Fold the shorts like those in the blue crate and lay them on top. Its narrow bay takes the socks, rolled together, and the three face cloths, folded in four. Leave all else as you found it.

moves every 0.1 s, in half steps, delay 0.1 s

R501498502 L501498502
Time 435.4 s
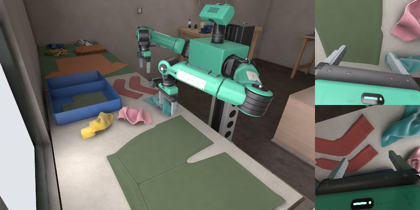C530 R480611564499600500544500410110e474569656 L514625457500600500456500590110e590582406

B500503503
B501511510
B502521520
B503532530
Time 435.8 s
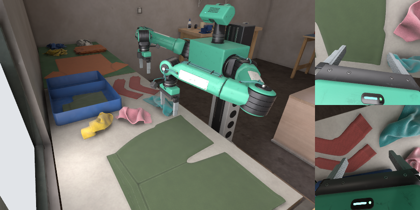C530 R480611560499600499546500411110e473569653 L517624454501600499454501589110e592582404

L506502492 B504541540
B504550548
R504498499 B504557554
B504561559
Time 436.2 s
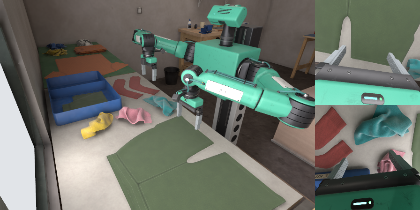C530 R490611525499600500557500418110e471569620 L539625425501600500443500582110e618583387

B503566564
B503567565
B504568565
B504565562
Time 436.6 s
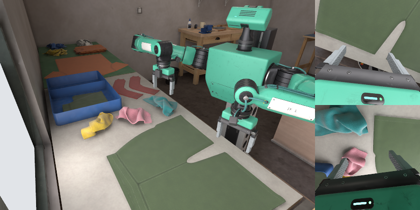C530 R512611478499600500572500430110e475569570 L580625389500600500428500570110e662582368

B504562559
B504557555
B503549548
B503540539
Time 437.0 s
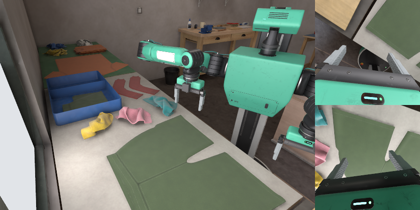C530 R539611440499600500582501443110e487569522 L622625364500600500418500557110e708582357

B503532531
B502521520
B501510510
hold
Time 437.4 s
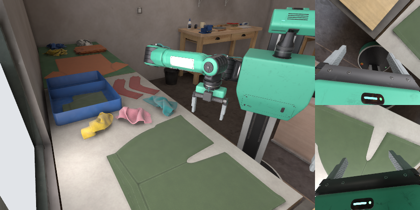C530 R554611424499600500587501450110e497569498 L642625354500600500413500550110e733582354

hold
hold
hold
hold
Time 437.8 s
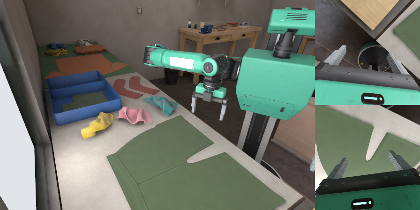C530 R554611424499600500587500450110e498569497 L642624355500600500413500550110e734582354

hold
hold
R481504466497504503497 L487498503500504500497
R462510428494510505493 L476500502500510500493
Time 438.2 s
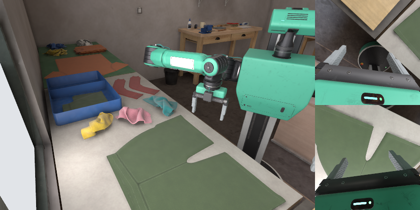C530 R554611423499600499587500450110e498569497 L642625355500600500413500550110e734582354

R454516413492512507500 L469504500500512500500
R454516413491512508497e509502455 L469504500500512500497
R455516417491512508500e510500457 L470502505498512501500
R457518419491510508497e512502456 L473502505498512501497
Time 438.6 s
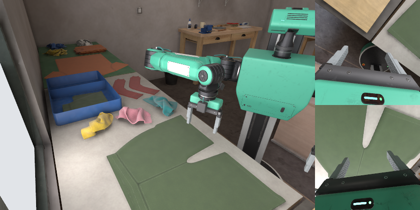C530 R544615405494600495582501443100e499570488 L635625355501600500418500557100e727583352

R457522419491510508500 L471506504500512500500
R455522420489512509496 L470508502500512500496
R455522420489512509500 L470510502500512500500
R458522423491512508497 L471510504498510501497
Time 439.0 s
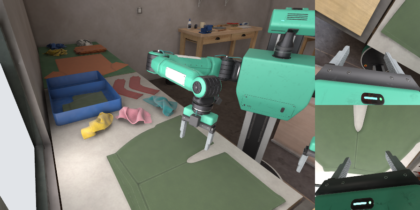C530 R534619387488599489577502436093e502571479 L628627355501600500424501565093e721583351

R458524423491512508500 L473510505498510501500
R457526426491510508497 L473512505500512500497
R457526426491510508500 L471512504500512500500
R457526429489512509496 L473514505500512500496
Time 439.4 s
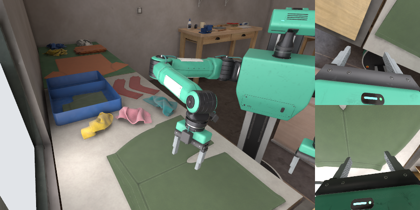C530 R525625370483597485571502429087e505574469 L622630356501600500429501571087e715585350

R457528429488512508500e525512449 L473514505500512500500
R457528429490510506497 L473516505501512502497
R458528430491510508500 L473516505500510503500
R460530432491512508493 L473518505498510501493
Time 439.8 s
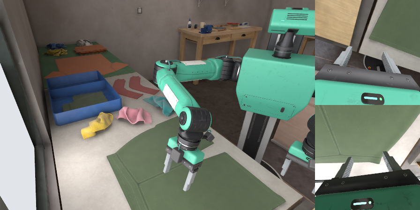C530 R515632355477595481564500424080e510577459 L616634356500600500436500577080e709586349

R458530433492512509500 L473522505500512500500
R460534435492512509494 L473526505500514500494e473508499
R461536436492512509500 L474534504498514501500
R459538437492512509493 L473540505498514501493
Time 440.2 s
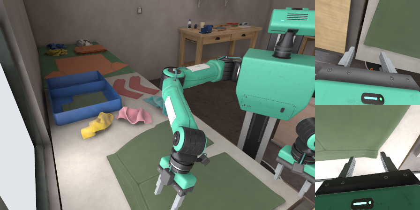C530 R506639340470593479557500418067e518582447 L610639357500600500443500582067e703588349

R459538437492510509500 L474546507500514500500
R463538445494510508500 L475544505500514500500
R480522467495506507500 L485528505
R495506491 L497508503
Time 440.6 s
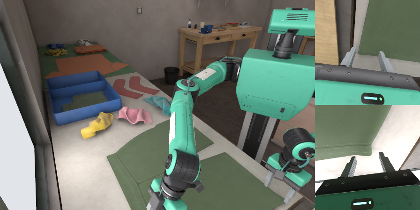C530 R498648328464591479550500414060e531589433 L604649357500600500452500588060e697593349

hold
hold
hold
hold
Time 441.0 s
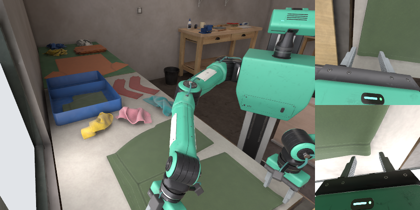C530 R498648327463590478550500414060e533590432 L604649358500600500452500588060e696594349

hold
R504496505 L501496502
R504496505
hold
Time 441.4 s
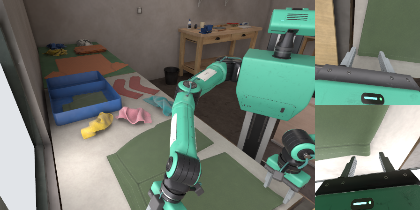C530 R498648327463590478550500414060e533590432 L604649357500600500452500588060e697594349

L501498502
hold
R500504506 L501504502
R495514512 L501516502
R493522516 L501526502
R495522512 L500524503
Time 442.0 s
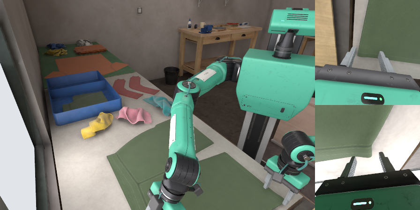C530 R497650329462590478550500414060e532591433 L604652357500600500452500588060e697594349

R497520508 L500522503
R501516504 L501518502
R501514504 L501514502
R503514503 L501512502
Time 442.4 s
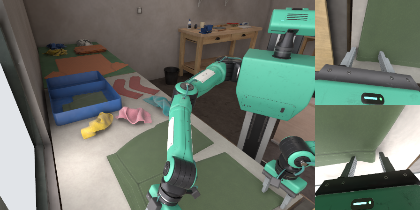C530 R497655330463590478550500414060e531593434 L604656357500600500452500588060e697597349

R503512503 L501508502
hold
hold
R503508503500500497492 L501504502500500500492
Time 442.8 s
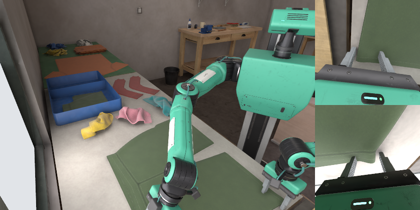C530 R497655330462590478551500414060e531594434 L604657357500600500452500588060e697598350

R503506503500502497485 L501502502500500500485
R501504502
R503504500499500498497 L500502500499500498497
hold
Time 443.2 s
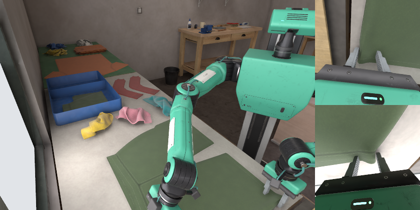C530 R496655330462590479550501413043e532594433 L604657358499600500452499588043e697598350

L503502500
R501504502499500498492 L503502500499500498492
hold
hold
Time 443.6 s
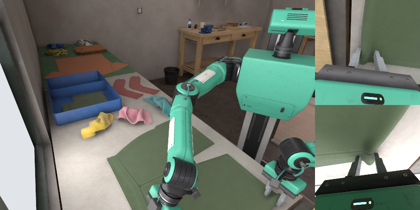C530 R497655330462590478550500413035e531594434 L604657358500600500452500588035e697598350

R501504502500500500492 L503502500500500500493
hold
hold
R503504503499500498493 L501502502499500498492
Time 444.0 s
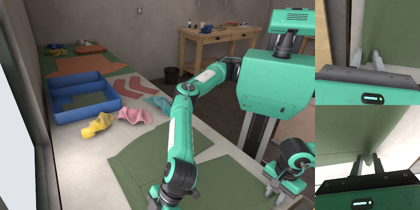C530 R497655330462590479550501413028e532594433 L604657358499600500452499588028e697598350

hold
hold
R501504502500500500491 L503502500500500500491
hold
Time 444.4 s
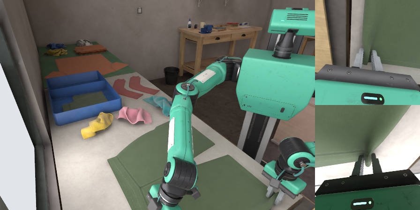C530 R497655330462590478550500413013e531594434 L604657358500600500452500588014e697598350

hold
R501506502499500498496 L501504502499500498493
L501504502499500498493
hold
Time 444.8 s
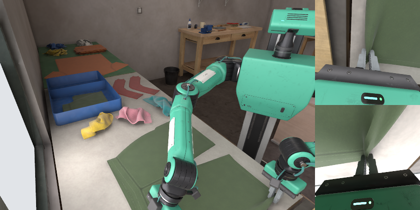C530 R497655330462590478550500413008e531594434 L604657358500600500452500588009e697598350

hold
L501504502500500500495
hold
hold
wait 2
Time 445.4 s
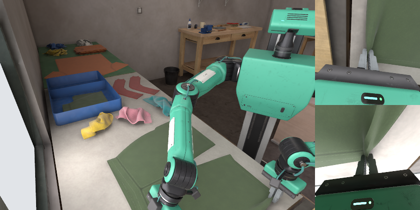C530 R497655330462590478550500413008e531594434 L604657358500600499452500588005e697598350

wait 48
R500490503500498500500 L500472503e494484500
R498476504 L500440506502498499500e496466498
R498464507500498500495 L498424510500496500490e489460499
R499460511 L497424515500496500500
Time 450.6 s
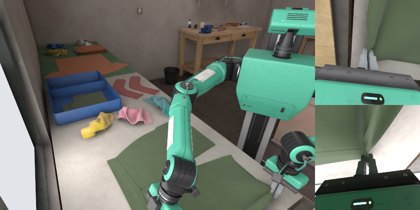C530 R496653330462590478551500414008e530592434 L604649358500600500451500587004e696594349

R496458511 L493426516500496500500
R495464512 L492432518
R495464512500498500500 L490432522
R492464515 L487434527
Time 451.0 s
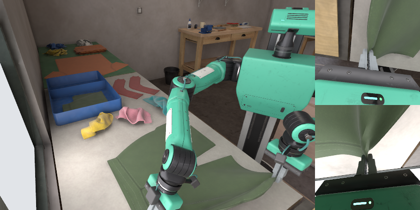C530 R495645332463590478551500414005e528588437 L602634361500600500449500586004e694587349

R490464522 L482436534
R488464523 L479438540e462462509
R485466526 L475442545500498500500
R487468527 L475444548
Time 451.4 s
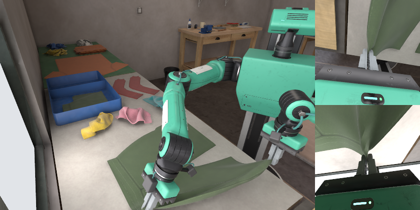C530 R493637336463590477552500415005e523584441 L597621369500600500449500586004e688580351

R485472529 L475452551
R485474529 L472456553
R483476533 L469458559
R482476534 L466462561
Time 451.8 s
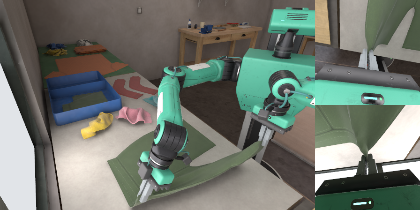C530 R489631342463590477552500415005e518580447 L591610380500600500448500586004e680573353

R482480534 L464466563
R482484534 L465470564
R482486537499502498500 L465478564500500500500e444478527
R483488536 L465482564499500498500e444478530
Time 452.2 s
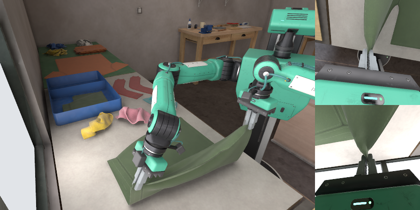C530 R485628349463590477552500415005e513578454 L583604393500600500448500586004e668568358

R482488534499500498500 L464484565e445482531
R480490535 L464486565
R482490537497500500500 L465488567499500498500
R482492537 L465490570
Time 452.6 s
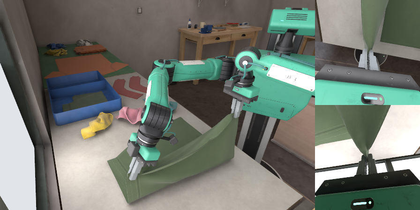C530 R480626357464590476552498414005e508577462 L574601407501600499448502586004e656563365

R480494538499500498500 L462492569497500500500
R482494534 L465494564
R490496522 L480496541
L496498514
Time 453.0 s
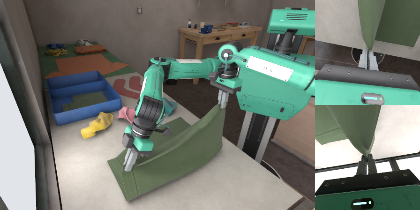C530 R476625364464590475552497414005e504577470 L566600421502600497448504586004e644561374

L504498499
hold
hold
hold
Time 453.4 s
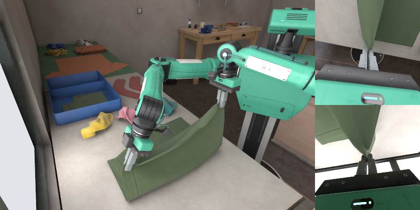C530 R476625364464590476552497414005e504577471 L566600421501600497448503586004e643561375

R500494503 L503498503
hold
L504496502
hold
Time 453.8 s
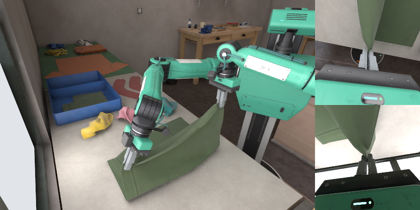C530 R475625364464590476552497414005e504577471 L566600422502600497448503586004e642561375

L504498502
hold
hold
hold
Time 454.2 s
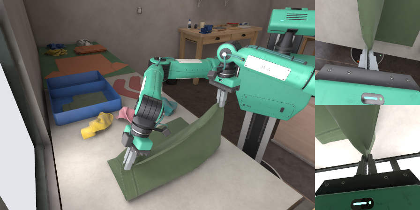C530 R476625364464590476552497414005e504577471 L566600422501600497448503586004e642561375

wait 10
R507496499 L506498500
R510496497 L509498498 B500498499
R513496494 L513496497 B501497498
R513498491498498501500 L515498495500498500500 B501496497
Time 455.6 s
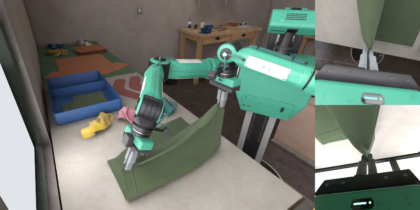C530 R476625364464590476552497414005e504577471 L566600422501600497448503586004e642561375

R518498487 L516498494 B501494496
R524496485500498500500 L519498492500498500500 B502493496
R527496485 L522496492 B502493495
R531498481500498500500 L526498488500498500500 B502492494
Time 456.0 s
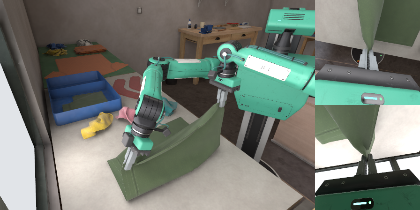C530 R476625364464590475552497415005e502577471 L566599422501600497448503586004e641561373

R533498480 L531498487500496500500e523498483 B502491493
R534496478500496500500 L531498487e525496483 B502490493
R537498476 L532498485502498499500 B502489492
R540498473498496501500 L534498484502496499500 B503488492
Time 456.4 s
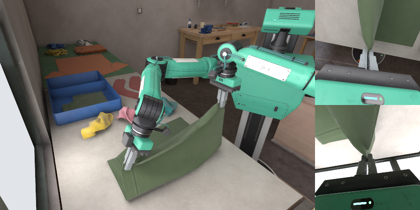C530 R476625364464590476552497414005e500576471 L566599422501600497448503586004e640560371

R543498471 L535498483 B503487491
R545498469500496500500 L538498480499496498500 B503486490
R548496470 L541496480499496498500 B503486490
R549496468500496500500 L542496482500496500500 B503486490
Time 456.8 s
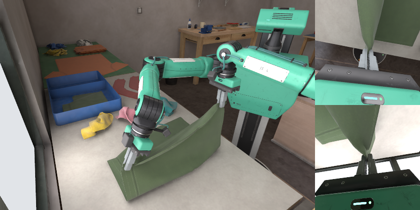C530 R476625364464590475552497414005e497576472 L566600422502600497449503586004e638561369

R552498466500496500500 L544498478500496500500 B503485489
R554498464500496500500 L546498477500496500500 B504484489
R552498466498496501500 L544498478500496500500 B504484489
R555498463498496501500 L544498478500494500500 B504484489
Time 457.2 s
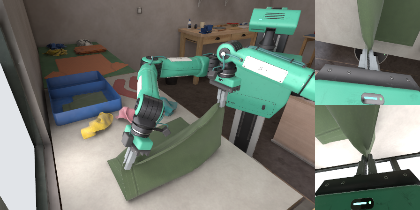C530 R476625364464590476551497414005e494576471 L566599422501600497449503586004e636562366

R555496463500494500500 L547498478 B504483488
R555496463500494500500 L547498478499496498500 B503483488
R554498464 L546498477500494497500 B503483488
R557496465498496501500 L547496478500494500500e548502480 B504484488
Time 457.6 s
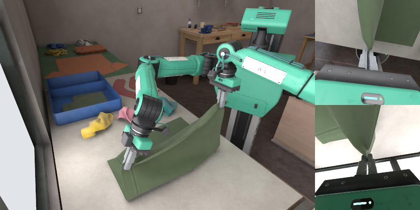C530 R475625364464590476552497414005e491576472 L566600422502600497449503586004e633563365

R557496462498494501500 L547498478500496500500e551500480 B504484489
R555498460 L546500477500496500500e550504481 B504483489
R555498463500496500500 L546498477500496500500e548508482 B504483488
R551496467499496498500 L544496481500496500500e547508484 B503484488
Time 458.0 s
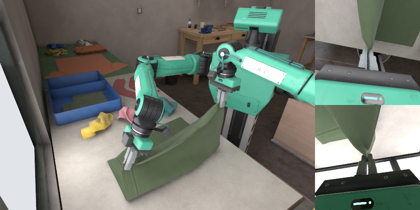C530 R476625364464590475551497414005e489576471 L566600421501600497449503586004e633563363

R552498466499496498500 L544498481499496498500e545512482 B503484489
R552496466498496501500 L544498481499496498500e542512485 B504484489
R548496467498496501500 L541498478502496499500e546510486 B504485489
R542498469500496500500 L537498479502496499500 B503486490
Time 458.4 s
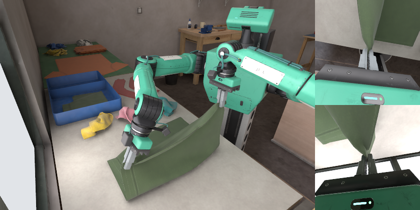C530 R475625365464590475551497414005e488576472 L566599422501600497449503586004e631565363

R546498471500496500500 L538498483500496500500 B503486491
R545496472498496501500 L538498486499496498500 B503487491
R539498475498496501500 L532498485499496498500 B503488491
R536498474 L531498484500496500500 B502488491
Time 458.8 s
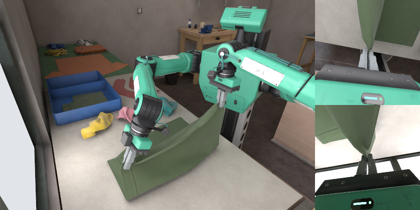C530 R475625365464590475551497414005e488576472 L566599422502600497449503586004e631566363

R536498477500498500500 L528498487 B502489492
R533496480500496500500 L528498489500498500500 B502490493
R528496484 L525498489500496500500 B502491494
R525498483 L521498490 B502492495
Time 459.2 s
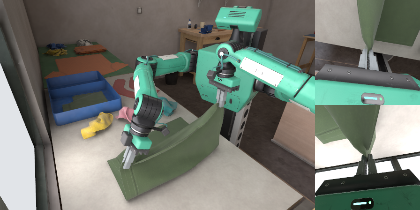C530 R475625365464590476551497414005e488576472 L565599422501600497449503586004e631567363

R522498486498498501500 L518498493 B502493495
R519498489 L516498494499498498500 B502494496
R513498494 L515498495 B501495497
R512498495 L511498498 B501496497
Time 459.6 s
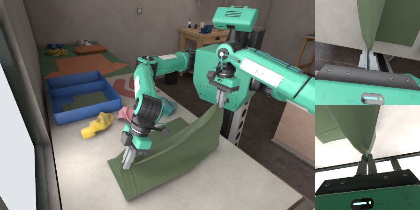C530 R475625365464590475551497414005e489577472 L565600422502600497449503586004e631568364

R510496497500498500500 L508498501
R504496499 B500499499
hold
R500498503
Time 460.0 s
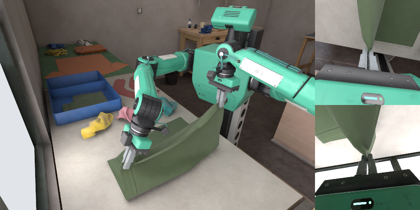C530 R475625365464590476551497414005e489577472 L565600422502600497449503586004e631569364

L500496503
hold
hold
hold
hold
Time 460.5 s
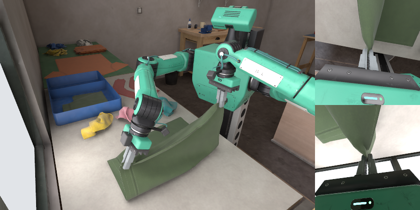C530 R475625365464590475551497414005e489577472 L565599422502600497449503586004e631569364

R490494519495500497500 L482492534495500497500e468454515
R483492536489500494500 L464488565490500495500e435408535
R477490544488500492500 L454486582486500493500e413410543
R478492542488500492500 L459490578489498494500e407442543
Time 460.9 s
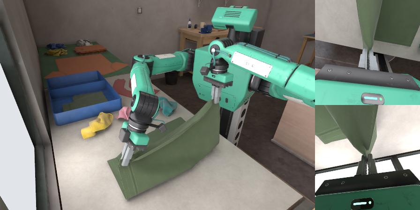C530 R472624369466590471551492414005e483576477 L560598430505600492449509586004e624558368

R485496534488500492500 L462494567489498494500
R485500531488500492500 L466498561489500494500
R483502533489500494500 L468506561489500494500
R482506534489500494500 L468516561490500495500e429464556
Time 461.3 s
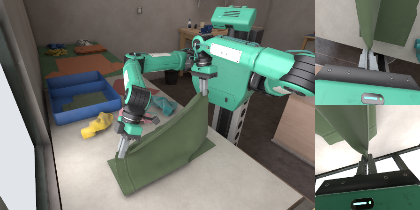C530 R468624376471589464550482416005e473577488 L552598444510598484449519584004e604547378

R484514530489500494500 L469528556490500495500e440458559
R485520529489500494500 L470538554490500495500e435476556
R487522527489500494500 L474544549490500495500e431500549
R487524525489500494500 L475546545490500495500e431510549
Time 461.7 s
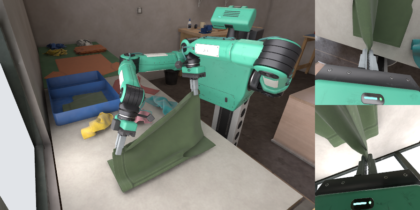C530 R465627383475587457549473417005e465580498 L545605456514596476450528582004e588540391

R488524523490500495500 L478544542492500494500e437512546
R491522521490500495500 L480544541492500494500
R490522519489500494500 L482548537490500495500
R490524519489500494500 L483548533490500495500
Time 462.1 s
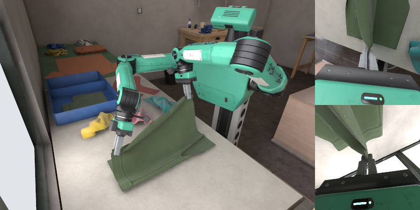C530 R462633388479584451548465420005e460585506 L539615465519593469451536580004e574541402

R493524516490500495500 L486550530493500495500
R495526512492500497500 L488548526493500495500
R498514507495500497500 L495530515
L500510506
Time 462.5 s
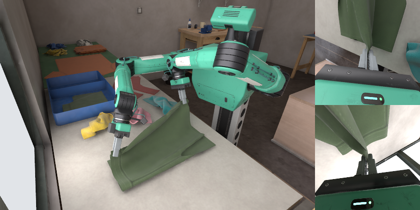C530 R460638391482582445547458422005e457590513 L536625471522590463453543577004e564546411

hold
hold
hold
hold
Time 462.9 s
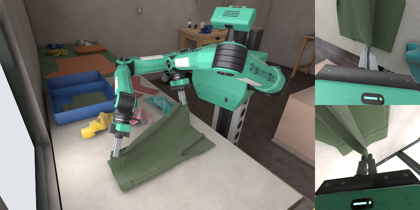C530 R460638391483582445547458422005e457590514 L536626471522591464453542577004e563547412

hold
hold
hold
R500504506493500495500 L498512510493500495500
R498510510485498489500 L493526519485500492500
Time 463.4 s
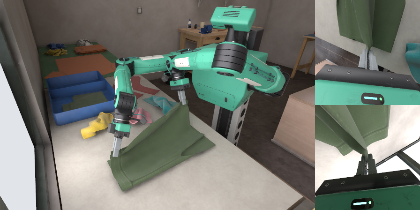C530 R460638391483581444546457423005e457590514 L536626471522590463453543577004e562547412

R495514512481498487500 L490534525482500489500
R496516511481498487500 L491536521482500489500
R501518507481498487500 L496540514484500490500
R501518504481500487500 L496542511485500492500
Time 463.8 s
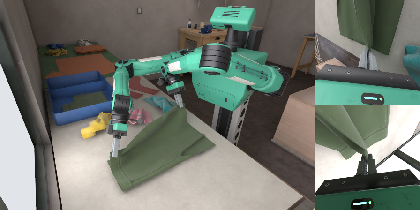C530 R458642394491575434543443429005e454596521 L533634475529583452457556571004e554551423

R500520506484500487500 L497548508488500492500
R500524506487498490500 L497554508490500495500e471554525
R500526506487498490500 L497558505492502497500e473578505
R501526504488498489500 L498556504495502497500e476592494
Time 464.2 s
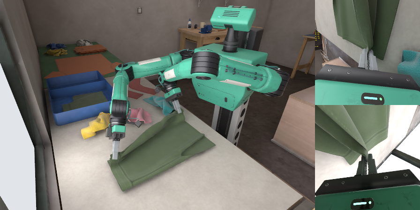C530 R458647395498568426538432437005e453603527 L532645477533577445460564566004e548559431

R501514502 L501536502497500497500e488562492
R502504499497500500500
hold
L503498500
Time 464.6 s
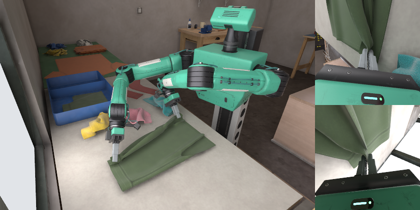C530 R457650395501564423536428440005e453607530 L531651477534575443461566564004e545571431

hold
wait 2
R503498500
hold
hold
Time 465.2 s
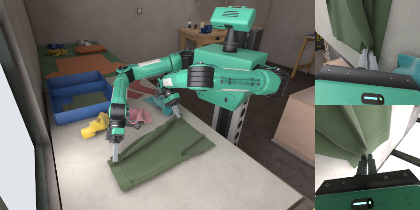C530 R457650395501564423536428440005e453607530 L531651477534575444461566564004e545571431

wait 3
R503496500500500500511 L503496500498500501512
R503494500500500500527 L503496500498500501528
L503494500500500500500
R503494500 L501494502503500500500
R498492507501500502500 L497494508510500505500
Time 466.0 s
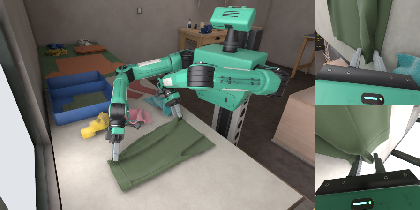C530 R457650395501564423536428440032e453607530 L531651477534575443461566564032e545571431

R493492519505500503500 L493494516516500510500
R485492531508500503500 L488494526519500513500
R480492538510500505500 L485494531519500513500
R479492540508500506500 L485492531522500513500
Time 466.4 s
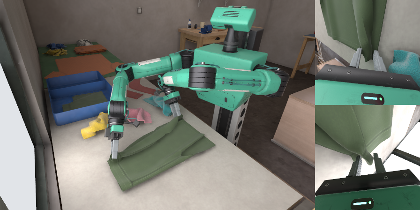C530 R455649399500567426537431438032e453605533 L529650481529582451458557570032e546571428

R484490537508500506503 L487488525522500513503
R489482530514498507500 L489480515520500511500
R492472528521498509503 L491470508519500513503
R498458525525498510500 L490458503519500513500
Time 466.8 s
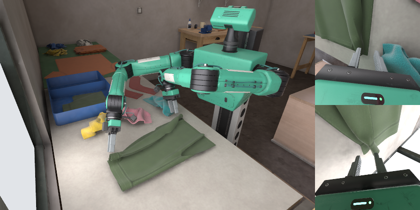C530 R451646407497572431541438433035e451602538 L526647486521591464453541578035e548571423

R501444526526498512503 L489446502519500510500
R505434525526498512500 L486436499519500510500
R507434523525498510500 L486436496518500511500
R506456513515498505500 L493458498512500508500
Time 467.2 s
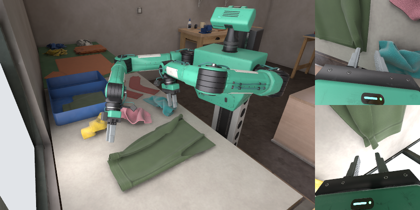C530 R450636412491583445546454424041e451591536 L523637487513597478450526583038e552567415

L498484501504500502503
R501498502
hold
hold
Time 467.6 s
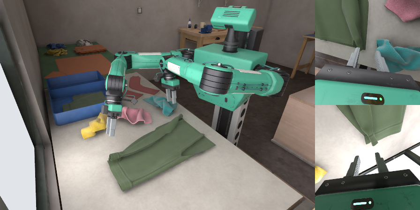C530 R451630414490586451548461421041e451587534 L521631486511598483450520584041e554566413

hold
hold
hold
R502500499 L502500499
R503500497
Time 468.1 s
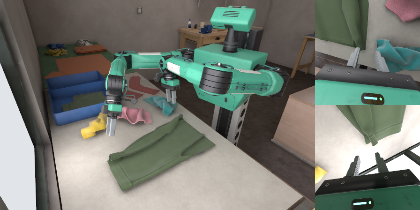C530 R451630414490586451548461421041e451587534 L521631486511598483450520584041e554566413

hold
hold
hold
R513496515504498499496 L513492473503512503505
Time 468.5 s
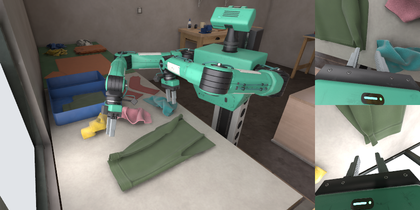C530 R451631414490586451548461421041e451587534 L521632486511598483450520584041e554566413

R523496530506496498492e497490515 L526488444505524506511e543496437
R527494535506496498500 L529486433508528506500e552498429
R527494535506496498489 L526486435507530505506
R527496535506496498500 L523490441507530505500
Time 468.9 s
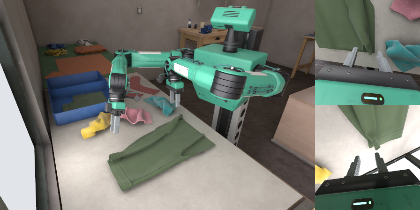C530 R455630420492588454549463421030e451585537 L526629475504599486464515592058e562565402

R526498536506496498496 L521492442507530505505
R530498535506496498500 L520494443507530505500
R531496534507496496497 L518494445507530505506
R533498532509494498500 L517496449507530505500
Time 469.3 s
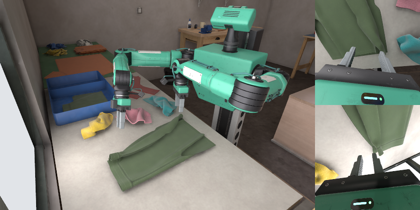C530 R461630427495590457551465421023e450585543 L530628462498600491486509599069e574568388

R532498531507494499496 L514496451507528505506
R533498532506496498500 L512496456507528505500
R534498534506496498497 L510496457507530505505
R536498530506496498500 L509498461505530506500
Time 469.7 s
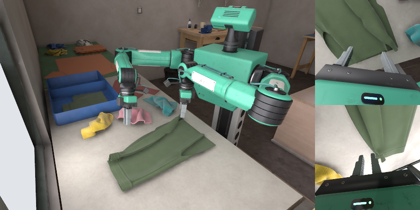C530 R467630434498592461553468421016e450584546 L532627452493600498508503600080e586572378

R536498530507496496500 L506500464505530506504
R536500530507494496500 L504500468504530505500
R538504528507494496495 L501502470504528505504e537512482
R539506530507494496500 L499506472504528505500e535514483
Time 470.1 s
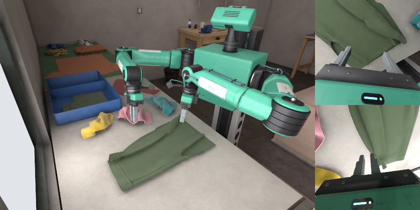C530 R475630441501594466555471422011e450584549 L533628444489599504530500595088e596577372

R539508530507494496500 L499510472504530505503e531526484
R542514530507494496500 L498514470504530505500e528530487
R542518530509494495500 L496518471502528506504
R542520530510494497500 L495522473502528506500
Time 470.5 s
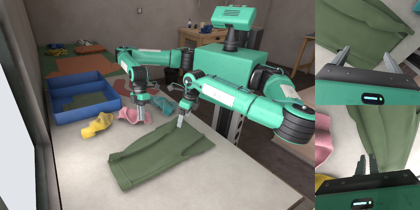C530 R483633447505596471558474423011e450584551 L532630438488599509551498586095e604581368

R542520530509494498497 L493524474502530506503
R543524529507494496500 L491526474504530505500
R543526529507496496493 L490528477503528503504
R545526530507496496500e500502497 L487530479502528506500
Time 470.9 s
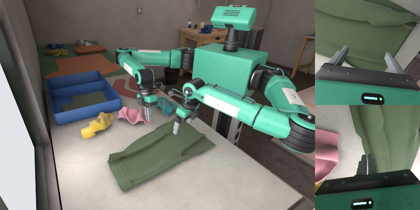C530 R492638453509597478561477424000e450586551 L530636432487598515569498573102e609588366

R546526529507494496500e501504492 L486532480502528506503e507528499
R548528528507494496500 L484534482504530505500e503526500
R545528527507494496500 L483532486502528506500e497522503
R527518516 L489522494501516504500
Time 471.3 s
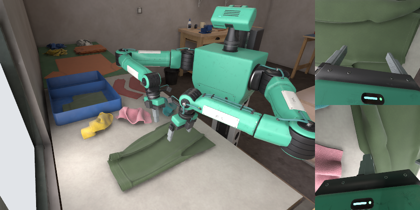C530 R502645459512598483563480425000e450587550 L527644428487597520583499556105e611593366

R510502505502498499500
R504498502 L501498502500500500500
hold
R501502502 L503502500
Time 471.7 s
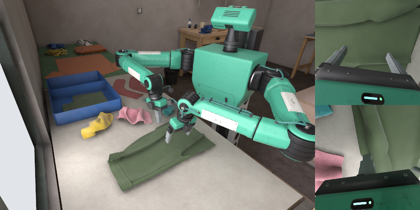C530 R504646461513598485564480426000e450589549 L525646427487597521586500552105e610595366

R501518502 L503516500
R501534504 L501530502
R502536506 L501534502
R502532506 L501528502
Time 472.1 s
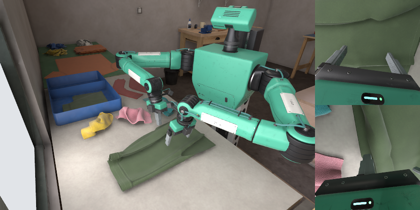C530 R504651461513598485564480426000e450591549 L525650427487597521586500552105e610597366

R503524503e502510496 L503522500
R503518500e499502498 L503516500
R503514500 L503512500
R501512502 L501510502
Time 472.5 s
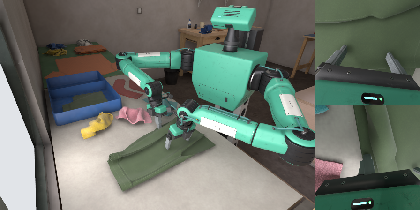C530 R504656461513598485564480426000e450593550 L526655427487597521586500552105e611600366

L500504500
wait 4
L500500500
hold
L498500501
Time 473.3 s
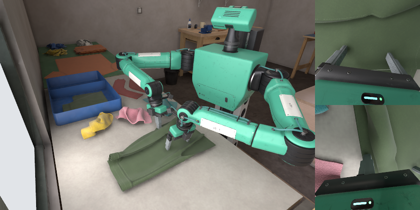C530 R504656461513598484564480426000e450593550 L526656427487597521586500552105e611601366

hold
hold
hold
L502500496
L503502495
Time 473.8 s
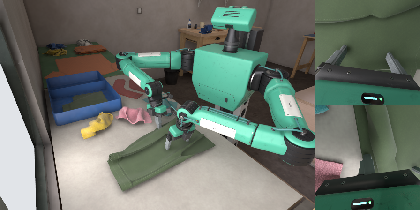C530 R504656461513598485564480426000e450593550 L525656427487597521586500552105e610601366

L505502493500502500500
L506500492
L508500488500504500500
L510500487
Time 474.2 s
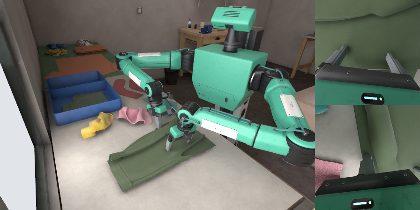C530 R504656461513598484564480426000e450593550 L526656426487597521586500551105e612601366

L510500484500504500500
L511500482
L511500482500504500500
L513500481e517492496
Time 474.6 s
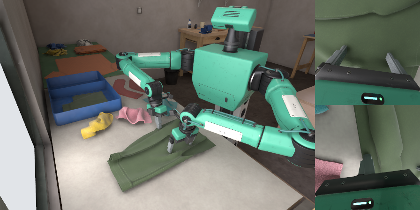C530 R504656461513598484564480426000e450593550 L528656422488597522588500548105e615601365

L513500478499504498500
L513500478497504500500
L510502487
hold
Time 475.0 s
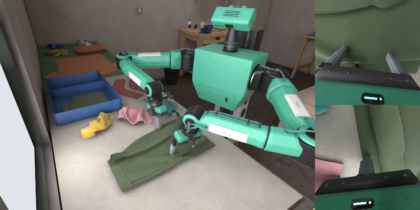C530 R504656461513598485564480426000e450592550 L531656418489597522589500546105e619600364

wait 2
L500500500500500500500
R501504502500500500510
R503484503500500500507 L500496500
R500464506502500499503 L501492502
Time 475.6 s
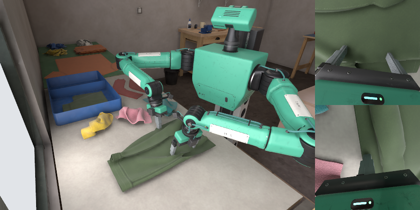C530 R504656461513598484564480426007e450592550 L531656418489597522589500546105e620600364

R498448507 L501492502
R495446512501502502512 L500494503501498502500
R483450520501508502500 L495496507508490506500
R468454530503512503510 L486498512513482510500
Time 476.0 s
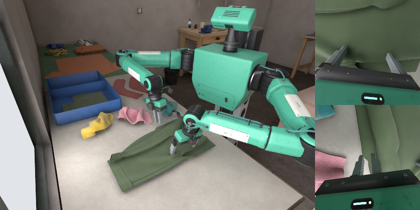C530 R503647463513598485563480425020e450588552 L531655418488597522589500546105e620600364

R454454545504514502500 L477498517515478511500
R445454553504514502510 L473496521513478510500
R442458558503512503500 L473498523515480508500
R445460558505514503507e515484569 L471498525513482510500
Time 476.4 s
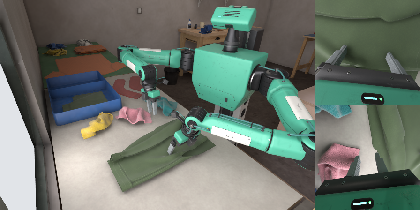C530 R494637472510599486556483419040e451584565 L526655421478593529581501559105e622603364

R450464556510520505500e514480554 L474498525509488508500
R453464553512524505507 L475498526505494506500
R456464553514526507500 L474502528503496503500
R458468552514526507506 L471502530503496503500
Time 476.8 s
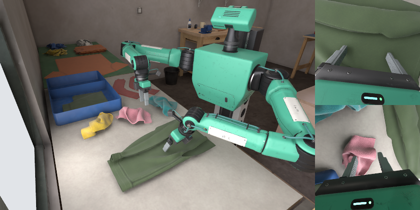C530 R482629484505599491544489411054e454581579 L520654426470589533575500566105e619607365

R462474548512526505500 L472500532503496503500e465504509
R466478543511528504504 L474500531503496503500e470504508
R473482536507526502500 L477500528e467502510
R476486531503526503503 L477498528
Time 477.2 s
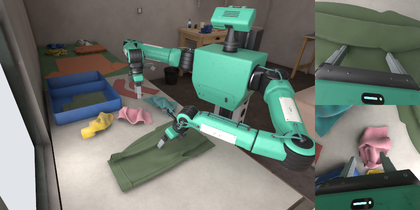C530 R473623494501600499526498403064e457580586 L514655433467588534573500569105e612608367

R479490528501526502500 L478498527
R481492524500526500503 L478498527
R486492520500526500500 L478496527
R489494515501522502500 L483496523
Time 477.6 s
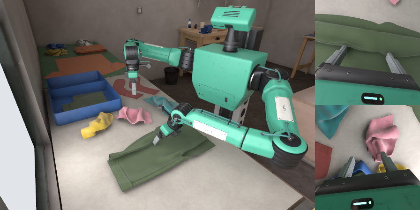C530 R468621501500600499506499400070e459581592 L508655439467588534573500569105e604608369

R497496508501512502500
hold
R504498499500500500500
hold
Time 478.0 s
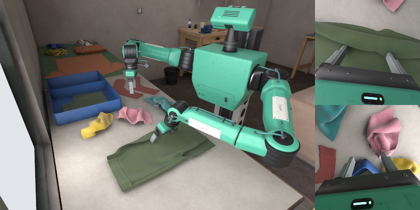C530 R466620503500600500496500400070e460581594 L506655441467588534573500569105e601608371

L501498502
hold
hold
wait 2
L495500510
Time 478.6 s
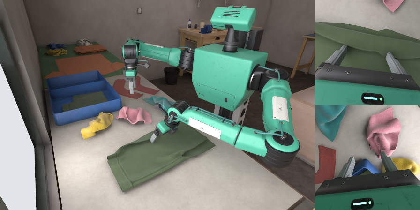C530 R466620503500600500496500400070e460581594 L506655442467588534573500569105e601608371

L487500519
L483500523
L483498523
L482498526
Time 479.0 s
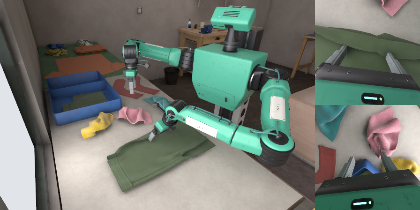C530 R466620503500600500496500400070e460581594 L503655445467588534573500569105e597609372

L481498527
L477498528
L474498531e462494520
L474496531
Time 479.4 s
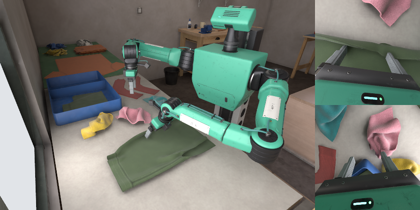C530 R466620503500600500496500400070e460581594 L498655450467588534573500569105e590609376

L476494531
L481488527
L485480523
L489470520
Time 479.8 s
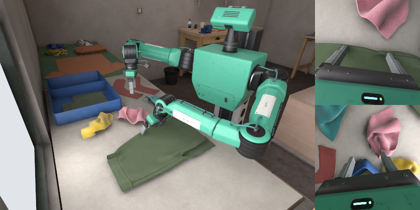C530 R466620503500600500496500400070e460582594 L492654457467588534573500569105e583608380

L492464518
L496474511
hold
hold
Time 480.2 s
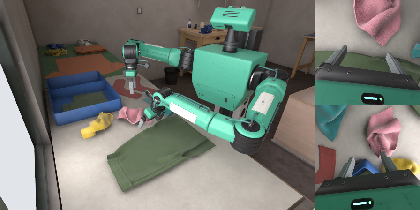C530 R466620503500600500496500400070e460581594 L490648460467588534573501569105e579605382

L503498497
hold
L503498500
hold
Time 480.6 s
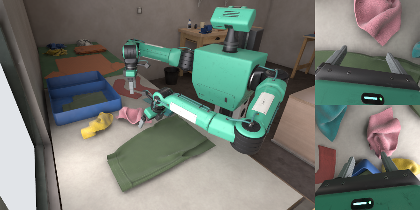C530 R466620503500600500496500400070e460581594 L490648460467588534573501569105e579605382

L503498500
L504496499
hold
L503498500
hold
R506500495500506500500 L510496487500500500497
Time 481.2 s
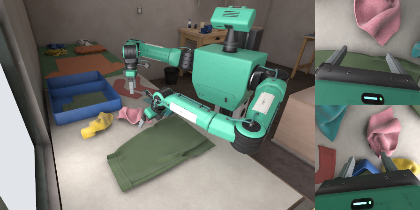C530 R466620503500600500496500400070e460581594 L490648460467588534573501569105e579605382

R513502484499518498500 L524488461500502500500
R519504473500524497500 L536482443499502498497
R521506469500526497500e488486468 L537484439499502498500
R522510468499526498500e488488468 L536486440499504498497
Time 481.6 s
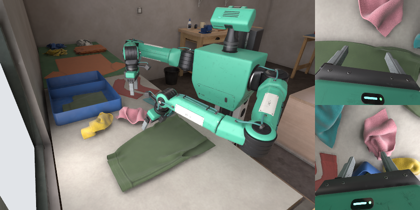C530 R469621499502600500483500401070e459581591 L495645451468588534573500568099e585604378

R524510466499526498500 L536488443497504497500
R524514464500526497503 L534490442497502497497
R524516461500526497500 L534492442499502498500e544488478
R526516457499526498500 L536494443499504498497
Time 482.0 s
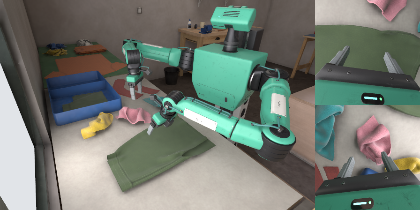C530 R473624491503600499464500407073e456579584 L502643439470589533575500566093e596602372

R527514455499528498500 L534494444
R529516454497528497500 L534498444495504497497
R532520449497530497500 L536502440490508495500
R536522443497532497500e488494437 L539504438489510494496
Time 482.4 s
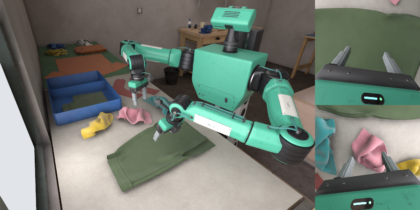C530 R479628481505600497445500417073e453579574 L509643426473591532577501564087e606601367

R537524436497532497500 L540506434489510491500
R540528434496532498500 L539506435489510491496
R540532434496530498500 L534510442488512492500
R537532436495530497500 L529510454488512492496
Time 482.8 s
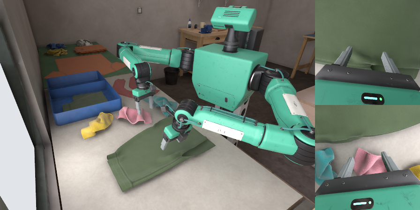C530 R487635467506600494426500432073e451579559 L518644412481594527582501558079e614599365

R534534439495532497500 L524510466489510491500
R530536446497526497500e501510436 L514510480492508494500e497490500
R526538451499512498500 L506512492
R522540458 L502514499
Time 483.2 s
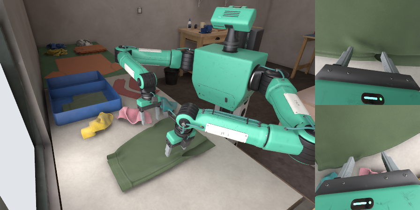C530 R494643454506599490414501448073e450581545 L521647406487597521586500552075e616597364

R520544462 L501518502
R516536473 L501514502498500501497
R509516489
L503498503500500500500
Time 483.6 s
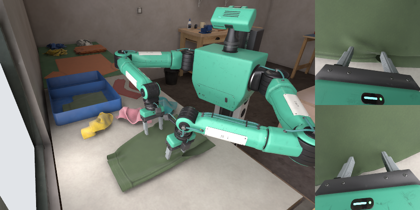C530 R497651446506599490414500448073e451585534 L521651405487597521586500552072e616599364

hold
hold
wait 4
R500498503 L500498503
hold
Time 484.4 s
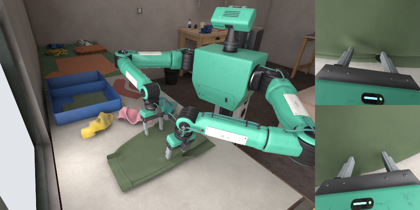C530 R497651446506599490414500448073e451586534 L522650406487597521586500552072e617599364

hold
hold
R500512506 L497514508
R498526510 L492530515
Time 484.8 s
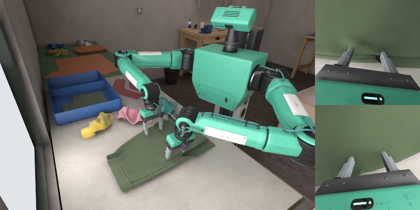C530 R497651447506599490414500448073e451586535 L521651406487597521586500552072e616599364

R497526508 L494528511
R498516504 L498518504
R501510502500500500497 L501510502
R501510502500500500490 L501506502500500500490
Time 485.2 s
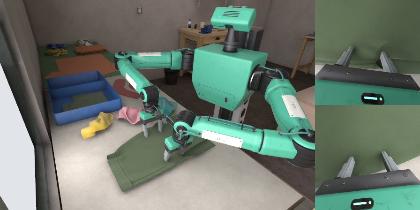C530 R496655448506599489414500448073e451588536 L520656408487597521586500552072e615601365

R501510502500500500490 L501504502500500500490
R501508502500500500490 L501502502500500500490
R501508502502500499490 L501502502500500500490
R501508502502500499490 L501502502499500498490
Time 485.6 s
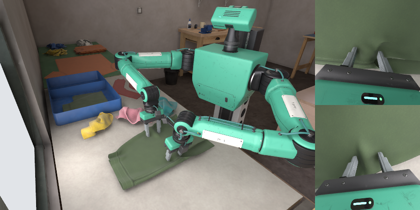C530 R496655448506599489415499448054e451588536 L520656408487597521586501552053e615602365

R503508503500500500490 L501502502499500498490
R503508503500500500490 L500502500500500500490
R503506503502500499490 L502502499500500500490
R501508502502500499490 L503502500502500499490
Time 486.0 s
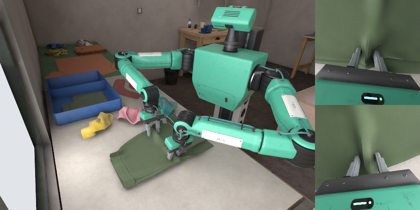C530 R496655448506599489414500448036e451588536 L520656408487597521586501551034e614602365

R501508502500500500490 L503502500502500499494
R503508503500500500496 L501502502500500500503
R503508503500500500503
hold
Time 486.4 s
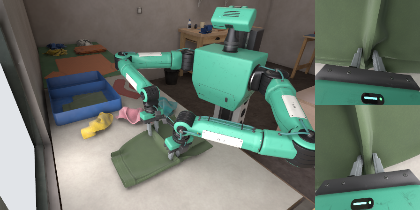C530 R496655448506599489415500448029e451588536 L520656408487597521586500551029e614602365

R501506502502500499490 L501502502500500500490
R501506502502500499490 L501500502500500500490
R503506503500500500490 L501500502500500500490
hold
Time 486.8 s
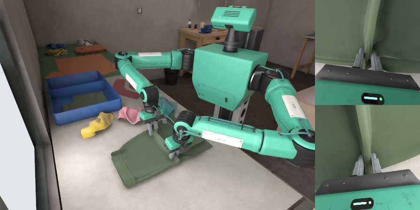C530 R496655447506599489415500448014e451588536 L520656408487597521586500551014e615602365

R503506503502500499493 L500502500500500500493
R503506503503500500493 L500502500500500500493
R503506503503500500494 L501502502500500500494
R503506503502500499494 L503502500500500500494
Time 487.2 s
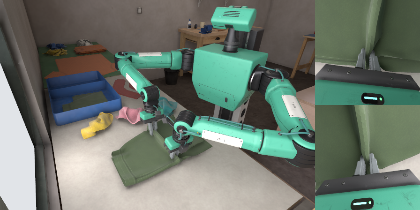C530 R496655447506599489414499448012e451588535 L520656408487597521586500551011e615602365

R503506503502500499494 L501502502499500498495
L501502502
L501502502500500500500
R501506504500500500500
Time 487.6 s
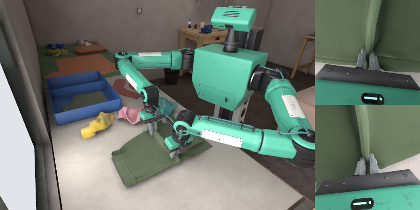C530 R496655447506599489414500448011e451588535 L520656408487597521586500551010e614602365

hold
hold
hold
R503496503 L501492502
R503484503 L501480502
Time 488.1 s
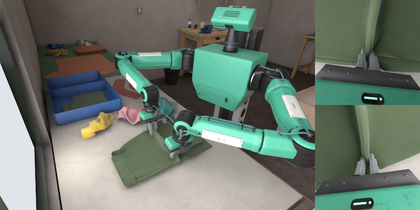C530 R496655447506599489414499448011e451588536 L520655408487597521586500551010e614602365

R503470503 L501468502
R503460503e502478499 L503458500
R501452502e503470497 L503452500
R501450502 L501450502e494474500
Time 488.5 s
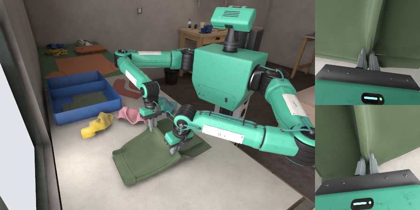C530 R496648448506599489414500448011e451585536 L520648408487597521586500552010e614599365

R501444502 L501444502e494468500
R501438502 L501438502e494466500
R501430502 L504430502
R500420500 L501420502
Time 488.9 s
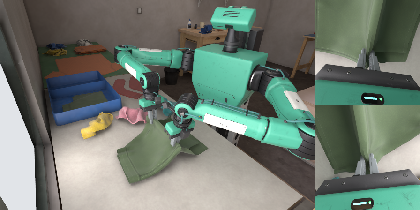C530 R496636448506599489414500448011e451579537 L520636408487597521586500552010e614592365

R503412500 L501412502
R501406502 L501406502
R500398500 L503398500e490448506
R501402502 L504400502
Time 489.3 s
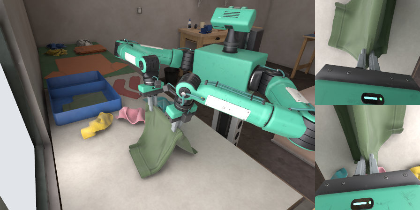C530 R496617448506599489414500448011e453571537 L520617408487597521586500552010e613584365

R503436500 L503436503
R501478502 L501478502
hold
hold
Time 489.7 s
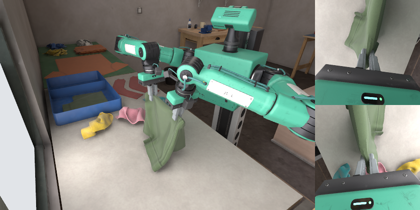C530 R496606448506599490414500448011e454565537 L520606408487597521586500552010e611577366

hold
R504492502e502492496 L503494503
R503482500e502480499 L503482503e497484500
R501470502e500470497 L501468502e497470500
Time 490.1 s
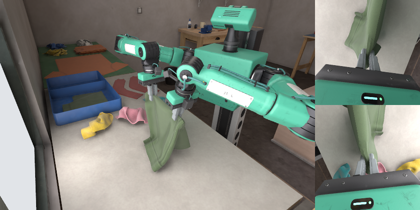C530 R496605448506599490414500448011e454564537 L520605408487597521586500552010e611577366

R501458502e499462498 L503458500e497460500
R501446502e500454497 L503448500e497454500
R503440503e502452496 L503440503e496450501
R503442503e500452497 L501442502e494452502
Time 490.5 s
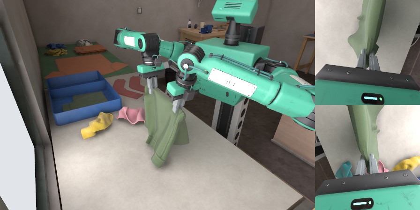C530 R496595448506599490414500448011e454555537 L520596408487597521586500552010e611568366

R501452502e500456497 L501450502e496456501
R501454502e500458497 L501454502e497458500
R501454502e500458497 L501454502e497458500
R501452502e500456497 L503452500e497456500
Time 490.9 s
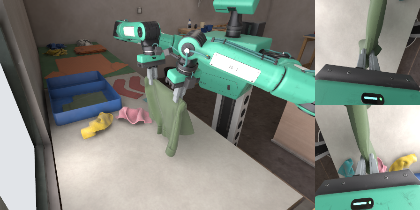C530 R496585448506599490414500448011e454545537 L520585408487597521586500552010e611558366

R501454502e500458497 L504454502e498458501
R503458500e500462497 L503458503e497460500
R504458502e500462497 L501458502e496462501
R503460503e500464497 L501460502e497464500
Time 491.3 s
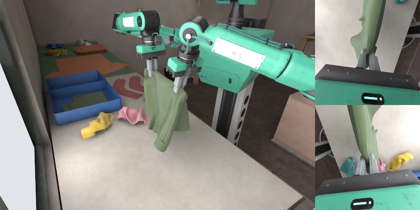C530 R496576448506599490414500448011e454536537 L520576408487597521586500552010e611548366

R501462502e500466497 L503462500e497464500
R501470502e497470497 L504470502e499470498
R501482502e497478497 L501482502e498480501
L501494502
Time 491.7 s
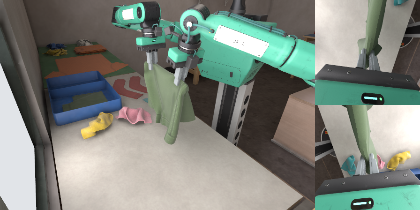C530 R496569448506599489414500448011e454528537 L520569408487597521586500552010e611541366

hold
hold
hold
hold
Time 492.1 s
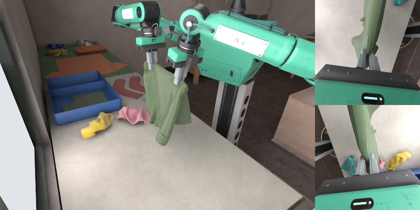C530 R496569448506599490414500448011e454527537 L520569408487597521586500552010e611539366

hold
hold
hold
hold
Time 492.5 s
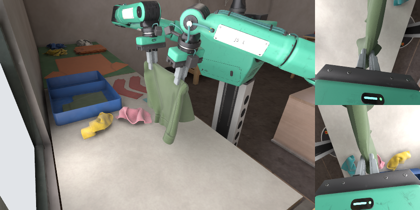C530 R496569448506599490414500448011e454527537 L520569408487597521586500552010e611539366

hold
hold
hold
hold
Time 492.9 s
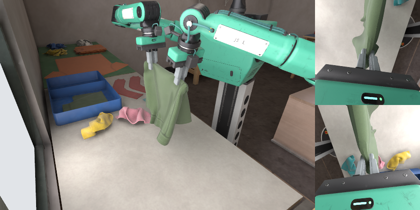C530 R496569448506599490414500448011e454527537 L520569408487597521586500552010e611539366

hold
hold
hold
hold
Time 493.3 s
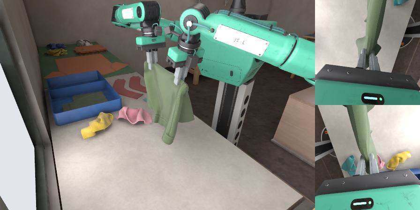C530 R496569448506599490414500448011e454527537 L520569408487597521586500552010e611539366

hold
hold
hold
hold
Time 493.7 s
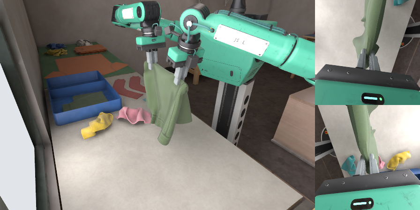C530 R496569448506599490414500448011e454527537 L520569408487597521586500552010e611539366

B500499499
B499493497
B498484495
B497475491
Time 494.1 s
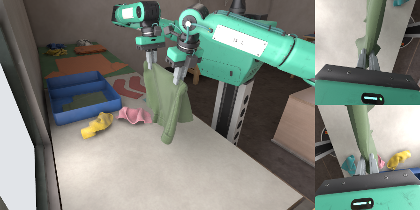C530 R495569449506599490414500449011e454527539 L519569409487597522586500551010e610539367

B495466487
B494458485
B493450482
B492445480
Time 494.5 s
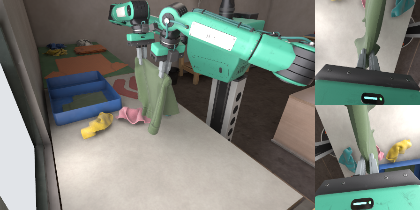C530 R483569467506599489412500452011e446527556 L504569426488597522588500548010e596539378

B491440478
B491436476
B490433474
B490431474
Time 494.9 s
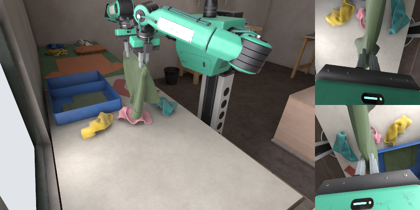C530 R464569497505599489409500458010e434527587 L483569455490597523591500542010e572539400

B490431474
B490431474
B490435476
B491439477
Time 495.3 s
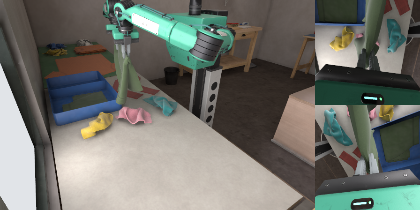C530 R445569534504599488406500466010e422527625 L460569490492597523594500534009e545539428

B492444479
B493449481
B494456484
B495464487
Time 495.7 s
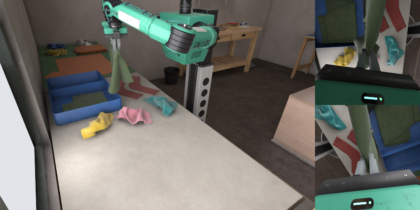C530 R432569563504599488404500471010e414527657 L445569519493597523596500528009e525539452

B496473490
B498482493
B499492496
hold
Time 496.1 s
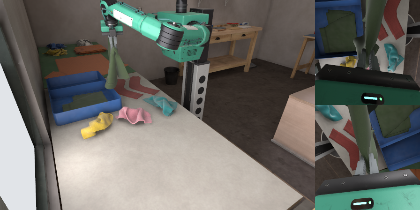C530 R427569576503599488403500474010e411527672 L439569531494597524597500526009e516539465

hold
hold
hold
R501498504 L501498504
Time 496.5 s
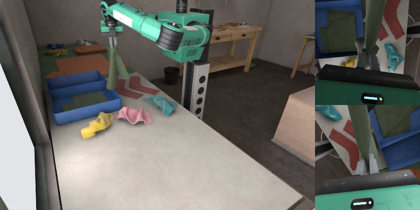C530 R427569576503599488403500474010e412527674 L439569531493597524597500526009e515539465

hold
hold
hold
hold
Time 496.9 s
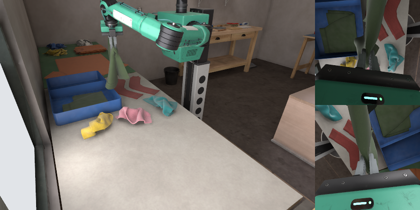C530 R427569576503599488403500474010e412527674 L439569531494597524597500526009e515539465

hold
hold
hold
hold
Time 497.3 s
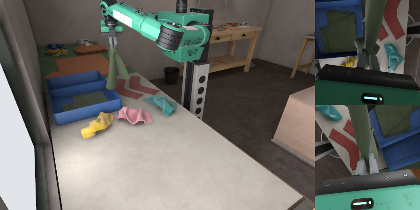C530 R427569576503599488403500474010e412527673 L439569531494597524597500526009e515539465

hold
hold
hold
hold
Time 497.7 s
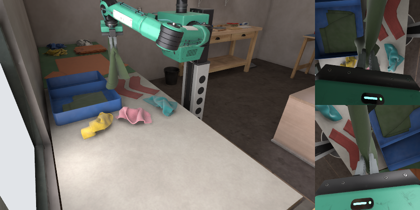C530 R427569576503599488403500474010e412527673 L439569531494597524597500526009e515539465

hold
hold
hold
hold
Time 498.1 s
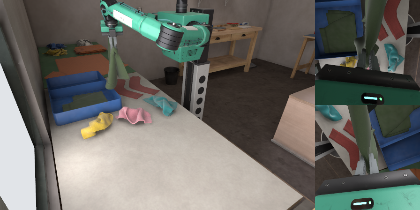C530 R427569576503599488403500474010e412527673 L439569531494597524597500526009e515539465

hold
hold
hold
hold
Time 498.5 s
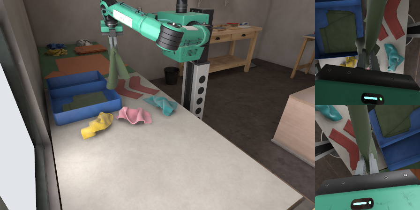C530 R427569576503599488403500474010e412527673 L439569531494597524597500526009e515539465

hold
hold
hold
hold
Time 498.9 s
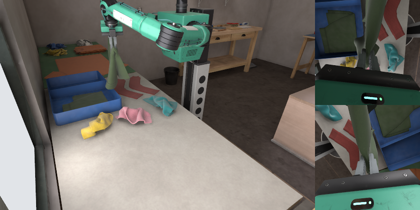C530 R427569576503599488403500474010e412527673 L439569531494597524597500526009e515539465

hold
hold
hold
hold
hold
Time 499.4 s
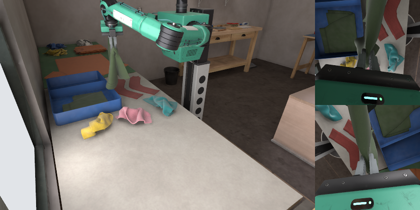C530 R427569576503599488403500474010e412527673 L439569531494597524597500526009e515539465

hold
R499498498 L502496499
R480496483498496504500 L491494487498496504500
R460494469498490507500 L481494474498490507500
R449494459497488508500 L471494467497488508500
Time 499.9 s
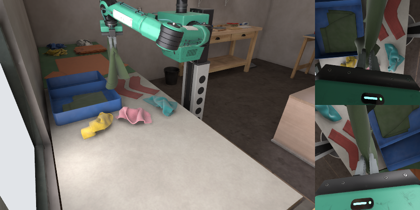C530 R425569574502599488404499473010e411527672 L438568530492597523596501527009e515539465

R445494458495490510500 L469494466497490508500
R446494459495490510500 L466494466497490508500
R446494462495490510500 L464494468495488510500
R446496462496490511500e500496466 L461494467495488510500
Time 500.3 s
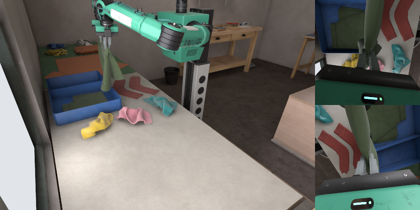C530 R413568565498599486407493465010e410528665 L431568522485597520594507535009e516539465

R443496462496490511500 L459494467497490508500
R442496460495488510500 L457496466497490508500e487496509
R441496461495488510500 L454498465495488510500e485494510
R439496463495490510500 L451496468495488510500e484496512
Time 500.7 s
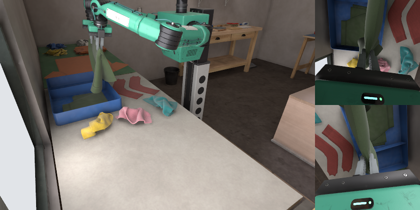C530 R401568556493598483410486458010e410528658 L421567515478596516590514542009e514539466

R438496461495490510500 L449496468496490511500e482498513
R432496461495494512500 L443496464495494512500
R429496461493498514500 L438496461493498514500
R428496459492500515500 L431496459492500512500
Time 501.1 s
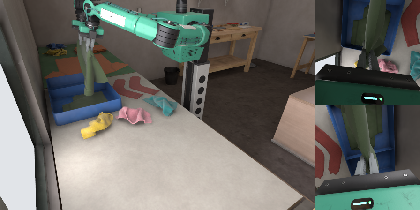C530 R386568548488597479415479452010e410529650 L409567507470595512586522547009e510538469

R424498457492500515500 L425498459493498514500
R424500460492500515500 L424500460492498515500
R428500462492500515500 L425500459492500515500e461504534
R436500465492500515500 L435502464492500515500e464500531
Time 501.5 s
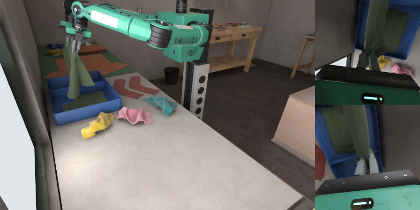C530 R370568539479594474417469454010e411531641 L393568498461592507583532546009e503539474

R446502470492502515500 L444504469492500515500
R456516477493502514500 L456518477492500512500
R465534480492500512500 L465536480494500511500
R471556485494500511500 L471558485494500511500
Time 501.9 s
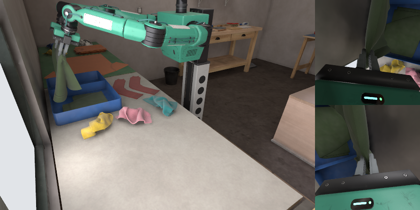C530 R357570532470590470420459456010e413533633 L380570491453588502580542544009e497540479

R477568488495500510500 L475568487495498510500
R489544494 L489544494
R500512500497500503500 L499512498498500504500
hold
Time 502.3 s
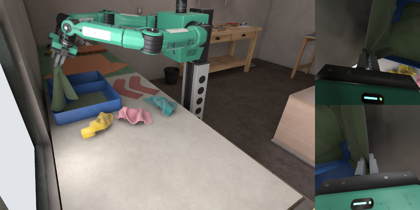C530 R352583528465588467423453457010e412540632 L374583488448586499577547543009e496547480

hold
hold
hold
R500500500
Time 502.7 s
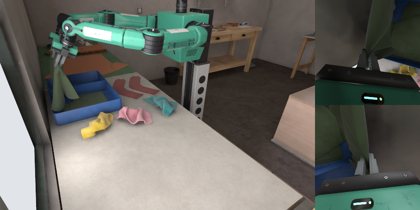C530 R352582529464587466423452458010e412540632 L375582488447585499577548542009e496548479

R501498502
hold
hold
hold
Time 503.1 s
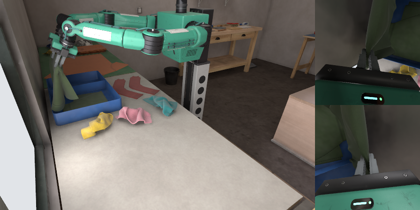C530 R352583528464587466423452457010e412540632 L375582488447585499577548542009e496548479

hold
hold
hold
hold
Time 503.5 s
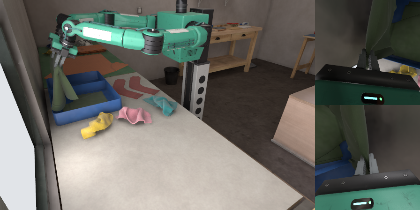C530 R352583528464587466423452457010e412540632 L375582488447585499577548543009e496548479

hold
hold
hold
hold
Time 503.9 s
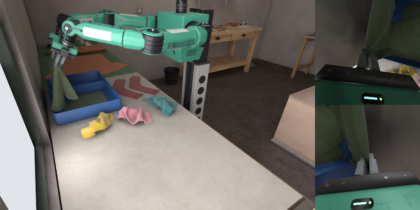C530 R352583528464587466423452457010e412540632 L375582488447585499577548542009e496548479

hold
hold
hold
hold
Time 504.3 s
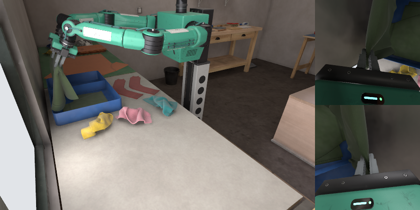C530 R352583528464587466423452457010e412540632 L375582488447585499577548542009e496548479

hold
hold
hold
hold
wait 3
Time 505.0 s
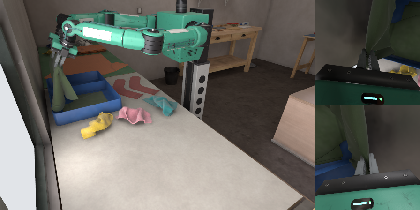C530 R352583528464587466423452457010e412540632 L375582488447585499577548543009e496548479

hold
hold
hold
R485504489500500503500 L485506489498500501500
R468512478497500505500 L469514476497500505500
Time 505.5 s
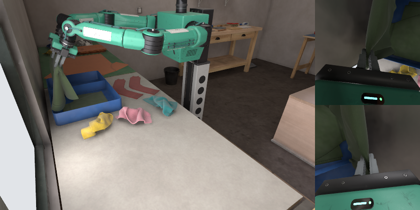C530 R351583528464587466423452458010e412540632 L374582487447585499577548542009e496548479

R469522476495500507500 L469522476497500505500
R479524484497500508500 L481524484497500505500
R497526497 L496524498e494512508
R511528506 L510528505
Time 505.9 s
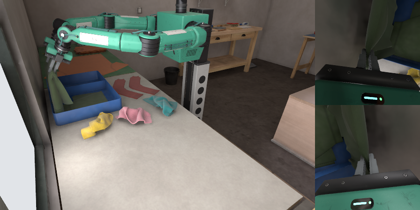C530 R345588524461585465425448458010e414544625 L368588483444583498575552541008e492551483

R515534511 L516534510
R518540511 L519542510
R522548513 L521546509
R525550513 L523548512
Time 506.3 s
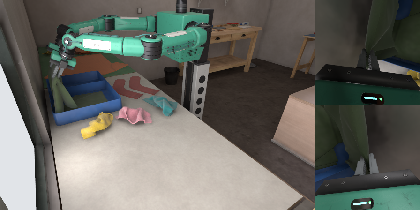C530 R348597525460585464426447458010e412547628 L371596484444583497575552541008e495554481

R526548515 L526548515
R528546518 L530546516
R534544521500500497500 L535542520e514518485
R541538523502500496500 L540538521500500497500e517514486
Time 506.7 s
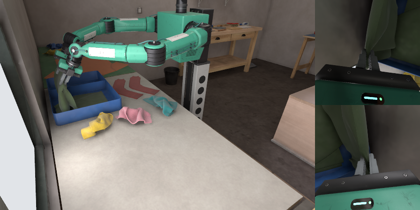C530 R353608528460584464426447459010e410552634 L376607487444583497575552541008e499560477

R546534526502500496500 L545534525502500496500e523512483
R550532528502500496500 L550532528503500495500
R552532529503500495500e495506522 L550528528
R548530528503500495500 L546528526502500496500
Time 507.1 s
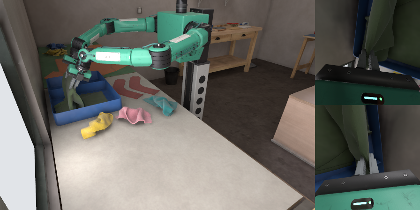C530 R363616534463586465424450458010e409554641 L386615493446584498576549542008e505562472

R546530526503500495500 L545530525503500495500
R542532524503500495500 L542532524503500495500
R540530521503500495500 L540530521503500495500
R538530523505500493500 L538530520505500493500
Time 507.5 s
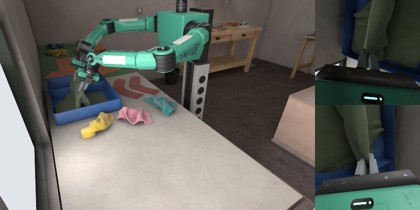C530 R372623539466588467422454457010e408555647 L395622498449586500578546543008e510565468

R538530523505500493500 L538530520505500493500
R537528521503500495500 L535528520502500493500
R535528520503500495500 L535528520502500493500
R531526518503500495500 L531526518503500495500
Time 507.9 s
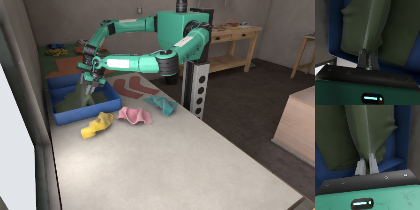C530 R380629543470590470420458456010e408558650 L403629502453588502580541544008e514568467

R519516513502500496500 L520518511
R507504505
hold
hold
hold
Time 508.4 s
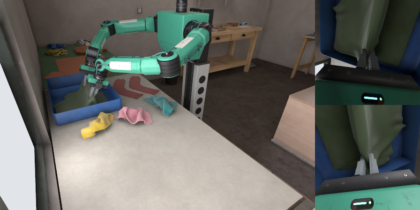C530 R383633545472591471419461455010e408559651 L406632504455589503580539545008e516570466

hold
R501494502
hold
hold
hold
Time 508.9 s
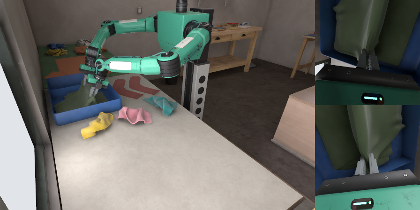C530 R383632545472591471419461455010e408559651 L406632504455589503580539545008e515570466

R520504511502500496500 L519504510502500496500
R537512521503500495500 L537510521503500492500
R543516526505500493500 L542516524503500492500
R539516524505500490500 L541518523505500493500
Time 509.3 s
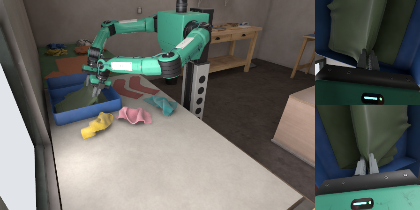C530 R388634547474593472419464455010e408560653 L410634507458591505582536545008e517570465

R537518521505500490500 L537520521505500493500
R537520521505500490500e500506506 L535520520503500492500e503504497
R537524521505500490500e500506503 L535522520505500490500
R534524521506500489500 L534524518506500489500
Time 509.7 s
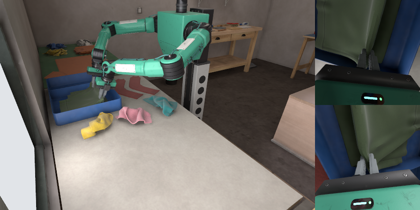C530 R395639552481595475416471454010e408561655 L418639511463593507583530546008e519572464

R530524516506500489500 L530526516507500486500
R523528515506500489500 L525526513505500488500
R512528508 L512526508
R503522503 L503524503
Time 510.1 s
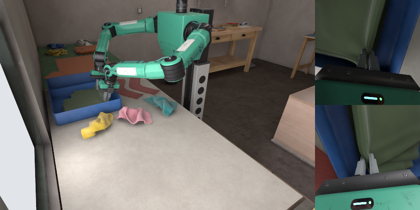C530 R401645555488597480414480453010e408563656 L423645514471595512585521548008e520574464

R500512500 L500512500502500499500
hold
hold
hold
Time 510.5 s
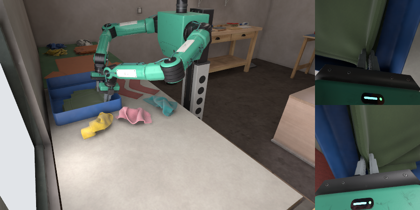C530 R401647555488597480414480453010e408565655 L423647514471595512586520548008e520576465

R504500505500500500511 L504500502500500500513
R507498505500500500532 L507498505500500500534
R510494505 L508494506
R512490505 L510490505
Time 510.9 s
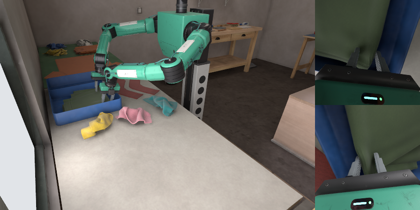C530 R401647555488597480414480453042e408565655 L424647514471595512586520548042e520576465

R512488508502500496500 L512488505500500497500
R512486508503500495500 L512486508502500496500
R512482508503500495500 L513482510503500495500
R514474507503500495500 L515474508503500495500
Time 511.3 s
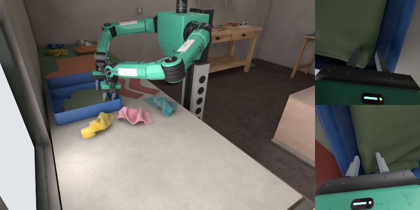C530 R404645557491598481414483452042e408564656 L426645516473595513586517548042e521575464

R515454508503500495500 L515454508503500495500
R515434508503500495503 L516434510503500495503e498466494
R516428510503500495500 L516428510503500495500
R519430510503498495500 L519432510502498493500
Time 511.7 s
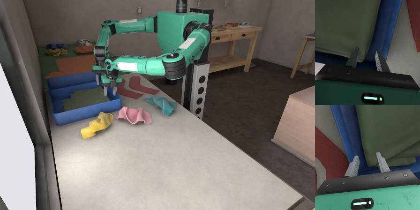C530 R406634558495598483413487452045e407560658 L429634517477596515586513549045e522570463

R517450514505490496500 L521450509502488493500
R518470518506482498500 L522470507501478492500
R518482524506478500500 L525480505499472493500
R516482531506476500503 L528482505499470493500
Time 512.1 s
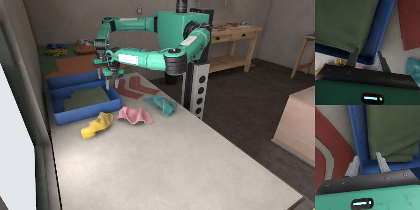C530 R410625561498599487418491444045e407554660 L433625519480597514581508558045e522565461

R517484538506476500500 L532484504499470493503
R517486544506476500500 L535486504499472493500
R516488549507478502500e502484530 L538488501499472493500e504498499
R514488554507478502500 L541488499499470493500e516490491
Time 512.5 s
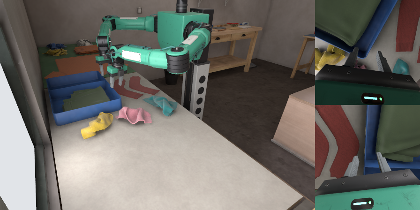C530 R413622570499600490429493430048e407552666 L440622519483598509566505575048e525563460

R514490559507476499500 L546490498499470493500e516484491
R515490566507476499500 L548490498499472493500
R516494571506478500500 L550494497501472492500
R514494572506478500503 L550494497500472494503
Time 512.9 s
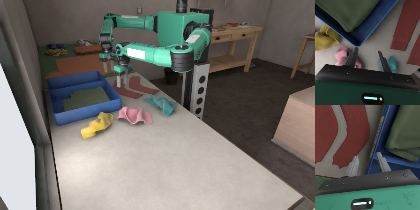C530 R416620583500600495443496418048e408549676 L450620518486599505548502588048e529561458

R517496578507476499500 L556496497499472493500
R516496576506478500500 L554498496499472493500
R509498547503488500500 L534498497500482494500
R504500517503496500500
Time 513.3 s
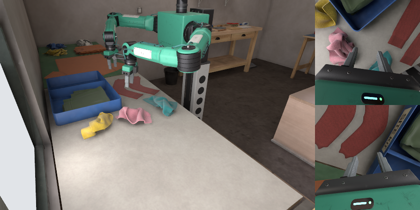C530 R419620599500600499457499410051e412548690 L461620518490599503529501596051e535560455

R501500502
L500500500
hold
hold
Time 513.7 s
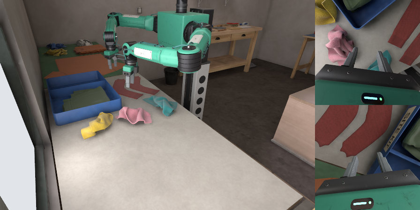C530 R419620599500600500457500410051e412548691 L461620517491600503529500596051e536560455

hold
L504498502
hold
hold
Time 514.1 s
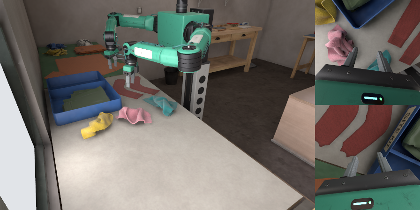C530 R419620599500600500457500410051e412548691 L461620518491600503529500596051e536560455

L501498502
hold
R502498506500498500500 L505500509500494500500
R503500513500492500500 L510500521500480500500
R504502520500488500497 L512502532500472497497
R507506523500488500500 L512506535500470497500
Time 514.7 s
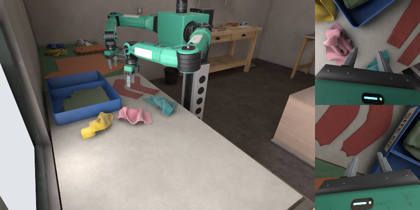C530 R419620601500600500460500409051e413548692 L462620520491600502522500598051e535561455

R505508522500490500500 L512508535500470497500
R505510522500488500500 L510510533500470497500
R505512522500488500500 L509514535502470496500e472506511
R505516522500488500500 L509516535502468496500e469512516
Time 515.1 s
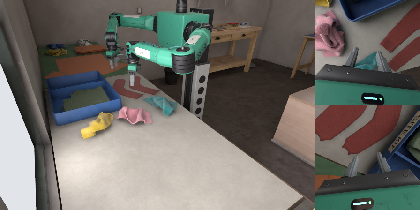C530 R420622605500600500468500405048e414549697 L464622527493600500500500600048e530563458

R507518520500488500500 L506516534500468497500e471516515
R507520520500488500500 L506520534502470499500
R507522520500488500500 L506522534502470499500
R507522518500488500500e505504515 L503524534500470497500
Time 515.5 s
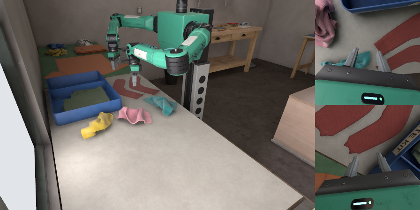C530 R421626610500600500477500403048e416551701 L465626534495600500476499597048e524566461

R507524518500490500500e504504507 L502524533500470497500
R506526519500490500500 L502526533502470496500
R507526518500488500500 L500528534502468496497
R507528518500488500500 L499528533502468499500
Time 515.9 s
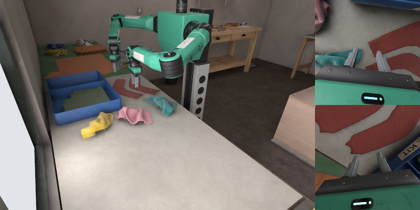C530 R421632614500600500485500401048e417553704 L465631542498600499454499589048e518571465

R507528518498488501500 L499530533502470499500
R509528516498488501500 L499530533500470497500
R509534516500488500497 L495534534500470497500
R506540516500488500500 L493540532500468500500
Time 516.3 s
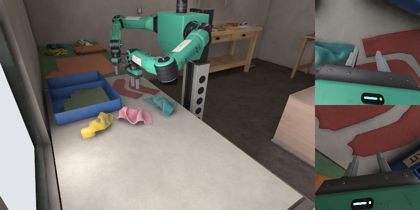C530 R423638617500600500494500400048e419555707 L465638549500600499435500576045e512577470

R506548516500488500500 L493548532501468502500e481536530
R507554515500488500500 L493556535501468502500e482536528
R508546512500492500500 L494546526500474500500e487534525
L498522513
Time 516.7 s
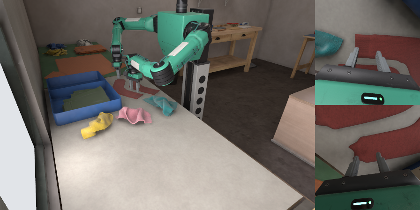C530 R424649621500600500503500400045e420560707 L463649556500600500418500558045e508585476

R503502500
L503498497501500502500
hold
hold
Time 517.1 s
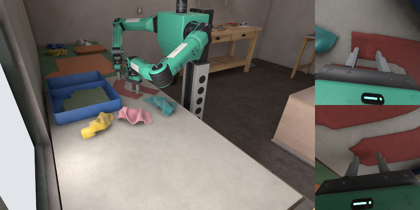C530 R424652622500600500505500400045e420561708 L462652558500600500415500553045e507588478

hold
R502498499 L502498499
R503498497 L500498497
R503498497
hold
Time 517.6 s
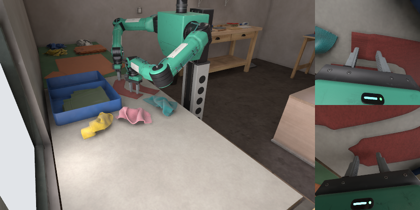C530 R424652621500600500504500400045e420561707 L462652558500600500415500553045e507588478

hold
R503510500 L503512500
R503520500 L503524500
R502520499 L503524497
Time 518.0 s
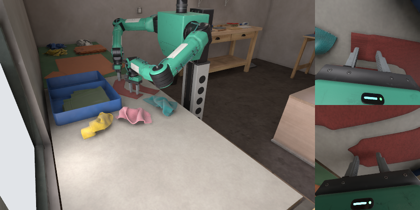C530 R424654621500600500504500400045e419561707 L462654558500600500415500553045e508588478

R502514499 L502516499
R503510500 L503510500
R503506500501500502490e495498491 L503506500500500500486
R503504495500500500490 L497502503
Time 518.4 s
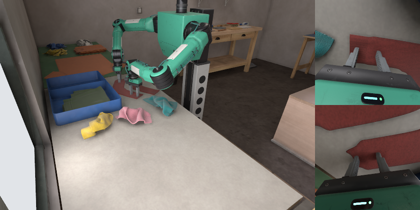C530 R424656621500600500505500400045e419563706 L462657557500600500415500553045e508590478

R502504487500500500490 L492502507500500500490
R501504486500500500490 L490500506500500500490
R501502486500500500490 L490500506500500500490
R504502486500500500490 L490500506500500500490
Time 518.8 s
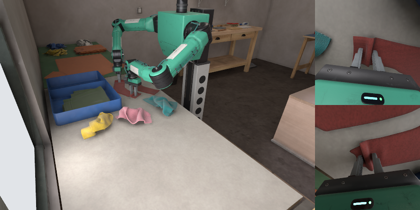C530 R424656619500600500505500400017e418562704 L460657559500600500415500553022e507590480

R504502489500500500492 L492498507500500500490
R502502493 L497500503501500502492
R503502497500500500503 L500500500
hold
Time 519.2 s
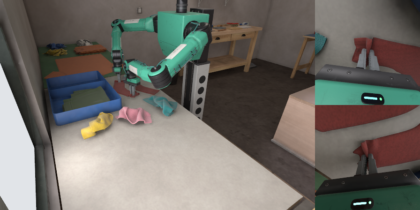C530 R424656617500600500505500400008e417563702 L458657560500600500416500554008e505591481

R502502499500500500495 L502500499498500501495
L500498500
R503500497
hold
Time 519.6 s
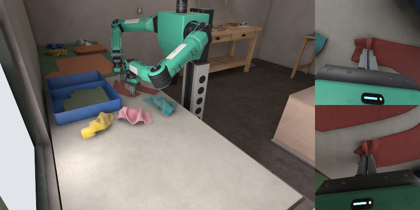C530 R424656617500600499505499400004e417563702 L458657560500600500416500554004e505591481

hold
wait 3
R504480502 L504478502
R507460502 L507458502
R510452502 L510452502
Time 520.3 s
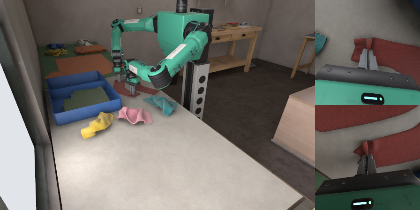C530 R424655617500600499505499400004e417562702 L458655560500600500415500553003e505590481

R512454505 L512454505e492476494
R522454510 L522454510
R531456515 L531456515
R540462521e510482518 L540464521
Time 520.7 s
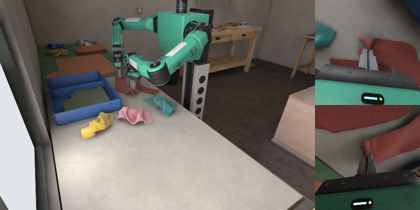C530 R427645618500600499505499400004e419559706 L461645561499600500416500554004e504585480

R548472525 L549472526
R553488528 L552490527
R553504528 L552504527
R553514528 L553516528
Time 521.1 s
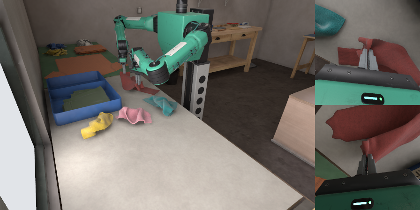C530 R436639624500600499505499400004e422556711 L470640567499600500415500553004e503585480

R552520527 L550522528e499520511
R549528524502500499500 L548528525e500522513
R544534520 L542534522e503528513
R537538518 L537540518502500499500e508530512
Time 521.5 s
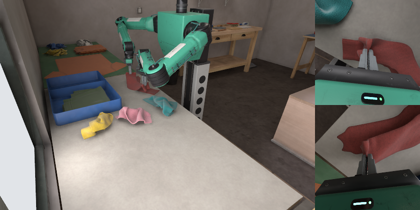C530 R447644629500600500505500400004e424560715 L480644573499600499415500553003e503590483

R530538516 L531540515
R523534512 L522536510
R515528505 L514530504
R507516502 L507516502
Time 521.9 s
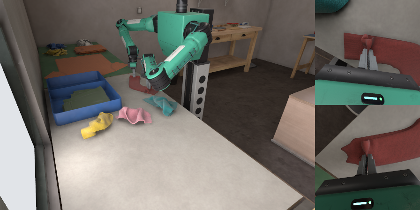C530 R453653633500600500504500400004e425564715 L487653576500600500415500553003e504596485

hold
hold
hold
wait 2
R502498511500500500520 L510498494500500500519
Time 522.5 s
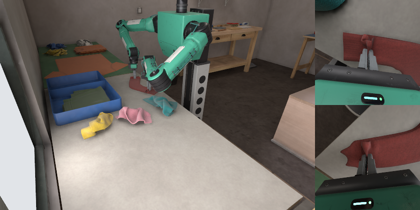C530 R453655633500600500504500400004e425565715 L487655576500600500415500553004e505598486

R502498524500500500540 L519498489500500500540
R502496524500500500532 L522498489
R502494517 L518494490
R501490507 L512482492
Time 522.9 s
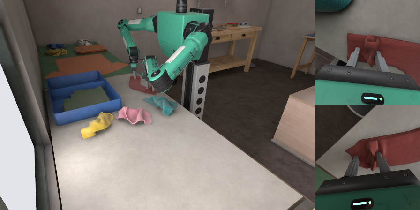C530 R453655637500600500504500400048e428564719 L490655575500600500415500553044e507598484

R501486502 L506470495
R502484499 L505458496
R502486499 L507450496e486472496
L505450490498506501500
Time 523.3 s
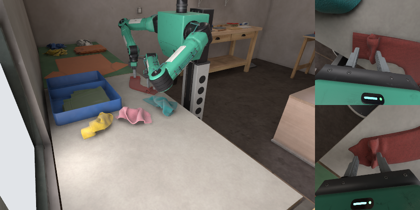C530 R453652638501600500504500400048e429563721 L492649574500600500415500553044e507595482

L503450482498510501500
L502450472500512500500
L501450462500514500500
L500450450500514500500
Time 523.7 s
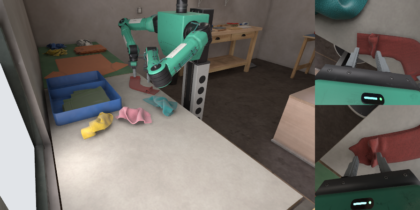C530 R453651638501600500504500400048e429563721 L492638570500600500419500559044e506588479

L496448440500514500500
L494448431500512500500
R503498500 L493446424499512498500
L494444416499514498500
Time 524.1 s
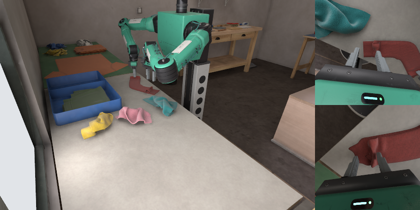C530 R453651638501600500505500400048e429563721 L491627558499600500425500566044e515577468

L492448417500512500500e576444450
L497468447500508500500
L500488482
hold
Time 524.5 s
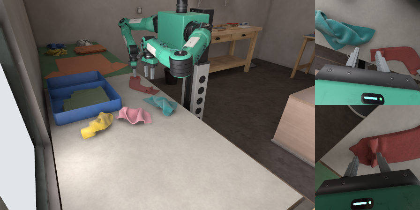C530 R453651638500600500504500400048e429563722 L489617542500600500431500573044e529566459

hold
hold
hold
hold
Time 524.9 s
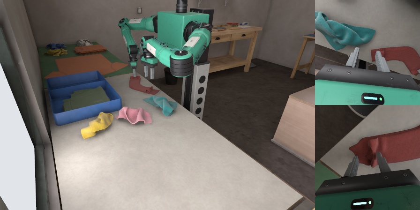C530 R453651638501600500504500400048e429563722 L489617542500600500431500573044e529566459

L503502500
hold
hold
hold
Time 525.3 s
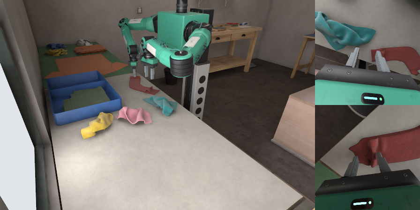C530 R453651638501600500505500400048e429563722 L489618542500600500431500573044e529567459

R503506492500500500514
R504512486 L503498500
R502510487
hold
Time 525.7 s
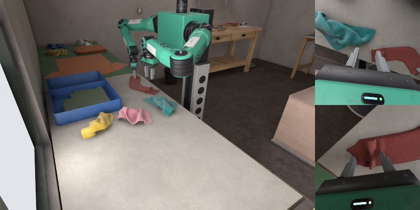C530 R453653636501600500505500400062e428564719 L489617542500600500431500573044e529567459

hold
hold
hold
hold
R501504502e495494494
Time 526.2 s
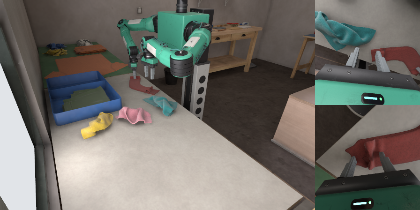C530 R453653636501600500504500400062e427564718 L489617542500600500431500573044e529567459

R501510502e495498494
R502512499
R503512500
R501510502
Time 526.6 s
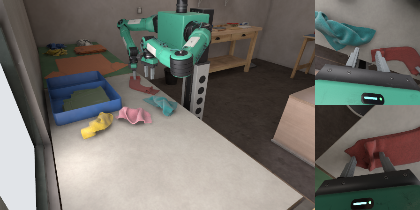C530 R453655636501600500505500400062e426564718 L489617542500600500431500573044e529567459

R502506499501500502483
R502506493501500502500
R503506485500500500468
R501504483
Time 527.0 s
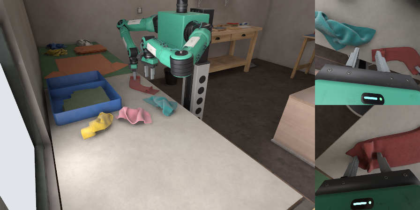C530 R453656635500600499505499400045e426565716 L489617542500600500431500573044e529567459

R503504485503500500490
R501504483503500500490
R503502485501500502491
R501502489500500500491
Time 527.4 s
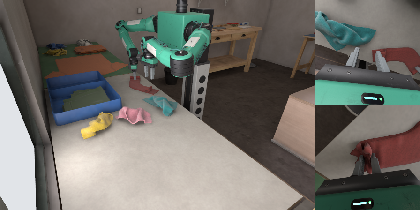C530 R454656631500600500505500400018e423566712 L489618542500600500431500573044e529567459

R502502496500500500495
hold
hold
hold
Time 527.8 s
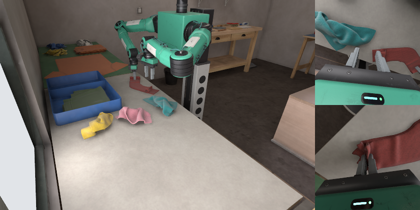C530 R454656630500600499505499400006e422567711 L489617542500600500431500573044e529567459

L503498503
L506500510507500499500
L508500525517498496500e509504498
L513500539525498492500e507500496
L517496557533496490500e509502495
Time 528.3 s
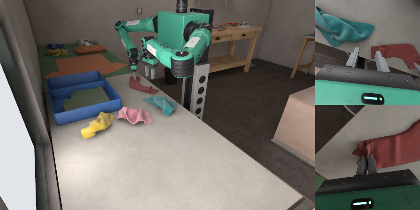C530 R454656630500600499505499400006e422567711 L490618546502600508431496572044e529567458

L517488569544494486500e511508498
L515478579554490486500e519506494
L512464587561486485500e522506492
L503450590564480485500e520510493
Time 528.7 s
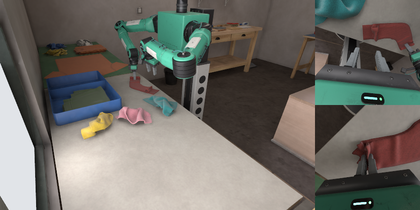C530 R454656630500600499505499400006e422567711 L493615561510591541426480564044e532568458

L488432587568474484500e520516496
L472420574571466484500e527516495
L456412559571460484500e529512494
L440408541568454484500e528508492
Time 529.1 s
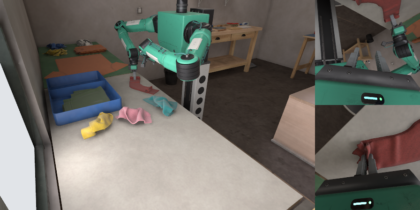C530 R454656630500600499505499400006e422567711 L489600578506559581412465532044e536570456

L423412521562450483500e523510493
L414422498557448483500e523514496
L410432478551446483500e524516498
L412448462541448483500e523512496
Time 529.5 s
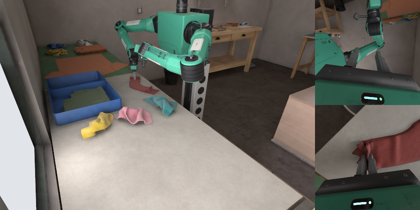C530 R454656630500600499505499400006e422567711 L472582581477520595405473483044e540571455

L418464454535452483500e519512497
L430476452529456485500e517514498
L442486455522462486500e514510498
L459492461515472490500e510506499
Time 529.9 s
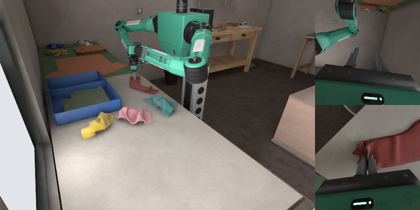C530 R454656630500600499505499400006e422567711 L455575571447503585415493447044e544573455

L474496472510480494500
L487498485
hold
hold
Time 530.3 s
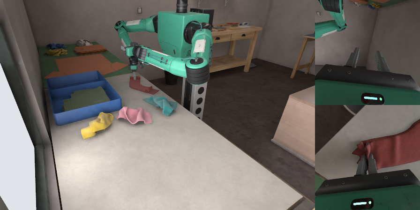C530 R454656630500600499505499400006e422567711 L450575566438500578422500438044e546573454

hold
hold
L501498502
hold
L501496502
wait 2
L501500502
R502500499
R502476487500504500500
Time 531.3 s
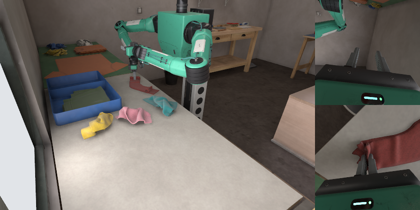C530 R454656630500600499505499400006e422567711 L450575567438500578422500438044e546573454

R502446472500508500500
R501426465501510502500
R500422463503512500500
R496424464502516499500
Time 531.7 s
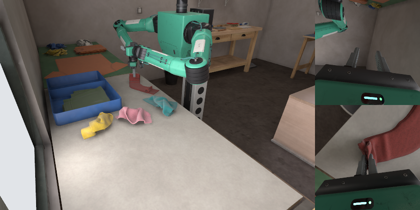C530 R454646625500600500500500400006e420564707 L450575567438500578422500438044e545573454

R491424465500522500500e482460470
R487426466500524500500
R483424465500524500500
R480426464500524500500
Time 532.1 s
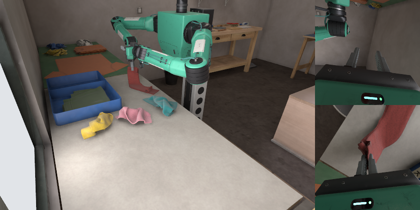C530 R452630617500600500485500401006e416556701 L450575567438500578422500438044e545573454

R477426464500524500500
R477428464500524500500
R477428464500524500500
R477428464501524502500e491458471
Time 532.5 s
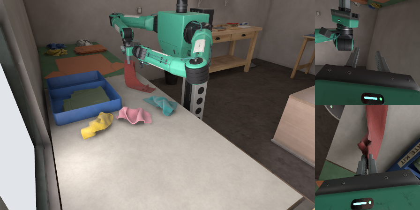C530 R447614609500600500467500405006e414549696 L450575567438500578422500438044e546573454

R477426464501524502500e492456470
R480426464500524500500e495460470
R482426463500526500500e495462470
R482426463500526500500e497460469
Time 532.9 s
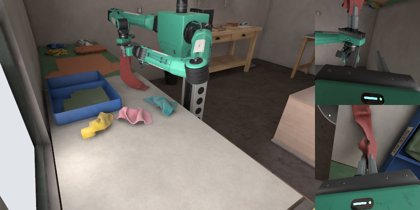C530 R442598602500600500451500413006e413540690 L450575566438500578422500438044e545573454

R482426463500526500500
R482426463498528501500
R483426465500528503500
R483424465501526502500
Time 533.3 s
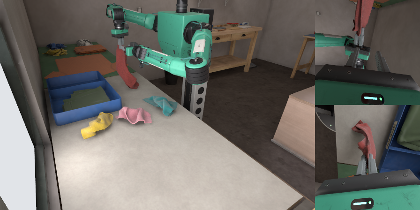C530 R438582593500600500434500424006e412531683 L450575566438500578422500438044e545573454

R484428463500526500500
R489450475500518500500
hold
L503498503
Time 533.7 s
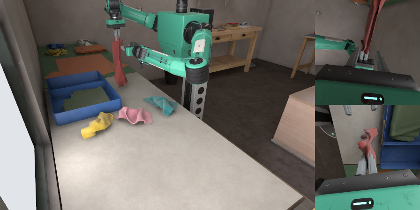C530 R434568586500600500422500437006e413524676 L450575566438500578422500438044e545573454

hold
hold
hold
hold
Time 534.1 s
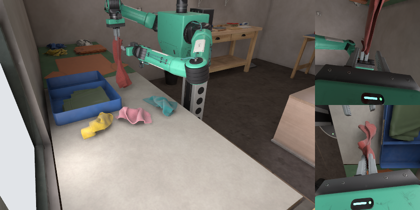C530 R434568586500600500422500437006e413524676 L450575567438500578422500438044e546573454

R501500502
hold
hold
hold
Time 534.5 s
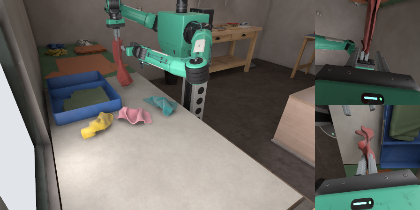C530 R434568586500600500422500437006e413524676 L450575566438500578422500438044e546573454

R503498503500502500500
hold
R501498502
hold
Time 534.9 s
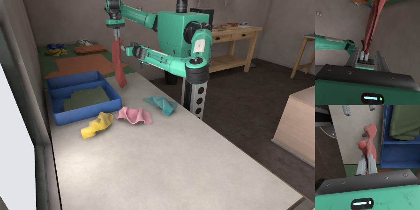C530 R434568586500600500422500438006e413524676 L450575566438500578422500438044e546573454

hold
hold
hold
hold
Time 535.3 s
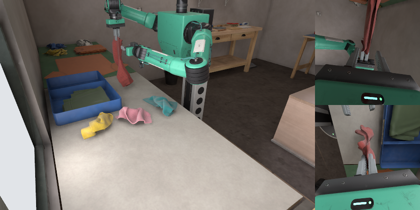C530 R434568586500600500422500438006e413524676 L450575566438500578422500438044e546573454

hold
hold
R518498482e499490477
R534498463e498484454
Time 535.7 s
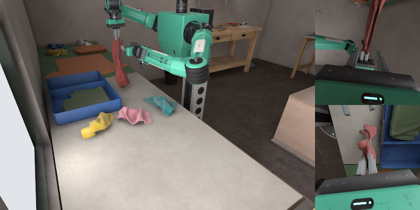C530 R434568586500600500422500438006e413524676 L450575566438500578422500438044e546573454

R540498455e497486444
R540500455e498490446
R540500458
R539500459
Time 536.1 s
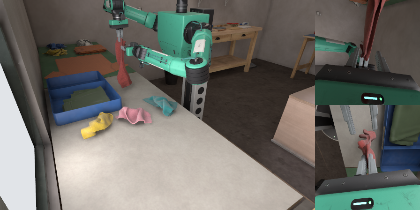C530 R441568577500600500422500438006e413520665 L450575566438500578422500438044e546573454

R537498457
R539500456
R539500456
R536500462
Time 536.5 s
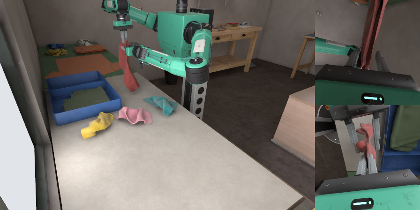C530 R450568568500600500422500438006e413518653 L450575566438500578422500438044e545573454

R523498478
hold
hold
hold
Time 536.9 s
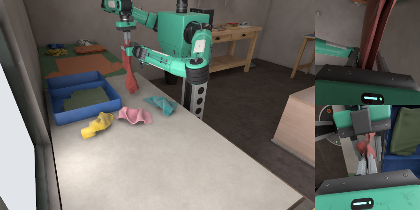C530 R455568562500600500422500437006e414518646 L450575566438500578422500438044e545573454

hold
hold
hold
hold
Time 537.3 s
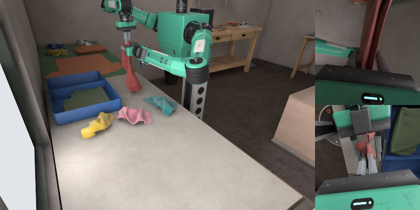C530 R454568562500600500422500437006e414518646 L450575566438500578422500438044e546573454

hold
hold
hold
L501498502500498500460
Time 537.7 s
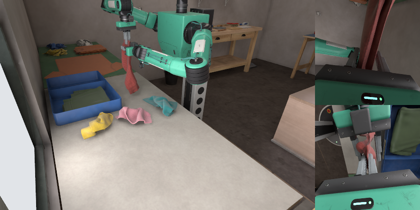C530 R454568562500600500422500437006e414518646 L450575566438500578422500438044e546573454

L501498504500498500460
L501498504500500500463
hold
hold
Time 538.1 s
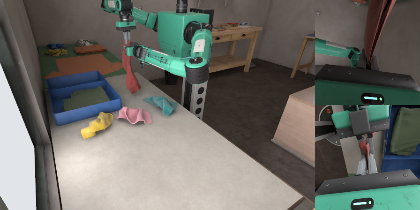C530 R454568562500600500422500438006e414518646 L450575567437500578422500437006e545572454

hold
hold
hold
hold
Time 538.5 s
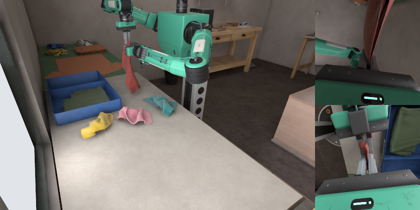C530 R454568562500600500422500438006e414518646 L450575567437500578422500437006e545572454

hold
hold
hold
hold
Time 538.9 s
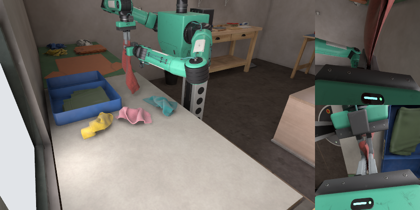C530 R454568562500600500422500438006e414518646 L450575567437500578422500437006e545572454

hold
hold
hold
hold
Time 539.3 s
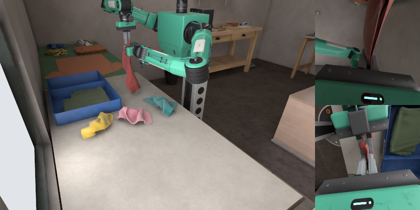C530 R454568562500600500422500438006e414518646 L450575567437500578422500437006e545572454

hold
hold
hold
hold
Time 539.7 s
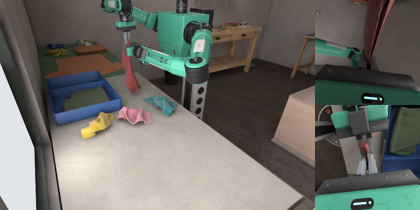C530 R454568562500600500422500438006e414518646 L450575567437500578422500437006e545572454

hold
hold
hold
hold
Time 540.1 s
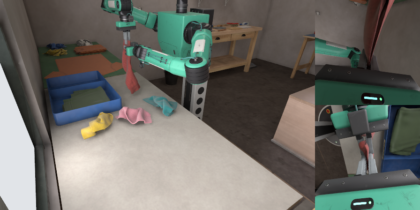C530 R454568562500600500422500438006e414518646 L450575567437500578422500437006e545572454

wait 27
R505498503500498500510
R504496505500498500524
R503492503
R501486504500500500510
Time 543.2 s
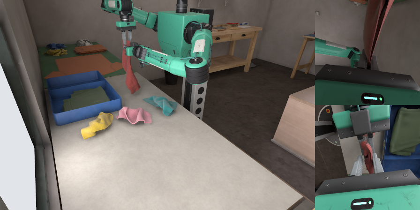C530 R454568562500600500422499437030e415517646 L450575566437500578422500437006e545573454

R493472514e503486513
R484458524500500500510e504482526
R473454536e501488541
R467460544499500498509
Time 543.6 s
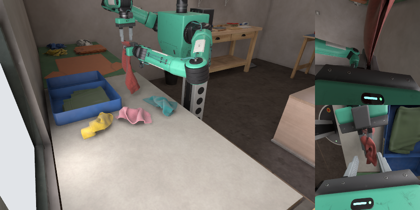C530 R453563564500600500422500437050e415514649 L450575566437500578422500437006e545573454

R464474550496500495500
R462490551492500494509
R458500555491502492500
R456502559491500492508
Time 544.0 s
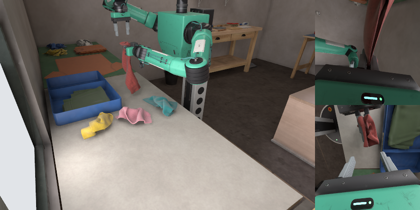C530 R445557574503600496422500437068e414517663 L450575566437500578422500437006e545573454

R451502563491500492500e500536589
R448504568489500491509e507536594
R443508572489500491500
R445510571491500492500
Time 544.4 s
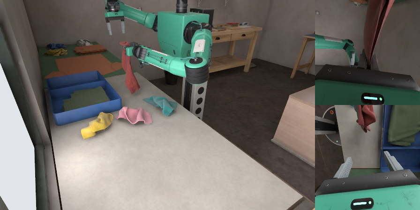C530 R434558587509599489422500437085e414524683 L450575567437500578422500437006e545573454

R467508544495500497500
R489502515
R502498499
hold
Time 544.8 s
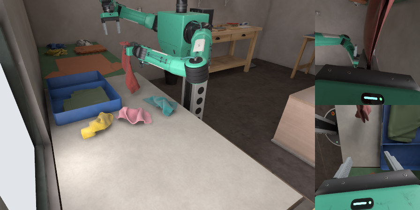C530 R425560597513598484422500437085e416531696 L450575567437500578422500437006e545573454

hold
hold
hold
hold
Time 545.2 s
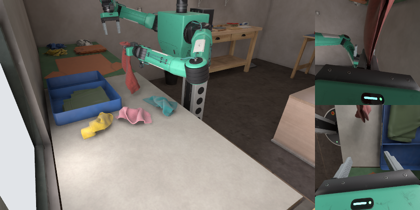C530 R425560597512598484422500437085e416531695 L450575567437500578422500437006e545573454

hold
hold
L503498500498500501500
L503498500497500505500
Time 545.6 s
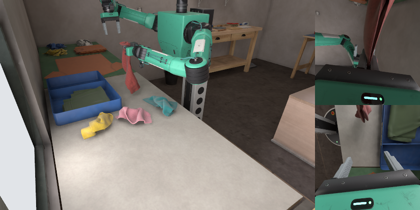C530 R426560597512598484422500437085e416531695 L450575567437500578422500437006e545573454

L501498502492500509500
L501498502488500513500
L503498503486500517500
R503498503 L504500502483500523500
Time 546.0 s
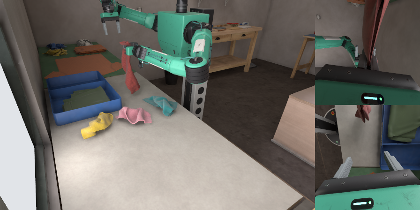C530 R426560597512598484422500437085e416531695 L450575567437500578422492437006e545572454

L503498500480500525500
L503498500475500529500
L501498502473500533500
L501498502472500538500
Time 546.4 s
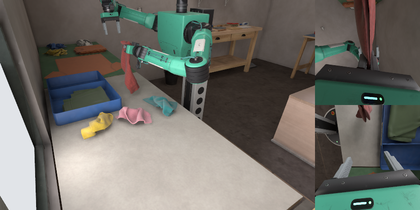C530 R426560597512598484422500437085e416531696 L450575567437500578426468441006e545572454

L501498502469500540500
L503498500466500543500
R503498500 L503498500463500545500
L501498502462500548500
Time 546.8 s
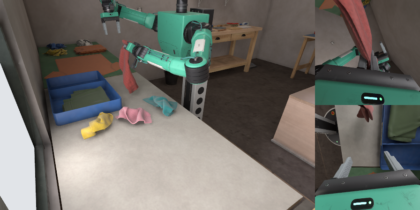C530 R426560597512598484422500437085e416531696 L450575567437500578441435452006e545572454

L503498503459500551500
L503498503458500552500e499506498
L501496502456500553500e498512501
L501498502456500556500e500510503
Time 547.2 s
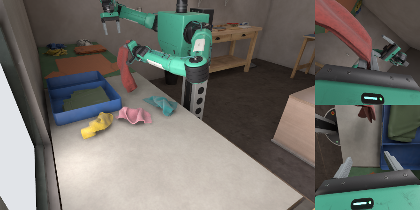C530 R426560597512598484422500437085e416531695 L450575567438500578470407476006e545572454

L503498503453498559500e496506501
L503498503453498559500
L503498503455500558500e498506501
L503498503453500559500
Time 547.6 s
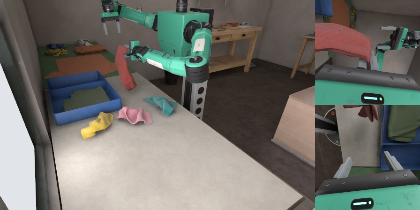C530 R426560597512598484422500437085e416530696 L449575566437500578513401510006e545571454

L501498502455500558500
L504496505455500558500e498500501
L504498505455498558500e497504500
L504498505453498556500e496500498
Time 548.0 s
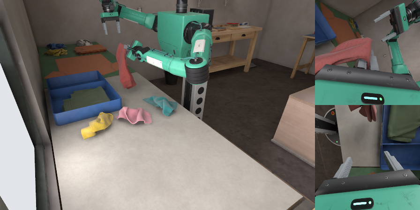C530 R426560597512598484422500437085e416531695 L449575566438500578552425541006e546573454

L503498503455498555500
L503498503458500552500
L503498500459500551500
L501498502461500550500
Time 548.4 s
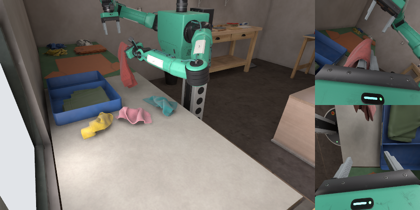C530 R426560597512598484422500437085e416530696 L450575567438500578574469559006e546574455

L503498503464500547500
L503498503466500543500
L504498502469500540500
L503498500472500538500
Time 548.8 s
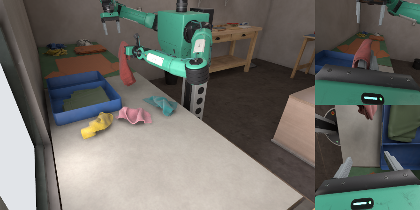C530 R426560597512598484422500437085e416530696 L449575567438500578577513562006e546573455

L503498500473500533500
L501498502475498529500
L501498502478498527500
L503498503483500523500
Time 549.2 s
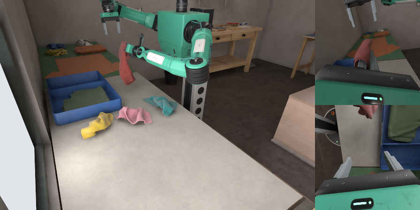C530 R426560597512598484422500437085e416530696 L450575566437500578570544556006e546574455

L503498500484500519500
L503500500489500515500
L503500500491500511500
L501498502495500507500
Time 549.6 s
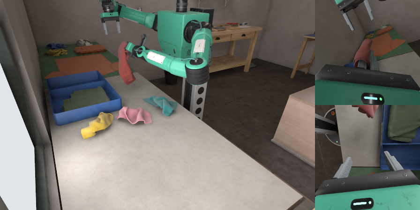C530 R426560597512598484422500437085e416530696 L450575566437500578562560550006e546574455

hold
hold
hold
hold
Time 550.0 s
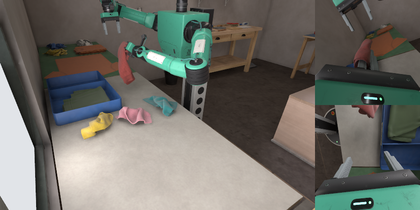C530 R426560597512598484422500437085e416530696 L449575567437500578561563549006e546574455

hold
hold
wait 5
L503498500497500503500
L503498500491500511500
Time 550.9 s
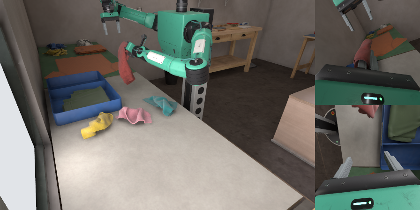C530 R426560597512598484422500437085e416530696 L449575567437500578561563549006e546574455

L504498502483500523500
L503498503473500533500
L501498502464500544500
L501500502455500555500
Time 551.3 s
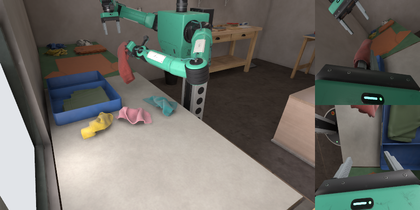C530 R426560597512598484422500437085e416530696 L450575567437500578547580537006e546574455

L503498500448500566500
L503496500440500575500
L503498500436500582500
L503498500430500587500
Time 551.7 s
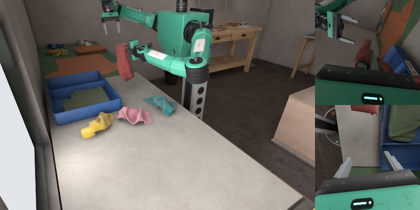C530 R426560597512598484422500437085e416530696 L450575567438500578499600499006e546573454

L501498502428500591500
L501496502426500592500
L503496500426500592500
L503496500426500592500
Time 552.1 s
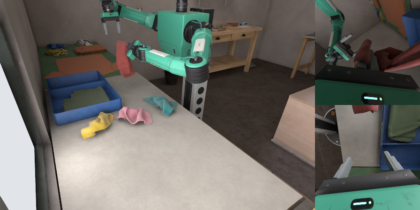C530 R426560597512598484422500437085e416530696 L449574567438501578440563451006e545572454

L503498500429500590500
L501498502433500584500
L501498502437500580500
L501496502443500572500
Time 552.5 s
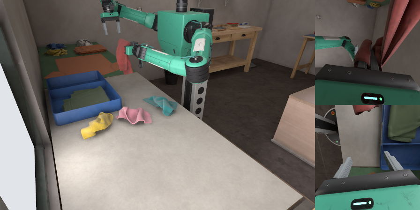C530 R426560597512598484422500437085e416530696 L450574566437500578423485438006e545571454

L503498500451500563500
L503498500459500551500
L503498500467500541500
L503496503475500529500
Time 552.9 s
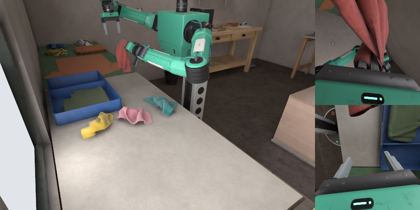C530 R426560597512598484422500437085e416530696 L450574566438500578441434453006e546572454

L503498503486500517500
hold
L503498500
hold
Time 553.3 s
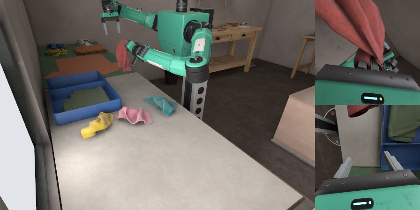C530 R426560597512598484422500437085e416530696 L450574566438500578449424459006e546572454

hold
hold
hold
hold
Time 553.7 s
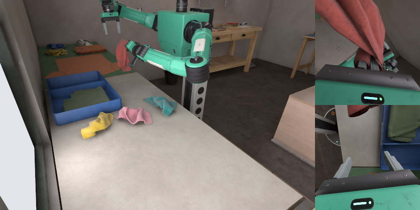C530 R426560597512598484422500437085e416530696 L450574566438500578449425459006e546572454

hold
hold
hold
L503498503497500503500
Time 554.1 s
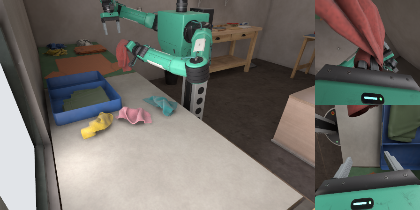C530 R426560597512598484422500437085e416530696 L450574566438500578449425459006e546572454

L503498503494500508500
L503498503486500515500
L501500504478500524500
L501500504469502535500
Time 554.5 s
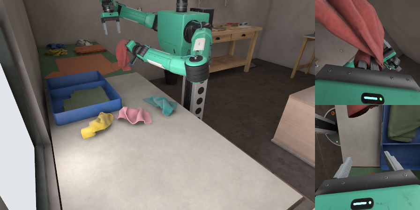C530 R426560597512598484422500437085e416530696 L450574567438501578455418465006e545571454

L500500506461502544500
L500500506455502552500
L501502507449504560500
L501502507441506566500
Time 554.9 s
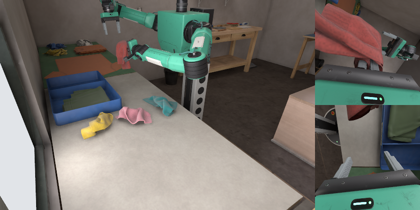C530 R426560597512598484422500437085e416530696 L449575567438503579486401493006e543567454

L501502507436506573500e487488500
L501502507435508577500
L501504507432510580500
L501506507430510581500
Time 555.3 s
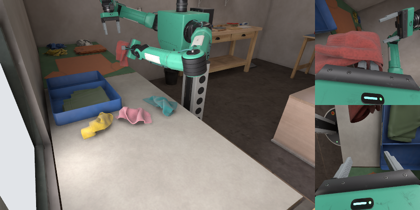C530 R426560597512598484422500437085e416530696 L449576568440507580541417538006e542564454

L500504506430512581500
L500504503430512581500
L500504503433512579500
L498506501438514575500
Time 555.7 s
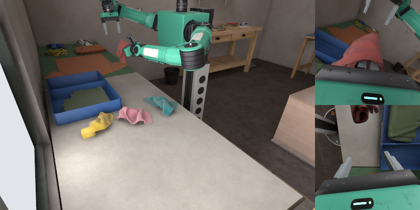C530 R425560597512598484422500437085e416530696 L448577569441513580578482560006e539557454

L499504498441514569500
L500504500446512563500
L500502500453512556500
L500500500461510550500
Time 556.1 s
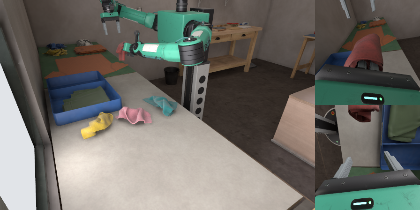C530 R426560597512598484422500437085e416530696 L447578568442518579576546546006e538552454

L500502500467508539500
L502502499475506529500
L502500499483506520500
hold
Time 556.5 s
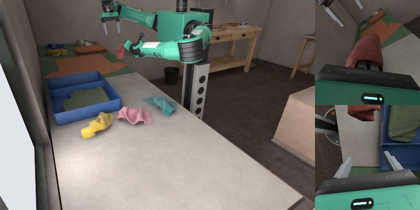C530 R426560597512598484422500437085e416530696 L447579568442520579562573528006e537550454

L501498502497500503500
hold
L503498500
hold
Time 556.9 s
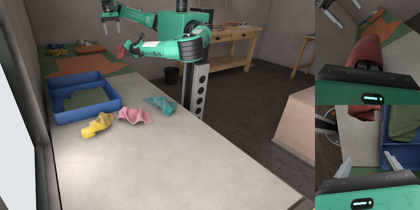C530 R426560597512598484422500437085e416530696 L447579568442520579561575526006e536549455

hold
hold
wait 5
R514504480492502494508
R527510461485504489515
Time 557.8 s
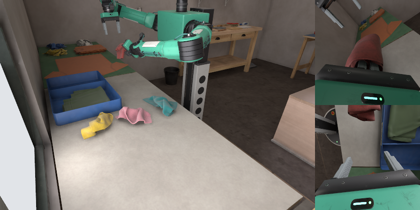C530 R426560597513598484422500437085e416530696 L447579568442520579561575526006e537549455

R533516453483504486500
R535520449483502486508
R538524446483502486500
R541526446484504487500
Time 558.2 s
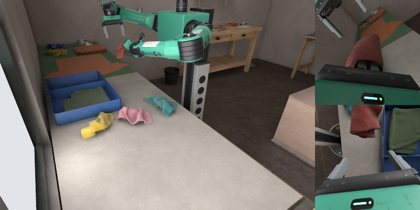C530 R433564586522593471421500439108e414534693 L447579568442520579561575526006e537549455

R542532448489502494500e487516466
R542534451e486506456
R528522468e491502468
hold
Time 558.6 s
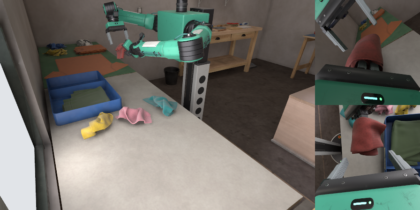C530 R441571575526590466420500440108e411537685 L447579568442520579561575526006e537549455

R501498502
R500498503499500498500
hold
hold
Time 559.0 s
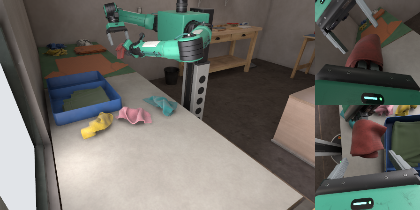C530 R441572574526590465420500440108e411537684 L447579568442520579561575526006e537549455

R509516492505500506500
R515536484511500509500
R517542483513500510500
R515542484512500508500
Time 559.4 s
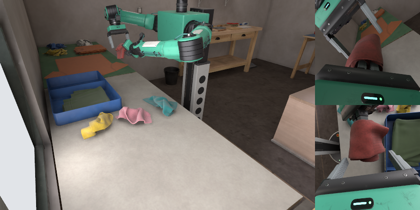C530 R443577572523593470420500440108e410537680 L447579568442520579561575526006e537549455

R514538488508500506500
R512538490
R512536490
R509532492
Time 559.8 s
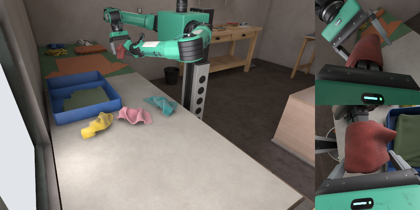C530 R445585569519595474420500440108e409538672 L447579568442520579561575526006e537549455

R506520495
hold
hold
hold
R503498503500500500497
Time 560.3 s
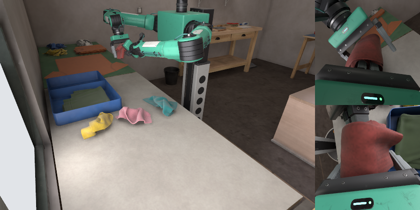C530 R446589568519595474420500440108e408540671 L447579568442520579561575526006e537549455

hold
R503498503500500500497
hold
R501498502498500501497
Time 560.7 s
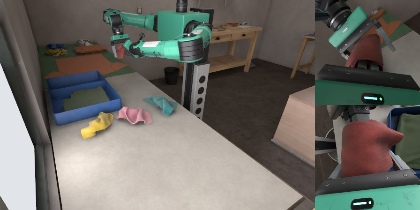C530 R446589568519595474420500440103e408540671 L447579568442520579561575526006e537549455

hold
R503498500500500500497
hold
R501498502500500500497
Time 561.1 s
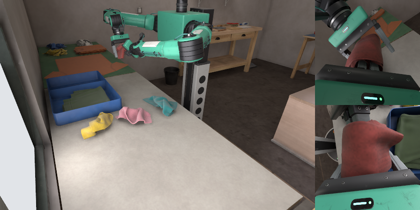C530 R446589568519595474420500440097e408540671 L447579568442520579561575526006e537549455

hold
R501498502500500500497
hold
R503500500500500500497
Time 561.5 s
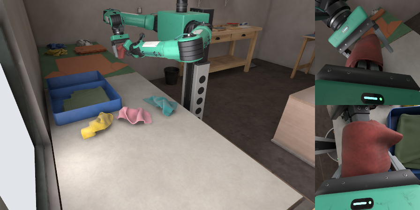C530 R446589568519595474420500440091e408540671 L447579568442520579561575526006e537549455

hold
R501498502500500500497
hold
R501498502500500500497
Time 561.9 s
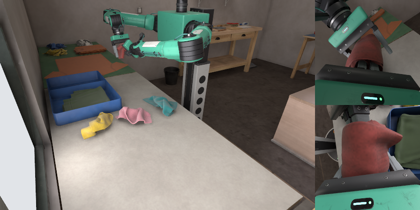C530 R446589568519595474420500440085e408540671 L447579568442520579561575526006e537549455

hold
R503500503500500500497
hold
R501498502498500501497
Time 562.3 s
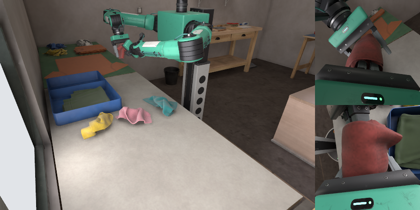C530 R446589568520595474420500440079e408541671 L447579568442520579561575526006e537549455

hold
R503498500500500500497
hold
hold
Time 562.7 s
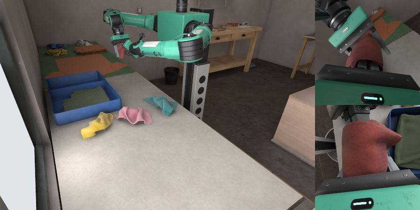C530 R446589568519595474420500440073e408541671 L447579568442520579561575526006e537549455

hold
R503498503500500500497
hold
R503498503500500500497
hold
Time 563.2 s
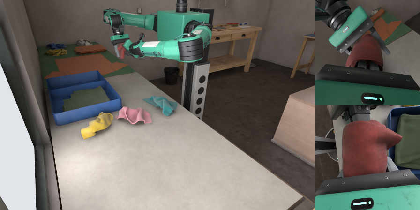C530 R446589568519595474420500440070e408541671 L447579568442520579561575526006e537549455

R504498502500500500497
hold
R501498502500500500497
R501498502
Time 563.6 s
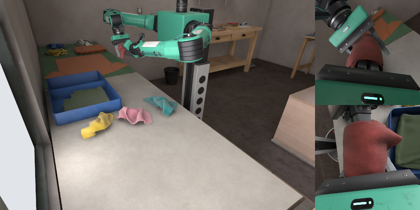C530 R447589568520595474420500440064e408541671 L447579568442520579561575526006e537549455

R501500502500500500497
Re500494500
R501498502498500501497
hold
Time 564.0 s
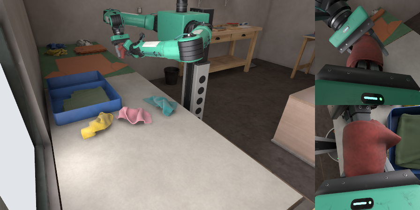C530 R446589568520595474420500440058e408540671 L447579568442520579561575526006e537549455

R504498502500500500497
hold
R501498502500500500497
hold
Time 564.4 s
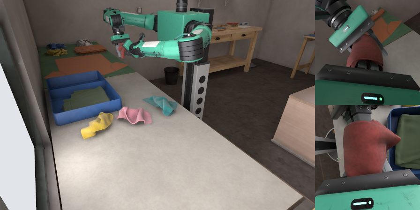C530 R447589568519595474420500440052e408539671 L447579568442520579561575526006e537549455

R501498502500500500497
hold
R503500500500500500497
hold
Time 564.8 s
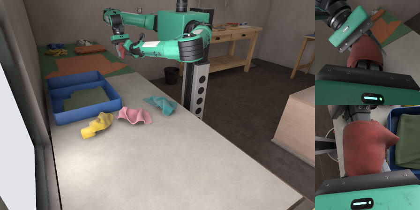C530 R446589568520595474420500440047e409539671 L447579568442520579561575526006e537549455

R504498502500500500497
hold
R503498503500500500497
hold
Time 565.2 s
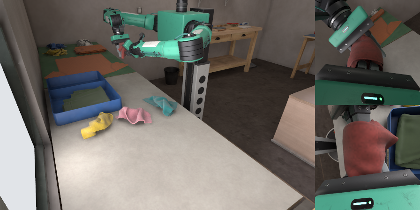C530 R446589568520595474420500440043e408540671 L447579568442520579561575526006e537549455

R503498500498500501497
hold
R504498502500500500497
hold
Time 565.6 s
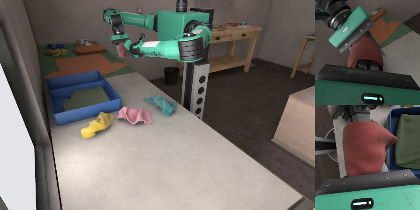C530 R446589568520594474420500440040e408540671 L447579568442520579561575526006e537549455

R503498503500500500497
hold
R503498500498500501497
hold
hold
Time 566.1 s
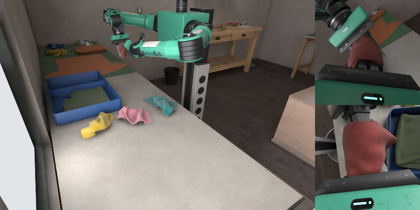C530 R446589568520594474420500440039e408540671 L447579568442520579561575526006e537549455

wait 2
L498500501500500500510
L498500501500500500507
R504498502
R504498502501500502497 L500498503
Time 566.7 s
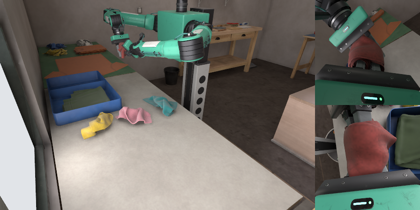C530 R446589568520594473420500440039e409540672 L447579568442520579561575526011e537548454

hold
R506498500500500500497
hold
hold
R503498500
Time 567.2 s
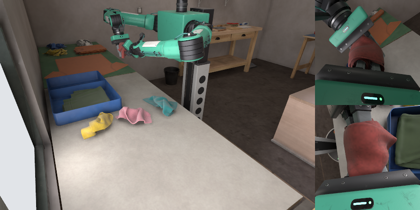C530 R446589568520595474420500440038e409540671 L447579568442520579561575526011e537548454

hold
R503498500498500501497
hold
R504498502500500500497
hold
R506498500501500502497
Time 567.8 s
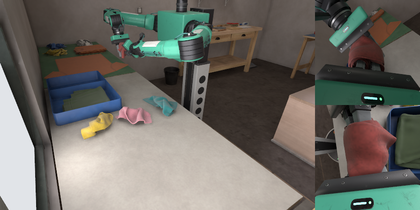C530 R446589568520594474420500441036e409540672 L447579568442520579561575526011e537548454

hold
R504498499498498501497
hold
R504498502500500500497
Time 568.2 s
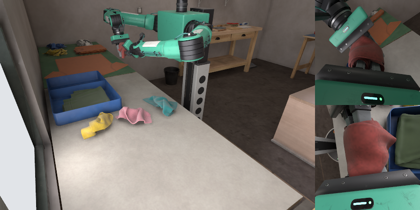C530 R446589568520595474420500440035e409540671 L447579567442520579561575526011e537548454

hold
R501500504500500500497
R499500508
R496500511498500501497
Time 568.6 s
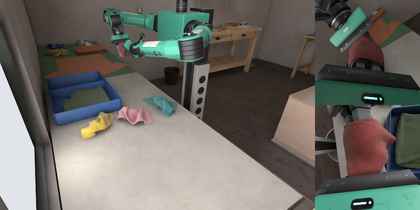C530 R446589569520594474420501440033e409540672 L447579568442520579561575526012e537548454

R495502512
R495502512501500502497
R495502512
R497500508500498500497
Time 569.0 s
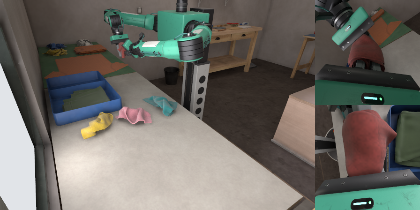C530 R444590571519595474420500441028e409541675 L447579568442520579561575526012e537548455

hold
R501498502500500500497
hold
R501498502500500500497
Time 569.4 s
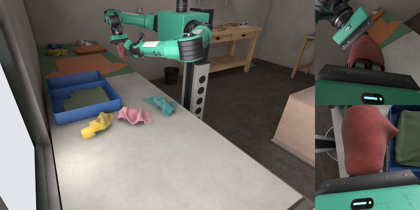C530 R444590571520595474420500440022e409541676 L447579568442520579561575526012e537548455

hold
R501498502500500500497
hold
R504500502500500500497
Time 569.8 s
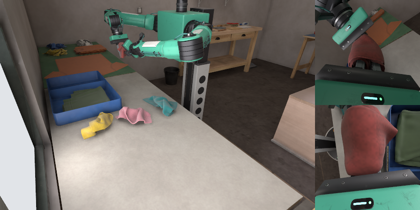C530 R444590572520595474420500440017e409541676 L447579568442520579561575526012e537549455

hold
R501498502498500501497
hold
R501498502500500500497
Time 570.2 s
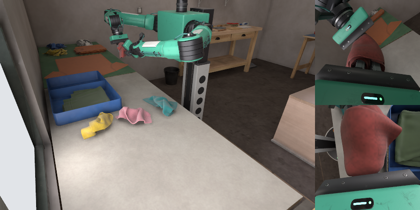C530 R444590572519594474420500440012e409541676 L447579568442520579561575526013e537549455

hold
hold
hold
R503498503500500500497
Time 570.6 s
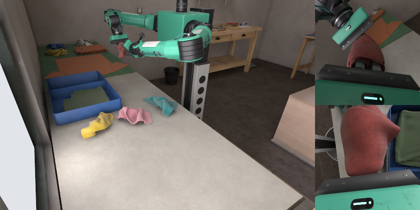C530 R444590571520594474420500440009e409541676 L447579568442520579561575526013e537548455

R503498503500500500507
R503500500500500500507
R503500500
hold
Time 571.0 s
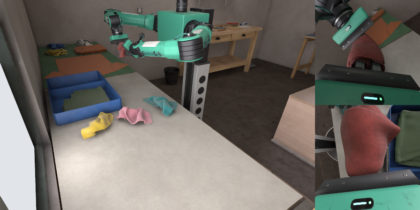C530 R444590571520594474420500440008e409541676 L447579568442520579561575526013e537548455

hold
hold
hold
hold
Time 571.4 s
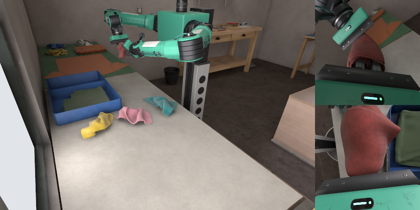C530 R444590572520594474420500440008e409541676 L447579568442520579561575526013e537548455

hold
R498500507
R493502514
R492502518
R492502518
R490502516
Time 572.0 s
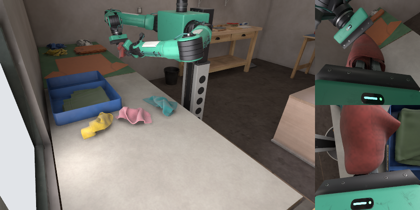C530 R442590573520594474420500440008e409542678 L447579568442520579561575526012e536549455

R490504516
R490504516
R490502516
R495502512
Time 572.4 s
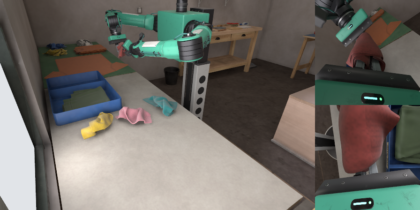C530 R440591577520594474420500440008e410543682 L447579568442520579561575526012e536548455

hold
hold
R503498500
hold
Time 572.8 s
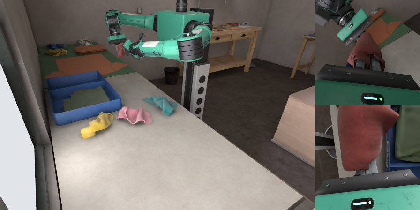C530 R439592578520594474420500440008e410543684 L447579568442520579561575526012e536548455

hold
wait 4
R514496483
R527492467
R528490465e492488457
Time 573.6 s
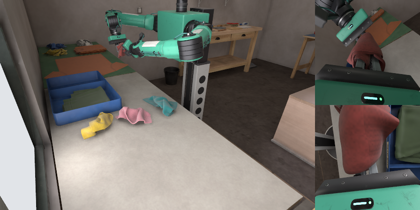C530 R441591576520594474420500440008e410543682 L447579568442520579561575526013e536548455

R520490477498500501540e496488471
R511492491498500501540
R503490503500500500540
R487468519500500500530
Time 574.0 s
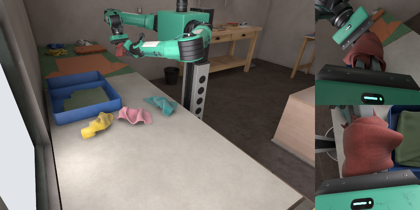C530 R444590571519595474420500440046e409541675 L447579568442520579561575526013e537548455

R476444534500500500516
R473426539
R476420536498500501497
R490430519495502507500
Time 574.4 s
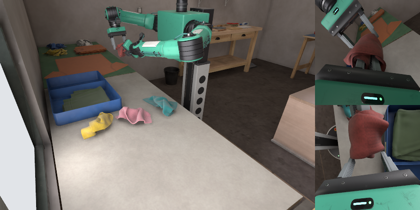C530 R439577578519595474420500440070e411537682 L447579568442520579561575526013e537549455

R507446502492504512497e508470506
R523458490492504515500e506466495
R532462485490504516496
R537472482490504516500
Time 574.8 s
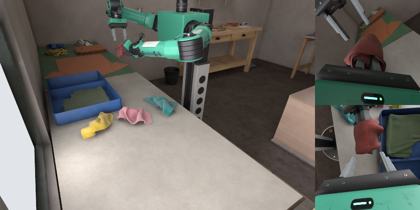C530 R441566578510594468419489442060e413530685 L447579568442520579561575526013e537549455

R537480479489504518500
R534490476489504518500
R536496472487504519500
R538502465487506519500
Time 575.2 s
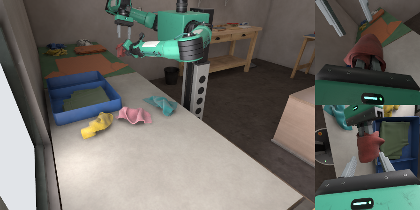C530 R448563573496592460420474447060e413524680 L447579568442520579561575526013e537548455

R543506458487506519500
R543512452487504519500e501470428
R541516452487504519500
R528510471
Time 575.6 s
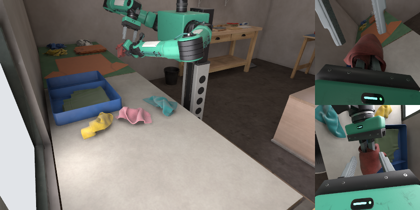C530 R457565563482586452423457453060e413518667 L447579568442520579561575526013e537548455

R512502492
R503498503498500501500
hold
hold
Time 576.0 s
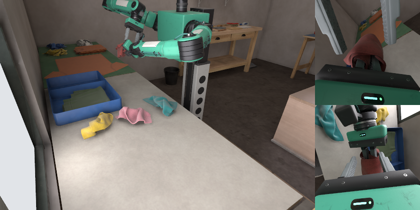C530 R459566560478584450424453455060e413516660 L447579568442520579561575526013e537549455

hold
hold
R494514490500500500497
R488528476
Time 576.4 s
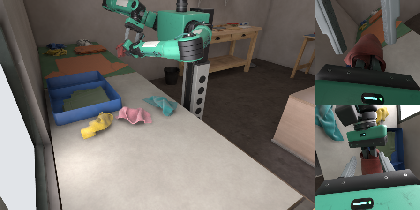C530 R459566560478584450424453455060e413516660 L447579568442520579561575526013e537548455

R488534471
R491532474
R493530480
R494530484
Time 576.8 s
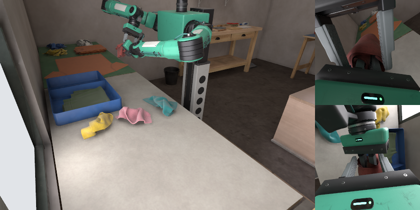C530 R456573554479584450424454455057e412521655 L447579568442520579561575526013e537548455

R495530485
R495528488e497518487
R498518494e497506497
Re500502500
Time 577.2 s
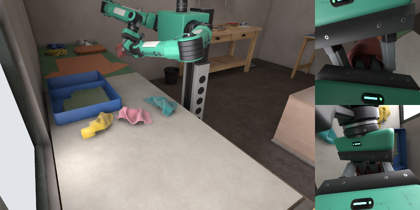C530 R455580551479584450424454455057e411525652 L447579568442520579561575526013e537549455

hold
hold
hold
R500498503495504510497
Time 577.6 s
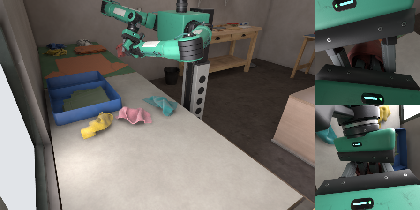C530 R455580551478584450424453455057e411525652 L447579568442520579561575526013e537548455

R497496503490508522500
R495496504487510527497
R497496505488510526500
R495498507492506515497
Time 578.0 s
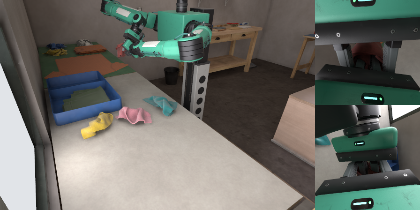C530 R454579551463575445430439463051e412523649 L447579568442520579561575526013e537548455

R495500510497502505500
R493502514
R493502516500500500497
R493502516
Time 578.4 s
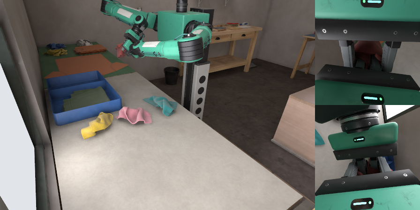C530 R452579552459572444432435466046e412522648 L447579568442520579561575526012e536549455

R493504519
R492506518
R492506518502500499497
R490506519e498502525
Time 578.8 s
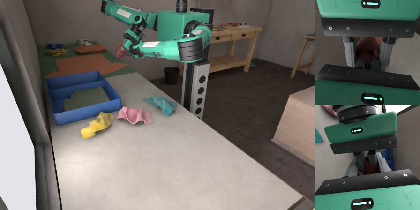C530 R450580555459572444432435466044e411524652 L447579568442520579561575526011e536549455

R491506521
R495504515 L503496497
hold
hold
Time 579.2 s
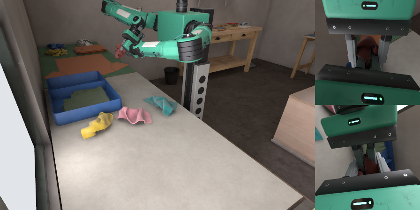C530 R449581557459572444432435466044e411524656 L447579568442520579561575526011e536549455

hold
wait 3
R503500503500500500518
R507496502500500500527
R517478514
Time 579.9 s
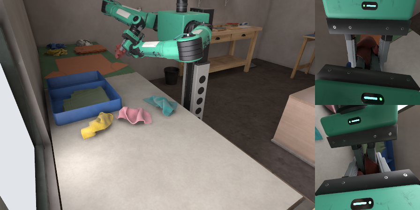C530 R449581557459572444432435466057e411524656 L447579568442520579561575526013e536549455

R528458529500500500509
R531446542
R526448546502500499507
R508466540508496491500
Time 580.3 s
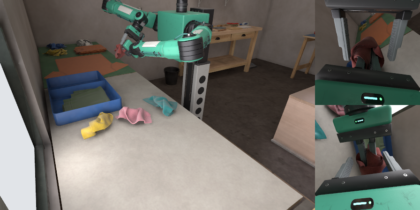C530 R453574563459572444432435466080e413519659 L447579568442520579561575526013e537548455

R490488532516494481507
R477498528519492476500e502512567
R472496526519490476507
R474496525519490476500
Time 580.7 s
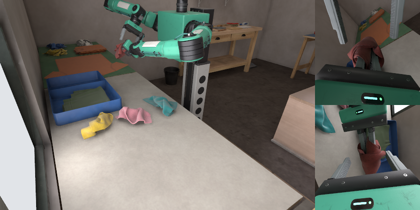C530 R452570570470582450427447457094e414518672 L447579568442520579561575526013e537549455

R476498521519490476507
R479498515517492477500
R484502509516492479500
R492522497512494487500
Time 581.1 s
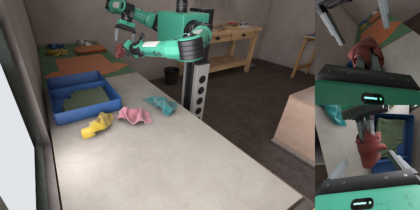C530 R446569575489591461423468445108e414522680 L447579568442520579561575526013e537549455

R497540487
R501530489500500500500
hold
hold
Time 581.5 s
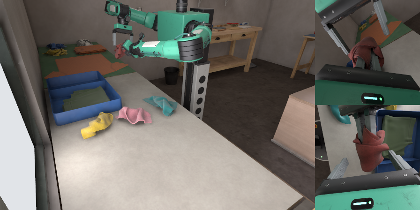C530 R445575573496594466422476442108e412526678 L447579568442520579561575526013e537549455

hold
hold
hold
hold
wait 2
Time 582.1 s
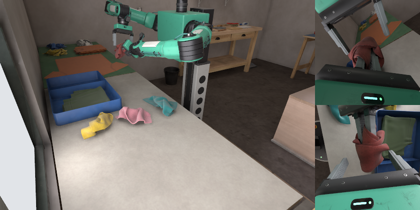C530 R445575573496594466422475442108e412526678 L447579568442520579561575526013e537549455

R498526489
R493552477e491520474
R492556475
R493544480
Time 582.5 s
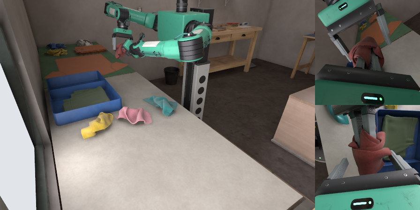C530 R444583570496594466422475442108e411528675 L447579568442520579561575526013e537549455

R498530489
R500520494500500500494
R504510499
R507504502
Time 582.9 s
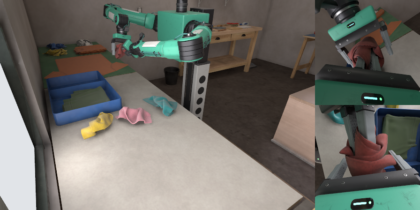C530 R443589567496594466422476442102e410532672 L447579568442520579561575526013e537549455

R508500506498500501494
R508500506
R505498503500500500494
hold
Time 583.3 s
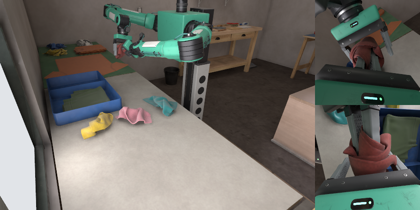C530 R444589568496594465422475442090e410532672 L447579568442520579561575526013e537549455

R501498502500500500494
hold
R501498502500500500494 L503498503498500501515
hold
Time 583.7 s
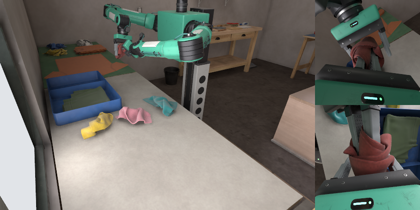C530 R444589568496594466422475442078e410532672 L447579568442520579561575526013e537549455

R501498502500500500494
hold
R501500502500500500494
hold
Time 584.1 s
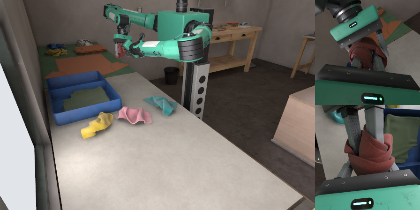C530 R444589568496594466422475442067e410532672 L447579568442520579561575525027e537548455

R504498502500500500494
R504498502
R504498502498500501494
hold
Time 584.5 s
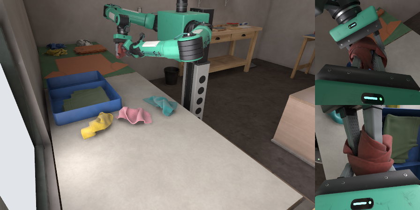C530 R444589568496594466422476442057e410532672 L447579568442520579561575525026e536548455

R504500502500500500494
R502500506
R499502511501498502494
R495502515
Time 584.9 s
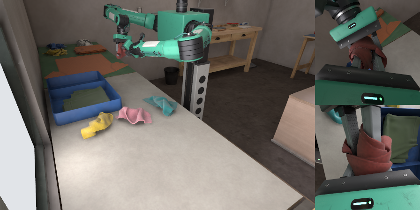C530 R443589568496594466422476442047e410532672 L447579568442520579561575525027e537548455

R493502516498500501494
R495502512
R498500507500500500494
hold
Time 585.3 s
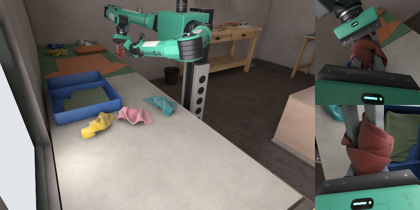C530 R442590571496594465422475442035e410533676 L447579568442520579561575525027e536548455

R503498500500500500494
hold
R501498502500500500494
hold
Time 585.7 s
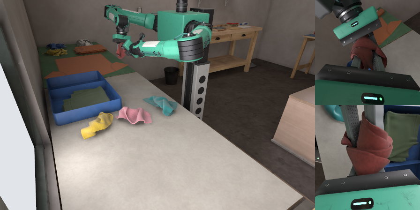C530 R442590571496594466422476442024e410533676 L447579568442520579561575525027e536548455

R501498502498500501494
hold
R504500502500500500494
hold
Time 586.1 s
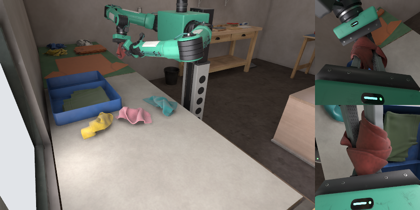C530 R442590571496594465422475442016e410533676 L447579568442520579561575525027e536548455

R501500502501500502494
R501498502
hold
hold
R503500503500500500495
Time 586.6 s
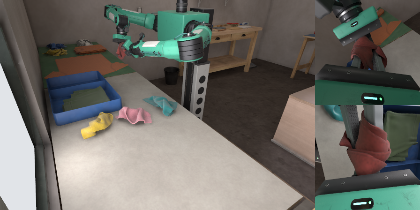C530 R442590571495594466422475442013e410533676 L447579568442520579561575525027e536548455

hold
hold
R503498500
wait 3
L500498500506498495494
R503498500 L500498500511496488486
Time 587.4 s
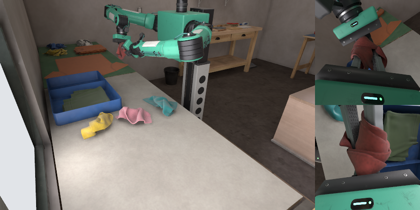C530 R442590571495594466422475442013e410533676 L447579568442520579561575526025e536548455

R504498499 L501500502513496484500
L503500503511496482500
L501498502513494481500
L501498502516494479500
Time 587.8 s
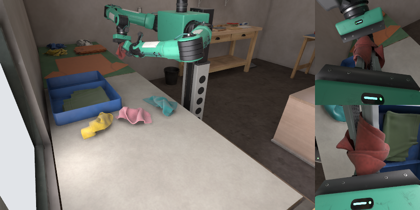C530 R442590570495594466422475442013e410533675 L447579568442520579569564534013e537549455

L501498502517494477500
L501498502517494477500
L503498503517494477500
R501500502 L503498503517494477500
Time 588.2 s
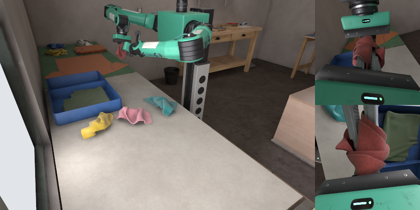C530 R442590570496594466422475442013e410533675 L447579568442520579576547545013e537549455

R500500503 L501498502517494477500
L501500502516494479500
R501498504 L501500502516494479500
R501498504 L501498502516496479500
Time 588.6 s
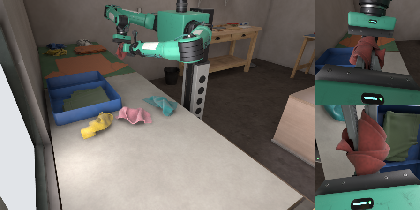C530 R442590571496594466422475442013e410533676 L447579568442520579580527553013e537550454

R500498506 L501498502510498487500
R498500507
R497502508
R494502511
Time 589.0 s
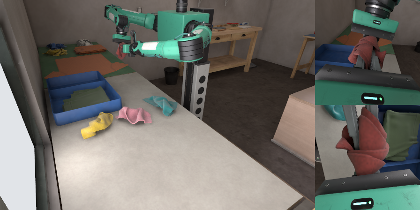C530 R441590572495594466422475442013e410534677 L447579568442520579581517555013e537549455

R493502514
R495500512
R497500508e502498509
hold
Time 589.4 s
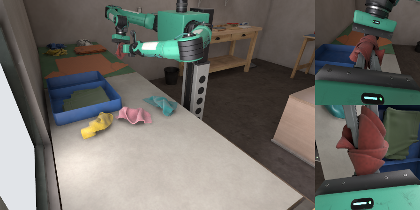C530 R439591574495594466422475442013e411534680 L447579568442520579581517555013e537549455

hold
hold
hold
L503498503
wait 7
R500500506 L501498502505498496500
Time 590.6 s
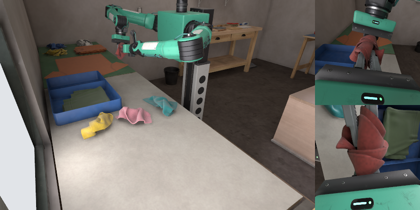C530 R439591574495594466422475442013e411534680 L447579568442520579581517555013e537549455

R496502511 L501498502508498491500
R493502514 L501498502506498489500
R493502514 L501498502506496489500
R492502515 L504500502508496491500
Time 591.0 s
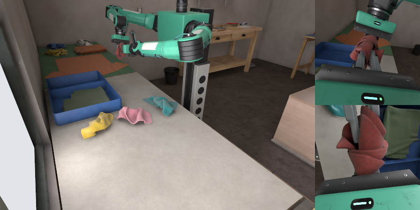C530 R438592575495594466422475442013e411535682 L447579568442520579581511557013e536548455

R492502515 L504500502508498491500
R492504515 L501498502508498491500
R492504515 L501498502508498491500
R490504516 L501498502505498493500
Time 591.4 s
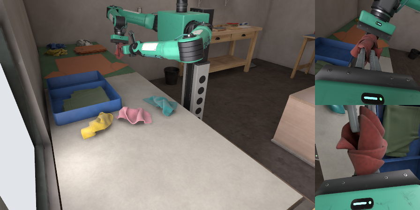C530 R436593578495594466422475442013e412536686 L447579568442520579581501559013e537550455

R490504516
R489504518
R489504518 L504500502
R489504520
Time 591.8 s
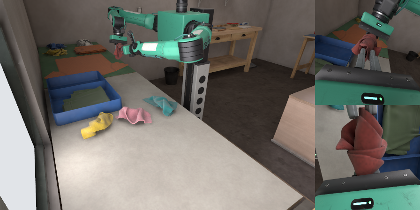C530 R433594582495594466422475442013e413537691 L447579568442520579580497560013e537549455

R487504522
R487504522
R487504522
R485504523e509504526 L501498502
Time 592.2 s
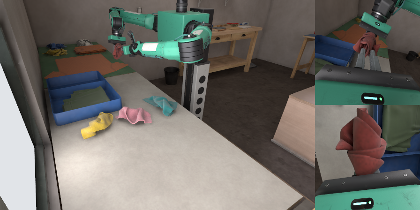C530 R430595586495594466422475442013e415539696 L447579568442520579580497560013e537550454

R485504523e510504523
R493502514e506500516
R498500504
hold
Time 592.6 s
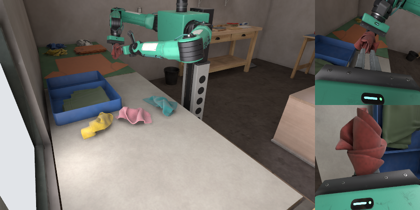C530 R427596590495594466422475442013e417540701 L447579568442520579580497560013e537550454

hold
hold
hold
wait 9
R462500501500502503500
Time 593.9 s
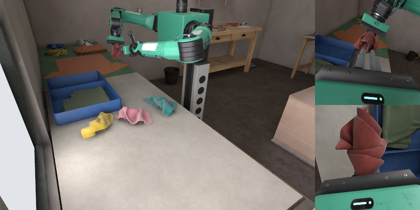C530 R427596590495594466422475442013e417540701 L447579568442520579580497560013e537550454

R418502502500504506500
R402504503501504507500
R405506503502504509500
R408508500503504510500e494498487
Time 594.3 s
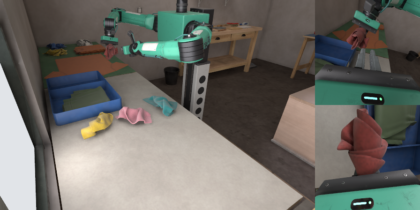C530 R413597591492594467422473444013e417541702 L447579568442520579580497560013e537550454

R409508499503506510500
R412510496502506509500
R414512498502506509500
R415514494502506509500
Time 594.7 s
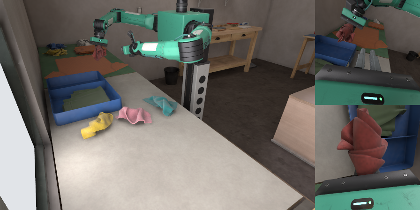C530 R393599590486594469422470446013e416542699 L447579568442520579580497560013e537550454

R418514491502504509500
R421516488502504509500e486500462
R423516487502506509500e485504458
R424518486502506509500e486510459
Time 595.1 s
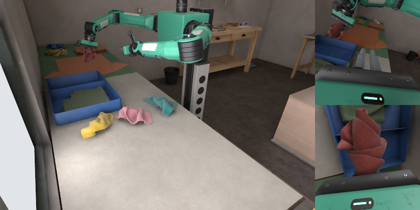C530 R374603589480594472421467448013e413543693 L447579568442520579580497560013e537550454

R425522483501506510500e484514451
R422528480501506510500e485516449
R421532478501506510500e486516444
R421538478502506509500
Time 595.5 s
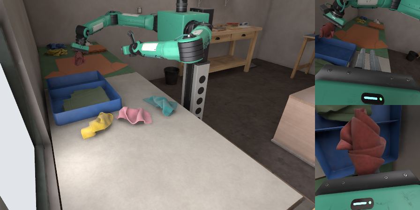C530 R357609585473593474421464450013e410545684 L447579568442520579580497560013e537550454

R424540479501506510500
R432542479499506508500
R442544481499506508500
R454544484501506510500
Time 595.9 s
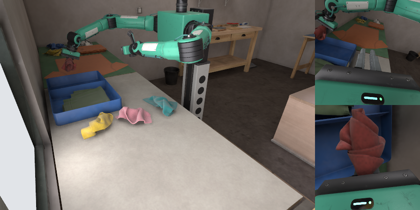C530 R340618580468592477421460453013e408551671 L447579568442520579580497560013e537550454

R465544487502506509500
R477544491
R485546492500502503500
R490548495
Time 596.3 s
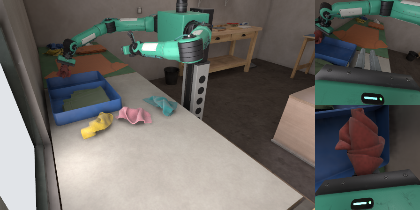C530 R332628577463590479421457456013e407557662 L447579568442520579580497560013e537550454

R496548495
R499528498
R503508500
hold
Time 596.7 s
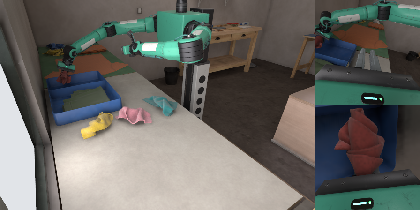C530 R330638576462590479421457456013e408562658 L447579568442520579580497560013e537550454

hold
hold
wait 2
R502496499
hold
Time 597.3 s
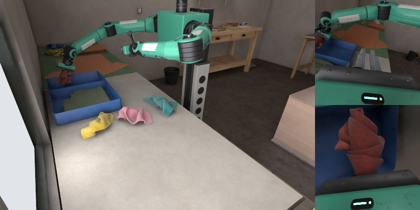C530 R330638576462590479421457456013e408562658 L447579568442520579580497560013e537550454

hold
hold
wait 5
R497514497
R493532492
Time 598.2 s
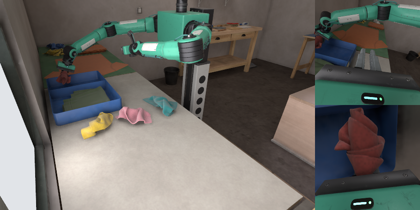C530 R330638576462590479421457456013e408562658 L447579568442520579580497560013e537550454

R490538488
R485532486
R481526484
R477524483
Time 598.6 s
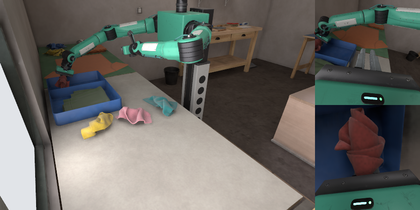C530 R327646573463590479421457456013e409567651 L447579568442520579580497560013e537550454

R477518483
R486514483500500503500
R500504482
R510500481498500501510
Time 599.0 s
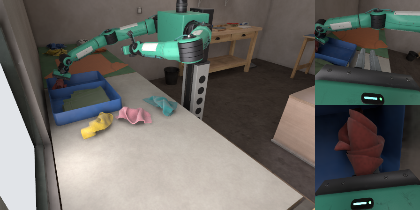C530 R322651569462590479421457456013e411573640 L447579568442520579580497560013e537550454

R511496488498500501506
R507496496500500500514
R504496499
R504496499
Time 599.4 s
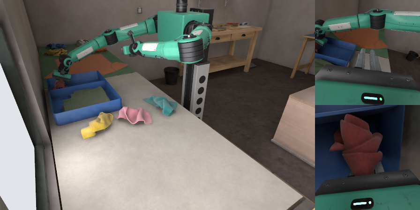C530 R324651567462590479421457456036e412573638 L447579568442520579580497560013e537550454

hold
hold
hold
hold
hold
R504496502
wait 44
R504496499
hold
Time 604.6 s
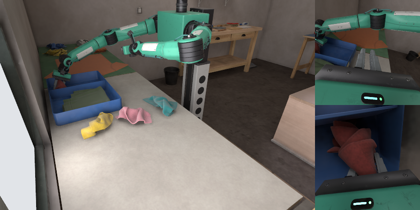C530 R324651566462590479421457456037e412573638 L447579568442520579580497560013e537550454

R507498496
R509498495
R511496491
R511496485
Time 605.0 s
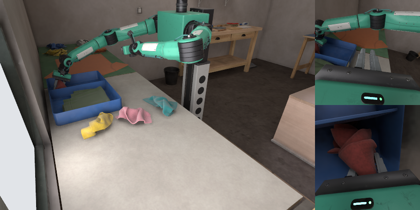C530 R325651565462590479421457456037e412573637 L447579568442520579580497560013e537550454

R514496480
R517498477
R519496476
R520496475
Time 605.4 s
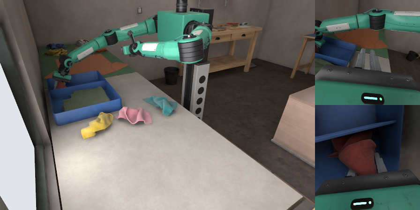C530 R327651561462590479421457456037e413573634 L447579568442520579580497560013e537550454

R514496485
R507498496
hold
hold
R504496502500500500513
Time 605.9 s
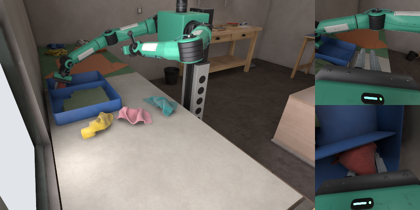C530 R329650557462590479421457456037e413573632 L447579568442520579580497560013e537550454

R503494503500500500526
R501490504
R502488506498500501503
R507480508
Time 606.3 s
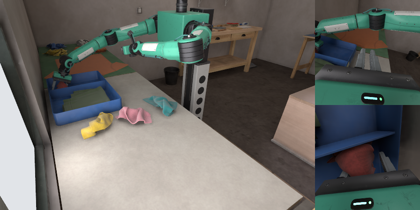C530 R329649557462590479422457456064e413572633 L447579568442520579580497560013e537550454

R509474511500502500500
R513466510
R516462510
R521454509
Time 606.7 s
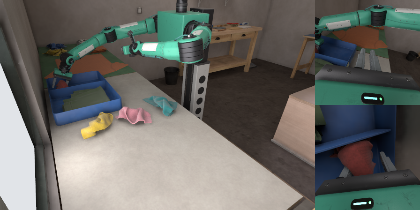C530 R330644559462590479421456456064e411569638 L447579568442520579580497560013e537550454

R523450512
R525448510
R528448511500500497495
R535448513503500492500
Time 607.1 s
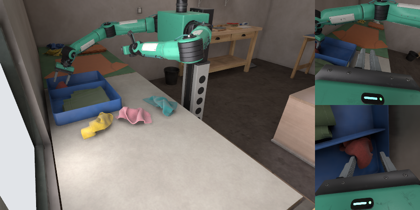C530 R335633561461590479421456457064e408561646 L447579568442520579580497560013e537550454

R539448514507500486495e498466513
R544450515508498485500e497462505
R550448515510500484496e498468510
R555446518510500484500e499470511
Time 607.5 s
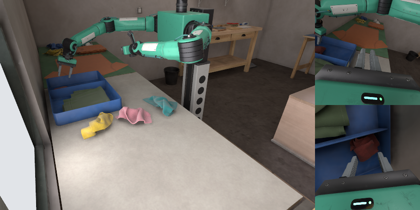C530 R343623564470594483418465454050e407553651 L447579568442520579580497560013e537550454

R554450517508500485500
R533466511505500490500
R514488504
hold
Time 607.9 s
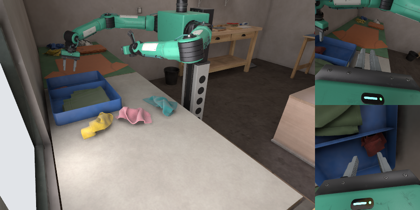C530 R352614566477597488416474453051e407547655 L447579568442520579580497560013e537550454

R503500500
B499500500
B491504500
B478512501
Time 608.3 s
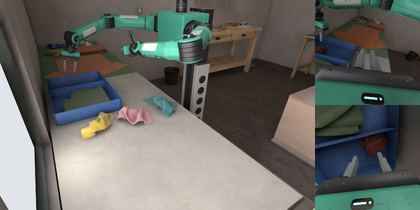C530 R352615566478597488415475453051e407547655 L447579568442520579580497560013e537550455

R508492501500500500500 B466518502
B459521503
B460521503
B468517502
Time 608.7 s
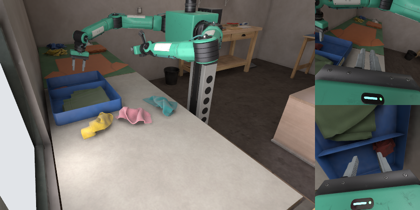C530 R370613565478597487416475452051e422546655 L465578567441520578580498560013e553550455

B483509501
hold
hold
hold
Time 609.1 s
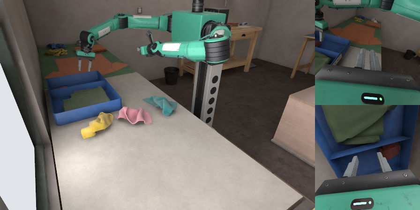C530 R377615565479597488416475452051e432547653 L471579567441520578579497561013e563549455

hold
hold
hold
hold
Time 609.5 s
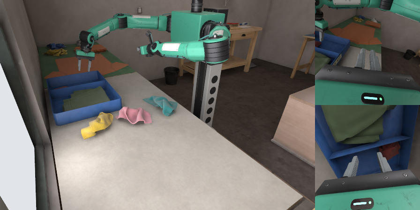C530 R377614565478597487416475452051e431547654 L472578567441520578579498561013e563550455

hold
hold
hold
hold
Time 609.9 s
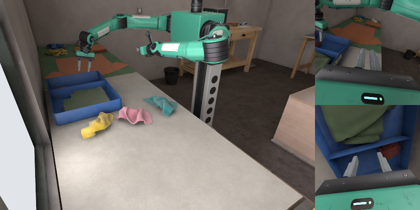C530 R377615565479597488416475452051e431547654 L471579567441520578579497561013e563550455

L503496503503500497500
L504494505509500492500
L505492506514498488500
L508488506520498483500
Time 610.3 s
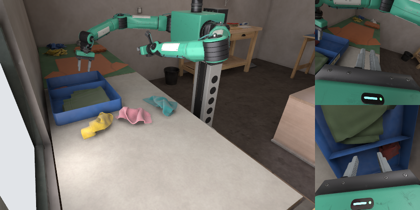C530 R377614565479597488416475452051e431547654 L472578568442519579579492561013e563549455

L509482508527498479500
L511478509533498474500
L511476509536498469500
L508470506541496465500
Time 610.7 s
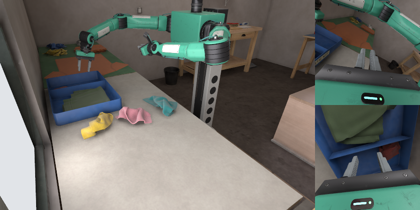C530 R377614565478597488416475452051e431547654 L473574569443512581574465557013e564551455

Re500504494 L507466505548496461500e502502499
L507464502554496459500e500498500
L503460497559496455500e500498500
L496458493563494451500e502504499
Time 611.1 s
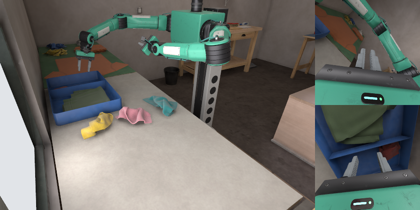C530 R377615565479597488416475452051e431547654 L474567569442499581556426539013e565552454

L493456485566494448500e500502500
L489458478572494446500e503506500
L484462472577494445500e503508497
Re501496492 L479466463580492442500e506510498
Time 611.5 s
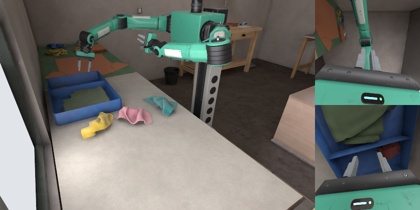C530 R377614565478597488416475452051e431548654 L472558564434483573519402494013e566552454

L475474456584490441500e506514498
L473482447587488441500e506516500
L472498440587488441500e510518499
L471506433590486442500e510512499
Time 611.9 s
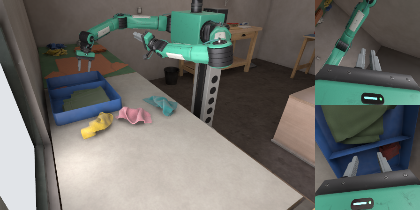C530 R377614565479597488416475452051e431547654 L466554554419475554481425436013e568554454

L473524431592482442500e506514500
L477536430592478445500e506508498
L484548432592474445500e504506499
L491562434589472444500e507510499
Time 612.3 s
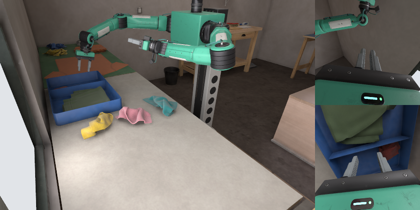C530 R377615565479597488416475452051e431547654 L460560538405485526475495403013e570556453

L501572436588468446500e508512501
L514586443585464448500e507510499
L525590452580460449500e503508500
L537594460575458449500e504506499
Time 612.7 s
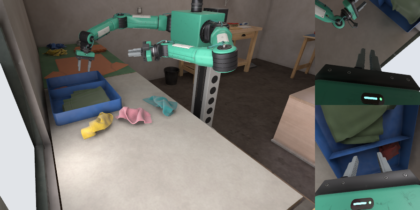C530 R377615565478597488416475452051e431546654 L461577525401516501509560420013e573559453

L548594467572456449500e507504499
L559594476568454450500e507508499
L568586487559454452500e504504499
L574580494552454453500e504508499
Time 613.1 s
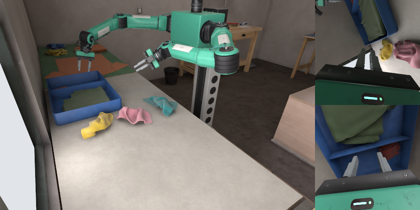C530 R377614565478597488416475452051e431547654 L472598518417554489555578470013e575560452

L579572500546456452500e507508499
L583564505542456454500e504502499
L584554509536458456500
L583542513530462458500
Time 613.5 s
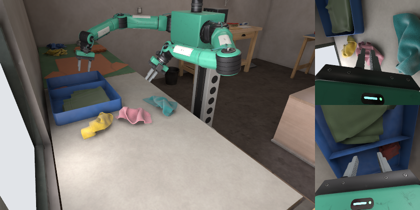C530 R377615565478597488416475452051e431547654 L489613518445582489580557518013e577562452

L581534515524464461500
L580528516520466462500
L574520516517470464500
L566512515512476468500
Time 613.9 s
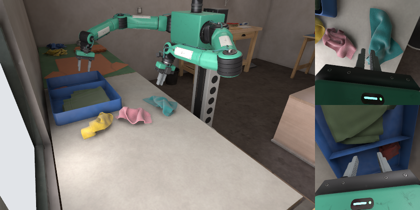C530 R377614565478597488416475452051e431547654 L507620521473596494584527548013e578563452

L557508514511480472500
L549504514509482477500
L540502510506484479500
L533500508504488483500
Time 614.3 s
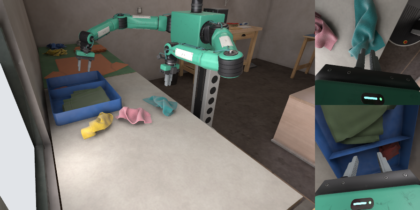C530 R377614565478597488416475452051e431547654 L518622524493600498578507562013e579564452

L524498506502492490500
L514498504500496494500
hold
hold
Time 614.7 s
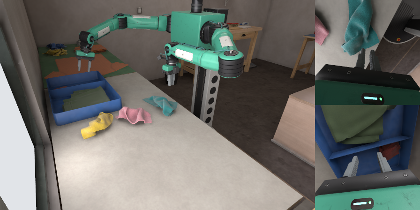C530 R377614565478597488416475452051e431547654 L522622525500600500575500566013e580564452

R524498500502486499500 L503504503
R547500496504474499497 L505508503500500500503
R557500496506470498500 L507508505
R556500497507470496500 L505508503
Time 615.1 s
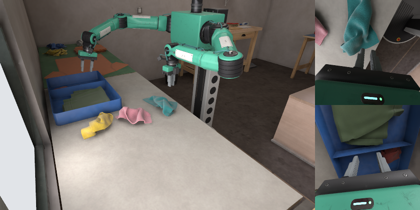C530 R383615564480597487422477441048e431547656 L523623525500600500575500566016e580565452

R554500496507468496500 L505508503
R554502496506468498497 L505508503500500500503
R554502496506468498500 L504508505
R553504494506468498500 L504508505
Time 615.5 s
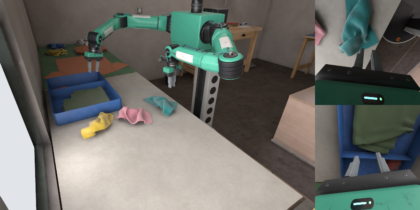C530 R395615563485598488438481424045e431546657 L524626525500600500575500566019e580566452

R553504494505470496500 L505510503
R554504493506470495500 L505510503500500500503
R553504494507470496500 L505508503
R553506494506468498496 L505508503
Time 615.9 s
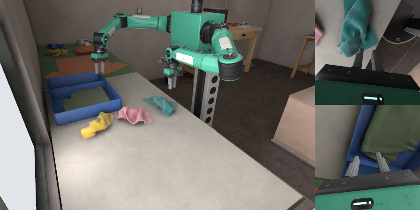C530 R406616561490599490457486411045e431546657 L525628526500600500575500566022e580567452

R553506494506468498500 L505510503
R553506494506468498500 L505510503500500500504
R550508494506470498500 L505508503
R550508494506470498500 L505508503
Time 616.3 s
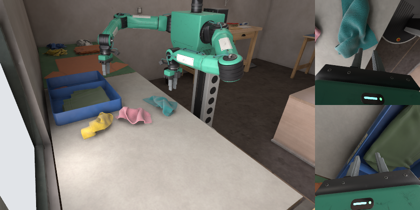C530 R417618559494600492480491402041e431546655 L525630526500600500575500566026e581568452

R550508494506470498500e501496480 L504510505
R552508493507468496496 L504510505500500500503
R552506493506468495500 L505508503
R552508493505468496496 L505508503
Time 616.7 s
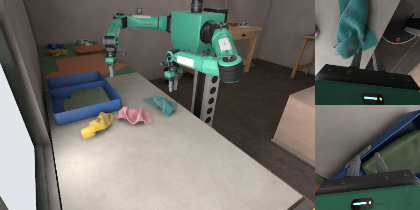C530 R428620557497600496503496400036e432546651 L526633526501600500575500566029e581569453

R549508492506470498500 L504510505
R549508492506470498500 L504510505
R547508491503470497500 L505510503
R547510491500470500500 L505508503
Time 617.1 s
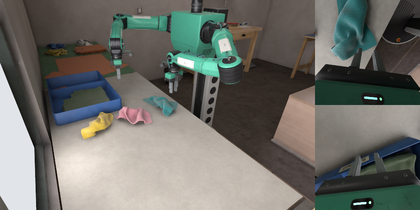C530 R438622555500600500526500403035e432547647 L527635527501600500575500566029e581571453

R550512491500470500500 L505508506
R551514488500470500497 L505506506e497498500
R551516488500470500497 L504506505
R551516488500470500500 L504508505
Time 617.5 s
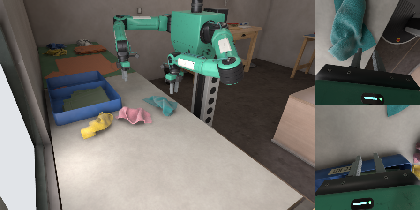C530 R449625552500600500547500412032e433548642 L528637527500600500575500566029e581571453

R551518488500470500500 L505508506
R549520487500472500500 L505508506
R549524487499472498500 L504508507
R546524486499470498500 L504508507
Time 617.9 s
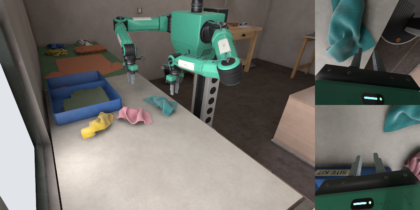C530 R459630549500600500565500424032e434551636 L529639528501600500575500566029e581572453

R545524488500470500500 L504508507
R543524489500470500500 L504510505
R543526489500470500500 L503512503
R539528490500470500497 L504514505
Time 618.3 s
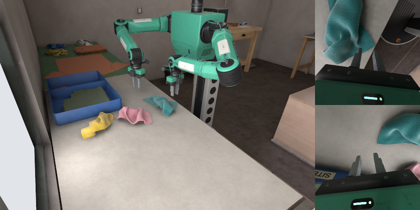C530 R469636546500600500581500441032e436554630 L529641529500600500575500566029e581574454

R536530490500472500497 L504514505
R533530493497472500500 L501516504
R529532494497478500500e512518474 L500520503
R527538495500482500500e512516474 L500526503
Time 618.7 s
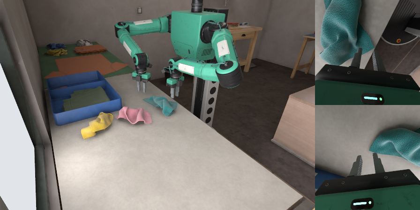C530 R476643543500600500592500460029e438559624 L530645529501600500575499566029e581576454

R525544495500486500500e513528475 L501532502
R522544495500488500500e511532482 L501532502
R511526498e508520488 L500520503
R504508502e503506495
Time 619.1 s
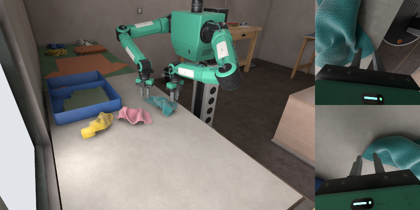C530 R481652542500600501595500469029e441563619 L530652529501600500575499566029e581579455

hold
hold
R505506496 L501510502
R509516492 L501520502
R506518495 L501520502
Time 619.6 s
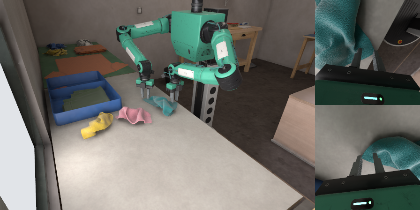C530 R482654541500600500595500469029e442565617 L530654529500600500575500566029e581580455

R503514500 L501514502
R500510503 L500510503
R501508504500498500490 L500506503500500500490
R504508502500498500490 L497504500500500500490
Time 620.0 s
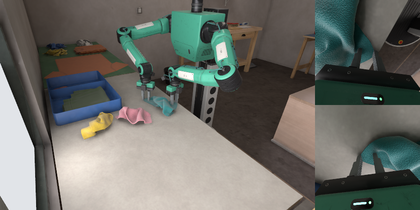C530 R482656540500600500595500469029e442566617 L530657529500600500575500566029e581581456

R508508501500500500490 L495504497500500500490
R510506499 L493504495500500500492
R510506499500500500492 L492502494500500500492
R510506499 L492502494
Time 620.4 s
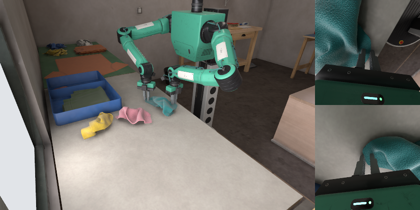C530 R484656540500600500595500469014e443567616 L529657529500600500575500566011e581581456

R508506501 L493502495
R508506501
hold
R503506503500500500495 L500502500500500500495
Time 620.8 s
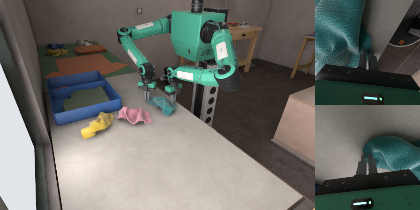C530 R485656539499600500595501469007e443567615 L527657528500600500575500566006e581581455

R503506503
hold
hold
hold
hold
hold
hold
hold
hold
hold
hold
hold
hold
hold
hold
hold
hold
hold
hold
hold
hold
hold
hold
hold
L500504500
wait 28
R501494504500500500508 L500492500498498501510
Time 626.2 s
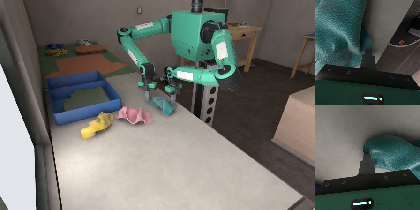C530 R485656539499600500595501469000e443567615 L527657528500600500576500565000e581581455

R501484504500500500529 L500480500498498501529
R500482503 L501480502500500500500
R501484504499500498531 L502482506500500500523
R500490506 L502488506
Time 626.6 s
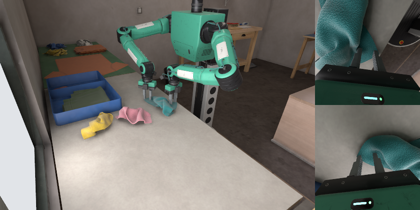C530 R485653539499600500595501469029e443565615 L527654527500600500575500566029e582580455

R498494504500500500500 L501492504
hold
hold
hold
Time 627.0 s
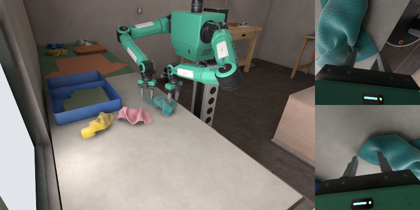C530 R485652540500600500595500469052e442565616 L527652528500600500575500566052e581579455

L501498504
hold
R498500504
hold
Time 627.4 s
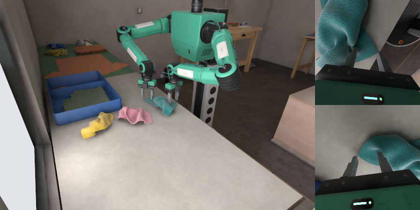C530 R485652540500600500595500469052e442565616 L527652528500600500575500566052e581579455

hold
hold
R508508503 L500510497
R512518505 L500522494
R510518505 L500522494
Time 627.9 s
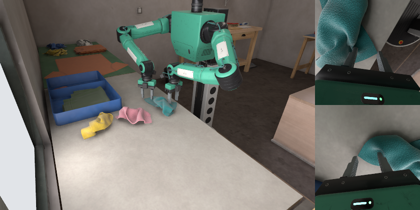C530 R485653540500600500595500469052e442565616 L527653528500600500575500566052e581579455

R504512505 L500514500
R503508503 L500508503e494498500
R501508502500500500490 L500504503500500500490
R506508500500500500490 L497504500
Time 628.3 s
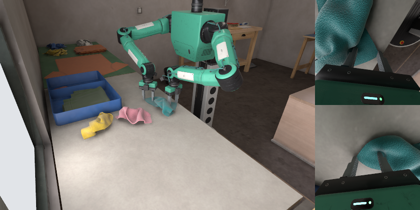C530 R486656540500600500595500469052e443567615 L527657527500600500575500566052e582580455

R510506499500500500490 L493502495500500500490
R513506500500500500490 L491502492500500500490
R514506498501500502490 L489502491500500500490
R513506500501500502490 L491500492500500500490
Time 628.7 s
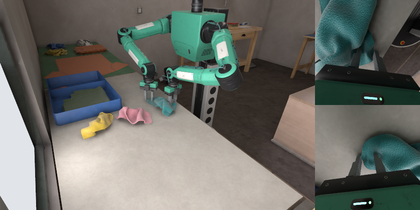C530 R488656539500600500595500469032e443567614 L526657526500600500575500566032e582580455

R513506500500500500490 L491500492500500500490
R513504500500500500490 L491500492500500500490
R513504500500500500491 L492500494500500500492
R510504502500500500494 L495500497500500500494
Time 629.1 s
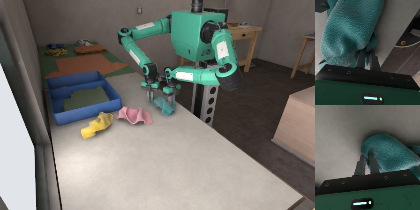C530 R490656539500600500595500469012e444568613 L524657524500600500575500566012e582579455

R507504502 L496500498
hold
hold
hold
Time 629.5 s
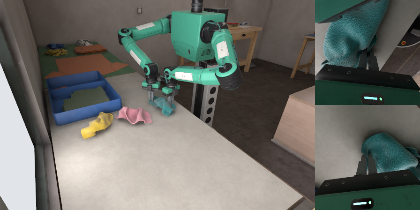C530 R492656538500600500595500469006e445568612 L523657523500600500575500566006e581579455

R499468511500512500490 L496464501503502503490
R495432522500526500500 L491426502508504506500
R491416526500532500500 L490412503509504508500
R491420526500532500500 L490418503509506508500
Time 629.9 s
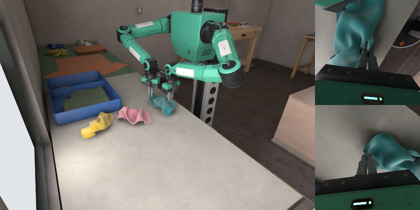C530 R491647541500600500591500458005e443564614 L522647523497600504576500565005e584575454

R491430523500532500500 L489428502511506509500
R490440522502532499500 L489438502511504509500e522468495
R491448523502532499500 L489448502508504506500e512472495
R491454523502532499500 L487454503507506505500e503476497
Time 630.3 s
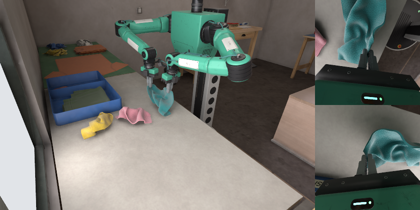C530 R488632546500600500578500437004e439555621 L519632523491599512578500562005e589568452

R490460522503530497500 L487460506505506503500e500484497
R489464520502528496500 L487464506505506503500
R487466519502528496500 L485466507505506503500
R487468519502530496500 L484468509505506503500
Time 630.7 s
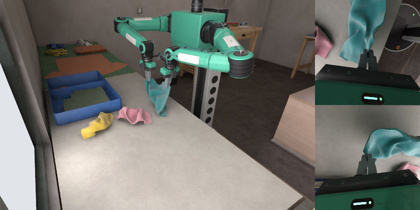C530 R486624550502600501562499422004e437551626 L516624523489598516581500559005e590564451

R486470517502530499500 L484470509505506503500
R486472517502530499500 L482472510505506503500
R486472517503530497500 L482472510507506505500
R484472519502530496500 L482474513507506505500
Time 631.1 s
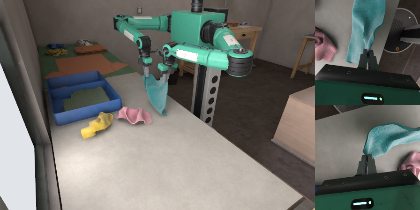C530 R483618553505600501543499410004e435548632 L512617525487597521583499555005e588562451

R486474517500528497500 L482476513505506503500
R486476517502528496500 L482474513504506505500
R484476519502528496500 L482474513504506505500
R484476519502530499500 L479476513505506503500
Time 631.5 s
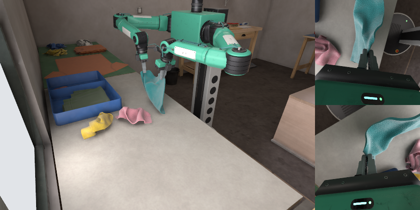C530 R479612557508600501523499403004e434545638 L508612527485595526586500552005e586561451

R484476519502530499500 L479474513505506503500
R484474519502530496500 L481474511505504503500
R486474520500530494500e496484535 L482474513
R486474520498530494500 L479474513501502502500e474488501
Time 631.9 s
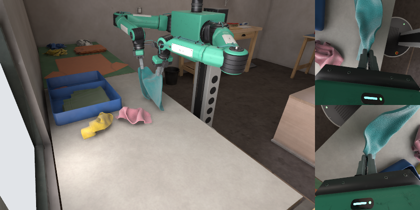C530 R476607560510599500501500400004e433543644 L503607529484594530587500549005e582560451

R486474520495532494500 L479474513
R483474520495532494500 L479472513
R483474520496532493500 L478474514
R484474519496532493500 L476474512
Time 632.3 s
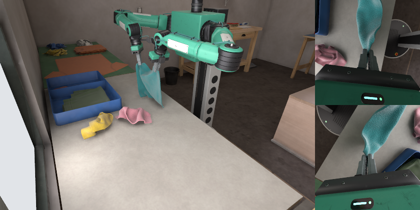C530 R472602564514599494478497403004e432540653 L499602531484594530587500549005e576557452

R484476519498532494500 L478474514
R484474521498532494500 L478476514
R484474521496532493500 L476476515
R483474520495532494500 L473474515
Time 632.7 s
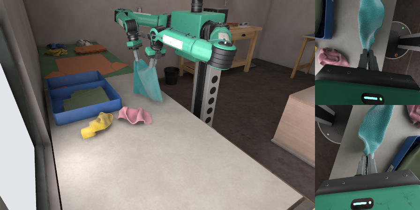C530 R468596568517598488455497411004e432539663 L493597534484594530587500549005e569556453

R481476521495532494500 L475476517
R481476521496532493500 L475476517
R481478521496532493500 L475476517
R481478521498532494500 L473476515
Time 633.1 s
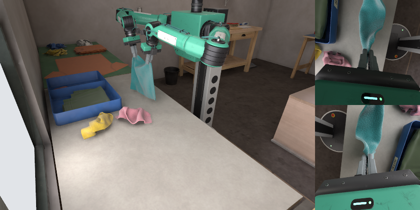C530 R464592573519596480435497424004e433539673 L487591537484594530587500549005e562553455

R481476521498532494500 L475478517
R481476521496532493500 L475478517
R481478521495532494500 L473478518
R483480520496530495500e511490538 L472478516
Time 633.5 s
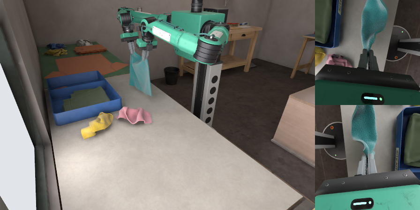C530 R459587577518595473419499442004e435538682 L481587540484594530587500549005e555551458

R490486513499518496500 L484486512
hold
R502498499500502500500 L503498497
hold
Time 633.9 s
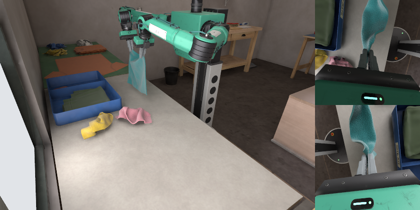C530 R457585579517594470413500451004e436537688 L478585542483594530587500549005e550550460

hold
hold
hold
hold
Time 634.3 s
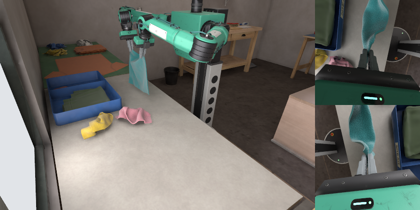C530 R457585579517594470413500451004e436537688 L478585542483594530587500549005e550550460

hold
hold
R503498500
hold
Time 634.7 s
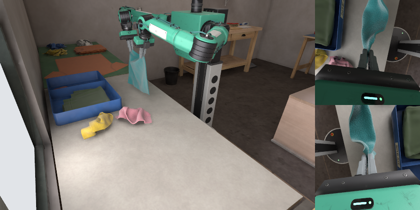C530 R457585579517594470413500451004e436537688 L478585542483594530587500549005e550550460

hold
hold
hold
hold
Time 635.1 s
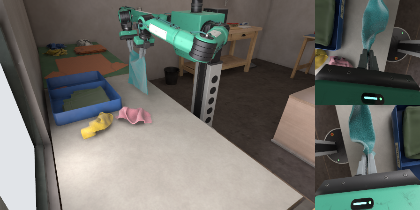C530 R457585579517594470413500451004e436537688 L478585542483594530587500549005e550550460

hold
hold
hold
hold
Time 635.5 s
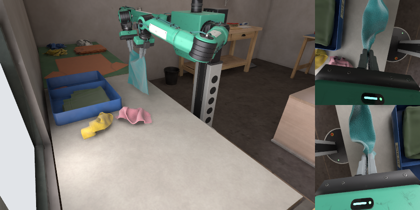C530 R457585579517594470413500451004e436537688 L478585542483594530587500549005e550550460

hold
hold
hold
hold
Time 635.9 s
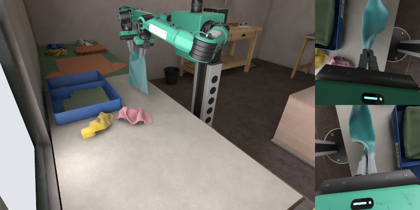C530 R457585579517594470413500451004e436537688 L478585542483594530587500549005e550550460

hold
R483500504 L486500499e491492505
R462502509 L469502495e481496508
R452502512 L462500493
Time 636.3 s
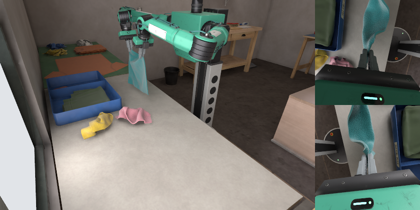C530 R455585580517594470413500451004e436537688 L476585541483594530587500549005e550549460

R452502512 L464502494
R455504512 L466504495
R455498509 L465500493
R455500509 L465500493
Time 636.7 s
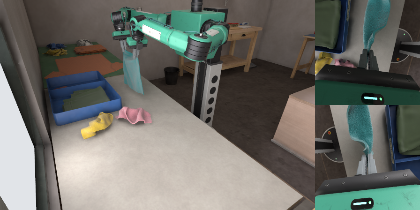C530 R444586582517594470413500451004e437538691 L467586540484594530587500549005e545550462

R458500510 L468500493
R475500505 L480500496
hold
R503498500
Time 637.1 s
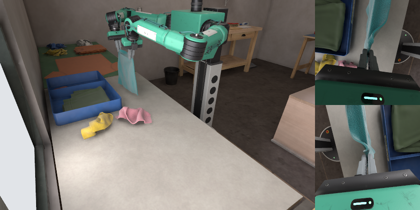C530 R436586583517594470413500451004e437540693 L461586539484594530587500549005e541550464

hold
hold
hold
hold
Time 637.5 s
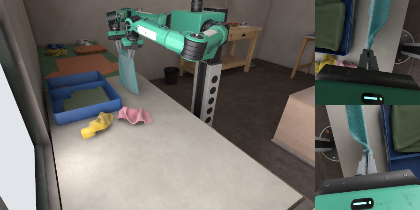C530 R437586583517594470413500451004e437540693 L461586538483594530587500549005e541550464

hold
hold
hold
hold
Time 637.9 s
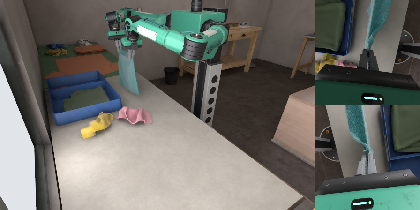C530 R437586583517594470413500451004e437540693 L461586538483594530587500549005e541550464

hold
hold
hold
hold
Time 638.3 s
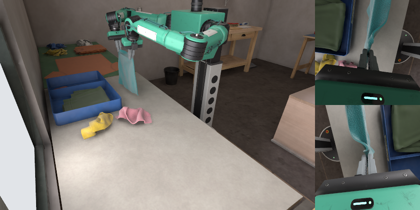C530 R437586583517594470413500451004e437540693 L461586538483594530587500549005e541550464

hold
hold
hold
hold
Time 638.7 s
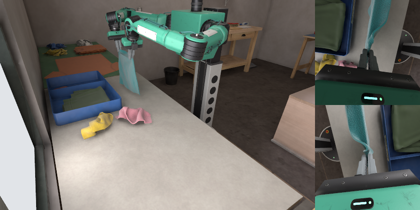C530 R437586583517594470413500451004e437540692 L461586538483594530587500549005e541550464

hold
hold
hold
hold
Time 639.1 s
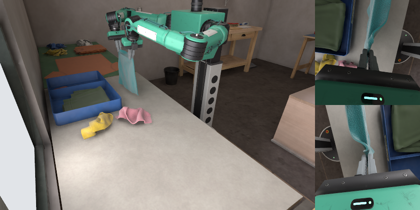C530 R437586583517594470413500451004e437540692 L461586538483594530587500549005e541550464

hold
hold
hold
hold
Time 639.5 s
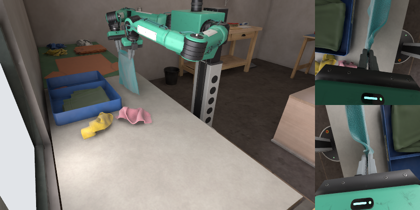C530 R437586583517594470413500451004e437540693 L461586538483594530587500549005e541550464

hold
hold
R507520505 L510520502
R515542508 L515542505
R520552511 L519552507
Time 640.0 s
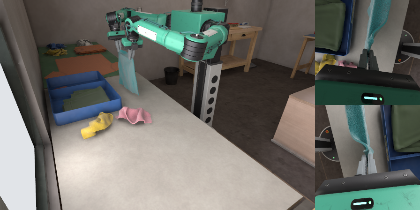C530 R437588584517594470413500451004e437540693 L462588539483594530587500549005e542551464

R519548513 L522548510
R523546515 L525546510
R526542515 L526544512
R527542516 L529542512
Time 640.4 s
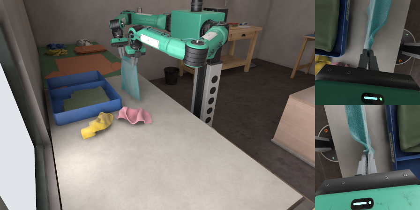C530 R441599586517594470413500451004e438545696 L466599541483594530587500549005e544557463

R527540516 L529540512e510516497
R530542516 L530542514
R531540518 L533542517
R533540519e505512512 L536540517
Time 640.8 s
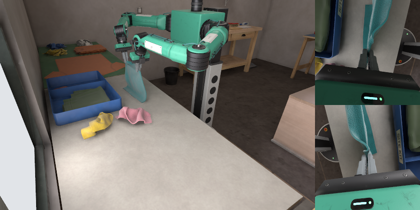C530 R447609589517594470413500451004e439549699 L471608544483594530587500549005e547561462

R535538520e505510512 L537538518e507514499
R538536520e506514513 L538536520e510516497
R538534523e506514513 L538534520e510522499
R541534523 L541536520
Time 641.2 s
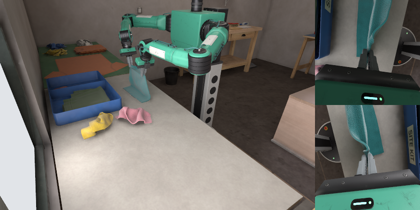C530 R454617593517594470413500451004e440552702 L479617548483594530587500549005e549565461

R544534523 L542534522
R545532525 L544532523
R544528523 L544528523
R527514513 L529516515
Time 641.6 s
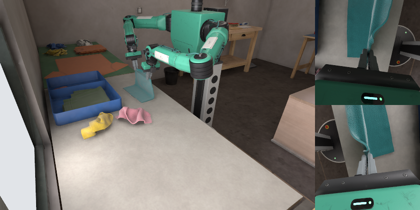C530 R463625598517594470413500451004e442555705 L487625553483594530587500549005e551571461

R511504506
hold
hold
hold
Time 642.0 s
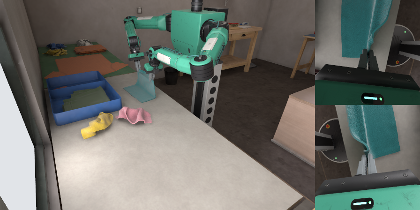C530 R466627600517594470413500451004e443557707 L491627555483594530587500549005e552572462

hold
hold
hold
hold
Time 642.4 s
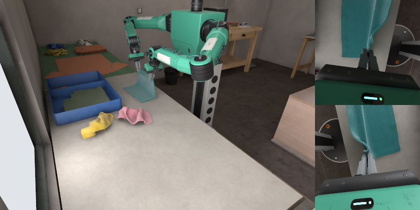C530 R466627600517594470413500451004e443557707 L491627555483594530587500549005e552572462

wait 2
R499512496505498493500 L504516499503498492500
R495524494508496485500 L502534499508494485500
R489530491510494484500 L499540496510494484500
R489530491510494484500 L499536496510494484500
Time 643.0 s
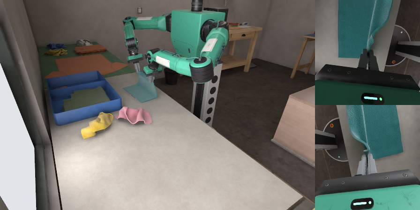C530 R465631599524594474414508450004e442558704 L491632555489594533586492551005e552575462

R491528489511494485500e483512459 L499534496510494484500
R487526488511496485500e483510459 L496530493510496484500
R483524483510496487500e485514458 L494526490511496485500
R482524482511496485500e485516455 L490526488511496485500
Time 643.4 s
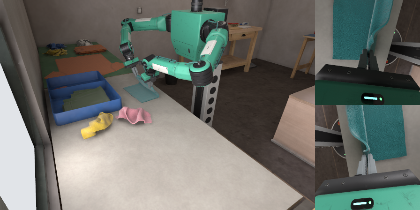C530 R462637596536592482418522447004e439560697 L490640553499592540582478553005e553579463

R482524482511496485500e485516449 L491524487510496487500
R479524481510496487500 L490524485508496485500
R479524481510496487500 L490522485508496485500
R482524482510496487500 L491522487510496484500
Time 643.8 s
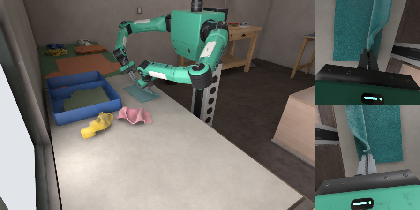C530 R457643592546588490423535447004e436564687 L487645550508588547577465553005e553583464

R482524482510498487500 L490520488510496487500
R480522483510498487500 L490520488510496487500
R480522483511498488500 L492518488510498487500e489510509
R482524482511496488500 L492518488510498487500
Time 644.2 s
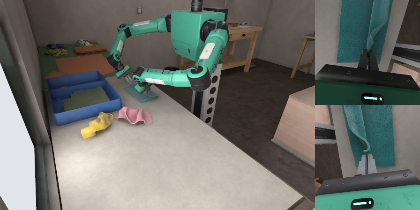C530 R453648588556583497428546448004e434569677 L484650547515583553571453552005e552586466

R482524482509496489500 L491516489510498487500
R483522483509498489500 L492516491509498489500
R491512492 L498508494505498493500
R499502498502498499500 L502502499
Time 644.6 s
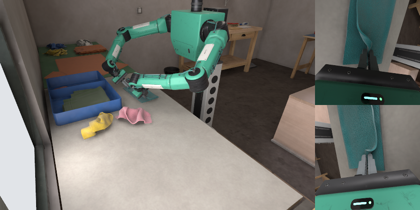C530 R449654584563578504434556451004e434574667 L482654545521578559567444549005e550589468

L503498500
R501498502500500500500 L503498500500500500500
L502500499
R502500506 L496500498
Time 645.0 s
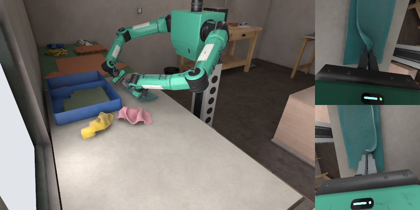C530 R449654584563578504434556450004e434574666 L482654545521578559566444550005e550589469

R505500509 L492498497
R508500509 L493498498
R509498511500500500510 L496498498500500500510
R511496509502500499506 L500496500500500500505
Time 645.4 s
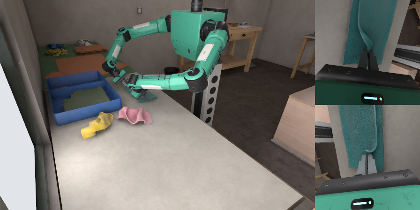C530 R450654585563578504434556450004e434574667 L481654544522577559566444550010e549589469

R509494508502500499512 L505496503500500500504
R510494505 L508494506
R508490503498500501511 L510490505500500500511
R508490503 L510486505
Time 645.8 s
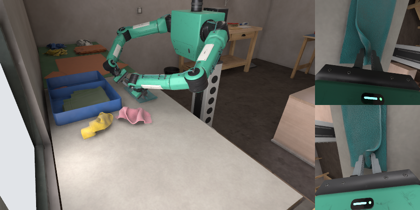C530 R451652587563577505434557450026e434573669 L481653545522577560566443549027e549589469

R503490503500500500504 L505486503498500501504
R489486499498500504500 L494486487495500504500
R473486497494500508504 L484488469494500508504
R464486494491500511500 L478486459494500511500
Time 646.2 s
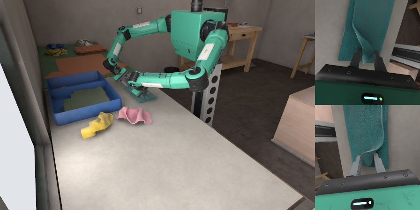C530 R450650587561579503433554450036e434572670 L481651543520579558567446551036e550588468

R461484494492500512503e496482498 L475484456491500511503e498476491
R468480493493498516500 L480482462486500512500
R476478497493496519503 L487478469482502513503
R484474500493496522500 L492474475479504513500
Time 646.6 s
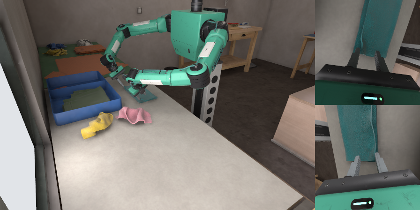C530 R442647586553585499428544446042e433568671 L476647534513585551571456554042e550583466

R484468500494498524503 L493468477479504513503
R489464499493498522500 L496464483479504513500
R492464499494496521500 L497464487482502513500
R497476500496498514500 L499476493488502508500
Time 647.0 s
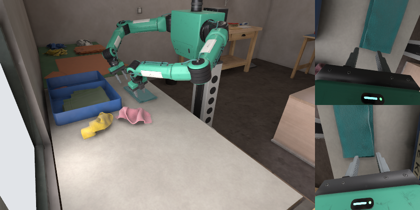C530 R439640585538593495423528442045e433562675 L474640530506593537577472558045e550576463

hold
L500498500500500500500
R500498500
R503498500500498500503 L503496497500502500500
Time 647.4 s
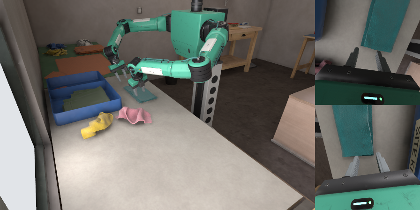C530 R438638585534594495423525442045e433560677 L474639529504594534577475558045e550574463

R512498495498488504500 L508490485497512503500
R522498489498476507500 L512482471493522504500
R527498485498472507500 L514478464493526504500
R527500485498472507500 L513480463493528504500
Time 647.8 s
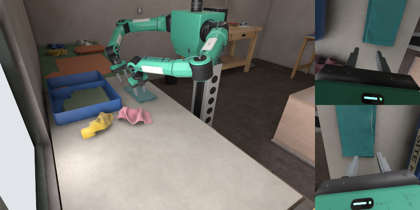C530 R441638584531595498429522433048e433560675 L475636525506595530584479550045e552572462

R524500485499472508500 L513482463491528505500e506476492
R524498485499472508503 L514482464491528505500
R525498486497470508500 L513484465491528505500
R525498489497470508500e498494473 L513486465491528505500
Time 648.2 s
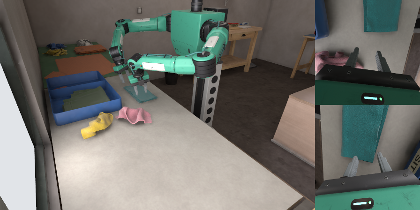C530 R446638580526597503444517419051e432559669 L478632517508597523593484533045e554568460

R522500489499472508500e497488469 L513488465493528504500
R524500488498472507503e498496470 L511490467493528504503
R521498487498472507500e499500474 L511492467491528505500
R521498490498472507500e499494474 L511492467491528505500
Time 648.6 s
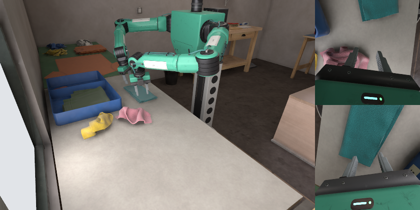C530 R451639577519598506462513408054e431557664 L480630509509598516599489513048e557565458

R522500492498472510500e499494474 L511496467490526503500
R521500490497472508503 L511496467491526505500
R521498490497472505500 L510498468494528505500
R521500490495472504500 L509500471497526503500
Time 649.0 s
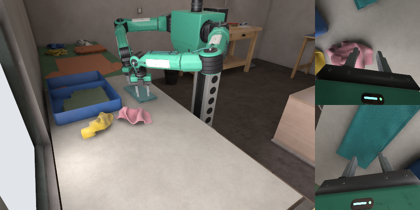C530 R455639575512599507482509402057e431556659 L482630501508599508599492493048e560563457

R521504490495472504500 L509502471498526504500
R521506490495472504500 L509502471498526504500
R520506493495472504500 L511504472498526504500
R520508493496472501504 L509506474498526504503
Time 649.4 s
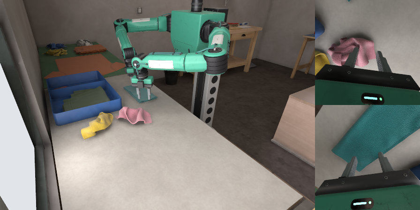C530 R459640572507600506503506400057e431557655 L484631495507600505596495473048e564562455

R519512492496472501500 L508508472497526505500
R519514492495472504500 L509510471497526505500e513496497
R519514494495472504500 L509510474498526504500
R519516494494470502500 L508510472498526504500
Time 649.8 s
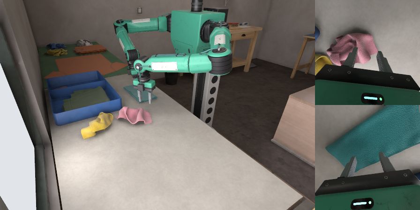C530 R463643570504600505524504403061e432558652 L486633488504600502589497455051e568562454

R519516494494472502500 L509514474498526504500
R519516494495472504503 L508516475498526504500
R517518496495472504500 L508518475498526504500
R516518497495474504500 L509518477498524504500
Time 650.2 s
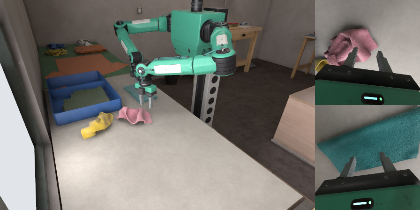C530 R467647568501600502544501410064e432560649 L487636482502600501578499438051e572562453

R511510498496484501500 L505510488498516504500
hold
R500498503500500500500
hold
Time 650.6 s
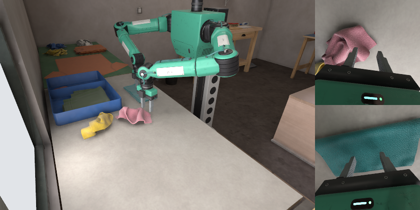C530 R469649568500600500553500415064e432561648 L488639480500600500572500430051e575563453

hold
hold
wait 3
R501520502
R502540499 L500498503
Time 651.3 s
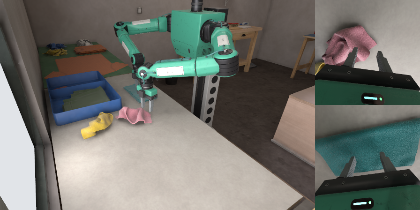C530 R468649568500600500553500415064e432561647 L488639480500600500572500431051e575563453

R503536500 L500498503
R501520502
R501508502
R501508502
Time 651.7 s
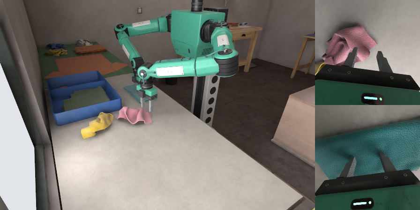C530 R469655567500600500553500415064e433565646 L488638480500600500572500431051e575563453

R501508502500500500490
R500508503500500500490
R500508503500500500490
R501506504500500500494
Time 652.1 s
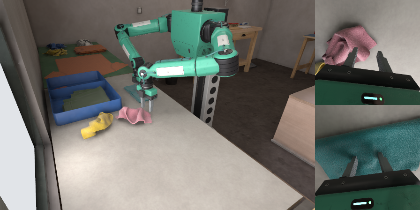C530 R469655567500600500553500415054e433565646 L488639480500600500572500431051e575563453

hold
hold
R503506503500500500490
R503506503500500500490
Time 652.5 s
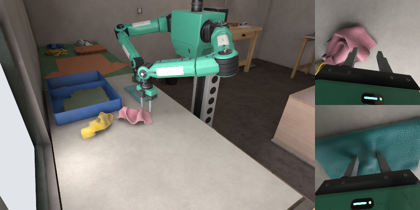C530 R469655567499600500553500415040e433565646 L488639480500600500572500431051e575563453

R501506504500500500495
hold
hold
hold
R503506503502500499490
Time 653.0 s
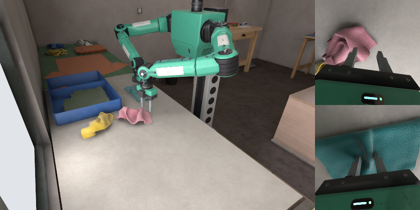C530 R469655567499600500553500415035e433565646 L488639480500600500572500431051e575563453

R503506503502500499490
R501506504500500500495
hold
hold
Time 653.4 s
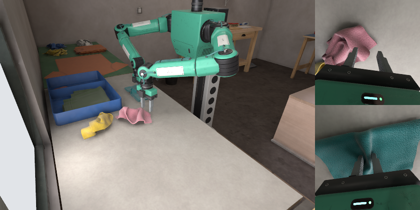C530 R469655567500600500553500415023e433565646 L488639480500600500572500431051e575563453

hold
R501506504500500500490
hold
R501506504500500500496
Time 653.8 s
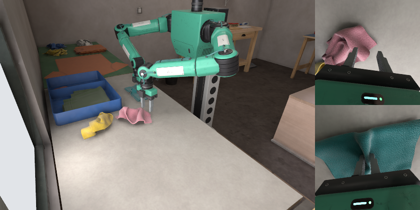C530 R469655567499600500553500415014e433565646 L488639480500600500572500431051e575563453

hold
R501504504502500499494
R501504504502500499494
R501504504500500500495
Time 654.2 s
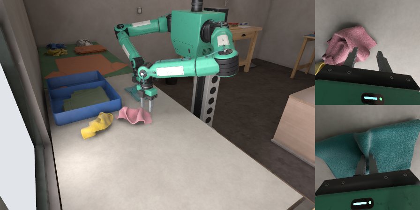C530 R469655567500600500553500415009e433565646 L488639480500600500572500431051e575563453

R501504504500500500495
hold
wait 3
R501476504500502500500e497480500
R501448504500504500500
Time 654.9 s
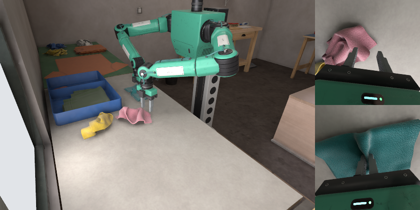C530 R469655567500600500552500415008e433565646 L488639480500600500572500431051e575563453

R500434503500506500500
R500434503500506500500
R498436501500508500500
R498438501500508500500
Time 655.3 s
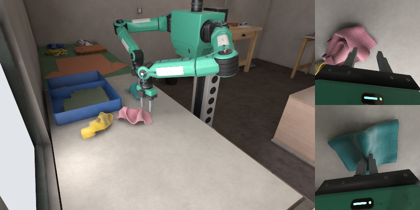C530 R468641567499600500549500413008e432557648 L488638480500600500572500431051e575563453

R497442503500506500500
R495444504500508500500
R492446507499516498500
R484446509499524498500
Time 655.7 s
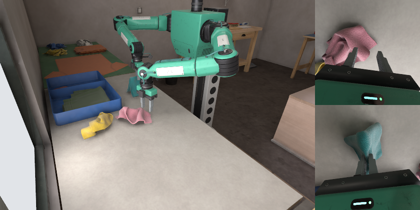C530 R467629568500600500543500410008e432551650 L488639480500600500572500431051e575563453

R472446513500526500500
R462444517498528501500
R450444519497528500500
R441446524499528498500e502470546
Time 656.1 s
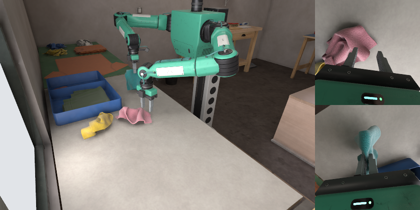C530 R461617570500600499525499403008e431545657 L488639480500600500572500431051e575563453

R434450525500528500500
R431454525498526501500
R430460526498526501500
R430466526498528501500
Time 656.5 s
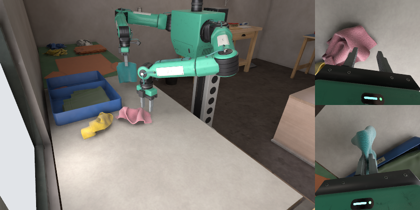C530 R446607575500600498506498400008e432539667 L488639480500600500572500431051e575563453

R430476523500528500500
R433486520500526500500
R433492518498528501500
R436496515497528503500
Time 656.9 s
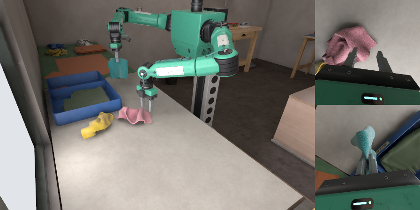C530 R431602580500600497486497401008e433538674 L488639480500600500572500431051e575563453

R436498515495528504500
R435498514495528504500e501502507
R432498513497528503500e501498504
R431498512497528503500
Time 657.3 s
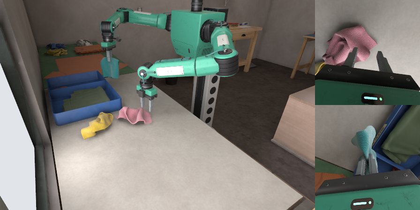C530 R416602583497600495466494406008e433539677 L488638480500600500572500431051e575563453

R431498512497528503500
R428498512497528503500
R428498512497528503500
R427498510497528505500
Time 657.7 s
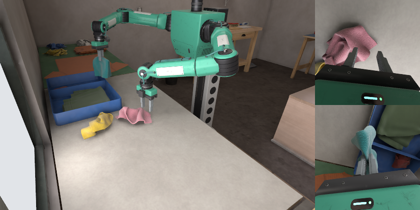C530 R401602585495600494447492415008e433539677 L488638480500600500572500431051e575563453

R426498509497528505500
R424498507497526503500
R421496507497528503500
R420496508497528505500
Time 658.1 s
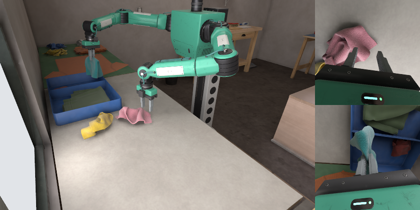C530 R384602587492599493432490428008e433541674 L488638480500600500572500431051e575563453

R420498505497528505500
R419498507495528504500
R417496505497528503500
R422496504498526504500
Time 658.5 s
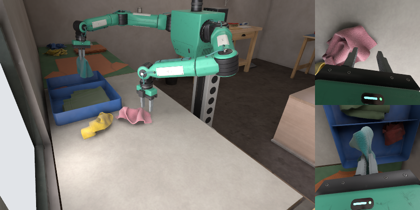C530 R366602588489599492419487444008e432542666 L488638480500600500572500431051e575563453

R452496502498516504500
hold
R503496503
hold
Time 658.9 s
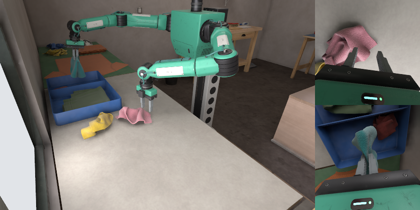C530 R357602588487599493414485451008e431544659 L488639480500600500572500431051e575563453

R501498502500502500500
hold
hold
hold
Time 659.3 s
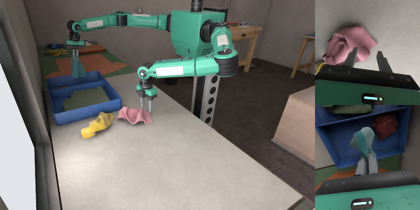C530 R357602588487599493414485452008e431544658 L488639480500600500572500431051e575563453

hold
hold
hold
hold
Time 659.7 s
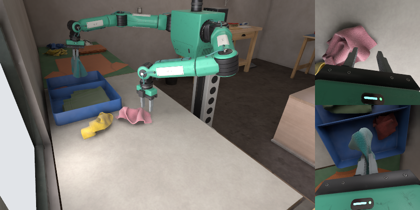C530 R357602588487599493414485452008e431544659 L488638480500600500572500431051e575563453

hold
hold
hold
hold
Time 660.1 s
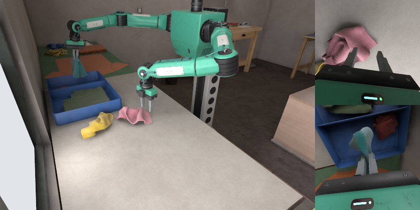C530 R357602588487599493414485452008e431544659 L488638480500600500572500431051e575563453

hold
hold
hold
hold
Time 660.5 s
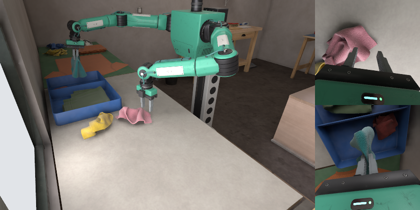C530 R357602588487599493414485452008e431544659 L488638480500600500572500431051e575563453

hold
hold
hold
hold
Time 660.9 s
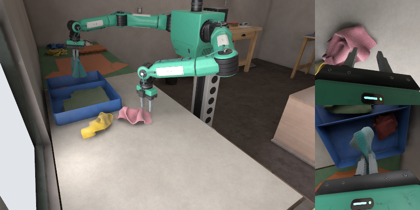C530 R357602588487599493414485452008e431544659 L488638480500600500572500431051e575563453

hold
hold
hold
hold
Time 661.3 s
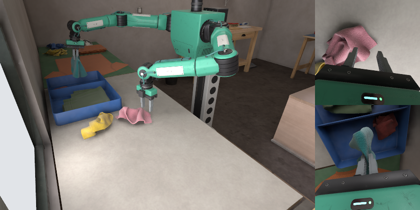C530 R357602588487599493414485452008e431544659 L488638480500600500572500431051e575563453

hold
hold
hold
hold
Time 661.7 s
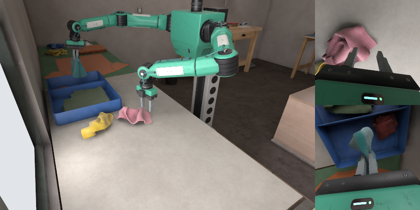C530 R357602588487599493414485452008e431544659 L488638480500600500572500431051e575563453

hold
hold
hold
hold
hold
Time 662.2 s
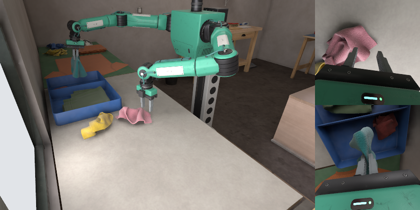C530 R357602588487599493414485452008e431544659 L488638480500600500572500431051e575563453

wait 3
R482514492497502505500
R464532483492502512500
R463542479492500515500
R470542484493500516500
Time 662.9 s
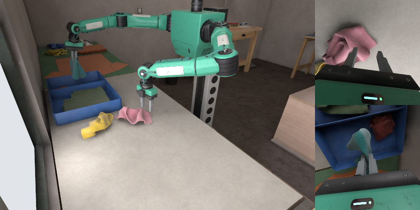C530 R354606586483598490414481453008e431546656 L488638480500600500572500431051e575563453

R481538490492500515500
R489540496492500515500e500520506
R500540503
R511544506
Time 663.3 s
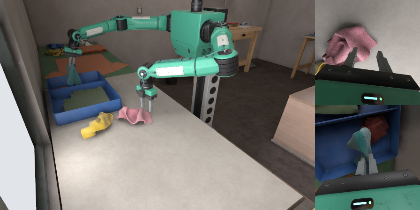C530 R348615583473595486417470454008e431551655 L488639480500600500572500431051e575563453

R519546510498500501500
R525542513
R527540516
R527540516
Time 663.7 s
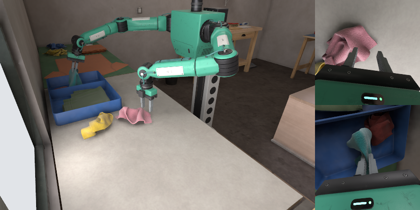C530 R351625585472595485417468454008e431554660 L488639480500600500572500431051e575563453

R526538515499500498500
R527538516
R529536515
R530536516500500500500
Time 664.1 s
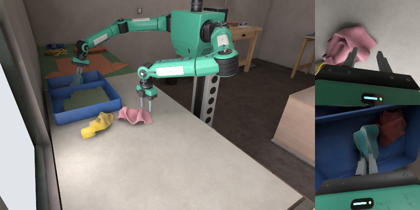C530 R357634588472595484417468454008e432557665 L488638480500600500572500431051e575563453

R531534518
R533534519502500499500
R534534521
R535532520
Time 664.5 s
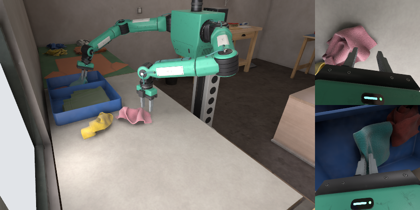C530 R363642592473595485417469454008e432560671 L488638480500600500572500431051e575563453

R537530521499500498500
R535528520500500497500
R523516515
hold
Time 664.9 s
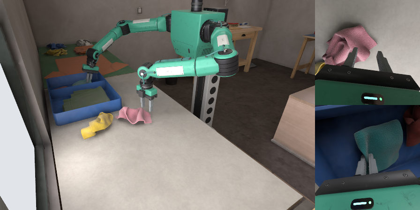C530 R370649596474595485417470454008e433562676 L488638480500600500572500431051e575563453

hold
hold
hold
hold
R514498507502500496500
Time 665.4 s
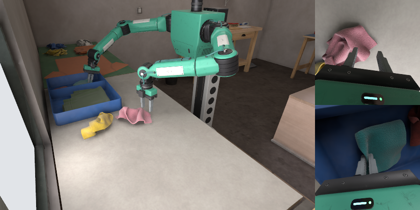C530 R371650596474596486417470454008e433562677 L488639480500600500572500431051e575563453

R522500513505500493500
R527498516505500490500e499492498
R527498516505500490500
R527498516505500490500
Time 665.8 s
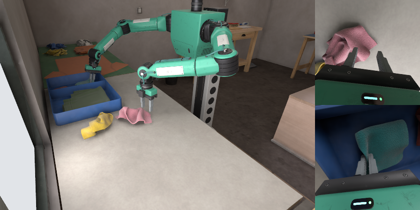C530 R375649599479597488415476453008e433561678 L488638480500600500572500431051e575563453

R528500518505500490500
R526498518505500490500
R524498516505500490500
R516498510
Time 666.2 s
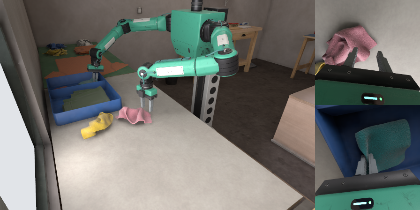C530 R381650602485599491414483452008e434559681 L488639480500600500572500431051e575563453

hold
R503498500502500499500
hold
R500498500502500499510
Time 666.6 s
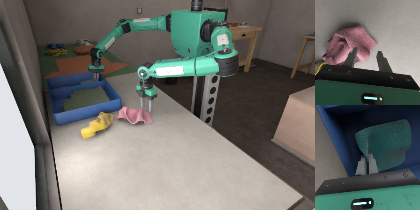C530 R382650603487599492414485452008e434559681 L488638480500600500572500431051e575563453

R497498500
R496498498502500496508
R495498497503500495500
R495496497503500495510
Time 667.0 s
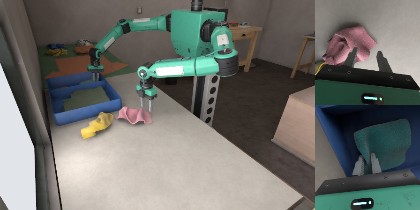C530 R381650602489599494414487451019e434560680 L488638480500600500572500431051e575563453

R496494498503500495500
R497490500503500495500
R499476498
R499460498500500500505
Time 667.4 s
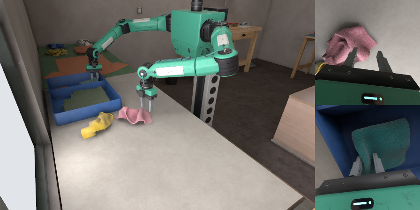C530 R380648602493600496413492451029e433560677 L488639480500600500572500431051e575563453

R500450500
R500450500500504500504
R496460498500514497500
R488476495502526496505
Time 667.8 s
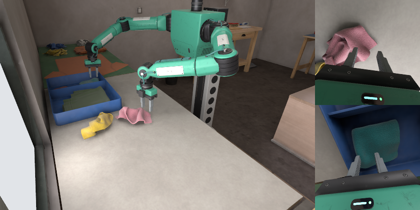C530 R379638601493600496412492453038e433556678 L488638480500600500572500431051e575563453

R479482491502532496500
R473482487500532494503
R469484485500532494500
R469488485502532496505
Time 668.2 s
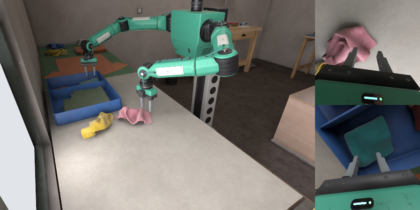C530 R374635599497600498403496475046e432555673 L488639480500600500572500431051e575563453

R470490486502532496500
R473492487502532496500
R477496488502532499500
R482498492500532500503
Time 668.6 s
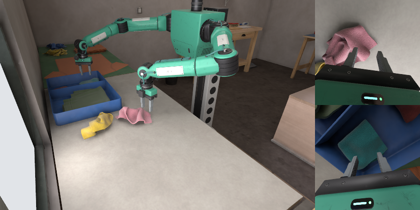C530 R367633596500600500400500499051e431556663 L488639480500600500572500431051e575563453

R484498493500532500500
R484498493500532500500
R484498490500532503500
R485498492500532503504
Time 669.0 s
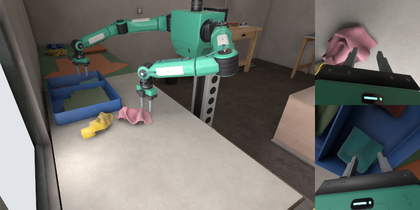C530 R363634594501600500403501523054e431557656 L488638480500600500572500431051e575563453

R485498492500532500500
R486500493500534500500
R489502494500534500500
R490502495501532502505
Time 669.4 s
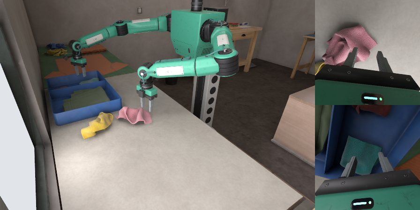C530 R360634592500600500412500547058e432559649 L488639480500600500572500431051e575563453

R492502494501532502500
R492502494498532501500
R495504494498532501500
R497504497500530500500
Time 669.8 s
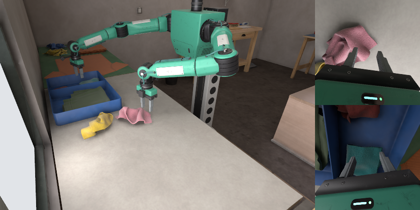C530 R357635590500600500426500567063e433560643 L488639480500600500572500431051e575563453

R500502497500520500500
hold
hold
hold
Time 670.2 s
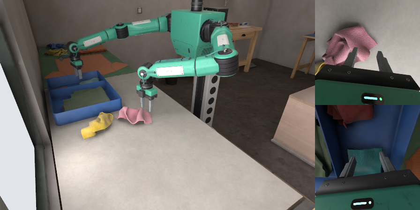C530 R357636589500600500434500575063e434562639 L488639480500600500572500431051e575563453

hold
hold
R505498503
R507496505
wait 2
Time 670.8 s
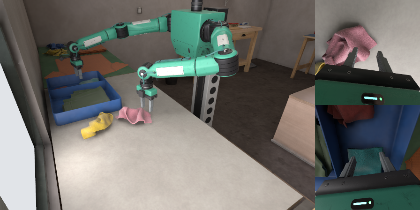C530 R357636589500600500434500575063e434562640 L488639480500600500572500431051e575563453

hold
R504498502
R505498503
R507498505 L504498505 B501500500
R508498506 L507498505 B503500500
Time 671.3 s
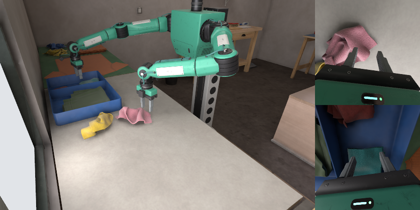C530 R357636589500600500434500575063e434561640 L488639480500600500572500431051e575563453

R511498506 L510498505 B504500500
R514498507 L511498506 B505500500
R518498508 L513498510 B507500500
R518498511 L516498510 B509500500
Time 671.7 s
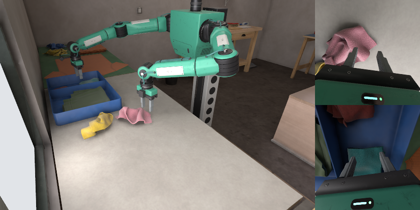C530 R357636589500600500434500575063e432561644 L488638480500600500572500431051e575563452

R518500511 L516498510 B509500500
R520500511 L518498511 B510500500
R525498513e497486524 L522498513 B512500500
R526496515e495486522 L525498513 B513500500
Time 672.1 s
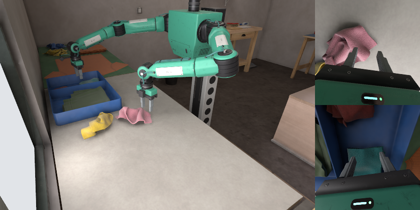C530 R357636590500600500434500575063e427559649 L488638480500600500572500431051e574563450

R526498515e498494528 L525500513 B514500500
R529498515 L527498516 B514500500
R528498518 L529498515e510496499 B515500499
R530496516 L530498516e510494499 B516500499
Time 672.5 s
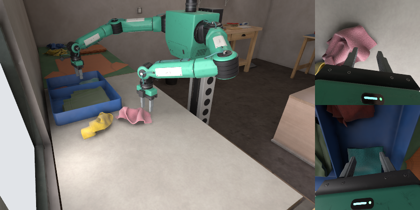C530 R357636589499600500434500575063e421556654 L488638480500600500572500431051e573563446

R530498516 L530498516 B516500500
R530500516 L529500515 B516499500
R531498518 L530498516 B517499500
R531498518 L531498518 B517500500
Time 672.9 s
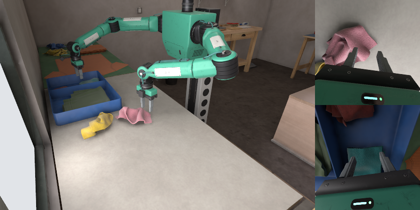C530 R357636590499600500434499575063e416554659 L488639480500600500572500431051e571562442

R531500518 L530498516 B517500500
R533498517 L530498516 B517500500
R531498518 L531498518 B517500500
R530500516 L530500516 B516500500
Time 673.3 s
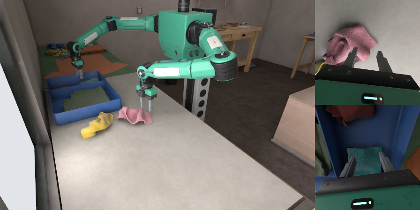C530 R357636590499600500434499575063e410552663 L488638480500600500572500431051e568562439

R529498515 L530500516 B515500500
R526498515 L526498515 B514500500
R529498515 L526498515 B514500499
R526498515 L525498513 B514500499
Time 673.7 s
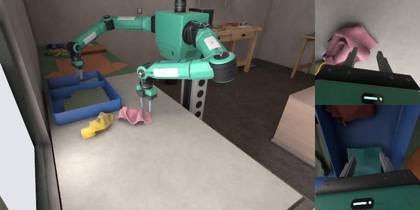C530 R357636590499600500434499575063e405552665 L488638480499600500572500431051e567562436

R522498513500500497500 L523500512 B513500500
R522498510 L522500513 B512500500
R522498510 L520498511 B511500500
R519498510 L516498510 B509500500
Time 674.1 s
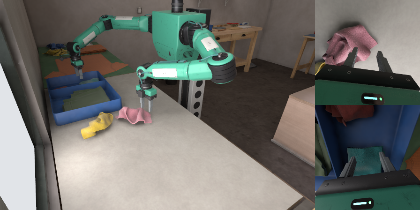C530 R357636590500600500434500575063e401551667 L487638480500600500572500430051e565562433

R515498508 L515498508 B508500500
R512498508 L515498508 B507500500
R511498506 L511498506 B505500500
R510498505 L508500503 B504500500
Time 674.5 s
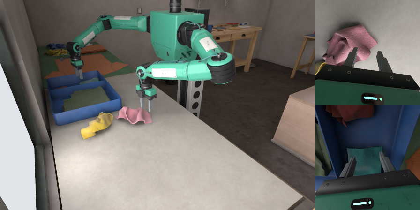C530 R357636590500600500434500575063e399551668 L487638480500600500572500430051e564562431

hold
L504498502
hold
hold
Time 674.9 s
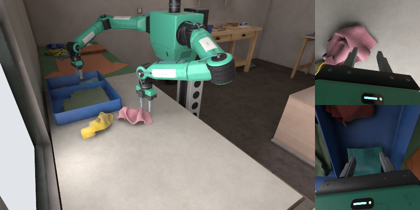C530 R357636590500600500434500575063e398551668 L487638480500600500572500430051e564562431

hold
R500498500497490497500
R499498498495478491500
R497500497494474490500
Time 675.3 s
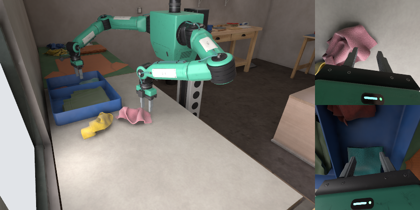C530 R357636590502600499430502572063e398551668 L487638480500600500572500430051e564562431

R499500496494474490497
R500502497495474491497
R500500497495472491500
R500500497494474490500
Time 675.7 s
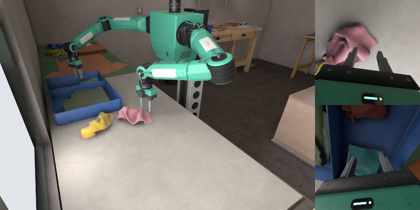C530 R356636589510599496418511556060e398553667 L487638480500600500572500430051e564562431

R502502499494474490500
R502504499494474490500
R502502499495474491497
R502502499495474491500
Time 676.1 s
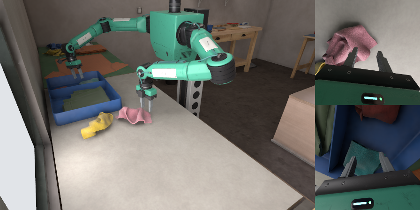C530 R356637588519598495410520538057e397556665 L487638480500600500572500430051e564562431

R502504499494474490500
R503504500494474490500
R502504499495474491500
R503504500497474490500
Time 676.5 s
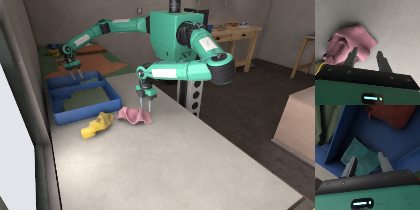C530 R356638588528596495406528519057e397558662 L487638480500600500572500430051e564562431

R504504502500472487500
R504506502502472487500
R503508500504472489500
R504508502502470487500
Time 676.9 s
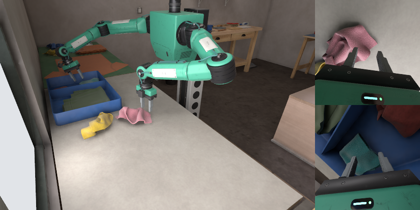C530 R357640588537593502407537499057e396561655 L487638480500600500572500430051e564562431

R504510502502470487500
R504510502502472487500
R504510499502472487500
R506512500504470486500
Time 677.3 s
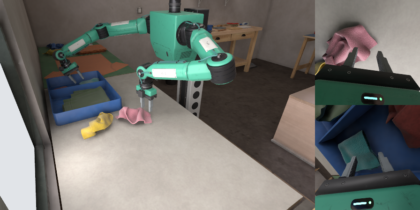C530 R357642588544589512413546480057e395564646 L487638480500600500572500430051e564562431

R506514500505470488500
R504514502504472489500
R503512500501474489500
R504506502501482492500
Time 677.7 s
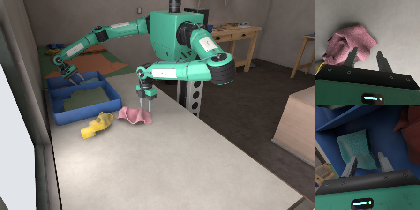C530 R358646587549584524425555464057e395567635 L487638480500600500572500430051e564562431

hold
hold
R501498502
hold
R503500503
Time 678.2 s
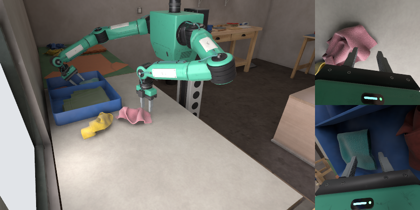C530 R358646587550582527428557460057e396569632 L487638480500600500572500430051e564562431

R508508506
R516514510
R518512511
R518508511e499498511
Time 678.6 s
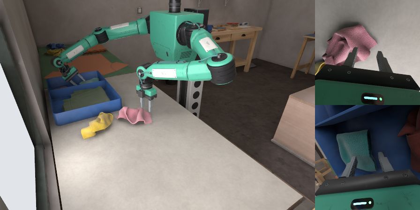C530 R359648588550582528428557460057e396569633 L487638480500600500572500430051e564562431

R519504510e500494516
R519498510e500494518
R520498511
R520498511
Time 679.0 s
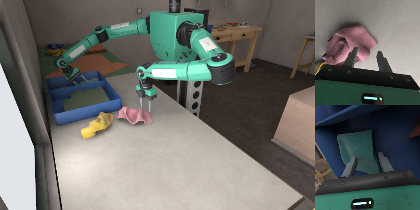C530 R363650590549583528428556460057e395568638 L487638480500600500572500430051e564562431

R516498510
R511498506500500500491
R504496502
R500492500500500500490
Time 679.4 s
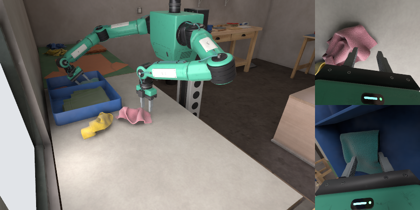C530 R366650592549583528428556460051e395567642 L487638480500600500572500430051e564562431

R499490498
R499492498500500500490
R497494500
R496496498500500500490
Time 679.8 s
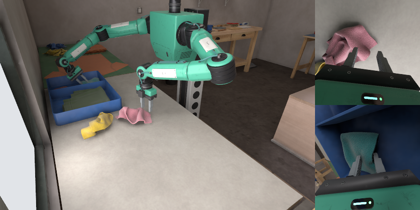C530 R366648591549582528428557460031e395567642 L487638480500600500572500430051e564562431

R495496497
R495496497500500500490
R492498497
R492500497498500501494
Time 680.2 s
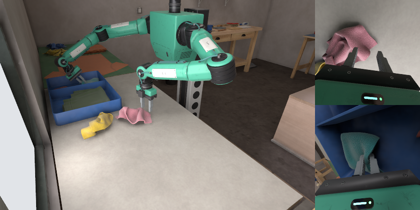C530 R364648590549582528428557460013e395567640 L487638480500600500572500430051e564562431

R493500498498500501494
R496500498500500500495
R499498498500500500495
R500498500
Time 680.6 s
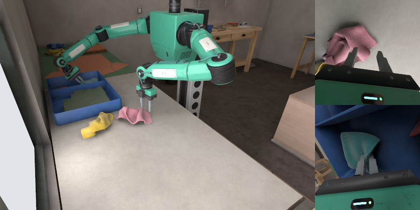C530 R362648590549583527428556460009e395568638 L487638480500600500572500430051e564562431

hold
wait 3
R500498503
R498500501
hold
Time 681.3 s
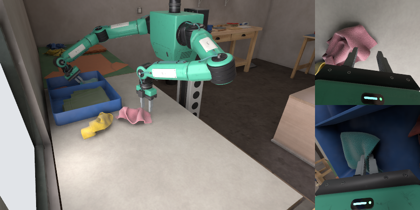C530 R362648589549583527428556460009e395568637 L487638480500600500572500430051e564562431

hold
hold
R512476508497500505500
R522454513495500512500
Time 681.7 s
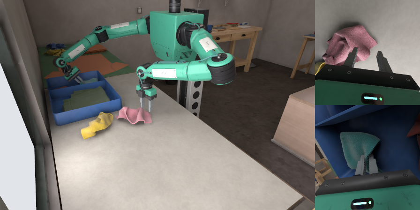C530 R362648589549583527428556460009e395568637 L487638480500600500572500430051e564562431

R526444515492500515500
R526446515490502513500
R522444513490502513500
R520444511492500512500
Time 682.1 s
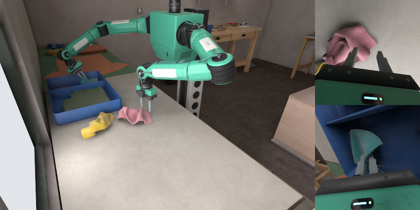C530 R366638592540589523422546457009e395559652 L487638480500600500572500430051e564562431

R519444510492500512500
R519444510493500514500
R519442510492500512500
R518442511492500512500e510470536
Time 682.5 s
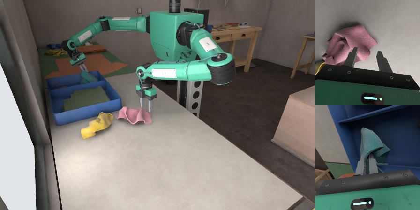C530 R370626594531594517418535455009e397552664 L487638480500600500572500430051e564562431

R516442510494500511500e512470535
R515440508494500511500e512474532
R515440508494500511500e512476529
R516440510494500511500
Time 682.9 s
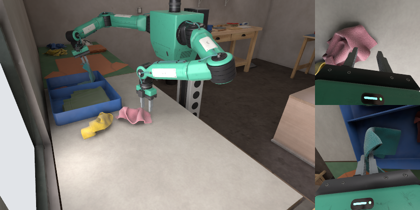C530 R373614596522597512415525453009e400546673 L487638480500600500572500430051e563562431

R515440508494500511500
R512440508494500511500
R511438506494500511500
R511438506494500511500
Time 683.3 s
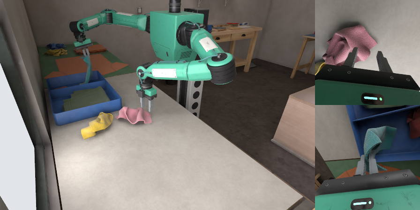C530 R376601597513599507414515452009e403541680 L487638480500600500572500430051e564562431

R511438506494500511500
R510440505495500510500
R507462505497500505500
hold
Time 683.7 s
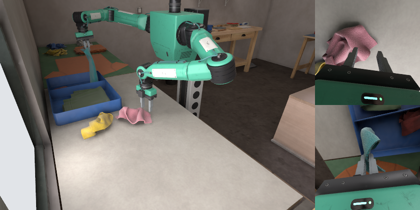C530 R378588599505600503413506451009e406538685 L487638480500600500572500430051e564562431

hold
hold
hold
hold
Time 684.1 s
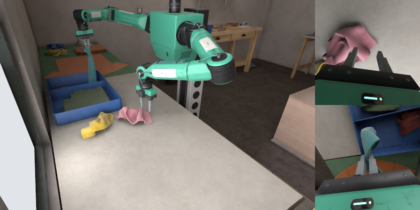C530 R378586599505600502413505451009e406537686 L487638480500600500572500430051e563562431

hold
hold
hold
hold
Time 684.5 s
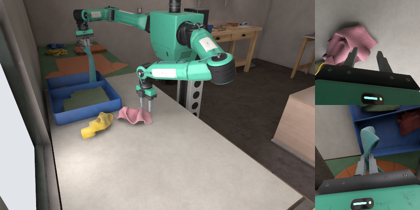C530 R378586599505600502413505451009e406537686 L487638480500600500572500430051e563562431

hold
hold
hold
hold
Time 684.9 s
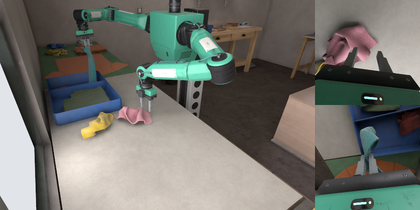C530 R378586599505600502413505451009e406537686 L487638480500600500572500430051e564562431

hold
hold
hold
hold
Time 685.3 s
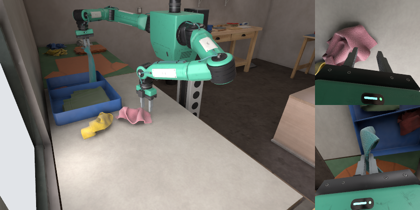C530 R378586599505600502413505451009e406537686 L487638480500600500572500430051e564562431

hold
hold
hold
hold
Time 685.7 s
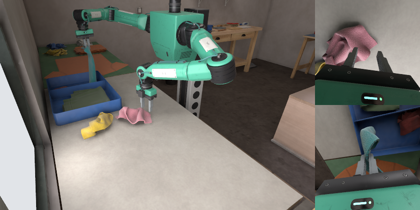C530 R378586599505600502413505451009e406537686 L487638480500600500572500430051e564562431

hold
hold
hold
hold
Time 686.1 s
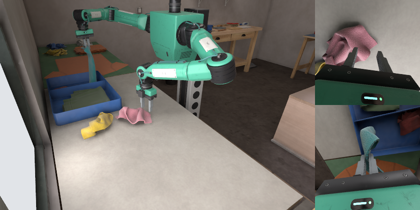C530 R378586599505600502413505451009e406537686 L487638480500600500572500430051e564562431

hold
R516468510500500503500e507484508
R531442521498500504500
R539438527498500504500
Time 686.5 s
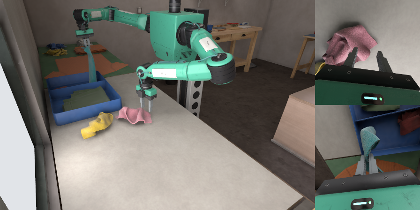C530 R379584599504600502413505451009e407536687 L487638480500600500572500430051e564562431

R541452526498500504500
R538466523498500504500
R537480521
R539496524
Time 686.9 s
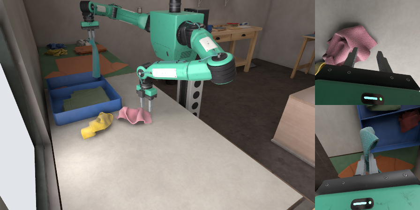C530 R387574605500600500413500451009e411534693 L487638480500600500572500430051e563562431

R546510526500500497500
R549524526502500496500
R545532525502500496500
R535536520503500495500
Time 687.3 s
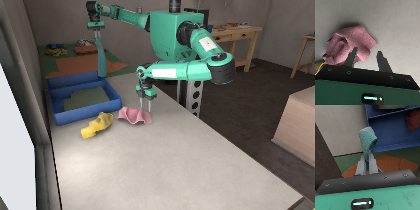C530 R396576610501600501413502451009e415536699 L487638480500600500572500430051e563562431

R525534513503500495500e506508510
R510530505503500495500e499502498
R495528497503500495500
R480526489502500493500
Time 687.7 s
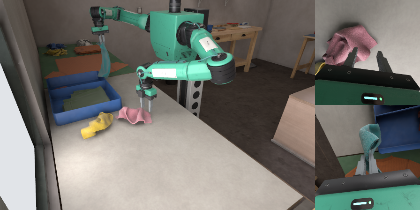C530 R401583613505600503413506451009e417538702 L487638480500600500572500430051e563562431

R470526484503500492500
R460524479505500493500
R457524474503500495500
R452524472503500495500
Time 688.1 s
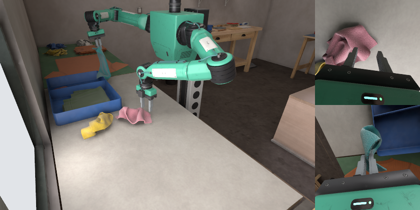C530 R395589609511599506413513452009e412539696 L487638480500600500572500430051e563562431

R451526474503500495500
R454526474503500495500e474498454
R459528477503500495500
R460528479503500495500
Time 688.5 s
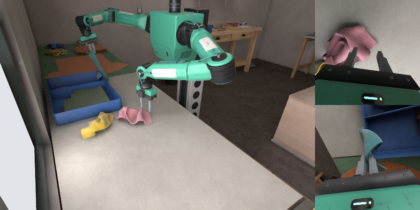C530 R384596603516598509414518452009e406540687 L487638480500600500572500430051e563562431

R465532480503500495500
R466532482503500495500
R466534482503500495500
R466536482503500495500
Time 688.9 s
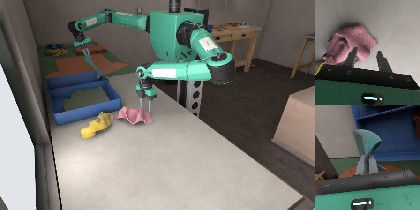C530 R376602599521597511415524453009e402542678 L487638480500600500572500430051e564562431

R466536482505500493500
R466536482505500493500
R467534481503500495500
R466536482505500496500
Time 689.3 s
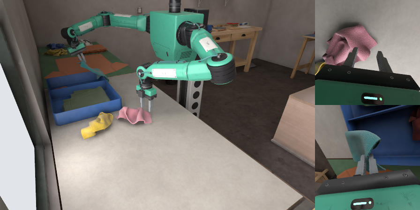C530 R368611594527595514417530454009e398545668 L487638480500600500572500430051e564562431

R465534480505500496500
R463536479502500496500
R462534480502500496500e489516438
R462534480
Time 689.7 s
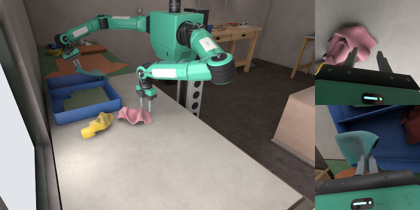C530 R360619589531594517418535454009e395550656 L487638480500600500572500430051e564562431

R460532479502500499500
R460532479503500497500
R460528479
R459524477
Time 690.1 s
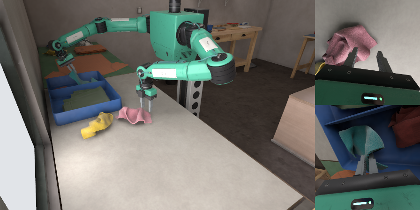C530 R351627585534592518419538455009e394554643 L487638480500600500572500430051e564562431

R458518478
R456514477
R458510478
R475504487
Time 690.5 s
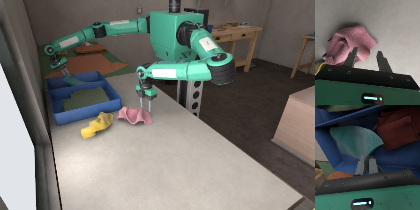C530 R342631579534592518419539455009e395560625 L487638480500600500572500430051e564562431

R495500497
hold
hold
hold
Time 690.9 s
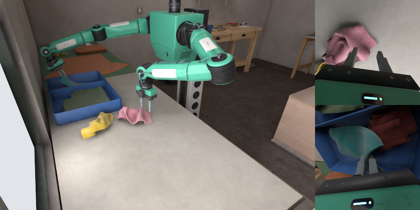C530 R338632577534592519419539455009e397562616 L487638480500600500572500430051e564562431

hold
hold
R505498503
hold
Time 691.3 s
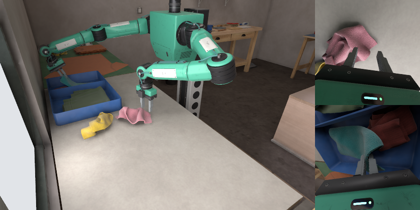C530 R338632577534592519419539455009e397562616 L487638480500600500572500430051e564562431

hold
hold
hold
R515490508497500505500
R526482512492500512500
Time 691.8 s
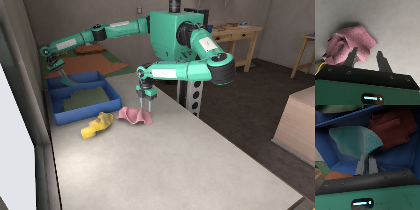C530 R338633577534592519419539455009e397562617 L487638480500600500572500430051e564562431

R531476518490500516500
R533478517489500518500
R530482514489500518500
R532488512489500518500
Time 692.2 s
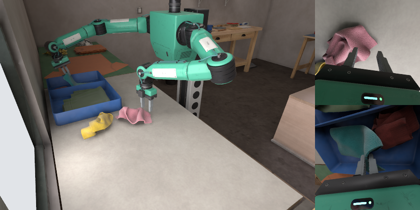C530 R344629580522597513416526453009e394555639 L487638480500600500572500430051e564562431

R529494512489500518500
R527496513489502518500
R527498513489504518500
R529498512489502518500
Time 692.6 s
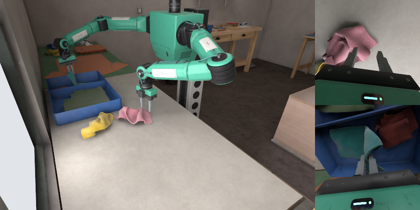C530 R349627582508600505413510452009e395551656 L487638480500600500572500430051e564562431

R528498511490502519500
R528498511489504520500
R529502512489504518500e514492544
R531508515490502516500
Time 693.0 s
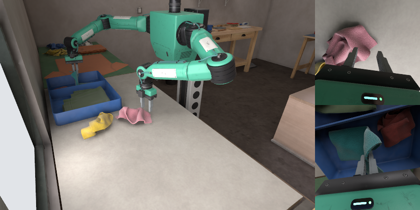C530 R355627585494600497412493454009e398550668 L487638480500600500572500430051e564562431

R534518515492502515500
R536528514492502515500
R536532514492502515500
R535534513492502515500
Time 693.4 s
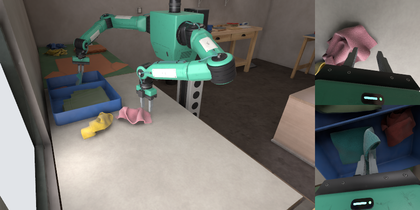C530 R361631587481598491412479456009e401550677 L487638480500600500572500430051e564562431

R533532511494502511500
R533530511497502505500
R530528514498504501500
R530528514500504500500
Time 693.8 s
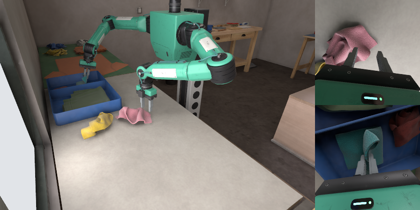C530 R369639590473595487414470459009e404555683 L487638480500600500572500430051e563562431

R528528511
R526528509500502500500
R519520507
R511508504
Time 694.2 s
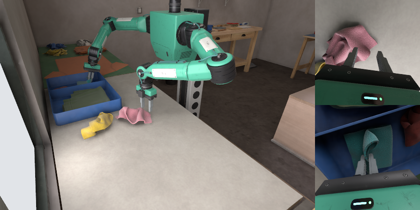C530 R374645592473595487413470461009e405557684 L487638480500600500572500430051e563562431

R504500502
hold
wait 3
R500498500
hold
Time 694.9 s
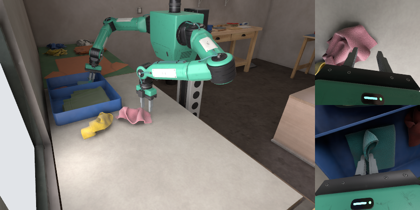C530 R375646592473595487413470461009e405557684 L487638480500600500572500430051e563562431

R500498500
hold
hold
R508504506498502507500
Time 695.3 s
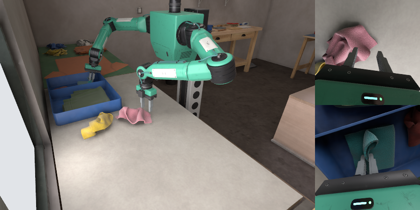C530 R375646592473595487413470461009e405557684 L487638480500600500572500430051e563562431

R516508510496502514500
R518508511493500516500
R514504507492500515500e507502515
R510502505492500515500
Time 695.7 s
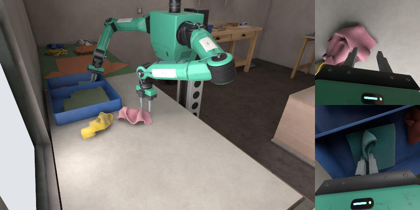C530 R377648594464592484416461463009e406559687 L487638480500600500572500430051e563562431

R504500502493500516510
hold
R499498498498500504509
R495496497
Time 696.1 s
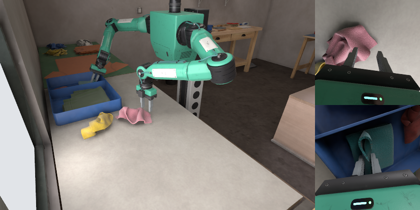C530 R378648594456588481420452465019e408560689 L487638480500600500572500430051e563562431

R493494498500498500509
R493494498
R497492500500500500503
R504486502
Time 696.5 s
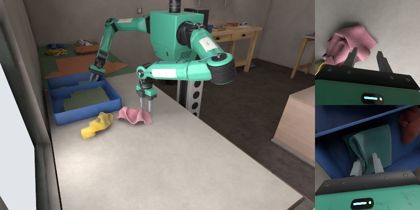C530 R376647593456588480420452464028e407560689 L487638480500600500572500430051e563562431

R508478503
R510470505
R511466506500500500505
R510464505503500492500
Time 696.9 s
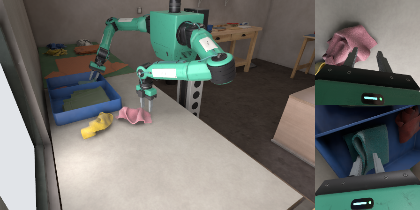C530 R378642594456588480420452464033e408558690 L487638480500600500572500430051e563562431

R505460503507500486503
R504456502508500482500
R505456503508500482500
R504470502504500489500
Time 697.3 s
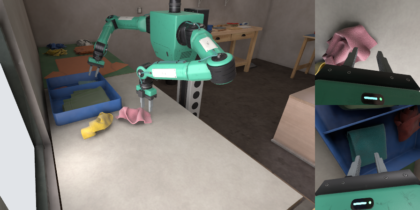C530 R379634595466593485415462462036e409554691 L487638480500600500572500430051e563562431

hold
hold
hold
L505542503500508500500
L508582506500514500500
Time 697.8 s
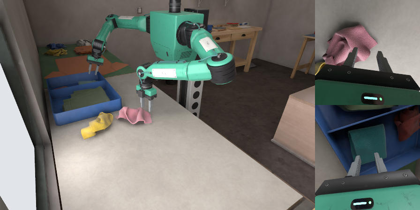C530 R379631595469594486414466462036e408552691 L487638480500600500572500430051e563562431

L509582508500518500500
L507560505500518500500
L505534503
L503518500
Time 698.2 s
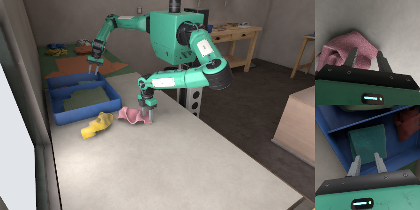C530 R379631595469594486414466462036e408552691 L489654481500600500563500422051e561568431

L501508502498500501497
L501504502500500500490
L498504504500500500490
L497502508500500500490
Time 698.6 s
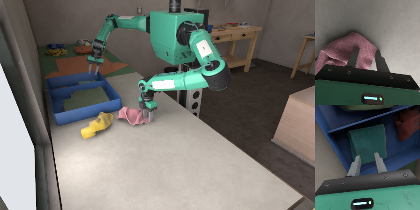C530 R379631595469594486414465462036e408552691 L489657481500600500562500422042e560569432

L494502511500500500490
L494502511500500500490
L494502511500500500490
L495502510500500500490
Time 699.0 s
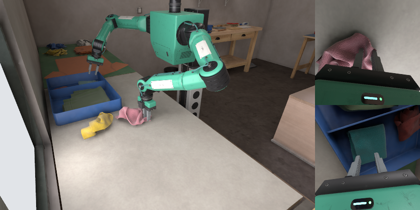C530 R379631595469594486414466462036e408552691 L487657483500600500562500421022e558570432

L495502510500500500491
L495500510500500500494
L497500508500500500495
L498500507
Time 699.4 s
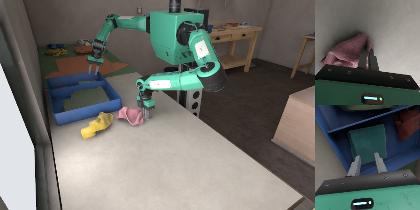C530 R379631595469594486414466462036e408552691 L486657484500600500562500421006e556571432

hold
hold
hold
R515484490494496490500 L497462500502488499500
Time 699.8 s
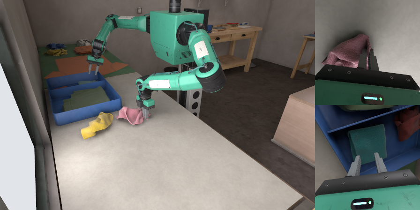C530 R379631595469594486414466462036e408552691 L485657485500600500562500421006e555571432

R528470481486490480500e505486509 L493424498503478497500e505468493
R533462477483488477500 L490408498503474497500e502462493
R533462477483488477503 L490410498502472499500e499466496
R532466475482488476500 L489412499503472497500
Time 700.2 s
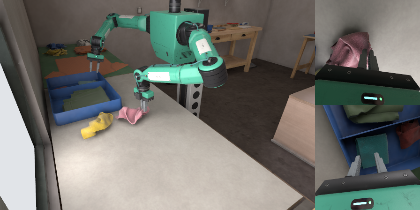C530 R384625591483595475413474459036e410550693 L483642485501600502573501432005e556566431

R532466473480488477500 L489414499503474497500
R533468471482488476500 L487418498502474496500
R532470470483488477500 L486422499502474496500
R531472468483492480500 L484424500503472497500
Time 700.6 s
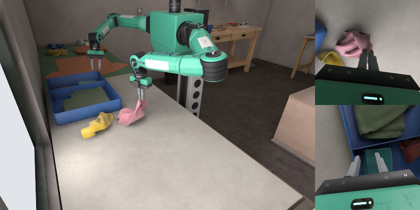C530 R391619585502592462413483453039e411550695 L480623484502600504585500448005e556560430

R529472467483496486503 L484424500503470500500
R529474467484498487500 L484426500503470500500
R529474467483498486500 L483428499503470500500e486472499
R530474464483498486500 L482428500503470500500e483470499
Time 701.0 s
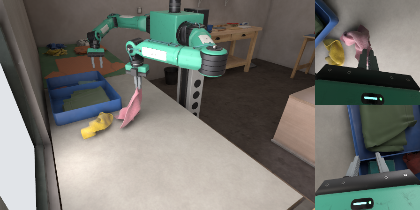C530 R397613577514586451413487452042e410551694 L477607484502600506595501468005e554555430

R530476464485500486500 L480430501503470500500e483476502
R531476463485500486500 L480432501504470499500e480474501
R533474461483498486503 L477430501504470499500e479476500
R531476460483498486500 L477432504503470500500e477474501
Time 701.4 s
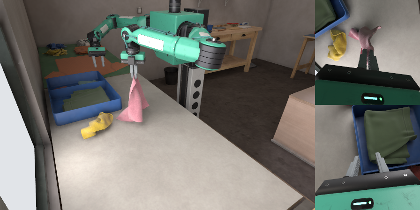C530 R404608569523578442412491453043e409552692 L472592484500600509600501490005e551548430

R531478460484498487500e489506481 L477434504503472500500e476474502
R530478458484498487500 L477436504503472500500
R532476457483498486500 L475436505503470500500
R533480456483500486500 L474438504503470500500
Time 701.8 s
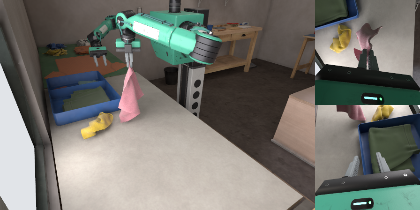C530 R410603560532568433412494452045e407554689 L466578484498599511599501512005e546543430

R532480454483500486504 L473438505503470500500
R532482454484498487500 L473442505503470500500
R532484451485498486503 L473444505503470500500
R532484451484500485500 L470446505503470500500
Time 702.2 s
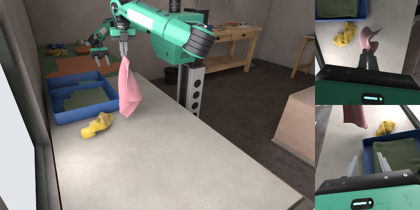C530 R417600550539555426412497452050e404558684 L460565485495599512594500534005e539537432

R529486454484500487500e488524468 L473450505503472500500
R519490470489498494500 L484468506501482502500
hold
hold
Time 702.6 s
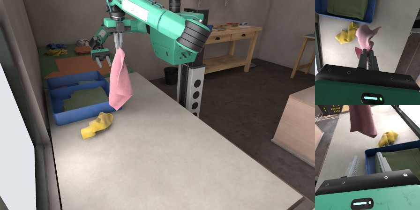C530 R421597542544546422413500451050e402562677 L455557486493599513587500549005e534533433

hold
hold
hold
L502500499
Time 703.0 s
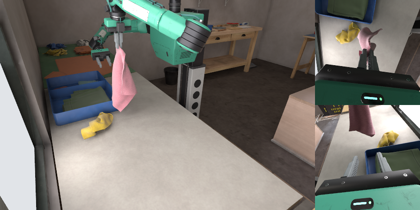C530 R421597542544545422413500451050e402563677 L455557486493599513587500548005e534533433

L502500499
hold
hold
B498500500
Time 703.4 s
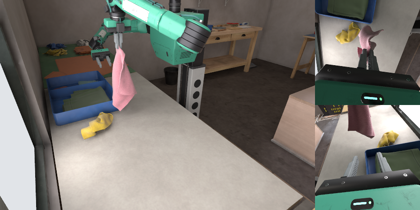C530 R421597542544545422413500451050e402563677 L455558486493599513587500548005e534533433

B489500500
B474500500
B459500501
B450500501
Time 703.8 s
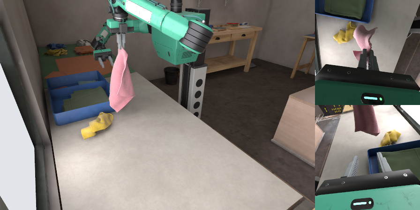C530 R427598545544545422413500451050e407563680 L460558489493599513587499548005e539533436

R510494505 B446500501
B446500501
B453500501
B466500500
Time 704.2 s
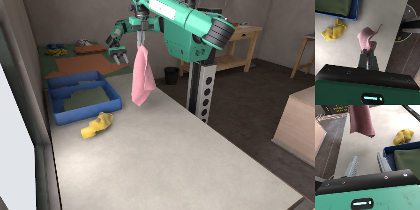C530 R449597556544546422413500451050e426563690 L482557500492599513587501549005e559533447

B483500500
hold
hold
hold
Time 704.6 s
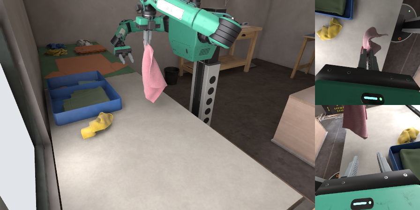C530 R454598559544545422413500451050e434563694 L487558503493599513587500549005e567533451

hold
hold
hold
hold
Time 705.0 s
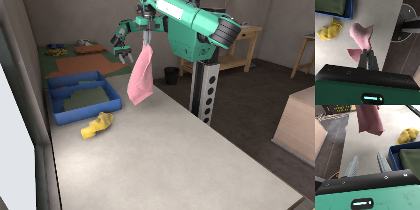C530 R454597559544545422413500451050e434563695 L488557503492599513587501549005e567533451

L500500500
hold
hold
hold
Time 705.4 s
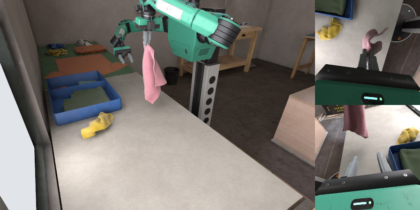C530 R454597559544545423413500451050e434563695 L488558503493599513587500549005e567533451

hold
R501498502
hold
hold
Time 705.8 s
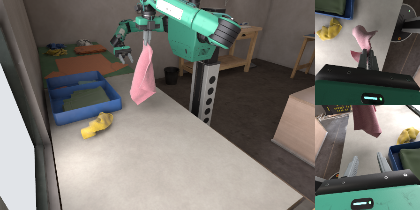C530 R454597559544546422413500451050e434563695 L488558503493599513587500549005e567533451

hold
hold
hold
hold
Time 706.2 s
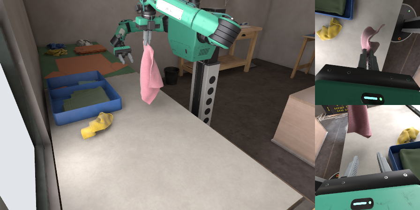C530 R454597559544545422413500451050e434563695 L488557503493599513587500549005e567533451

hold
hold
hold
hold
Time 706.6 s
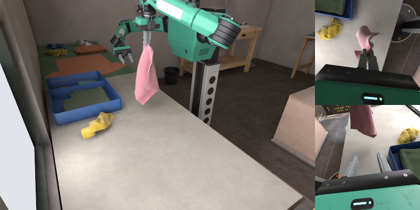C530 R454597559544545422413500451050e434563695 L488558503493599513587500549005e567533451

hold
hold
hold
hold
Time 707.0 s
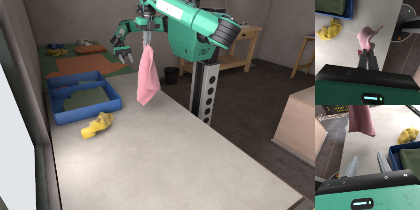C530 R454597559544545422413500451050e434563695 L488558503493599513587500549005e567533451

hold
hold
hold
hold
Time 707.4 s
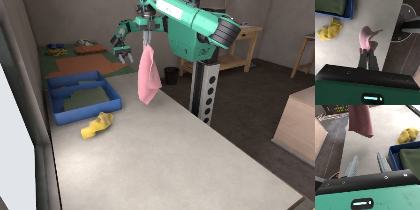C530 R454597559544545422413500451050e434563695 L488558503493599513587500549005e567533451

hold
hold
hold
hold
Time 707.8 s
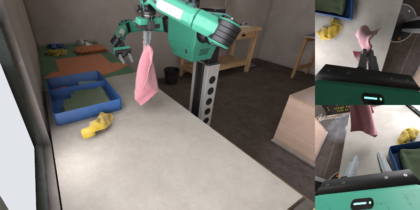C530 R454597559544545422413500451050e434563695 L488558503493599513587500549005e567533451

hold
hold
hold
hold
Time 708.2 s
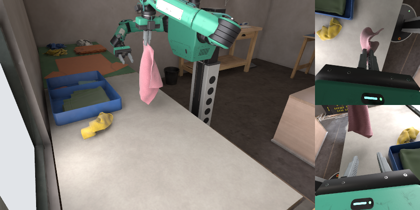C530 R454597559544545422413500451050e434563695 L488558503493599513587500549005e567533451

hold
hold
hold
hold
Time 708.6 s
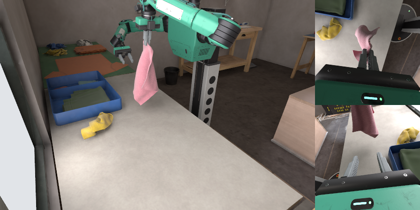C530 R454597559544545422413500451050e434563695 L488558503493599513587500549005e567533451

hold
hold
hold
hold
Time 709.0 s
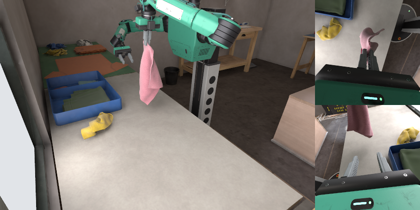C530 R454597559544545422413500451050e434563695 L488558503493599513587500549005e567533451

hold
hold
hold
hold
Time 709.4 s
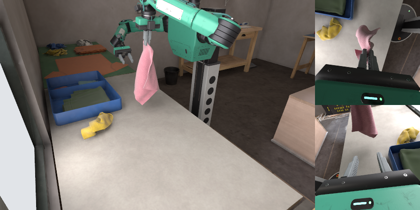C530 R454597559544545422413500451050e434563695 L488558503493599513587500549005e567533451

hold
hold
hold
hold
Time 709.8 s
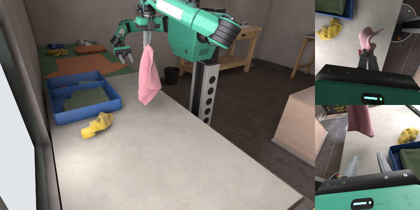C530 R454597559544545422413500451050e434563695 L488558503493599513587500549005e567533451

hold
hold
hold
hold
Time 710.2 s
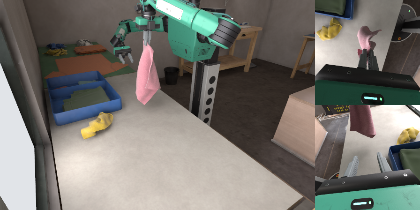C530 R454597559544545422413500451050e434563695 L488558503493599513587500549005e567533451

hold
hold
hold
hold
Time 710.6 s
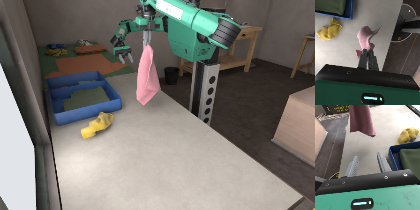C530 R454597559544545422413500451050e434563695 L488558503493599513587500549005e567533451

hold
hold
hold
hold
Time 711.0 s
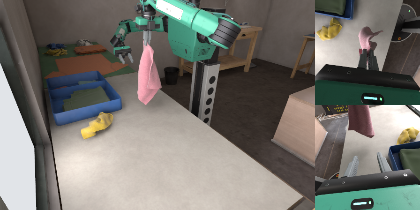C530 R454597559544545422413500451050e434563695 L488558503493599513587500549005e567533451

hold
hold
hold
hold
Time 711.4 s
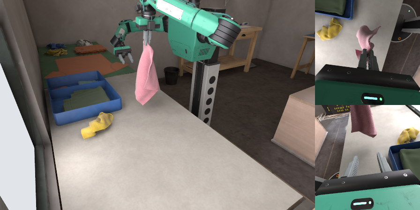C530 R454597559544545422413500451050e434563695 L488558503493599513587500549005e567533451

hold
hold
hold
hold
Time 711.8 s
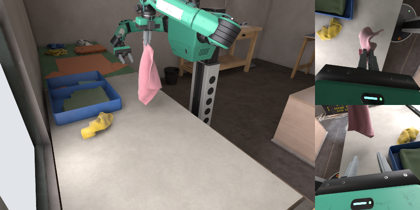C530 R454597559544545422413500451050e434563695 L488558503493599513587500549005e567533451

hold
hold
hold
hold
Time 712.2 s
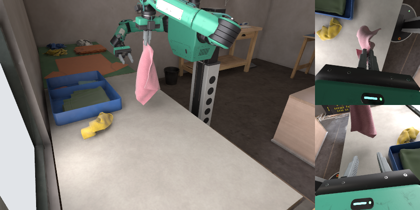C530 R454597559544545422413500451050e434563695 L488558503493599513587500549005e567533451

hold
hold
hold
hold
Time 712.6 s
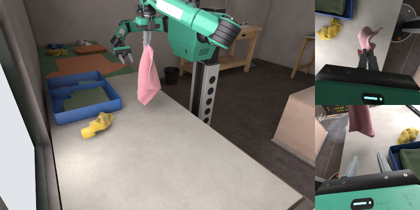C530 R454597559544545422413500451050e434563695 L488558503493599513587500549005e567533451

hold
hold
hold
hold
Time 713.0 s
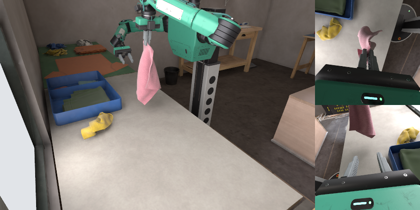C530 R454597559544545422413500451050e434563695 L488558503493599513587500549005e567533451

hold
hold
hold
hold
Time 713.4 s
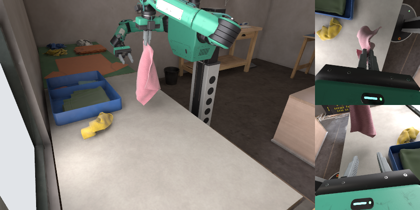C530 R454597559544545422413500451050e434563695 L488558503493599513587500549005e567533451

hold
hold
hold
hold
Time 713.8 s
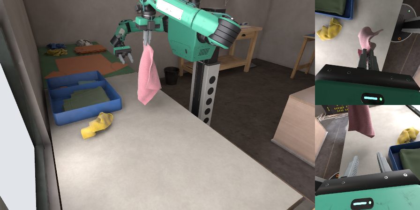C530 R454597559544545422413500451050e434563695 L488558503493599513587500549005e567533451

hold
hold
hold
hold
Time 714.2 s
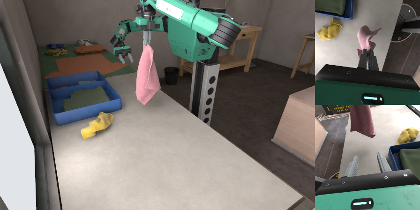C530 R454597559544545422413500451050e434563695 L488558503493599513587500549005e567533451

hold
hold
hold
hold
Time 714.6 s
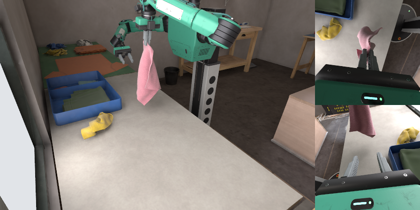C530 R454597559544545422413500451050e434563695 L488558503493599513587500549005e567533451

hold
hold
hold
hold
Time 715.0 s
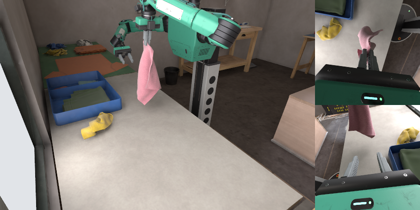C530 R454597559544545422413500451050e434563695 L488558503493599513587500549005e567533451

hold
hold
hold
hold
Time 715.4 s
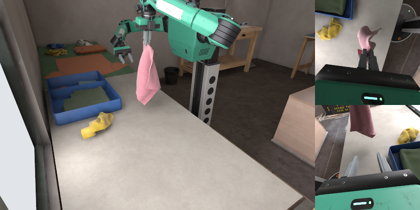C530 R454597559544545422413500451050e434563695 L488558503493599513587500549005e567533451

hold
hold
hold
hold
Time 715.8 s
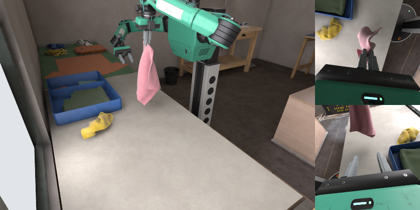C530 R454597559544545422413500451050e434563695 L488558503493599513587500549005e567533451

hold
hold
hold
hold
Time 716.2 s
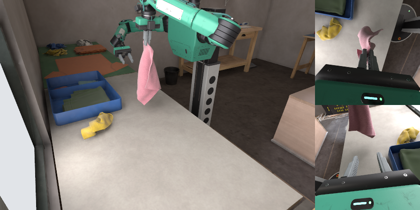C530 R454597559544545422413500451050e434563695 L488558503493599513587500549005e567533451

hold
hold
hold
hold
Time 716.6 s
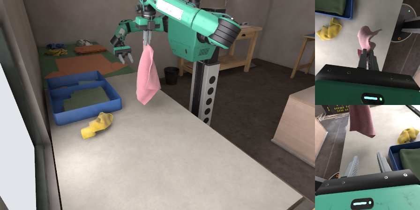C530 R454597559544545422413500451050e434563695 L488558503493599513587500549005e567533451

hold
hold
hold
hold
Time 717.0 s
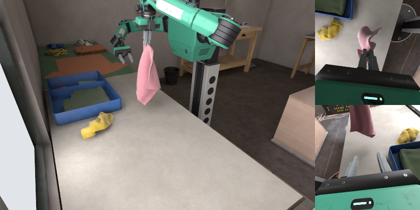C530 R454597559544545422413500451050e434563695 L488558503493599513587500549005e567533451

hold
hold
hold
hold
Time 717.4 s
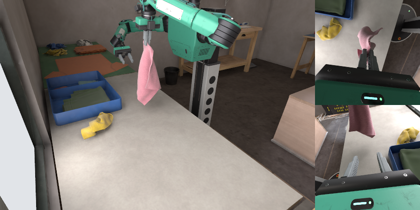C530 R454597559544545422413500451050e434563695 L488558503493599513587500549005e567533451

hold
hold
hold
hold
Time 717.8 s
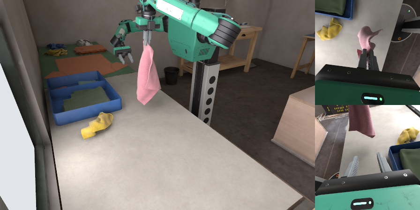C530 R454597559544545422413500451050e434563695 L488558503493599513587500549005e567533451

hold
hold
hold
hold
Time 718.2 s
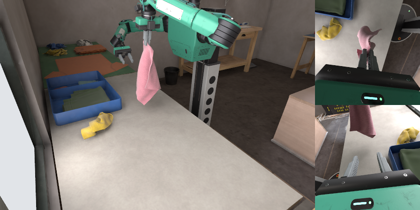C530 R454597559544545422413500451050e434563695 L488558503493599513587500549005e567533451

hold
hold
hold
hold
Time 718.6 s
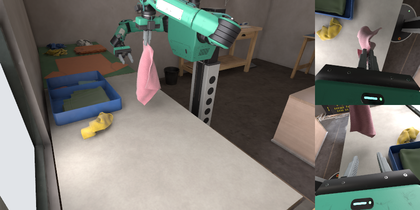C530 R454597559544545422413500451050e434563695 L488558503493599513587500549005e567533451

hold
hold
hold
hold
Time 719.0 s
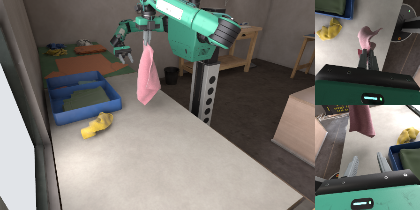C530 R454597559544545422413500451050e434563695 L488558503493599513587500549005e567533451

hold
hold
hold
R505498493500506500500 L495498504500492500500
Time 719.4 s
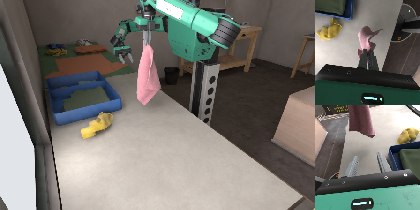C530 R454597559544545422413500451050e434563695 L488558503493599513587500549005e567533451

R507498486500510500503 L488498505500486500500
R508498482500512500500 L487498506500484500500
R507500484500512500500 L487498506500484500500
R507498484500512500500 L488498508498484501500
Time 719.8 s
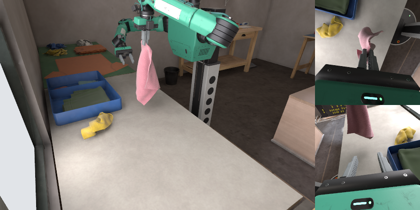C530 R455597556538545420410500457053e433561693 L485557504492599512582500557005e565532452

R508498485500512500500 L488498508498484501500
R507498484500512500500 L487498509500484500500
R507498484500512500503 L485498507501482502500
R507498484500512500500 L485498505501482502500
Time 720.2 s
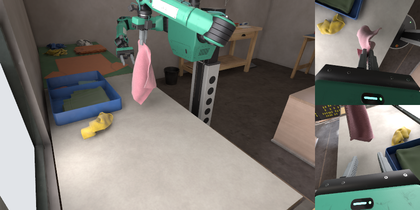C530 R456597552531545417406500465053e432556690 L482557506490599511575500566005e562531453

R507498484501512502503 L488498505500484500500
R507498484501512502500e490436464 L488498508500484500500
R511498485500510500500e493444467 L488498508500484500500
R515500487500508500500e495490475 L488498508500484500500
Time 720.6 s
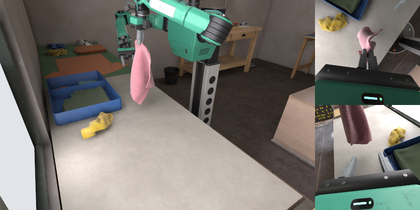C530 R457597548523546414404500474057e430544684 L478557506489599510566500575005e560530454

R514500485500510500503e495538491 L487498506500484500500
R508500485500512500500e496562495 L485496507500484500500
R507498484500512500500 L485498507498482501500
R507498484500512500500 L487498506498482501500
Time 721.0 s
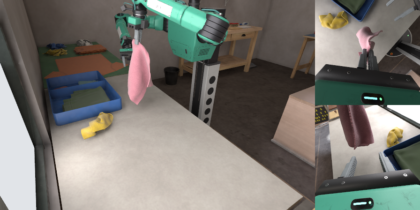C530 R459598545516546413402500481060e429549681 L475558508488599508557500582005e557529455

R507498484500512500500 L488498508500484500500e487488506
R510500484500512500500 L488498508500484500500
R508498485498512501503 L490498506500484500500
L493498504
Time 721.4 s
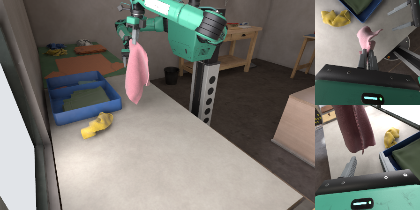C530 R460598541509546412400500490060e429561679 L472557509487599506546501589005e554527456

R502498499
hold
L504498502
hold
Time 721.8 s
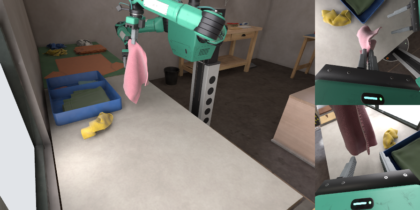C530 R460597540507545411400500492063e429564678 L471557509487599506544501590005e553527457

hold
hold
hold
hold
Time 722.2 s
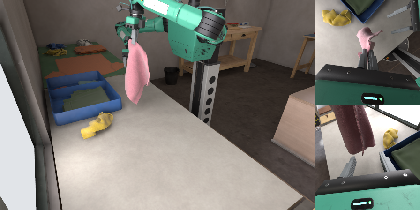C530 R460597540507545411400500492063e429564678 L471557509487599506544501590005e553527457

R504498502
L504498502
hold
hold
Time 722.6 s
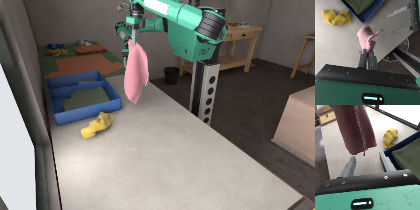C530 R460597540507545411400500492063e429564678 L471557509487599506544501590005e553527456

hold
hold
hold
hold
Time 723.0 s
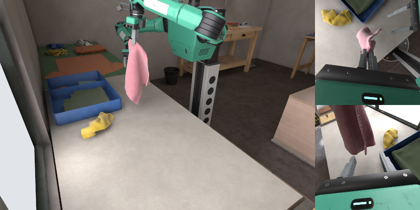C530 R460597540507545411400500492063e429564678 L471557509487599506544501590005e553527456

hold
hold
hold
hold
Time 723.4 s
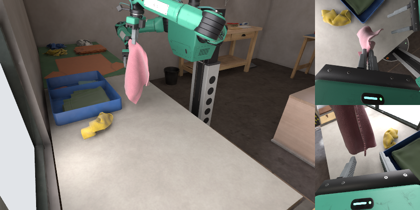C530 R460597540507545411400500492063e429564678 L471557509487599506544501590005e553527456

hold
hold
hold
hold
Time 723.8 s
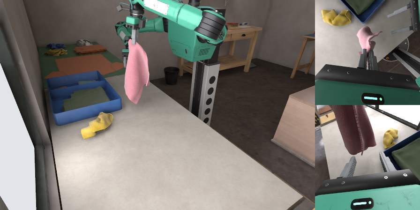C530 R460597540507545411400500492063e429564678 L471557509487599506544501590005e553527456

hold
hold
hold
hold
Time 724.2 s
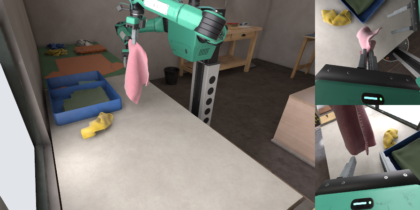C530 R460597540507545411400500492063e429564678 L471557509487599506544501590005e553527456

hold
hold
hold
hold
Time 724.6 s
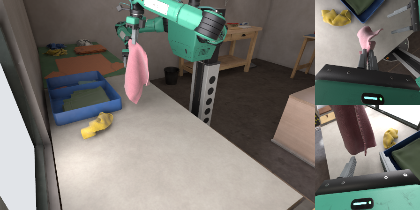C530 R460597540507545411400500492063e429564678 L471557509487599506544501590005e553527456

hold
hold
hold
hold
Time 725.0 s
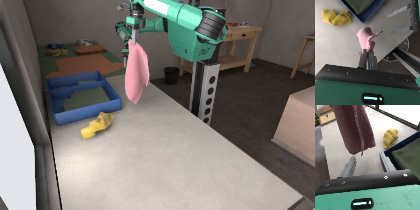C530 R460597540507545411400500492063e429564678 L471557509487599506544501590005e553527456

hold
hold
hold
hold
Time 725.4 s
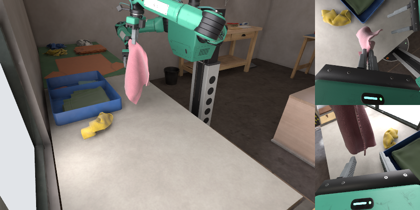C530 R460597540507545411400500492063e429564678 L471557509487599506544501590005e553527456

hold
hold
hold
hold
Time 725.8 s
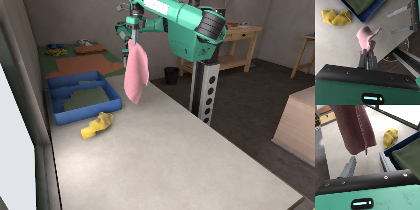C530 R460597540507545411400500492063e429564678 L471557509487599506544501590005e553527456

hold
R506514471500500500497
R510528438
R511530433e496532427
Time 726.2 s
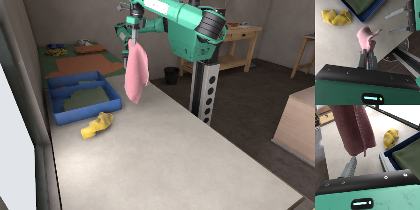C530 R461600536507545411400500492060e429566675 L471557509487599506544501590005e553527456

R508524445e497520442
R508514464 L503496503
R506508479
R502502493500502500497
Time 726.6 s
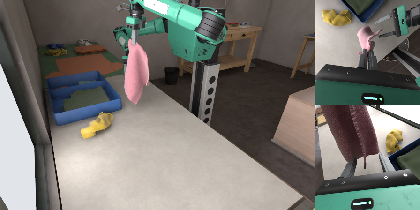C530 R462604525507545411400500492060e428572662 L471557509487599506544500590005e553527456

R502500499500500500497
hold
R501498502500500500460
R503498503500500500460
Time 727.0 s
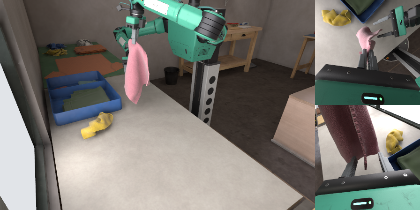C530 R462605524507545411400500492047e428572661 L471557509487599506544501590005e553527457

R503498503500500500464
hold
hold
hold
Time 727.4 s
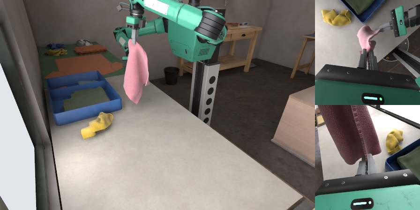C530 R462605524507546411400500493003e428572661 L471557509487599506544501590005e553527457

hold
R501498502
hold
hold
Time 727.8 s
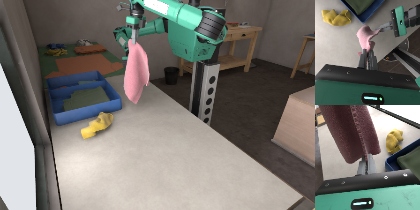C530 R462605524507546411400500493003e428572661 L471557509487599506544501590005e553527457

hold
hold
hold
hold
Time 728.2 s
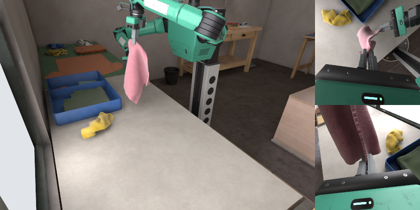C530 R462605524507546411400500493003e428572661 L471557509487599506544501590005e553527457

hold
hold
hold
hold
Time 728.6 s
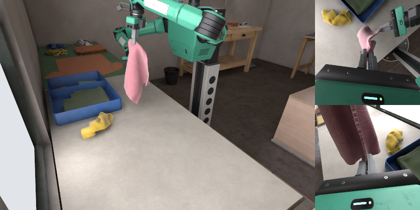C530 R462605524507546411400500493003e428572661 L471557509487599506544501590005e553527457

hold
hold
hold
hold
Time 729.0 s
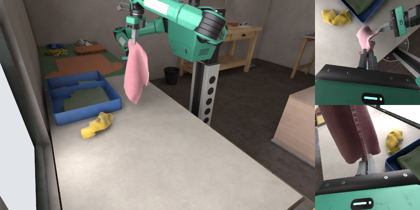C530 R462605524507546411400500493003e428572661 L471557509487599506544501590005e553527457

hold
hold
R491496523510496502500 L499502508503506503500
R479492547520490504500 L499508514505512506500
R476486558525488505500 L500510518505516506500
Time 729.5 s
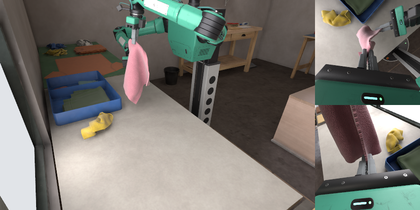C530 R461605526507548413400500492003e428569662 L471558509486599507546500589005e553528456

R476484558525488505500e496368520 L499512520504516507500e497508500
R474484556525488505500e503380516 L497512521504516507500e496514498
R474484556526488506500e507408518 L494514521507516508500e492522499
R476484555528488505500 L493516522507516508500e492522499
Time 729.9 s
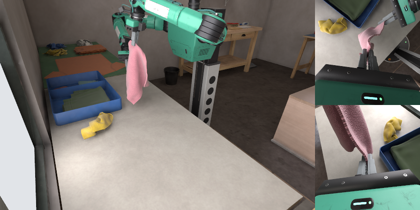C530 R456602538513563423402499483003e427544668 L470560513482598512556500583005e554530456

R476484555528486505500 L491518523505518506500e492518499
R479482555525486505500 L492518525505518506500
R479480555525486505500 L492518525505518506500
R479480555525488508500 L491520526504516505500
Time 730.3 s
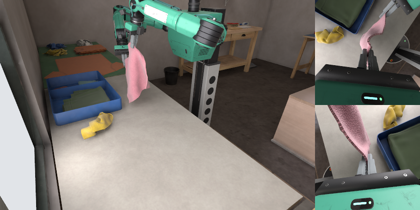C530 R450599550516577439404499473003e429534673 L468565518480596519566499575005e552534455

R478478554523488509500 L491522526503516503500
R476478552523490509500 L491524529503516503500
R475476553525490510500 L489526530503516503500
R475476553525488510500e509468508 L488528532501516502500
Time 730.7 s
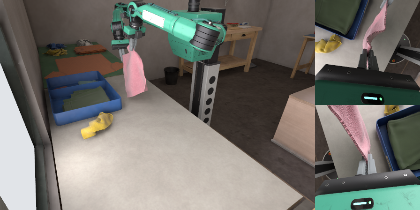C530 R445595561516588454406499465003e430529678 L466570524480595523575499567005e549538456

R475474553523488509500 L486530533501516502500
R475472551522488510500 L486532536503516503500
R475470551523490512500 L484534537503516503500
R475470553525490510500 L483536538501516502500
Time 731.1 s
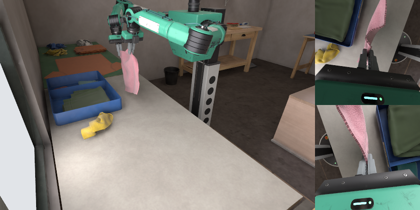C530 R439589572513595471410499457003e433523681 L462577531481594527582500557005e543542458

R476472549523490509500 L485532534501516502500e469514516
R486480530514494507500 L491520523
hold
R503498500501498502500
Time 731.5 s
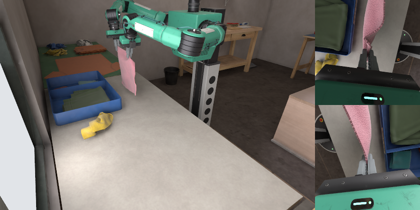C530 R434584582508599486412500452003e434519682 L459584537484594530587500549005e537545461

L504498499
hold
hold
hold
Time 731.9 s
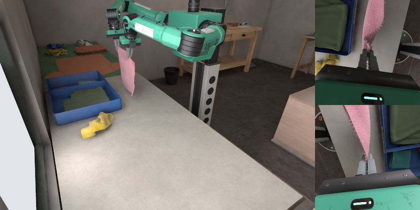C530 R434584582507599487413500451003e434519682 L459584537483594530587500549005e537545461

hold
hold
hold
hold
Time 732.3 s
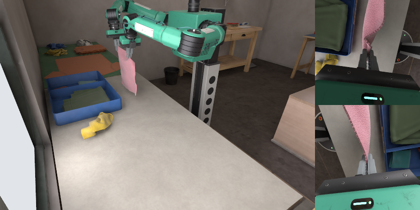C530 R434584582507599487413500452003e434519682 L459584538484594530587500549005e537545461

hold
hold
hold
hold
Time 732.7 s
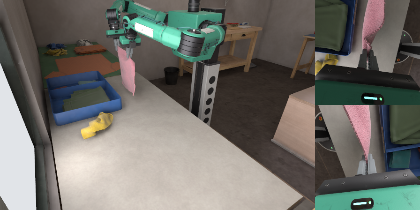C530 R434584582507599487413500452003e434519682 L459584537484594530587500549005e537545461

hold
hold
hold
hold
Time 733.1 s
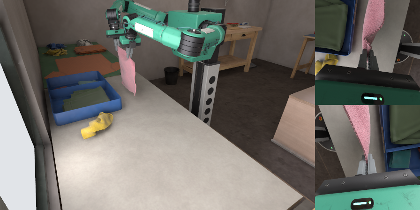C530 R434584582507599487413500452003e434519682 L459584537484594530587500549005e537545461

hold
hold
hold
hold
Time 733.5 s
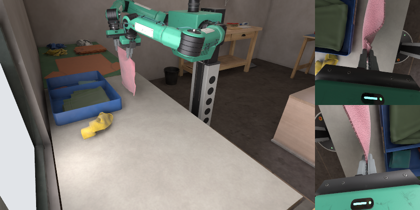C530 R434584582507599487413500452003e434519682 L459584537484594530587500549005e537545461

R512522508e498502501 L514522504
R521546516 L525546508
R527554519 L529554509
R527552519 L530552511
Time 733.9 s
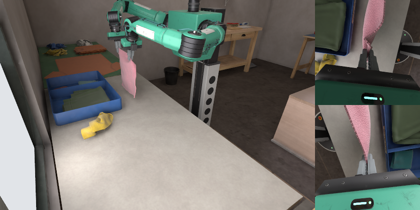C530 R436589583507599487413500451003e434520683 L461588538483594530587500549005e539548460

R530548519 L532550512
R531546518 L534548515
R533544519 L534546515
R534546521 L534546515
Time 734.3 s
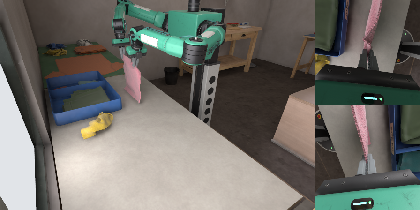C530 R442600587507599487413500452003e434524685 L468600541483594530587500549005e542554459

R535544520e497514503 L534544518
R535542520 L537542518
R535540520 L538542520
R538540520 L537540518
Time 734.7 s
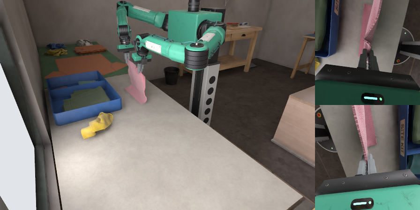C530 R449610591507599487413500451003e433528687 L475610545483594530587500549005e544559458

R540538521 L538540520e507520499
R540536521 L540536521e506518500
R542536522 L541536523e504520502
R544534523 L541534523e506522500
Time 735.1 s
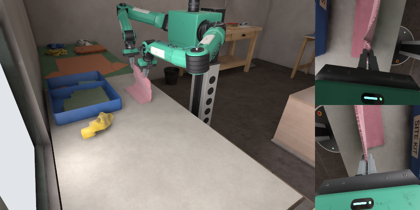C530 R456619596507599487413499452003e433532688 L483619549483594530587500549005e546563457

R545532522 L542532524e504524502
R542528522 L542530524e503522503
R527516513502500499500 L527518516
hold
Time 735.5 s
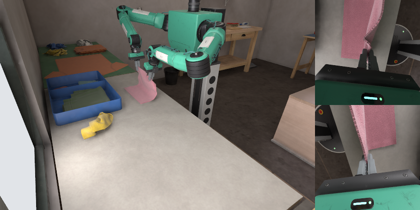C530 R465626600507599487412499452003e432536688 L491626554483594530587500549005e547568458

R503500500
hold
hold
hold
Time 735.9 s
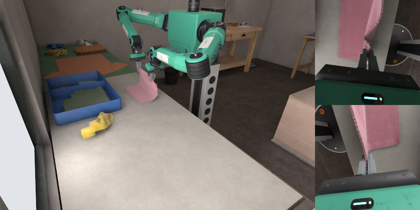C530 R466627601507599487412500452003e432536688 L492627555484594530587500549005e547569458

hold
hold
hold
R497512497503498492500 L499516498505500493500
R493526495507496486500 L497532497508498485500
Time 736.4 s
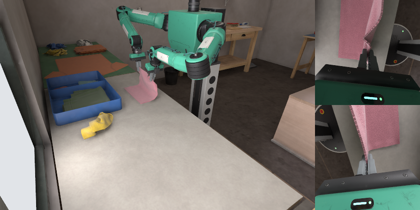C530 R467627601507599487412500452003e432536688 L492627555484594530587500549005e547569458

R491532492510496484500 L495536494510498484500
R491532492510498484500 L493534495510498484500
R487528490510498484500e491516471 L492532494510498484500
R485528489508498485500e491516468 L491530492510498484500
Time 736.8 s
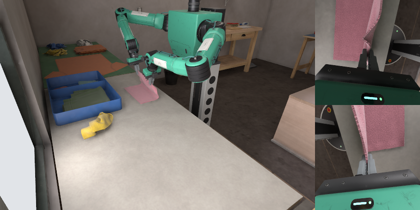C530 R464634599519598494414513450003e430540684 L491634554494593536586487550005e547573459

R484526487508498485500e491518468 L487526490510498484500
R481526487510498484500 L484524487510498484500
R479524484508498485500 L484524487510498487500
R479524484508498485500 L483524486510498487500
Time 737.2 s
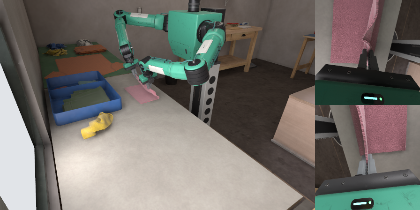C530 R460640597531595501417527450003e428544677 L488641551505590543583472549005e546577460

R479524484508498485500 L483524486508498485500
R479526484510498487500 L484524487508498485500
R477524485510498487500 L482522489508498485500
R479522484510500487500 L481520487508498485500
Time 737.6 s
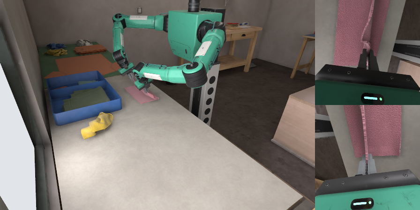C530 R455646593541591508422539452003e427550670 L483646548514586549578460548005e545581462

R480522486508500488500 L484520487510498487500e483512514
R480522486508498488500 L484520487508498488500
R480522486508498488500 L483520486508500488500
R481520487508500488500 L484518487508500488500
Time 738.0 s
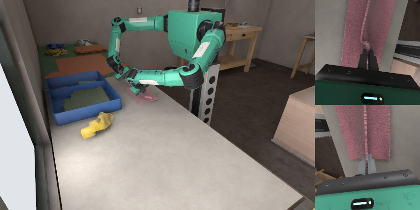C530 R450651590550585514427550454003e426556662 L479651546522581555573449546005e542584465

R489512491503500492500 L492510494
L499502498
R504498502500500500500 L501500502500500500500
hold
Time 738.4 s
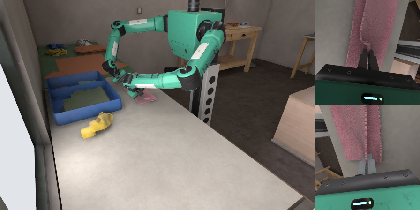C530 R447654588555582517430556455003e426560658 L477653544526577558570444544005e540586467

hold
hold
hold
R507496505500500500510 L508496503500500500510
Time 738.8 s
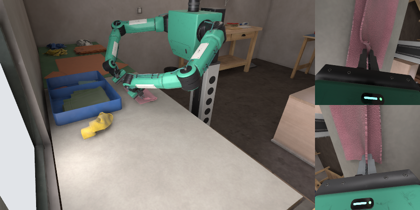C530 R448654588555582517430556456003e426560658 L477654544526577558570443544005e540586467

R512492508500500500516 L514494507500500500513
R511490506 L512492508
R508492503500500500509 L508490506498500501510
R505490503 L504488502
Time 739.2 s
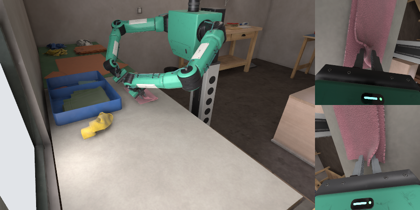C530 R449653589555582517430556456019e426559659 L479653545527577558569443544018e541586467

R500490503501500502504 L502488496500500500504
R486488499498500504500 L494488484498500504500
R472488495494500508504 L487490469495500510504
R465488493492500512500e499484498 L483490456492500512500
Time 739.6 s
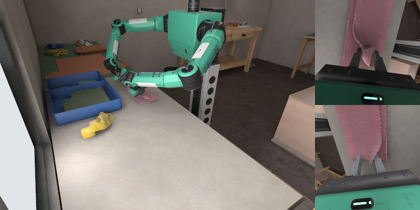C530 R448651589554582517430555455032e426558660 L478651543525578557570445545032e541585465

R464486494493500514503 L484486451491500511503
R470482496493500516500 L486482454486502512500
R480480499493498519503 L491478462482504513503
R487474500491498521500 L495474470479504513500
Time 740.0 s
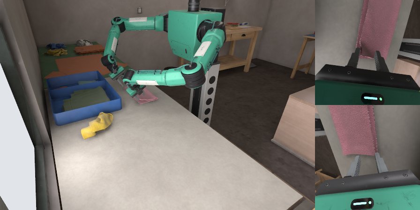C530 R441648587546588512425546453039e426553662 L474648534519584551575454548039e544580463

R490468501491498521503 L498470470476504512503
R493462501493498522500 L499464474476504512500e498458489
R494462500493498519500 L500462479481504511500e498462491
R497476500496498511500 L501476489488504508500e499478496
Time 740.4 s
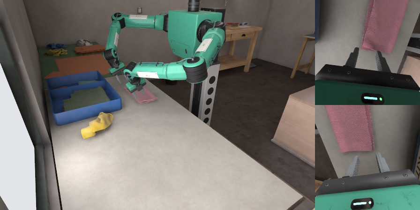C530 R438642587531595507419530449045e426546666 L473642527512593536580470552045e545572460

L503492497
hold
hold
R507498502500514503500 L501490492497492500500
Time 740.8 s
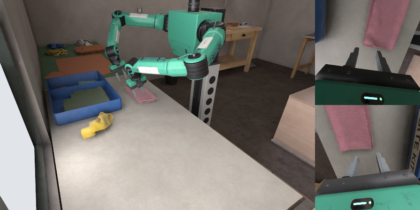C530 R437639587526596506418525448045e427543667 L473639525509595531582475552045e545569459

R514498504500526506500 L500482482493486501500
R517498504501530507500 L500480476493484501500
R514500504501530507503 L500482476493484501500
R514502501501530507500e501490504 L498482476493484501500
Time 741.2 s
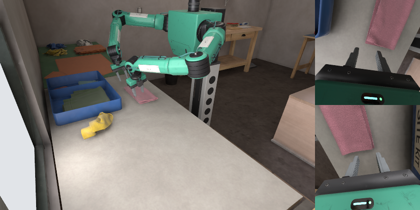C530 R439639588523597502411522461045e427542669 L473636522506596528577477559045e547567458

R513502502501530507500e501488502 L496482477493484501500
R514500501501530507500 L496482477493484501500
R514500501501530507500 L498482476493484501500
R515502503501530507500 L498484476494484502500
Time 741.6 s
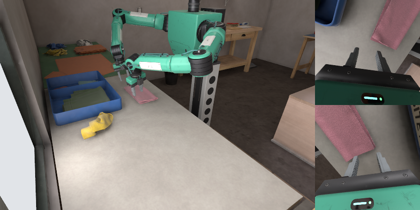C530 R442639588518598498403517483048e427540671 L472633517503597523569481569045e549564456

R514504501500530506500 L496484477494484502500
R513504502500530506500 L495486478493484501500
R513502502501530507500e500506500 L495486478493484501500
R513502502501530507500e499508498 L496486477493484501500e500484497
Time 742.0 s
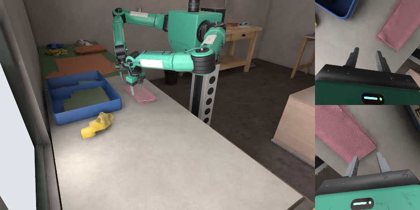C530 R445641588512599494401512508048e427539671 L471629511499598518559486579045e551562455

R514504501501530507503 L496486477493484501500
R514504501502530506500 L495486475493484501500
R515504503504528502500 L495490478493484498500
R514504501504528502500 L493488477495484497500
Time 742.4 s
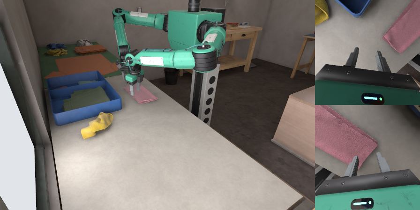C530 R447642588506600493404508528048e427540671 L470627506497599513551490586045e552559454

R513506502504530502500 L492488478496484498500
R514508501504530502500 L492488478496484498500
R514508501503530500500 L495488478495484497500
R514510501503530500500 L492490478495484497500
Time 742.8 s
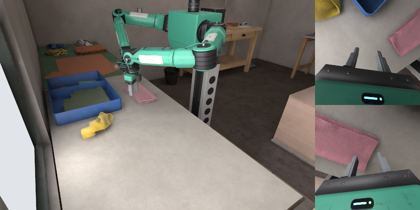C530 R449643588504600495413506548051e427541669 L468625501497600510540492591045e552558454

R514510501504528502500 L490490479496484498500
R514510501503528503503e499506477 L492490478496484498500
R514510501503530503500 L490490477493484498500
R514512501504530502500 L489492478493484498500
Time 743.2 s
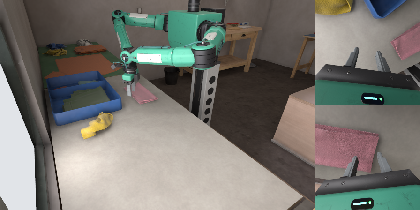C530 R452646588502600497425504567053e427543666 L465623496498600506528495596045e551556455

R516512500504528502500 L489492478496484498500
R514512498504528502500 L489492478496484498500
R513512500503528500500 L490492479495484497500
R508508501503518500500 L494494490496490498500
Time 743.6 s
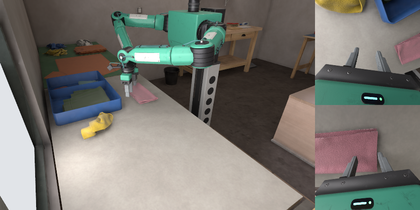C530 R455648588500600499442501581054e426545662 L463622491499600502516498599045e549555455

hold
L503498500
hold
hold
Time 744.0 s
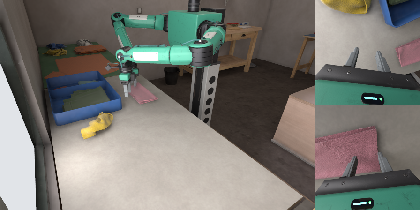C530 R456650587500600500449500586054e426546661 L462621489500600500512500599045e548555456

R501498502
R503508500
R506528495
R506534492e497518479
R505524496
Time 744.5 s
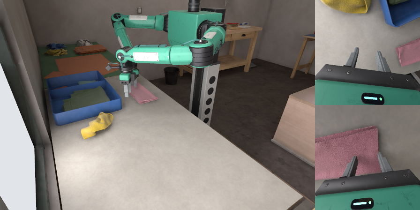C530 R456652587500600500448500586054e426548660 L462621489500600500512500599045e548555456

R503512500
R503508503
R503508500500500500490
R506508495500500500490
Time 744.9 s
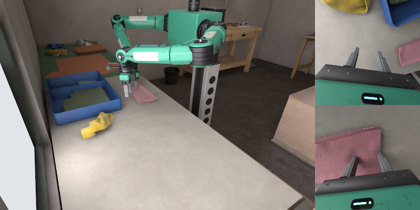C530 R457655586500600500448500586054e426550658 L462621489500600500512500599045e548554456

R509506489500500500490
R509506489500500500490
R509506489500500500490
R509506492500500500490
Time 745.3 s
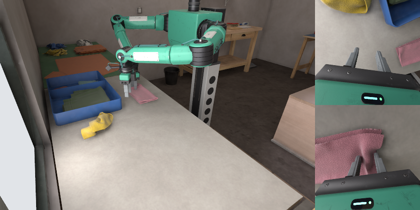C530 R458655584500600500449500586034e426550656 L462621489500600500512500599045e548554456

R511506491499500498490
R509504492499500498490
R508504493500500500490
R505504496500500500492
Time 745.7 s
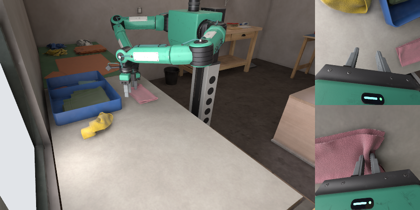C530 R459655582500600500449500586016e426551654 L462621489500600500512500599045e548554456

R503504500500500500492
R501504502500500500494
R501504502500500500494
R501504502499500498495
R501504502499500498495
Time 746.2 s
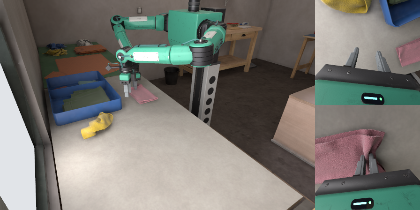C530 R459655582500600500449500586010e426551653 L462621489500600500512500599045e548554456

R501504502500500500495
hold
R500486506500496500500
R498454513500490500500
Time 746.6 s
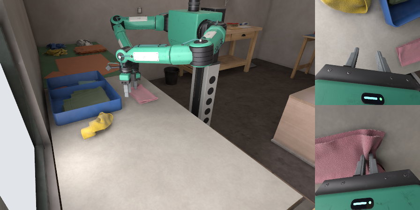C530 R459655582500600500449500586010e426551653 L462621489500600500512500599045e548554456

R494430518500486500500e500446531
R494422521500484500500
R493426522500484500500
R491432523500484500500
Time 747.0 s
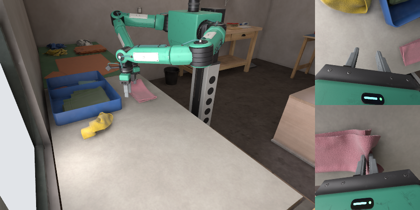C530 R458643585500600500441500581009e426542659 L462621489500600500512500599045e548555456

R491438523500480500500
R490442525500474500500e510462539
R488446526500470500500
R489448528500470500500 L501498502
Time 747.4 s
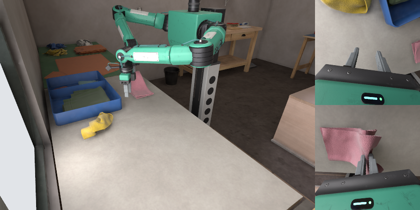C530 R456629590500600500429500571009e428533669 L462621489500600500512500599045e548555456

R491448529500470500500
R489452530502468499500
R489454530502468499500
R488456532500468500500
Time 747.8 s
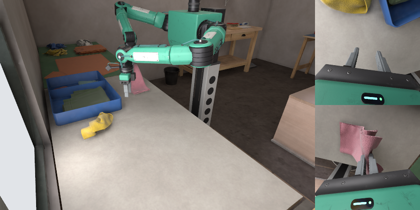C530 R453618596500600500415500553009e431528679 L462621489500600500512500599045e548555456

R489460533500470500500e517486544
R489462533500470500500e518486542
R488466532500470500500e517492541
R488470532500468500500
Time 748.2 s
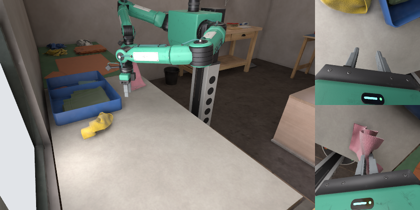C530 R450609603500600500405500532009e435525690 L462621489500600500512500599045e548555456

R488472532500470500500
R488476532500470500500
R489476533500470500500
R490478532500470500500
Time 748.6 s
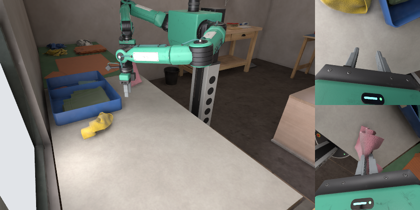C530 R447604610500600500400500509008e439525700 L462621489500600500512500599045e548554456

R488478532500472500500
R488480532500472500500
R488482532500470500500
R489482533500470500500e520504533
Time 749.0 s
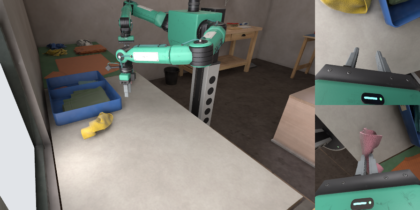C530 R444599617500600500401500488008e443527709 L462621489500600500512500599045e548555456

R487484535500470500500
R489486533500470500500
R487488535500470500500
R487490535500472500500
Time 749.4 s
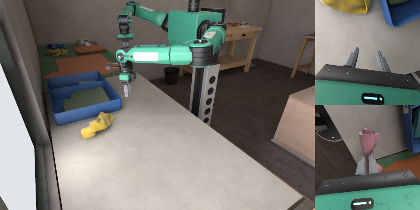C530 R441596624501600500406500466008e448529716 L462621489500600500512500599045e548555456

R491494526501478502500
R498498513
R501498502500496500500
hold
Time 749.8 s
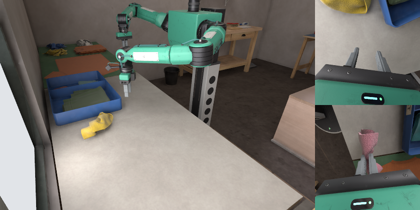C530 R439595630500600500412500452008e452532721 L462621489500600500512500599045e548555456

R503498500
B502500500
B510500500
B522500500
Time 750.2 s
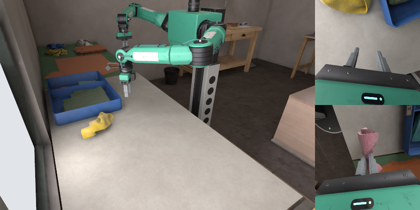C530 R439595629500600500412500452008e451532722 L462621489500600500512500599045e548555456

B534500499
B543499499
B548499499
B548499500
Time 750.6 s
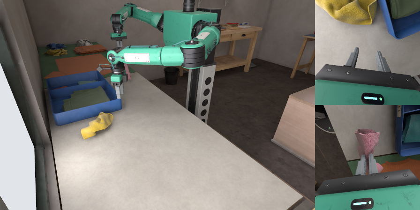C530 R427595623500600500412500452008e440532715 L450621483500600500512500599045e535555450

B544500500
B536500499
B525500499
B512500500
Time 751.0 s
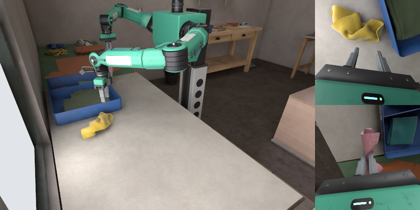C530 R410595614501600500412501452008e424532707 L432621474500600500512500599045e519555440

hold
hold
hold
hold
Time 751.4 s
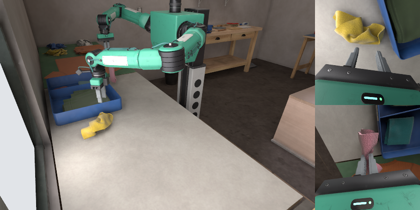C530 R408595613500600500412500452008e421532705 L431621473500600500512500599045e517554439

R497500497 L499502498
hold
hold
hold
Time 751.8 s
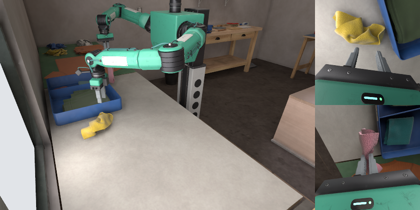C530 R407595613501600500412501452008e421532705 L430621473500600500512500599045e516555439

hold
hold
hold
hold
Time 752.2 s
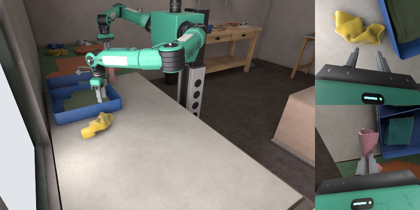C530 R408595613500600500412500452008e421532705 L430621473500600500512500599045e516555439

hold
hold
L502498499
hold
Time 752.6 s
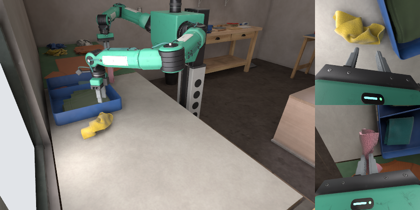C530 R408595613500600500412500452008e421532705 L430621473500600500512500599045e516555439

hold
hold
hold
hold
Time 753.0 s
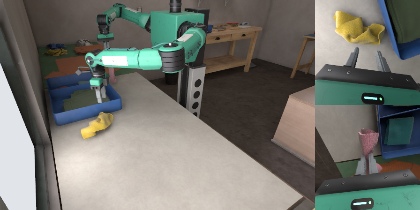C530 R408595613501600500412500452008e421532705 L430621473500600500512500599045e516555439

hold
hold
hold
hold
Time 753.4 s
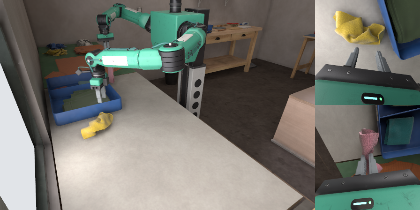C530 R408595613501600500412500452008e421532705 L430621473500600500512500599045e516555439

hold
hold
hold
hold
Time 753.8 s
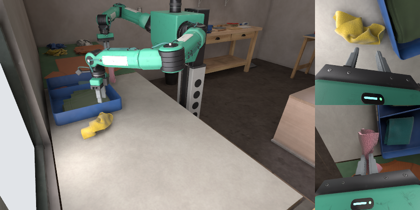C530 R408595613501600500412500452008e421532705 L430621473500600500512500599045e516555439

hold
hold
hold
hold
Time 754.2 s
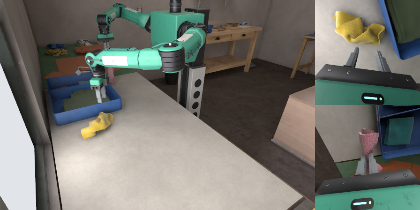C530 R408595613501600500412500452008e421532705 L430621473500600500512500599045e516555439

hold
hold
hold
hold
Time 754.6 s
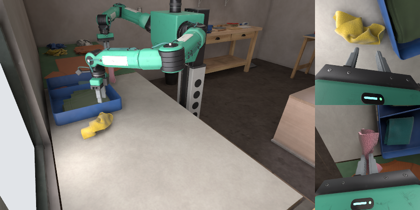C530 R408595613501600500412500452008e421532705 L430621473500600500512500599045e516555439

hold
hold
hold
hold
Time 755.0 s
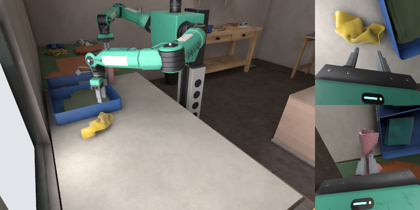C530 R408595613501600500412500452008e421532705 L430621473500600500512500599045e516555439

R484504490502500496500
R463508479505500493500
R454512474506498492500
R457514474505498490500
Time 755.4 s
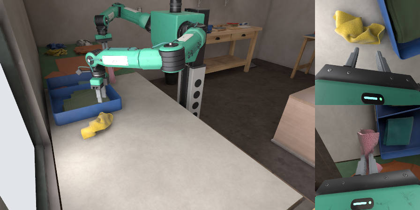C530 R404596611503600502412504452008e418531701 L430621473500600500512500599045e516555439

R458514476503500492500
R460514479505500493500e471488451
R460516479506498492500
R459518477505498490500
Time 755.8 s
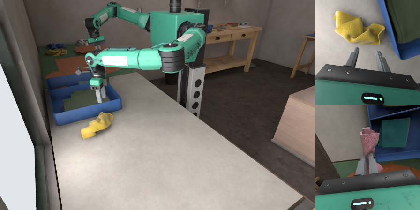C530 R394600606510599505413511452008e412529692 L430621473500600500512500599045e516554439

R459520477505500490500
R460520479505500493500
R462522480505500493500
R463526482505500490500
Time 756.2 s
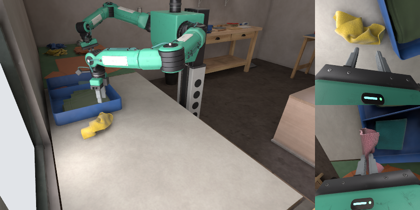C530 R385604600517598509414519452008e406529681 L430621473500600500512500599045e516554439

R463530482505502490500e477510446
R463532482505502493500e479510444
R463532482505500493500
R465532480505500493500
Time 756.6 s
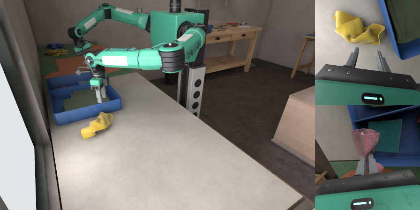C530 R376611596524596513415527454008e402532671 L430621473500600500512500599045e516555439

R465532480505502493500
R464530483505502493500
R464530483505502493500
R466530482502502496500
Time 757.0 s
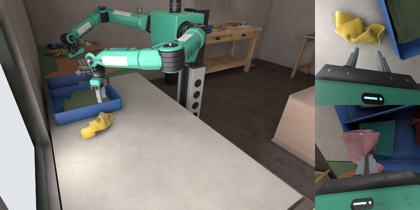C530 R368618592530594516417534456008e398537660 L430621473500600500512500599045e516554439

R466528482502502496500
R464526483502502496500
R464524483503502497500
R463522482502502499500
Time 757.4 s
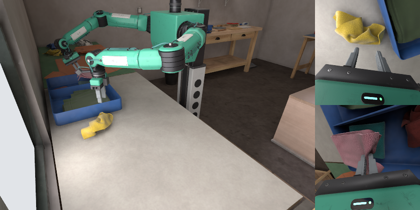C530 R360625588534593517418538458008e396543649 L430621473500600500512500599045e516554439

R462518480502502499500
R462516480
R462514480
R463510482
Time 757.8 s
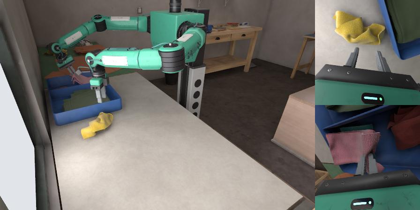C530 R351630584536592518418540459008e395549637 L430621473500600500512500599045e516554439

R478504490
hold
R503498503
hold
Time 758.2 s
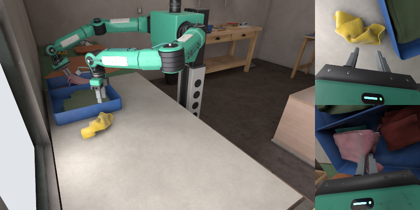C530 R346632581536592518418540459008e396553629 L430621473500600500512500599045e516554439

hold
hold
R503472500495500510500
R504448502490500519500e499442554
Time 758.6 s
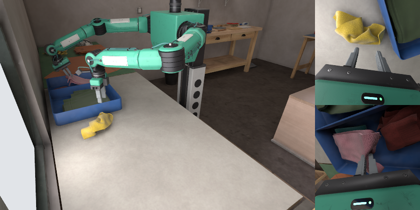C530 R346631581535592517417539459008e396553629 L430621473500600500512500599045e517554439

R508446506488502523500e501442565
R511462506488502523500e503456558
R511482506490500522500e505472551
R514496507490500519500
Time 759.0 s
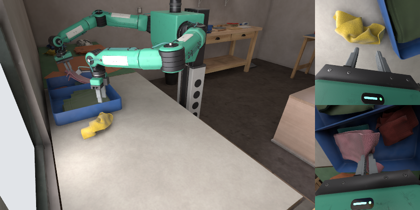C530 R347622582518598509412520457008e395541644 L431621473500600500512500599045e517554439

R521500509490500519500
R526498512489500520500
R530498514489500520500
R529500515490500519500
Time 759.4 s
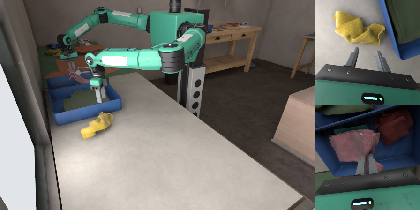C530 R351622584503600502410503456008e397537656 L430621473500600500512500599045e516555439

R529506512490500519500
R529510512490500519500
R530518514490500519500
R530524514489500520500e510516539
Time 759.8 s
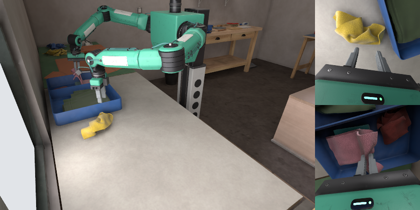C530 R357624586488599494411487456008e400535668 L430621473500600500512500599045e516555439

R531528515489500520500e511528543
R531528515490500519500e510528536
R519518510e504520517
R507504502498500504500
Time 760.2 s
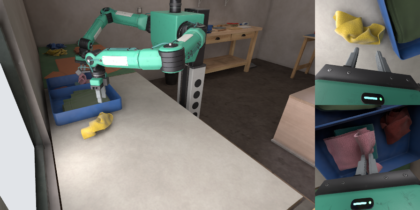C530 R363630589474596487414471457008e403539677 L430621473500600500512500599045e516555439

hold
hold
hold
hold
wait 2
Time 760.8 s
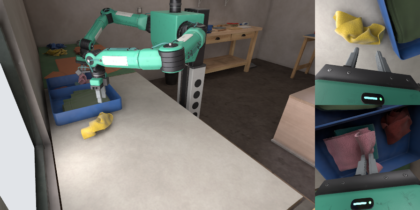C530 R363630589474596487414471458008e403540678 L430621473500600500512500599045e516554439

hold
R511510506497500508500
R519522510493500514500
R526526512490500516500
R525526510490500516500e509530526
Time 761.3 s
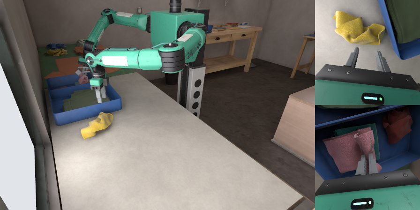C530 R365633591468593484416464459008e404541681 L430621473500600500512500599045e516555439

R523526512493500516500e509538526
R522524510493500516500e510538523
R522520510492500515500
R522520510493500514500
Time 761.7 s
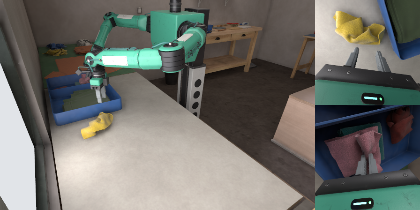C530 R370639593457588479421452461008e406548686 L430621473500600500512500599045e516554439

R522518510493500514500
R520518511494500511500
R514510507
hold
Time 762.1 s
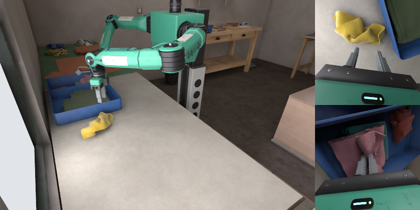C530 R374643595450583475426444463008e409553691 L430621473500600500512500599045e516555439

hold
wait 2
R497498500501500502505
R493498498501500502511
R493496495
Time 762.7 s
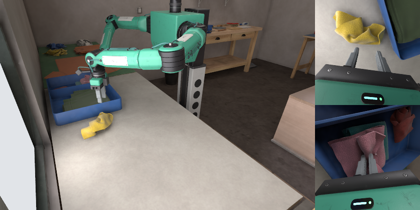C530 R373643595450583475426444463013e409554691 L430621473500600500512500599045e516555439

R496494495498500501510
R499494498
R503492500500500500500
R512488505
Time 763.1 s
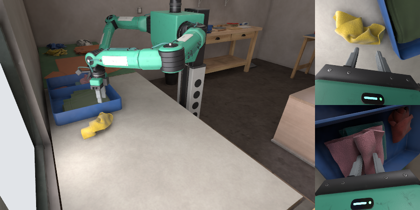C530 R372643595449582475426443464029e408554690 L430621473500600500512500599045e516555439

R521484509
R526480512
R527476513502500499503
R520474511503500495500
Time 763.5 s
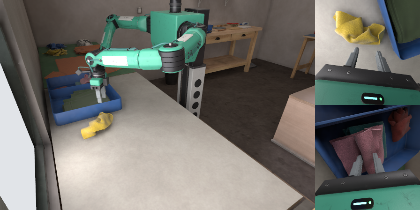C530 R375640596449583475426444463029e410553693 L430621473500600500512500599045e516555439

R515472505505500488500e500476500 Le494502502
R513470502507500484500e496472493
R511468504507500484504e498472494
R508464503508500485500e498478494
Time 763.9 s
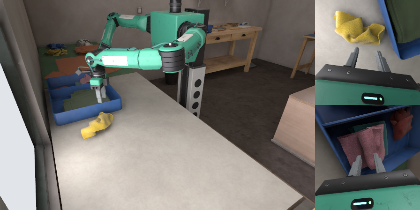C530 R379634598456587478422451461032e411549695 L430621473500600500512500599045e516554439

R507466502508500485500e496482493
R506476500505500490500e496488493
Re496494493
hold
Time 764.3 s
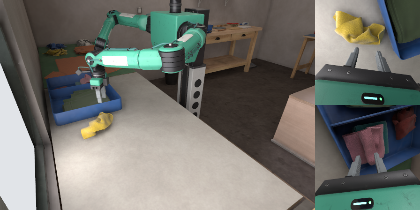C530 R380628598465592483417461459036e411544695 L430621473500600500512500599045e516555439

hold
hold
hold
R488500492505500490494
R476502481510500481488
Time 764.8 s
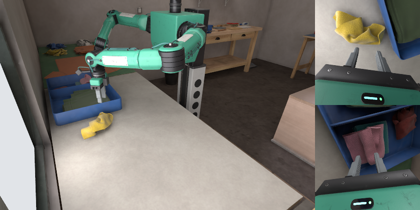C530 R380628598466593483417462459036e411544694 L430621473500600500512500599045e516555439

R469502474512500477500
R472502474512500477495
R475502477512500477500
R473504478512500477493
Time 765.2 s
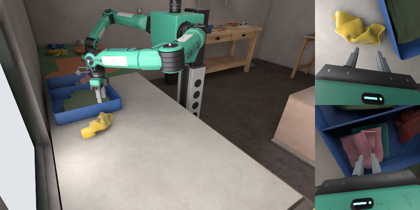C530 R373629593483598492412481457019e405542684 L430621473500600500512500599045e516555439

R473504481512500477500
R472504479512500477500
R470508478511500480500
R469512476510500481496e479508426
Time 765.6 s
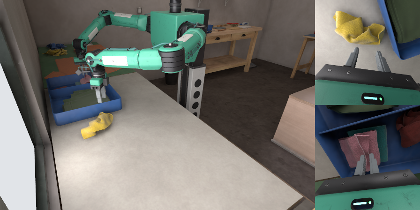C530 R367631588501600500410501456012e400543671 L430621473500600500512500599045e516555439

R468516478510500481500e480514422
R469520479510500481495e483526422
R477526483508500482500
R487528490510500484500
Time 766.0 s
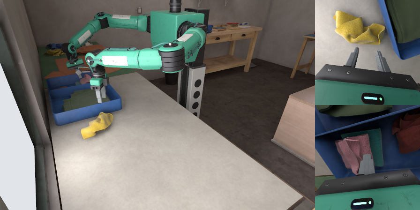C530 R360635583516598508412518456000e396546656 L430621473500600500512500599045e516554439

R500534500505500490500
R511536504
R522524510
R530508514
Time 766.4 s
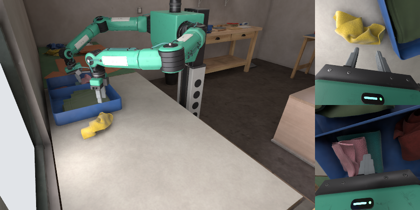C530 R361643583523597511413525457000e395552649 L430621473500600500512500599045e516554439

R537500518
R543498519
R545500519
R548500519
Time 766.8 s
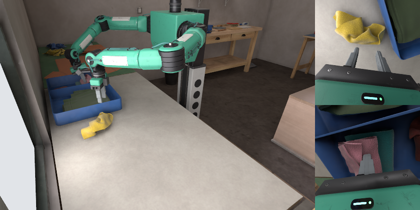C530 R369644587522597511413524457000e396551655 L430621473500600500512500599045e516554439

R551500522
R552500521498500504500
R548502519497500505500e506490529 Le494502502
R543500519497500505510
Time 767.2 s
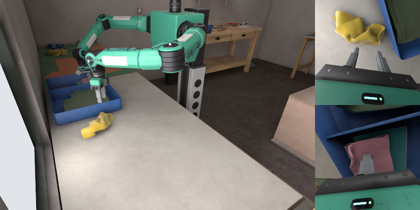C530 R379644591520598510413522457000e398550664 L430621473500600500512500599045e516554439

R530492514497500505509
R519486507497500505514
R512474505497500508500
R510464505497500508506
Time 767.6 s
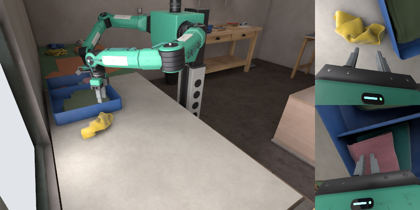C530 R384642593515599507412517456014e399547670 L430621473500600500512500599045e516554439

R505452503497500508500
R504450502497500505500
R503466500498500504500
hold
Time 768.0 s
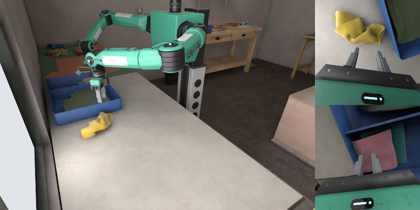C530 R385633594510599505411511456020e401543675 L430621473500600500512500599045e516554439

hold
hold
R494516500497500505508
R486534499495500510516
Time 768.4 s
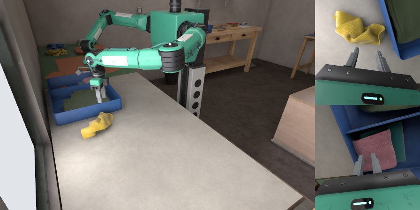C530 R385633594508600505411510456020e402543675 L430621473500600500512500599045e516554439

R484540500494500511500
R487538500494500511500e498510494
R493536501497500508500e495508488
R496532498e495516488
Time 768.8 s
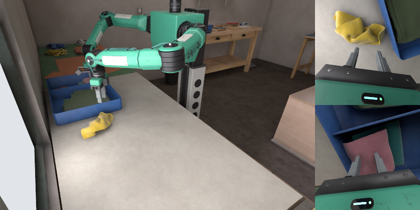C530 R381642594501600500410501456036e401545675 L430621473500600500512500599045e516554439

R499526498e495516488
R497520500
R489510496500504500500
R479506494500506500500
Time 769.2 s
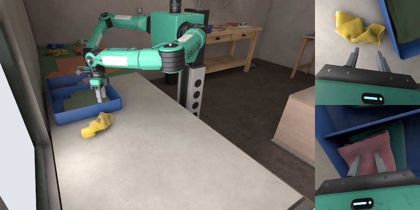C530 R380647593500600500410501456036e401548673 L430621473500600500512500599045e516555439

R470500489498506501500
R463500487498506501500
R467502489500508500500
R477500491501508502500
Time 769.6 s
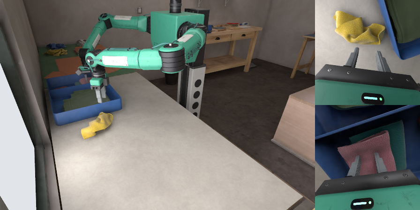C530 R373647591500600500408500460036e400549671 L430621473500600500512500599045e516555439

R488494495498504507500
R496484498496500511500
R498470501495500512500
R500456500495500512500
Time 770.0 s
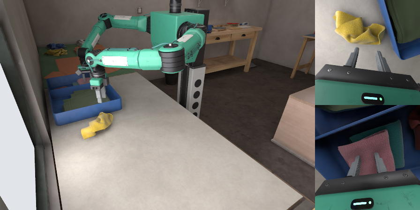C530 R371645590495600498407495463036e400548670 L430621473500600500512500599045e516555439

R500446500495500512500e507472518
R503444500496500511500
R503462500498500507500
hold
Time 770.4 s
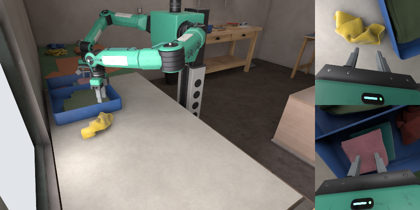C530 R371634590487599495408486463036e401543675 L430621473500600500512500599045e516554439

hold
hold
L497514508511500498496
L492532515521502497492
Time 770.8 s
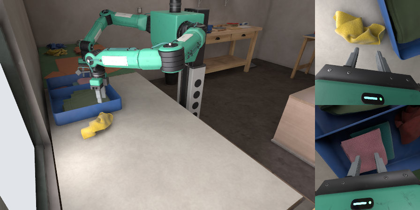C530 R371634590487599495408486463036e402543675 L430621473500600501512499599045e516554439

L489540518527502498500
L489540518529502496497
L487538519529502496500
L489538518527502498497
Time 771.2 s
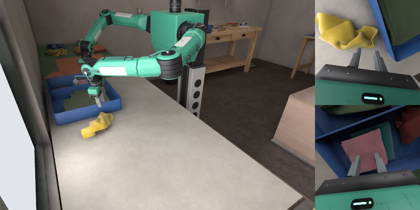C530 R371634590487599495408486463036e402543675 L427630476504598521513479597034e515562440

L489538518527500498500
L489538518529500496497
L489536518529502496500
L489532515524502498500
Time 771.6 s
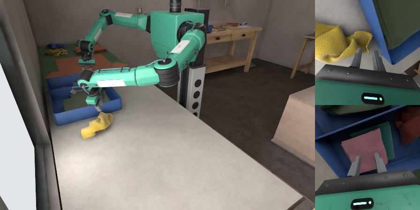C530 R371634590487599495408486463036e402542675 L424639480506591541513458590028e512570443

L494520511514500498500
hold
hold
hold
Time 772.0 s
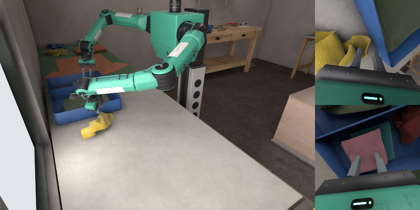C530 R371634590487599495408486463036e402542675 L423642482508587549513450586028e510576446

hold
hold
L502498499
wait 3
L503520510e490506506
L507538520
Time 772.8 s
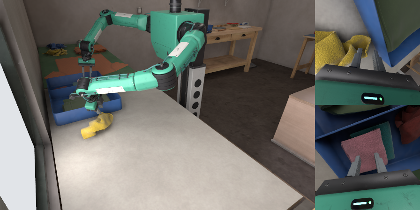C530 R371634590487599495408486463036e402543675 L423642482508587549513450586028e510576446

L507540523
L506532519
L505522512
L505514506
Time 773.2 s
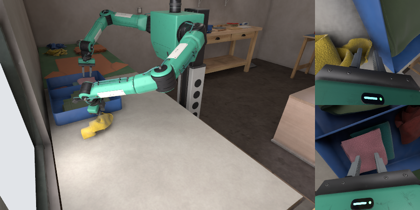C530 R371634590487599495408486463036e402543676 L424650486508587549513450586028e509579447

hold
L501500502
L501498502500500500472
hold
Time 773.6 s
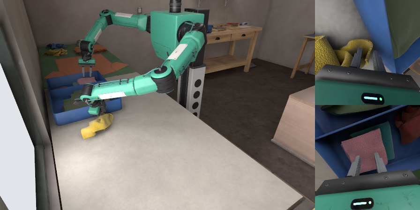C530 R371634590487599495408486463036e402543676 L424652487508587549513450586028e509580447

hold
hold
hold
hold
R507486496493500498500 L505466490496502501500
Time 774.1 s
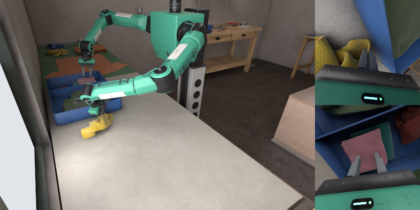C530 R371634590487599495408486463036e402543676 L424652487508587549513450586003e509580447

R513472491488500495503 L510436481491504505500
R516466488486500493500 L513424478488504505500e511452480
R520470486486500493500 L513426481488504505500
R521472482486498493500 L511424480488504505500
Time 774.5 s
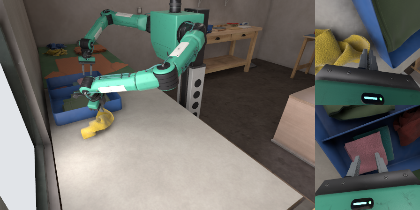C530 R373630588490599488408486464039e403542679 L425642484507590544516455588003e512574444

R523472480486498493500 L510426481490504503500
R526472478486500493500 L510426484490504503500
R527472477486500493503 L511426485487504503500e503458492
R529474475488498492500 L511426485487504503500e506456492
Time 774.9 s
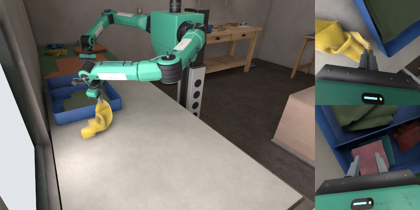C530 R377624584495597478407487465039e405542682 L427626480505593536519463591003e515565440

R529474475488498492500 L511428488488506505500e505458493
R532476473486498493500e500502500 L509428489488506505500
R533476471485500492500e500498500 L508428491490504503500
R533476471485500492500 L506428495490504503500
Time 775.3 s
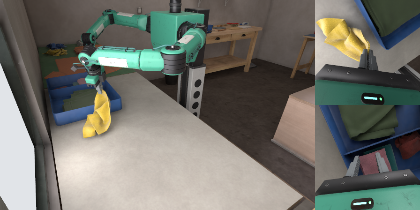C530 R383619578501595469407489465042e405542683 L429611477503596528524473593003e518555438

R533480471486500493505 L507430499488504505500
R536478469479502491500 L508428501490506506500
R538478465474504488500 L510426502492508507500
R543478461471504488500 L514428504492510507500
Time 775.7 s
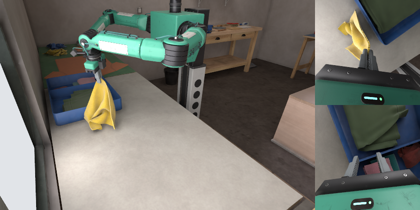C530 R390614572506590457406490466047e406543684 L430595476500598520528481594003e519548438

R547478457471504488505 L516430507492510507500
R549478453470506486500 L521428509494510508500e510464499
R550478451471506488503 L525430510494510508500
R554478449471506488500e494514487 L526430512494510508500
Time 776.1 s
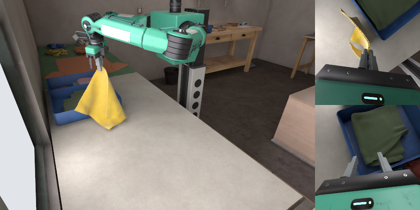C530 R400610562512578439404493472052e406547686 L433580477496599515535487593003e522541437

R557478446471506488500e491512484 L529430512494510508500
R560480444471506488500e488518476 L530430514494510508500
R561482442471506488505e487518472 L531430515494510505500
R560482441471504488500e483516462 L533430517494510505500e500486503
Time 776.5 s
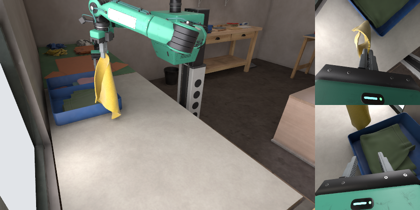C530 R411606550515562423403496477055e405550683 L439565480491599511542494590003e526534437

R558482445473504487500 L531436518492510507500e511476501
R539488466482502492500 L519462510e510474502
R519494489 L510484505
hold
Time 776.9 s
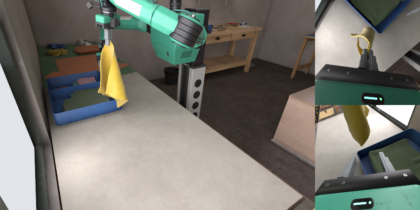C530 R422603539518546413402500480060e402553677 L444553483487599507548500588003e528529437

hold
hold
B494500500
B481500500
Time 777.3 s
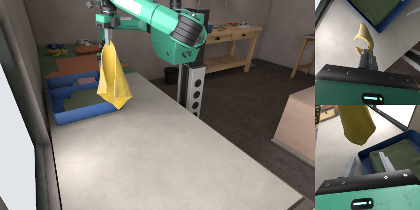C530 R422603539518546413402500480060e402553677 L444553483488599507548499588003e528529437

B466501500
B454501500
B447501499
B446501499
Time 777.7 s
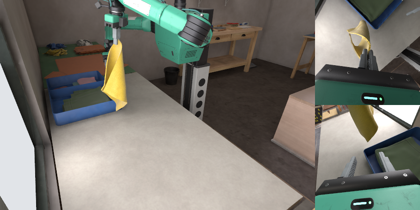C530 R433603545518546413402500480060e414553683 L455553489488599507548499588003e540528443

B452501500
B461501500
B477501500
hold
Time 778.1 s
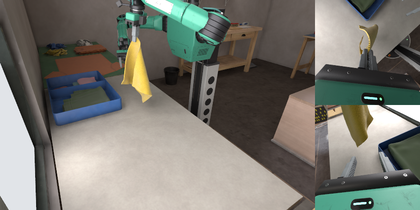C530 R453602556518546413402500480060e432553692 L475552499487599507548500588003e557529453

hold
hold
hold
hold
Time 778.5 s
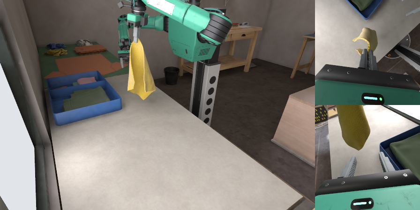C530 R453603555518546413402501480060e433553693 L475554499488599508548499588003e559529454

hold
hold
hold
hold
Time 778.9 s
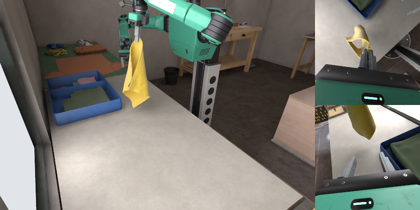C530 R454602556518546413402500480060e434553693 L476552500488599507548500588003e560529454

hold
hold
hold
hold
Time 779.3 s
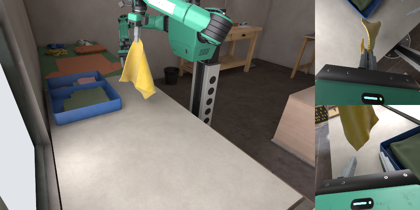C530 R454603556518546413402500480060e434553693 L476553500488599507548499588003e560529454

hold
hold
hold
hold
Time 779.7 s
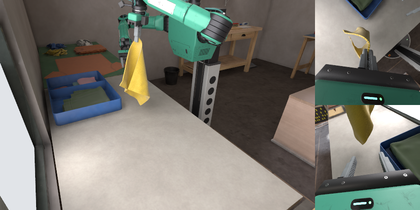C530 R454603556518546413402500480060e434553693 L476553500488599507548499588003e560529454

hold
hold
hold
hold
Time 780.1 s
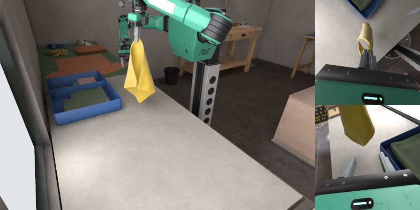C530 R454603556518546413402500480060e434553693 L476553500488599507548499588003e560529454

hold
hold
hold
hold
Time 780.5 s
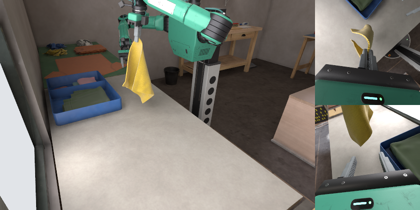C530 R454603556518546413402500480060e434553693 L476553500488599507548499588003e560529454

hold
hold
hold
hold
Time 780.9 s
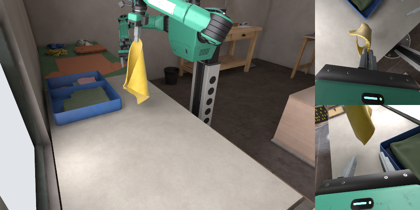C530 R454603556518546413402500480060e434553693 L476553500488599507548499588003e560529454

hold
hold
hold
hold
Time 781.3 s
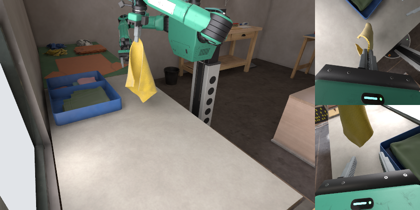C530 R454603556518546413402500480060e434553693 L476553500488599507548499588003e560529454

hold
hold
hold
hold
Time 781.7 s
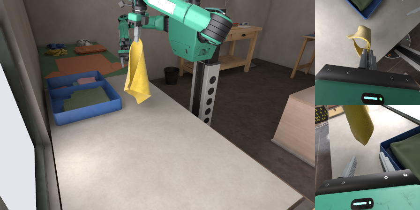C530 R454603556518546413402500480060e434553693 L476553500488599507548499588003e560529454

hold
hold
hold
hold
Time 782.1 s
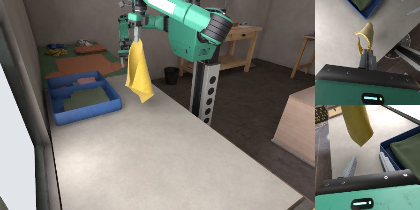C530 R454603556518546413402500480060e434553693 L476553500488599507548499588003e560529454

hold
hold
hold
hold
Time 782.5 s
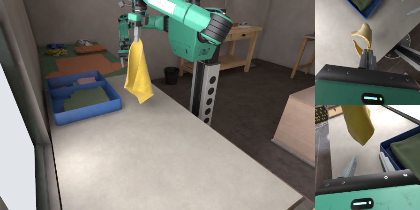C530 R454603556518546413402500480060e434553693 L476553500488599507548499588003e560529454

hold
hold
hold
hold
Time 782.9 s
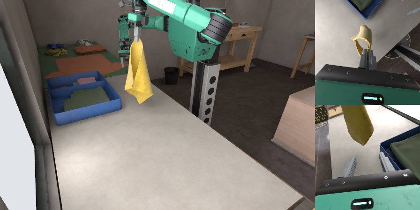C530 R454603556518546413402500480060e434553693 L476553500488599507548499588003e560529454

hold
hold
hold
hold
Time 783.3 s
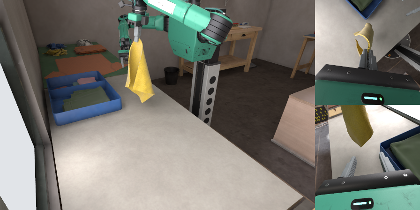C530 R454603556518546413402500480060e434553693 L476553500488599507548499588003e560529454

hold
hold
hold
hold
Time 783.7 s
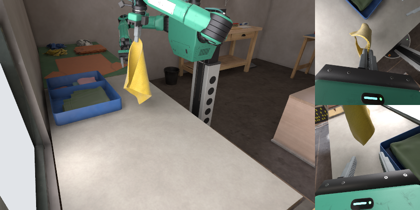C530 R454603556518546413402500480060e434553693 L476553500488599507548499588003e560529454

hold
hold
hold
hold
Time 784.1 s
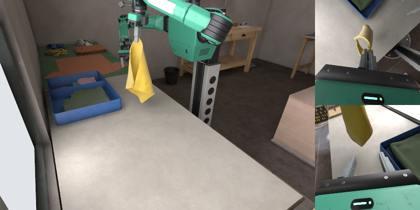C530 R454603556518546413402500480060e434553693 L476553500488599507548499588003e560529454

hold
hold
hold
hold
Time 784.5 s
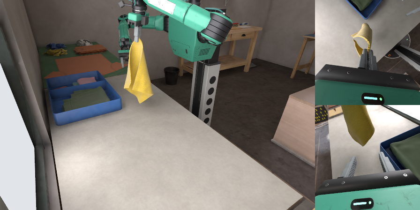C530 R454603556518546413402500480060e434553693 L476553500488599507548499588003e560529454

hold
hold
hold
hold
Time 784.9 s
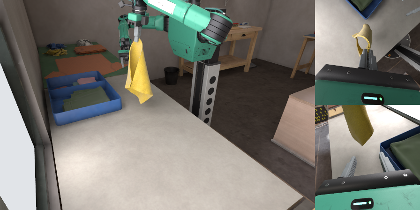C530 R454603556518546413402500480060e434553693 L476553500488599507548499588003e560529454

hold
hold
hold
hold
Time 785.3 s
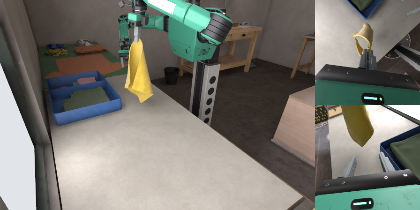C530 R454603556518546413402500480060e434553693 L476553500488599507548499588003e560529454

hold
hold
hold
hold
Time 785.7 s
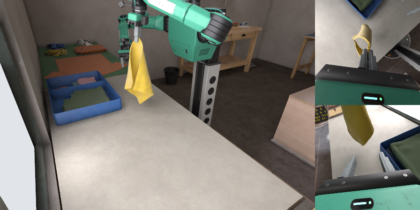C530 R454603556518546413402500480060e434553693 L476553500488599507548499588003e560529454

hold
R500504503501494502500 L502498509500514500500
R497506503501488502500e496492493 L503498516500528500500
R493506501501486502500e499516496 L503500519500532500500
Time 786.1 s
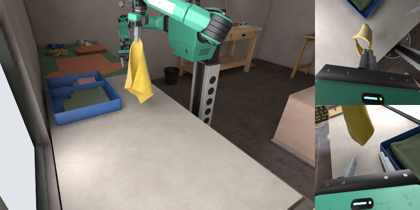C530 R454603556519546413402500478060e434552693 L476553500488599508551499586003e559529454

R494506502500486500500 L501500520498532501500
R497506503500484500500 L503498521500534500500
R495504504501484502500 L504498520500534500500
R497506503501484502500 L504500517501532502500
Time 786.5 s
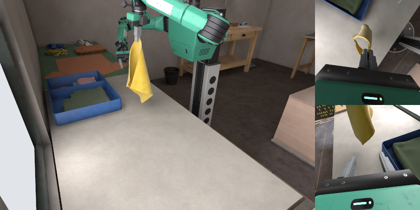C530 R452605557529547416405500468060e434559694 L476553504490599510571500571003e557530454

R497506503500484500500 L504502517501532502500
R497506503500486500500 L504500517500532500500
R497506503501486502500 L503500519500534500500
R498506501501484502500 L503500519500534500500
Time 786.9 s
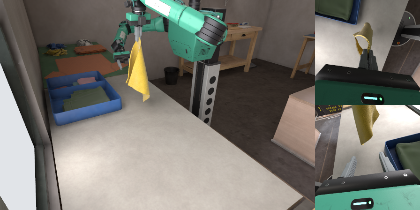C530 R451606557538547420410500457060e435565693 L476553508493599513586500552003e554531455

R498506501501484502500 L504502517500532500500e488500505
R498506501501486502500 L504502517500532500500
R500506503500486500500 L504502517501532502500
R497506503500484500500 L504502517501532502500
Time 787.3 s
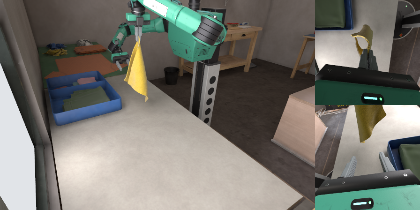C530 R450608557546549426415500447060e434568690 L476554511496599514596499529003e551532456

R498506501501484502500 L504502517500532500500
R500506503501486502500 L503502516500532500500
R500504503500486500500 L505504515500532500500e490492506
R501504502500484500500 L506504516498532501500e495478507
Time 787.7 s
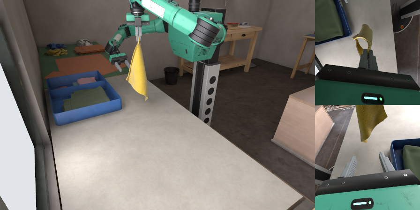C530 R449610558554549432422500438060e433570687 L477555515500599515600500505003e548533457

R501506502501484502500 L504502517498532501500e494484505
R501508502501486502500 L504504517500530500500
R501506502500488500500 L505506515500528500500
R500506500500488500500 L505510515498526501500
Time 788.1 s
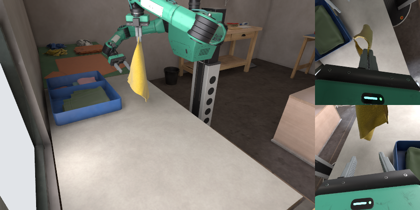C530 R449611558562549439430500429060e433572683 L477556518503599514598500482003e547530458

R501506502500486500500 L505512515498526501500
R503506500500486500500e493500474 L505514515498526501500
R502506499501488502500 L505516515498526501500e491498505
R503504500501488502500 L505516515498524501500e491496505
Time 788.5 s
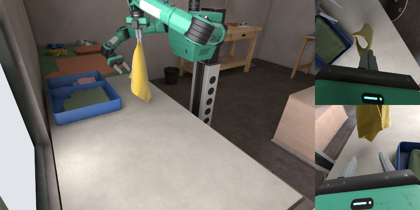C530 R449613558568549445437500422060e432573679 L478559521505599513593500463003e544532459

R501506502500486500500 L505516515500524500500e488504505
R501506502500486500500 L505520515500526500500
R503506500500488500503 L503522513498526501500
R504506499498488501500 L505522515498526501500
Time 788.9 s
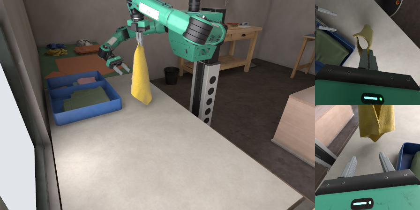C530 R449615558573550452445500416060e431573674 L478563524507599511584500446003e542533460

R503506500498488501500 L505520515498524501500
R503502500500492500500 L502512509498514501500
L503502503
hold
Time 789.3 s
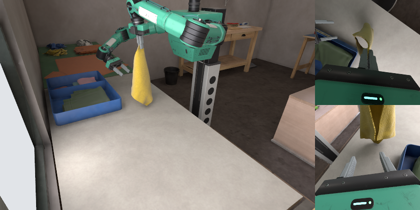C530 R449616558576549458452500412063e431574671 L478568527508599509575500434003e540535461

hold
L503498500500502500500
hold
hold
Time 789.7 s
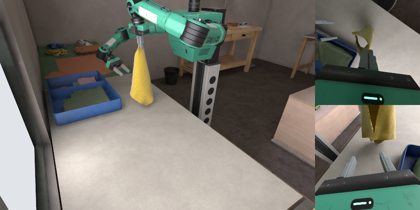C530 R449616558576549458452500412063e431574671 L478568527508599509575500433003e540535461

hold
hold
hold
L503498503
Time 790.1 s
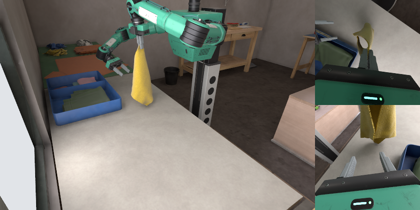C530 R449616558576549458452500412063e431574671 L478568526508599509574500433003e540535461

hold
hold
hold
hold
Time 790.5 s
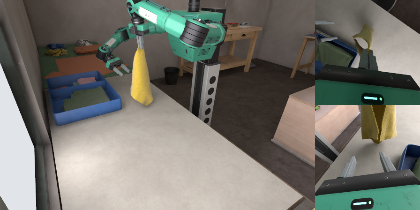C530 R449616558576549458452500412063e431574671 L478568527508599509574500433003e540535461

hold
hold
hold
hold
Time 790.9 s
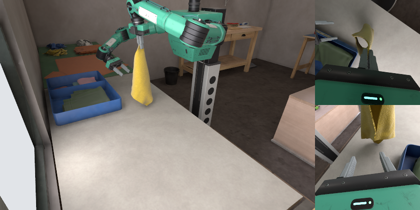C530 R449616558576549458452500412063e431574671 L478568527508599509574500433003e540535461

hold
hold
hold
hold
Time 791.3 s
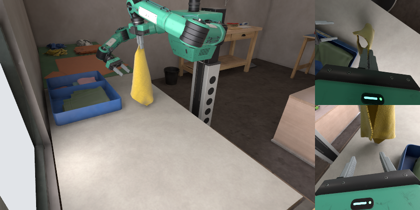C530 R449616558576549458452500412063e431574671 L478568527508599509574500433003e540535461

hold
hold
hold
hold
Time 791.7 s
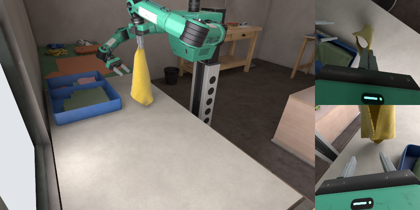C530 R449616558576549458452500412063e431574671 L478568527508599509574500433003e540535461

hold
hold
hold
hold
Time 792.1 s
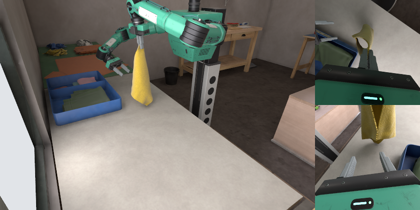C530 R449616558576549458452500412063e431574671 L478568527508599509574500433003e540535461

hold
hold
hold
hold
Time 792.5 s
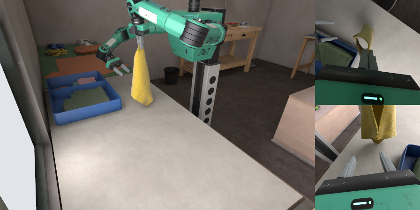C530 R449616558576549458452500412063e431574671 L478568527508599509574500433003e540535461

hold
hold
hold
hold
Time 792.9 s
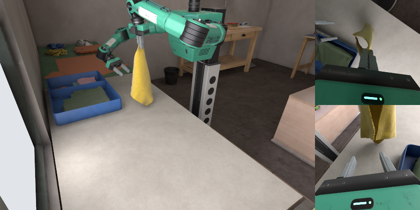C530 R449616558576549458452500412063e431574671 L478568527508599509574500433003e540535461

hold
hold
hold
hold
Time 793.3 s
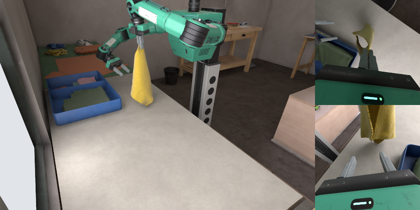C530 R449616558576549458452500412063e431574671 L478568527508599509574500433003e540535461

hold
hold
hold
hold
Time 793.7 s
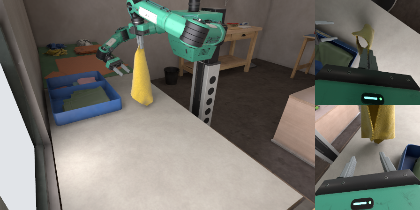C530 R449616558576549458452500412063e431574671 L478568527508599509574500433003e540535461

hold
hold
hold
hold
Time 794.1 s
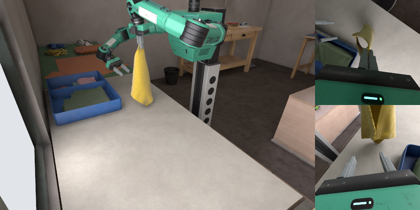C530 R449616558576549458452500412063e431574671 L478568527508599509574500433003e540535461

hold
hold
hold
hold
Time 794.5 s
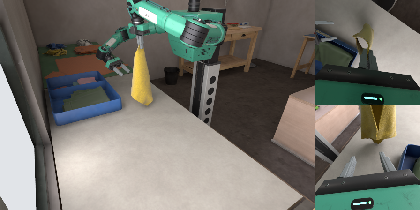C530 R449616558576549458452500412063e431574671 L478568527508599509574500433003e540535461

hold
hold
hold
hold
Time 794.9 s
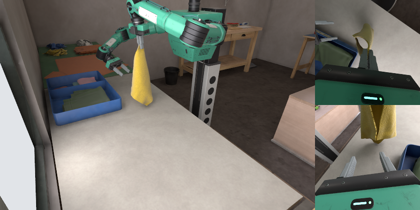C530 R449616558576549458452500412063e431574671 L478568527508599509574500433003e540535461

hold
hold
hold
hold
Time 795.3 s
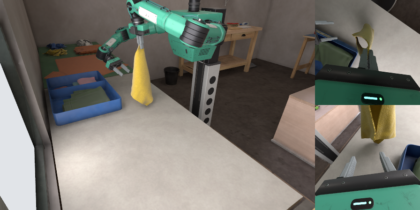C530 R449616558576549458452500412063e431574671 L478568527508599509574500433003e540535461

hold
hold
hold
hold
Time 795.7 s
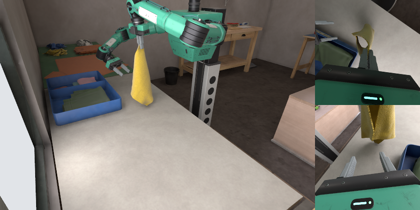C530 R449616558576549458452500412063e431574671 L478568527508599509574500433003e540535461

hold
hold
hold
hold
hold
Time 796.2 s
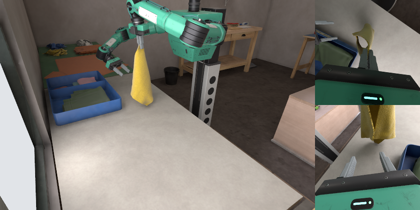C530 R449616558576549458452500412063e431574671 L478568527508599509574500433003e540535461

hold
hold
hold
hold
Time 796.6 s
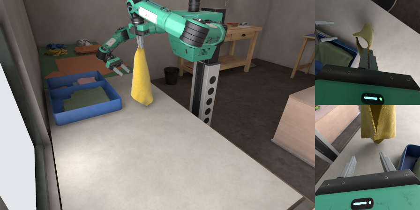C530 R449616558576549458452500412063e431574671 L478568527508599509574500433003e540535461

hold
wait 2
R504498499500498500490
R515492484499494498500
R527484467498490494490
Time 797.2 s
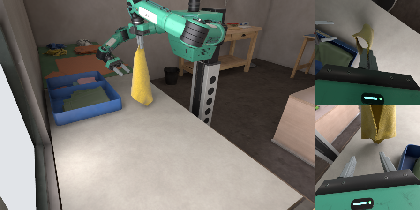C530 R449616558576549458452500412055e431574670 L478568527508599509574500433003e540535461

R534482457496488493500
R536482459496488493491
R534482460496488493500
R531482463496490493500
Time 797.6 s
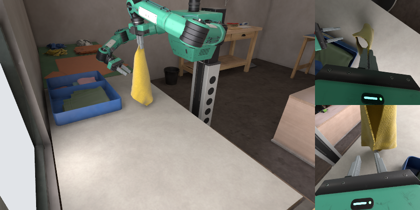C530 R455613550582545464460500408036e430576660 L478568527508599509574500433003e540535461

R520488477498494494500
R508494493
L503498503
hold
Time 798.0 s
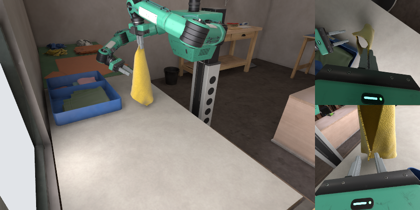C530 R459610544585541468464500407036e431578654 L478568527508599509574500433003e540535461

hold
hold
hold
hold
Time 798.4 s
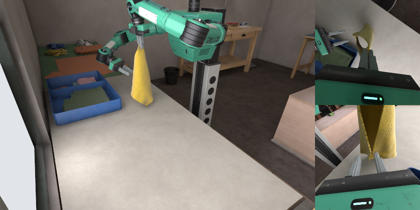C530 R459610544585541467464500407036e431578654 L479568527508599509574500433003e540535461

hold
hold
hold
hold
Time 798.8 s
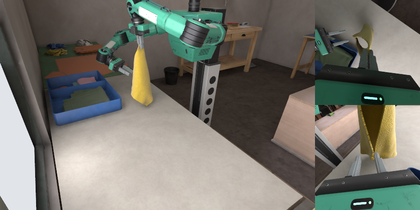C530 R459610544585541467464500407036e431578654 L479568527508599509574500433003e540535461

hold
hold
hold
hold
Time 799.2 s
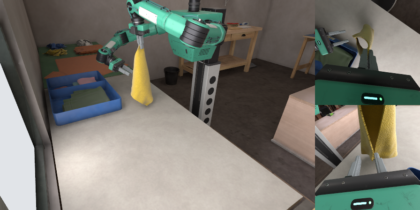C530 R459610544585541467464500407036e431578654 L479568527508599509574500433003e540535461

hold
hold
hold
hold
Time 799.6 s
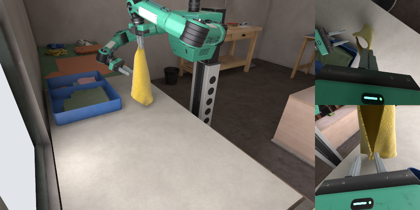C530 R459610544585541467464500407036e431578654 L479568527508599509574500433003e540535461

hold
hold
hold
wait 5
R511476501
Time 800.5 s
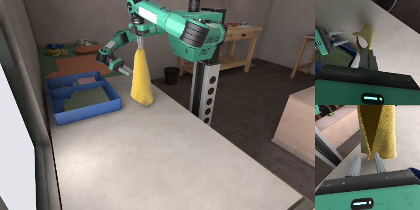C530 R459610544585541467464500407036e431578654 L479568527508599509574500433003e540535461

R520456501500500500497e493476498
R523452499
R526460496
R530474495
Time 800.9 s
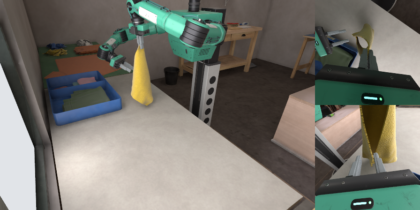C530 R462604544585541467464500407033e429574654 L479568527508599509574500433003e540535461

R532484494500500500497
R539496487
R547506484
R545516482
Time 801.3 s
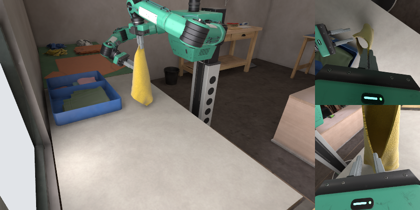C530 R469600542585541467464500407030e429573653 L479568527508599509574500433003e540535461

R537522484500500500496
R518528493
R497530500
R487534503
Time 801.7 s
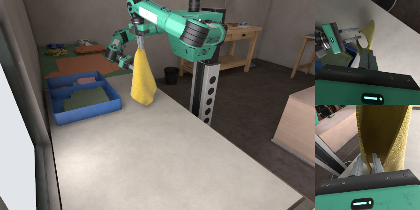C530 R476605539585541468464500407026e430576650 L479568527508599509574500433003e540535461

R484536503498500501496
R485534505
R485532505e503510495
R488530505
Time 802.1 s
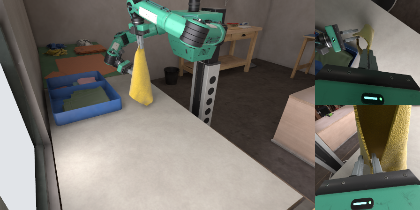C530 R473613539585541467464500407022e431580650 L479568527508599509574500433003e540535461

R488526505
R493516504
hold
hold
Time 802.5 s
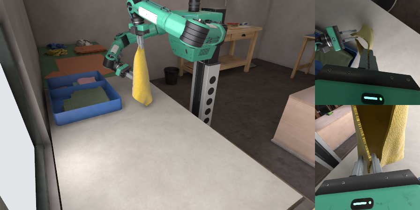C530 R470618540585541467464500407022e432582650 L479568527508599509574500433003e540535461

hold
hold
hold
hold
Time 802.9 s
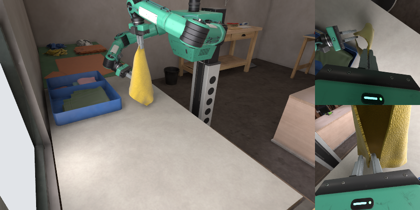C530 R470618540585541467464500407022e432582650 L479568527508599509574500433003e540535461

hold
hold
hold
hold
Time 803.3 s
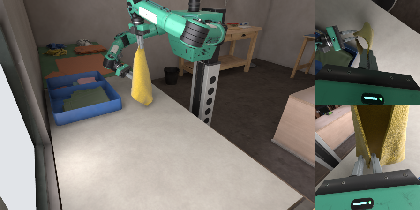C530 R470618540585541467464500407022e432582650 L479568527508599509574500433003e540535461

hold
hold
hold
hold
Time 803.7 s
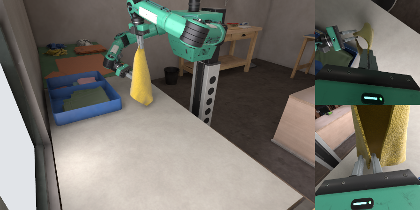C530 R470618540585541467464500407022e432582650 L479568527508599509574500433003e540535461

hold
hold
hold
hold
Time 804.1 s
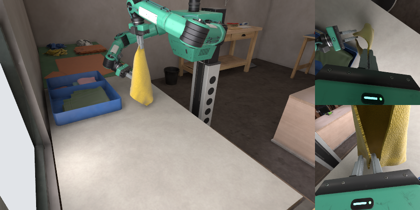C530 R470618540585541467464500407022e432582650 L479568527508599509574500433003e540535461

hold
hold
hold
hold
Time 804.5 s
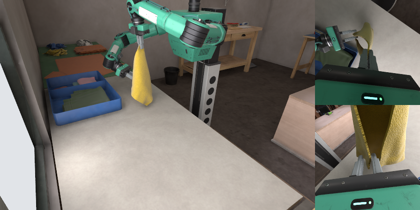C530 R470618540585541467464500407022e432582650 L479568527508599509574500433003e540535461

hold
hold
hold
hold
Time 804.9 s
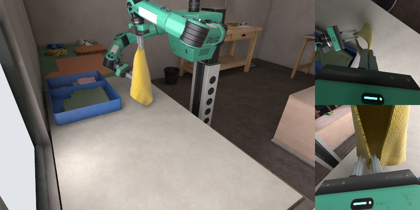C530 R470618540585541467464500407022e432582650 L479568527508599509574500433003e540535461

hold
hold
hold
hold
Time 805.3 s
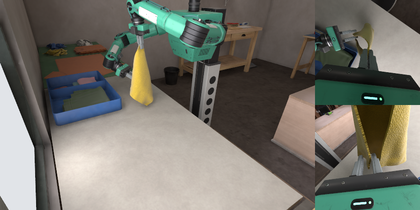C530 R470618540585541467464500407022e432582650 L479568527508599509574500433003e540535461

hold
R509502498500500500496
R512504495500500500478
R509502495
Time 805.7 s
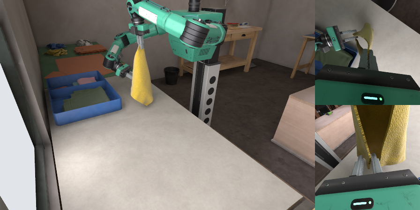C530 R471619540585541467464500407018e432582650 L479568527508599509574500433003e540535461

hold
hold
hold
hold
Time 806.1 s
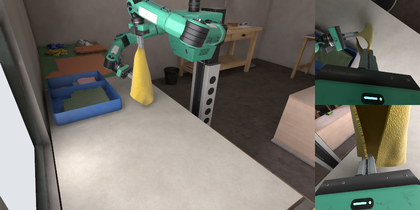C530 R471619539585541467464500407003e432582649 L479568527508599509574500433003e540535461

R487488519505506509500 L496496501504488499500
R470476536510512515500 L490492501507476496500
R463470543511516519500 L487492500507472496500
R466472543511516519500 L489494502506474498500
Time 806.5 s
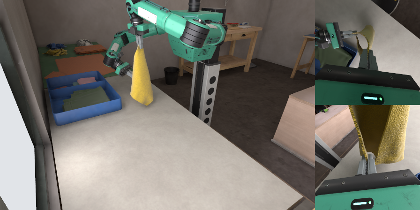C530 R468617542581547465460501408003e431578654 L477567526508599512580501440003e540535460

R467472541511516519500 L489496502506474498500
R466470540511516519500e492444543 L487494500509472498500e503496500
R467470539511516519500e494442539 L487496503509470498500
R467470539513516518500 L490496503507470496500
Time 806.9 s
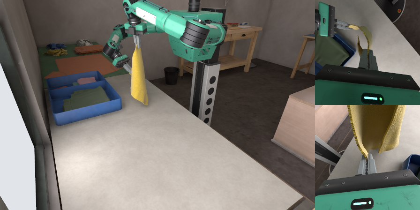C530 R460611551569561460449502414003e428566665 L474566527507598519590501457003e540535460

R469470537513516518500 L490496503507472496500
R469470537511516519500 L488496505507472496500
R470470536511514519500 L490498506507472496500
R472468538513514518500 L490498506507472499500
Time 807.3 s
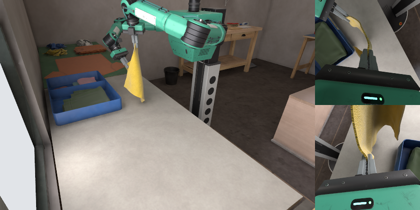C530 R453605559554573459439501421003e428555674 L471566527505596526598501478003e541536460

R472468538514514517500 L490500506507472499500
R473468536516516515500 L490502506508474501500
R475468535517516514500e506454513 L490506506507474502500
R475468535517514514500e507452508 L491510508507472502500
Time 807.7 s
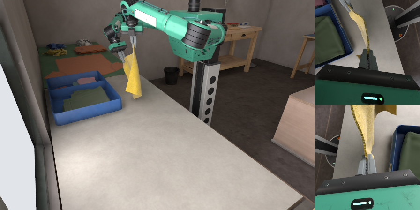C530 R447598567540583462430501428003e430546681 L468566529500595532600500498003e542537459

R475466535517514514500 L489514509507472502500
R475466535517514514500 L489518509507472502500
R476466534519514513500 L489522509507474502500
R477466535520514514500 L488524510507474502500
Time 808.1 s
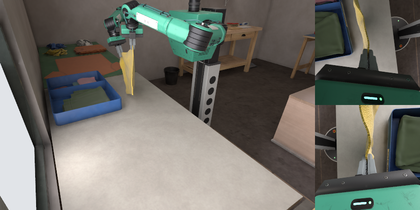C530 R441591574527591469423502437003e432536684 L466570530492593536598501518003e544539458

R479464534519514516500 L489526512506472500500e503508497
R479464534517514514500 L489526512506472500500e502508499
R481466533517514514500 L490528513507474502500e502512499
R481466530517514514500 L492528512507476502500
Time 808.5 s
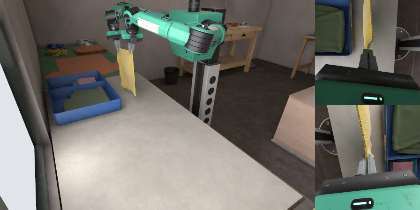C530 R435584582515597480416501445003e434528686 L463575533484591538593500538003e545541457

R489478518 L495516507504484502500
R498492507504504502500
hold
R501498502
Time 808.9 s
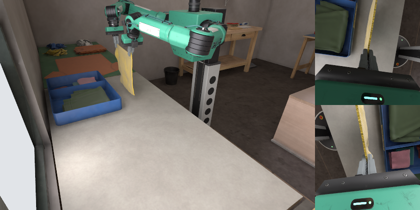C530 R433580585508599487413500451003e435524686 L461580534479590539587500548003e545543457

L504498499
hold
hold
hold
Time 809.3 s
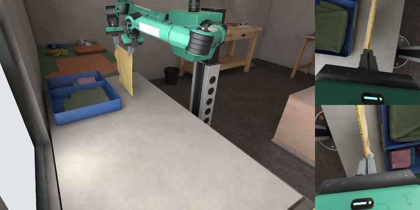C530 R432580585508599487413500451003e435524686 L461580535479590539587500548003e545543457

hold
hold
hold
hold
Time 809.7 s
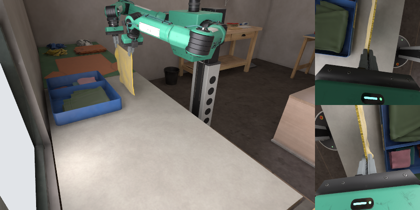C530 R432580585508599487413500451003e435524686 L461580535479590539587500548003e545543457

hold
hold
hold
hold
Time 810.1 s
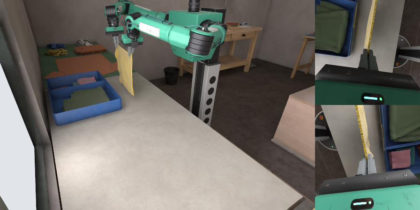C530 R432580585508599487413500451003e435524686 L461580534479590539587500548003e545543457

hold
hold
hold
hold
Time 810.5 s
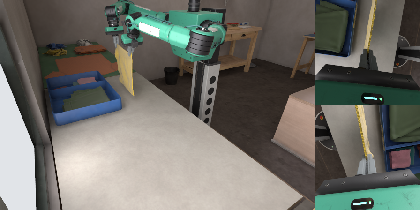C530 R432580585508599487413500451003e435524686 L461580534479590539587500548003e545543457

hold
hold
hold
hold
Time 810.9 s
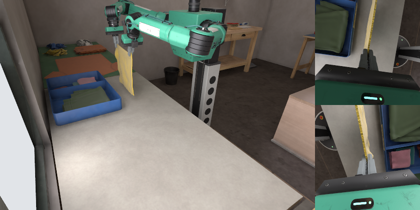C530 R432580585508599487413500451003e435524686 L461580534479590539587500548003e545543457

R512524505 L512524505
R525550510 L522548510
R530558514 L527556513
R530554514e498516507 L527554516
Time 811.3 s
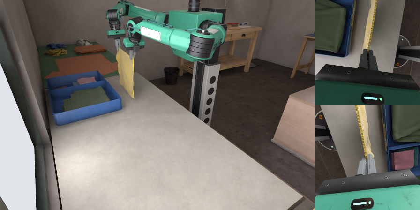C530 R435587587508599487413500451003e434527687 L464587536479590539587500548003e546546456

R531550515 L531552518
R533548517 L533548517
R534546518 L533546517
R534546518 L531546518e507514496
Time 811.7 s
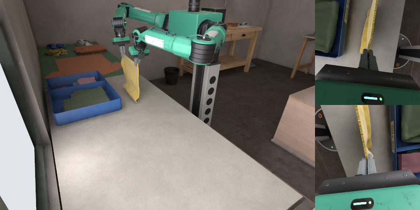C530 R442598590507599487413500451003e434530689 L470598540479590538588500548003e549551455

R536544517e498516504 L533546519e505514496
R537542518 L535542520
R537540518 L538540520
R540544521 L541544520
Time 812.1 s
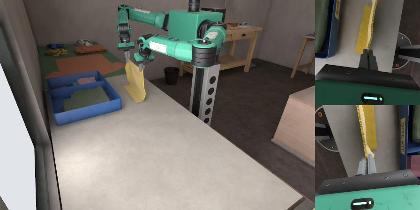C530 R449608594507599487413500451003e434534691 L477608544479590538588500548003e551555454

R540538521 L538538520
R541536523 L540538521
R542536524 L542538522
R542536524 L544536523
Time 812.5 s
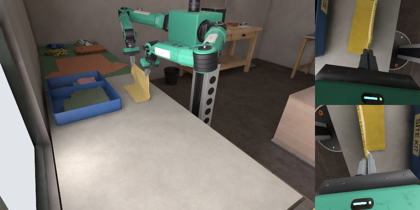C530 R457617598507599487413500451003e434539694 L485617548479590538588500548003e553560454

R542532524e501512504 L544532523
R542528524 L542528522
R526514515 L527516513
R511504506
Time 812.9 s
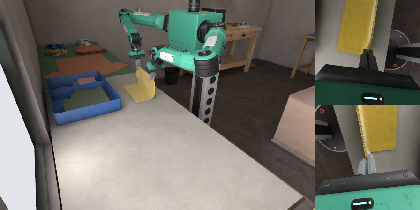C530 R466624603507599486413500451003e435542695 L494624553479590539588500548003e555565454

hold
L502498499
hold
hold
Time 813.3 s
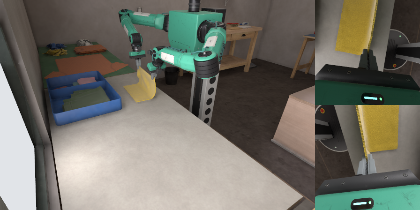C530 R466624603507599487413500451003e435543696 L494624553479590539588500548003e555566454

hold
hold
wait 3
R500512500505500493500 L499514498502498493500
R496528498508502485500 L496528498507500486500e493506504
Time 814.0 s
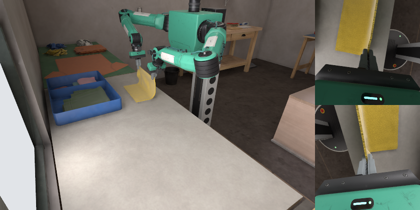C530 R466624603508599487413500451003e435543695 L494624553479590539588499548003e555566454

R492534497510502484500 L492532497510500481500
R489532496510502484500 L488532495510500481500
R488532495508502485500 L485532492508502485500
R482530492505502488500 L481530490506502489500
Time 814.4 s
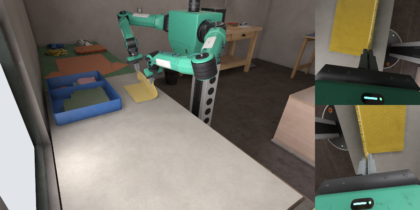C530 R464632602520598494413515453003e433546692 L492632552491589545587485547003e553568455

R478530490505502490500 L474530488505502490500
R474530488505500490500 L470530486505500490500
R471530488505500490500 L464530483505500490500
R470528486505502490500 L463530482505502490500
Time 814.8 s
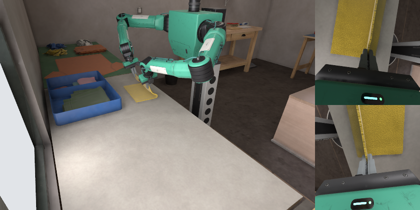C530 R458639600528596498414524454003e431550687 L485638549498587549586476546003e550572457

R471528488506502492500 L466528485505502490500
R471528488505502493500 L466526485503500492500
R471528488503502495500e493512474 L466526485503500495500e475514517
R471526488 L467526486e476510515
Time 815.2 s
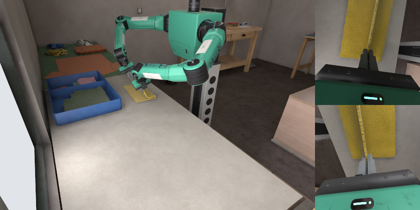C530 R452645597534594501416531456003e430554682 L477645545505586552584469544003e546576460

R472524489 L469524485500502500500
R475524490 L469524485
R474522488 L467524486
R475520490500502500500 L471522488499500498500
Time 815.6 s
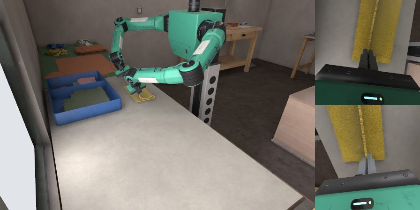C530 R445651594535594501416532457003e429557678 L470651542506585552585468543003e542579463

R486512493 L484512490
R496504498500500500500 L496502498500500500500
hold
L503498500
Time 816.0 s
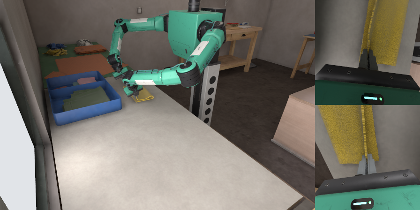C530 R443654593535594501416532457003e429559675 L466653541506585552584468543003e539581465

hold
hold
hold
L502498499
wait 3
R508496503500500500510 L508498503500500500510
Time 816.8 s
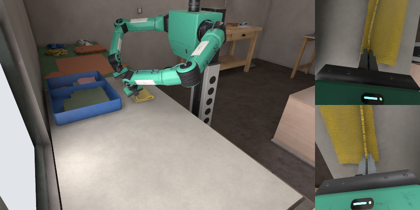C530 R443654593535594501416532457003e429559675 L466653541506585552584468543003e539581465

R514496507500500500515 L512498505500500500515
R514494507 L512496505
R508492503500500500508 L510492505500500500508
R504492502 L505492503
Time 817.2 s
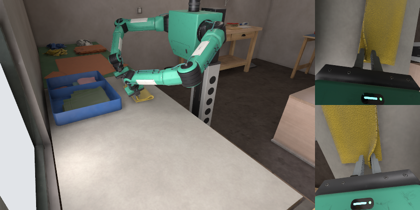C530 R444653594535594501416532457026e429558677 L468653541506585552584468543026e540581465

R503490500500500500503 L503490500498502501503
R494486500501500504500 L501486492494502502500
R484480500499500508503 L498480483489502502503
R474474501499498511500 L495476473485504505500
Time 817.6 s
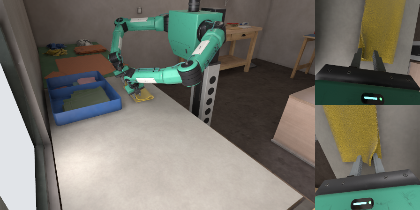C530 R443651594533594501415530457032e429557677 L468651540506587549585470543032e540579464

R467472502499498511500 L491472468485504505500
R479480500498500507500 L496482477491502502500e496478495
hold
R500498500 L503498500
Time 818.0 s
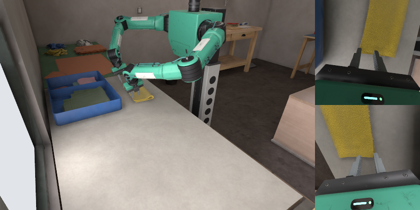C530 R438646594527596500413525456032e429554679 L467646535505591542587475544032e539573463

L501496502
hold
hold
R507492502503510503503 L509490492496500501500
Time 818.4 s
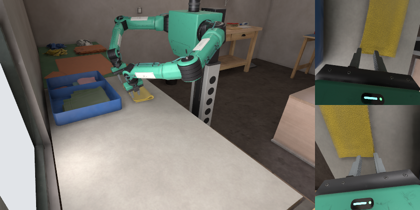C530 R438646594527596500413524456032e429554679 L467646535505591542587475543032e539573463

R511486504502522506504 L517480483491500502503
R514484504501528507500e502482511 L522474476490498503500
R514486504501528507500 L523476478491500502500
R513488502504526507500 L523476475491500502500
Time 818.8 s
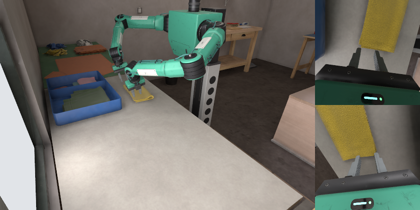C530 R440644595523597497407521471036e430551681 L470642531503593537587479546035e542570460

R511490504504526507504 L523478475491500502500
R511490504501526507500 L523478475490498503500
R513490502501526507500 L523478475490500503504
R513492502502526506500 L528476474491500502500
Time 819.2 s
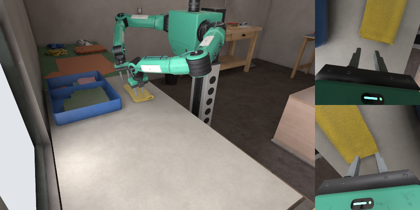C530 R442642595517598495402516491040e430549683 L474638526501595530587484547035e547565457

R510494502502526506504 L526478472491500502500e525476486
R510496502502526509500 L526478472491500502500
R511496504504528507500 L528480471490498501500
R511498504503528503500 L529480470493496501500
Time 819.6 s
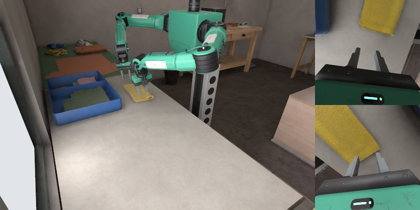C530 R444641596510599493401511511044e430548684 L480633520499597524587489548039e553561454

R511500504501530502503 L529480470493492501504
R513500502503532500500 L529480470494490500500
R513500502502532499500e499498496 L532480470496490501500
R510504502502530499500 L532480467496490501500
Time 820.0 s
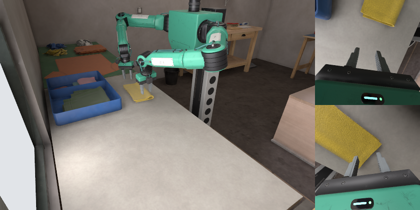C530 R446641596508599493406510534047e431548685 L486629513497598519584492554043e561558451

R511504504503530500500 L532480467496492501500
R513506502503532500500 L534482466494492500500
R511506501502532499503 L535480464494490500503
R510508502502532499500 L537480463496490501500
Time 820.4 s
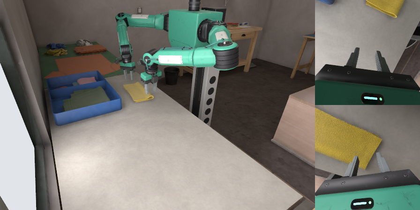C530 R448643596507600493417510555049e431549684 L493625505495599515580494560043e572555449

R510508502503530500500 L537482463496490501500
R510510502501530502500 L537482463494490500500
R510512502501532502503 L537482460494490500503
R510512502502532499500e498508489 L539482459496490501500
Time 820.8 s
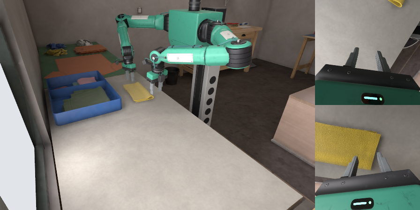C530 R450645597505600492432509573053e430551684 L501621497494599511575497566049e584553447

R511512501502530499500 L540484460496492501500e555488500
R511514501503530500500 L541484459496490498500
R510516502503528500500 L538482462496490498500
R505512503500518500500 L524490476
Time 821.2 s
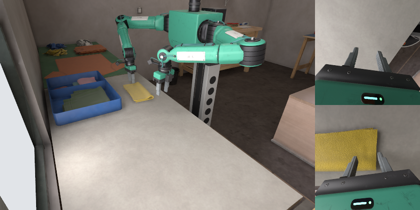C530 R452648597504600493451508587053e430553683 L509618488493599508570499571049e596550448

hold
hold
hold
L501498502498500501500
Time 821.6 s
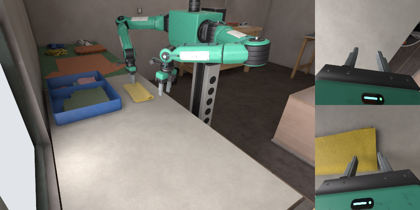C530 R452649597503600492456508589053e430555683 L511617486493599507569499572049e601550448

hold
R504508502500502500500
R506526500499504498500
R503534500
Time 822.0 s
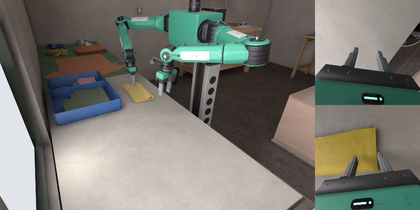C530 R452651597503600492457508590053e430555683 L511617486493599507569500572049e601550448

R501524502
R501512502
R501506502
R503506500498502501490
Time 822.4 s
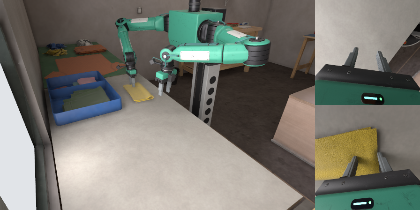C530 R453655596504600492457509590053e430558682 L511617486493599507569500572049e601550448

R505506496496502498500 L501500502
R506504492495500497490
R506504492493500495490
R508504491492500497490
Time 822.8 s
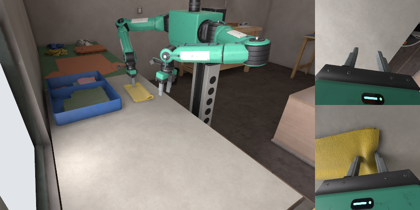C530 R453655595505599489458512590033e430559682 L511617486493599507569500572049e601550448

R508502491495500497490
R506502489497500500490
R506500489498500501490
R506500492500500500490
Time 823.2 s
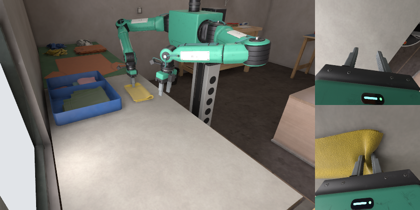C530 R454656593506599487458515590016e430560682 L511617486493599507569500572049e601550448

R506500495499498498492
R505500496499498498493
R504502499500500500494
R503504500500500500495
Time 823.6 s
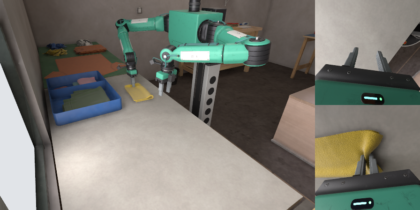C530 R455655592506599486458515589010e430560681 L511617486493599507569500572049e601550448

R501506502500500500495
R503506503
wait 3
R499472508505492503500e496476495
R496440517510482505500e496452495
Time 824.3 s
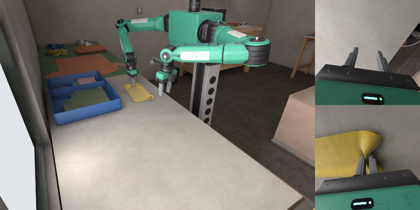C530 R455655591506599486458515590009e430560680 L511617485493599507569500572049e601550448

R494424518511480506500e497444497
R494422518511480506500
R493430519514480507500
R490436519512478505500
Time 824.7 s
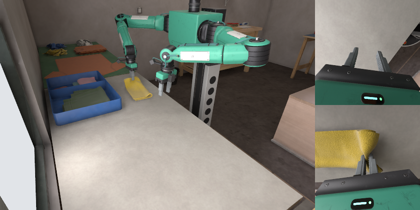C530 R454640595503600494446507584009e430549681 L511617485493599507569500572049e601551448

R492440518507474505500
R493444519503470503500
R493448522500468500500e511468528
R494448524500468500500
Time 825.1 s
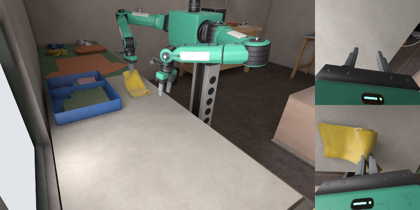C530 R451627599500600500431500573009e431541684 L511617485493599507569500572049e601551448

R491450523500468500500
R491454523500468500500
R492456525500468500500
R491458526500468500500
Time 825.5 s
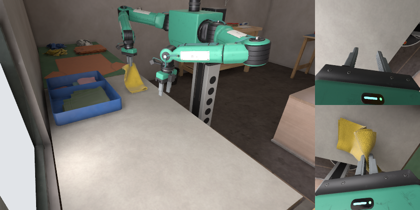C530 R450617603500600500416500554009e434536692 L511617486493599507569500572049e601550448

R491462526500468500500
R491464526500468500500
R491468526500468500500
R491470526500468500500
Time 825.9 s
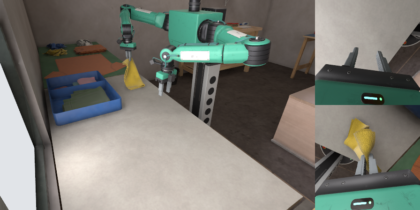C530 R447609609500600500406500533009e438534700 L511617486493599507569500572049e601550448

R492472525500468500500e516492528
R492474525500470500500e517492525
R492476525500470500500e515496524
R491476526500470500500
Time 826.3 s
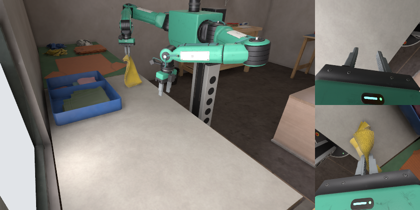C530 R445603614500600500401500510009e442533707 L511617486493599507569500572049e601551448

R491478526500470500500
R491480526500470500500
R491480526500470500500
R491482526500470500500
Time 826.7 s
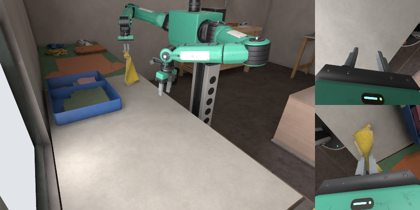C530 R443598620500600500401500488009e445533713 L511617486493599507569500572049e601550448

R491484526500470500500
R491486526498470501500
R491488526498470501500
R492490525501472502500
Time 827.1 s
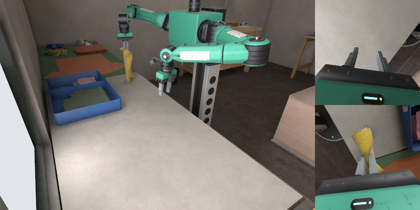C530 R441595625500600499406500466009e449535718 L511617486493599507569500572049e601550448

R497494515501484502500
R500496506500494500500
hold
hold
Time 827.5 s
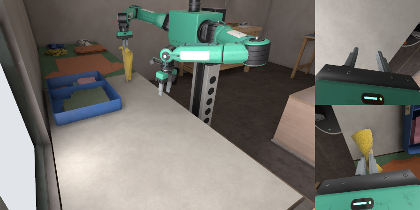C530 R439593629500600500411500454009e451536721 L511617486493599507569500572049e601550448

hold
B505500500
B517500500
B531500500
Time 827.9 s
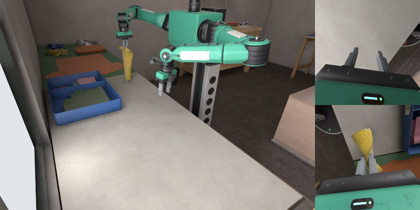C530 R439593629500600500411500454009e451536721 L511617486492599507569500572049e600550448

B541500500
B548500500
B551500500
B548500500
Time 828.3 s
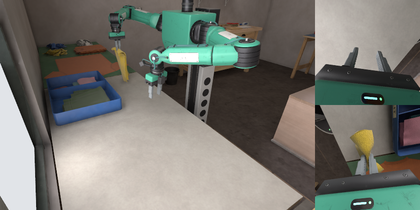C530 R424594620500600500411500454009e436536713 L496618477493600507569500572049e586550440

B541500500
B530500500
B517500500
hold
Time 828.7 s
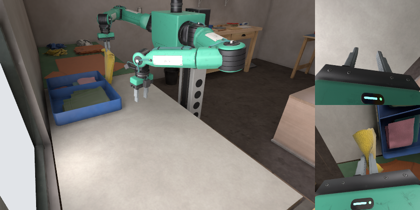C530 R408594611500600500411500454009e421536705 L480618468493600507569500572049e571550431

hold
R504498502
hold
hold
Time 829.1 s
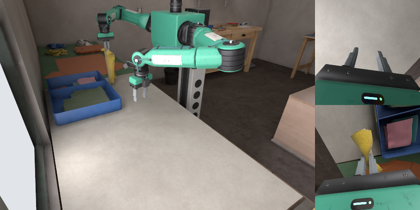C530 R408593612500600500411500454009e420536704 L480617468492599507569501572049e570550431

hold
hold
hold
hold
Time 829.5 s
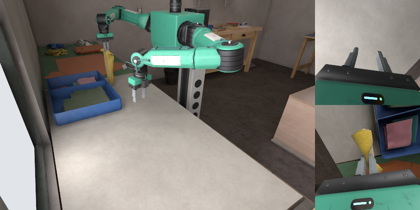C530 R407594611500600500411500454009e420536704 L479617468493600507569500572049e569550431

hold
hold
hold
hold
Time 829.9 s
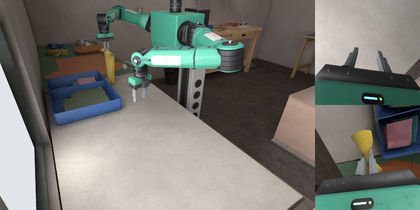C530 R408594611500600500411500454009e420536704 L479617468493599507569500572049e569550431

hold
hold
hold
hold
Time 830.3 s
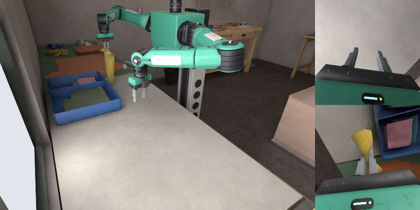C530 R408594611500600500411500454009e420536704 L479617468493599507569500572049e569550431

hold
hold
hold
hold
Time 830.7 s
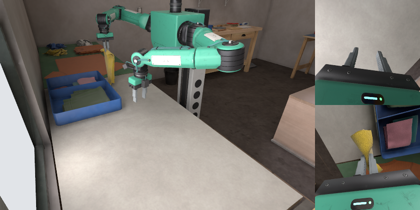C530 R408594611500600500411500454009e420536704 L479617468493599507569500572049e569550431

hold
hold
hold
hold
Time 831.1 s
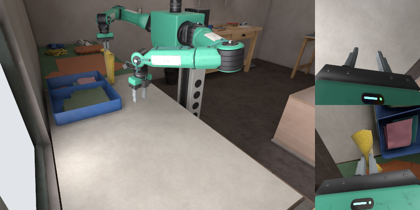C530 R408594611500600500411500454009e420536704 L479617468493599507569500572049e569550431

hold
hold
hold
hold
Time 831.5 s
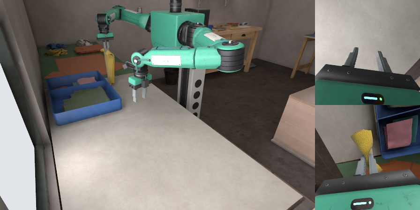C530 R408594611500600500411500454009e420536704 L479617468493599507569500572049e569550431

hold
hold
hold
hold
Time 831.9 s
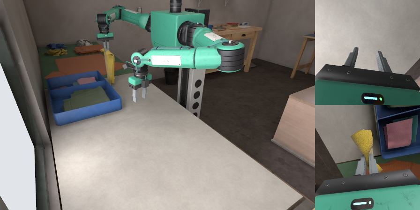C530 R408594611500600500411500454009e420536704 L479617468493599507569500572049e569550431

hold
hold
hold
R485506492502500496500
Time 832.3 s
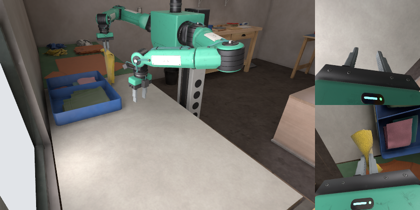C530 R408594611500600500411500454009e420536704 L479617468493599507569500572049e569550431

R469512485503500492500
R462516480505498490500 L500500500
R462518480506498492500
R463518482505500493500
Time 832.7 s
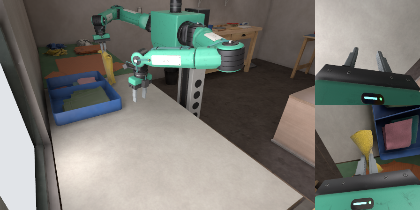C530 R402596608505600502411506454009e416536699 L479617468493599507569500572049e569550431

R464518483503500492500
R464518483503498492500
R462518483505498490500e474496454
R462520483505500490500e476494457
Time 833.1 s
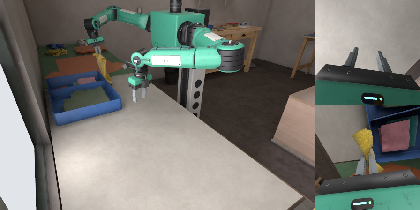C530 R394600604512599506412513454008e410536691 L479617468493599507569500572049e569550431

R463520482506500492500
R464522483505500493500
R464524483503502492500
R463526484503502492500
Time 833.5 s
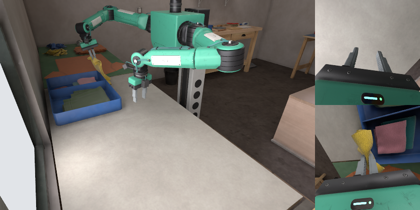C530 R385605600518598510413521455008e406536682 L479617468493599507569500572049e569550431

R462528483503500492500
R463528482505500493500
R463526482506502492500
R463522482505502490500
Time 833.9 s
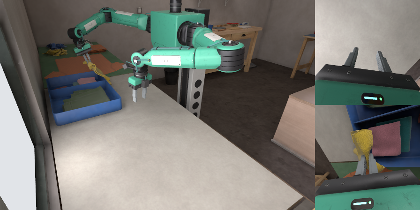C530 R377612596525596513414528456008e401539672 L479617468493600507569500572049e569550431

R463520484503500492500
R462518483503500495500
R462516483
R462512480503500497500e490510445
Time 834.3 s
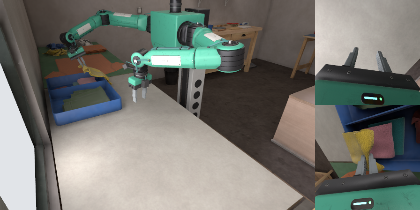C530 R368616592531594515416535458008e398542661 L479617468493599507569500572049e569550431

R460510481502500496500e490512443
R459506480e490512440
R460504481502500499500
R457500481501500502500
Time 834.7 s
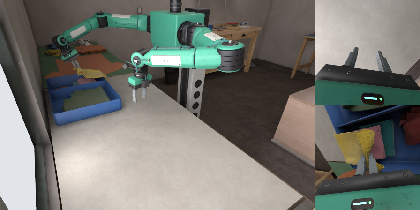C530 R359619587534593516417538459008e396544650 L479618468493599507569500572049e569550431

R456498480498500504500
R456496480498500507500
R457494481498500507500
R475494490
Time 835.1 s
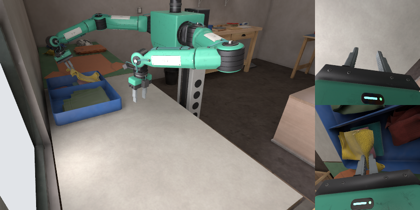C530 R349619582532593516416536459008e395547640 L479617468493599507569500572049e569551431

hold
R501496502
hold
hold
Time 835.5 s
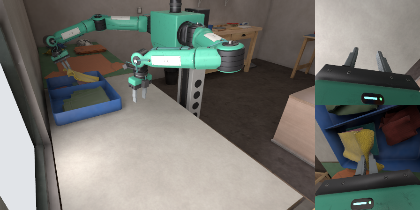C530 R346619581531594516416534459008e395547636 L479617468493599507569500572049e569551431

hold
R513500510495500510500
R526500515492500518500
R533496519489500520500
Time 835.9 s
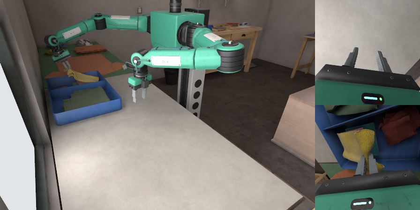C530 R347619581526596514414529458008e395546640 L479618468493599507569500572049e569551431

R531496518487500519500
R530500516489500520500
R529500515489500520500
R527500516490500519500
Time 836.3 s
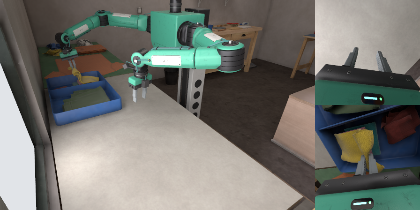C530 R354619585511599506411512456008e397542657 L479617468493599507569500572049e569551431

R527498516489502520500
R526500515489500520500e514492546
R526506515489500520500e515492545
R525510513490500522500
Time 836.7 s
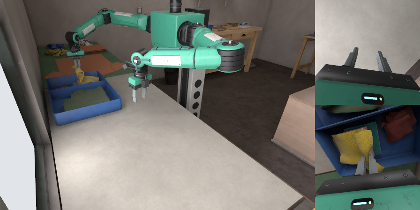C530 R359619588496600498410495456008e400540669 L479617468493599507569500572049e569551431

R525514513490500522500
R525518513489500520500
R525520513489500520500
R525520513489500520500
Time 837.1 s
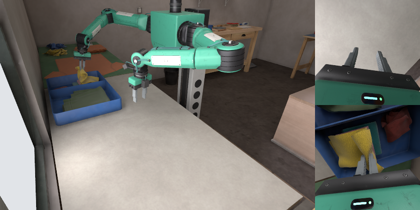C530 R364623590480597490413478457008e404541679 L479617468493599507569500572049e569550431

R525518513489500520500
R525520513490500519500
R523522512492500518500
R523522512493500516500
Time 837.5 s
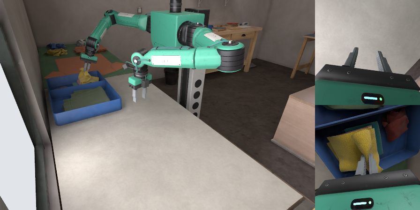C530 R369627593466592483417462459008e407544687 L479617468493599507569500572049e569550431

R522522513493500516500
R520522511490500516500
R520522511492500515500
R520520511493500514500
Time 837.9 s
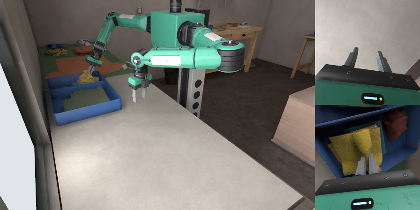C530 R373633595455587478422450462008e410548692 L479617468493599507569500572049e569550431

R519520510493500514500
R516520510493500514500
R515516508495500512500
R510508505
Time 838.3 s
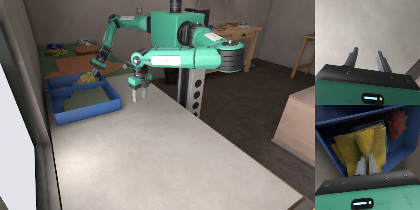C530 R376637597447581474428441465008e412553696 L479617468493599507569500572049e569550431

R504502502
hold
hold
R500496500500500500510
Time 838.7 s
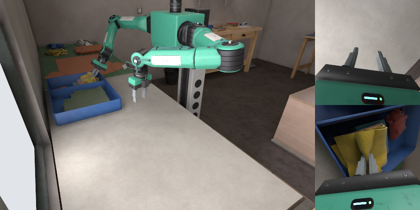C530 R377638598446580474429439465008e413554696 L479617468493599507569500572049e569550431

R496494498500500500516
R496492498
R496490498500500500510e496492495
R498490501502500496500e496488495
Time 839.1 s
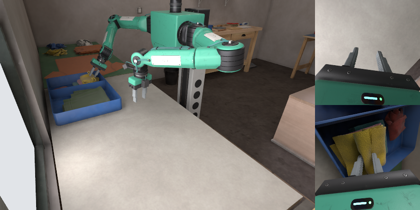C530 R376637597446580474428440465034e413554696 L479617468493599507569500572049e569550431

R501488502503500492511e495484494
R504486502505500488500
R503482500505500488511
R501480502506500489500
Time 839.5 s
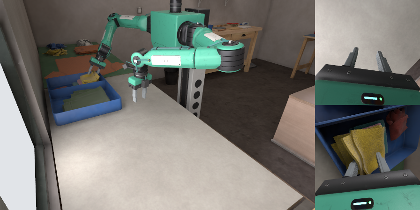C530 R376635597452584476424446463055e412551695 L479617468493599507569500572049e569550431

R503480503506500489500
R504486502
hold
hold
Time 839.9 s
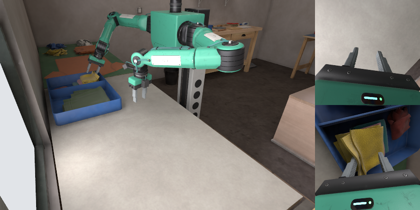C530 R377632597457588479421452461057e412548695 L479617468493599507569500572049e569550431

hold
hold
hold
R500498500
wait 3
R518492508
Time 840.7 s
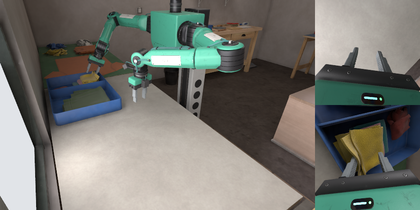C530 R376632597457588479421452461057e412548694 L479617468493599507569500572049e569550431

R533484517
R533478517
R527476513499500498511
R519472510502500493500
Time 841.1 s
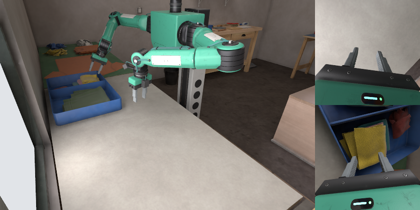C530 R382628600457587479422452461057e414548698 L479617468493599507569500572049e569550431

R514468507505500490516
R511462504506500489500
R510458505506500489512e499474496
R508450506505500488500
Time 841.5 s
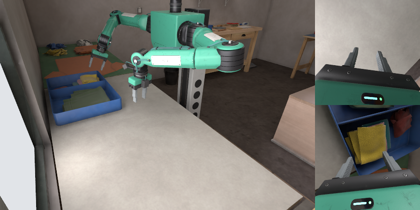C530 R385621601463591482418459460088e416545700 L479617468493599507569500572049e569550431

R507450505505500488500
R503468503
R501488502
hold
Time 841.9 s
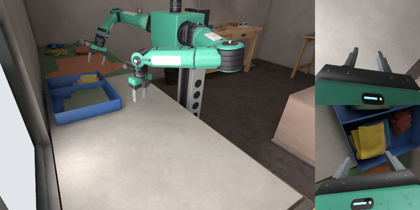C530 R385613602469594484416465459091e416541701 L479617468493599507569500572049e569550431

hold
R479508491508500488493
R457516481513500475487
R449520475515500471500
R452520478515500471494
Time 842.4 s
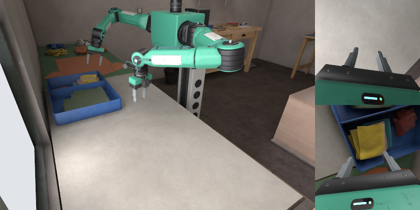C530 R381615600478597489413475457078e412540695 L480617468493599507569500572049e569550431

R456520482514500470500
R460520484515500471494
R462522483513500473500e465506419
R462522483513500473495e468510417
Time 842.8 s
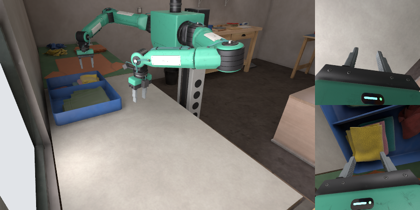C530 R371620596501600500410501456066e404540679 L479617468493600507569500572049e569550431

R463524484515500471500e471520414
R466524485515500471496e473526407
R470526486515500471500
R471528488515500474496
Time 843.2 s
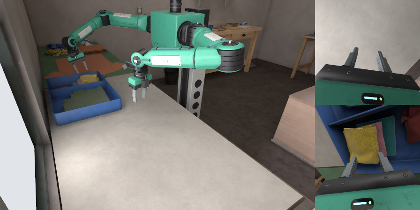C530 R363626592523597511413526457057e398543661 L479617468493600507569500572049e569550431

R471530488515500474500
R473530487513500473496
R475530487513500473500
R478528490513500475500
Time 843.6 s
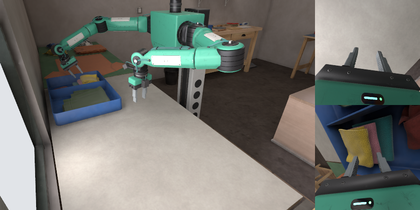C530 R357632588543588521421548461049e395553640 L479617468493599507569500572049e569550431

R488518495510498484500
hold
R502498506501500502500
R502498506
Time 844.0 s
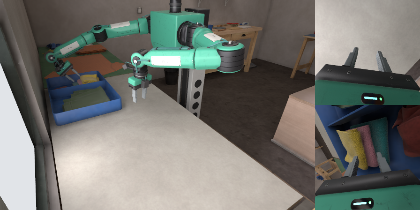C530 R353637586555579527429561465049e397563622 L479618468493599507569500572049e569550431

R503500503500500500497
R512502505
R526504512502500496497
R533502517503500495500
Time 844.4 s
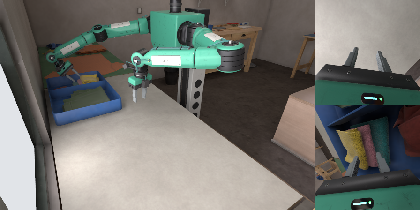C530 R354637587555579527429561465046e397563623 L479618468493599507569500572049e569550431

R533502517503500495500
R529502515502500496500
R526504512
R520504511
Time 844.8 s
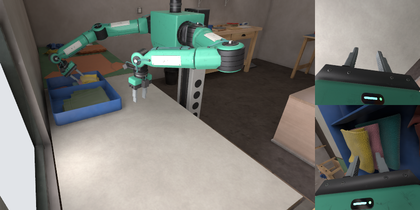C530 R361638590557577529431564466043e396562630 L479617468493599507569500572049e569550431

R515502508
R511500506
hold
hold
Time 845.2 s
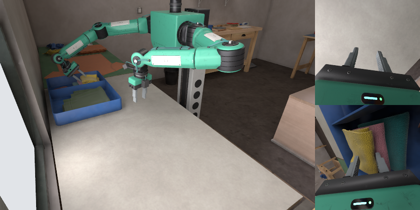C530 R364639591557577529431564466043e396561635 L479617468493599507569500572049e569550431

R501498502500500500489
hold
hold
hold
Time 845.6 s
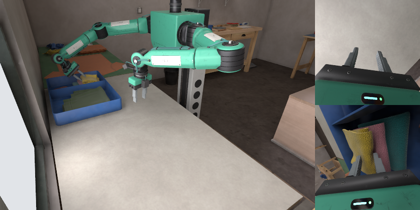C530 R364639591557577529431564466032e396561635 L479617468493599507569500572049e569550431

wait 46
R501500502500500500490
hold
R504498502500500500497
hold
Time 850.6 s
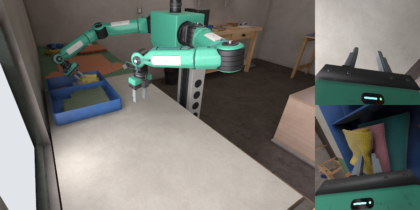C530 R364639591557577529431564466022e396561635 L479617468493599507569500572049e569550431

R501498502
R501498502500500500491
R501498502500500500491
R501498502500500500494
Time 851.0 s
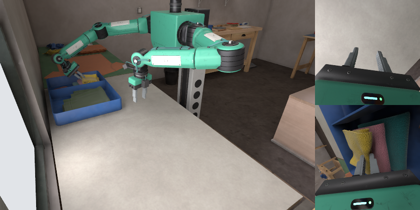C530 R364639591558577529431564466012e396561635 L479617468493599507569500572049e569550431

R501498502500500500494
R503498503500500500494
R503498503500500500495
R501498502498500501495
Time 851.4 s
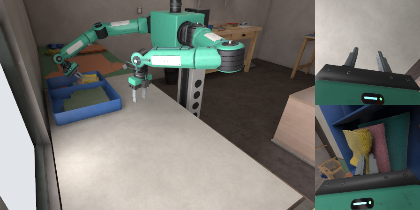C530 R364639591558576529431564466010e396561635 L479617468493599507569500572049e569550431

hold
hold
hold
hold
R501486502
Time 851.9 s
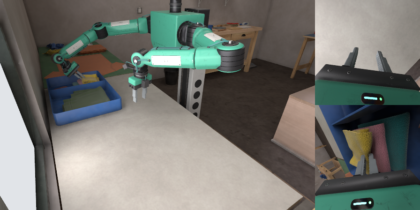C530 R364639591557577528431564466009e396561635 L479617468493599507569500572049e569550431

R498474501
R494472500498500501500
R492480497498500504500
R486486493498500504500
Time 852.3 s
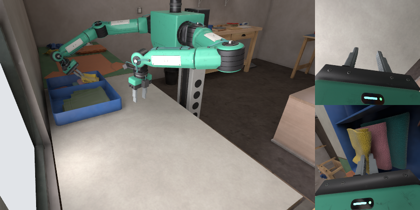C530 R363635591557577528431563466009e395559636 L479617468493599507569500572049e569550431

R482492492498500504500
R479494491497500505500
R479496491497500505500
R481502493498500504500
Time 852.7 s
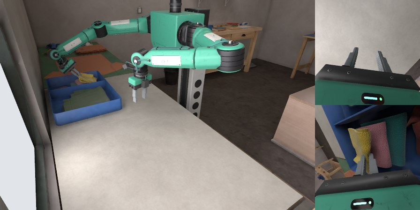C530 R358633589554580527429560465009e395558633 L479618468493599507569500572049e569550431

R486508493498500504500
R488514495498500504500
R489518496
R496512498
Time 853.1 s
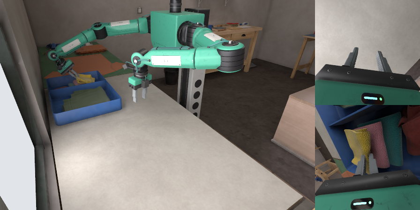C530 R355636587552581526427558464009e396560628 L479617468493599507569500572049e569550431

hold
R503498503500500503500
R503498503
hold
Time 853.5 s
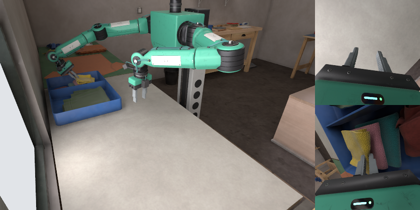C530 R355637587552582526427558464009e396562627 L479617468493599507569500572049e569550431

hold
R505486503
R507474505
R507468505
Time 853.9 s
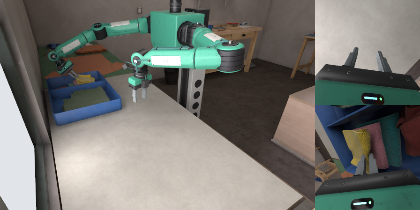C530 R355635587552582526427558464009e396561627 L479618468493599507569500572049e569550431

R507470505e497478500
R504468505e498480501
R503468503498500501500e498484504
R503470500
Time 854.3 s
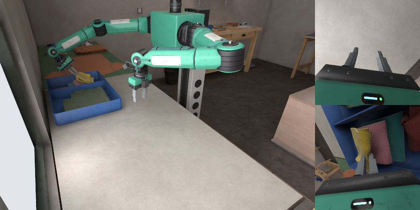C530 R355629587551582526426557464009e395556631 L479618468493599507569500572049e569551431

R501472502
R503478503498500501500
R501484502
R493498498498500501500
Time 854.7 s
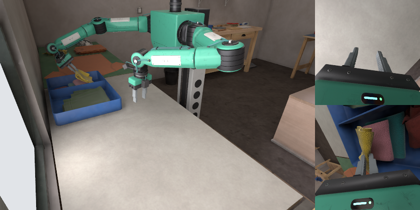C530 R356624587550583525426556464009e395552633 L479618468493599507569500572049e569550431

R486512493497500503500
R482524492498500504500
R481528490500500506500
R484528493498500504500
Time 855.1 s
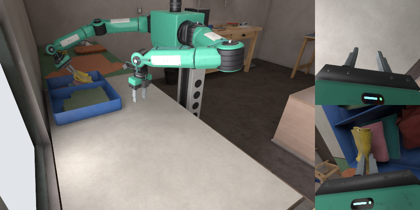C530 R352627585549584524425555463009e396554629 L479617468493599507569500572049e569550431

R489526496
R493524498500500503500
R493524498
R494524500498500504500
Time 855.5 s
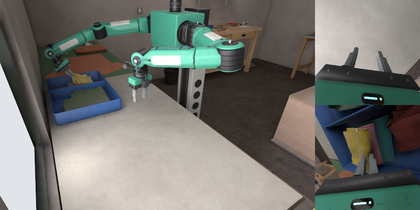C530 R349633584548585524424553463009e397559623 L479617468493599507569500572049e569550431

R497524500
R498512501
hold
hold
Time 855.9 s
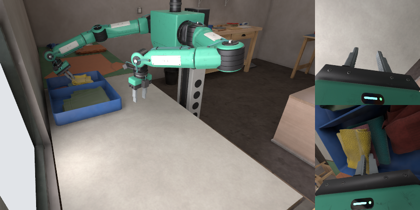C530 R348638584547585523423552463009e398563620 L479617468493599507569500572049e569550431

hold
hold
hold
R504498505
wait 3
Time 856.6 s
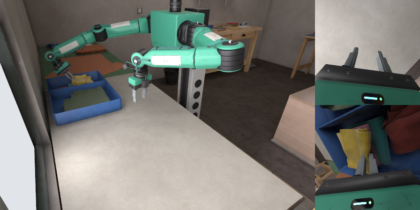C530 R348638584547585523423552463009e398563620 L479617468493599507569500572049e569550431

R504502502500500500510
R504506502500500500511
R503506503
R503502503498500501510
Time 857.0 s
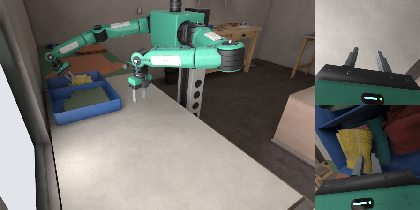C530 R348639584547585523423552463020e398563620 L479617468493599507569500572049e569550431

R503500503
R500498503
R492494497498500504500
R485490492498500507500
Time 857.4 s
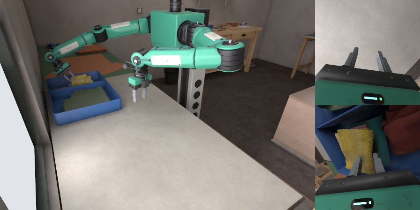C530 R348639584546586523423552462030e398564619 L479617468493599507569500572049e569550431

R481484490497500508500
R481478493495500510500
R488474495493498514500
R493470498492500518500
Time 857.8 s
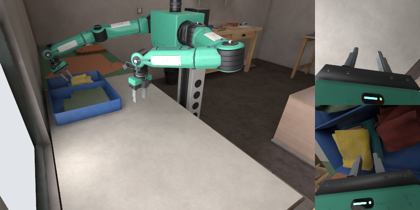C530 R343636581541589520420545461030e399563616 L479618468493599507569500572049e569550431

R497464500490500519500
R500462500490500516500
R502474499494500511500
hold
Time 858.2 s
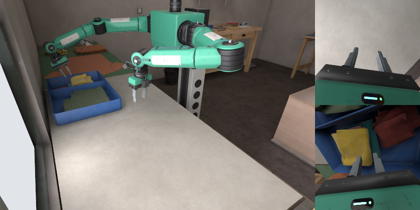C530 R342629580528595514415532458030e395553630 L479617468493599507569500572049e569550431

hold
hold
R518484506494500511500
R535470510488500523503
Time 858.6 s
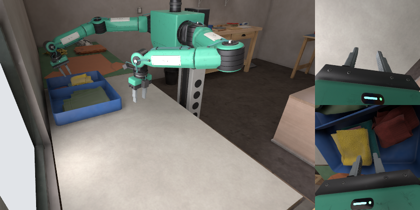C530 R342628580527595514414530458030e395551632 L479618468493599507569500572049e569550431

R544466515485502529500e506444603
R544472512485500529500
R542480509485500529500
R541486507484500527503
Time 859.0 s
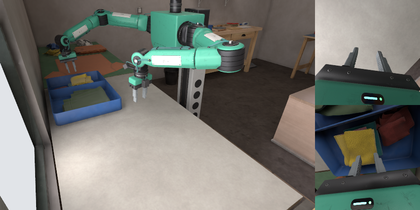C530 R351622582505600504411506456033e396540653 L480617468493599507569500572049e570551431

R543494510485500526500
R544498512488500523500
R544502512488500523500
R544506512487500522503
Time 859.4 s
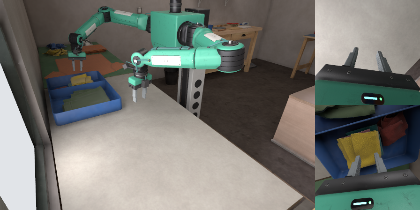C530 R359621584485599494411484456036e400536668 L479617468493599507569500572049e569551431

R544508515487500522500
R544512515488500523500
R546518513488500523500e513510534
R544520512489500520500
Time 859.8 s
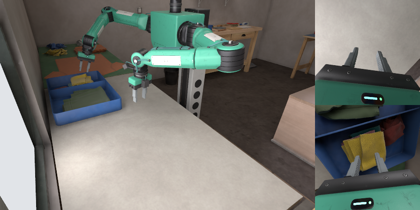C530 R369623587468593485416464459039e404538679 L479617468493599507569500572049e569551431

R528514508495500512500
R511504504498500504500
hold
hold
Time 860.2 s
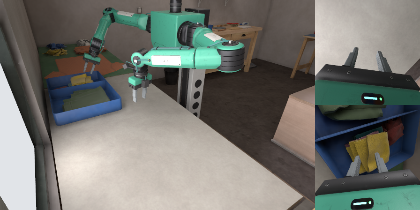C530 R373626588461590481419456460039e406540683 L479617468493599507569500572049e569551431

hold
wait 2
R500498500
hold
hold
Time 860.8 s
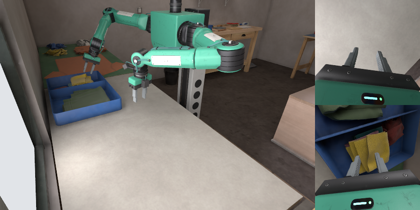C530 R373626588461590481419457460039e406540683 L479617468493599507569500572049e569551431

hold
R498514486495500510496
R495528473491500521491
R492532472490500525500
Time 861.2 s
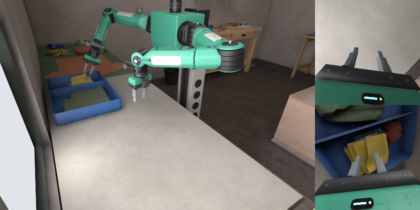C530 R372628585457588479421452461030e405540683 L479617468493599507569500572049e569551431

R489528478488500523500
R487528485492500515500
R486526493
R492514497
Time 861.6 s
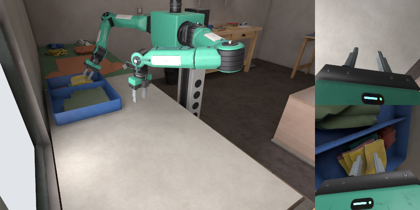C530 R369634581445579474429439465030e403548679 L479617468493599507569500572049e569551431

R499504498e496496493
hold
hold
R492498497
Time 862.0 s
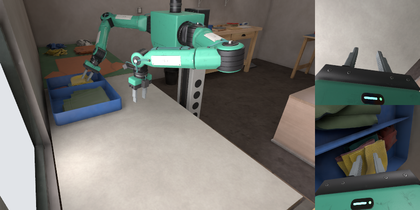C530 R369636580445579474429439465030e402548677 L479617468493599507569500572049e569551431

R482500492
R482502492
R485500495
R489498496
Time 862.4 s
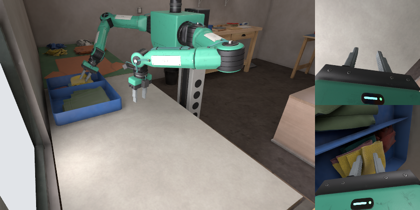C530 R365636579445580474429439465030e402548675 L479617468493599507569500572049e569551431

R493498498
hold
R500500500
hold
hold
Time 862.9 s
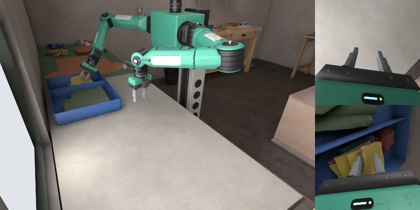C530 R364637578445580474429439465030e401548674 L479617468493599507569500572049e569551431

R505500503500500500490
R508504503500500500480
R510506505
R508504506500500500490
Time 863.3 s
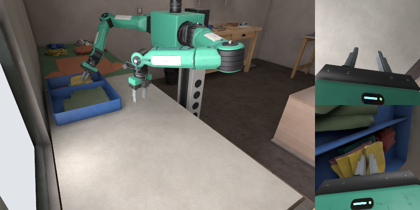C530 R365637578445580474429439465010e401549675 L479617468493599507569500572049e569551431

R508504506
R510504505
hold
hold
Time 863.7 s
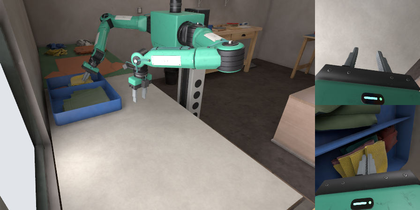C530 R366638579445580474428440465003e402549675 L479617468493599507569500572049e569551431

hold
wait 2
R503486503
R505476503
R508474503e502486506
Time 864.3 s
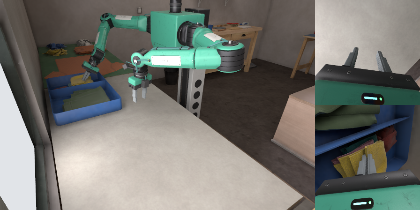C530 R366637579445580474429439465003e402549676 L479617468493599507569500572049e569551431

R510478505e502488506
R515482508e503488510
R518484511
R522488513
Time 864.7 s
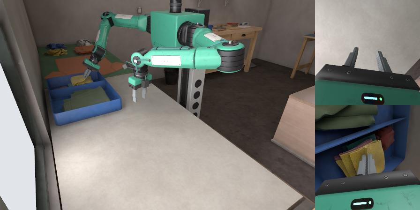C530 R369633581446580474428440465003e403546678 L479617468493599507569500572049e569551431

R525492513
R525500513
R523506515
R522514513
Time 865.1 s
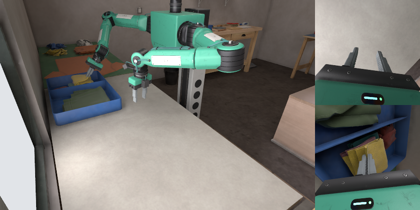C530 R374632583445580474429439465003e404547681 L479617468493599507569500572049e569551431

R519518513
R513514510
hold
hold
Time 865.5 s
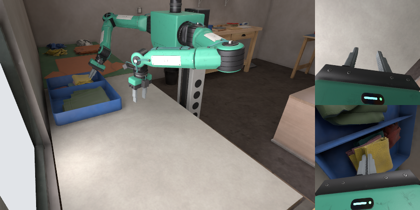C530 R377635585445580474429439465003e405549683 L479617468493599507569500572049e569551431

hold
R484498490502498496500
R469500482503500492500e485480468
R472506482505500490500e484482463
R485516489503500492500
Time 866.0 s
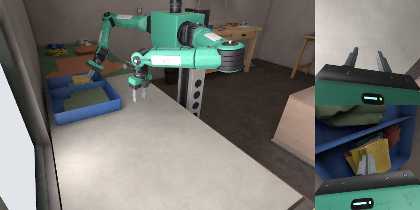C530 R373635583448582475427442464003e404547680 L479617468493599507569500572049e569550431

R492522497502500493500
R497522500502500496500
R504514505502500496500
R509506508502500496500
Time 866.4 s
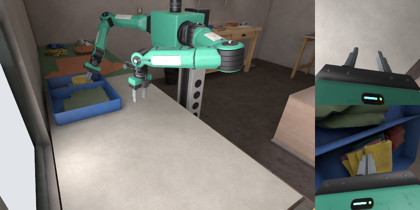C530 R371640581452585477424447463003e402547676 L479617468493599507569500572049e569550431

R516502510
R520502511502500499500
R519502513502500499500
R518504511
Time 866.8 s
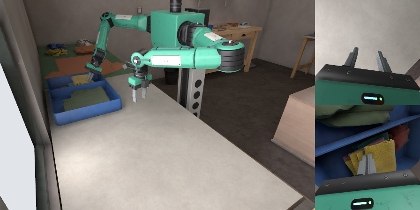C530 R373641583454586477423449462003e402548677 L479617468493599507569500572049e569550431

R518504511500500497500
R518504511
R512502508e502510506
hold
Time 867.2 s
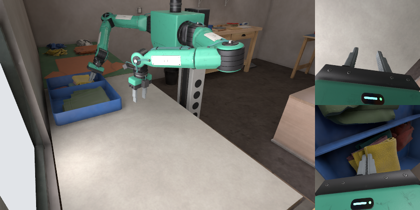C530 R377642585455586478422450462003e403549679 L479617468493599507569500572049e569550431

hold
hold
hold
R495476497
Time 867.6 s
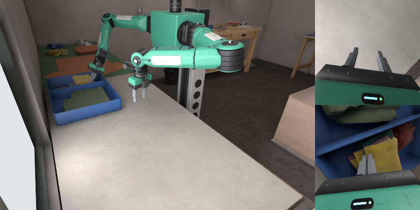C530 R377642585455586478422450462003e404550680 L479617468493599507569500572049e569550431

R485458492500500503500
R477468485
R473488484498500504500
R480504489
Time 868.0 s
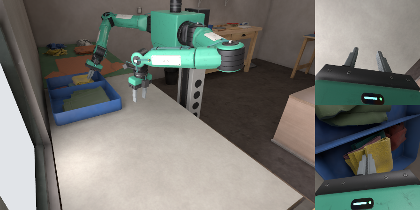C530 R373636583454586478423449462003e403547679 L479617468493599507569500572049e569550431

R490514495
R497518500
R503518503
R508512506
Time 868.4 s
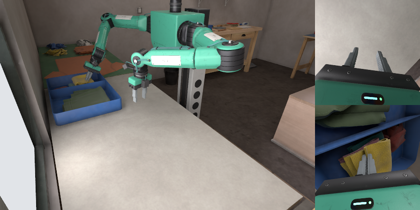C530 R371639582453585477424447462003e402549677 L479617468493599507569500572049e569550431

R512506508500500497500
R519502513502500496500e503496503
R524502516e502496506
R526502515502500499500e502496506
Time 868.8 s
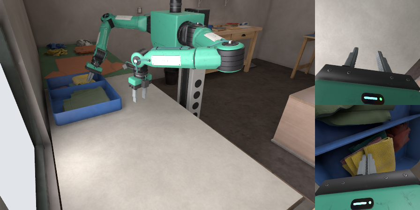C530 R374641584454586477423449462003e403550678 L479618468493599507569500572049e569550431

R523504515502500496500e502500506
R522504513e503504510
R520504514e504504507
R515502508
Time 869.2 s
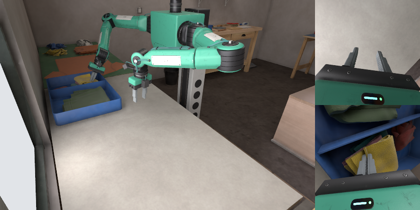C530 R378642587455587478422450462003e404550681 L479617468493599507569500572049e569550431

hold
hold
hold
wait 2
R503486503500496500500
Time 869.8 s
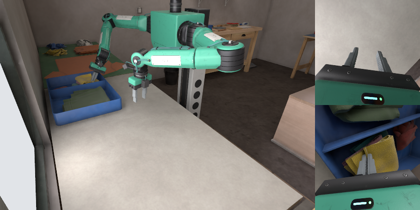C530 R380642587455587478422450462003e404550681 L479617468493599507569500572049e569550431

R504474505500492500500
R504476507498490501500
R505484509498490501500
R506490510498488501500
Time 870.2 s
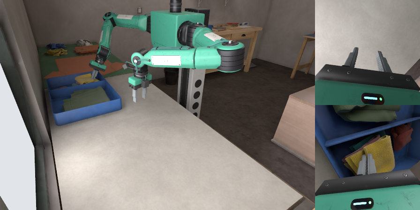C530 R380638588456586475425449458003e406548684 L479617468493599507569500572049e569550431

R509496513498484501500e515510527
R513504518500482503500e518518537
R515506521498484501500
R510502515498490501500
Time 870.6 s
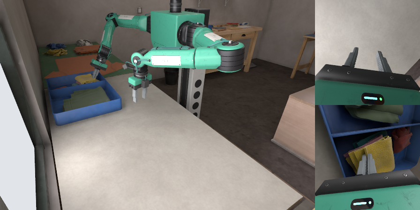C530 R382638591458586470431448450003e409550691 L479617468493599507569500572049e569550431

hold
hold
hold
hold
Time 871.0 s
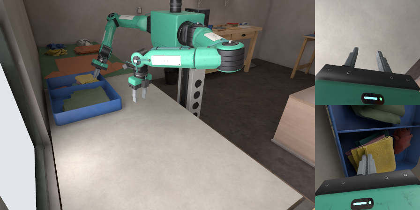C530 R383638592459585468433448448003e411550693 L479617468493599507569500572049e569550431

R501500502500500500510
R501502502500500500508
hold
R504500502500500500505
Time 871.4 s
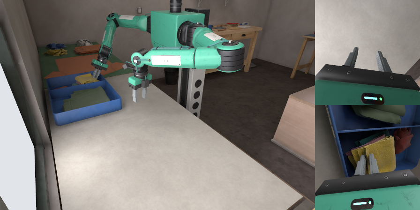C530 R383639592459585468432448448011e411550693 L479617468493599507569500572049e569550431

hold
hold
hold
R501498502500500500504
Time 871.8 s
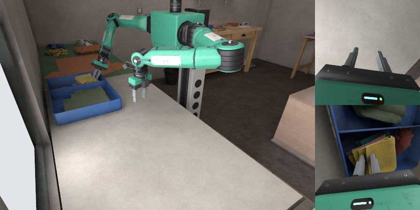C530 R383639592459585468432448448016e411551693 L479617468493599507569500572049e569550431

R507494505
R511488509500500500504
R516480513
R519474516500500500513
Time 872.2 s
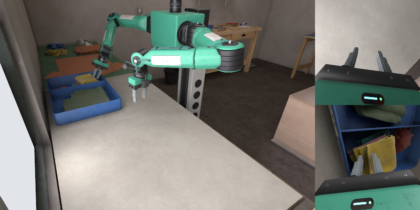C530 R384637594459585468432448448024e412550695 L479617468493599507569500572049e569550431

R517460520502502499500
R515444521503506497513
R514430525503508495500
R513420531503506495510
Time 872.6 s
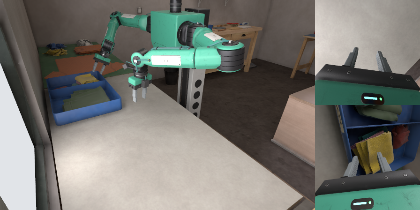C530 R388628598459586470430450449050e416548700 L479617468493599507569500572049e569550431

R516422537503508495500
R518426542503512495510e537484540
R519430552505514493500
R519434555505512493500
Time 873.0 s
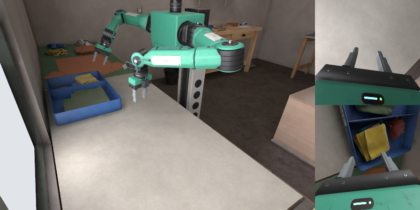C530 R391611606461589475425454453070e424545709 L479617468493599507569500572049e569550431

R513462536503508497500
R506486513
hold
hold
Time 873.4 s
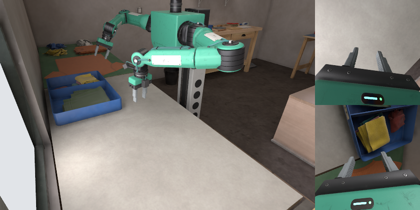C530 R393604613462590479421456456070e431545716 L479617468493599507569500572049e569550431

hold
hold
hold
hold
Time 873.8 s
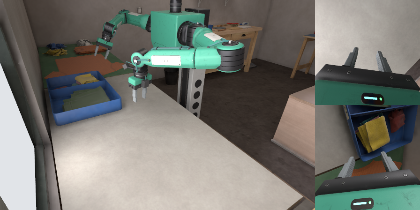C530 R393604613462590479421456456070e430545716 L479617468493599507569500572049e569550431

hold
hold
hold
hold
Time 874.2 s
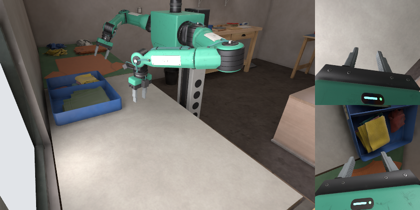C530 R393605613462590479421456456070e430545716 L479617468493599507569500572049e569550431

hold
hold
hold
hold
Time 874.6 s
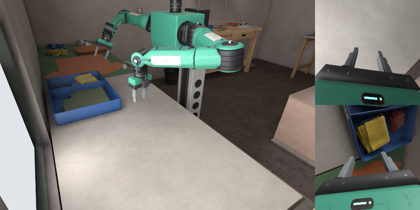C530 R393604613462590479421456456070e430545716 L479617468493599507569500572049e569550431

done
